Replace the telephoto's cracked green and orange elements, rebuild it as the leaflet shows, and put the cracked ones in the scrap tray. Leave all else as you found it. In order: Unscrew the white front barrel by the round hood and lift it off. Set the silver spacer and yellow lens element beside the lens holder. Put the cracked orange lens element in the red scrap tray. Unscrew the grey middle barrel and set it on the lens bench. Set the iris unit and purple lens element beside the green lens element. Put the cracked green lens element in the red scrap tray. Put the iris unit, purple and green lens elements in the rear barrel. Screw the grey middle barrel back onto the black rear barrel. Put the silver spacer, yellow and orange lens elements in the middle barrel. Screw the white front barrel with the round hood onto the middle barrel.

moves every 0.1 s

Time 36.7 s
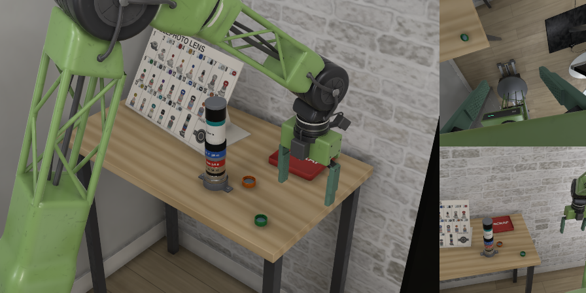C533 R545698512500600500575500434104e463572460

hold
R499502505502501498500
R499506511505501495500
R498509517508504493500
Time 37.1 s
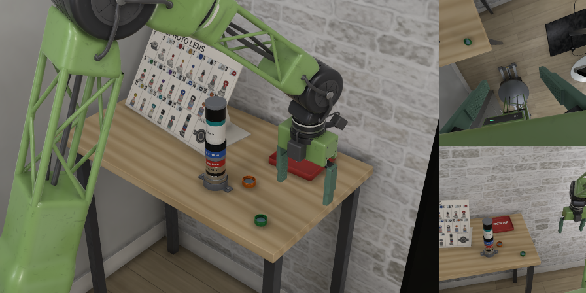C533 R545700515505600505574500433104e462572460

R499510520509508491500
R499510522510510490500
R499510522510511489500
R498511523510508488500
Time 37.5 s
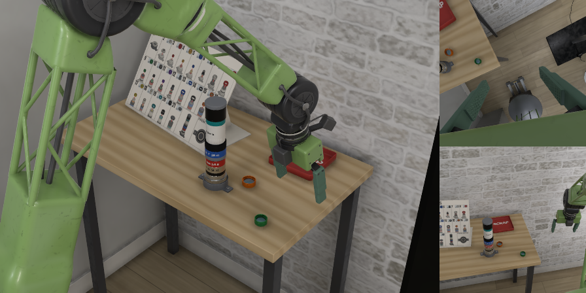C533 R545704525522596517563500423104e458571461

R498512525510504487500
R498512527511500487500
R497512528511497487500
R497512527511496486500
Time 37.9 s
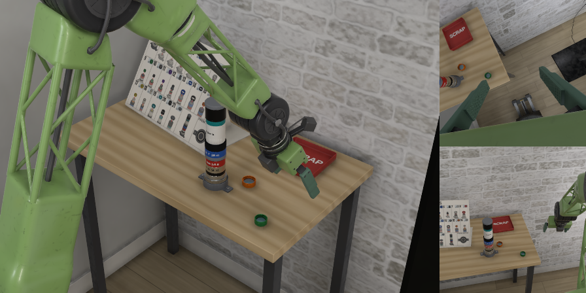C533 R543709536539586532564500423104e457572464

R497512528512496486500
R496511528512496486500
R495511528512496486500
R496511528511495486500
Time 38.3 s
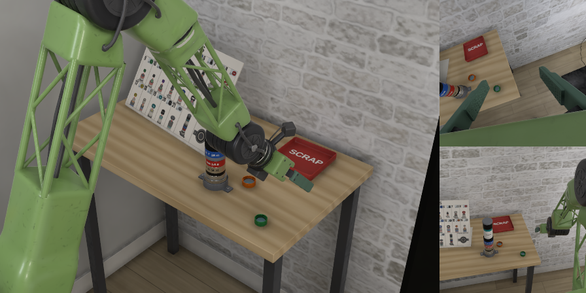C533 R542714548553569549568500427104e460574471

R497510527510494486500
R496509525508493486500
R496508523507492485500
R495508523506492484500
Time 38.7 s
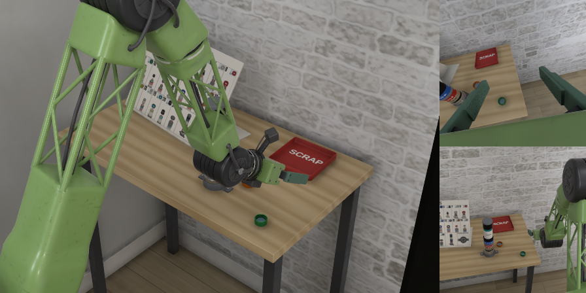C533 R540718559560550562575492434104e468580484

R496508522505492484500
R496508521505493484500
R496508521505493484500
R495508521505494485500
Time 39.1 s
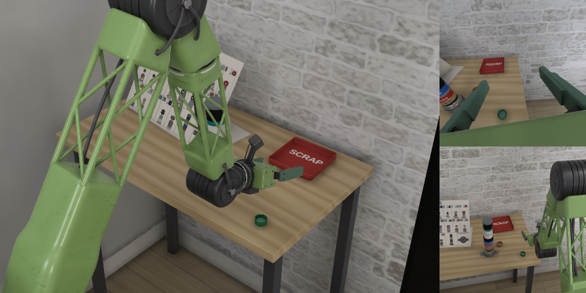C533 R538722569562531572578478442104e477589498

R496506519505495486500
R495508519503496490500
R494511520501496494500
R495508515500497497500
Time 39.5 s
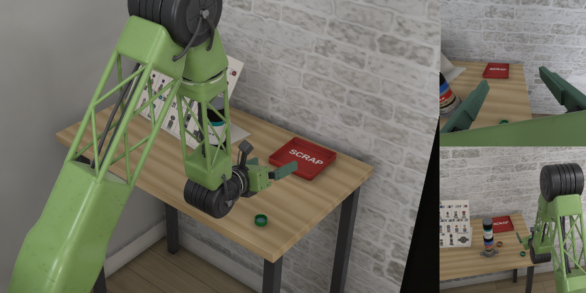C533 R535725577561520577578470446104e482598511

R498504507
R500500501
hold
hold
B500500506
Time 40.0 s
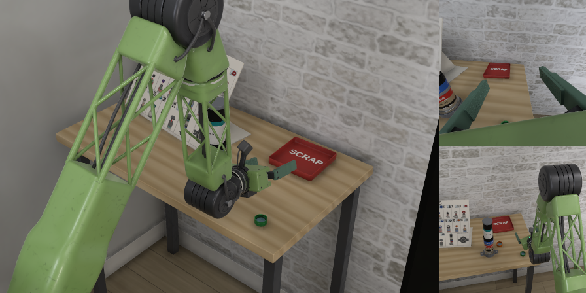C533 R535726578561520577579470446104e483599512

B500500520
B500500538
B500500552
B500500559
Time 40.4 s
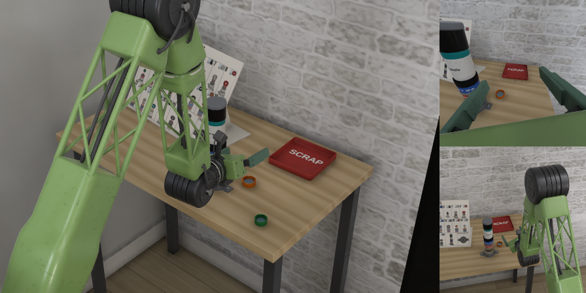C533 R514726592551520584585470456104e473599520

B500500558
B500500550
B500500535
B500500516
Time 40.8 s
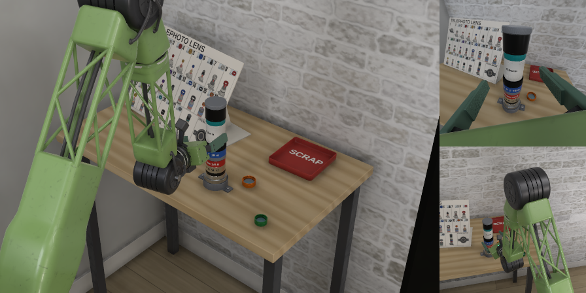C533 R491726605540520589589470467104e457599528

hold
hold
hold
hold
hold
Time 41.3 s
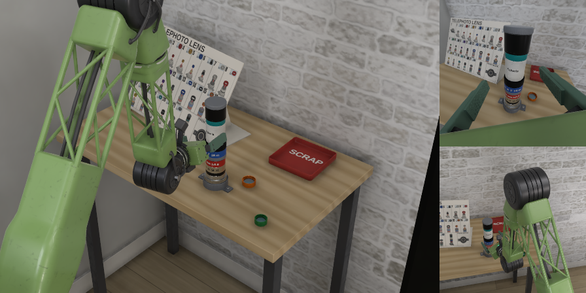C533 R491726605539520590590470468104e457599529

R502506505
R504511510
R504512511
R502508507
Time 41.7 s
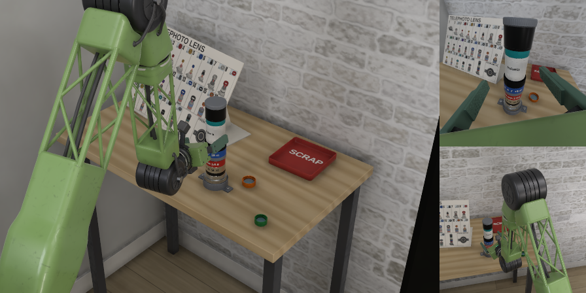C533 R492729608539520590590470468104e458603533

R501505504
hold
hold
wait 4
R502500498
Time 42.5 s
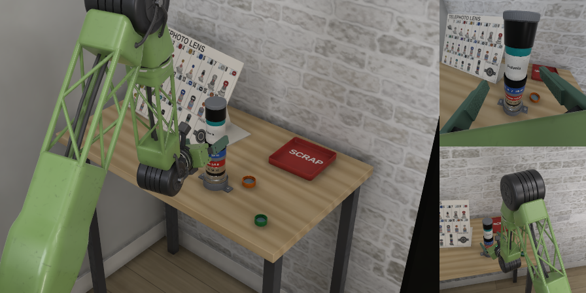C533 R492731609539520590590470468104e459604534

R504499497499500500500
R506500502
R507502511500500500481
R510506520
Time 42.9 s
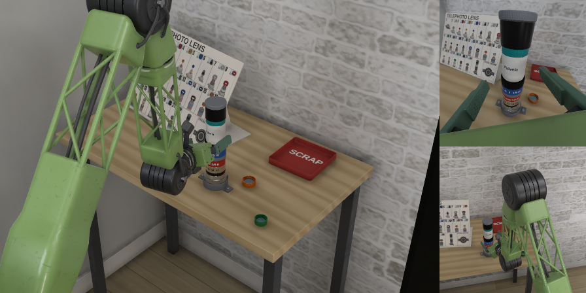C533 R494731610539521590590470468104e460604534

R511506525500500500476
R510506523
R508504517
R504501509
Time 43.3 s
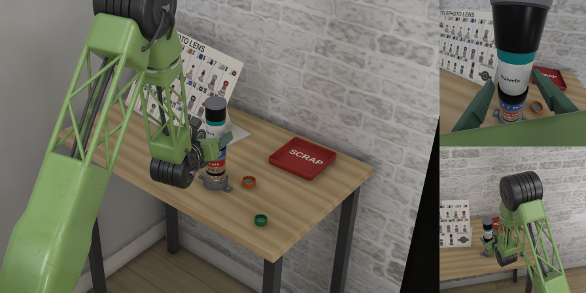C533 R499733620539521590590470468077e462608538

hold
hold
R500501500500500500487
hold
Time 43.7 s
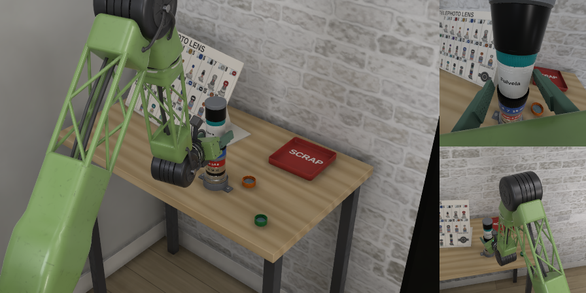C533 R499733621539521590590470468076e462608538

R500500500
hold
R500500500500500500485
R500500500499500498500
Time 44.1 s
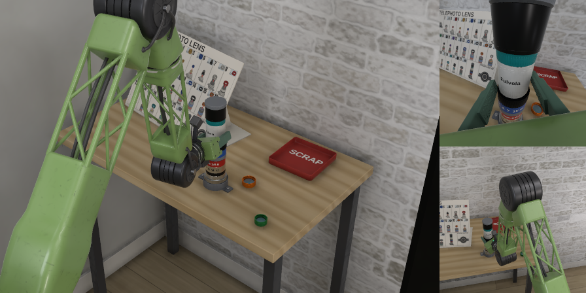C533 R499733621539521590590470468063e462608538

R501500500499500497500
R501500499498500496500
R501500499497500494500
R502500501
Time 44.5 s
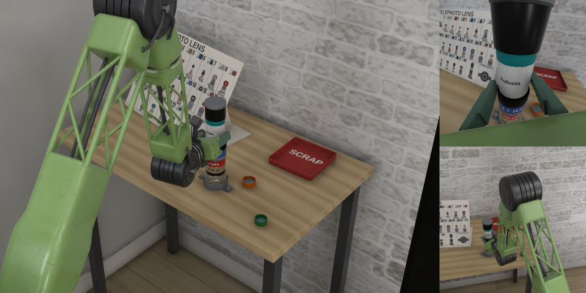C533 R499733621539521589590469468062e461608538

R502500502
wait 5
R504500504
R504500506498499494500
R504500508498494494500
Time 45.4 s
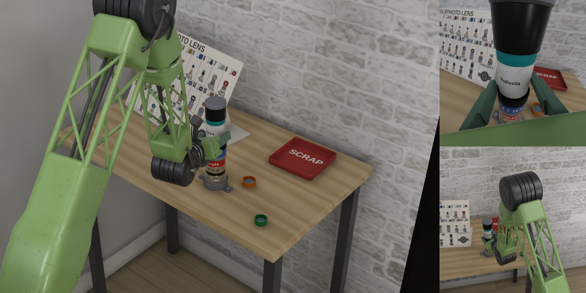C533 R499733621539522589590469468062e462608538

R503500509498489494500
R503500511498487493500
R503500512499488493500
R502500512499488493500
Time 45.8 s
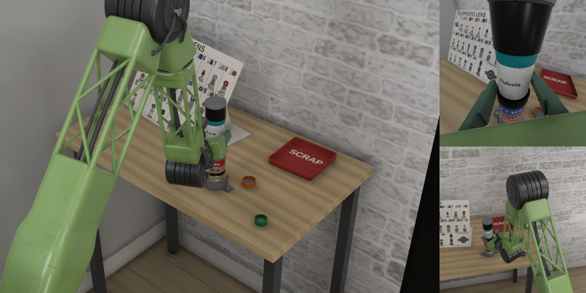C533 R498733622524521595594470483062e468609535

R502500513499487493500
R501500513499487493500
R500500513500488493500
R500500513500489493500
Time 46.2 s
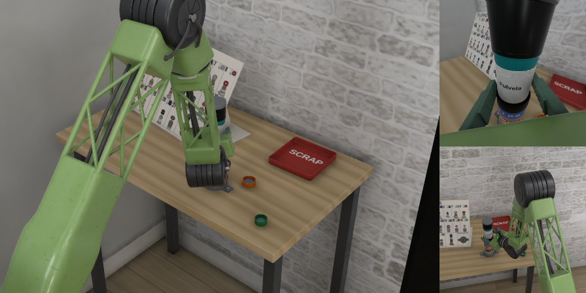C533 R497733624505521598595470502062e476610532

R499500513501488493500
R498500514501488492500
R498500514501489492500
R499500512501493492500
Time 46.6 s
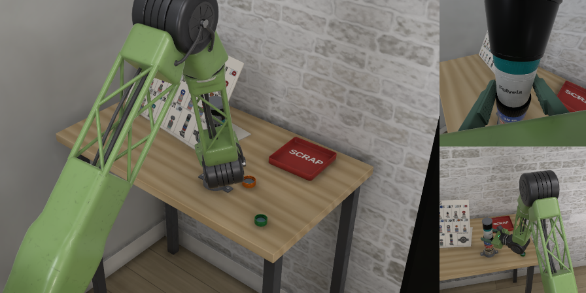C533 R496733625487521597593470519063e481612531

hold
hold
hold
R501500506
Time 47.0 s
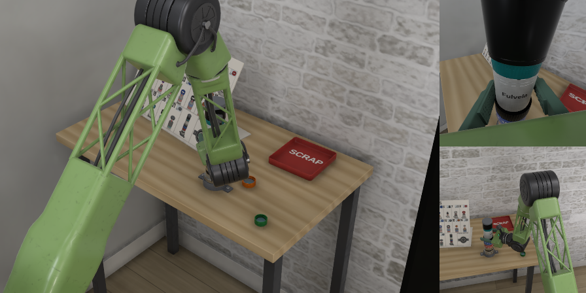C533 R496733626484522596593469522063e482612531

hold
hold
hold
hold
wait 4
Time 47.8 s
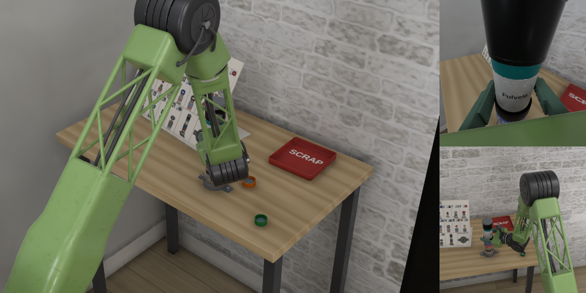C533 R496733626484522596593469522063e481612531

hold
hold
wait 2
R501500503501501497522
R501499500501502500500
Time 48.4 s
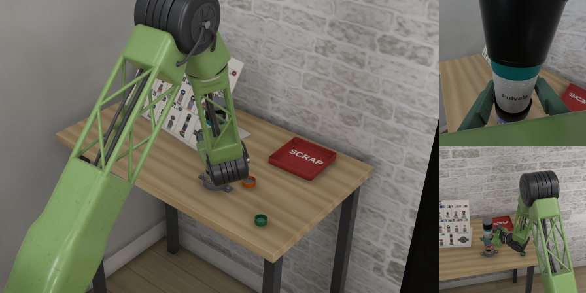C533 R496733627485522596593471521070e481612531

R502497499498505503500
R503495499495509505500
R503492499493512506500
R503491499491513508500
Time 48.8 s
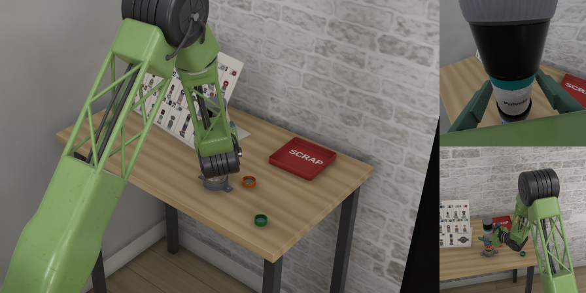C533 R497732626494527596597479512085e476607529

R503489498491514509500
R504489498490514508500
R503489498490514508500
R503489496490514508500
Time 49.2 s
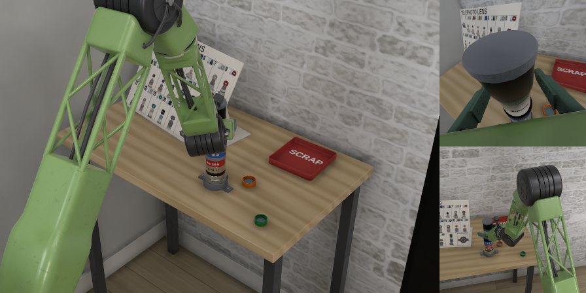C533 R498726625511543590599494491085e466598522

R502491496489514507500
R502491496489515506500
R503493496489515506500
R504494497488514505500
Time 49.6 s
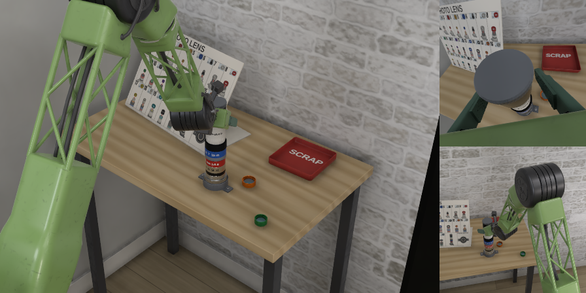C533 R500723623524558578595500470085e456591516

R503495497487512505500
R501495497486510506500
R501498497485507506500
R499501497484503507500
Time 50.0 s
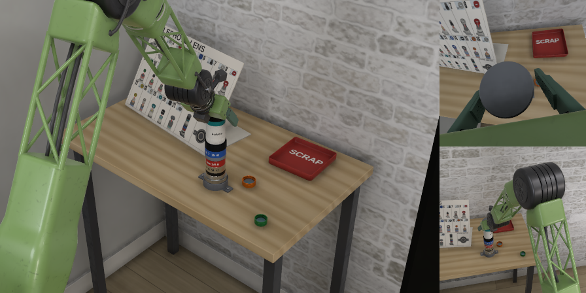C533 R500722622528575560591500458085e450588514

R498502497483500508500
R499502495482500508500
R498504495482500508500
R498504495483500508500
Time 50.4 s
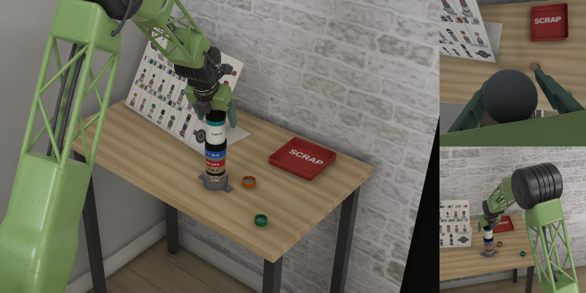C533 R499723620518591538591500459085e451590516

R498505495483500508500
R498506495482500508500
R497507495483500508500
R498509495484500508481
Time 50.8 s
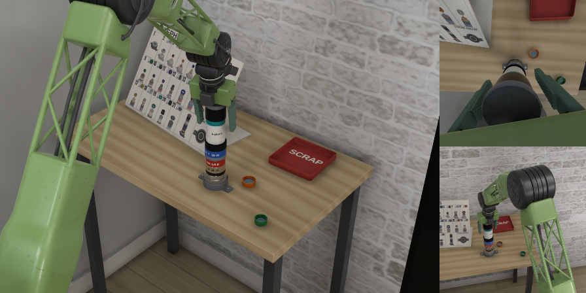C533 R498725618506599513591500459085e454595523

R498507495486500507500
R499506497489500505500
R499503498494500503500
hold
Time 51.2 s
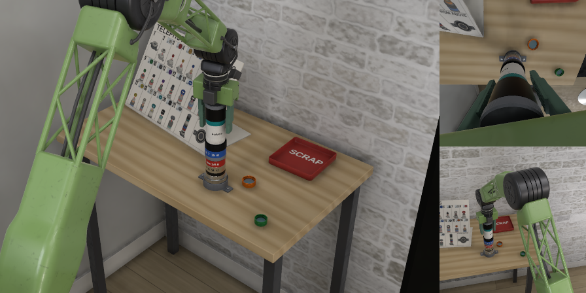C533 R498727617500600500591500459066e457600529

hold
R500500500500500500474
hold
hold
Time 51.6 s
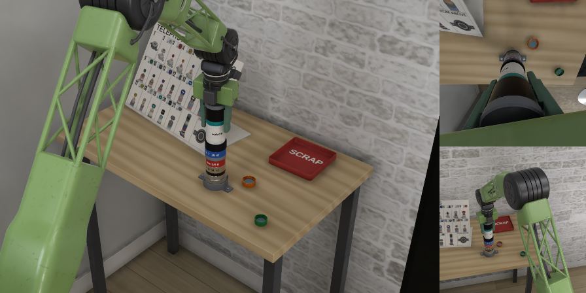C533 R498727617500600500591500459055e457600529

hold
hold
hold
R500500500500493500500
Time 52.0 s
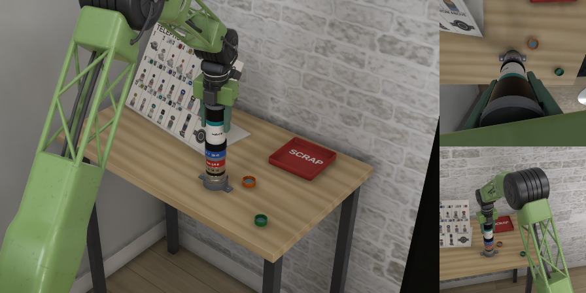C533 R498727617500600500592500460054e457600529

R500501500500483500500
R500501500500473500500
R500501500500466500500
R500501500500462500500
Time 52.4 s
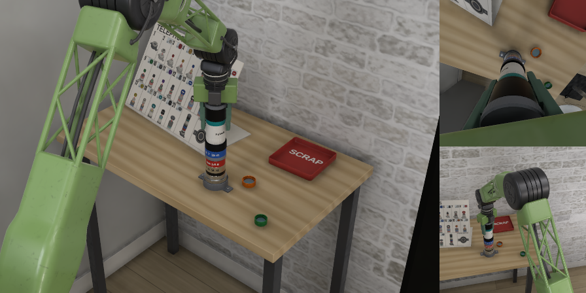C533 R498727617500600500600500502054e457600529

R500501500500461500500
R500501500500461500500
R500501500500461500500
R500501500500461500500
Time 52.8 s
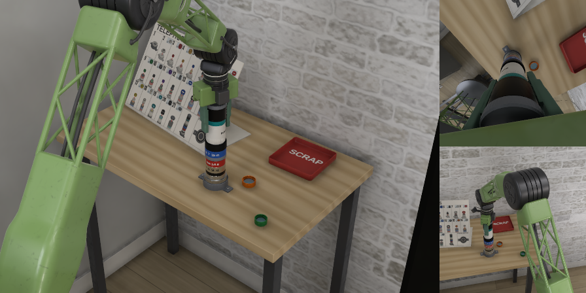C533 R497727617500600500586500551054e457600529

R500501500500461500500
R500501500500461500500
R500501500500462500500
R500501500500462500500
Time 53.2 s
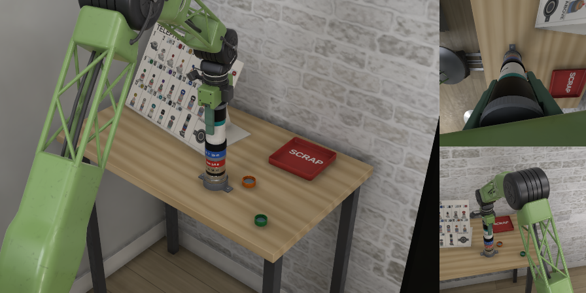C533 R497727617500600500537500593054e457600529

R500501500500461500500
R501501500500461500500
R501501500500461500500
R500501500500461500500
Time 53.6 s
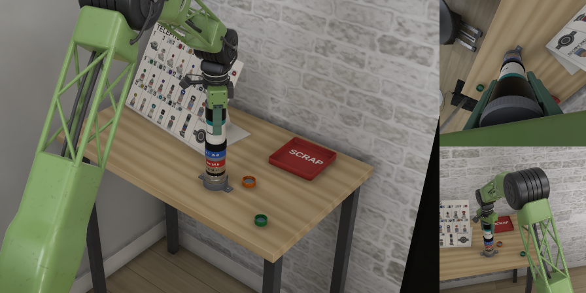C533 R497727617500600500479500598054e457600529

R500501500500462500500
R500501500500462500500
R501501500500463500500
R501501501500470500500
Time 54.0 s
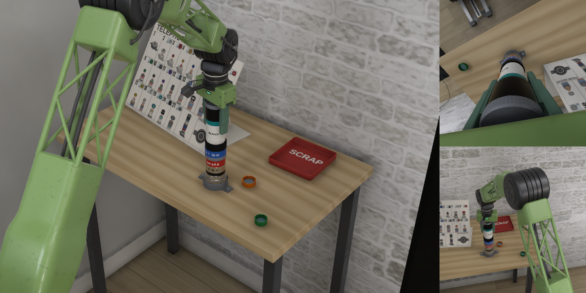C533 R497727617500600500431500572054e457600529

R500501501500478500510
R500501500500488500500
hold
hold
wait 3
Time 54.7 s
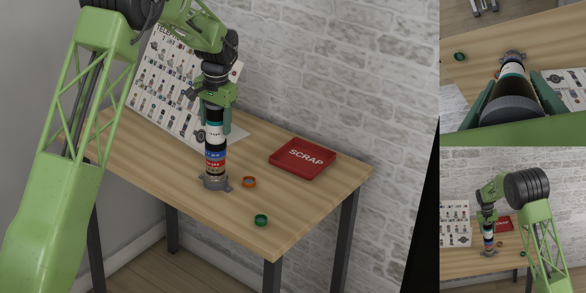C533 R497728617500600500421500561065e457600529

R500500501500508500500
R500499501500517500500
R500499500500528500500
R500499500500536500500
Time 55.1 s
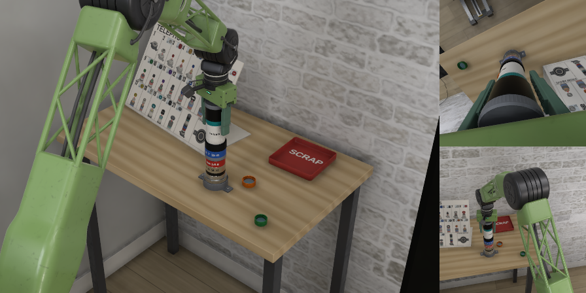C533 R497727617500600500438500578065e457600529

R500500500500540500500
R500501500499541500500
R500500500499541500500
R500500500500540500500
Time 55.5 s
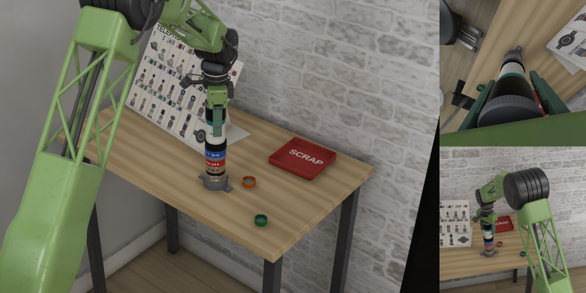C533 R497727617500600500494500600065e457600530

R500500500500540499500
R500500500500541500500
R500500500500541500500
R501500499500541500500
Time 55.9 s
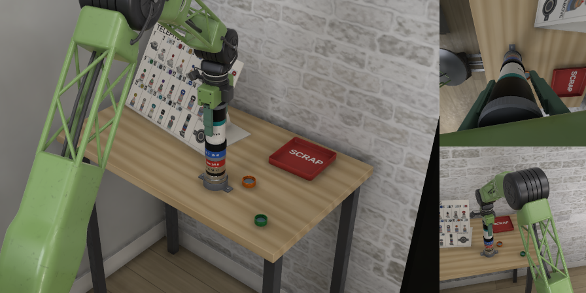C533 R498727617500600500553500585065e457600529

R500500500500540500500
R500500501500540500500
R500500500500541500500
R500500500500541500500
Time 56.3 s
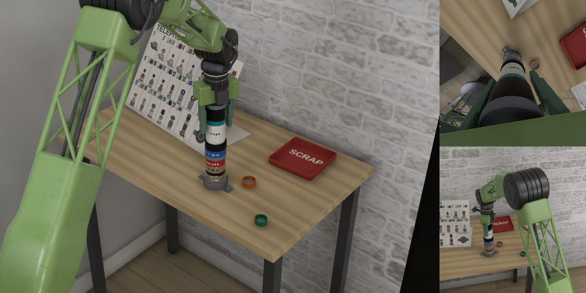C533 R498727617500600500589500546065e457600529

R500500500500540500500
R500500500500540500500
R500500500500541500500
R500500500500541500500
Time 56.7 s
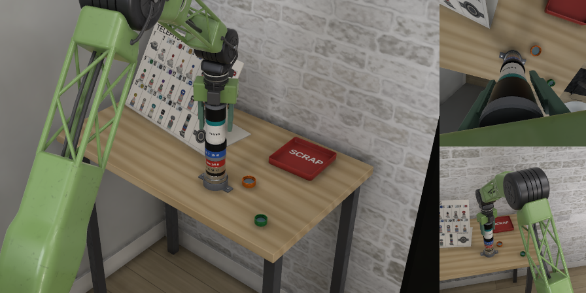C533 R498727617500600500598500478065e457600529

R500500500500541500500
R500500500500541500500
R500500500500540500500
R500500500500540500500
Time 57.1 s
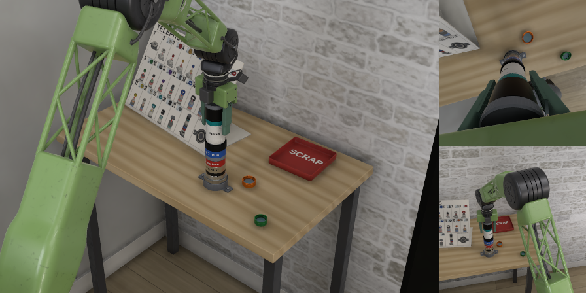C533 R498727617500600500567500426065e457600529

R500500500500541500500
R500500500500541500500
R500500500500540500500
R500500500500540500500
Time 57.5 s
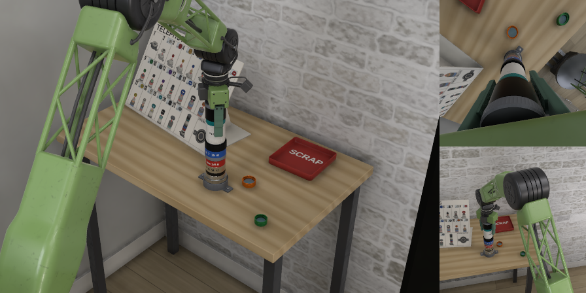C533 R498727617500600500512500401065e457600529

R500500500500541500500
R500500500500541500500
R500500500500541500500
R500500500500541500500
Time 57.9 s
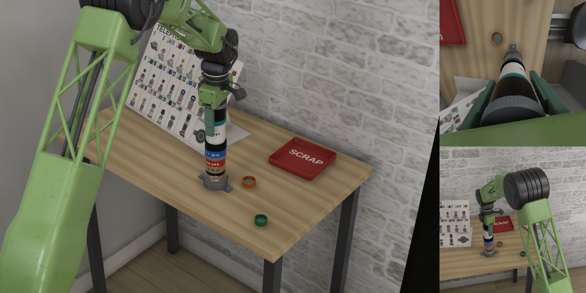C533 R498727617500600500452500412065e457600529

R500500500500540500500
R500500500500540500500
R500500500500541500500
R500500500500541500500
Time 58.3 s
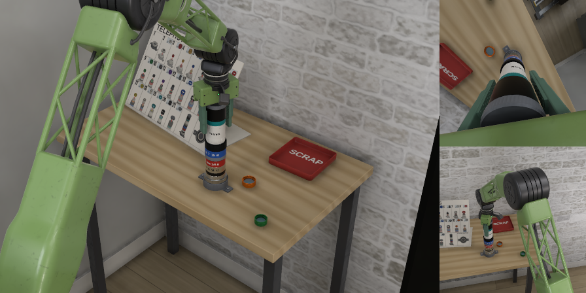C533 R498727617500600500410500456065e457600529

R500500500500540500500
R500500500500539500500
R500500500500531500500
R500500500500522500475
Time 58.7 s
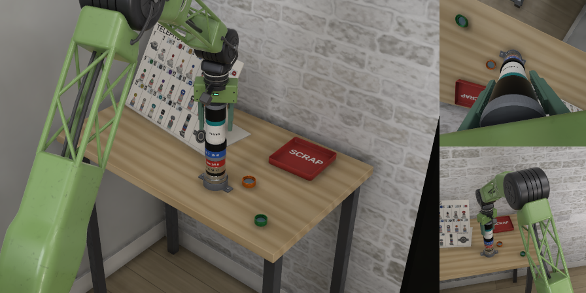C533 R498727617500600500400500506065e457600529

R500500500500511500500
hold
hold
R500500500500492500500
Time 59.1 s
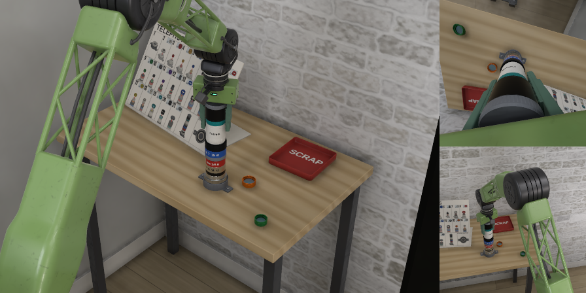C533 R498727617500600500402500520055e457600529

R500501500500483500500
R500501500500472500500
R500501500500463500500
R500501500500460500500
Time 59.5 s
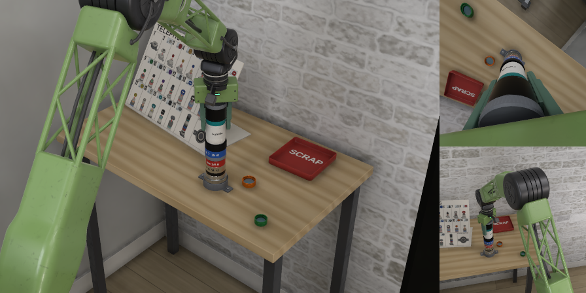C533 R498727617500600500401500488055e457600529

R500501500500459500500
R500501500500459500500
R500501500500459500500
R500501500500459500500
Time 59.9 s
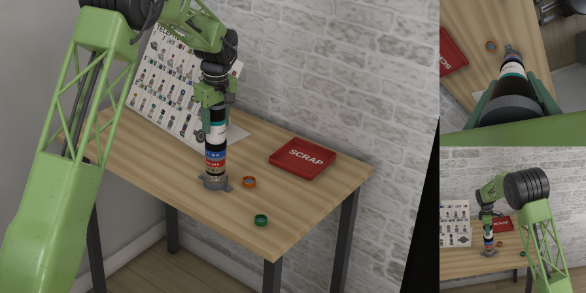C533 R497727617500600500431500427055e457600529

R501501500500459500500
R501501500499459500500
R501501500500459500500
R500501500500459500500
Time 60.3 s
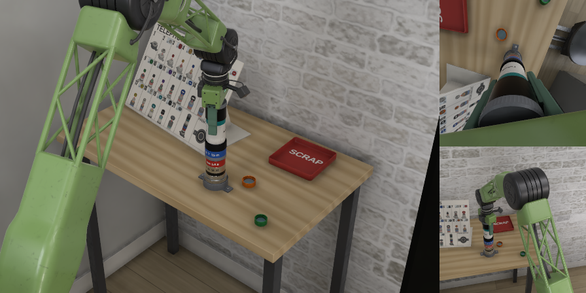C533 R497727617500600500486500401055e457600529

R501501500500459500500
R501501501500459500500
R501501500500459500500
R501501501500459499500
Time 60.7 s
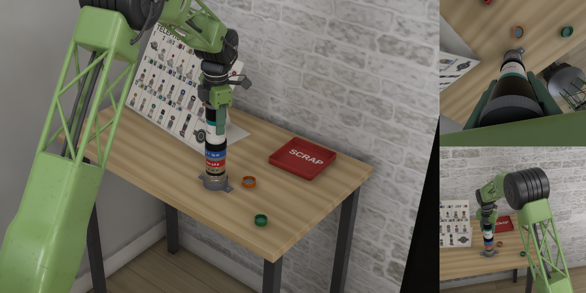C533 R497727617500600500547500411055e457600529

R501501501500459500500
R501501501500459500500
R501501501500459499500
R501501501500459499500
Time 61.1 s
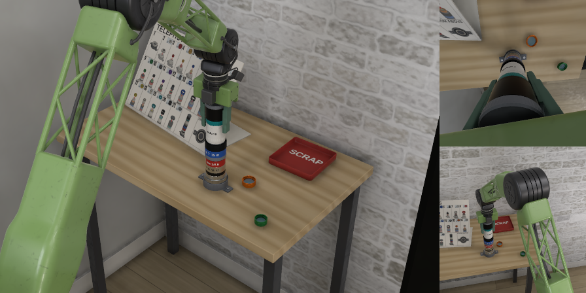C533 R497727617500600500589500455055e457600529

R501501501500459500500
R501501501500459500500
R501501501500459500500
R501501501500459500500
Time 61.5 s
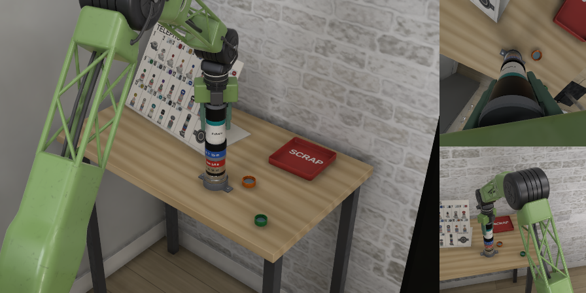C533 R497727617499600499599501515055e457600530

R500501501501459500500
R500501501501459500500
R500501501500459499500
R500501501500459500500
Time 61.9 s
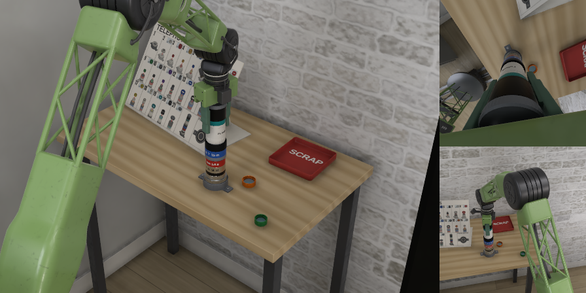C533 R497727617500600499571500570055e457600530

R500501501501459500500
R500501501501459500500
R500501501500459500500
R500501501500459500500
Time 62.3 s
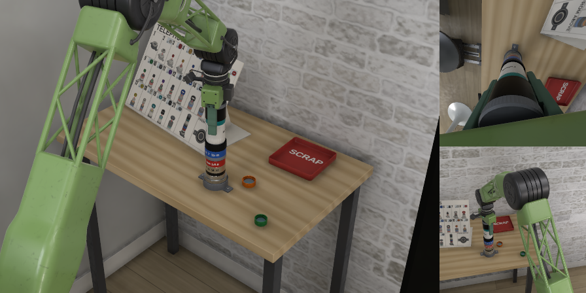C533 R498727617500600499517501598055e457600530

R500501501501459500500
R500501501501459500500
R500501501500459500500
R500501501500459500500
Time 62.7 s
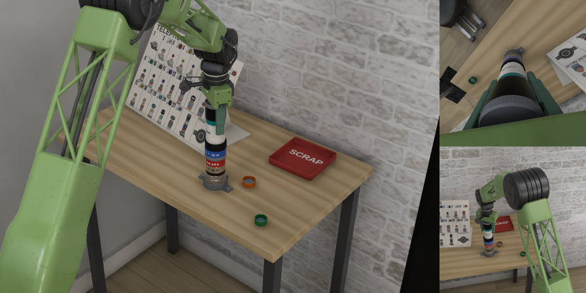C533 R498727617500600499457501590055e457600530

R500501500500462501500
R500501500500471501500
R500501500500481500510
R500501500500491500509
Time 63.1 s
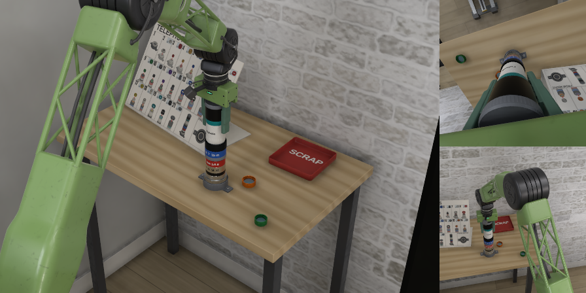C533 R498727617500600500422501563055e457600530

hold
hold
hold
hold
hold
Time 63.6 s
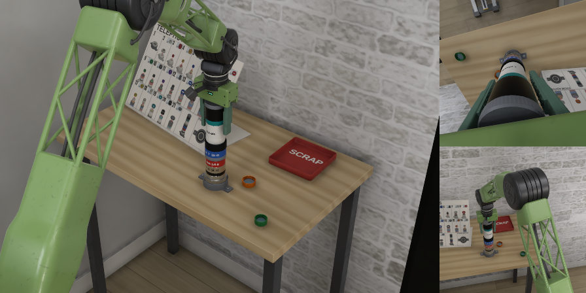C533 R498728617500600500421500561064e457600530

R499500500500508500500
R499499500500517500500
R500499500500528500500
R500499500500536500500
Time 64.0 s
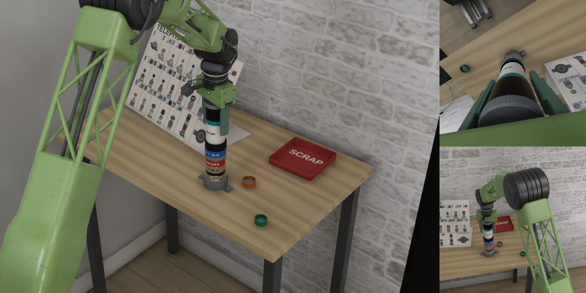C533 R498727617500600500444500583064e457600530

R500500500500540500500
R500500500500541500500
R500500500500541500500
R500500501500540500500
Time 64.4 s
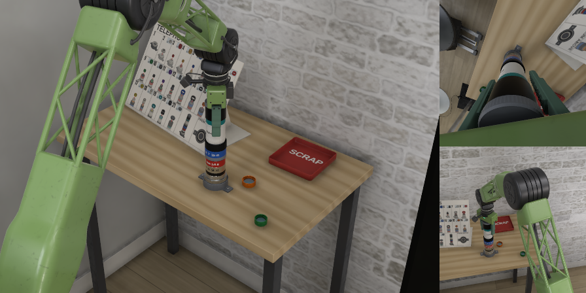C533 R497727617500600500502500600064e457600529

R500500500500540500500
R500500500500541500500
R500500500500541499500
R500500500500541499500
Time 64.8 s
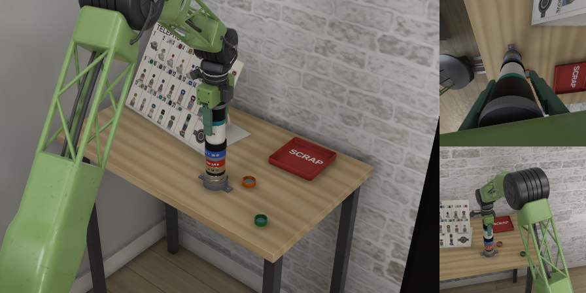C533 R497727617500600500560500580064e457600529

R500500500500540500500
R500500500500540500500
R500500500500541500500
R500500500500541500500
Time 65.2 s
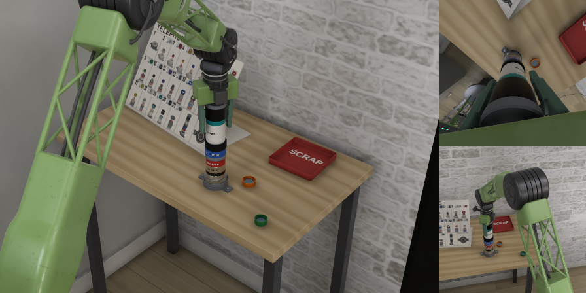C533 R497727617500600500595500531064e457600529

R500500500500541500500
R500501500500540500500
R500500500500540500500
R500500500500541500500
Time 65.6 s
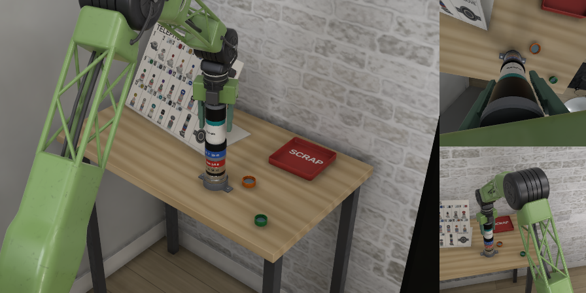C533 R498727617500600500596500471064e457600529

R500500500500541500500
R500500500500541500500
R500500500500540500500
R500500500500540500500
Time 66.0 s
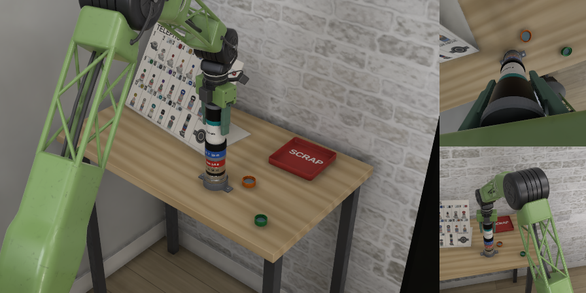C533 R497727617500600500561500421064e457600530

R500500500500541500500
R500500500500541500500
R500500500500540500500
R500500500500540500500
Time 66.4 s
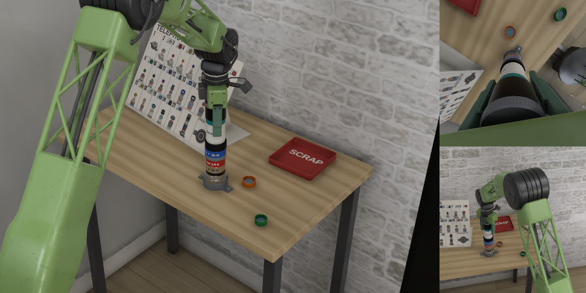C533 R497727617500600500512500401064e457600530

R500500500500541500500
R500500500500541500500
R500500500500541499500
R500500500500541499500
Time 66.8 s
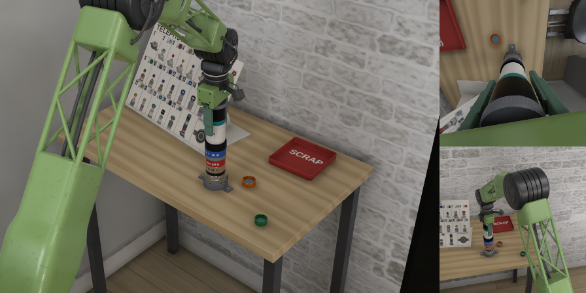C533 R498727617500600500452500412064e457600530

R500500500500540500500
R500500500500540500500
R500500500500541500500
R500500500500541500500
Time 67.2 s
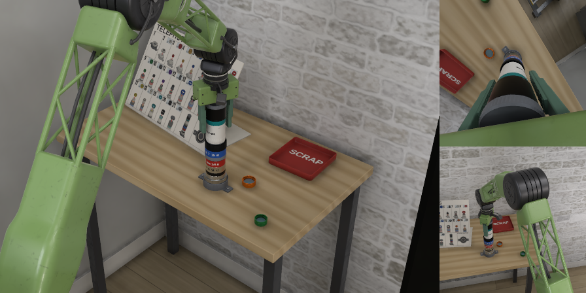C533 R497727617500600500407500463064e457600530

R500500500500541500500
R499500500500539500500
R500500500500531500500
R500500500500521500476
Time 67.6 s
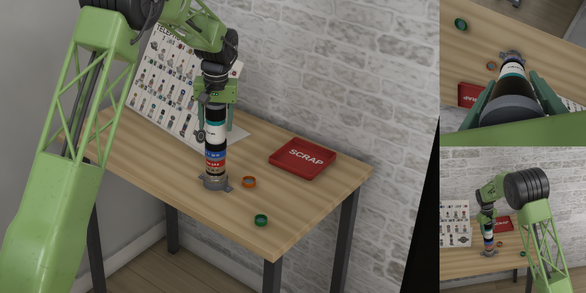C533 R498727617500600500401500514064e457600529

R500500500500511500500
hold
hold
hold
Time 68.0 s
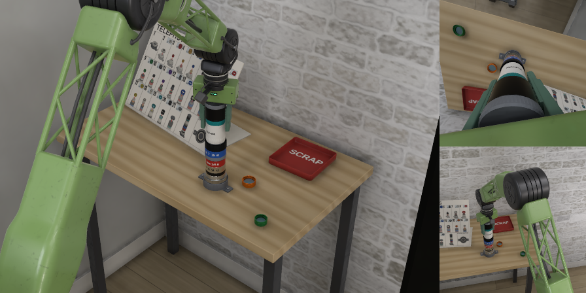C533 R497727617500600500402500520055e457600529

hold
R500500500500492500500
R500500500500483500500
R500501500500472500500
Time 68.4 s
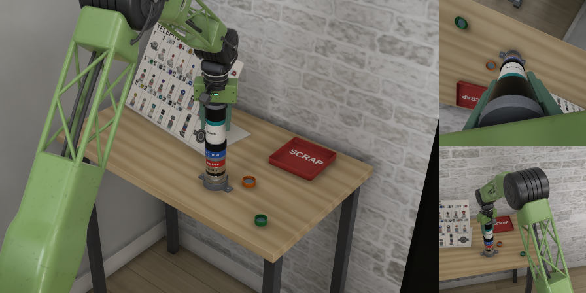C533 R497727617500600500400500503055e457600529

R500501500500463500500
R500501500500460500500
R500501500500459500500
R500501500500459500500
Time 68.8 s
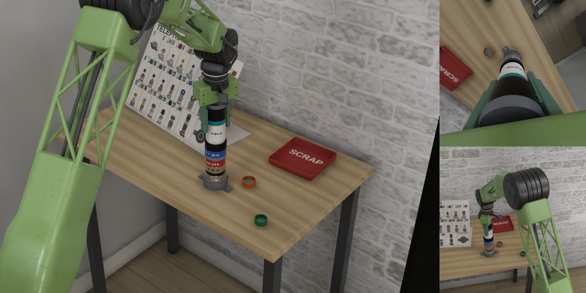C533 R497727617500600500416500445055e457600530

R500501500500459500500
R500501500500459500500
R500501501500459500500
R500501501500459500500
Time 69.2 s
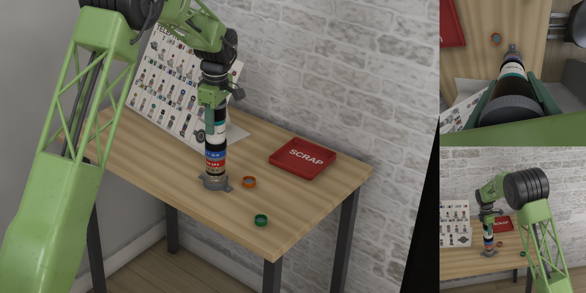C533 R497727617500600499464499407055e457600530

R501501500501459500500
R501501500501459500500
R500501501500459500500
R500501501500459500500
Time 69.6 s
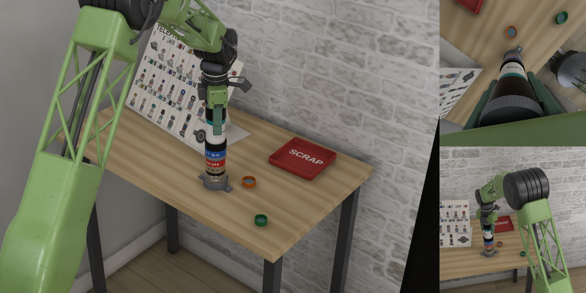C533 R497727617500600500517500401055e457600530

R500501501500459500500
R500501501500459500500
R500501501500459501500
R500501501500459501500
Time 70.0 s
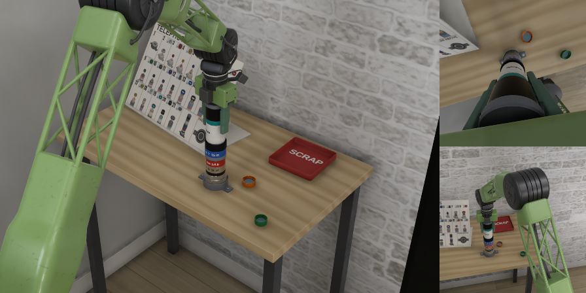C533 R497727617500600500576500435055e457600530

R500501501500459500500
R500501501500459500500
R500501501500459501500
R500501501500459501500
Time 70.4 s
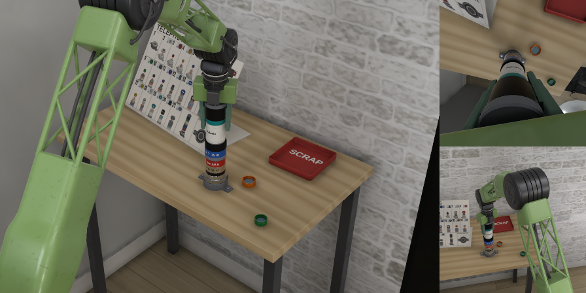C533 R498727617500600500600500492055e457600529

R500501501500459500500
R500501501500459500500
R500501501500459500500
R500501500500459500500
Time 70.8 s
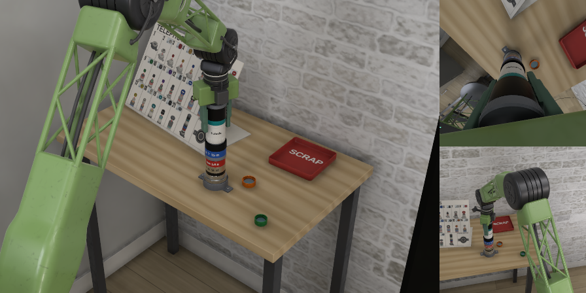C533 R498727617500600500586500551055e457600529

R500501500500459500500
R500501501500459500500
R500501501499459500500
R500501500499459500500
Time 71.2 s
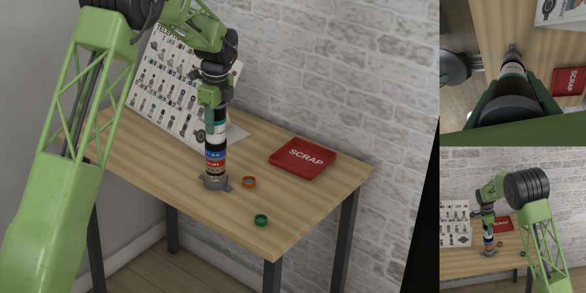C533 R498727617500600500540500592055e457600529

R500501500500459500500
R500501500500459500500
R500501500500458500500
R500501500500458500500
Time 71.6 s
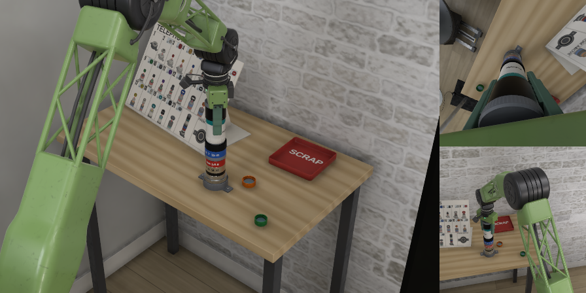C533 R498727617500600500478500598055e457600529

R500501500500459500500
R500501500500459500500
R500501500500463500500
R500501500500472499500
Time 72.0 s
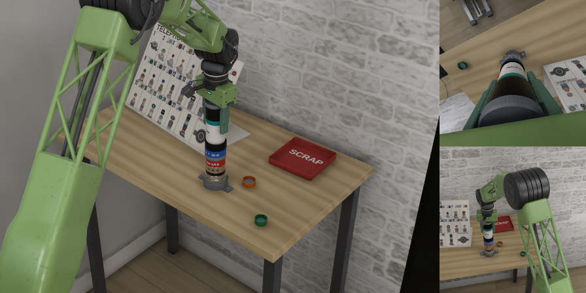C533 R497727617500600500429500570055e457600529

R500501500500481499510
R500501500500491500509
hold
hold
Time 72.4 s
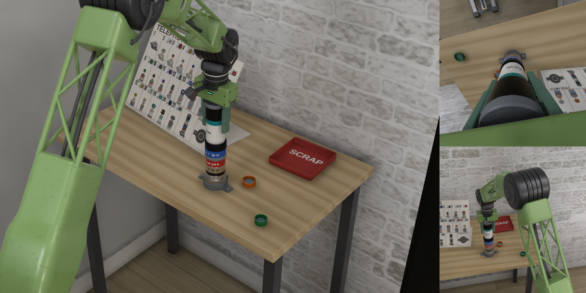C533 R497727617500600500421500561055e457600529

hold
hold
hold
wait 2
R500499500500507500500
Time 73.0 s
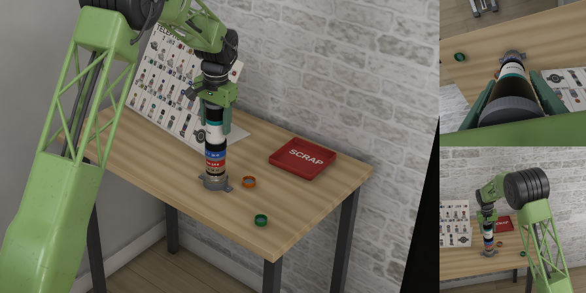C533 R497728617500600500421500561064e457600529

R500499500500517500500
R500499500500528500500
R500500500500536500500
R500500500500540500500
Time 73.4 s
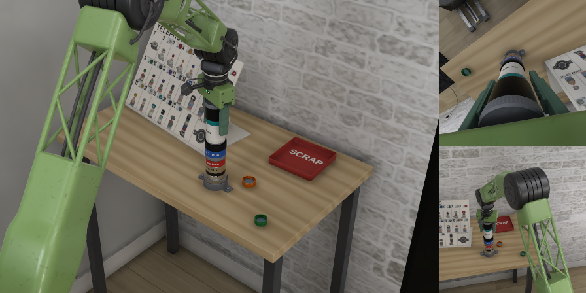C533 R497727617500600500444500583064e457600529

R500500500500541500500
R500500500499541500500
R500500500499540500500
R500500501500540500500
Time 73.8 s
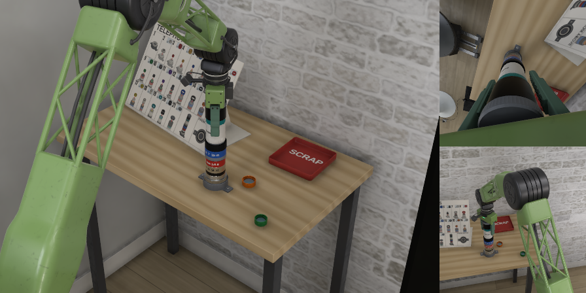C533 R497727617500600499510501600064e457600529

R500499500500541500500
R500500500500541500500
R500500500500541500500
R500500500500541500500
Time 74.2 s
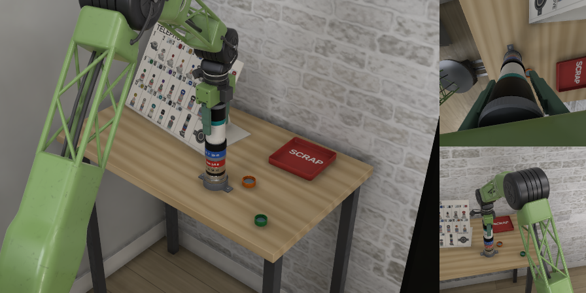C533 R497727617500600500566500575064e457600529

R500500500500540500500
R500500500500540500500
R500500500500541500500
R500500500500541500500
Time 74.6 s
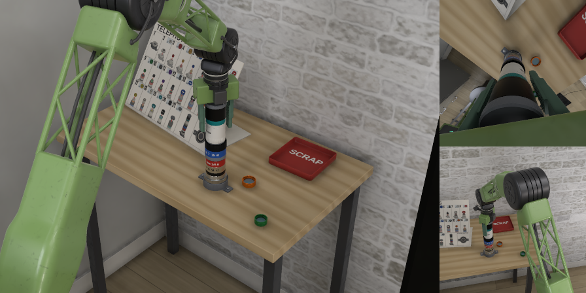C533 R497727617500600500597500523064e457600529

R500500500500540500500
R500500500500540500500
R500500500500541500500
R500500500500541500500
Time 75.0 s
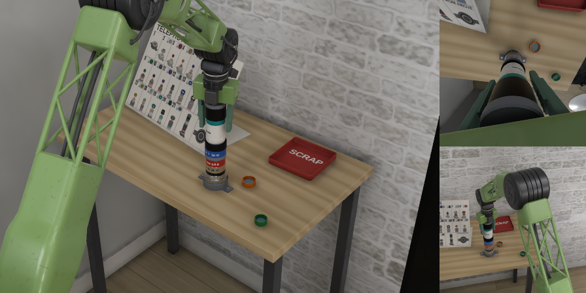C533 R497727617500600500593500463064e457600529

R500500500500541500500
R500500500500541500500
R500500500499540500500
R500500500500540500500
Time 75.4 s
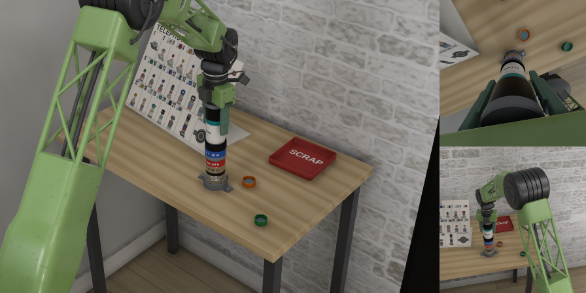C533 R497727617500600500554500416064e457600529

R500500500500541500500
R500500500500541500500
R500501500500540500500
R500500500500540500500
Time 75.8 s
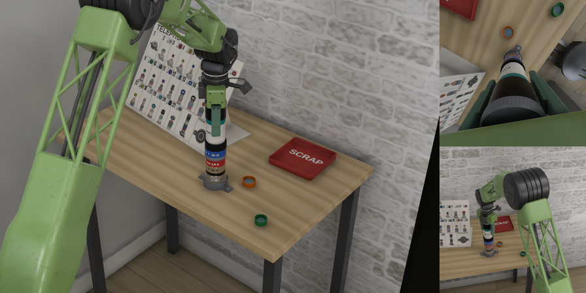C533 R497727617500600500504500400064e457600529

R500499500500541500500
R500500500500541500500
R500500500500541500500
R500500500500541500500
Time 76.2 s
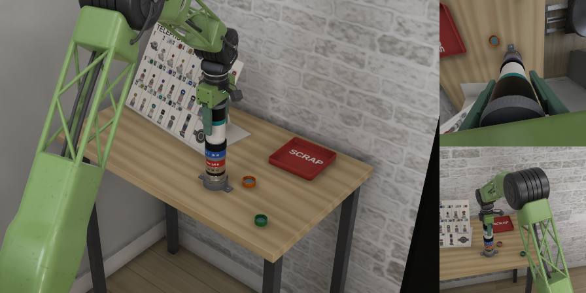C533 R497727617500600500439500421064e457600529

R500500500500540500500
R500500500500540500500
R500500500500541500500
R500500500500541500500
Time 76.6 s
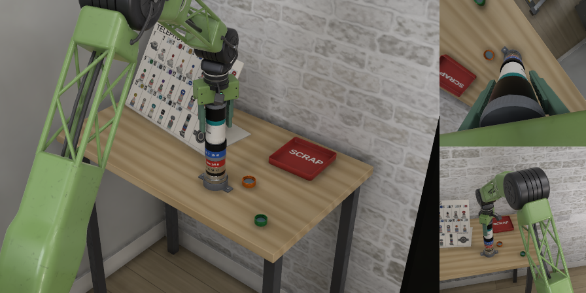C533 R497727617500600500404500471064e457600529

R500500500500539500500
R500500500500531500500
R500500500500521500476
R500500500500511500500
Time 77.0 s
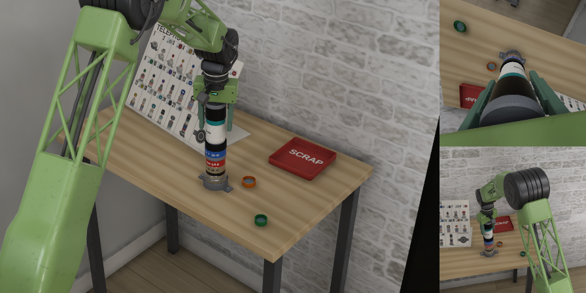C533 R497727617500600500402500517062e457600529

hold
hold
hold
hold
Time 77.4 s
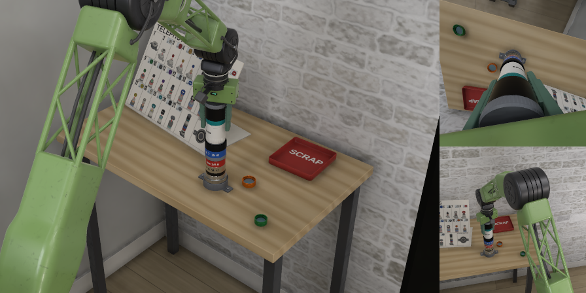C533 R497727617500600500402500521055e457600529

R500500500500492500500
R500501500500483500500
R500501500500472500500
R500501500500464500500
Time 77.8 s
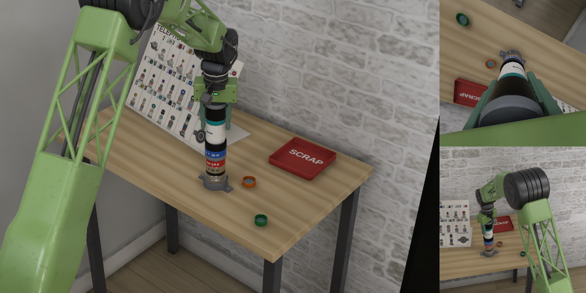C533 R497727617500600500400500496055e457600529

R500501500500460500500
R500501500500460500500
R500501500500460500500
R500501500500459500500
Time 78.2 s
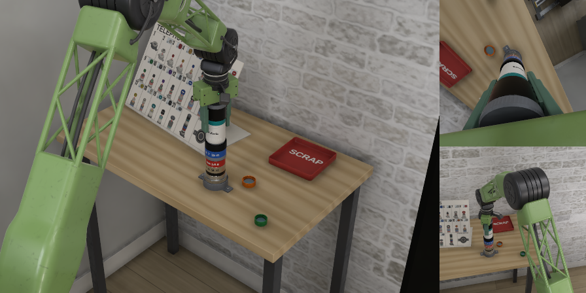C533 R497727617500600500420500441055e457600529

R500501500500459500500
R500501500500460500500
R501501500500460500500
R501501500500459500500
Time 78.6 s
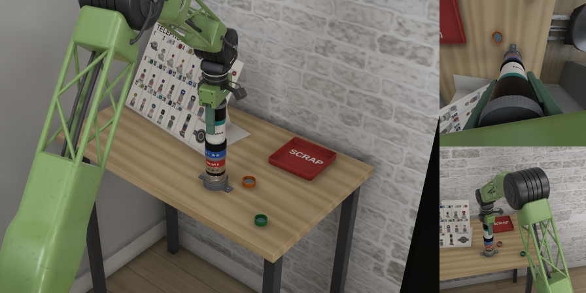C533 R497727617500600500468500405055e457600529

R500501500500459500500
R500501500500460500500
R500501501500460500500
R501501501500460500500
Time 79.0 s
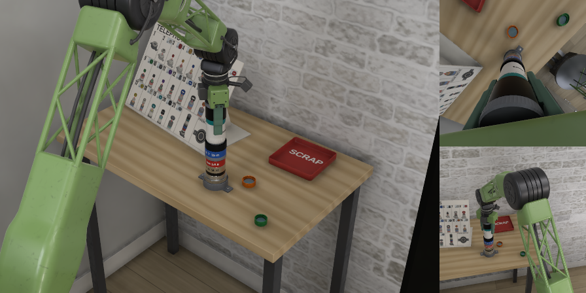C533 R497727617500600500528500404055e457600529

R501501500500460500500
R501501500500459500500
R500501501500459500500
R500501501500460500500
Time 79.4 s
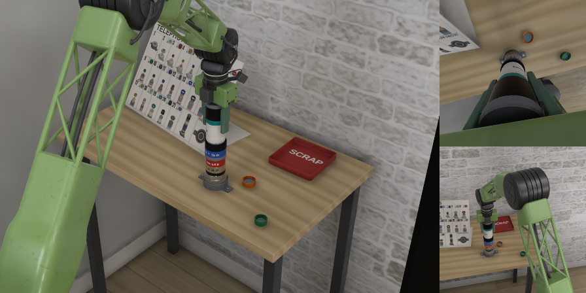C533 R497727617500600500578500438055e457600529

R500501501500460500500
R501501501500460500500
R501501501500460500500
R500501501500460500500
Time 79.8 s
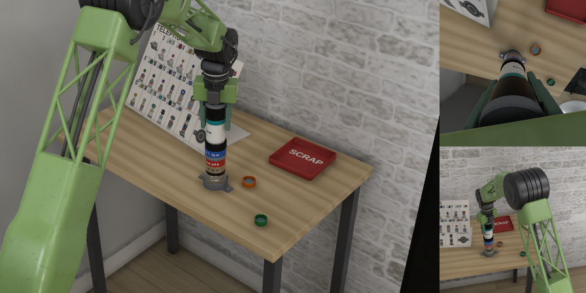C533 R497727617500600500600500494055e457600529

R500501501500460500500
R500501501500460500500
R500501500500459500500
R500501500501459500500
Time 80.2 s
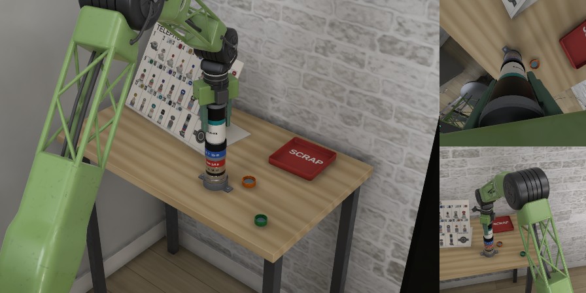C533 R497727617500600499585500552055e457600529

R500501500500460500500
R500501500500462500500
R500501501500469500500
R500501500500478500500
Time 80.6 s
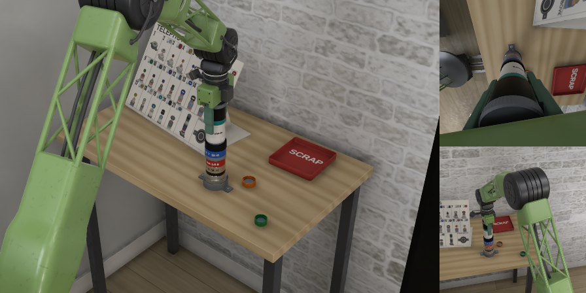C533 R498727617500600500546500589055e457600529

R500499500500489500500
R500497500
R500496500
R500497500500500500500
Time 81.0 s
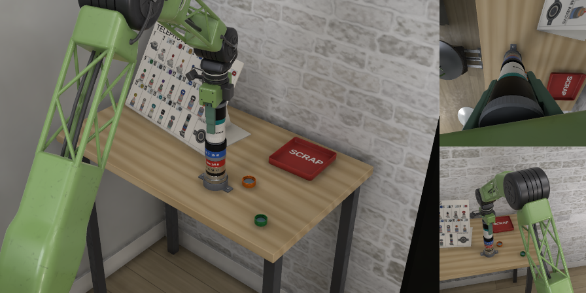C533 R497726617500600500537500593055e457600529

hold
hold
R500490500
R500480500
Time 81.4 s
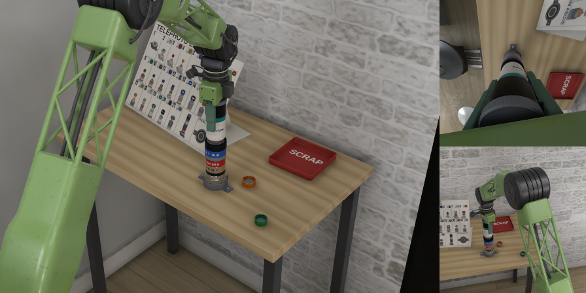C533 R498724617500600500536500593055e457599528

R500473500500501500500
R499474500500503500500
R497477501500505500500
R494479503500506500500
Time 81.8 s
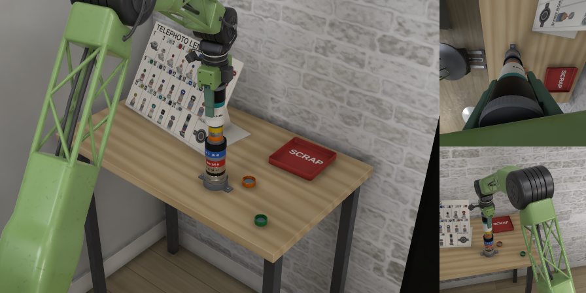C533 R497713617500600500541500591055e455596524

R483486509500508500500
R472495514500510500500
R463507518500512500500
R460518520500514500500
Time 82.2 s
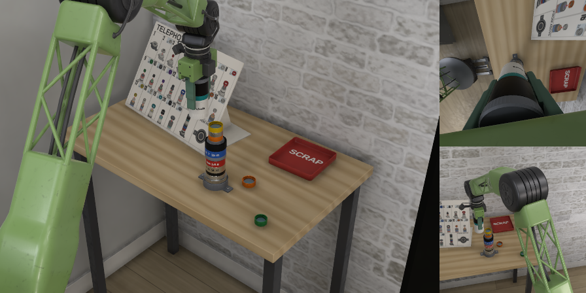C533 R484713623500600500556500583055e449596526

R461529519500515501500
R466536516500514501500
R473542513500514500500
R478546511500515500500
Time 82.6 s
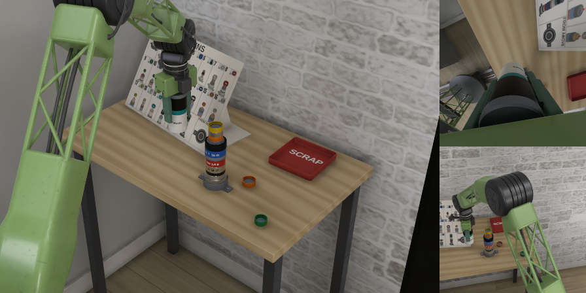C533 R471727629500600500571500571055e443601536

R484548508500515500500
R488550505500514500500
R491551504501514500500
R495549502501514500500
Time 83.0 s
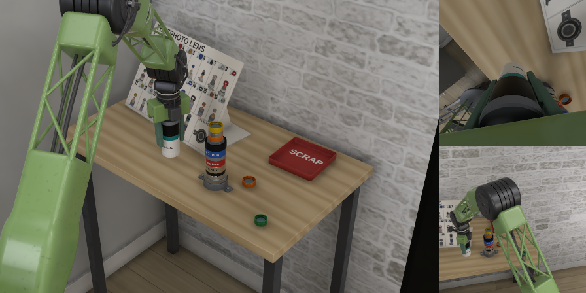C533 R465752632500600500586500551055e443611547

R498540501500511500500
R499531500500507500500
R500519500500504500500
R500510500
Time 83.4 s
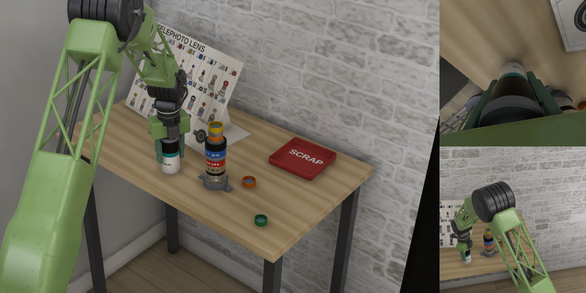C533 R465764632500600500591500542055e444618554

R500504500
hold
hold
R500500500
R500501500500500500517
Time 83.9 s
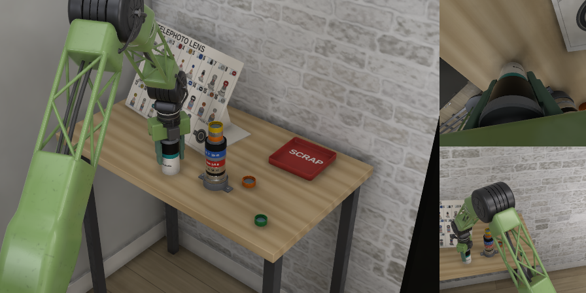C533 R465765632500600500591500542055e444618555

hold
hold
hold
R500493500
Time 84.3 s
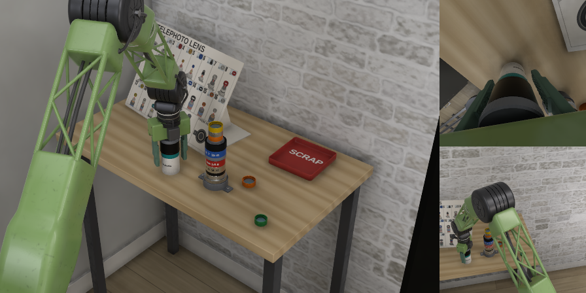C533 R465765632500600500591500542072e444618555

R500481500
R500466500500499500500
R500454500500497500500
R501450499500496500500
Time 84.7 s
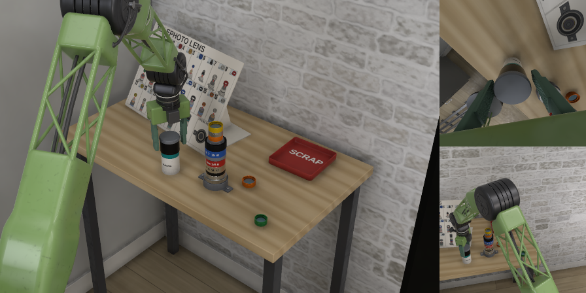C533 R465749632500600500589500545072e443612549

R504453498500494500500
R512458495500492500500
R523461489500492500500
R533464484500492500500
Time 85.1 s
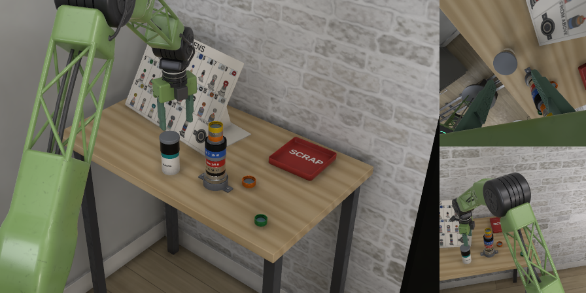C533 R472730629500600500584500555072e443603538

R539470481500491500500
R543477479499491500486
R545482478499491500500
R540491481500492500500
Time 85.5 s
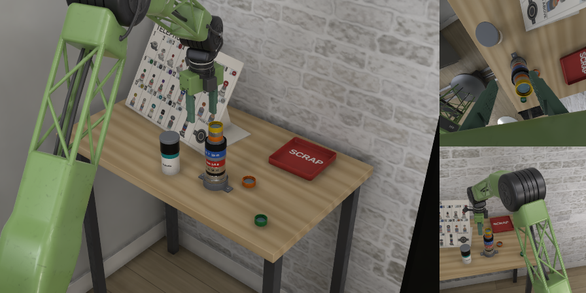C533 R491721620500600500575500566058e451598529

R531500485500494500500
R519512491500495500500
R508522496500496500500
R502524499
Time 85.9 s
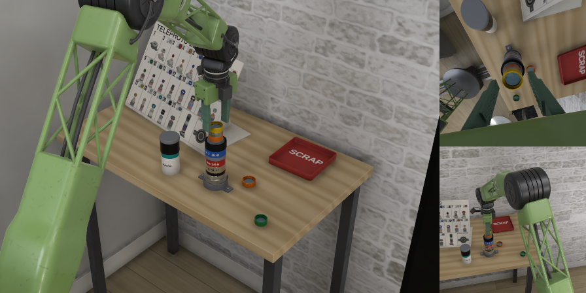C533 R498727617499600500571500571058e457600529

R500520500
R500512500
R499506500
hold
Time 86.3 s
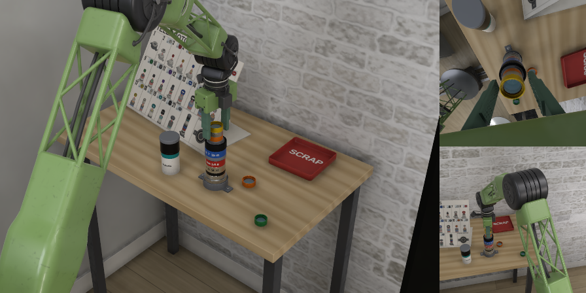C533 R498732617500600500571500571058e458602531

hold
R500500500500500500477
hold
hold
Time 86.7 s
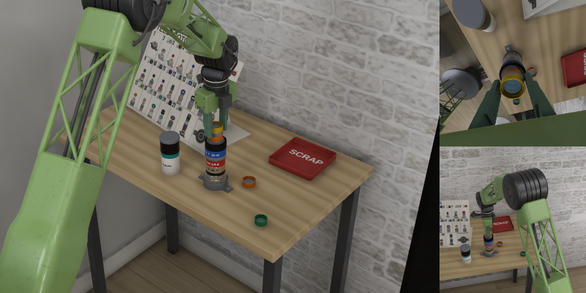C533 R498732617500600500571500571039e458602531

hold
hold
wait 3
R500492500500498500500
R502484500500497500500
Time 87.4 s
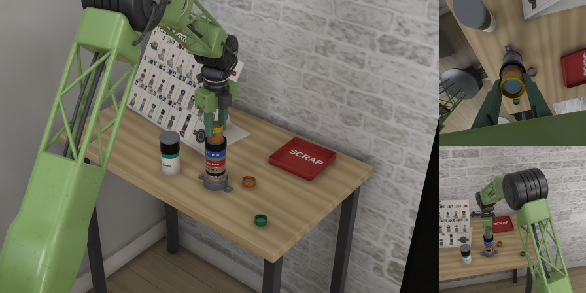C533 R498730617500600500570500572039e458601531

R509482499500495500500
R517486499500492500500
R527493499500490500500
R533502498500488500500
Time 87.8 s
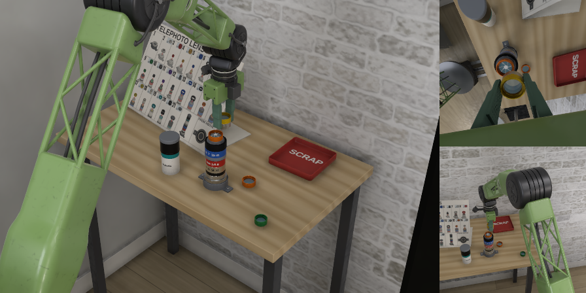C533 R504724617500600500561500579039e461601529

R534517499500486500500
R531528499500485500500
R525538500500484499500
R518544499500484499500
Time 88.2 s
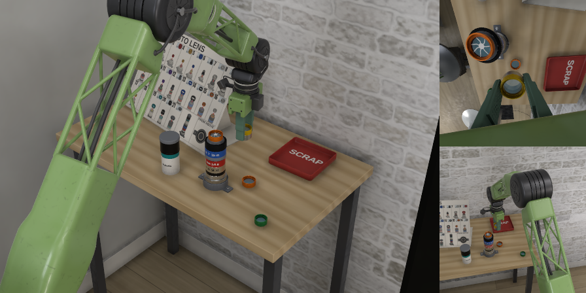C533 R518736616500600500542501591039e470608533

R511547500500484500500
R506545499500484500500
R502536499500488500500
R500524500501493500500
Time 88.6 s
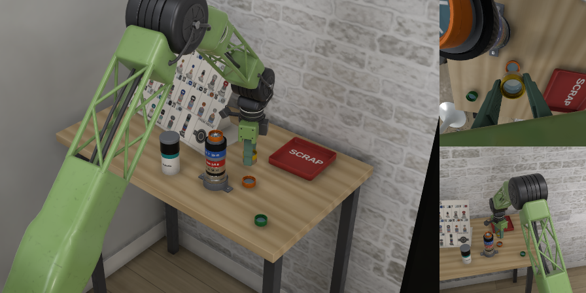C533 R521754616500600499521501598039e476617540

R500513500
R500505500
hold
hold
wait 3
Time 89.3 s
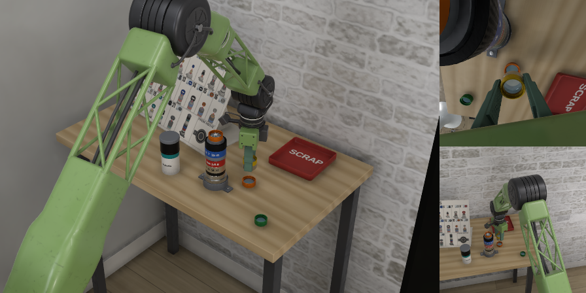C533 R521758616500600500519500598039e477618541

R500508500
R499517499
R499523499
R500521499
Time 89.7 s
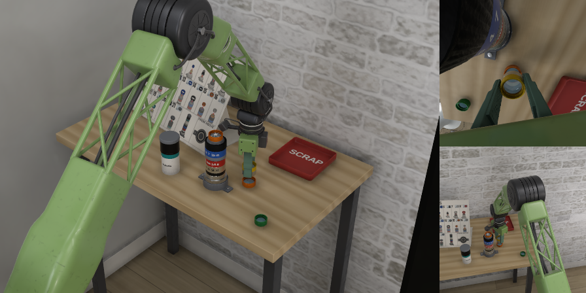C533 R521763616500600500519500598039e478621544

R500516500
R500509500
R500504500
hold
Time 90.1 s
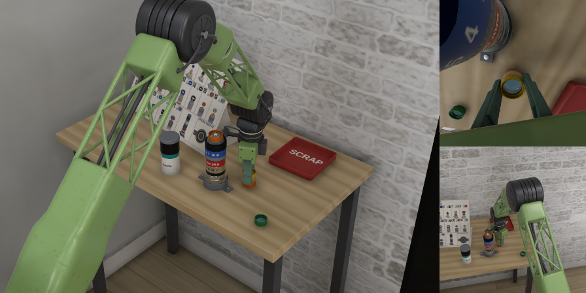C533 R521769616500600500519500598039e479624545

R500501500
hold
hold
R500501500500500500517
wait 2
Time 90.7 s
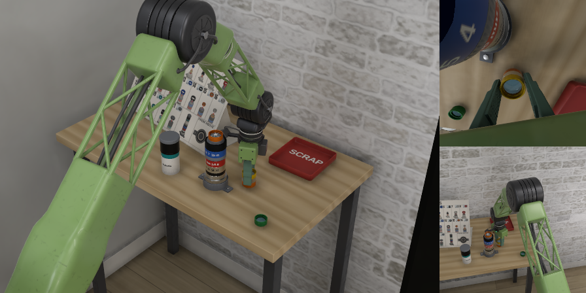C533 R521769616500600500519500598048e480624546

hold
hold
hold
R500493500
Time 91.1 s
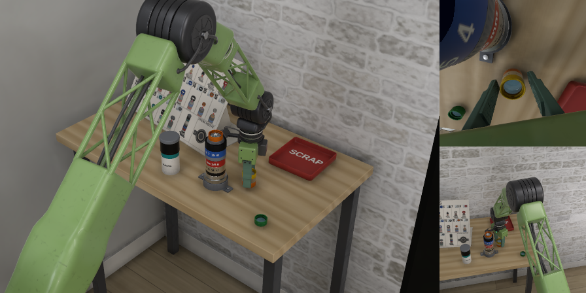C533 R521769616500600500519500598056e480624546

R500482500
R499469500500503500500
R499458500500508499500
R497451500500510500500
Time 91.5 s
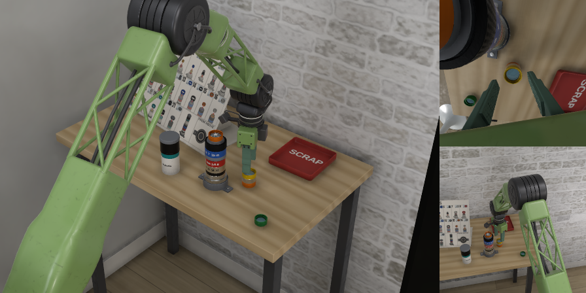C533 R521754616500600500526500596056e476617541

R493449501500511500500
R488451501499511500500
R481452501499511500500
R475459502500511500500
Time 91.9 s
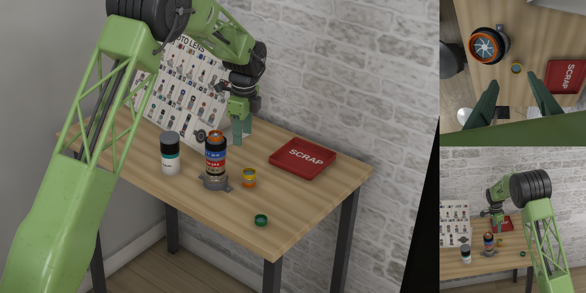C533 R514733616500600500542500591056e469607533

R469470502500510500500
R466484502500509500500
R467497502500508500500
R474508502500507501500
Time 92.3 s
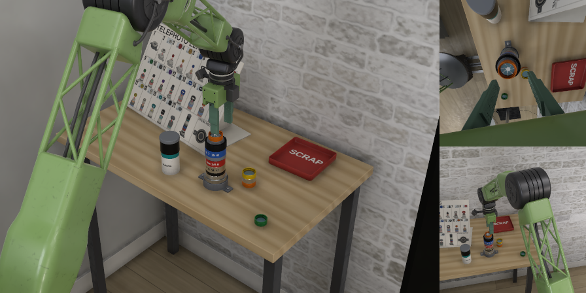C533 R500727617501600500554500584056e459601529

R485517501500505501500
R495518500500503500500
R498516500
R500511500
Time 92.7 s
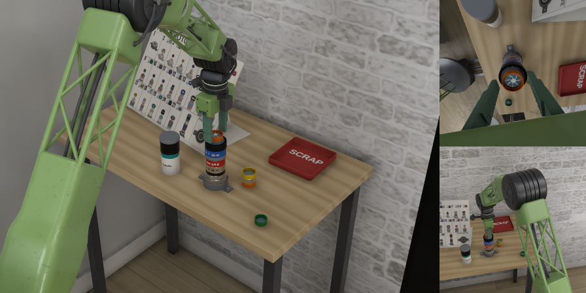C533 R497734617500600500557500582056e458602532

R500505500
hold
R500500500500500500478
hold
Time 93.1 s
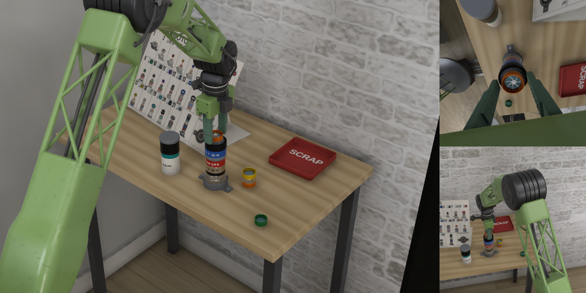C533 R497735617500600500557500582048e458603533

hold
hold
hold
hold
R500490501500502500500
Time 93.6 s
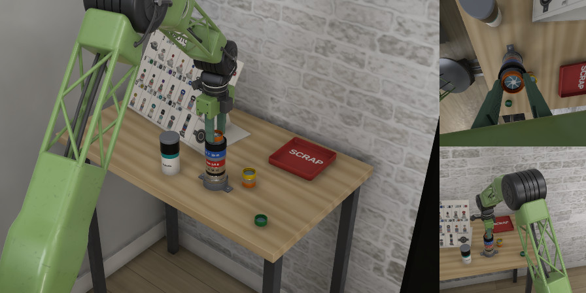C533 R497735617500600500557500582039e459603533

R501481501500503500500
R507480503500505500500
R515487508500507500500
R526493514500509500500
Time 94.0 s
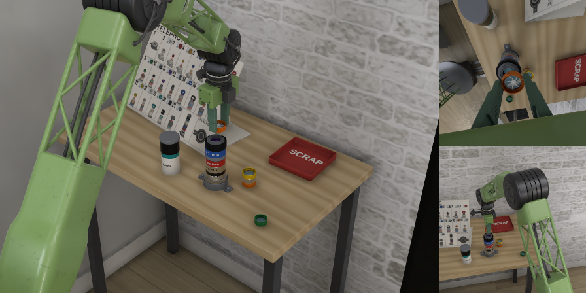C533 R501728619500600500563500578039e459602531

R535498518500512500500
R542505521500514500500
R544509523500514500500
R544512523500514500500
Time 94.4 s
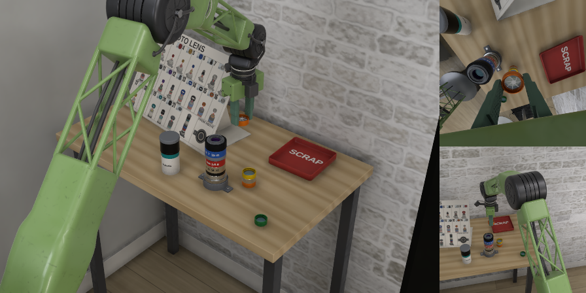C533 R517729628500600499577501564039e469612538

R544514523501514500500
R542516522501514499500
R542518521500515499500
R541520522500515500500
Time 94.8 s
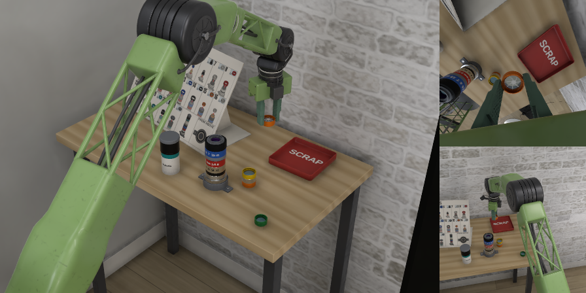C533 R536735638500600499589500546039e481626547

R541522522500514500500
R540524520501514499500
R537527520501514499500
R533530517500514500500
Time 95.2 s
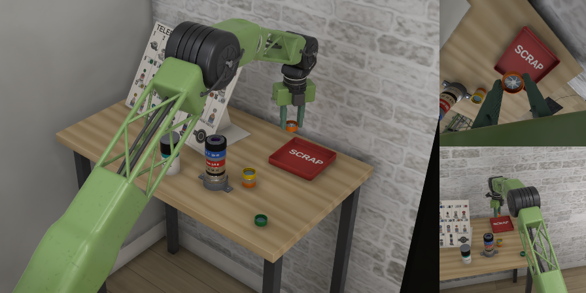C533 R553746647500600500597500525039e493645556

R528532514500513500500
R516528509501510499500
R506521504501506499500
R501511501
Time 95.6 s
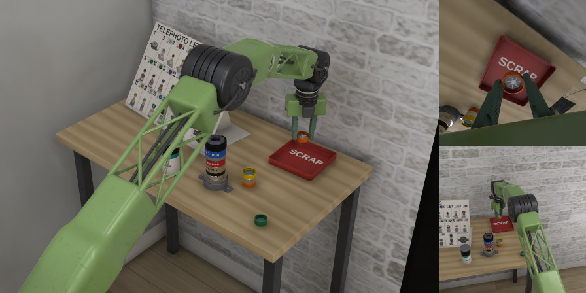C533 R561758651500600500599500510039e499659560

R500505500
hold
hold
hold
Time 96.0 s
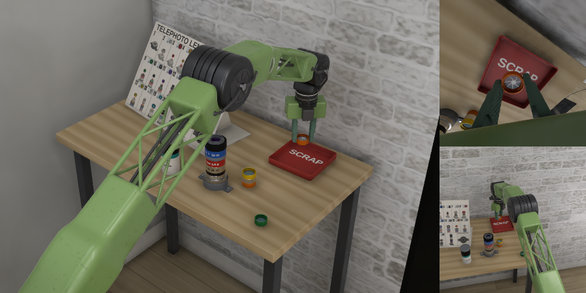C533 R561759651500600500600500510039e499659561

R500510497
R500520495
R500525496
R499523498
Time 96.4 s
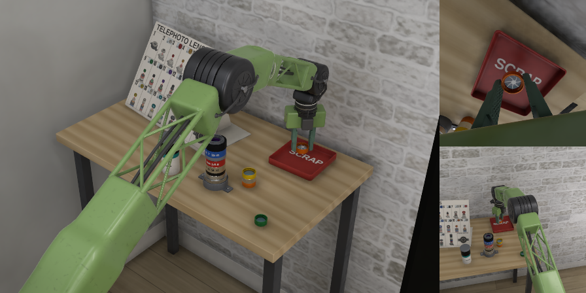C533 R561767650500600500600500510039e500660561

R500518499
R500511500
R500505500
R500502500500500500517
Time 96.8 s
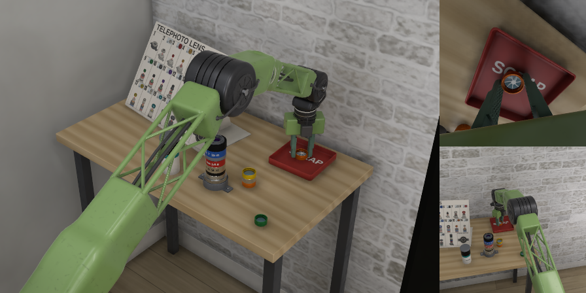C533 R561771650500600500599500510039e501663562

hold
hold
hold
hold
hold
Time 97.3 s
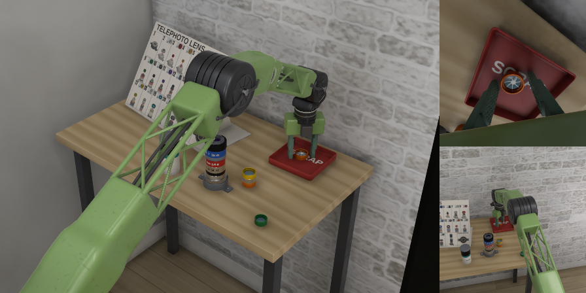C533 R561772650500600500600500510056e501663562

R500488500500502500500
R499475499499504499500
R491467496499506498500
R482469493499509497500
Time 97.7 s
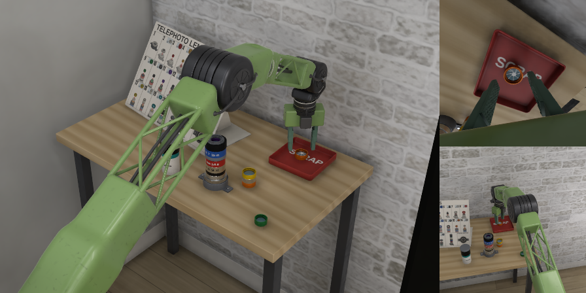C533 R560764649501600499600499506056e498657560

R472467489499512496500
R465467486498514496534
R460469484498515496500
R458472483498514496500
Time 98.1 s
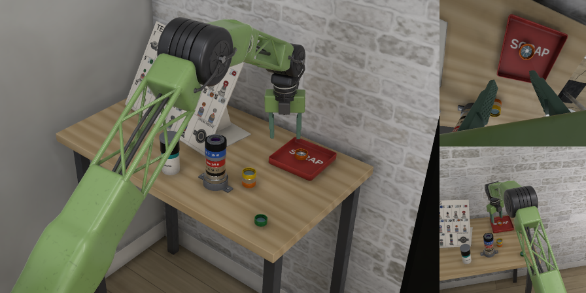C533 R545749643507600497598492484071e486639555

R457473482498514496500
R456475481498515496500
R455477481498515496500
R454478481497514496500
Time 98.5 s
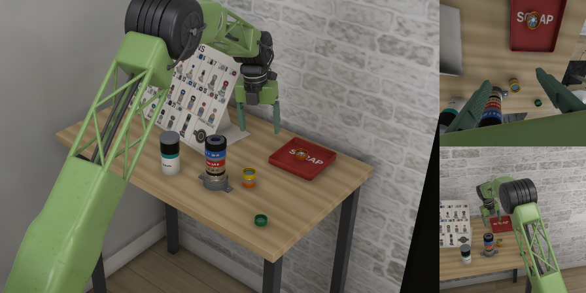C533 R526738635513599492592485463090e472622548

R454481480497514496500
R454483479498514496500
R454486478498514496500
R455491478498514496500
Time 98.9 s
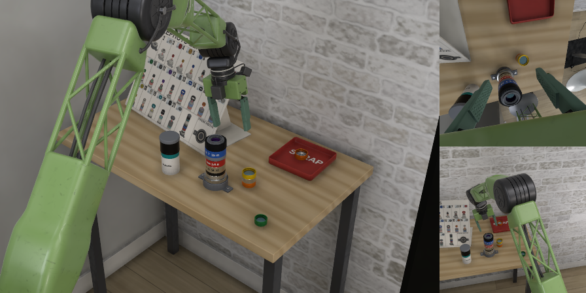C533 R506731625517598486581478445090e458610542

R463500481498512497500
R475508484498509498500
R490519488498508498500
R500527490499508498500
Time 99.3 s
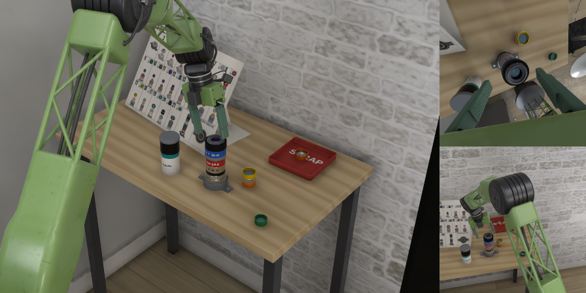C533 R495734618519596481570473434090e451607540

R506534492
R507536492500502500490
R506530494
R504520496
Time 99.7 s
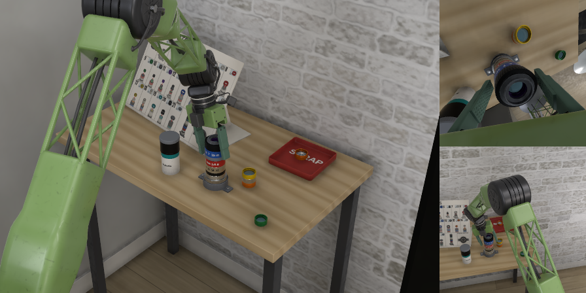C533 R497747615519596480567472431084e455612545

R502509498
hold
hold
R500499500500500500492
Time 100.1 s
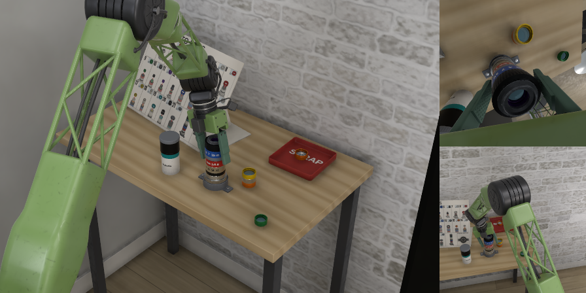C533 R498751614519596480567473431080e455613546

R500500500
hold
hold
R500500500499500499484
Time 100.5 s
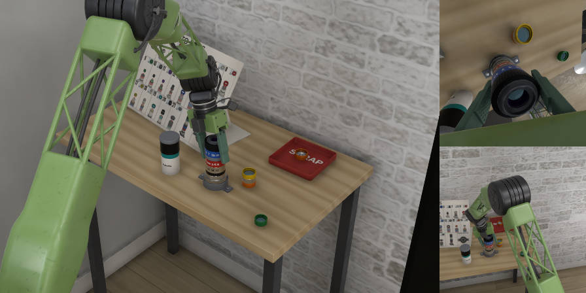C533 R498751614519596480567473431072e455613546

R501500500498500498500
R502500499496500496500
R503501498494500494500
R504502497492500492500
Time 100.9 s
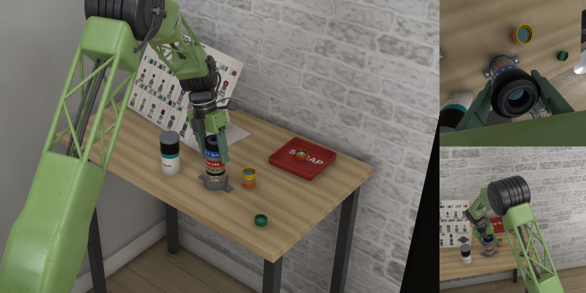C533 R498751614520596480566472431070e455613546

R505503498
R506503499
hold
hold
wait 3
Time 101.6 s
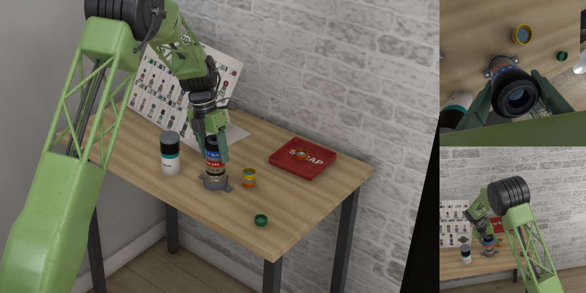C533 R498751614520596479566471431071e455613546

R507503501
R509503502492499493500
R510503503492495493500
R509503503493492493500
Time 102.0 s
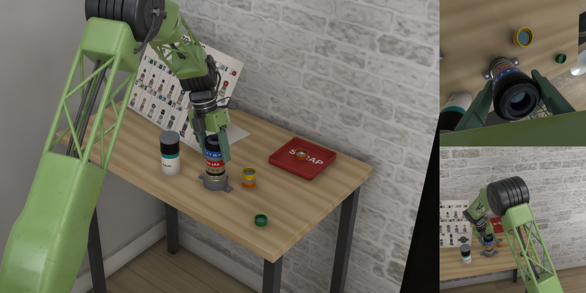C533 R499751615522595479568470434072e455614547

R509503503494490493500
R509503504494490493500
R508503504494490493500
R508503504494491493500
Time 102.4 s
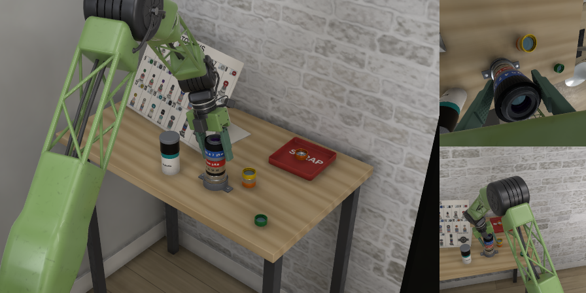C533 R500751616525595482578470445072e455613547

R508503504495491493500
R508503504496492492500
R507503504496492492500
R507503504497492492500
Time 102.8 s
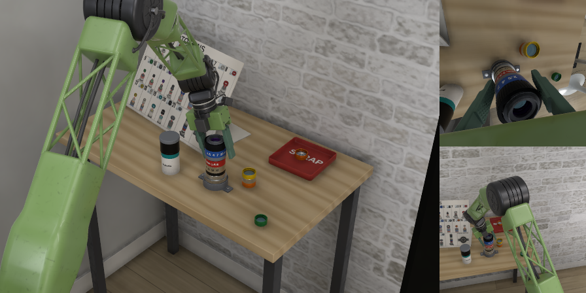C533 R501751618527595485585469456071e454613547

R506503503497491492500
R506503503497492492500
R505503502497495492500
hold
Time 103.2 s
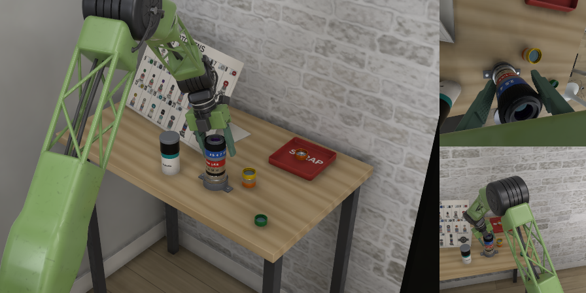C533 R501751619528595488589469465070e454613547

hold
hold
hold
hold
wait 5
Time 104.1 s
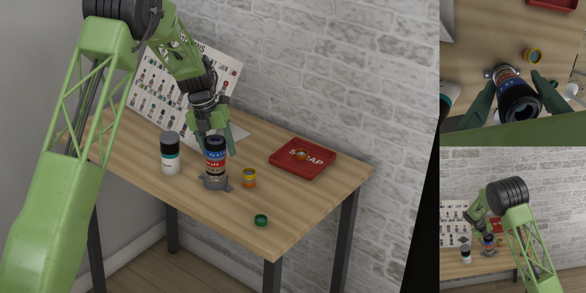C533 R501751620528595488589469466070e454613547

hold
hold
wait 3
R501501495500501497517
R498500494502501502500
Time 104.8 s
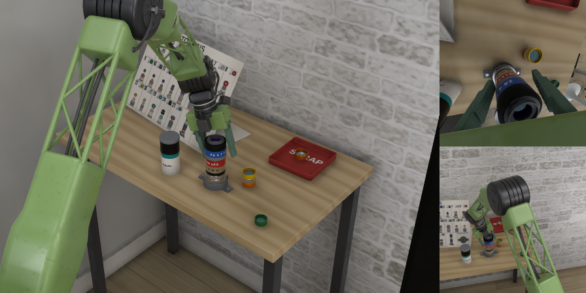C533 R501751619527596489589471465074e455613546

R498499495501501501500
R499499499500501500500
R498498499502501504500
R497496498505502509500
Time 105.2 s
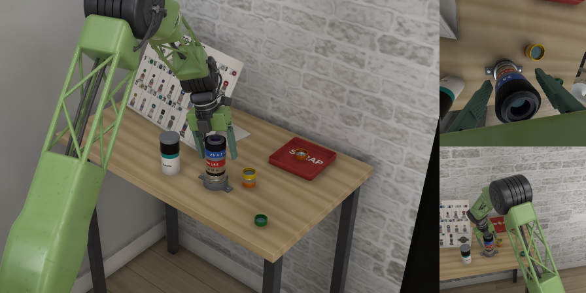C533 R500750617520598491590478463087e455611544

R495495498506503512500
R494496499506503513485
R496497499505502511500
R497497500504501508500
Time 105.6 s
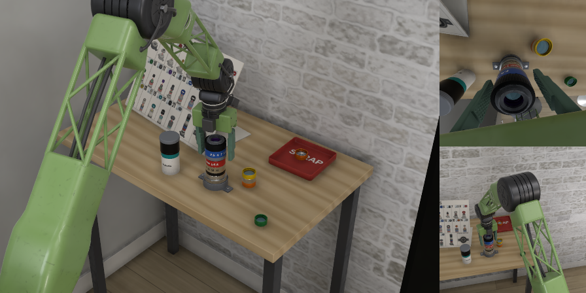C533 R498748617503600499591497458074e460609539

R498499500502500505500
hold
R500500500
R500500500500501500471
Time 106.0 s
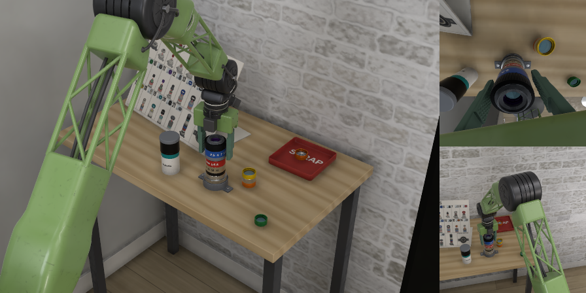C533 R498748617500600500591500459072e461608538

hold
hold
hold
hold
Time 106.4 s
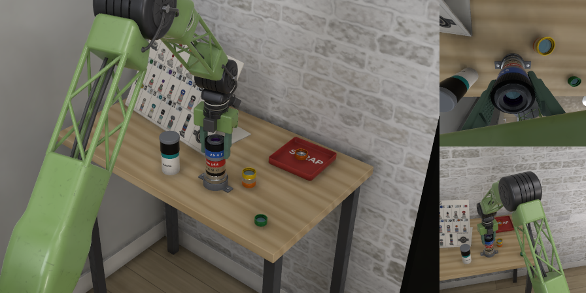C533 R498748617500600500591500458058e461608538

hold
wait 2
R500500500500492500500
R500501500500483500500
R500501500500473500500
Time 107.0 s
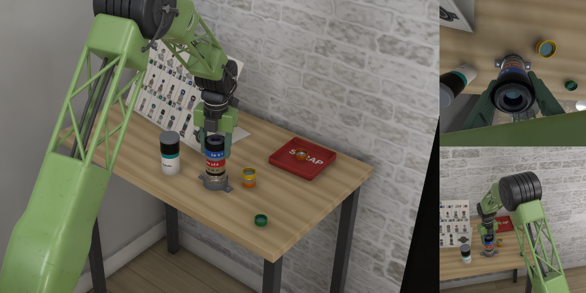C533 R498748617500600500595500469058e461608538

R500501500500465500500
R500501500500462500500
R501501500500461500500
R501501500500461500500
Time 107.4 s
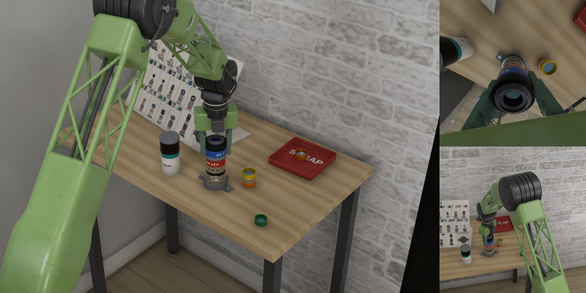C533 R497748617500600500597500524058e461608538

R501501500500462500500
R501501500500462500500
R501501500500461500500
R501501500500461500500
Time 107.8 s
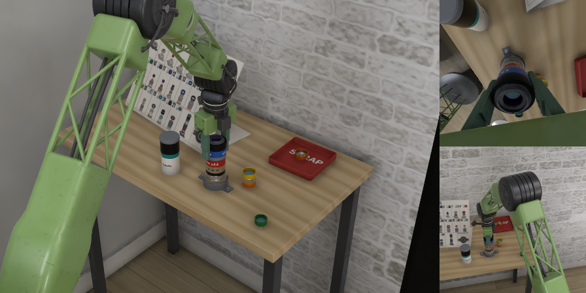C533 R497748617500600500568500573058e461608538

R501501500500461500500
R501501500500461500500
R501501500500462500500
R501501501500462500500
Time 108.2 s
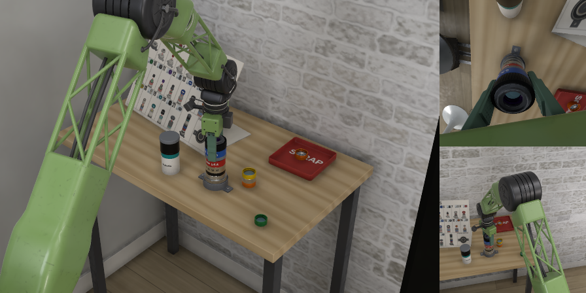C533 R497748617500600500516500599058e461608538

R501501501500461500500
R502501501500461500500
R502501501500461500500
R501501501500461500500
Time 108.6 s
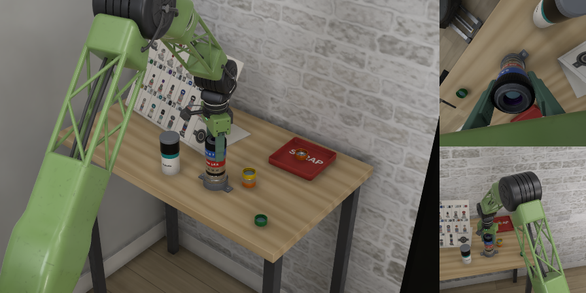C533 R497748617500600500459500591058e461608538

R501501501500463500500
R501501501500470500500
R501501501500479500510
R501501501500489500509
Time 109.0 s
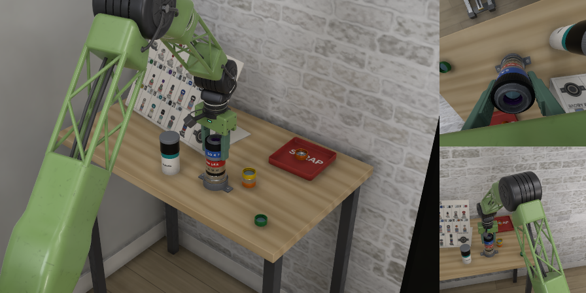C533 R497748617500600500423500564058e461608538

R501501501500496500500
hold
hold
hold
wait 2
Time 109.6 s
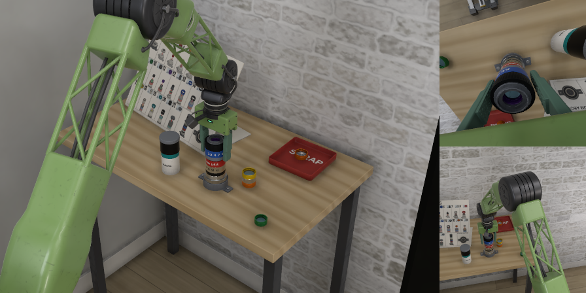C533 R498748617500600500421500561067e461609538

R500500500500508500500
R500499500500518500500
R500499500500528500500
R500500500500536500500
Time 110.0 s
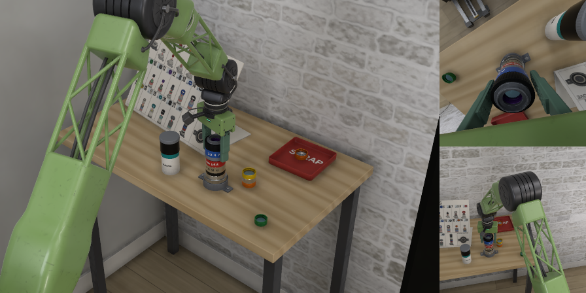C533 R498748617500600500444500583067e461608538

R500500500500540500500
R500500500500541500500
R500500500500541500500
R500500500500540500500
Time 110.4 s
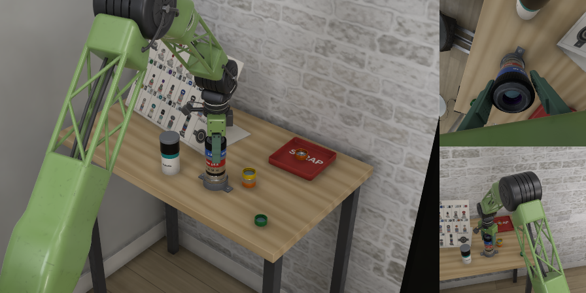C533 R498748617500600500502500600067e461608538

R500500500500540500500
R500500500500541500500
R500500500500541500500
R500500500500540500500
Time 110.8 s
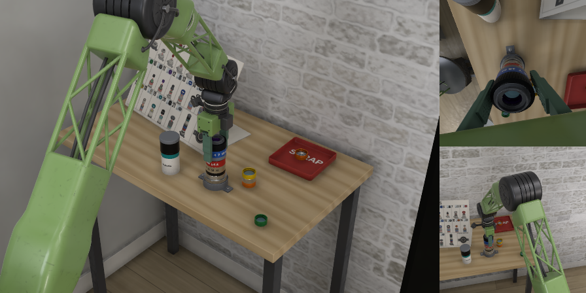C533 R498748617500600500560500580067e461608538

R500500500500540500500
R500500500500541500500
R500500500500541500500
R500500500499541500500
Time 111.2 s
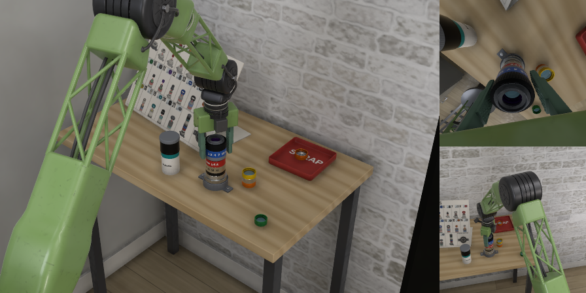C533 R498748617500600500595500531067e461608538

R500500500499540500500
R500500500500540500500
R500500500500541500500
R500500500500541500500
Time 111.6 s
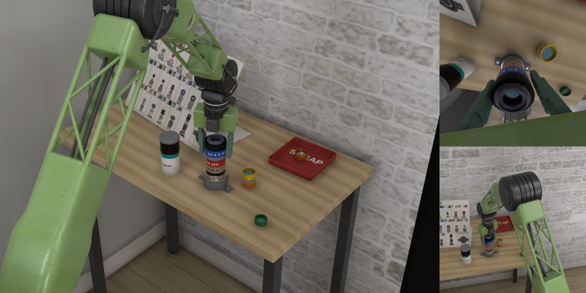C533 R498748617500600500595500470067e461608538

R500500500500540500500
R500500500500540500500
R500500500500541500500
R500500500500541500500
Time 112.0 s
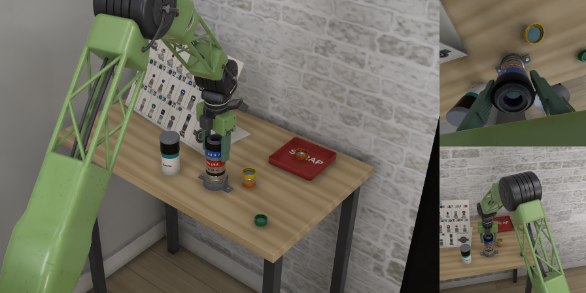C533 R498748617500600500561500421067e461608538

R500500500500541500500
R500500500500541500500
R500500500500540499500
R500500500500540499500
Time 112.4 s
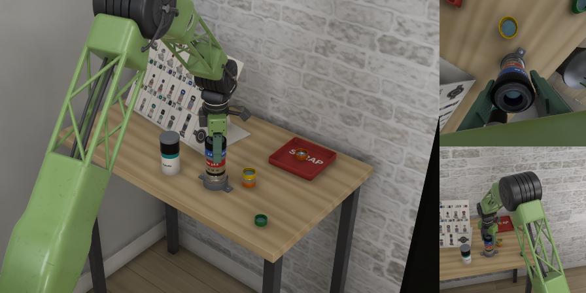C533 R498748617500600500504500400067e461608538

R499500500500541500500
R500500500500541500500
R500500500500540500500
R500501500500540500500
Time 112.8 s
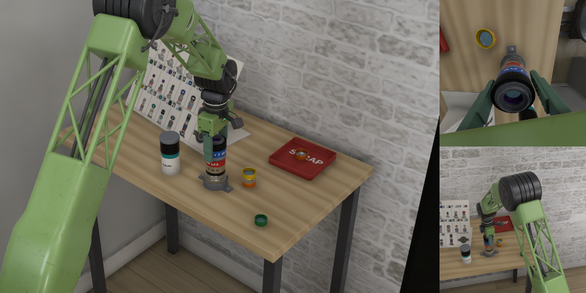C533 R497748617500600500446500416067e461608538

R500500500500541500500
R500500500500541500500
R500500500500541500500
R500500500500541500500
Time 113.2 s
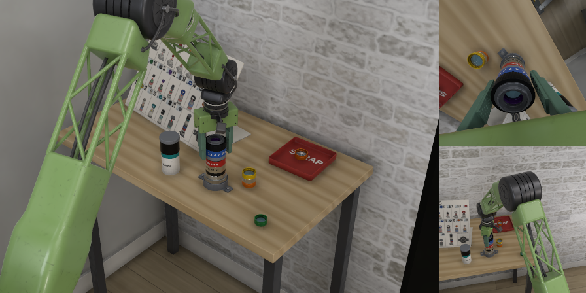C533 R498748617500600500407500464067e461608538

R500500500500540500500
R500500500500539500500
R500500500500531500500
R500500500500521499476
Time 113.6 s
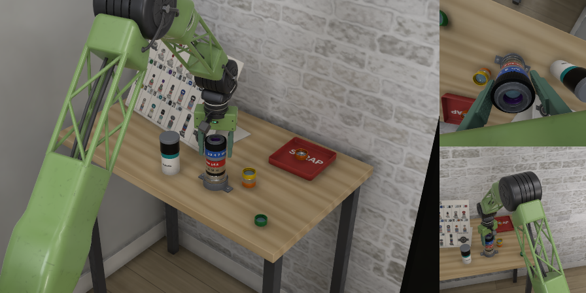C533 R498748617500600500401500514067e461608538

R500500500500511499500
hold
hold
R500500500500492500500
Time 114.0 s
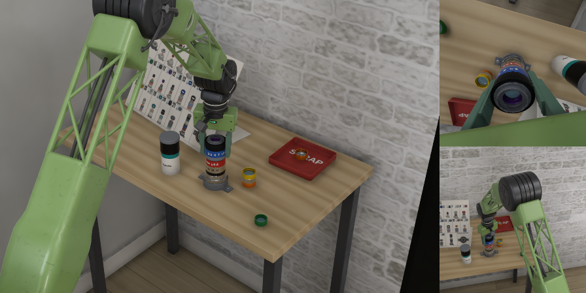C533 R497748617500600500402500519058e461608538

R500501500500483500500
R500501500500472500500
R500501500500463500500
R500501500500459500500
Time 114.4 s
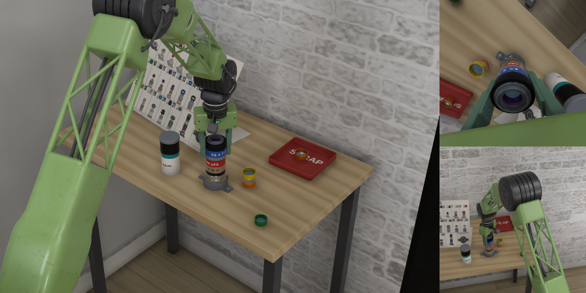C533 R497748617500600500404500473058e461608538

R500501500500459500500
R500501500500459500500
R501501500500459500500
R501501500500459500500
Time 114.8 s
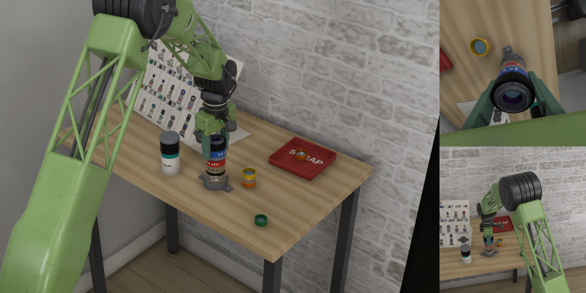C533 R497748617500600500437500422058e461608538

R501501500500459500500
R500501500500459500500
R500501500500459500500
R501501500499459500500
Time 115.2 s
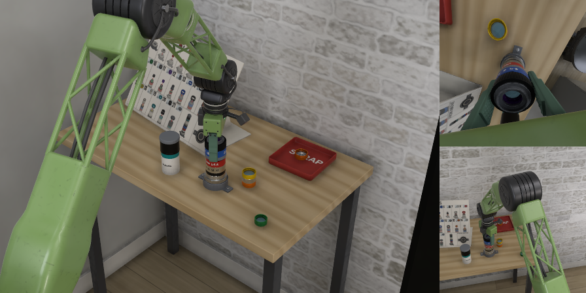C533 R497748617500600500494500400058e461608538

R501501500499459500500
R501501500500459500500
R501501501500459500500
R501501501499459500500
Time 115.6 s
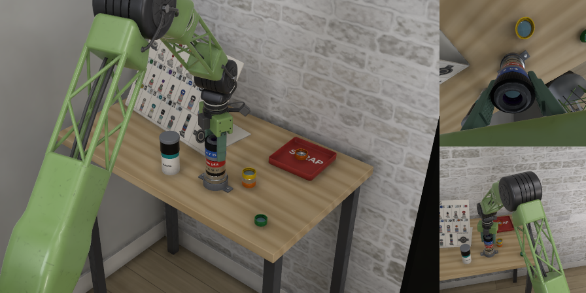C533 R497748617500600500553500415058e461608538

R501501501500459500500
R501501501500459500500
R501501501500459499500
R501501501500459499500
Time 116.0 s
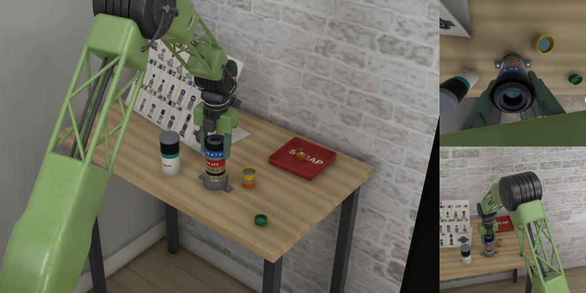C533 R497748617500600500593500462058e461608538

R501501501500459500500
R501501501500459500500
R501501501500459499500
R500501501500459500500
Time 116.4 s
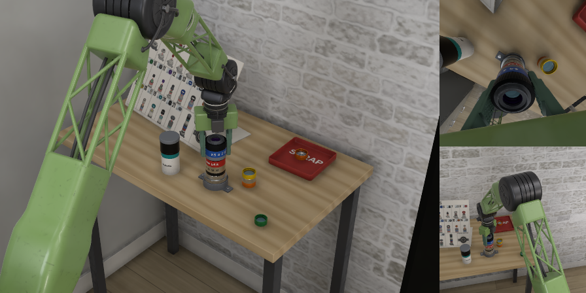C533 R497748617500600500597500523058e461608538

R500501501500459500500
R500501501500459500500
R500501501500459500500
R500501501500459500500
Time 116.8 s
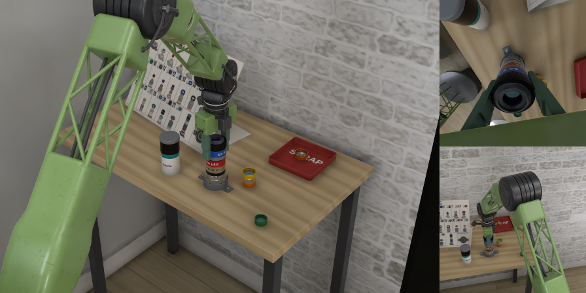C533 R498748617500600500566500575058e461608538

R500501501500459500500
R500501501500459500500
R500501501500459500500
R500501501500459500500
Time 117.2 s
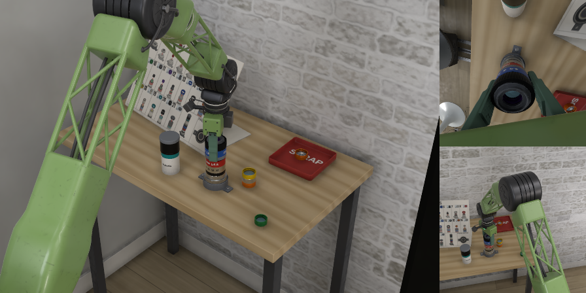C533 R498748617500600499510500600058e461608538

R500501501500459500500
R500501501500459500500
R500501500500459500500
R500501500500459500500
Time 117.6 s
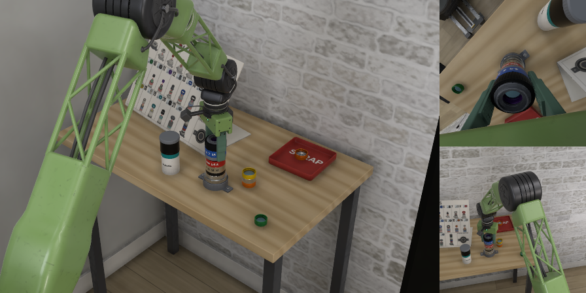C533 R498748617500600500450500587058e461608538

R500501500500462500500
R500501500500471500500
R500501500500482500510
R500502500500491500509
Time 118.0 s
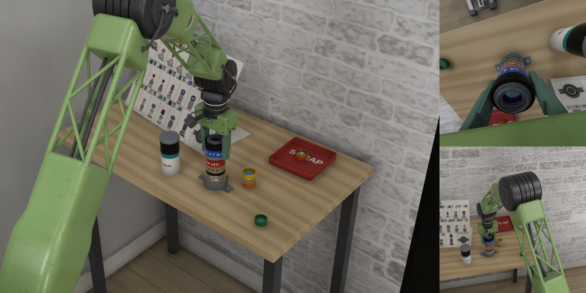C533 R498748617500600500421500562066e461608538

R500501500
hold
hold
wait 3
R500499500500508500500
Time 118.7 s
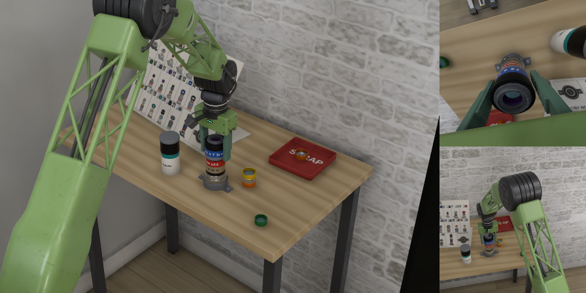C533 R498748617500600500421500561067e461608538

R500499500500517500500
R500499500500528500500
R500500500500537500500
R500500500500540500500
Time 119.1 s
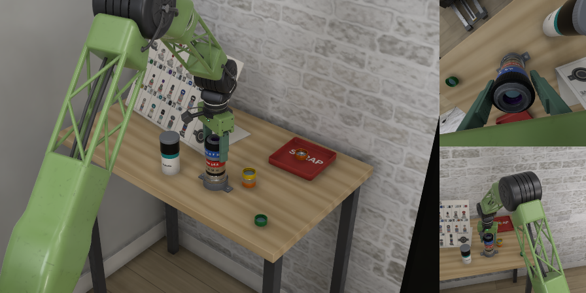C533 R498748617500600500444500583067e461608538

R500500500500540500500
R500500500500541500500
R500500500500541500500
R500500500500540500500
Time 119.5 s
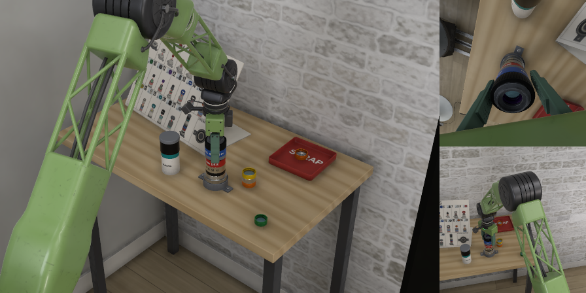C533 R498748617500600500503500600067e461608538

R500500500500540500500
R500500500500541500500
R500500500500541500500
R500500500500541500500
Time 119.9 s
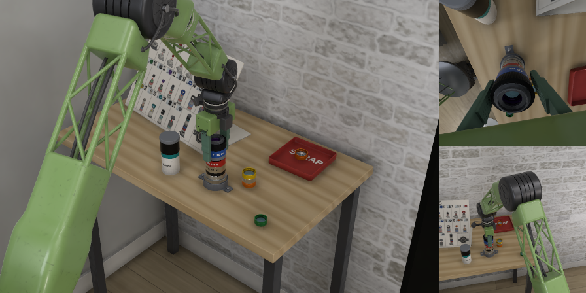C533 R498748617500600500566500575067e461608538

R500500500500540500500
R500500500500540500500
R500500500500541500500
R500500500500541500500
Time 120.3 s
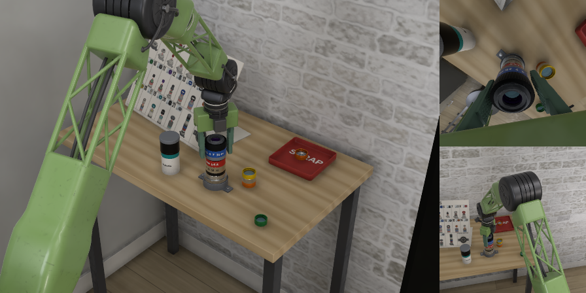C533 R498748617500600500595500531067e461608538

R500500500500541500500
R500500500500540500500
R500500500500540500500
R500500500500541500500
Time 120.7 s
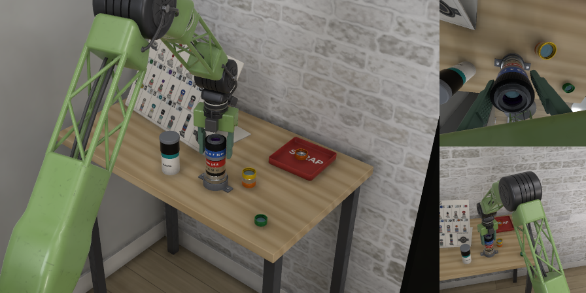C533 R498748617500600500593500463067e461608538

R500500500500541500500
R500500500500541500500
R500500500500540500500
R500500500500540500500
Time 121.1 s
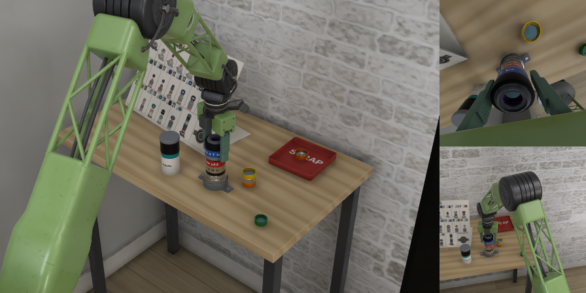C533 R498748617500600500554500416067e461608538

R500500500500541500500
R500500500500541500500
R500500500500540500500
R500500500500540500500
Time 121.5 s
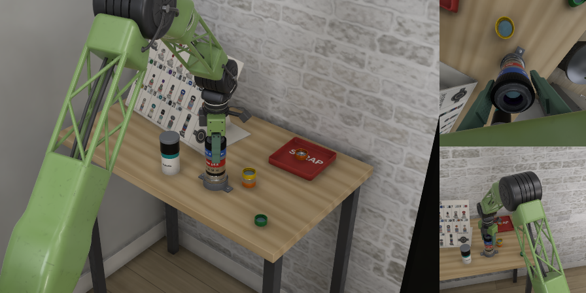C533 R498748617500600500496500400067e461608538

R500500500500541500500
R500500500500541500500
R500500500500541500500
R500500500500541500500
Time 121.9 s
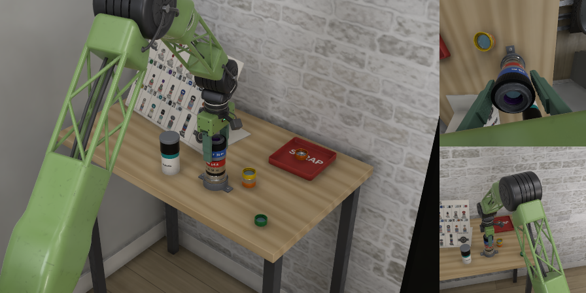C533 R498748617500600500439500421067e461608538

R500500500500540500500
R500500500500540500500
R500500500500541500500
R500500500500541500500
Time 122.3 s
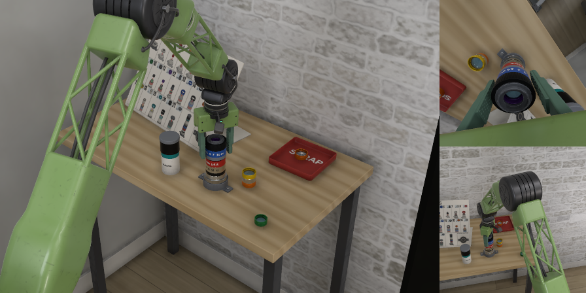C533 R498748617500600500404500471067e461608538

R500500500500539500500
R500500500500531500500
R500500500500521500476
R500500500499511500500
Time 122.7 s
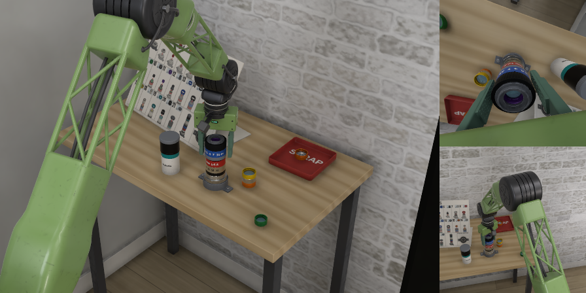C533 R498748617500600500402500518067e461608538

hold
hold
R500500501
hold
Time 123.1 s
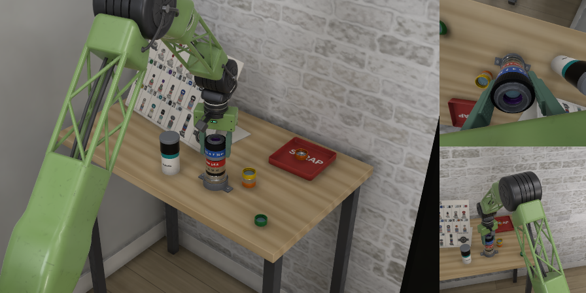C533 R497748617500600499402500521058e461608538

hold
hold
hold
R500501500501492500500
R500501500501482500500
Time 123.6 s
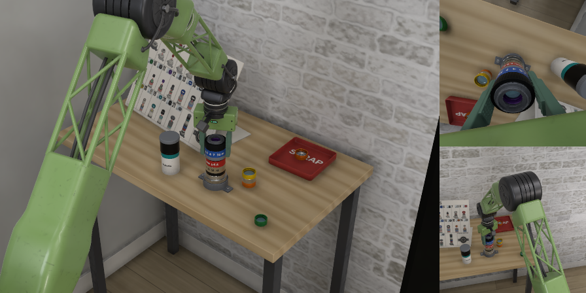C533 R497748617500600500401500513058e461608538

R500501501500472500500
R500501501500464500500
R500501501501459500500
R500501500500458500500
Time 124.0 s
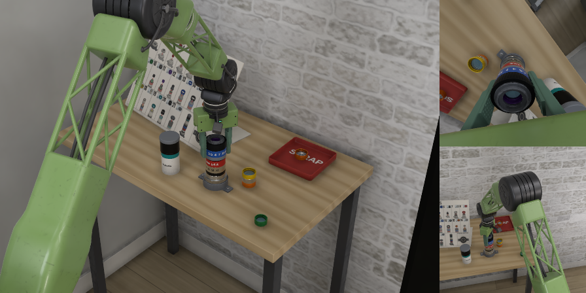C533 R497748617500600500409500459058e461608538

R500501501500459500500
R500501501500459500500
R500501500500458500500
R500501500500458500500
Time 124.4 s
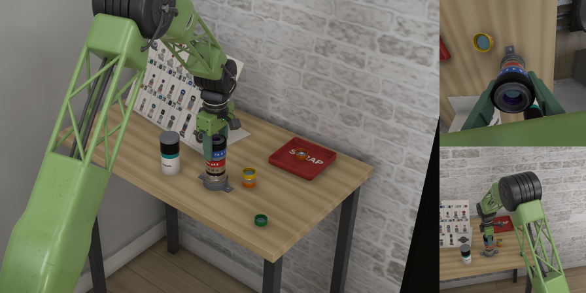C533 R497748617500600500450500414058e461608538

R500501500500459501500
R500501501500459501500
R500501501500459500500
R500501501500459500500
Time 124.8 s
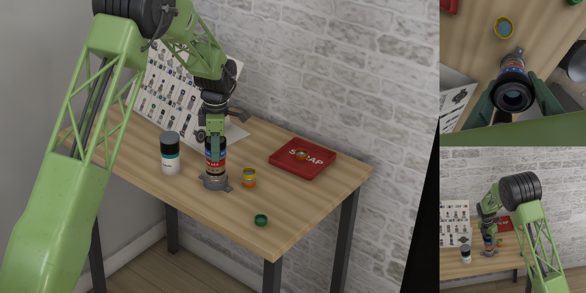C533 R497748617500600500501500400058e461608538

R500501500500459501500
R500501500500459500500
R500501500500459500500
R500501501500459500500
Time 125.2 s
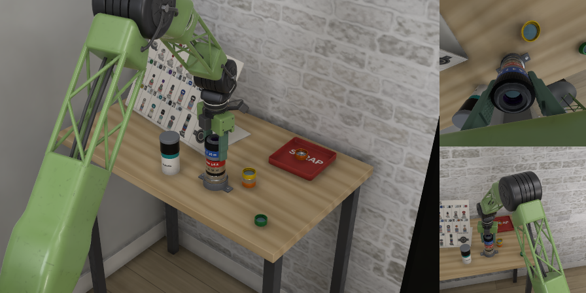C533 R497748617500600500565500424058e461608538

R500501501500459500500
R500501501500459500500
R500501500500459500500
R500501500500459500500
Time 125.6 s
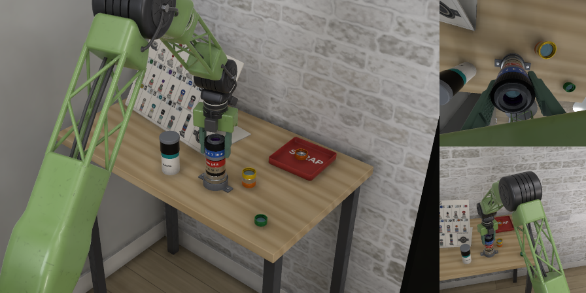C533 R497748617500600500595500469058e461608538

R500501500499459500500
R500501501499459500500
R500501501500459500500
R500501500500459500500
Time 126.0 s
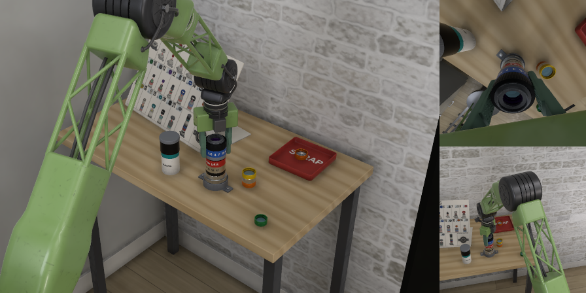C533 R497748617500600500593500537058e461608538

R500502500500459500500
R500502500500459500500
R500502501500459500500
R500502501500459500500
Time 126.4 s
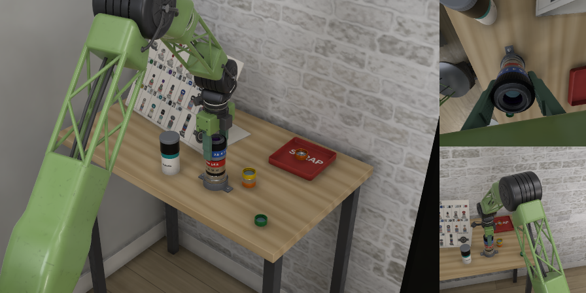C533 R497748617500600500554500584058e461608538

R500502500500459500500
R500502500500459500500
R500502500500459500500
R500502501500459500500
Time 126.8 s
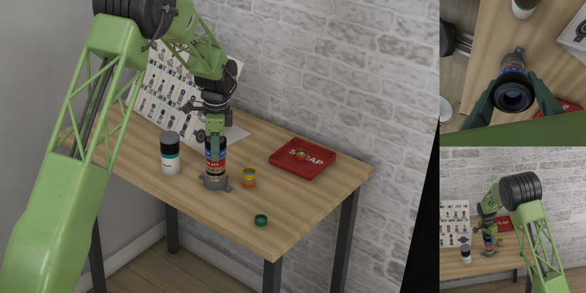C533 R497748617500600500494500600058e461608538

R500502501500459500500
R500502500500459500500
R500502500500459500500
R500502500500462500500
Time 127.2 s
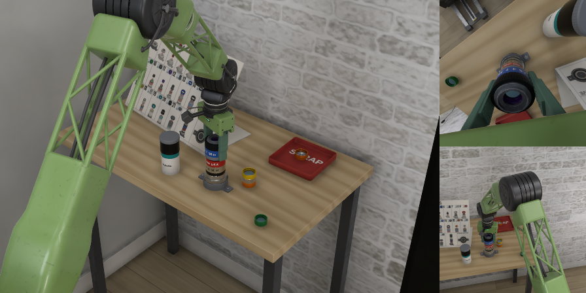C533 R497748617500600500438500578058e461608538

R500502501500471500500
R500502501500481500510
R500502500500491500509
hold
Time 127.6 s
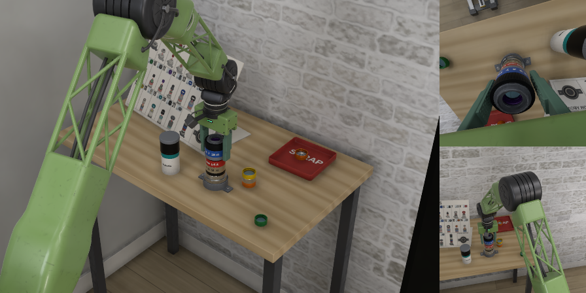C533 R497748617500600500421500561067e461608538

hold
hold
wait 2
R501499500500508500500
R501498501500517500500
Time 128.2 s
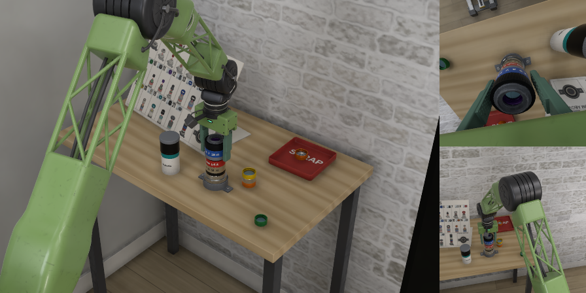C533 R497748617500600500422500562067e461608538

R500498500500528500500
R499499500500537500500
R500500500500541500500
R500500500500541500500
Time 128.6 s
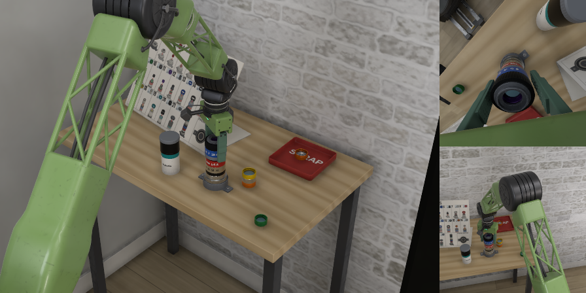C533 R498748617500600500465500594067e461608538

R500500500500541500500
R500500500500541499500
R500501500500541500500
R500500500500541500500
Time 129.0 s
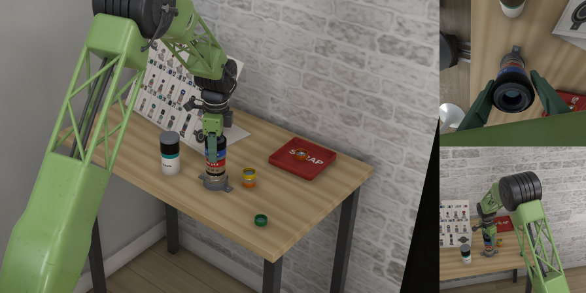C533 R497748617500600500526500596067e461608538

R501500500500541500500
R500500500500541500500
R500500500500542500500
R500500500500542500500
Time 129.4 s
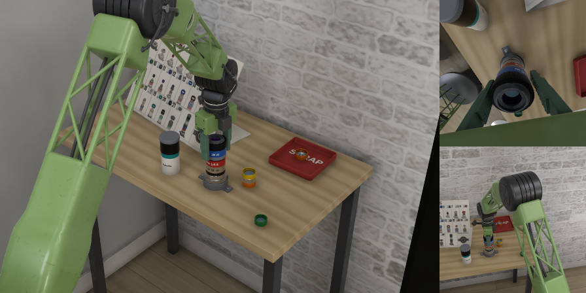C533 R498748617500600500578500562067e461608538

R500500500500541500500
R500500500500541500500
R500500500500541500500
R500500500500541500500
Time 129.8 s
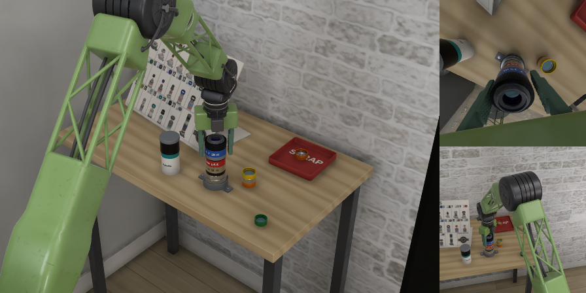C533 R498748617500600500600500505067e461608538

R500500500500541500500
R500500500500541500500
R500500500500541500500
R500500500500541500500
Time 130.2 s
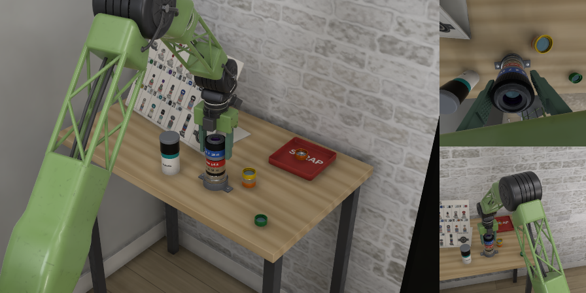C533 R498748617500600500584500446067e461608538

R500500500500541500500
R500500500500542500500
R500500500500542500500
R500500500500541500500
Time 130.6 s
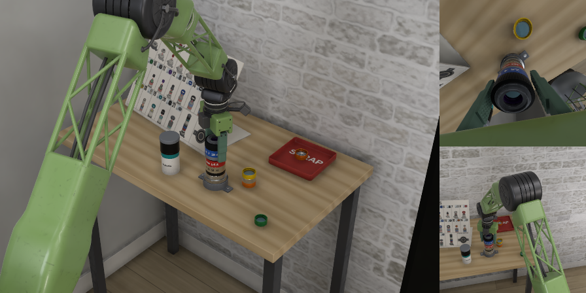C533 R498748617500600500536500407067e461608538

R500500500500541500500
R500500500500541500500
R500500500500541500500
R500500500500541500500
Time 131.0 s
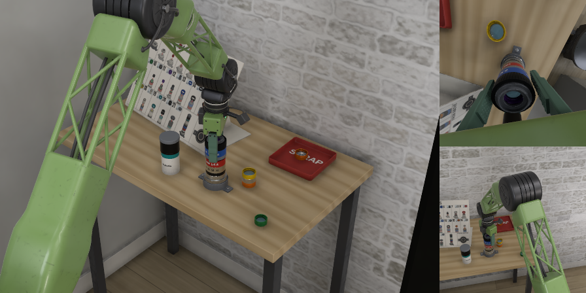C533 R498748617500600500475500403067e461608538

R500500500500541500500
R500500500500541500500
R500500500500541500500
R500500500500541499500
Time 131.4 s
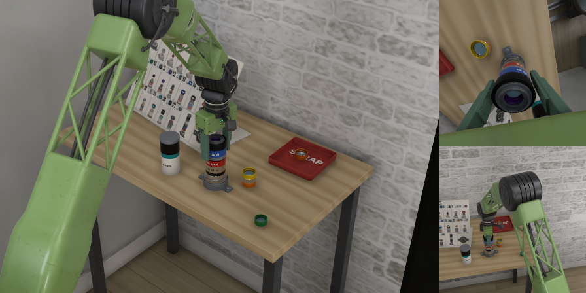C533 R498748617500600500423500436067e461608538

R500500500500541499500
R499500500500540500500
R500500500500532500500
R500500500500522500476
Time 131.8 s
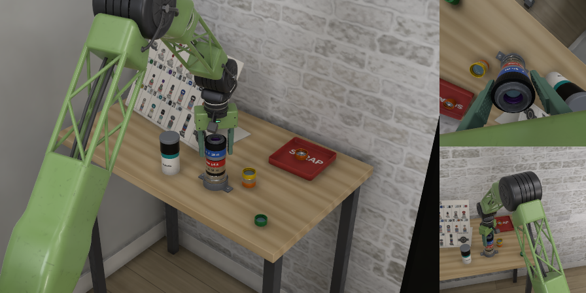C533 R498748617500600500401500488067e461608538

R500500500500511500500
hold
hold
R500501501500492500500
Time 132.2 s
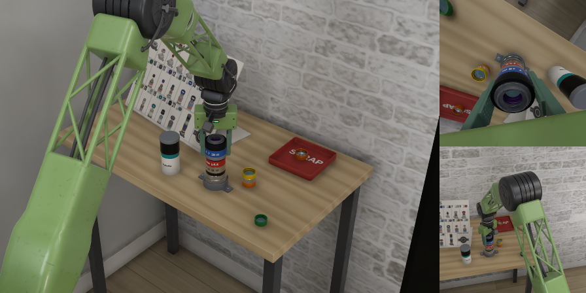C533 R497748617500600500400500498058e461608538

R500501501500483500500
R501501500500472500500
R501501500500463500500
R501501500500459500500
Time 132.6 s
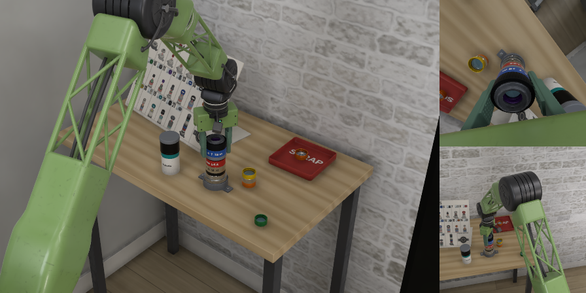C533 R497748617500600500408500460058e461608538

R500501501500459500500
R500501501500459500500
R501501500500459500500
R501501500500459500500
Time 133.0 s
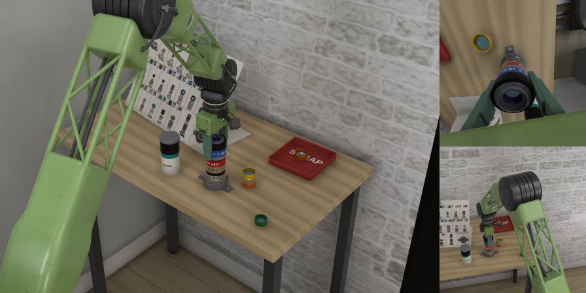C533 R497748617500600500441500419058e461608538

R501501500500458500500
R501501501500458500500
R501501501500459500500
R501501501500459500500
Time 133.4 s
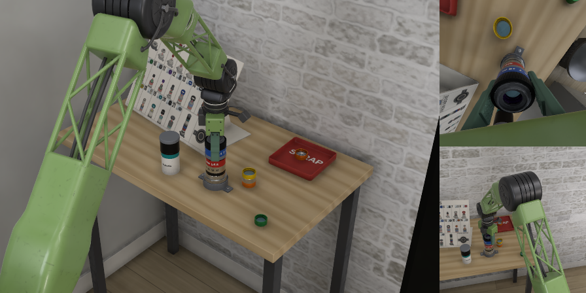C533 R497748617500600500506500400058e461608538

R501501500500459500500
R501501500500459500500
R501501501500458500500
R501501501500458500500
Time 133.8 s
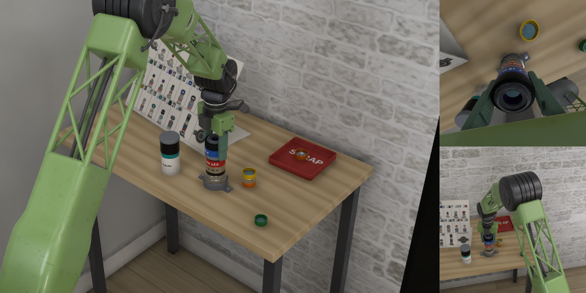C533 R497748617500600500563500422058e461608538

R501501501500459500500
R501501501500459500500
R501501501500459500500
R501501501500459500500
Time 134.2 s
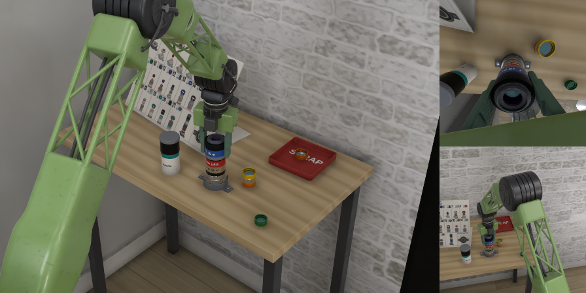C533 R497748617500600500596500472058e461608538

R501501501500458500500
R501501501500458500500
R501501501500459500500
R500501500500459500500
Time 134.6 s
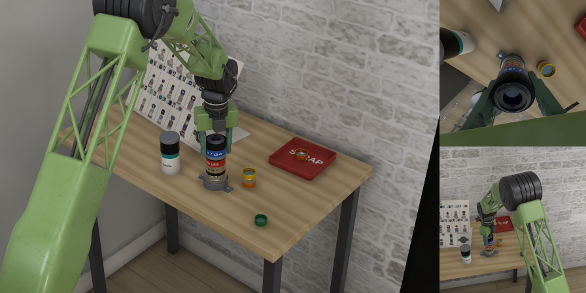C533 R498748617500600500594500533058e461608538

R500501500500459499500
R500501500500459499500
R500501500500460500500
R501502500500468500500
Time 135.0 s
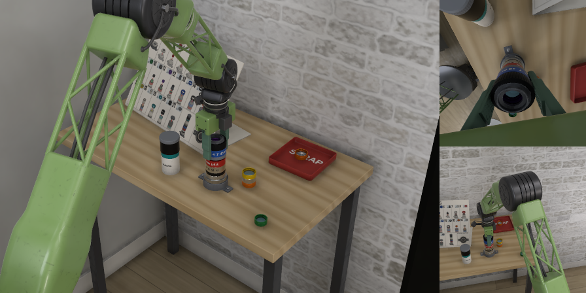C533 R497748617500600500558500581058e461608538

R501501500500478500500
R500499500500489500500
R500496500
hold
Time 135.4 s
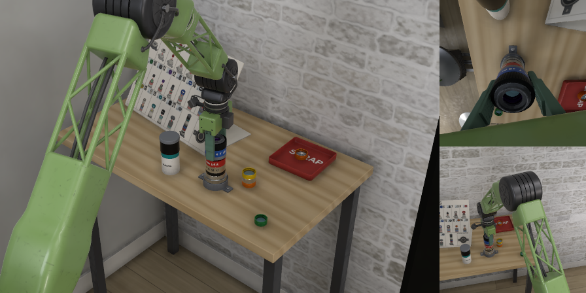C533 R498747617500600500541500591058e461608538

hold
R500499501
hold
R500497500
R500490500
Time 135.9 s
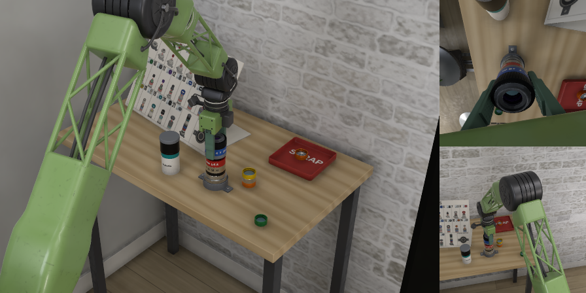C533 R498746617500600500541500591058e461608537

R500481500
R500476500500501500500
R500476500500503500500
R501478501500506500500
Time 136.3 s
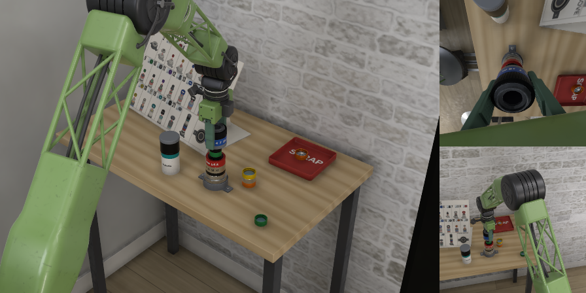C533 R498737617500600500543500590058e459604534

R502479503500508500500
R508483512500510500500
R513490521500512500500
R519500529500514500500
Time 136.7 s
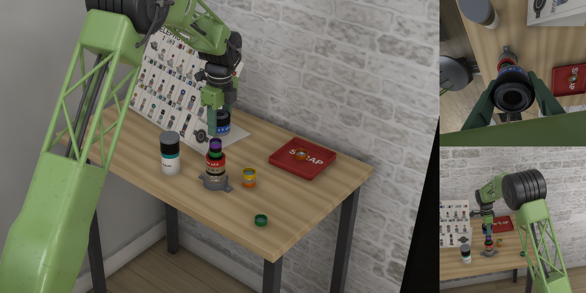C533 R501731622500600500556500583058e460604534

R522508533500516500500
R522518533500518500500
R520525530500518499500
R517531525500518499500
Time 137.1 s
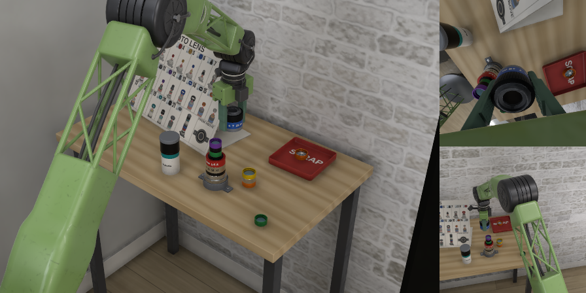C533 R509736634500600499573501568058e466617546

R514536521501518500500
R511540516501517500500
R508540511500517500500
R505542507500517500500
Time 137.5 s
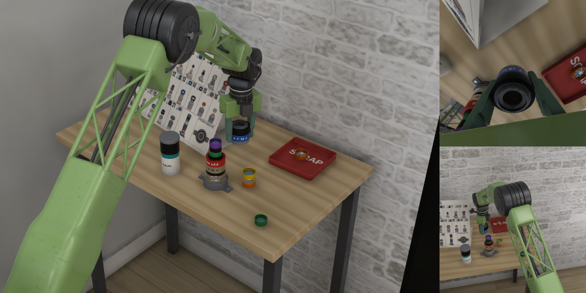C533 R514754643500600499590501543058e472630555

R503541504501516499500
R501534502500513499500
R500525500500508500500
R500516500500504500500
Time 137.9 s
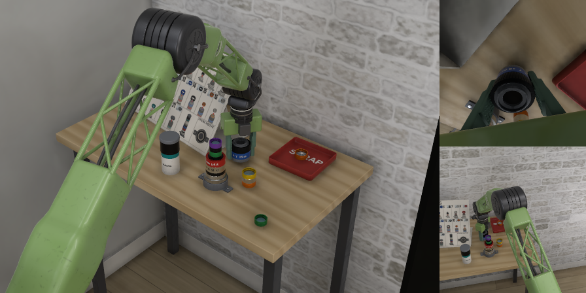C533 R515770645500600500597500525058e474638561

R500509499
R500504500
R500500500
hold
hold
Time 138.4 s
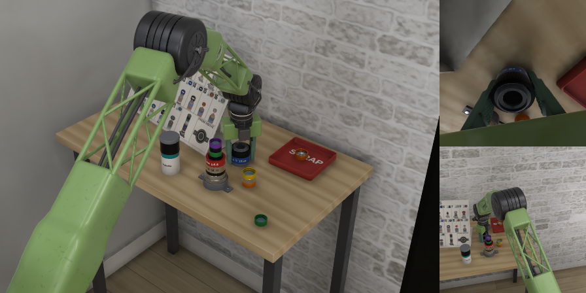C533 R515772645500600500597500524058e475640562

R500500500500500500517
hold
hold
hold
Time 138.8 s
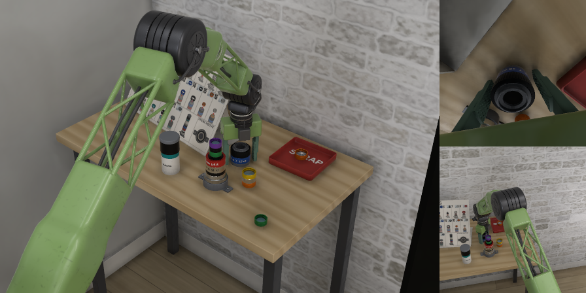C533 R515772645500600500597500524075e475640562

R500495500
R500484500
R500471500
R500460500500502500500
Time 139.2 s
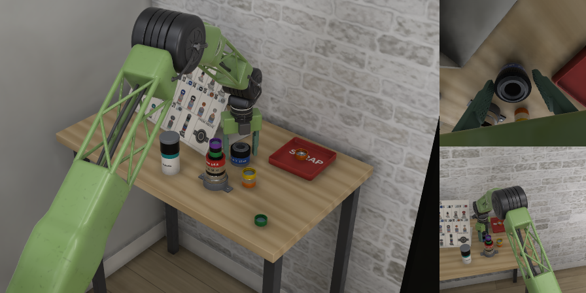C533 R515765645500600500597500524075e474636559

R498455497500503500500
R495453492500503500500
R490457485500504500500
R485462477500504500500
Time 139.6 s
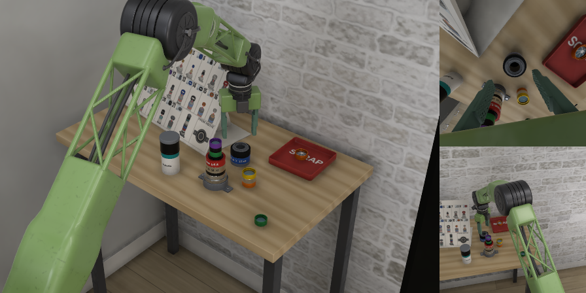C533 R513746641500600500598500519075e470624551

R481467471500504500477
R478473466500504501500
R476482464499504501500
R476489464499503500500
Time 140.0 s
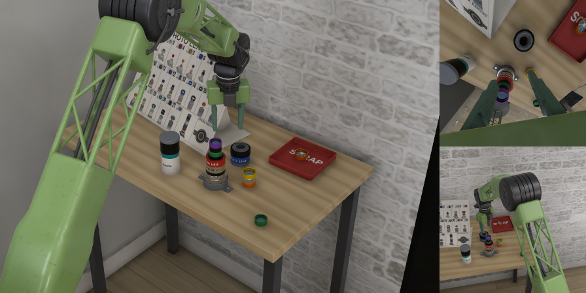C533 R504734627500600500599500513053e462609539

R479498470500503500500
R486506479500502500500
R493516489499502500500
R497523496
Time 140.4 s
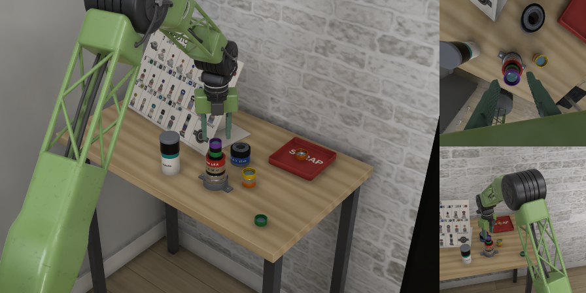C533 R498737617501600500600499509052e459604533

R500523500
R500518500
R500511500
R500505500
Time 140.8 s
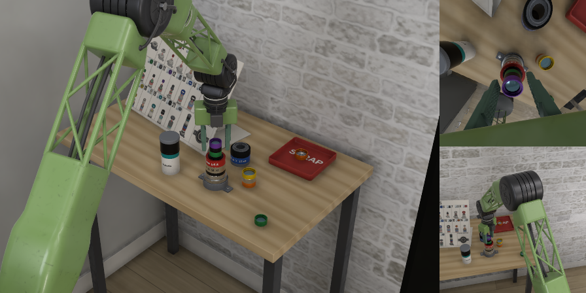C533 R498744617500600500600500509052e460607537

hold
hold
R500499500500500500476
hold
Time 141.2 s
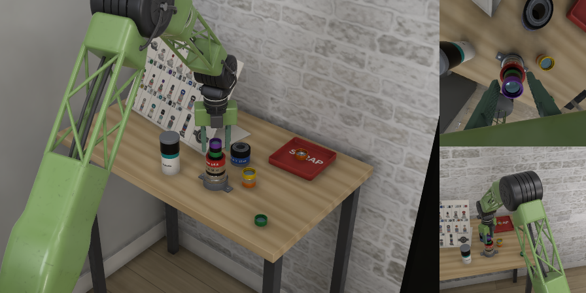C533 R498745617500600500600500509051e460607537

hold
hold
hold
hold
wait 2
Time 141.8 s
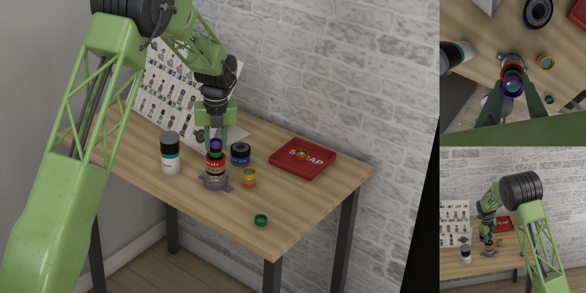C533 R498745617500600500600500509033e460607537

R500491500500501500500
R501482499500502500500
R504481493500503500500
R509488486500505500500
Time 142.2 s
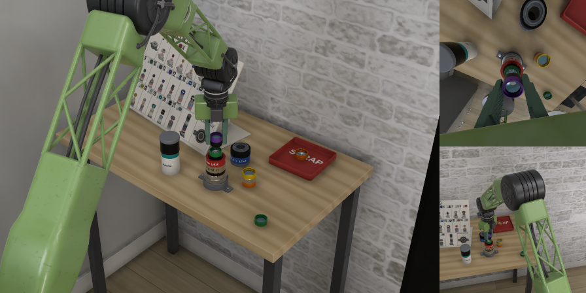C533 R498739616501600500600499506033e460604534

R517494475500507501500
R523497466500508500500
R527503461500509500500
R527508460500510500500
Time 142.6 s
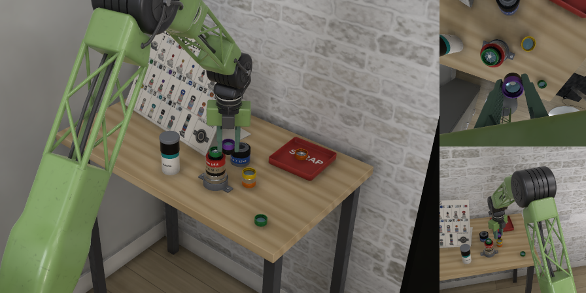C533 R508738603500600500600500495033e465600526

R528512460500510500500
R527514460500510500500
R527517461499510500500
R526520463499510500500
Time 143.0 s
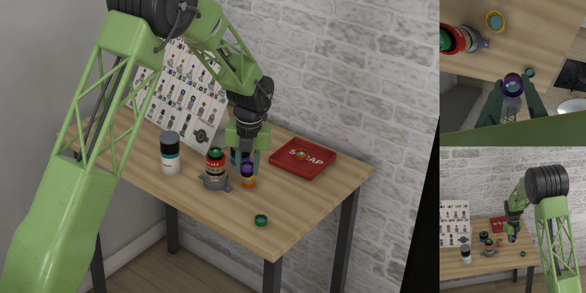C533 R520744585500600500598500479033e473599519

R522524468500509500500
R518526473500508500500
R511523484500506499500
R505519494
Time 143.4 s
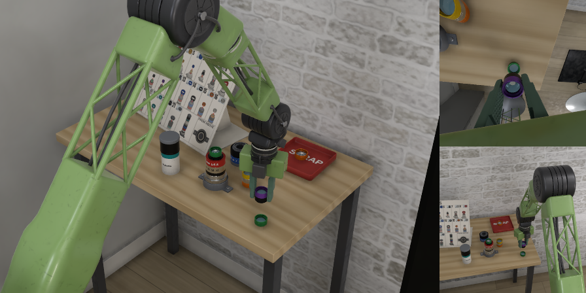C533 R528755574500600500595500468033e482602517

R500511499499501500500
R500505500
hold
hold
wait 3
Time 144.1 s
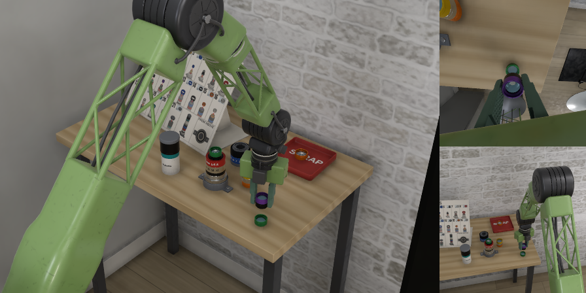C533 R528758574500600499594500467033e483604519

R500508500
R500517500
R500523500
R499522500
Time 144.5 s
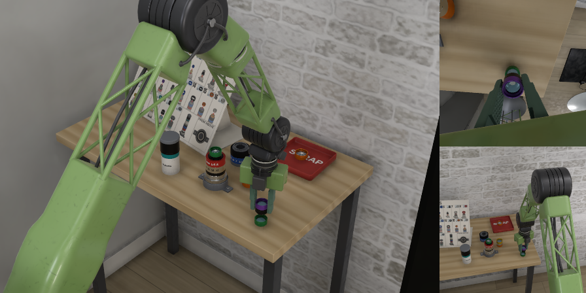C533 R528764574500600499594500467033e485607522

R499516500
R500509500
R500504500
R500502500
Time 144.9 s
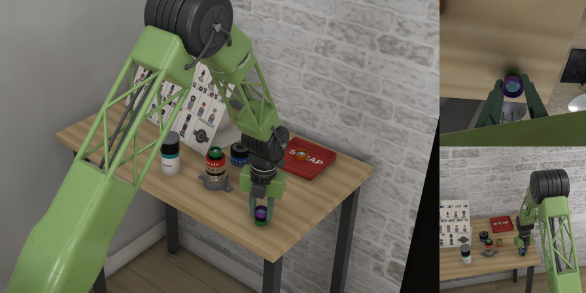C533 R528769574500600499594500467033e487610524

hold
hold
R500501500500500500517
hold
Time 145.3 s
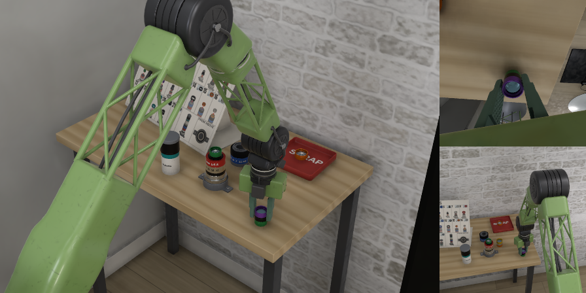C533 R528769574500600499594500467034e487610524

hold
hold
R500499500
hold
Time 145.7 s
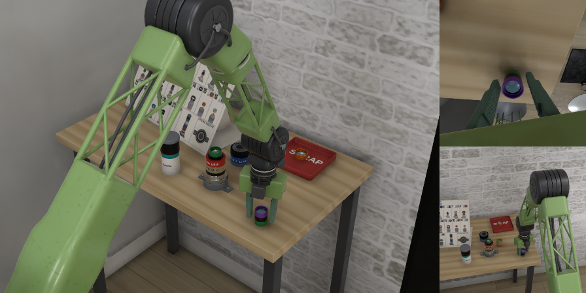C533 R528769574500600499594500467050e487610524

R500493500
R500482500
R499474502
R497473505500498500500
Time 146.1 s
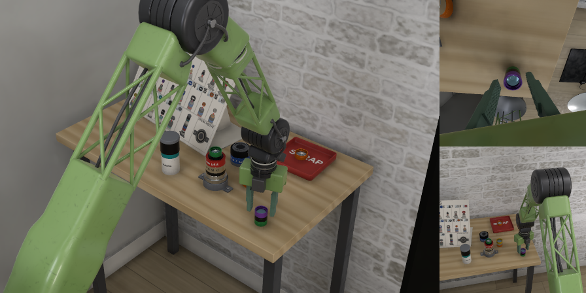C533 R528762574500600500594500467050e484606521

R491473513500497500500
R483472524500497500500
R478473533500497500500
R475475537500496500500
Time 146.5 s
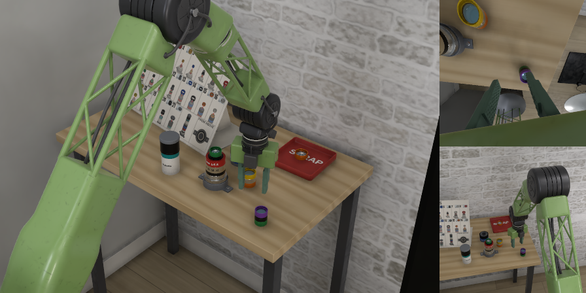C533 R521750583500600500596500471050e476601521

R474478539500496500500
R472481541500496500500
R472484541501496500500
R471487542501497500500
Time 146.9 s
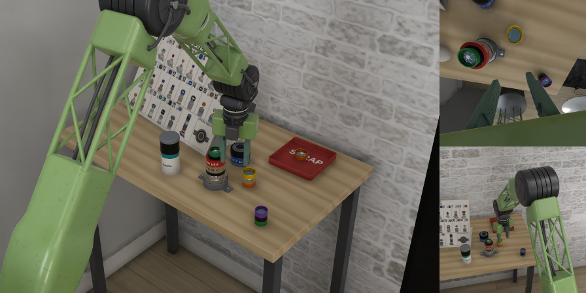C533 R509742601500600500597499477050e466601526

R473493540500497500500
R476500535500497501500
R483508525500497501500
R491515514501498500500
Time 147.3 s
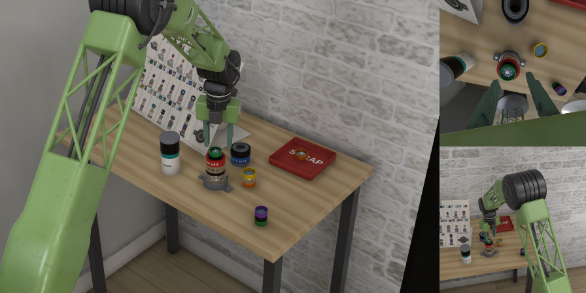C533 R499741615500600499598500482050e460605534

R497519506501499500500
R499517501
R500510500
R500505500
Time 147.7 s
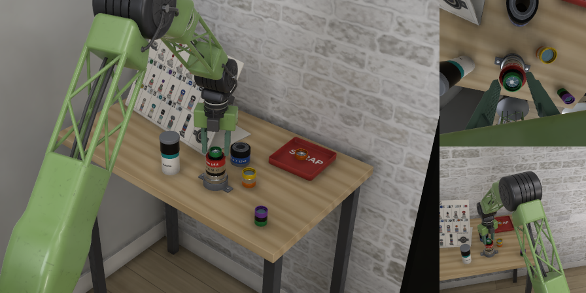C533 R498748617500600500598500483050e461608538

hold
hold
R500500500500500500478
hold
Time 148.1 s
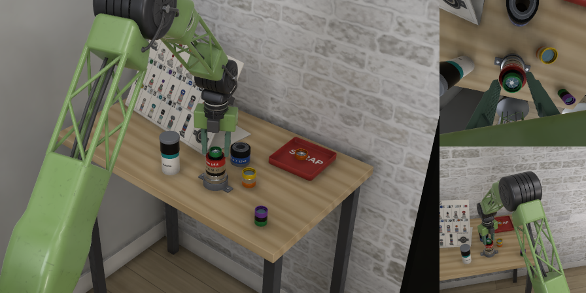C533 R498748617500600500598500482049e461608538

hold
hold
hold
hold
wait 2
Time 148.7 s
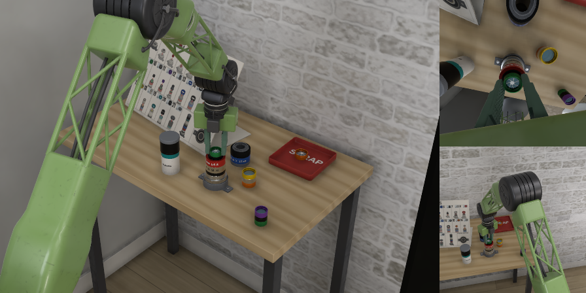C533 R498748617500600500598500482033e461608538

R500490500
R502481500500501500500
R509478502500502500500
R519483506500503500500
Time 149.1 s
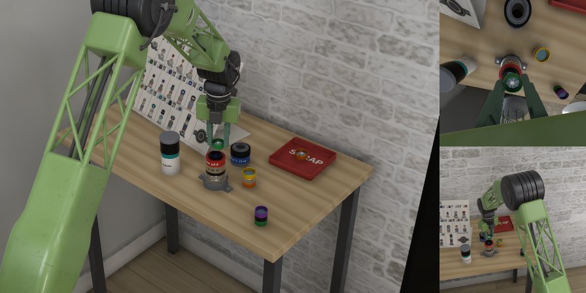C533 R499742617500600500598500481033e461606536

R532489510500504500500
R542492512500505500500
R548498514500505500500
R550502515500505499500
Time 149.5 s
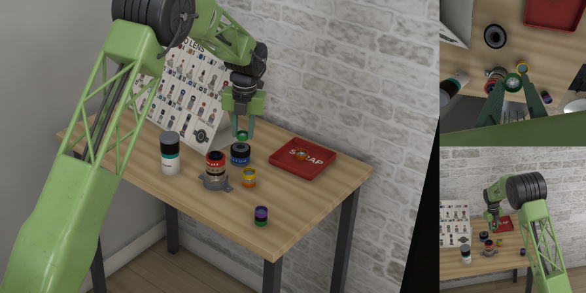C533 R519738623500600500596500473033e470612538

R551506515500505499500
R550508514500506500500
R549511515500506500500
R548513515501505499500
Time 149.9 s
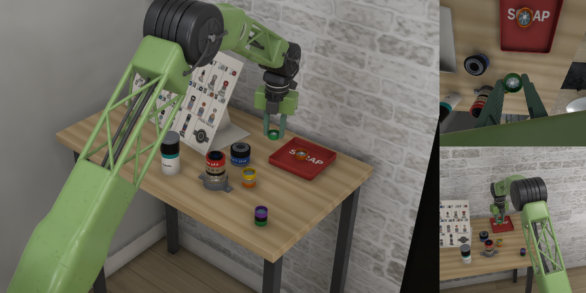C533 R540742630500600499594500465033e483624544

R547516514501505499500
R546519513500506500500
R540525512500505500500
R533527510501504499500
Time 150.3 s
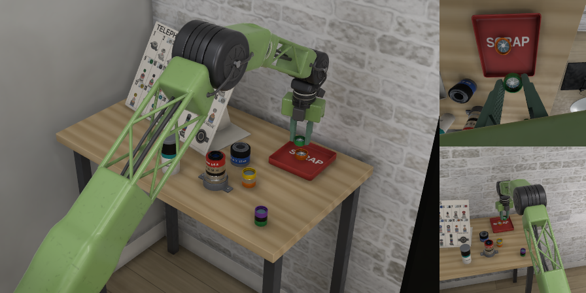C533 R559752636499600499591500458033e496640550

R520524506501503499500
R508521503500502500500
R501512500
R500505499
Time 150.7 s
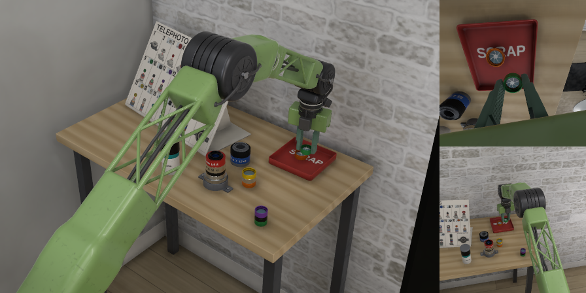C533 R562759637500600500590500456033e500648552

hold
hold
hold
R499510501
R499520501
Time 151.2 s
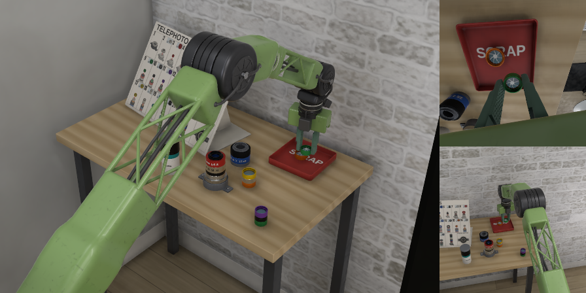C533 R562760637500600500590500456033e501648553

R499526501
R499523500
R500518500
R500512500
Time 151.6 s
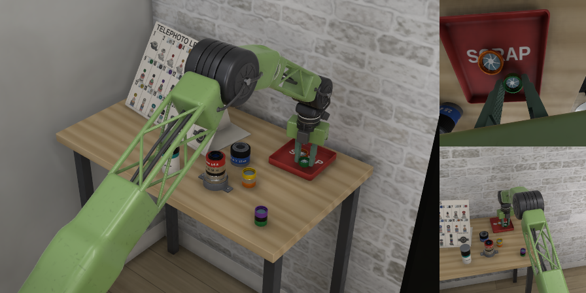C533 R562770637500600500590500456033e502653555

R500504500
R500501500500501499517
R500501500
R500501500500500500500
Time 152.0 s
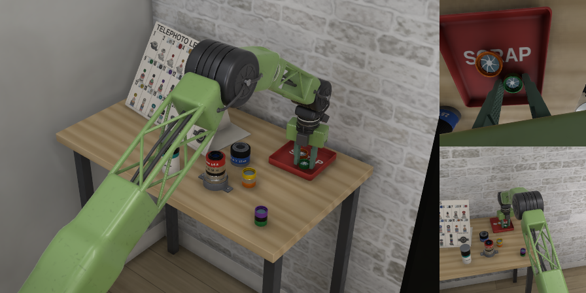C533 R562772637501600500589499455043e502653555

hold
hold
hold
R499488500
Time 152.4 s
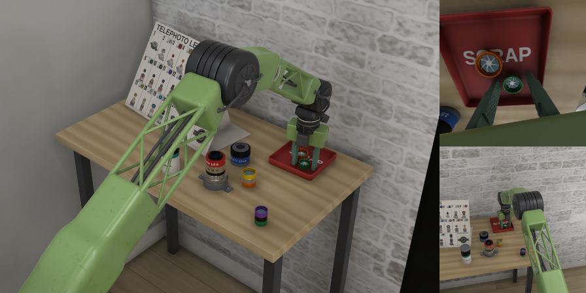C533 R562772637500600500590500456050e502653555

R499475498500501500500
R495470491500502500500
R490474482500503500500
R483474471500503500500
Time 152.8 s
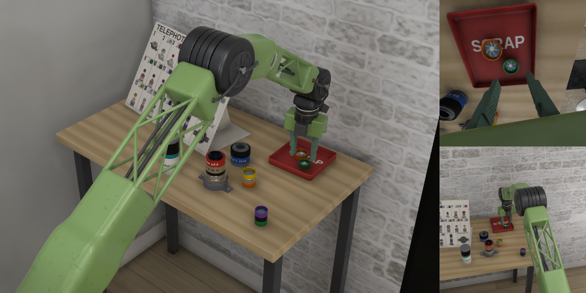C533 R559760632500600500588500453050e499644551

R478475461500504500506
R476480456500504500500
R475484454500504501500
R474486453499505501500
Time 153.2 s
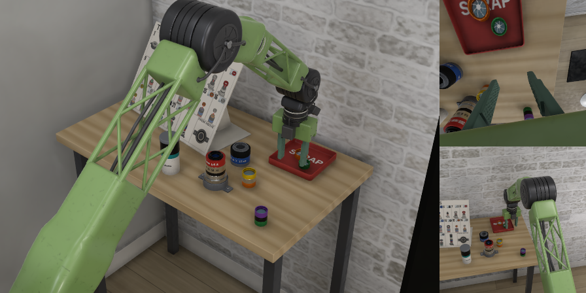C533 R549751612500600501585500447056e492624538

R473489453499505500500
R473492453500504500500
R473495452500504501500
R473498452499504501500
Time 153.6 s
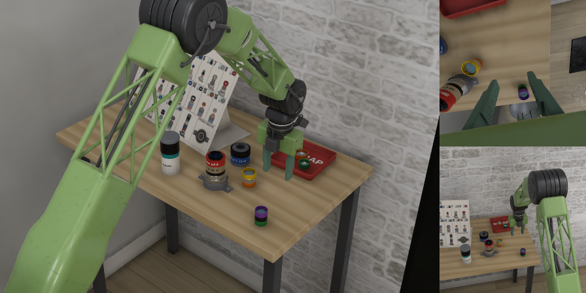C533 R537748591500600501581500442056e485609525

R474503454499504500500
R477509459499504500500
R482515467499503501500
R490520481499502501500
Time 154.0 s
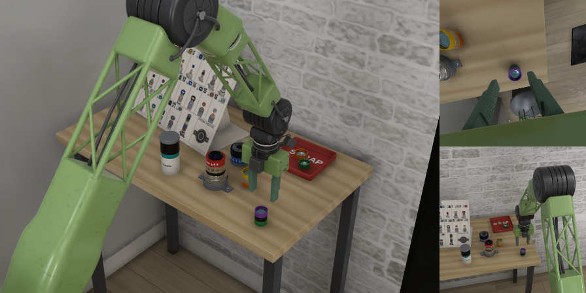C533 R529752576500600500578500438056e481601517

R496520492500502500500
R498513499500501500500
R500504500
hold
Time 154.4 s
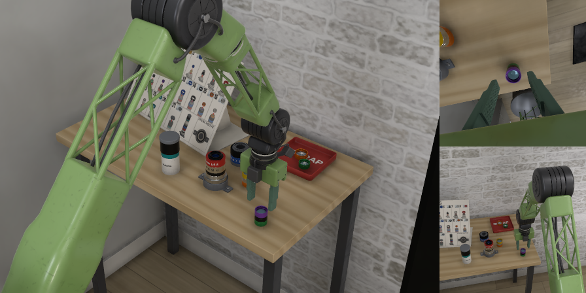C533 R528757574500600500577500437056e482603518

R500500500
hold
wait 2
R500511500
R500523499
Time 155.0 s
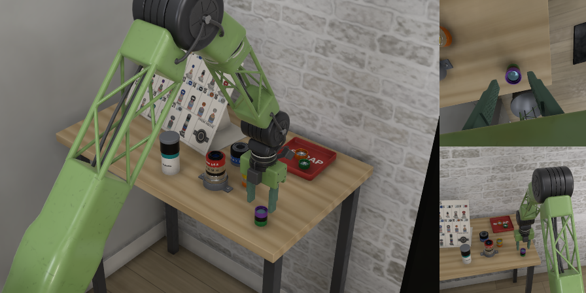C533 R528759574500600500577500437056e483604519

R501531499
R500530500
R500522501
R500513500
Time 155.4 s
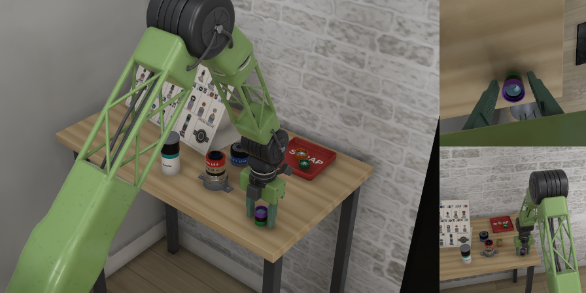C533 R528772574500600500577500437056e488611525

R500505500
R500503500
hold
R500500500500500500473
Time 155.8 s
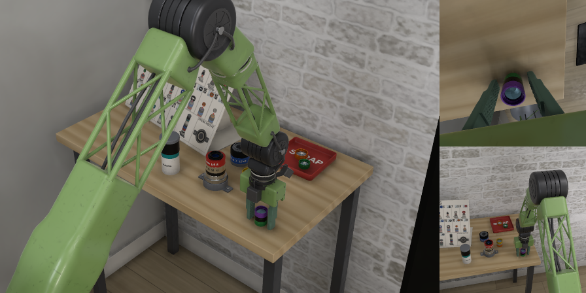C533 R528773574500600500577500437056e488612526

hold
hold
hold
hold
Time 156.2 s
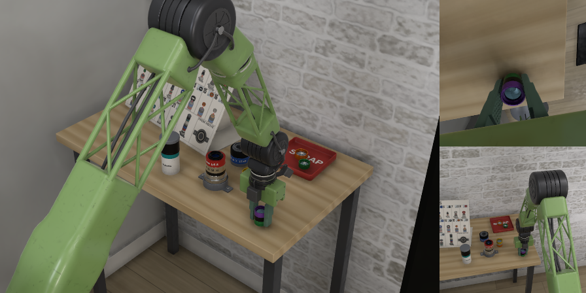C533 R528773574500600500577500437034e488612526

hold
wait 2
R500490501
R498479503500498500500
R492471511500497500500
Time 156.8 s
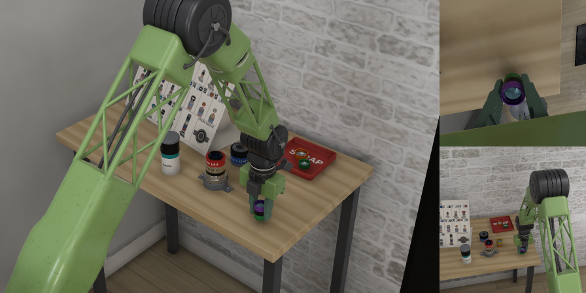C533 R527767575500600500579500438034e486609524

R486469520500496500500
R481468528500495500500
R478467533500494500500
R476470535500494500500
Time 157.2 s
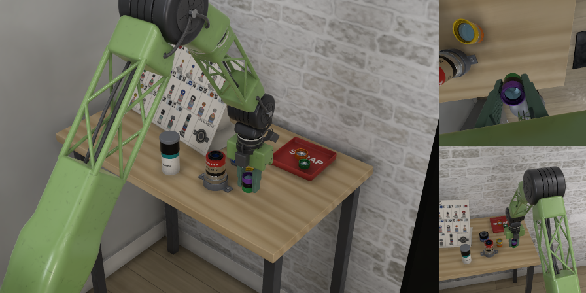C533 R518753588501600500583500444034e476604524

R475472537500495500500
R474474538500495501500
R474477538500494501500
R474480538500494500500
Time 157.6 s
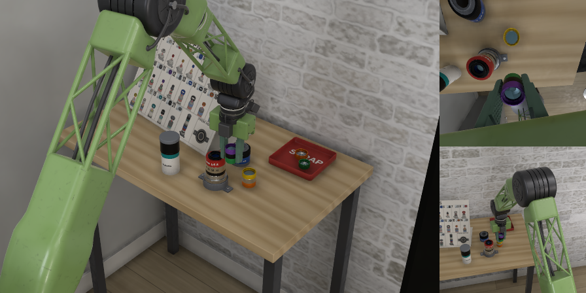C533 R507742604500600500588500452034e466602527

R474484538500495500500
R478493533500495500500
R484501524501496500500
R491509514501498500500
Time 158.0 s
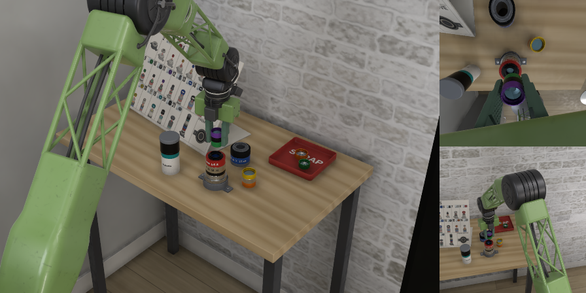C533 R499739616500600500590500457034e460604534

R497513505
R499511501
R500504500
hold
hold
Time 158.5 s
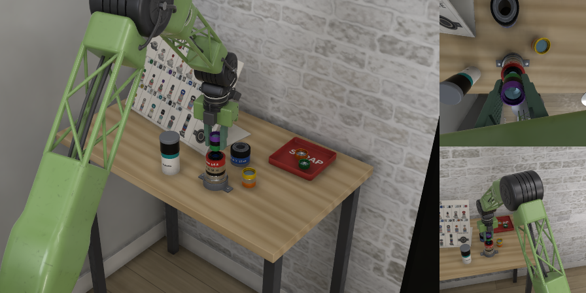C533 R498743617500600500591500457034e460606536

hold
R500500500500499500500
hold
hold
hold
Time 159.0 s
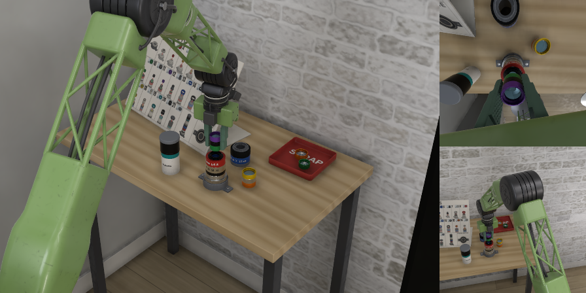C533 R498743617500600500591500458034e460606536

R499507499
R499513499
R500513500
R501508500
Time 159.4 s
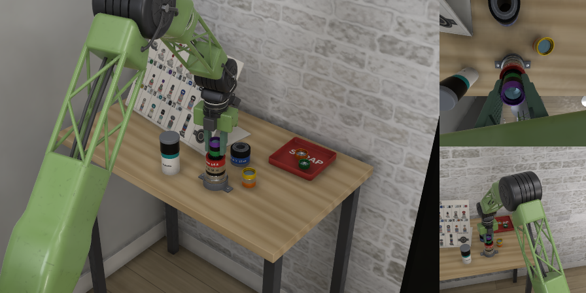C533 R498748617500600500591500458034e461608538

R500504500
R500502500
hold
hold
R500501500500500500516
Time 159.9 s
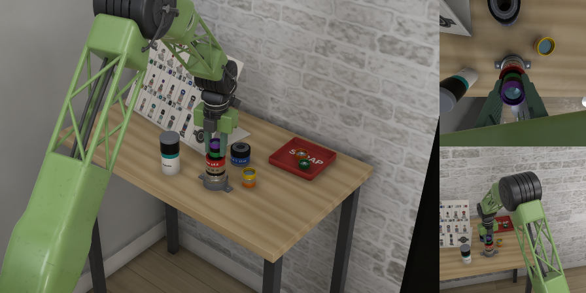C533 R498748617500600500591500458034e461608538

hold
hold
hold
hold
hold
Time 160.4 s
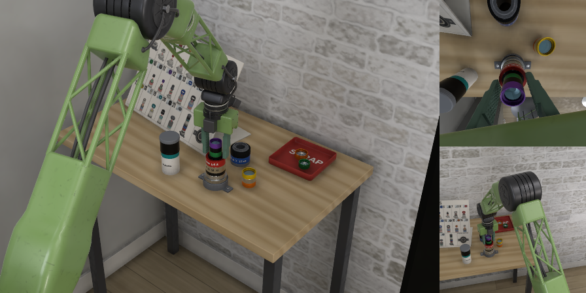C533 R498749617500600500591500458050e461609538

R500493500
R500483500
R500475499500498500500
R500474500500495500500
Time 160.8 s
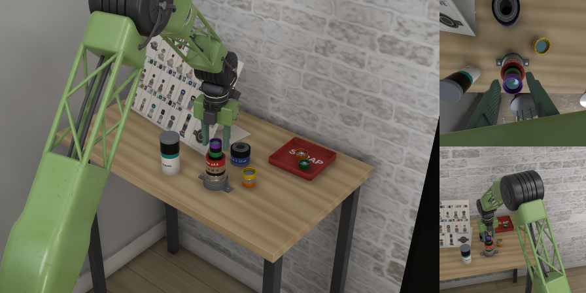C533 R498741617500600500592500460050e460606536

R501478502500493500500
R504486507500492500500
R509494514500490500500
R515501523500487500500
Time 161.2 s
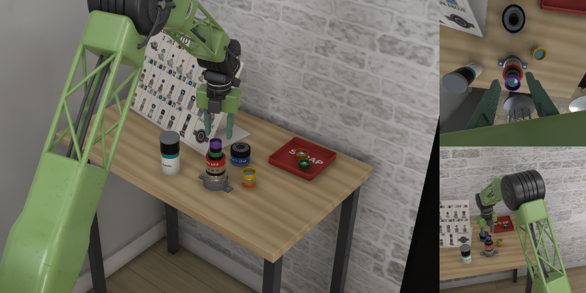C533 R500736621500600500596500474050e460605535

R519507528500485500531
R521512531500483500500
R521515531500482500500
R520518531500482500500
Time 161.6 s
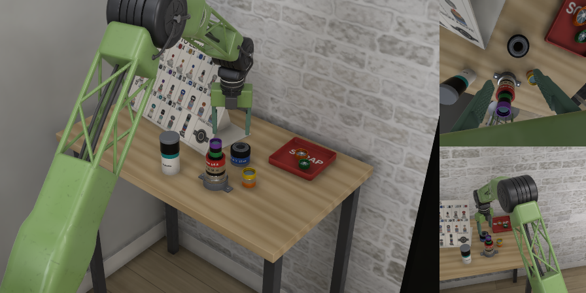C533 R509741635500600500600500499081e466616545

R519520528500483500500
R517523525500484500500
R512523518501486499500
R506521509501491499500
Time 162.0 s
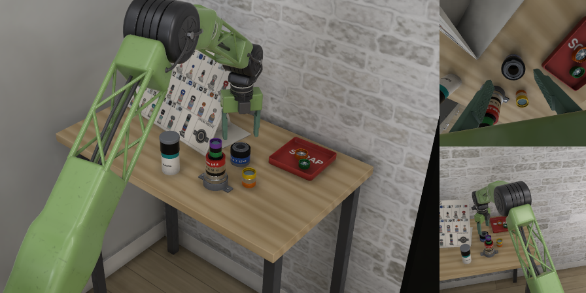C533 R515751644500600500598500522081e471628554

R502514503501495500500
R501508501
R500502500
hold
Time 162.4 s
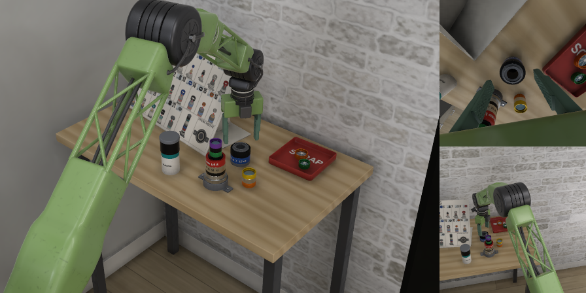C533 R515754645500600500597500525081e472630556

hold
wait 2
R500513500
R500527500
R500537500
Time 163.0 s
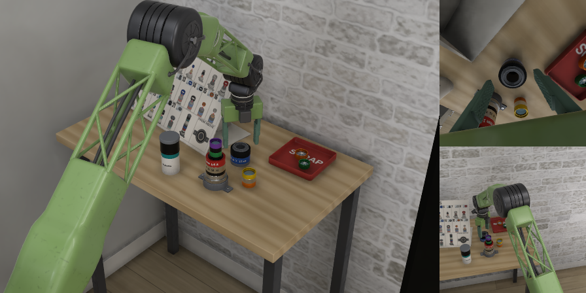C533 R515759645500600500597500524081e473633557

R500537499
R500528500
R500517500
R500507500
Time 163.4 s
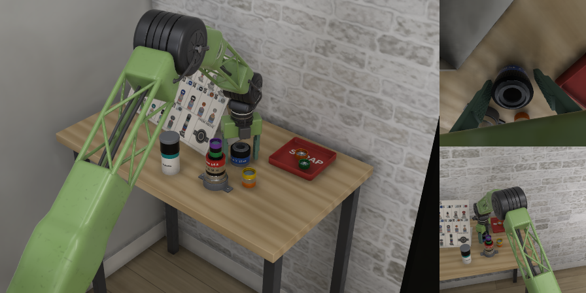C533 R515771644500600500597500524081e475639561

R500503500
hold
R500500500
R500500500500500500462
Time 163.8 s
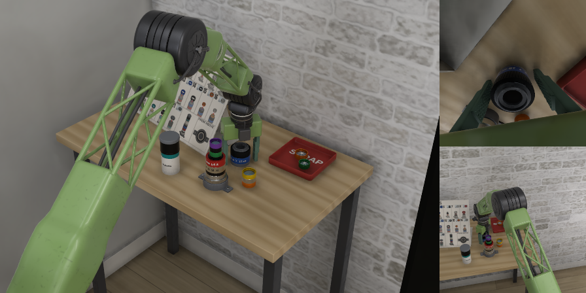C533 R515772644500600500597500524081e475639561

R500500500
hold
hold
hold
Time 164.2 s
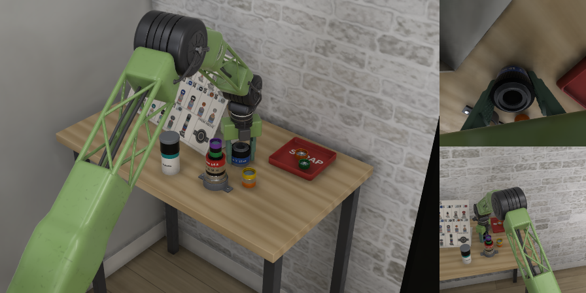C533 R515772644500600500597500524058e475639561

hold
hold
hold
R500487500500498500500
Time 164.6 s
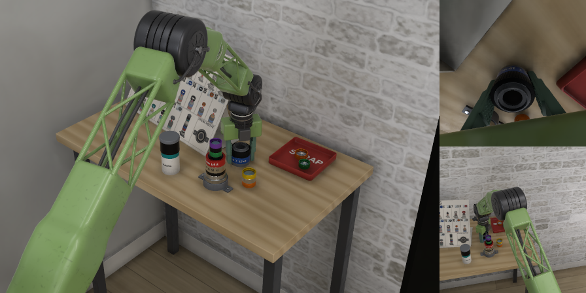C533 R515772644500600500597500524058e475639561

R500472499500497500500
R498456497500494500500
R496450495500492500500
R493446490500491500500
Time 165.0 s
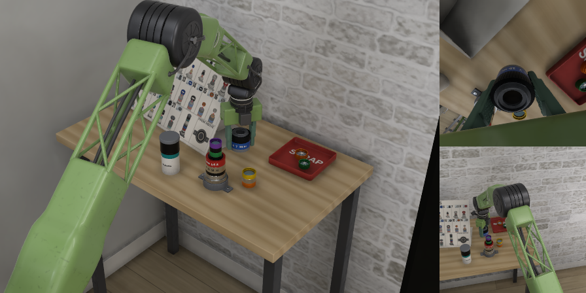C533 R514756643500600500595500532058e472630556

R490447485500491500500
R486451478499491500500
R482456472499491500500
R477465466500491500500
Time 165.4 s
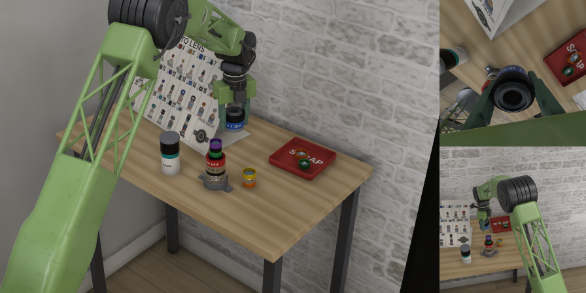C533 R509735634500600500589500545058e465614543

R474475462500491500500
R476489463499492500500
R480502469499493501500
R487512482499495501500
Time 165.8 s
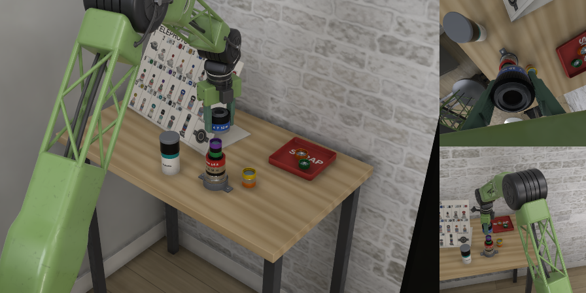C533 R499729619500600500583500556058e458602531

R494515492
R499512499500499500500
hold
R500499500
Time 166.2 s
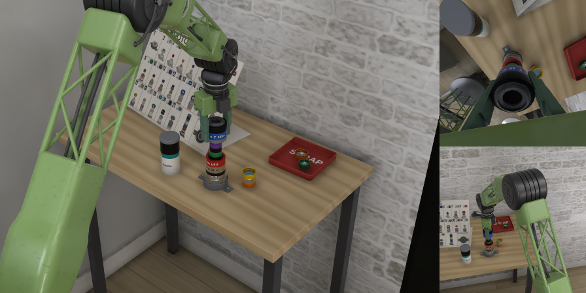C533 R498734617500600500582500558058e458602532

hold
hold
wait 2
R500505499
R500510499
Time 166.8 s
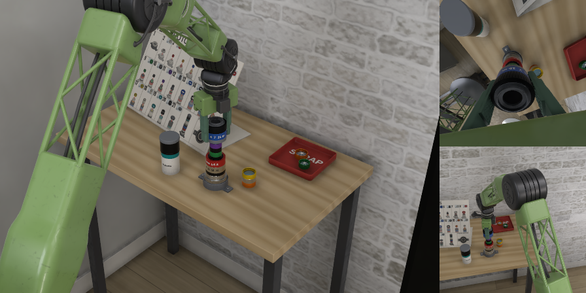C533 R498735617500600500582500558058e459603532

R500509500
R500505500
R500502499
R500501500
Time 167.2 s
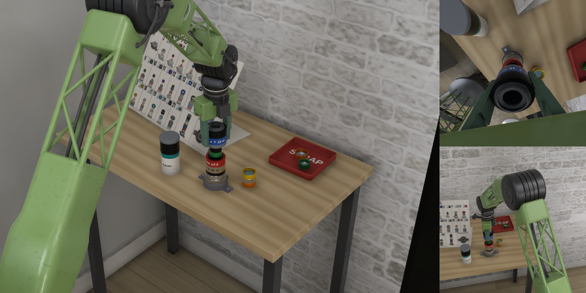C533 R498738617500600500582500558058e459604533

R500500500
hold
hold
hold
R500506500
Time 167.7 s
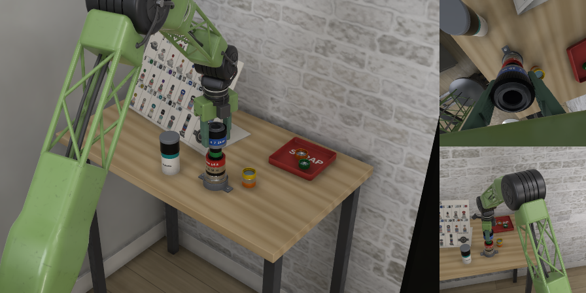C533 R498738617500600500582500558058e459604534

R500513500
R500516500
R500515500
R500513500
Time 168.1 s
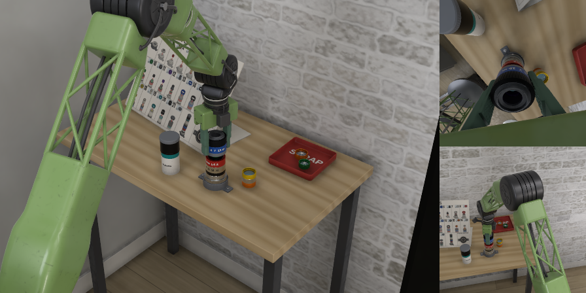C533 R498745616500600500582500558058e461607536

R500511500
R500506500
R500503500500501500500
R500501500500508500500
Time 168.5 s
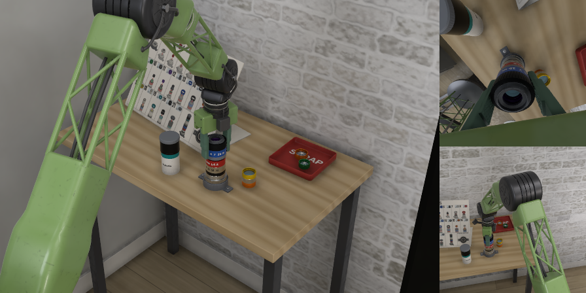C533 R498748617500600500583500556058e461608538

R500501500500517500500
R500501500500527500500
R500501500500536500500
R500501500500540500500
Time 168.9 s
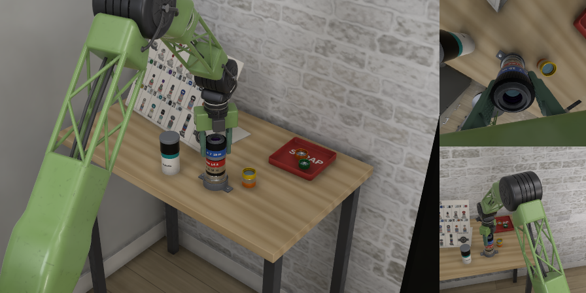C533 R497748617500600500599500515058e461608538

R500501500500540500500
R500501500500540500500
R500501500500540500500
R500501500500540500500
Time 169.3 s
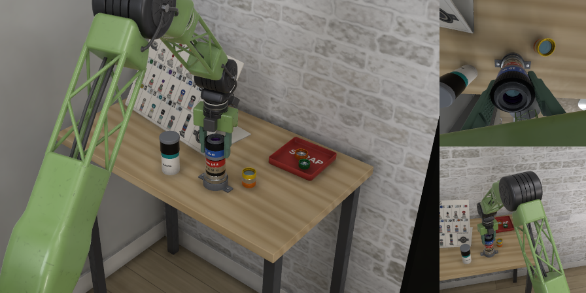C533 R497748617500600500590500456058e461608538

R500501500500541500500
R500501500500541500500
R500501500500540500500
R500501500500540500500
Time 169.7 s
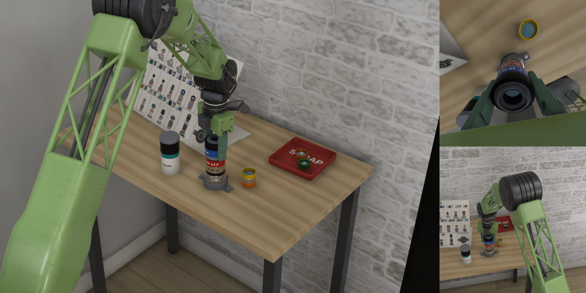C533 R497748617500600500548500412058e461608538

R500501501500540500500
R500501501500540500500
R500501501500540500500
R500501501500540500500
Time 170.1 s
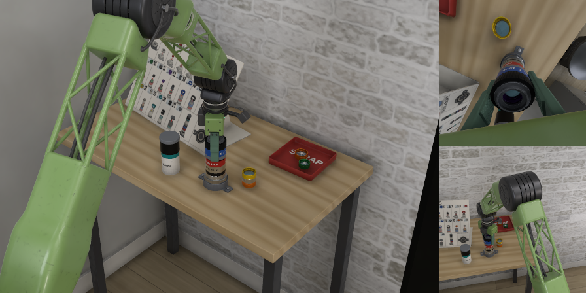C533 R497748617500600500497500400058e461608538

R500501501500541500500
R500501501500541500500
R500501501500540500500
R500501501500540500500
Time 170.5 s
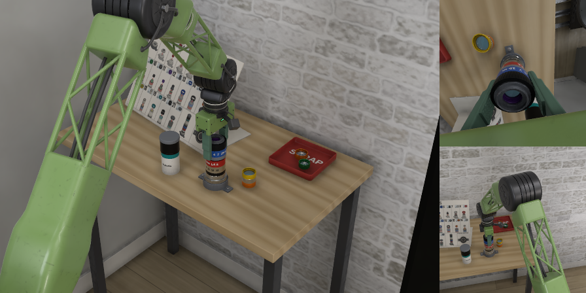C533 R497748617500600500434500425058e461608538

R500501501500540500500
R501501501500540500500
R501501501500540500500
R501501501500540500500
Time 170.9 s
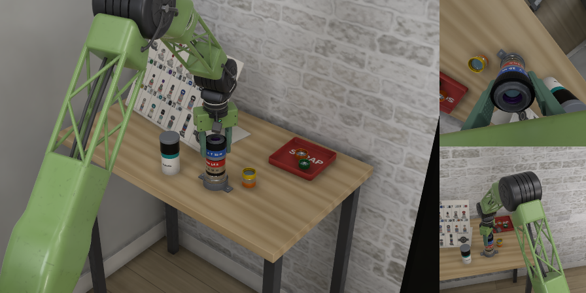C533 R497748617500600500403500476058e461608538

R501501501500539500500
R501501501500531500500
R500501501500522500510
R500501501500512500509
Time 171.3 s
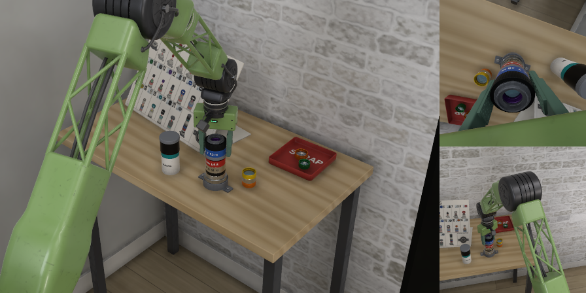C533 R497748617500600500402500517067e461608538

hold
hold
hold
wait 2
R500500499500492500500
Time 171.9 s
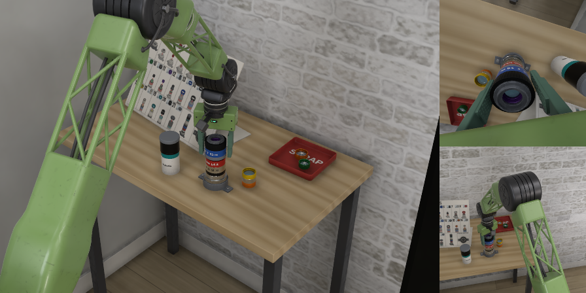C533 R498748617500600500401500517067e461608538

R500500498500483500500
R500500499500472500500
R500500500500464500500
R500500500500460500500
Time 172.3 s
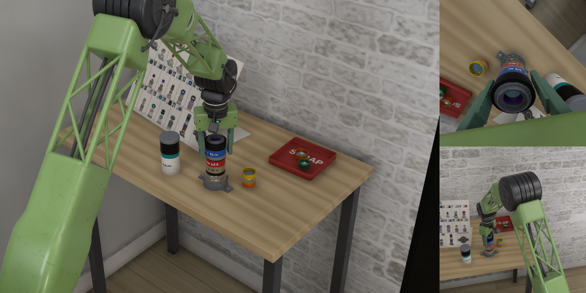C533 R498748617500600500404500472067e461608538

R500500500500459500500
R500500500500459500500
R500500500500460500500
R500500500500460500500
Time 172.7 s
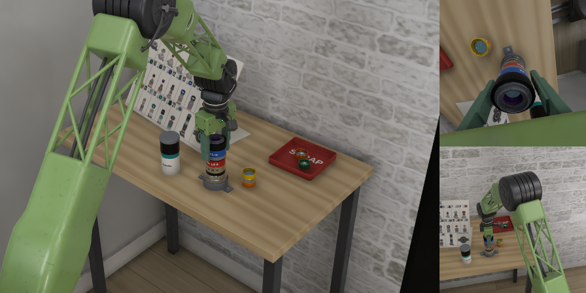C533 R498748617500600500438500422067e461608538

R500500500500459500500
R500500500500459500500
R500500500500460500500
R500500500500460500500
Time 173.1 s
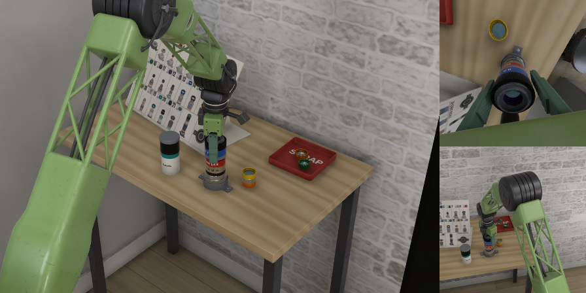C533 R498748617500600500495500400067e461608538

R500500500500459500500
R500500500500459500500
R500500500499459500500
R500500500499459500500
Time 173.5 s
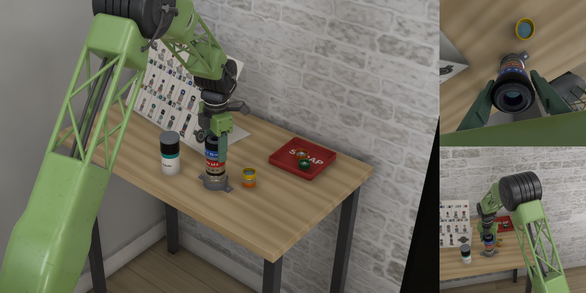C533 R498748617500600500554500416067e461608538

R500500500500460500500
R500500500500460501500
R500500500500459500500
R500500500500459500500
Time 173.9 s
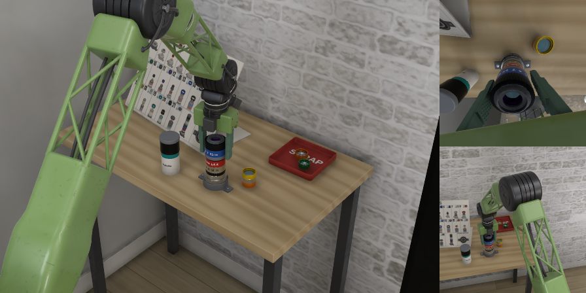C533 R498748617500600500589500455067e461608538

R500499499500460500500
R500500500500460500500
R500500500500459500500
R500500500500459500500
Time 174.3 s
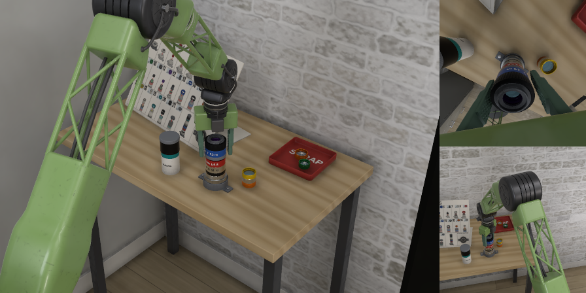C533 R498748617500600500597500523067e461608538

R500500500500459500500
R500500500500460500500
R500500500500460500500
R500500500500459500500
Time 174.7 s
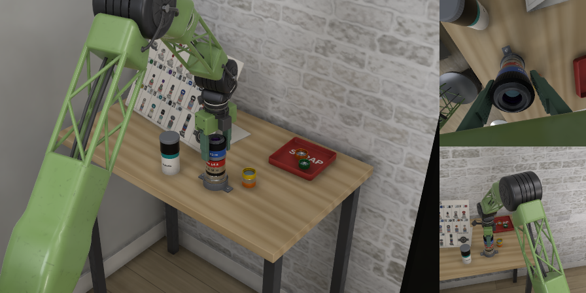C533 R498748617500600500567500575067e461608538

R500500500500459500500
R500500500500460500500
R500500500500460500500
R500500500500459500500
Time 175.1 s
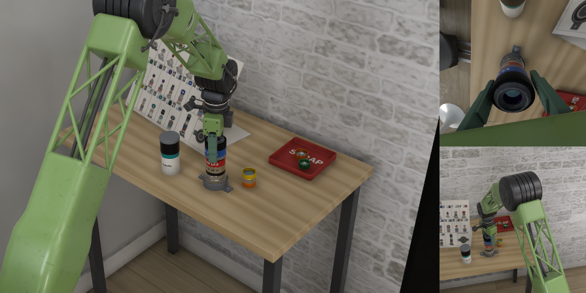C533 R498748617500600500511500599067e461608538

R500500500500459500500
R500500500500459500500
R500500500500459500500
R500500500500460500500
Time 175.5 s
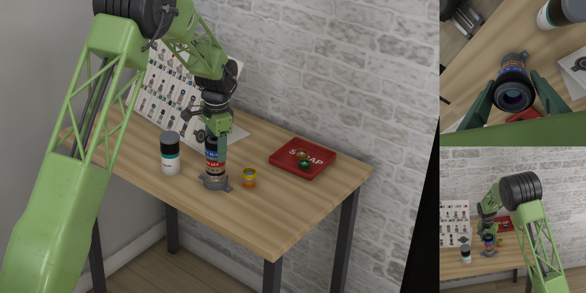C533 R498748617500600500451500587067e461608538

R500500500500463500500
R500500500500471500500
R500500500500482500476
R500500500500492500500
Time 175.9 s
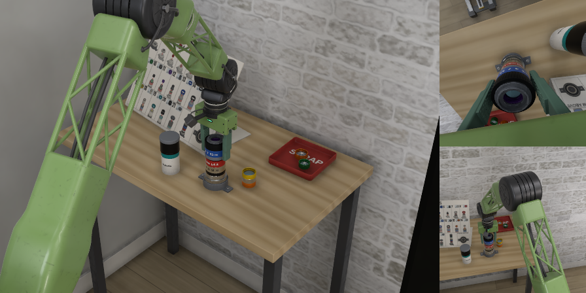C533 R498748617500600500423500564060e461608538

hold
hold
hold
hold
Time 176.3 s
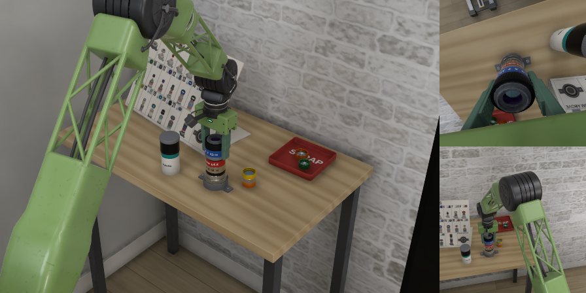C533 R498748617500600500422500563058e461608538

R500501500500508500500
R500502500500517500500
R500502500500528500500
R500502500500537500500
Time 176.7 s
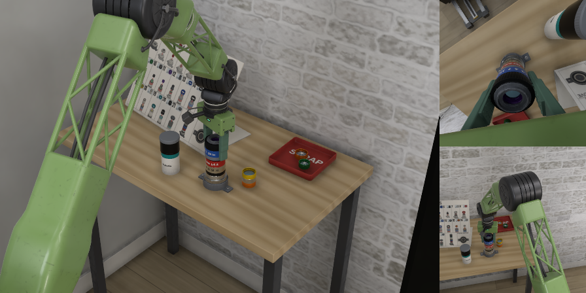C533 R498748617500600500446500584058e461608538

R500502500500541500500
R500502500500541500500
R500502500500541500500
R500502500500541500500
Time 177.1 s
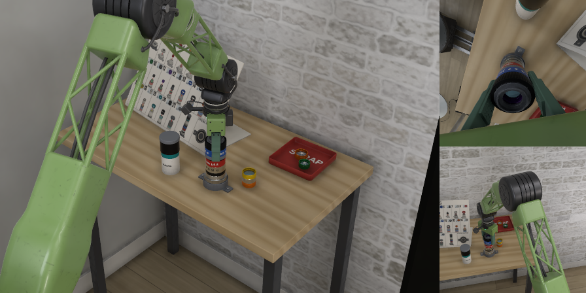C533 R498748617500600500504500600058e461608538

R500502500500541500500
R500502500500541500500
R500502500500542500500
R500502500500542500500
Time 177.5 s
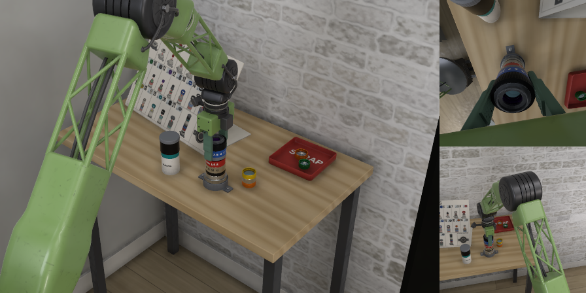C533 R498748617500600500555500584058e461608538

R500502500500541500500
R500502500500541500500
R500502500500541500500
R500502500500541500500
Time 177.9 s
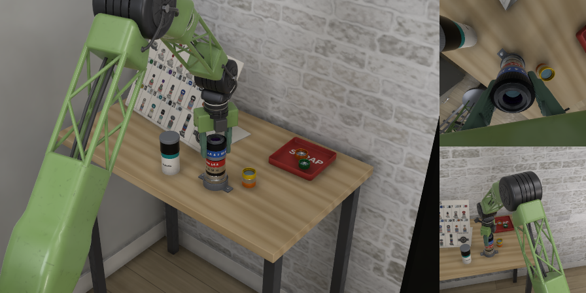C533 R497748617500600500595500530058e461608538

R500502500500542500500
R501502500500542500500
R501502500500541500500
R500502500500541500500
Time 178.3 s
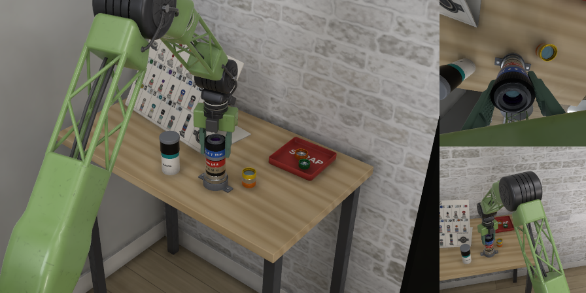C533 R497748617500600500595500469058e461608538

R500502500499541500500
R501502500499541500500
R501502500500542500500
R501502500500542500500
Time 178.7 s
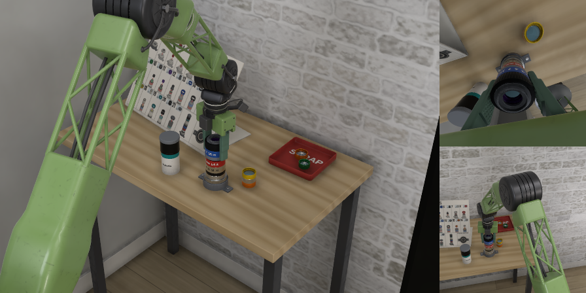C533 R497748617500600500559500419058e461608538

R501502500500541500500
R501501500500541500500
R501501500499541500500
R501501500500541500500
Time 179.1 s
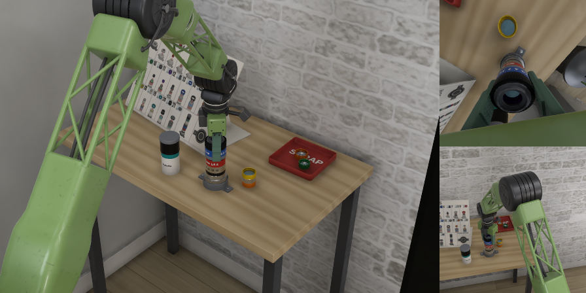C533 R497748617500600500510500400058e461608538

R501501500500542500500
R501501500499542500500
R501501500500541500500
R501501500500541500500
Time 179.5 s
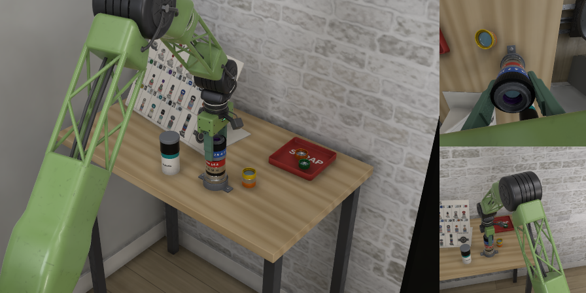C533 R497748617500600500444500417058e461608538

R501501500500541500500
R501501500500541500500
R501501500500542500500
R501501500500542500500
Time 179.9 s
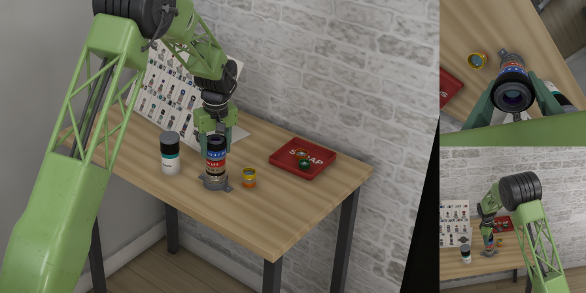C533 R497748617500600500406500465058e461608538

R501501500500541500500
R501501500500538500500
R501501500500529500500
R500501500500519500510
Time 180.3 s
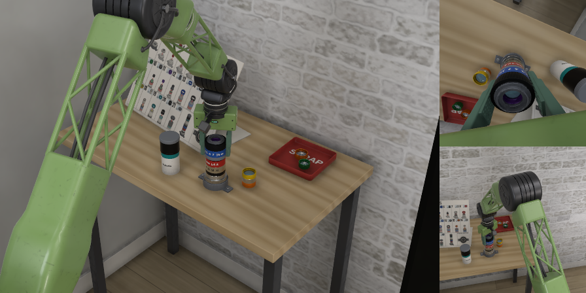C533 R497748617500600500401500510058e461608538

R500501500500510500509
hold
hold
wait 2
R500500500500492500500
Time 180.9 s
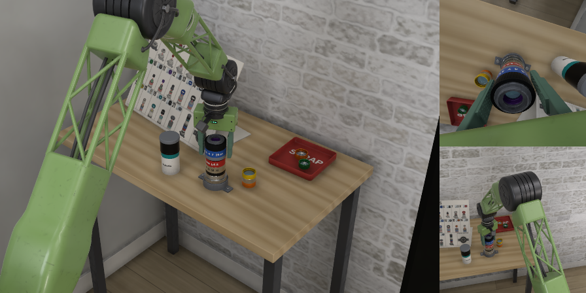C533 R498748617500600500402500519067e461608538

R500499500500482500500
R500499500500472500500
R500500500500464500500
R500500500500460500500
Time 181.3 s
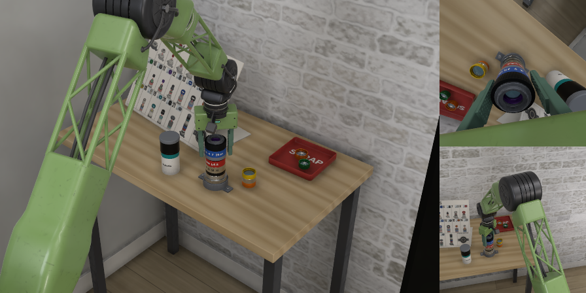C533 R498748617500600500402500479067e461608538

R500500500500459500500
R500500500500460500500
R500500500500460500500
R500500500500459500500
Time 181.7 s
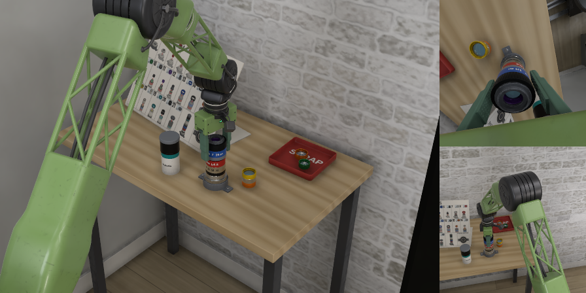C533 R498748617500600500432500427067e461608538

R500500500500459500500
R500500500500459500500
R500500500500460500500
R500500500500460500500
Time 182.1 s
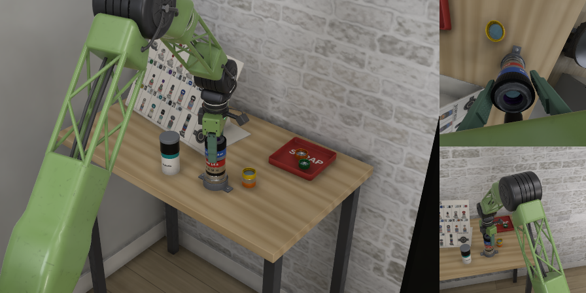C533 R498748617500600500487500401067e461608538

R500500500500459500500
R500500500500459500500
R500500500500459500500
R500500500500460500500
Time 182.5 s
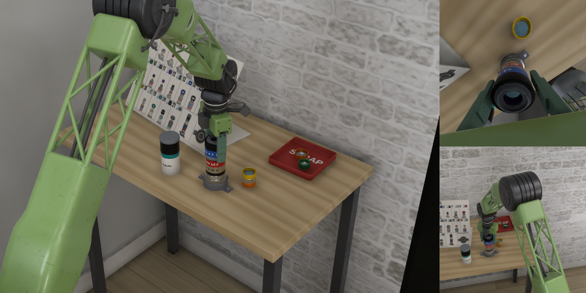C533 R498748617500600500547500412067e461608538

R500500500500460500500
R500500500500459500500
R500500500499459500500
R500500500499459500500
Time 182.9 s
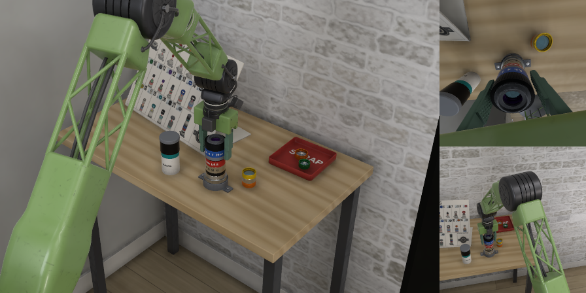C533 R498748617500600500589500455067e461608538

R500501500500459500500
R500500500500460500500
R500500500500460500500
R500500500500459500500
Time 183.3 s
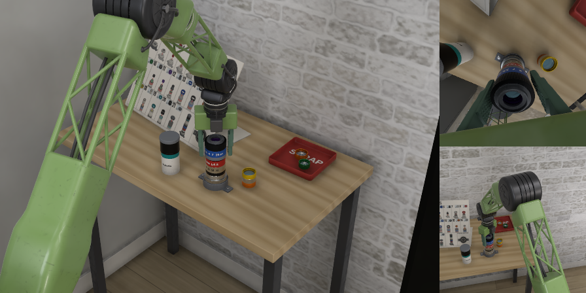C533 R497748617500600500599500515067e461608538

R500500499500459500500
R500500500500460500500
R500500500500460500500
R500500500500459500500
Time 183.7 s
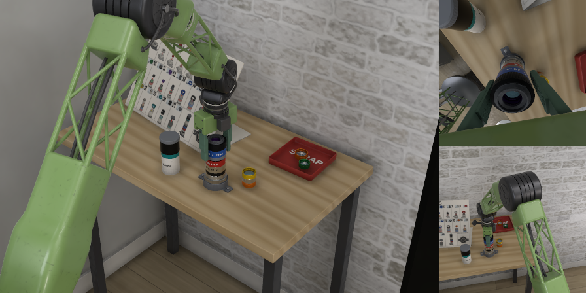C533 R498748617500600500572500569067e461608538

R500500500500459500500
R500500500500459500500
R500500500500459500500
R500500500500460500500
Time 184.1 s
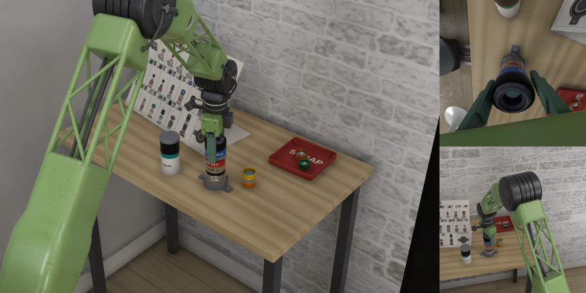C533 R498748617500600500518500598067e461608538

R500500500500460500500
R500500500500459500500
R500500500500459500500
R500500500500460500500
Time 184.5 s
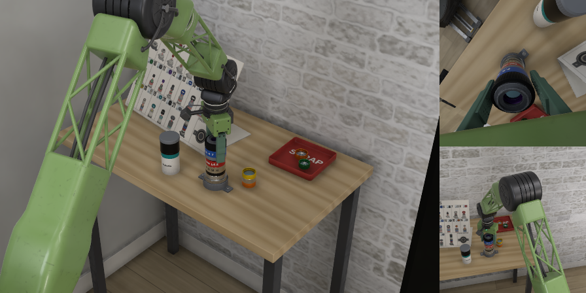C533 R498748617500600500458500591067e461608538

R500500500500463500500
R500500500500471500500
R500500500500482500476
R500500500500492500500
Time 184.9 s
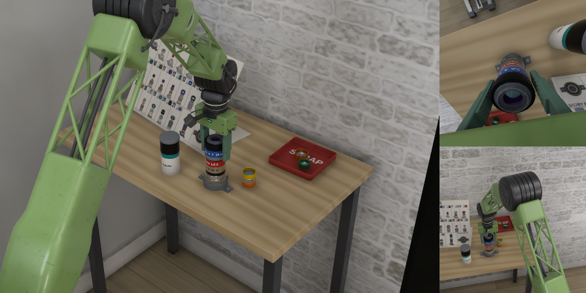C533 R498748617500600500425500566067e461608538

hold
hold
hold
hold
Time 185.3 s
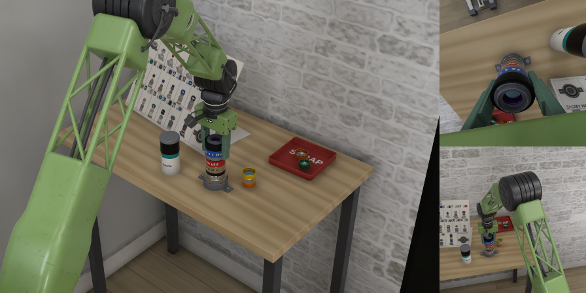C533 R497748617500600500422500563058e461608538

R500501500500508500500
R500502500500517500500
R500502500500528500500
R500502500500537500500
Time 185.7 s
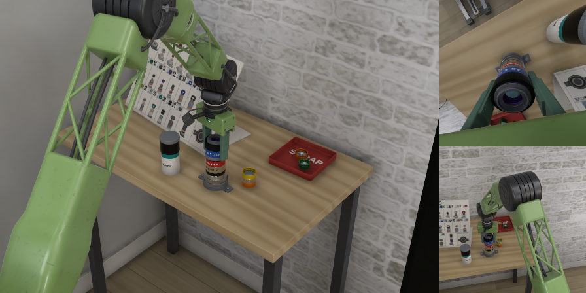C533 R497748617500600500440500580058e461608538

R500502500500540500500
R500502500500541500500
R500502500500542500500
R500502500500541500500
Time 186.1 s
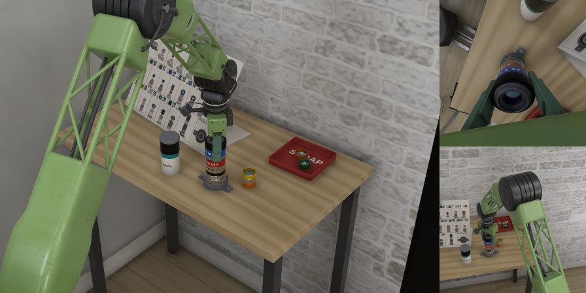C533 R497748617500600500496500600058e461608538

R500502500500541500500
R500502500500542500500
R500502500500542500500
R500502500500541500500
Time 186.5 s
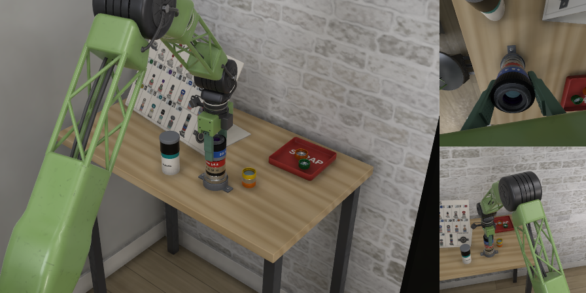C533 R497748617500600500555500584058e461608538

R500502500500541500500
R500502500500541500500
R500502500500541500500
R500502500500542500500
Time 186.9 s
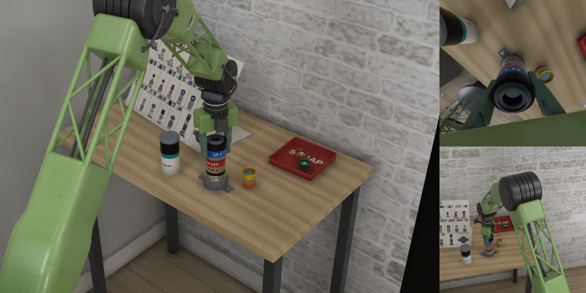C533 R497748617500600500593500537058e461608538

R500502500500542500500
R500502500500541500500
R501502500500541499500
R501501500500541499500
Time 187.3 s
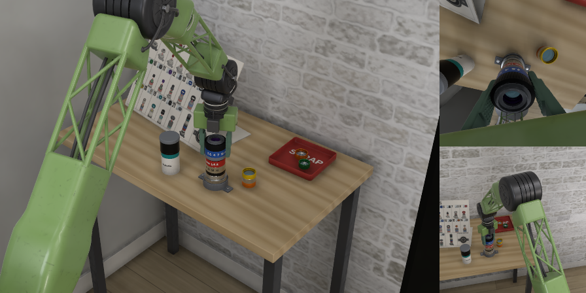C533 R497748617500600500597500476058e461608538

R501501500500541500500
R501501500500542500500
R500501500500542499500
R500501500500541499500
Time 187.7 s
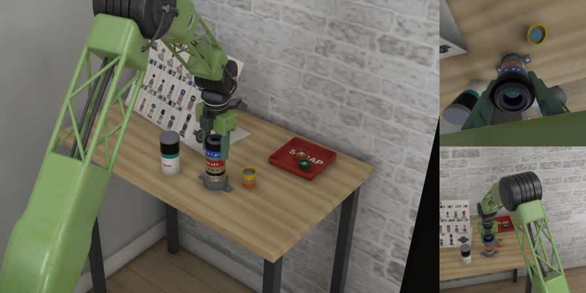C533 R497748617500600500565500424058e461608538

R501501500500541500500
R501501500500541500500
R501501500499541499500
R501501500499541500500
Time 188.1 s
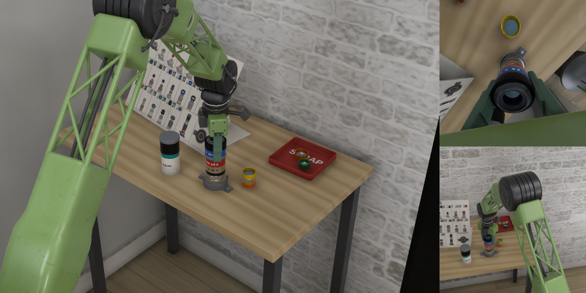C533 R497748617500600500509500400058e461608538

R501501500500541500500
R501501500499541499500
R501501500499540500500
R501501500500540500500
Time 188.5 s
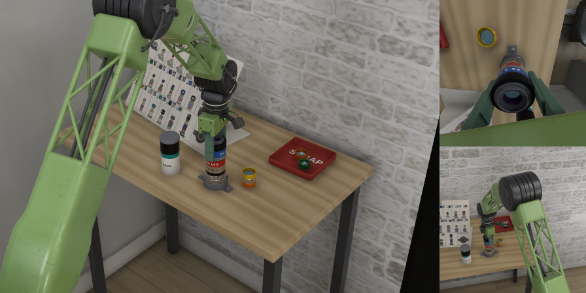C533 R497748617500600500450500413058e461608538

R501501500500541500500
R500501500499541500500
R500501500499541500500
R501501500500541500500
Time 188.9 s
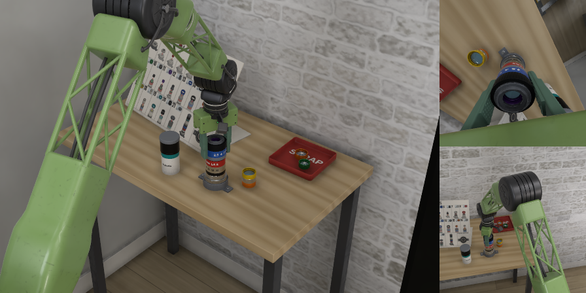C533 R497748617500600500409500459058e461608538

R501501500500541500500
R501501500500537500500
R500501500500528500500
R500501500500518500510
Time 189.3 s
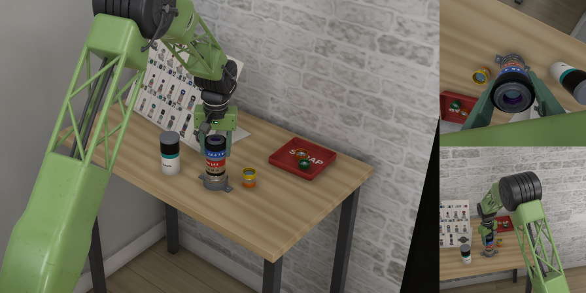C533 R497748617500600500401500511058e461608538

R500501500500509500509
hold
R500500500
hold
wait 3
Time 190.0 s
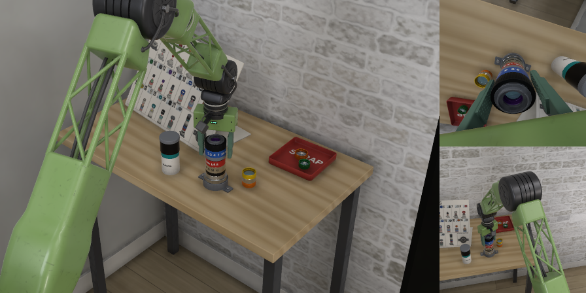C533 R498748617500600500402500519067e461608538

R500499500500492500500
R500499500500483500500
R500499500500472500500
R500500500500464500500
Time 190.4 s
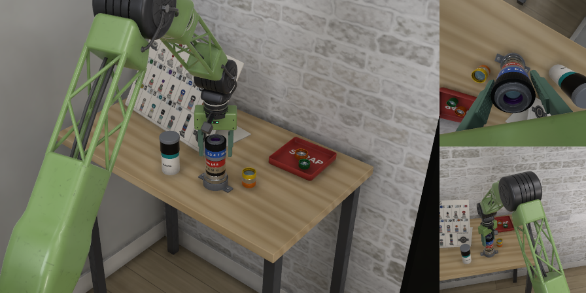C533 R498748617500600500400500501067e461608538

R500500500500460500500
R500500500500459500500
R500500500500459500500
R500500500500460500500
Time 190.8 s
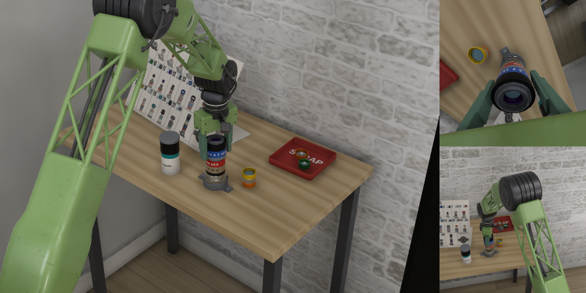C533 R498748617500600500422500438067e461608538

R500500500500460500500
R500500500499459500500
R500500500499459500500
R500500500500459500500
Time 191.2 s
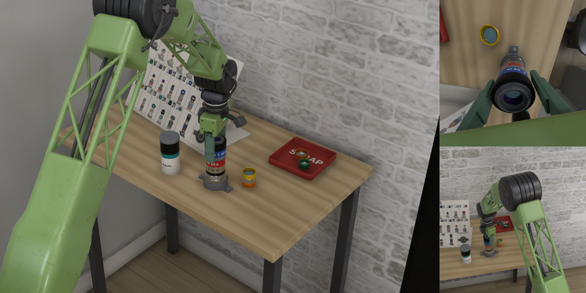C533 R498748617500600500472500404067e461608538

R500500500500459500500
R500500500500460500500
R500501500500460500500
R500500500500459500500
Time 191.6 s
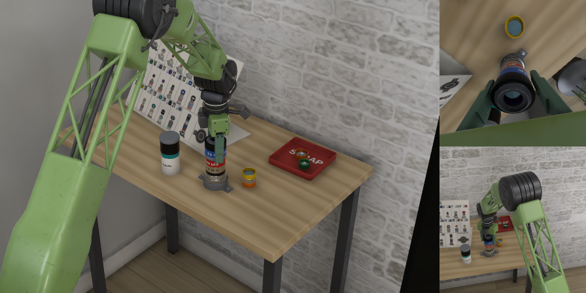C533 R498748617500600500533500405067e461608538

R500500500500459500500
R500500500500459500500
R500500500500459500500
R500500500500460500500
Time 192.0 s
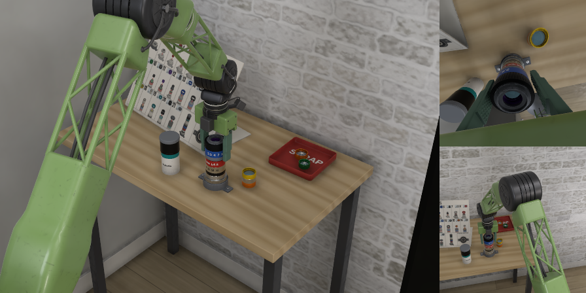C533 R498748617500600500582500442067e461608538

R500500500500460500500
R500500500500459500500
R500500500499459500500
R500500500499460500500
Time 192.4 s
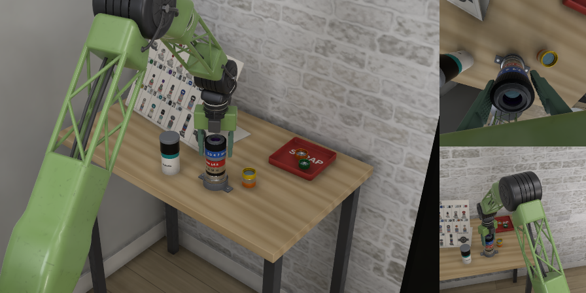C533 R498748617500600500600500500067e461608538

R500500500500460500500
R500500500500459500500
R500500500500459500500
R500500500500459500500
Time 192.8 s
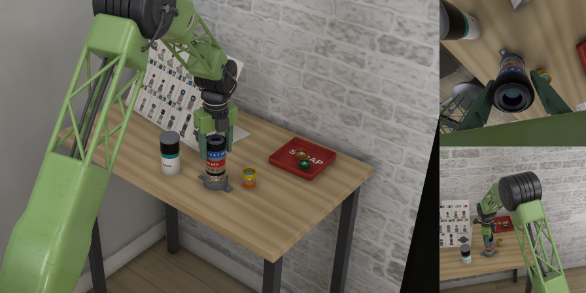C533 R498748617500600500586500551067e461608538

R500500500500459500500
R500500500500460500500
R500500500500460500500
R500500500500459500500
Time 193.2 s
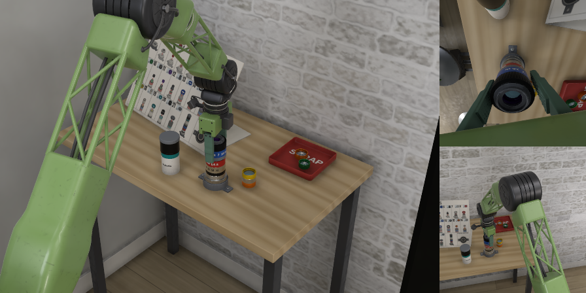C533 R498748617500600500541500591067e461608538

R500500500500459500500
R500500500500459500500
R500500500500460500500
R500500500500460500500
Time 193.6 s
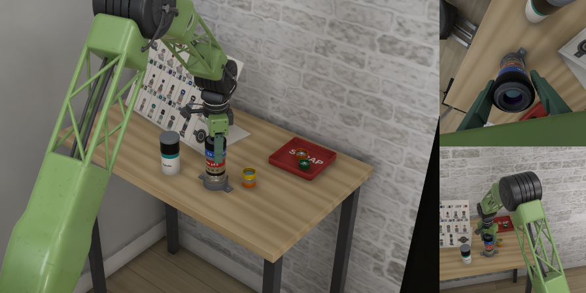C533 R498748617500600500472500596067e461608538

R500500500500459500500
R500500500500463500500
R500500500500472500500
R500500500500481500476
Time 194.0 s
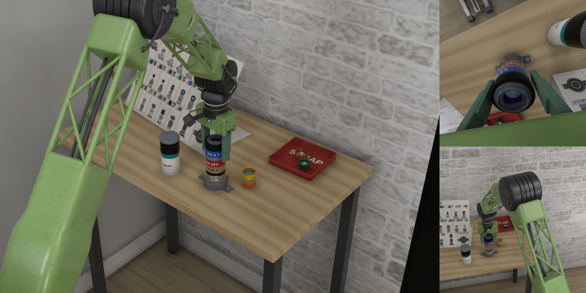C533 R498748617500600500427500569067e461608538

hold
hold
hold
hold
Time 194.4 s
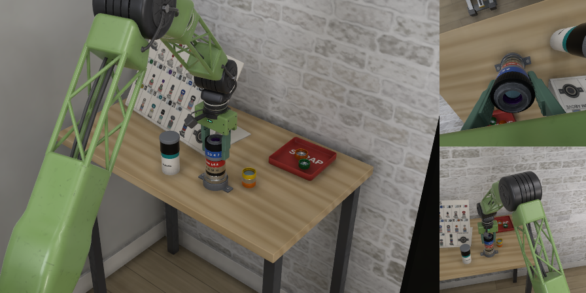C533 R498748617500600500422500563058e461608538

hold
R500501500500508500500
R500502500500517500500
R500503500500528500500
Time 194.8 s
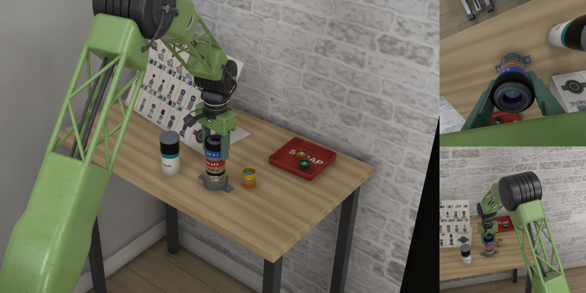C533 R498748617500600500428500569058e461608538

R500503500500536500500
R500503500500540500500
R500503500500541500500
R500503500500542500500
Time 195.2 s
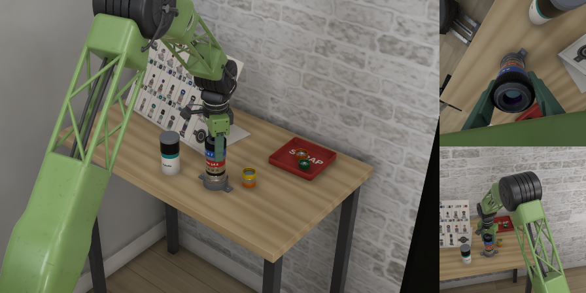C533 R498748617500600500480500598058e461608538

R500503500500542500500
R500503500500541500500
R500503500500541500500
R500503500500542500500
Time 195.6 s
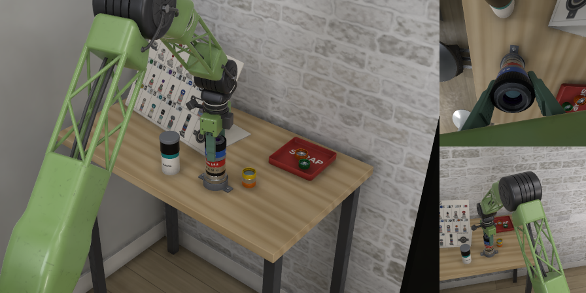C533 R498748617500600500541500591058e461608538

R500503500500542500500
R500503500500541500500
R500503501500541500500
R500503501500542500500
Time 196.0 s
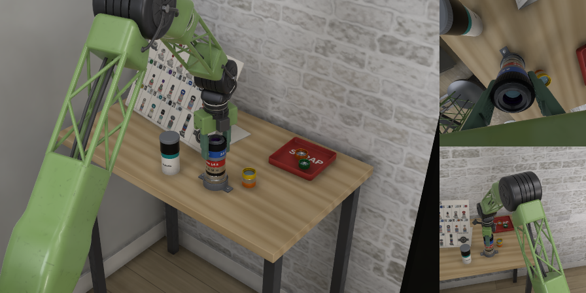C533 R498748617500600500586500550058e461608538

R500503501500542500500
R500503501500541500500
R500503501500541500500
R500503501500541500500
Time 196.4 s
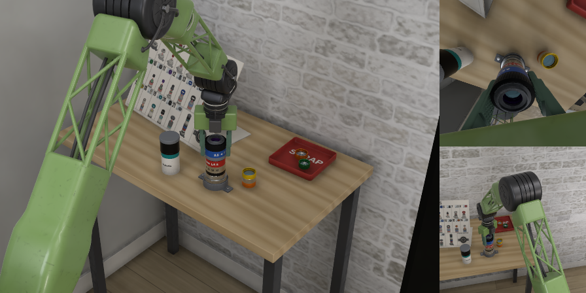C533 R497748617500600500600500491058e461608538

R501503501500542500500
R501503501500542500500
R501504501500541499500
R500504501500541499500
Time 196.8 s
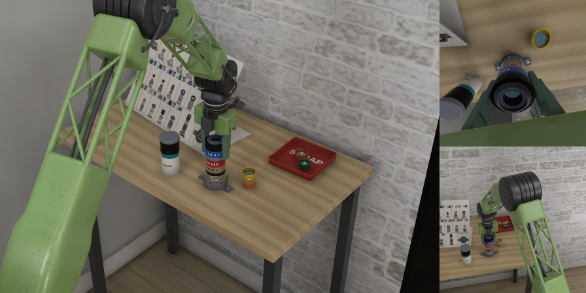C533 R497748617500600500576500435058e461608538

R501504501500542500500
R501505500500541500500
R501505500500534499500
R500505500500525500500
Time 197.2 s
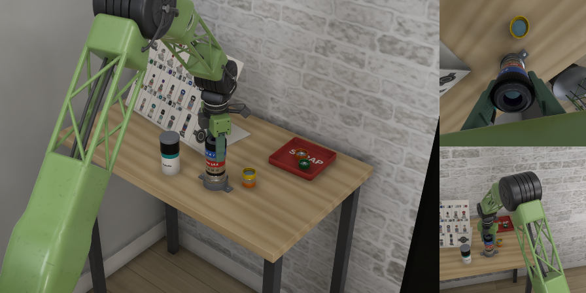C533 R498748617500600500532500405059e461608538

R500505500500516500500
hold
hold
R500500500500500500500
hold
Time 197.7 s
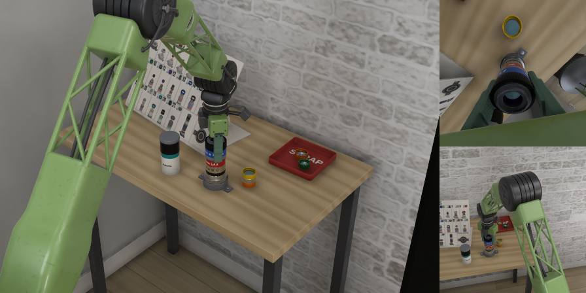C533 R498749617500600500520500402058e461608538

hold
hold
R500500500500500500517
hold
hold
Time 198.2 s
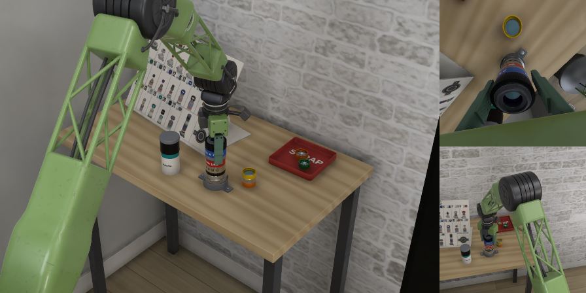C533 R498749617500600500520500402075e461608538

hold
hold
R500493500500502500500
R500482500500503500500
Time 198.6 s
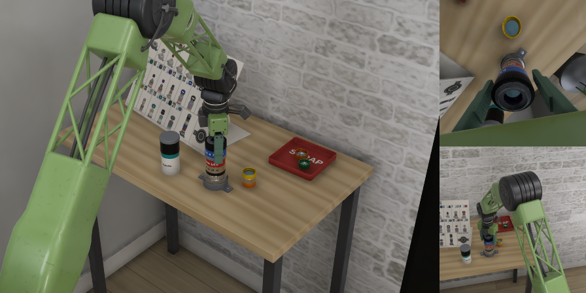C533 R498747617500600500518500402075e461608538

R500473500500504500500
R500470500500506500500
R501473500500507500500
R503478500500508500500
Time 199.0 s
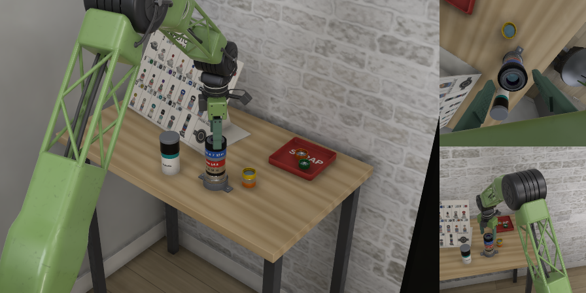C533 R498734617500600500509500400075e459603533

R512486500500510500500
R523494499500513500500
R532505498500515501500
R536514498500517500487
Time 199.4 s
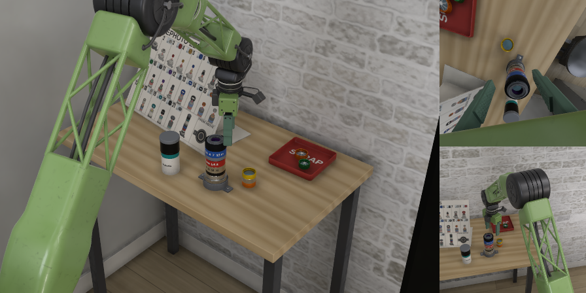C533 R509733616500600500489500401075e463604532

R534523498500519500500
R529530498500519500500
R521535499500519500500
R513538499500518499500
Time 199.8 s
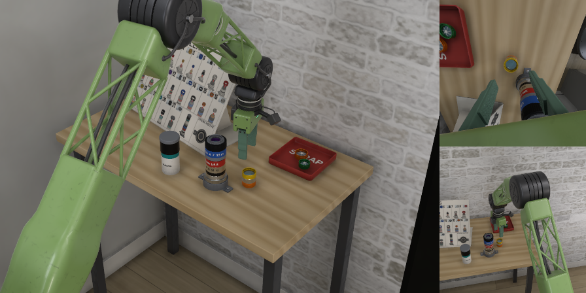C533 R520747616500600500461500408062e473612536

R507534500500514499500
R503527500500510500500
R500516500500505500500
R499507500500502500500
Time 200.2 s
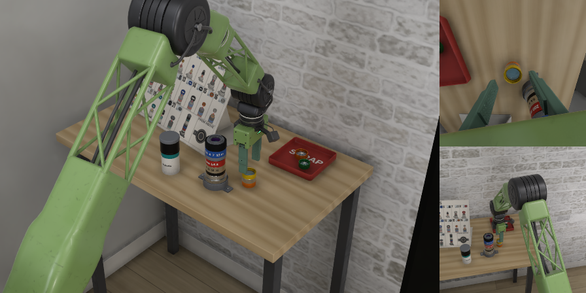C533 R521757616500600500449500414062e477618541

R500501500
hold
hold
hold
R500511500
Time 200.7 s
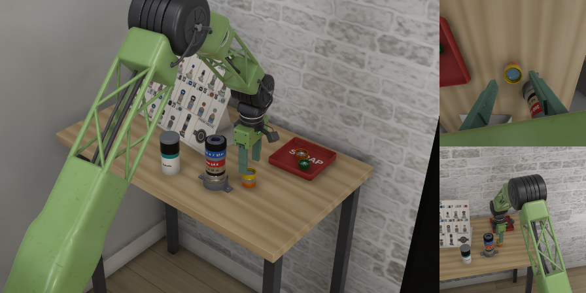C533 R521757616500600500449500414062e477618541

R500523499
R500531500
R500529500
R500523500
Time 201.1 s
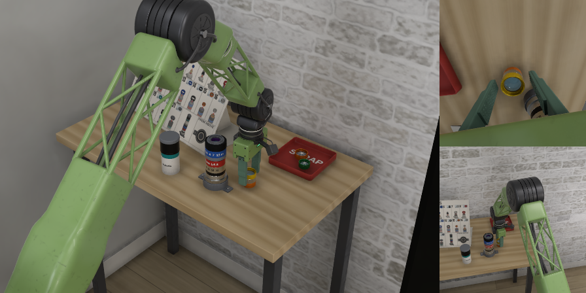C533 R521767616500600500449500414062e479624545

R500513500
R500506500
hold
hold
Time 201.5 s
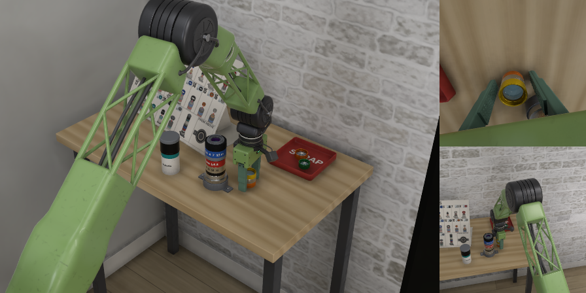C533 R521772616500600500449500414062e480626547

R500500500500500500473
hold
hold
hold
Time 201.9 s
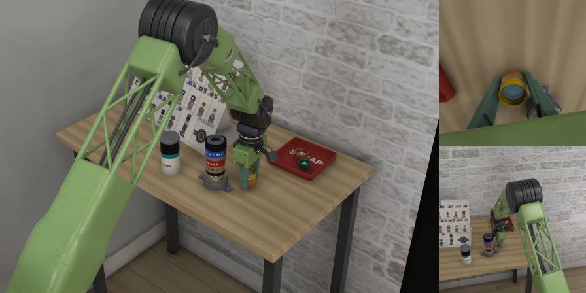C533 R521772616500600500449500414048e480626547

hold
hold
hold
R500500500500500500495
hold
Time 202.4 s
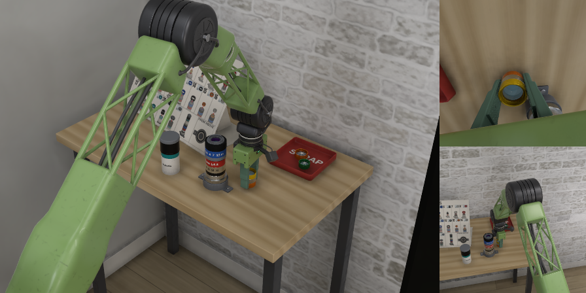C533 R521772616500600500449500414039e480626547

hold
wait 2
R499489500500497500500
R499476500500494500500
R499464499500489500500
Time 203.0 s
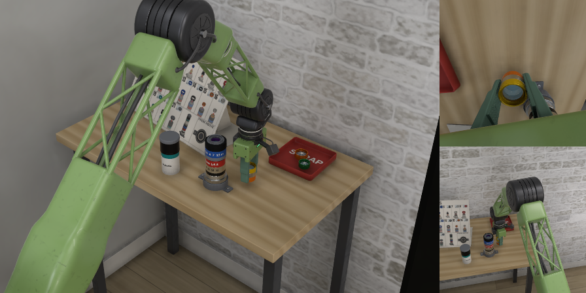C533 R521766616500600500455500411039e479623545

R499460500500486500500
R498455500500484500500
R497454501500483500500
R495454500500483500500
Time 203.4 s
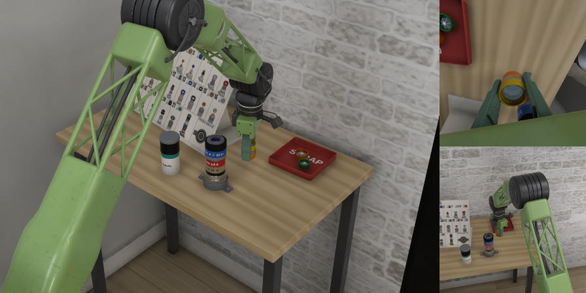C533 R520749616500600500475500403039e474613538

R493455501500483500500
R489455501500483500500
R486457501500483500500
R481462501500484500500
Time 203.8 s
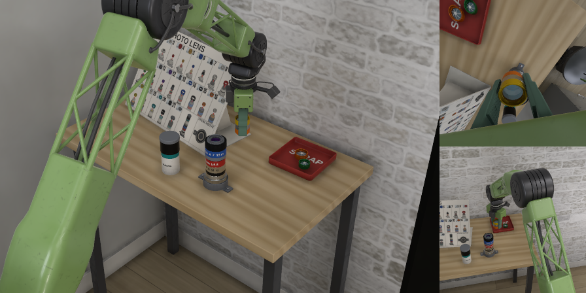C533 R514727616500600500504500400039e467604530

R477469501499485500500
R473482502499487500500
R472496502500489501500
R474510502500489501500
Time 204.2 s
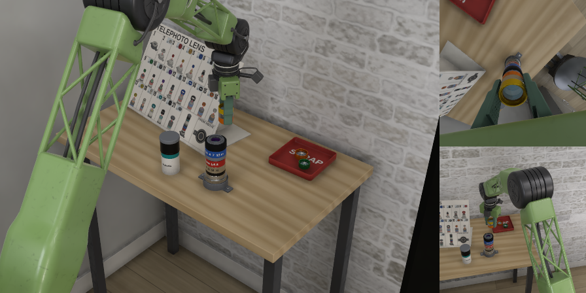C533 R503721617500600500523500403039e460599527

R476518501500488500500
R485521501500491500500
R494518500500495500500
R499511500
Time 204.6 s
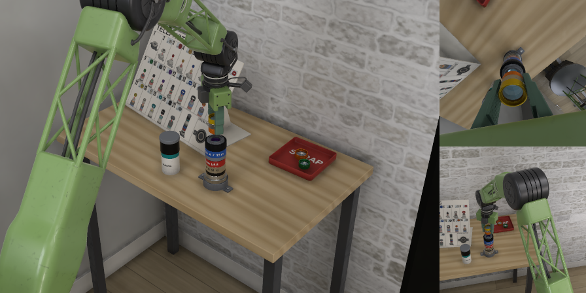C533 R498729617500600500534500406039e457601530

R499504500500499500500
hold
hold
hold
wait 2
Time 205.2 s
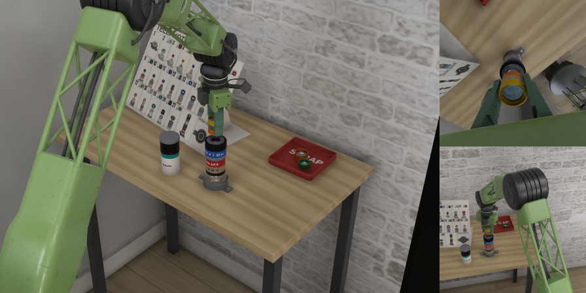C533 R497730617500600500535500406039e458601530

R500507500
R500513500
R500513500
R500508500
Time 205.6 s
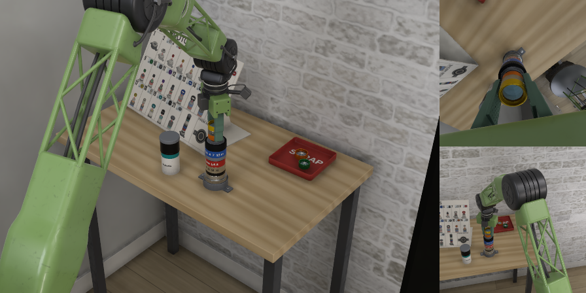C533 R497734617500600500535500406039e458602532

R500504500
hold
R500500500
hold
hold
R500501500500500500516
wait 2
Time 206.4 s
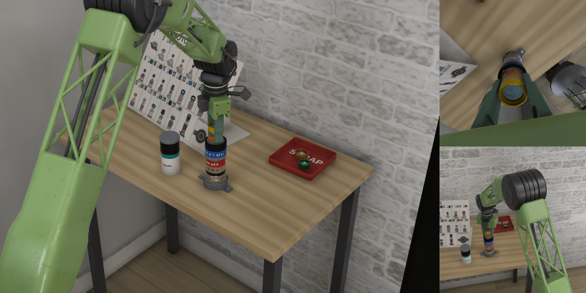C533 R497735617500600500535500406039e459603533

hold
hold
hold
hold
hold
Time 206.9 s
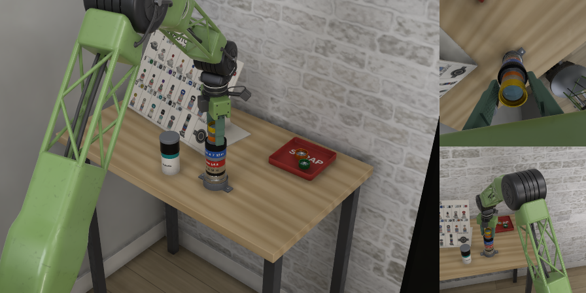C533 R497735617500600500535500406056e459603533

R500493500
R500483500
R500477500500498500500
R500479500500495500500
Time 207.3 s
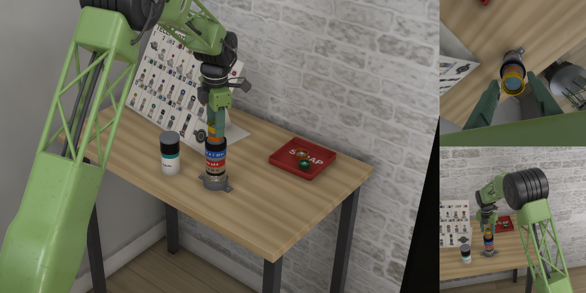C533 R497728617500600500537500407056e457601530

R499482501500492500500
R497482501500489500500
R492484504500487500500
R484488508500485500500
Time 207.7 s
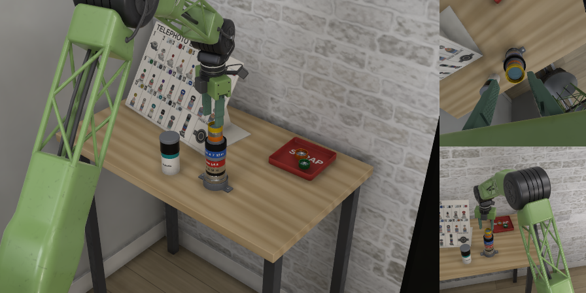C533 R495721618500600500552500415056e455598527

R478493511500483500500
R475496512500482500500
R475499512500482500522
R475502512500483500500
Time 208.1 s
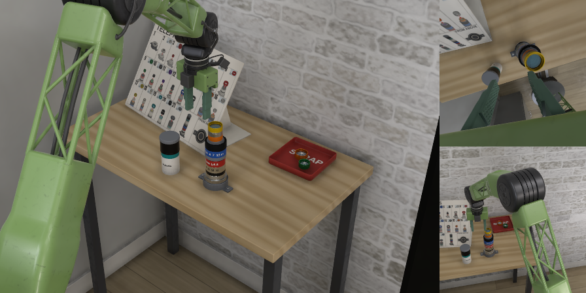C533 R484720623501600500573500432063e450598529

R475504512500483500500
R475506512500482500500
R476508512500482501500
R477511512500482501500
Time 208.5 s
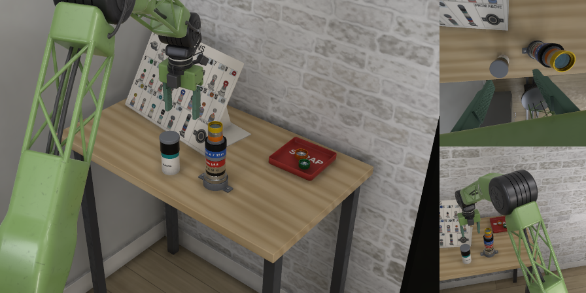C533 R473722628500600500589500454078e444599533

R479515511500482500500
R481518509500483500500
R485520507500483500500
R489523505500483500500
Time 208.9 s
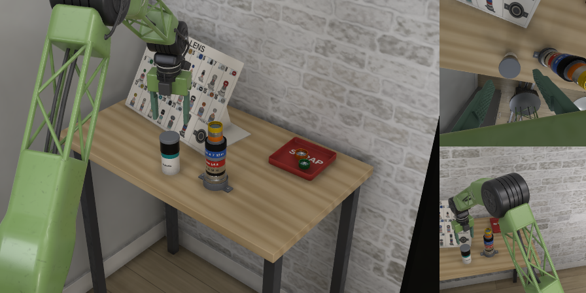C533 R466731632500600500598500479078e441602538

R494523503500486500500
R498520501500490500500
R499513501500494500500
R500507500
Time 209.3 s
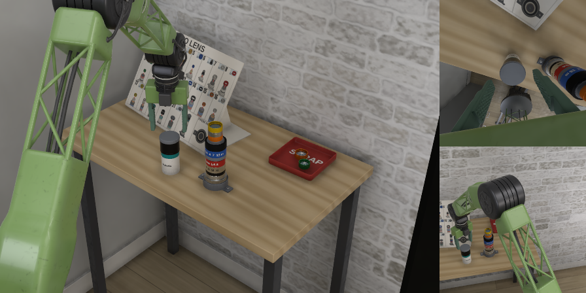C533 R464738632500600500600500493078e441606542

R500502500
hold
hold
hold
R500511500
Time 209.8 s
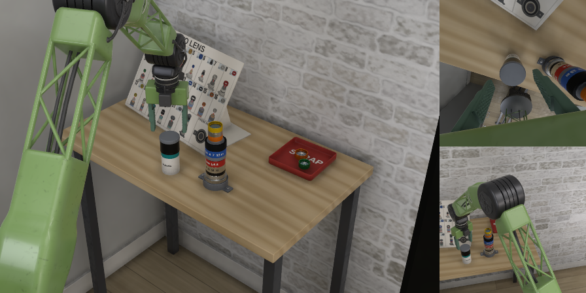C533 R464739632500600500600500492078e441606543

R500524500
R501536501
R500540500
R500540500
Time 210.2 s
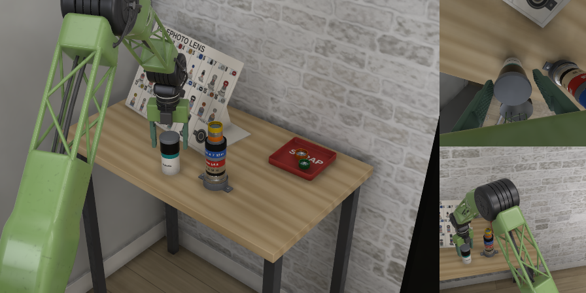C533 R465754633500600500600500492078e443612549

R500536500
R500526500
R500516500
R500507499
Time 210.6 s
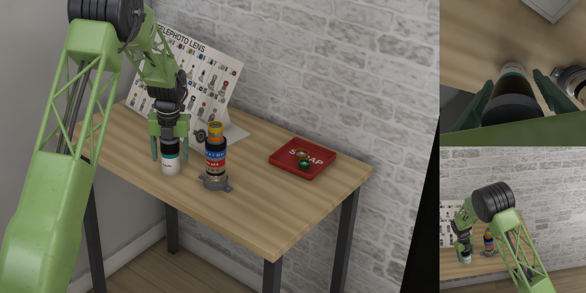C533 R465764632500600500600500492078e444618555

hold
hold
R500499501500500500462
R500500501
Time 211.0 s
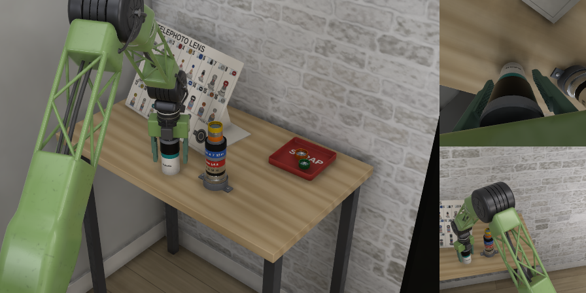C533 R465765633500600500600500492070e444618555

hold
hold
hold
hold
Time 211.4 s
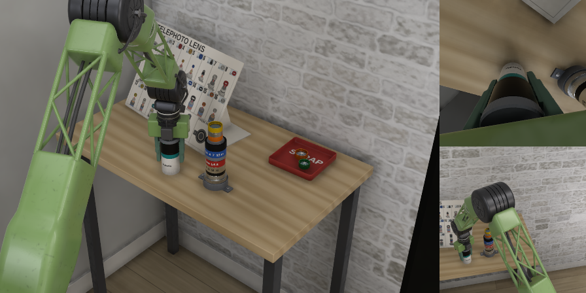C533 R465765633500600500600500492054e444618555

hold
hold
R500488500500497500500
R500475499500494500500
R501462498500489500500
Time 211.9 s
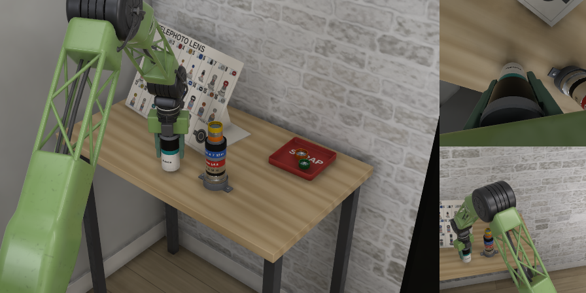C533 R465760632500600500600500497054e444616552

R503456499500485500500
R506451498500483500500
R508450496500483500500
R511452494500483500500
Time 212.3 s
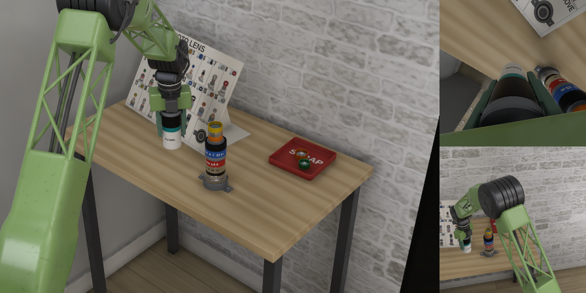C533 R467739632500600500598500521054e442606543

R514453493500482500500
R518455491500482500500
R522458489499483500500
R527462486499483500500
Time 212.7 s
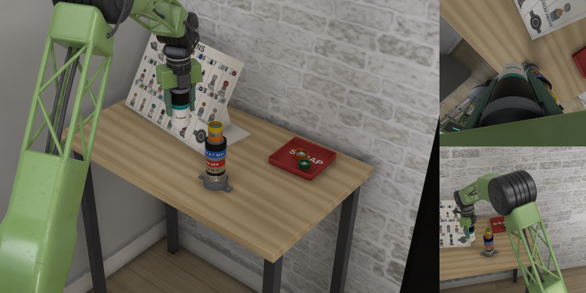C533 R475720628500600500589500546054e444599532

R532466485500483500500
R536474482500483500500
R538482481500483500500
R534495483500485500500
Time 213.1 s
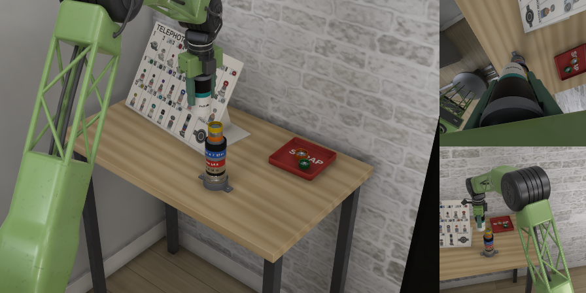C533 R490708620500600500574500568054e450594524

R527505487500489500500
R515512493500492500500
R506514497500495500500
R501509500
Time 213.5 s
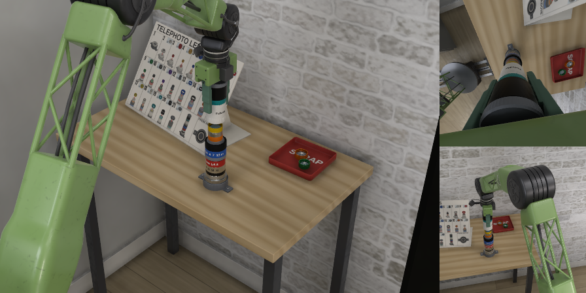C533 R498712617500600500564500577054e455595524

R500504500
hold
hold
hold
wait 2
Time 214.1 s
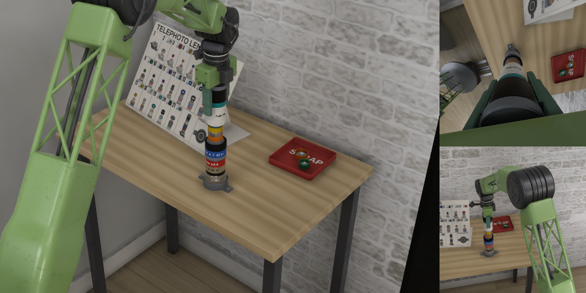C533 R498713617500600500564500577054e455596524

R500505501
R499509501
R499509501
R500505500
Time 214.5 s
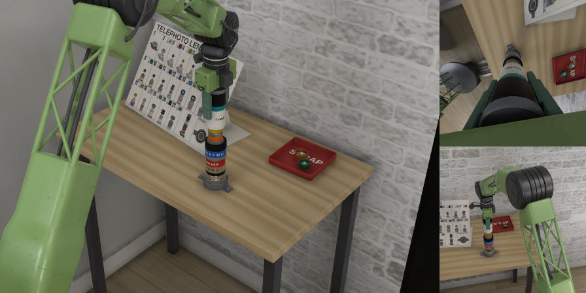C533 R497717617500600500564500577054e455597525

hold
R500501500
hold
hold
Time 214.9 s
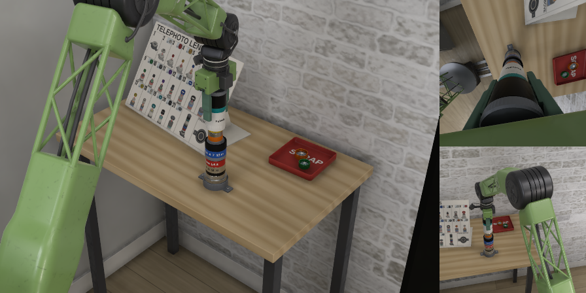C533 R497718617500600500564500577054e456597526

hold
R500506500
R500513500
R500516500
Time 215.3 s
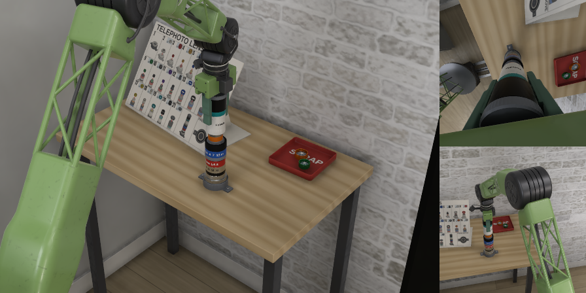C533 R497721617500600500564500577054e456598527

R500515499
R500514500
R500511500
R500506500
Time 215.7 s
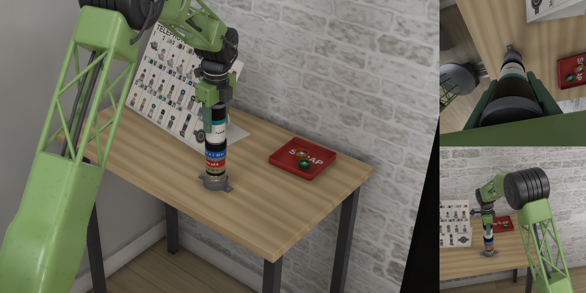C533 R497727617500600500564500577054e457600529

R500502500500501499500
R500501500500507500500
R500501500500516500500
R500501500500527500500
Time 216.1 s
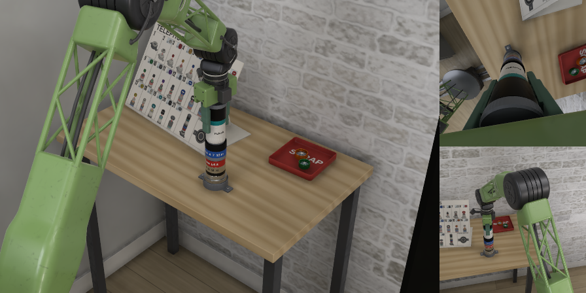C533 R497727617500600500576500565054e457600529

R500501500500536500500
R500501500500540500500
R500501500500541500500
R500501500500540500500
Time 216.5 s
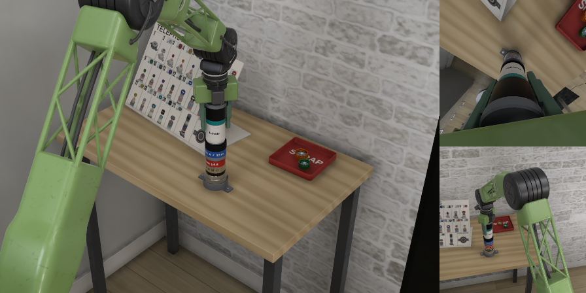C533 R497727617501600500599499512054e457600529

R500501500500540500500
R500501500500541500500
R500501500500541500500
R500501500500540500500
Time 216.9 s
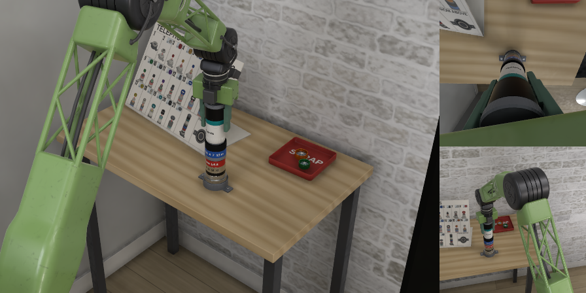C533 R497727617500600500589499454054e457600529

R500501500501540500500
R500501500501541500500
R500501500500541500500
R500501501500540500500
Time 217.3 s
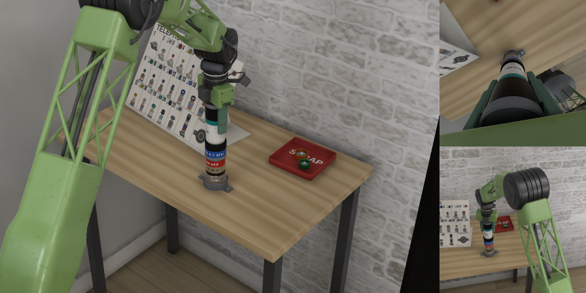C533 R498727617500600500546500411054e457600529

R500501501500540500500
R500501500500540500500
R500501500501540500500
R500501501501540500500
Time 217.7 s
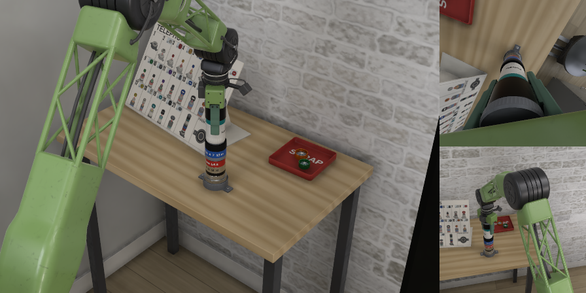C533 R498727617500600500488500401054e457600529

R500501501500540500500
R500501501500540500500
R500501501500540499500
R500501501500540499500
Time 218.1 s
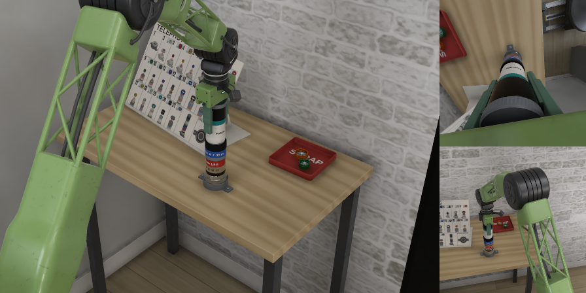C533 R497727617500600500434500425054e457600529

R500501501500540500500
R500501501500540500500
R500501501500540499500
R500501501500540499500
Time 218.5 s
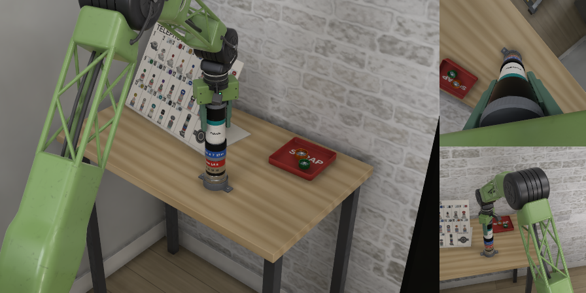C533 R497727617500600500403500476054e457600529

R500501501500539500500
R500501501500531500500
R500501501500522500510
R500501501500512500500
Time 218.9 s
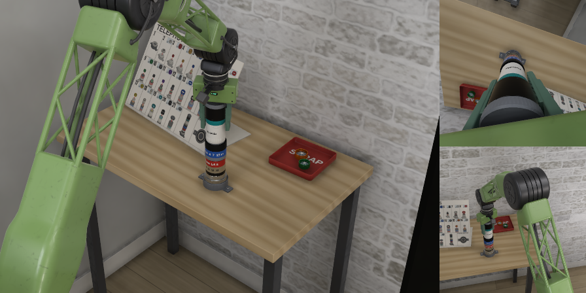C533 R497727617500600500401500517058e457600529

hold
hold
hold
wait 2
R500500499500492500500
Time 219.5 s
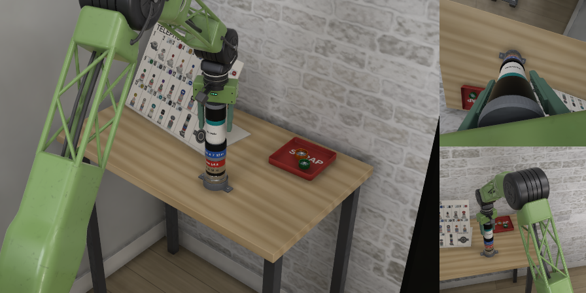C533 R497727617500600500402500518065e457600529

R500499499500483500500
R501499500500472500500
R501499500500464500500
R500500500500460500500
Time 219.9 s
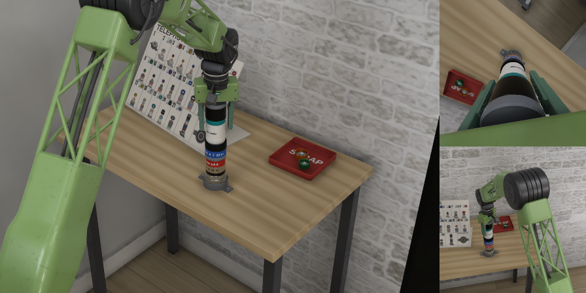C533 R498727617500600500401500487065e457600529

R499500500500459500500
R500500500500459500500
R500500500500459500500
R500500500500460500500
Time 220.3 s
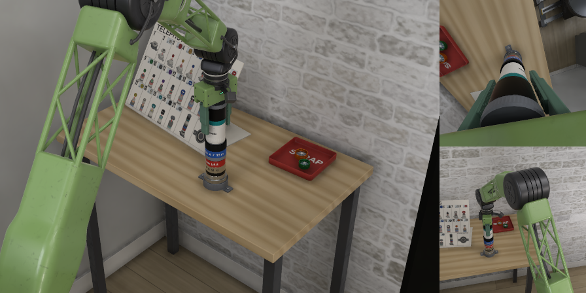C533 R498727617500600500433500426065e457600529

R500500500500460500500
R500500500500459500500
R500500500500459500500
R500500500500459500500
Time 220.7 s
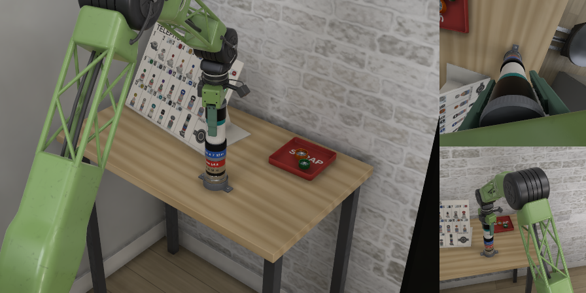C533 R497727617500600500488500401065e457600529

R500500500500459500500
R500500500500460500500
R500500500500460500500
R500500500500459500500
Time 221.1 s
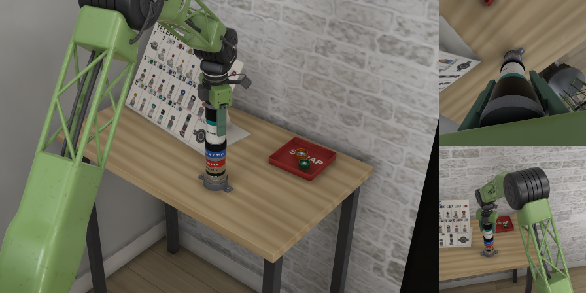C533 R498727617500600500547500412065e457600529

R500500500500459500500
R500500500500460500500
R500500500499460500500
R500500500499459500500
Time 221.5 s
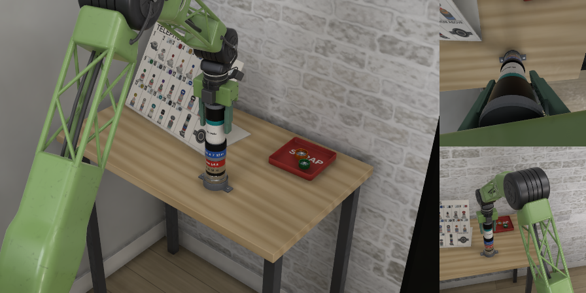C533 R498727617500600500589500455065e457600529

R500501500500459500500
R500500500500459500500
R500500500500459500500
R500500500500460500500
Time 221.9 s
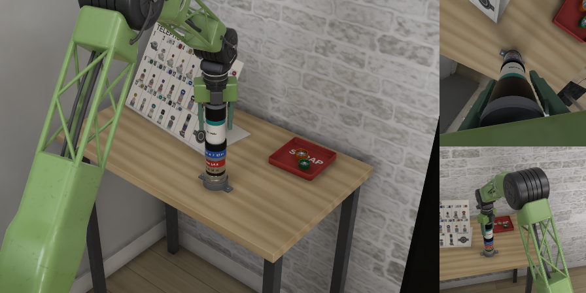C533 R497727617500600500600500508065e457600529

R500500500500460500500
R500500500500459500500
R500500500500459500500
R500499500500459500500
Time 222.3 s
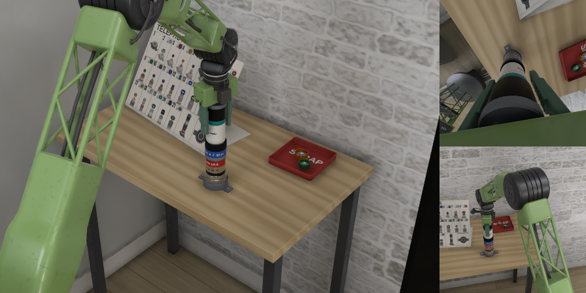C533 R498727617500600500572500570065e457600529

R500500500500459500500
R500500500500460500500
R500500500500460500500
R500500500500459500500
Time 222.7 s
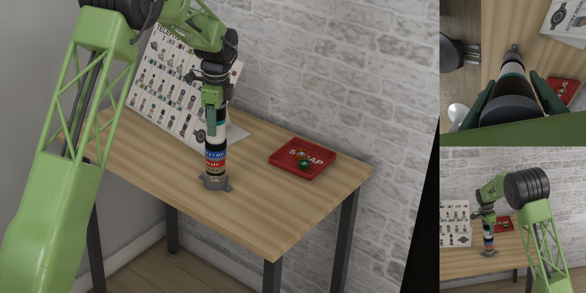C533 R498727617500600500518500598065e457600529

R500500500500459500500
R500500500500459500500
R500500500500460500500
R500500500500460500500
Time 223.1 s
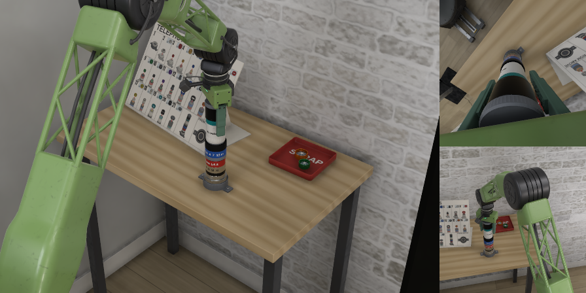C533 R498727617500600500458500591065e457600529

R500500500500463500500
R500500500500471500500
R500500500500481500475
hold
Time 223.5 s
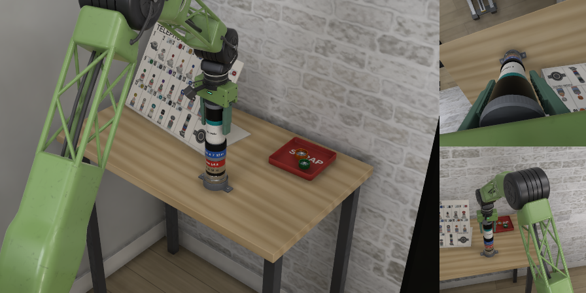C533 R498727617500600500423500564064e457600529

hold
hold
hold
R500500500500500500500
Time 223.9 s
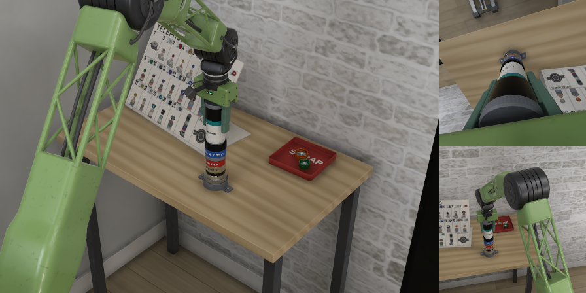C533 R498727617500600500422500563054e457600529

hold
hold
R500501500500508500500
R500502500500517500500
R500502500500528500500
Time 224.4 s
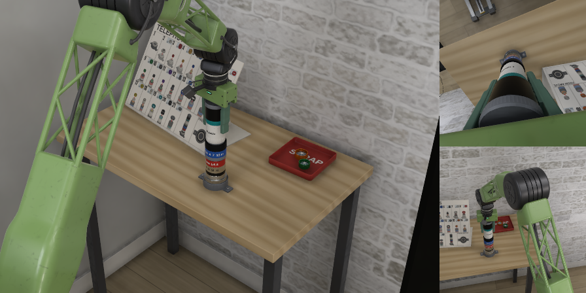C533 R498727617500600500428500569054e457600529

R500502500500536500500
R500502500500540500500
R500502500500541500500
R500502500500542500500
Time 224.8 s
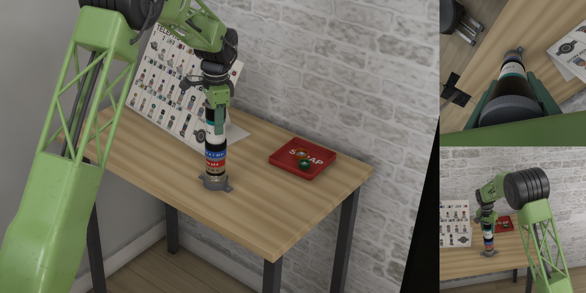C533 R498727617500600500480500598054e457600529

R500502500500542500500
R500502500500541500500
R500502500500541500500
R500502500500541500500
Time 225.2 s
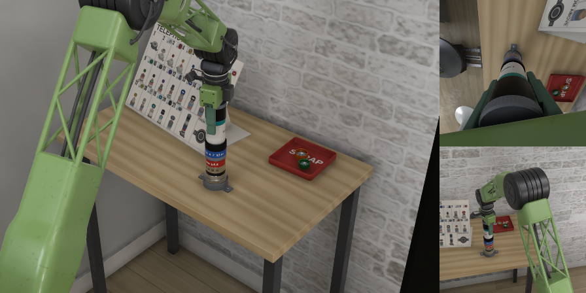C533 R497727617500600500541500591054e457600529

R500502500500541500500
R500502500500541500500
R500502500500542500500
R500502500500542500500
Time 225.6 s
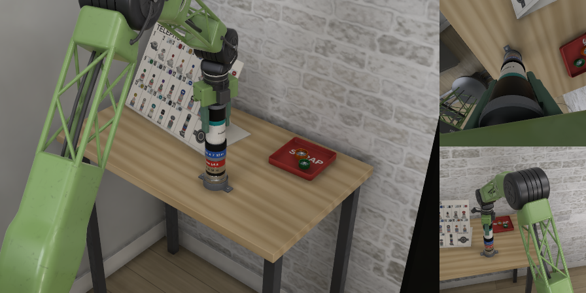C533 R497727617500600500586500551054e457600529

R500502500500541500500
R500502500500541500500
R501502500500541500500
R501502500500541500500
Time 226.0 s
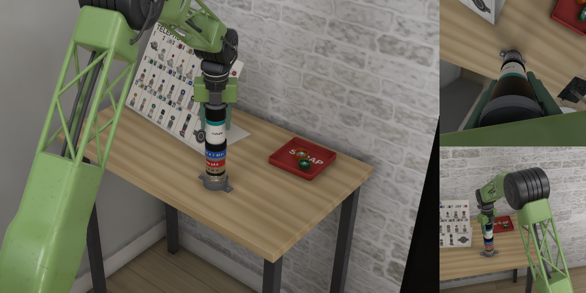C533 R497727617500600500600500492054e457600529

R500502500500542500500
R500501500500542499500
R500501500500541500500
R501501500500541500500
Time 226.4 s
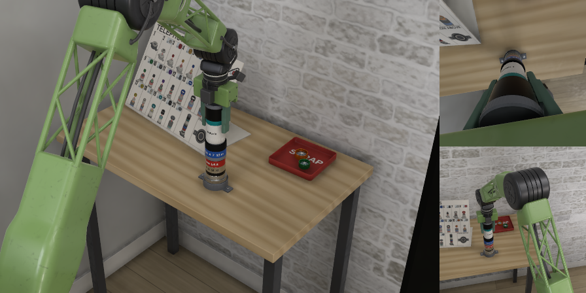C533 R497727617500600500576500435054e457600529

R501501500500541500500
R500501500499541500500
R500501500500541500500
R500501500500541500500
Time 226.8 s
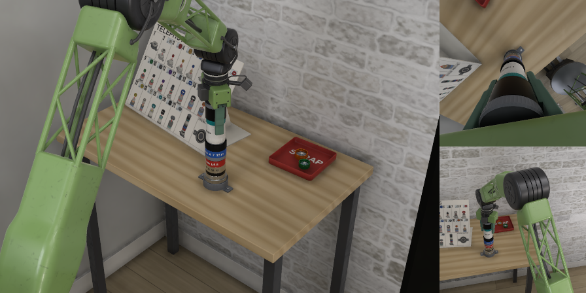C533 R497727617500600500525500403054e457600529

R501501500500541500500
R501501500499540500500
R500501500500540500500
R500501500500541500500
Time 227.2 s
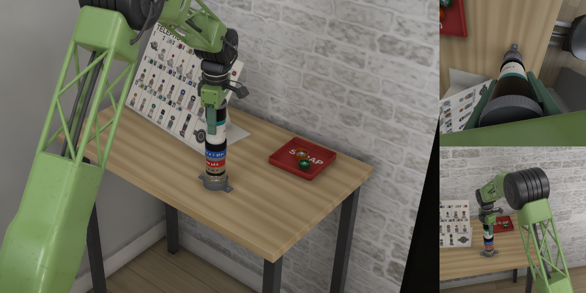C533 R497727617500600500464500407054e457600529

R500501500500541500500
R500501500500541500500
R500501500500541500500
R500501500500541500500
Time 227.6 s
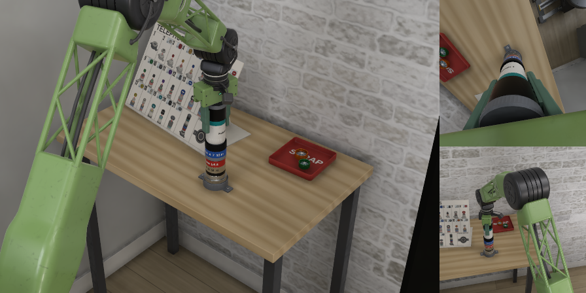C533 R497727617500600500417500445054e457600529

R500501500500541500500
R500501500500540500500
R500501500500537500500
R500501500500529500500
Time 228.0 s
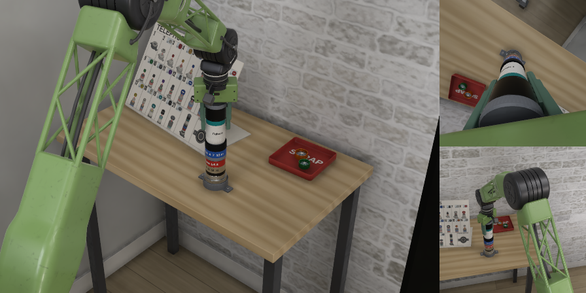C533 R497727617500600500400500501054e457600529

R500501500500519500510
R500501500500509500500
hold
hold
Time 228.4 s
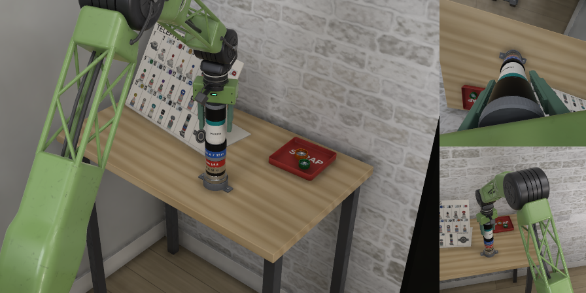C533 R498728617500600500402500519064e457600529

hold
hold
hold
R500499500500492500500
R500499500500482500500
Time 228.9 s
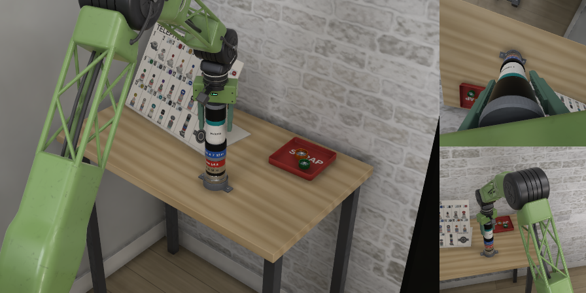C533 R497727617500600500401500510064e457600529

R500499500500472500500
R500500500500464500500
R500500500500460500500
R500500500500459500500
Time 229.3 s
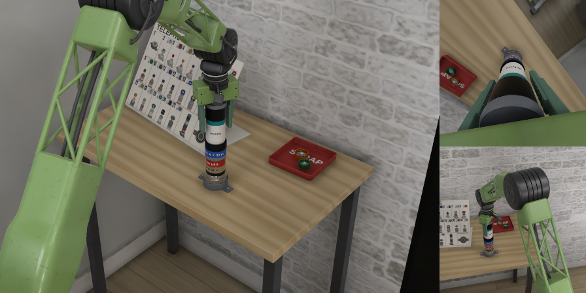C533 R497727617500600500410500457064e457600529

R500500500500459500500
R500500500500460500500
R500500500500460500500
R500500500499459500500
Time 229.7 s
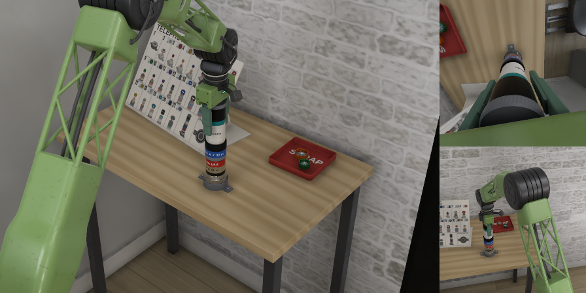C533 R498727617500600500451500413064e457600529

R500500500499459500500
R500501500500459500500
R501500500500460500500
R500500500500460500500
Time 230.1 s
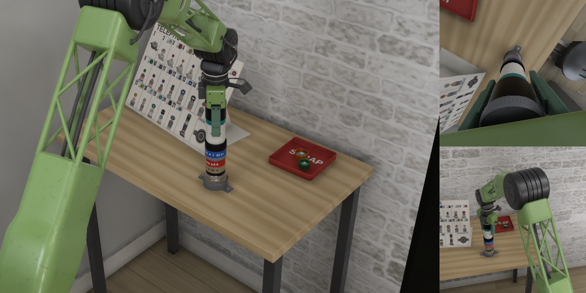C533 R498727617500600500510500401064e457600529

R500500500500459500500
R500500500500459500500
R500500500500459500500
R500500500500459500500
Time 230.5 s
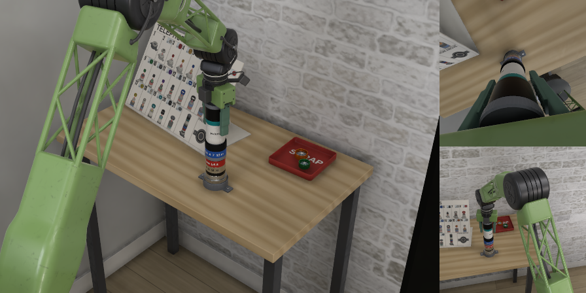C533 R498727617500600500566500425064e457600529

R500499500500460500500
R500500500500460500500
R500500500499459500500
R500500500499459500500
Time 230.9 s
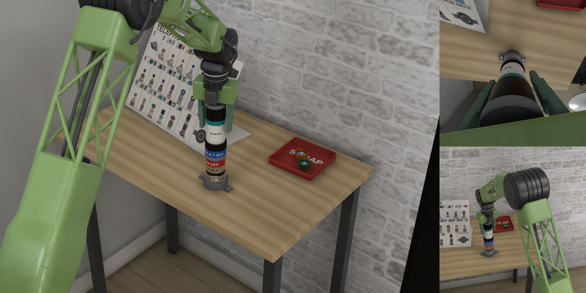C533 R498727617500600500595500470064e457600529

R500501500500459500500
R500500500500460500500
R500500500500460500500
R500500500500459500500
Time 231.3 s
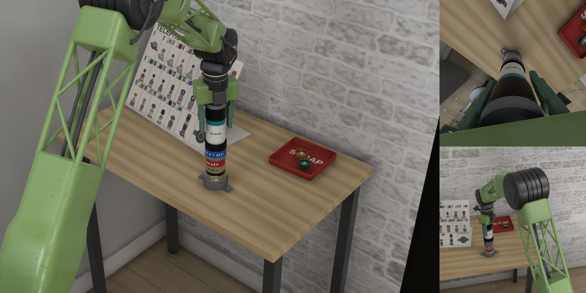C533 R498727617500600500593500538064e457600529

R500500500500459500500
R500500500500459500500
R500500500500459500500
R500500500500460500500
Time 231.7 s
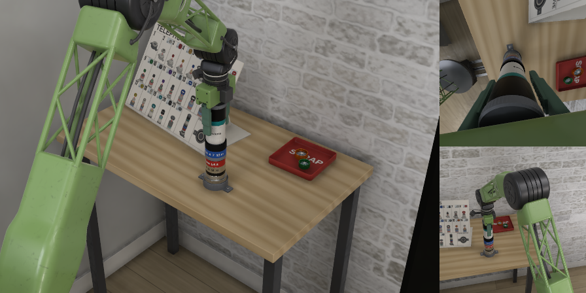C533 R498727617500600500553500585064e457600529

R500500500500460500500
R500500500500459500500
R500500500500459500500
R500500500500460500500
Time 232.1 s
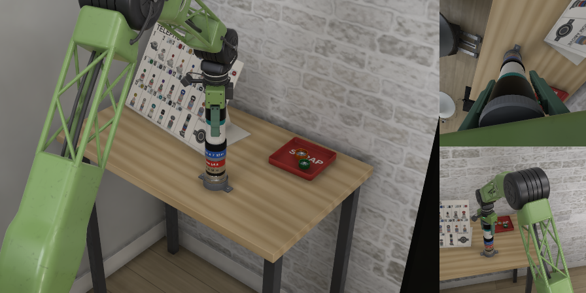C533 R498727617500600500495500600064e457600529

R500500500500460500500
R500500500500459500500
R500500500500459500500
R500500500500463500500
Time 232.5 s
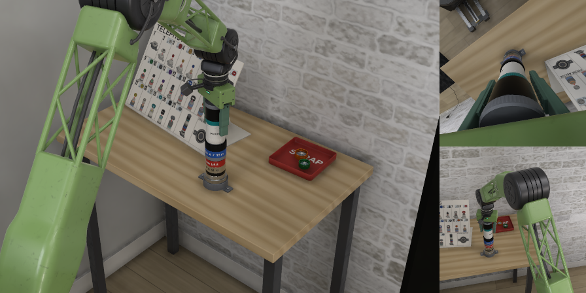C533 R498727617500600500439500579064e457600529

R500500500500472500500
R500500500500482500476
R500500500500491500500
hold
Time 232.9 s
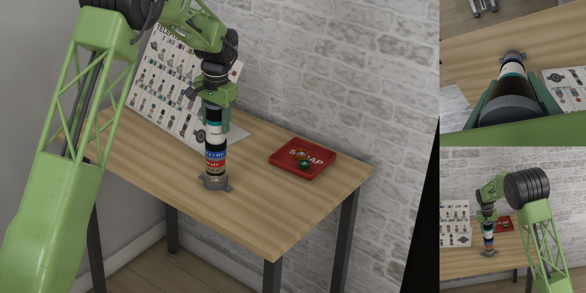C533 R498727617500600500422500562055e457600529

hold
R500500500500501500500
hold
hold
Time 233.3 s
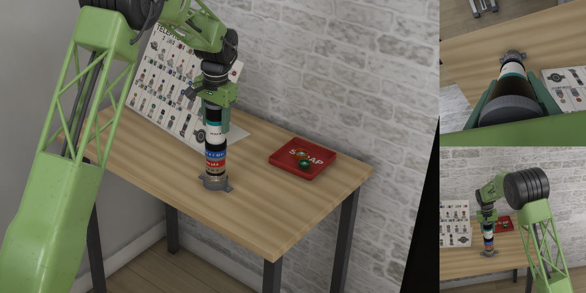C533 R498727617500600500422500563055e457600529

R500500500500508500500
R500501500500517500500
R500501500500528500500
R500501500500536500500
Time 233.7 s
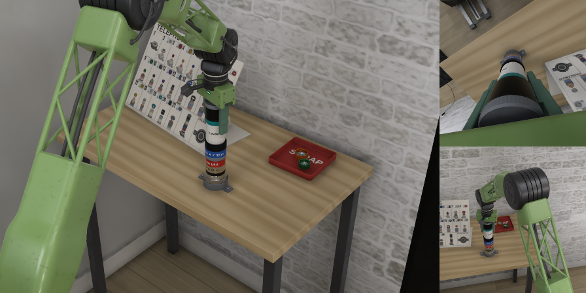C533 R498727617500600500446500584055e457600529

R500501500500540500500
R500501500500541500500
R500501500500541500500
R500501500500541500500
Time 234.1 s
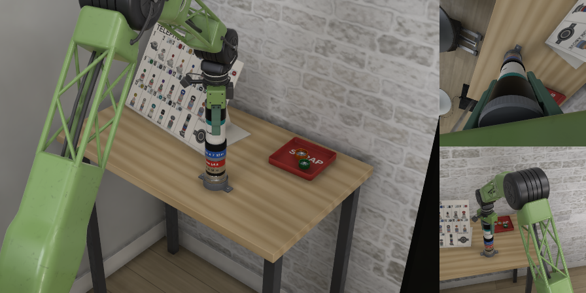C533 R498727617500600500504500600055e457600529

R500501500500540500500
R500501500500540500500
R500501501500541500500
R500501501500541500500
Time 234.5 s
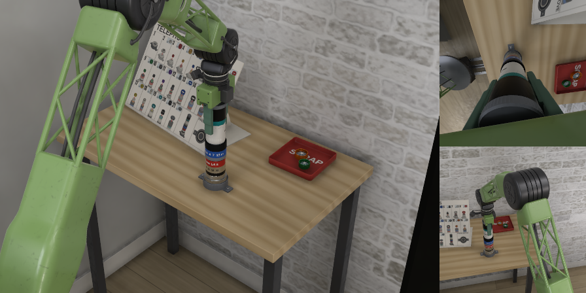C533 R498727617500600500561500579055e457600529

R500501500500541500500
R500501500500541499500
R500501501500541499500
R500501501500541500500
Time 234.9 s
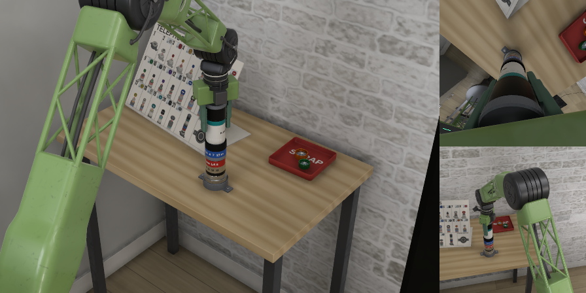C533 R497727617500600500596500529055e457600529

R501501500500540500500
R501501500500540499500
R501501501500541499500
R501501501500541500500
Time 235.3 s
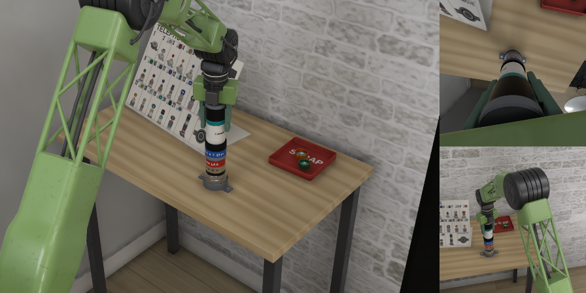C533 R497727617500600500595500468055e457600529

R501501500500541500500
R501501500500541499500
R501501501500541499500
R501501500500541500500
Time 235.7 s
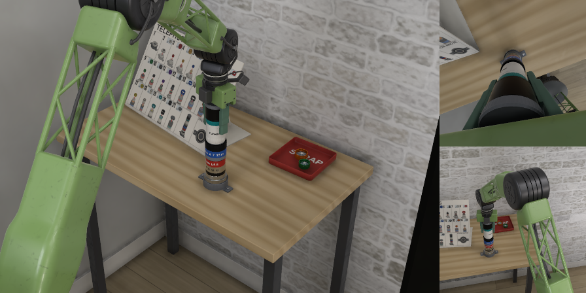C533 R497727617500600500559500419055e457600529

R501501500500540500500
R501501500500540499500
R501501500499541499500
R501501500500541500500
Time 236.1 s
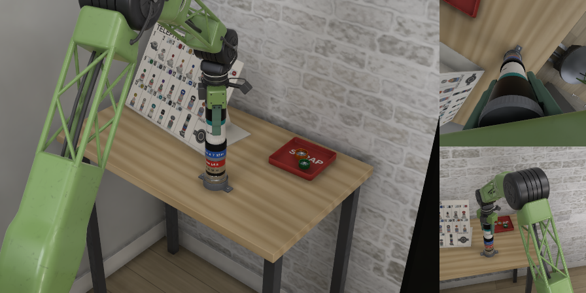C533 R497727617500600500501500400055e457600529

R501501500500541500500
R501501500500541500500
R501501500499541500500
R501501500500540500500
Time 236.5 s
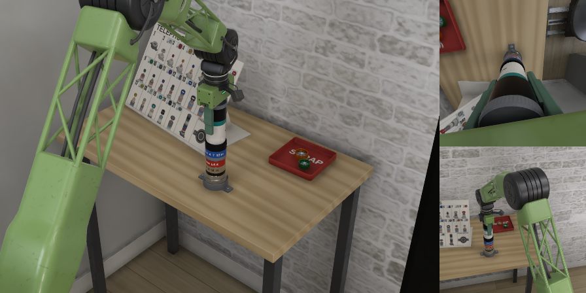C533 R497728617500600500443500418055e457600529

R501501500500540500500
R501501499500541500500
R500501500500541500500
R500501500500541500500
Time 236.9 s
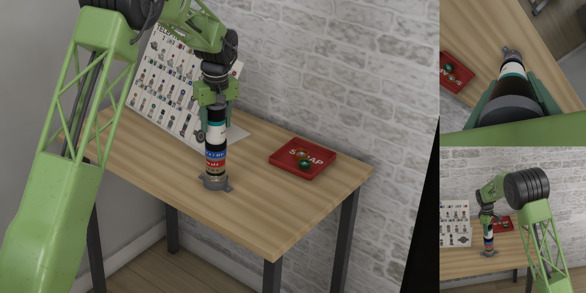C533 R497728617500600500406500466055e457600529

R500501500499541500500
R501501499500537500500
R501501500500528500500
R500501500500519500510
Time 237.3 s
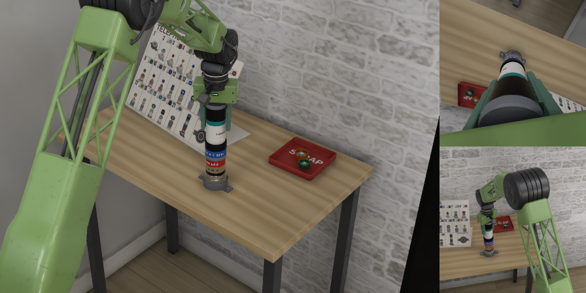C533 R498728617500600500401500514054e457600529

R500501500500509500509
hold
R500500500500500500500
hold
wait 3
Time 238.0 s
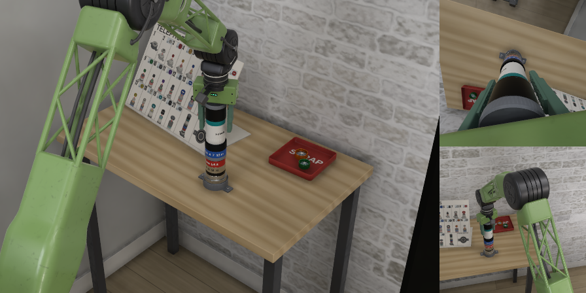C533 R498728617500600500402500519064e457600529

R500499500500492500500
R500498500500483500500
R500499500500472500500
R500500500500464500500
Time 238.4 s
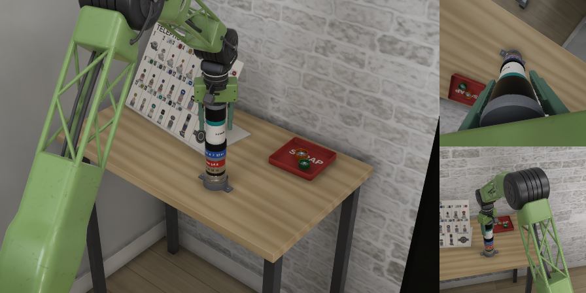C533 R498727617500600500401500487064e457600529

R500500500500460500500
R500500500500459500500
R500500500500459500500
R500500500500459500500
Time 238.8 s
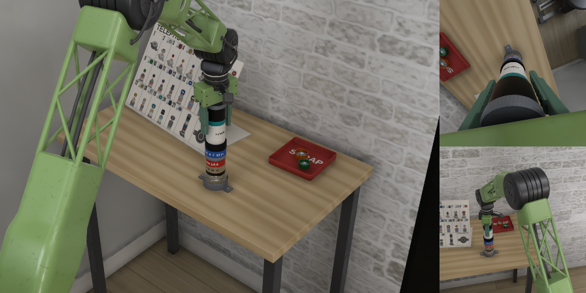C533 R498727617500600500422500438064e457600529

R500500500500459500500
R500500500500460500500
R500500500500460500500
R500500500500459500500
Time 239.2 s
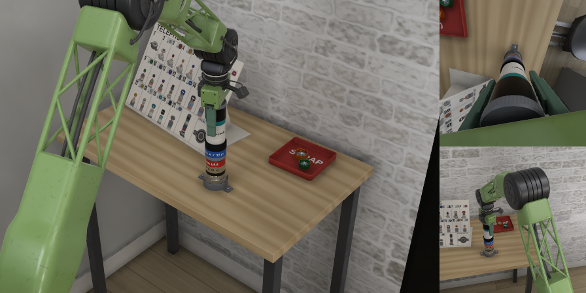C533 R498727617500600500479500402064e457600529

R500500500500459500500
R500500500500459500500
R500500500500459500500
R500500500500460500500
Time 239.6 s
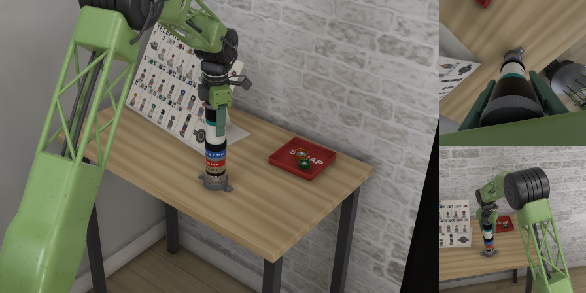C533 R498727617500600500540500408064e457600529

R500500500500460500500
R500500500500459500500
R500500500500459500500
R500500500500459500500
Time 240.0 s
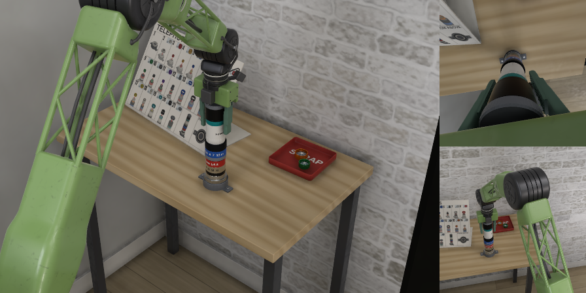C533 R498727617500600500586500449064e457600529

R500500500500459500500
R500500500500459500500
R500500500500460500500
R500500500500460500500
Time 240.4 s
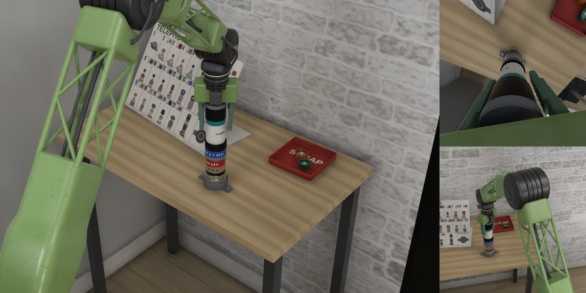C533 R498727617500600500600500508064e457600529

R500500500500459499500
R500500500500459499500
R500500500500459500500
R500500500500459500500
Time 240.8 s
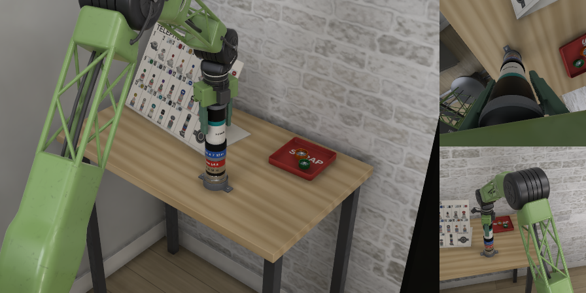C533 R498727617500600500577500564064e457600529

R500500500500460500500
R499500500500460500500
R500500500500459500500
R500500500500459500500
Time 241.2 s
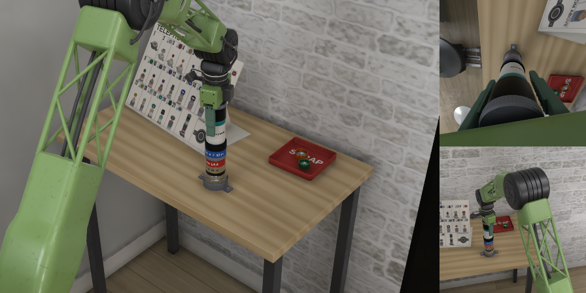C533 R497727617500600500525500597064e457600529

R500500500500459500500
R500500500500459500500
R500500500500460500500
R500500500500460500500
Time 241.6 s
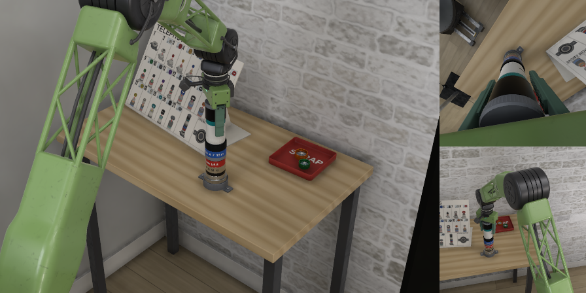C533 R498727617500600500465500594064e457600529

R500500500500459500500
R500500500500462500500
R500500500500472500500
R500500500500482500476
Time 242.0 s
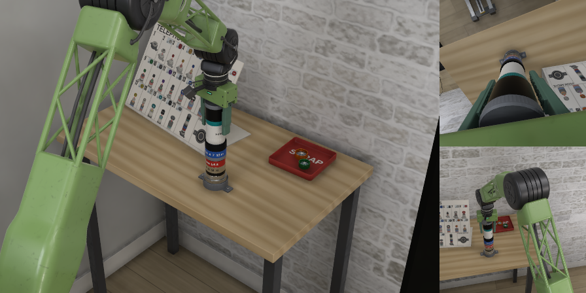C533 R498727617500600500427500568064e457600529

R500500500500492500500
hold
hold
R500500500500500500500
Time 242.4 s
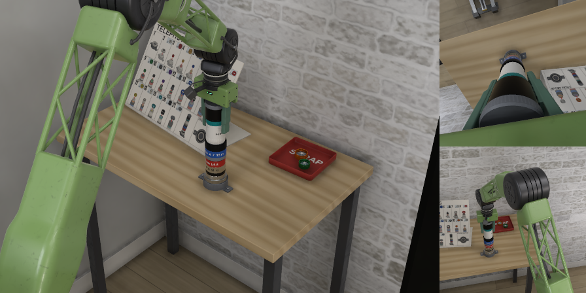C533 R498727617500600500422500563054e457600529

hold
hold
R500501500500508500500
R500503500500517500500
R500503500500528500500
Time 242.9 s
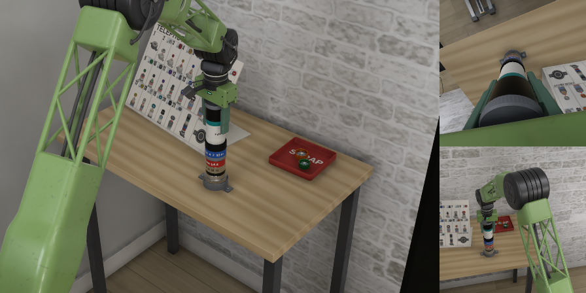C533 R497727617500600500427500569054e457600529

R500503500500536500500
R500503500500540500500
R500503500500542500500
R500503500500542500500
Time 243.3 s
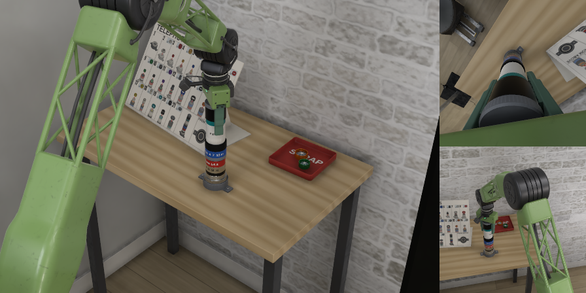C533 R497727617500600500481500598054e457600529

R500503500500541500500
R500503500500541500500
R500503500500542500500
R500503500500542500500
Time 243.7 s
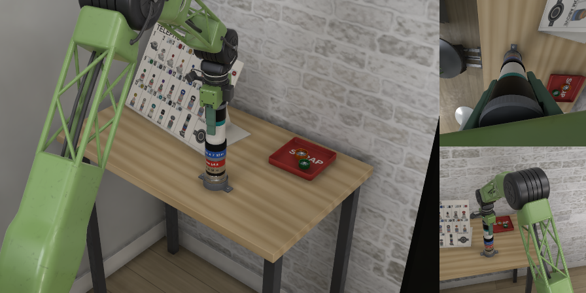C533 R497727617500600500541500591054e457600529

R500503500500541500500
R500503500500541500500
R500503500500542500500
R500503500500542500500
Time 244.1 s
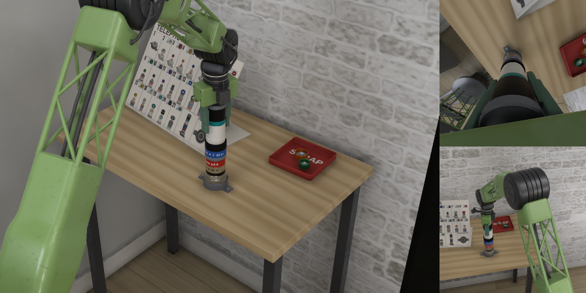C533 R497727617500600500586500550054e457600529

R500503500500541500500
R500503500500541500500
R500503500500542500500
R500503500500542500500
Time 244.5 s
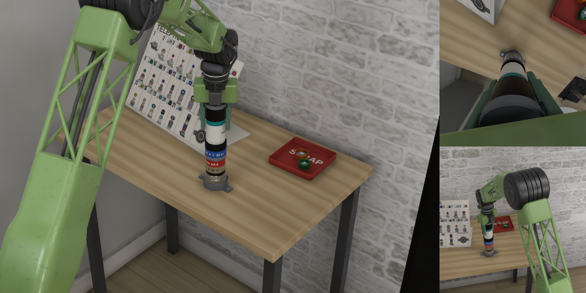C533 R497727617500600500600500491054e457600529

R500503500500541500500
R501503500500541500500
R501504500500542500500
R500504500500542500500
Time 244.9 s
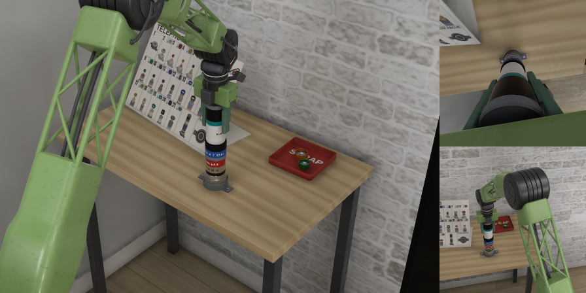C533 R497727617500600500576500435054e457600529

R500504500500543500500
R500505500500543500500
R500505500500536500500
R500504500500527501500
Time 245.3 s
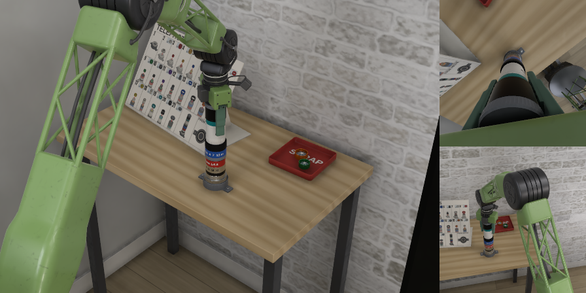C533 R498728617501600500536500407056e457600529

R500504500500516501500
hold
hold
R500503500500502500500
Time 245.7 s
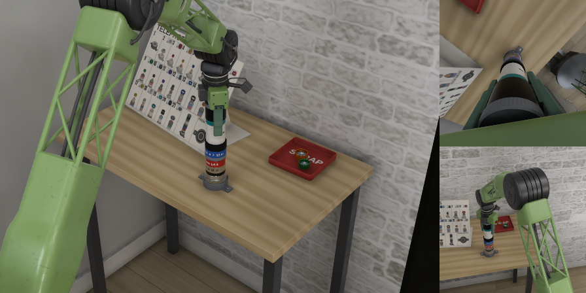C533 R498728617500600500519500402054e457600530

hold
hold
R500500500500500500500
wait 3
R500500500500500500517
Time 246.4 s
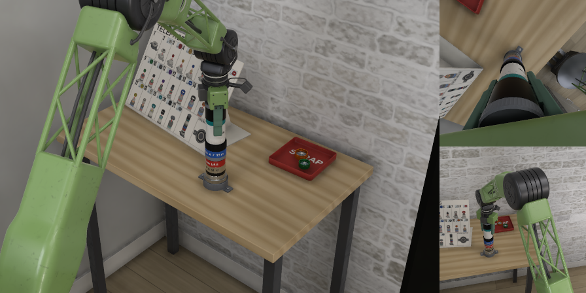C533 R498728617500600500518500402054e457600530

hold
hold
hold
hold
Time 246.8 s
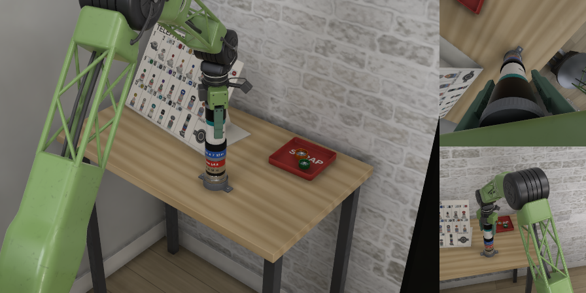C533 R498728617500600500518500402072e457600530

R500492500
R500481500
R500466500
R500455500
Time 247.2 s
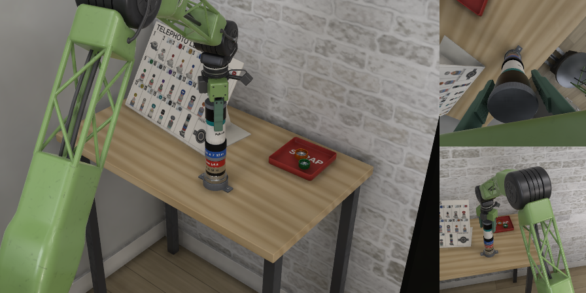C533 R498722617500600500518500402072e456598526

R499452499
R498454497500499500508
R496466492500496500500
R494479486500492500515
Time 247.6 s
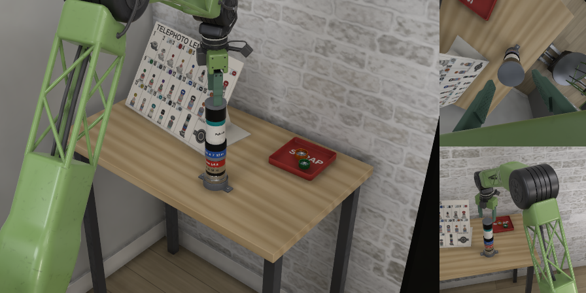C533 R497701615500600500521500402079e452591518

R491489479499488500500
R487494473499485500510
R485495469500483501500
R485496468500482501506
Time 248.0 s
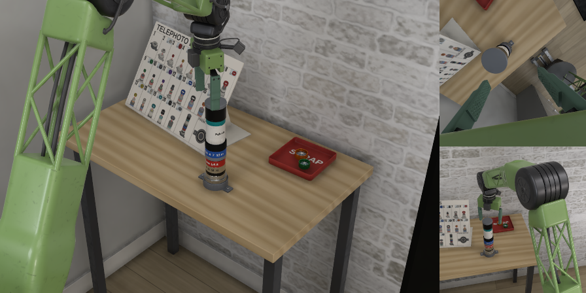C533 R492697604500600500541500409097e448585509

R487497472500484500500
R489498478500488500500
R493499487499493500500
hold
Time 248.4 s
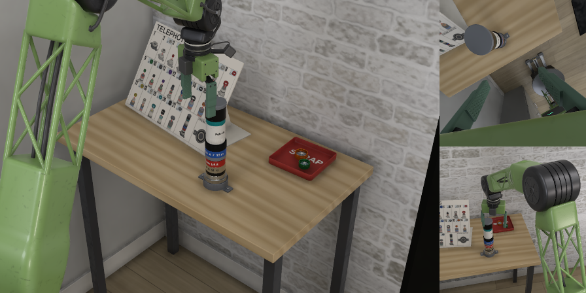C533 R487696594500600500557500418100e444580501

hold
R501500500500500500500
hold
hold
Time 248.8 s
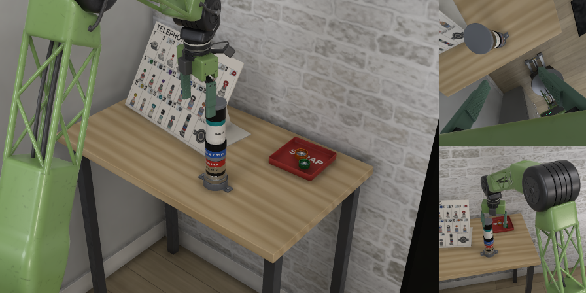C533 R487696594500600500558500418100e444580501

hold
hold
hold
hold
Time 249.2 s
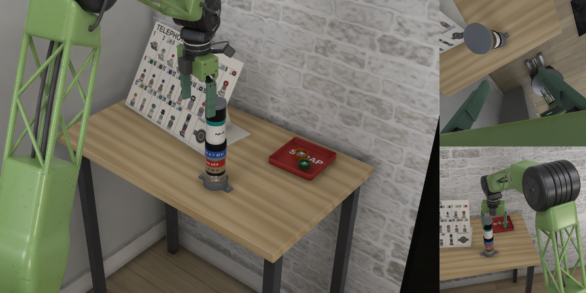C533 R487696594500600500558500418100e444581501

hold
hold
hold
hold
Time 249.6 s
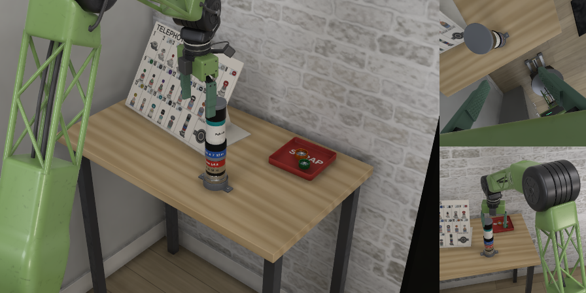C533 R487696594500600500558500418100e444581501

done
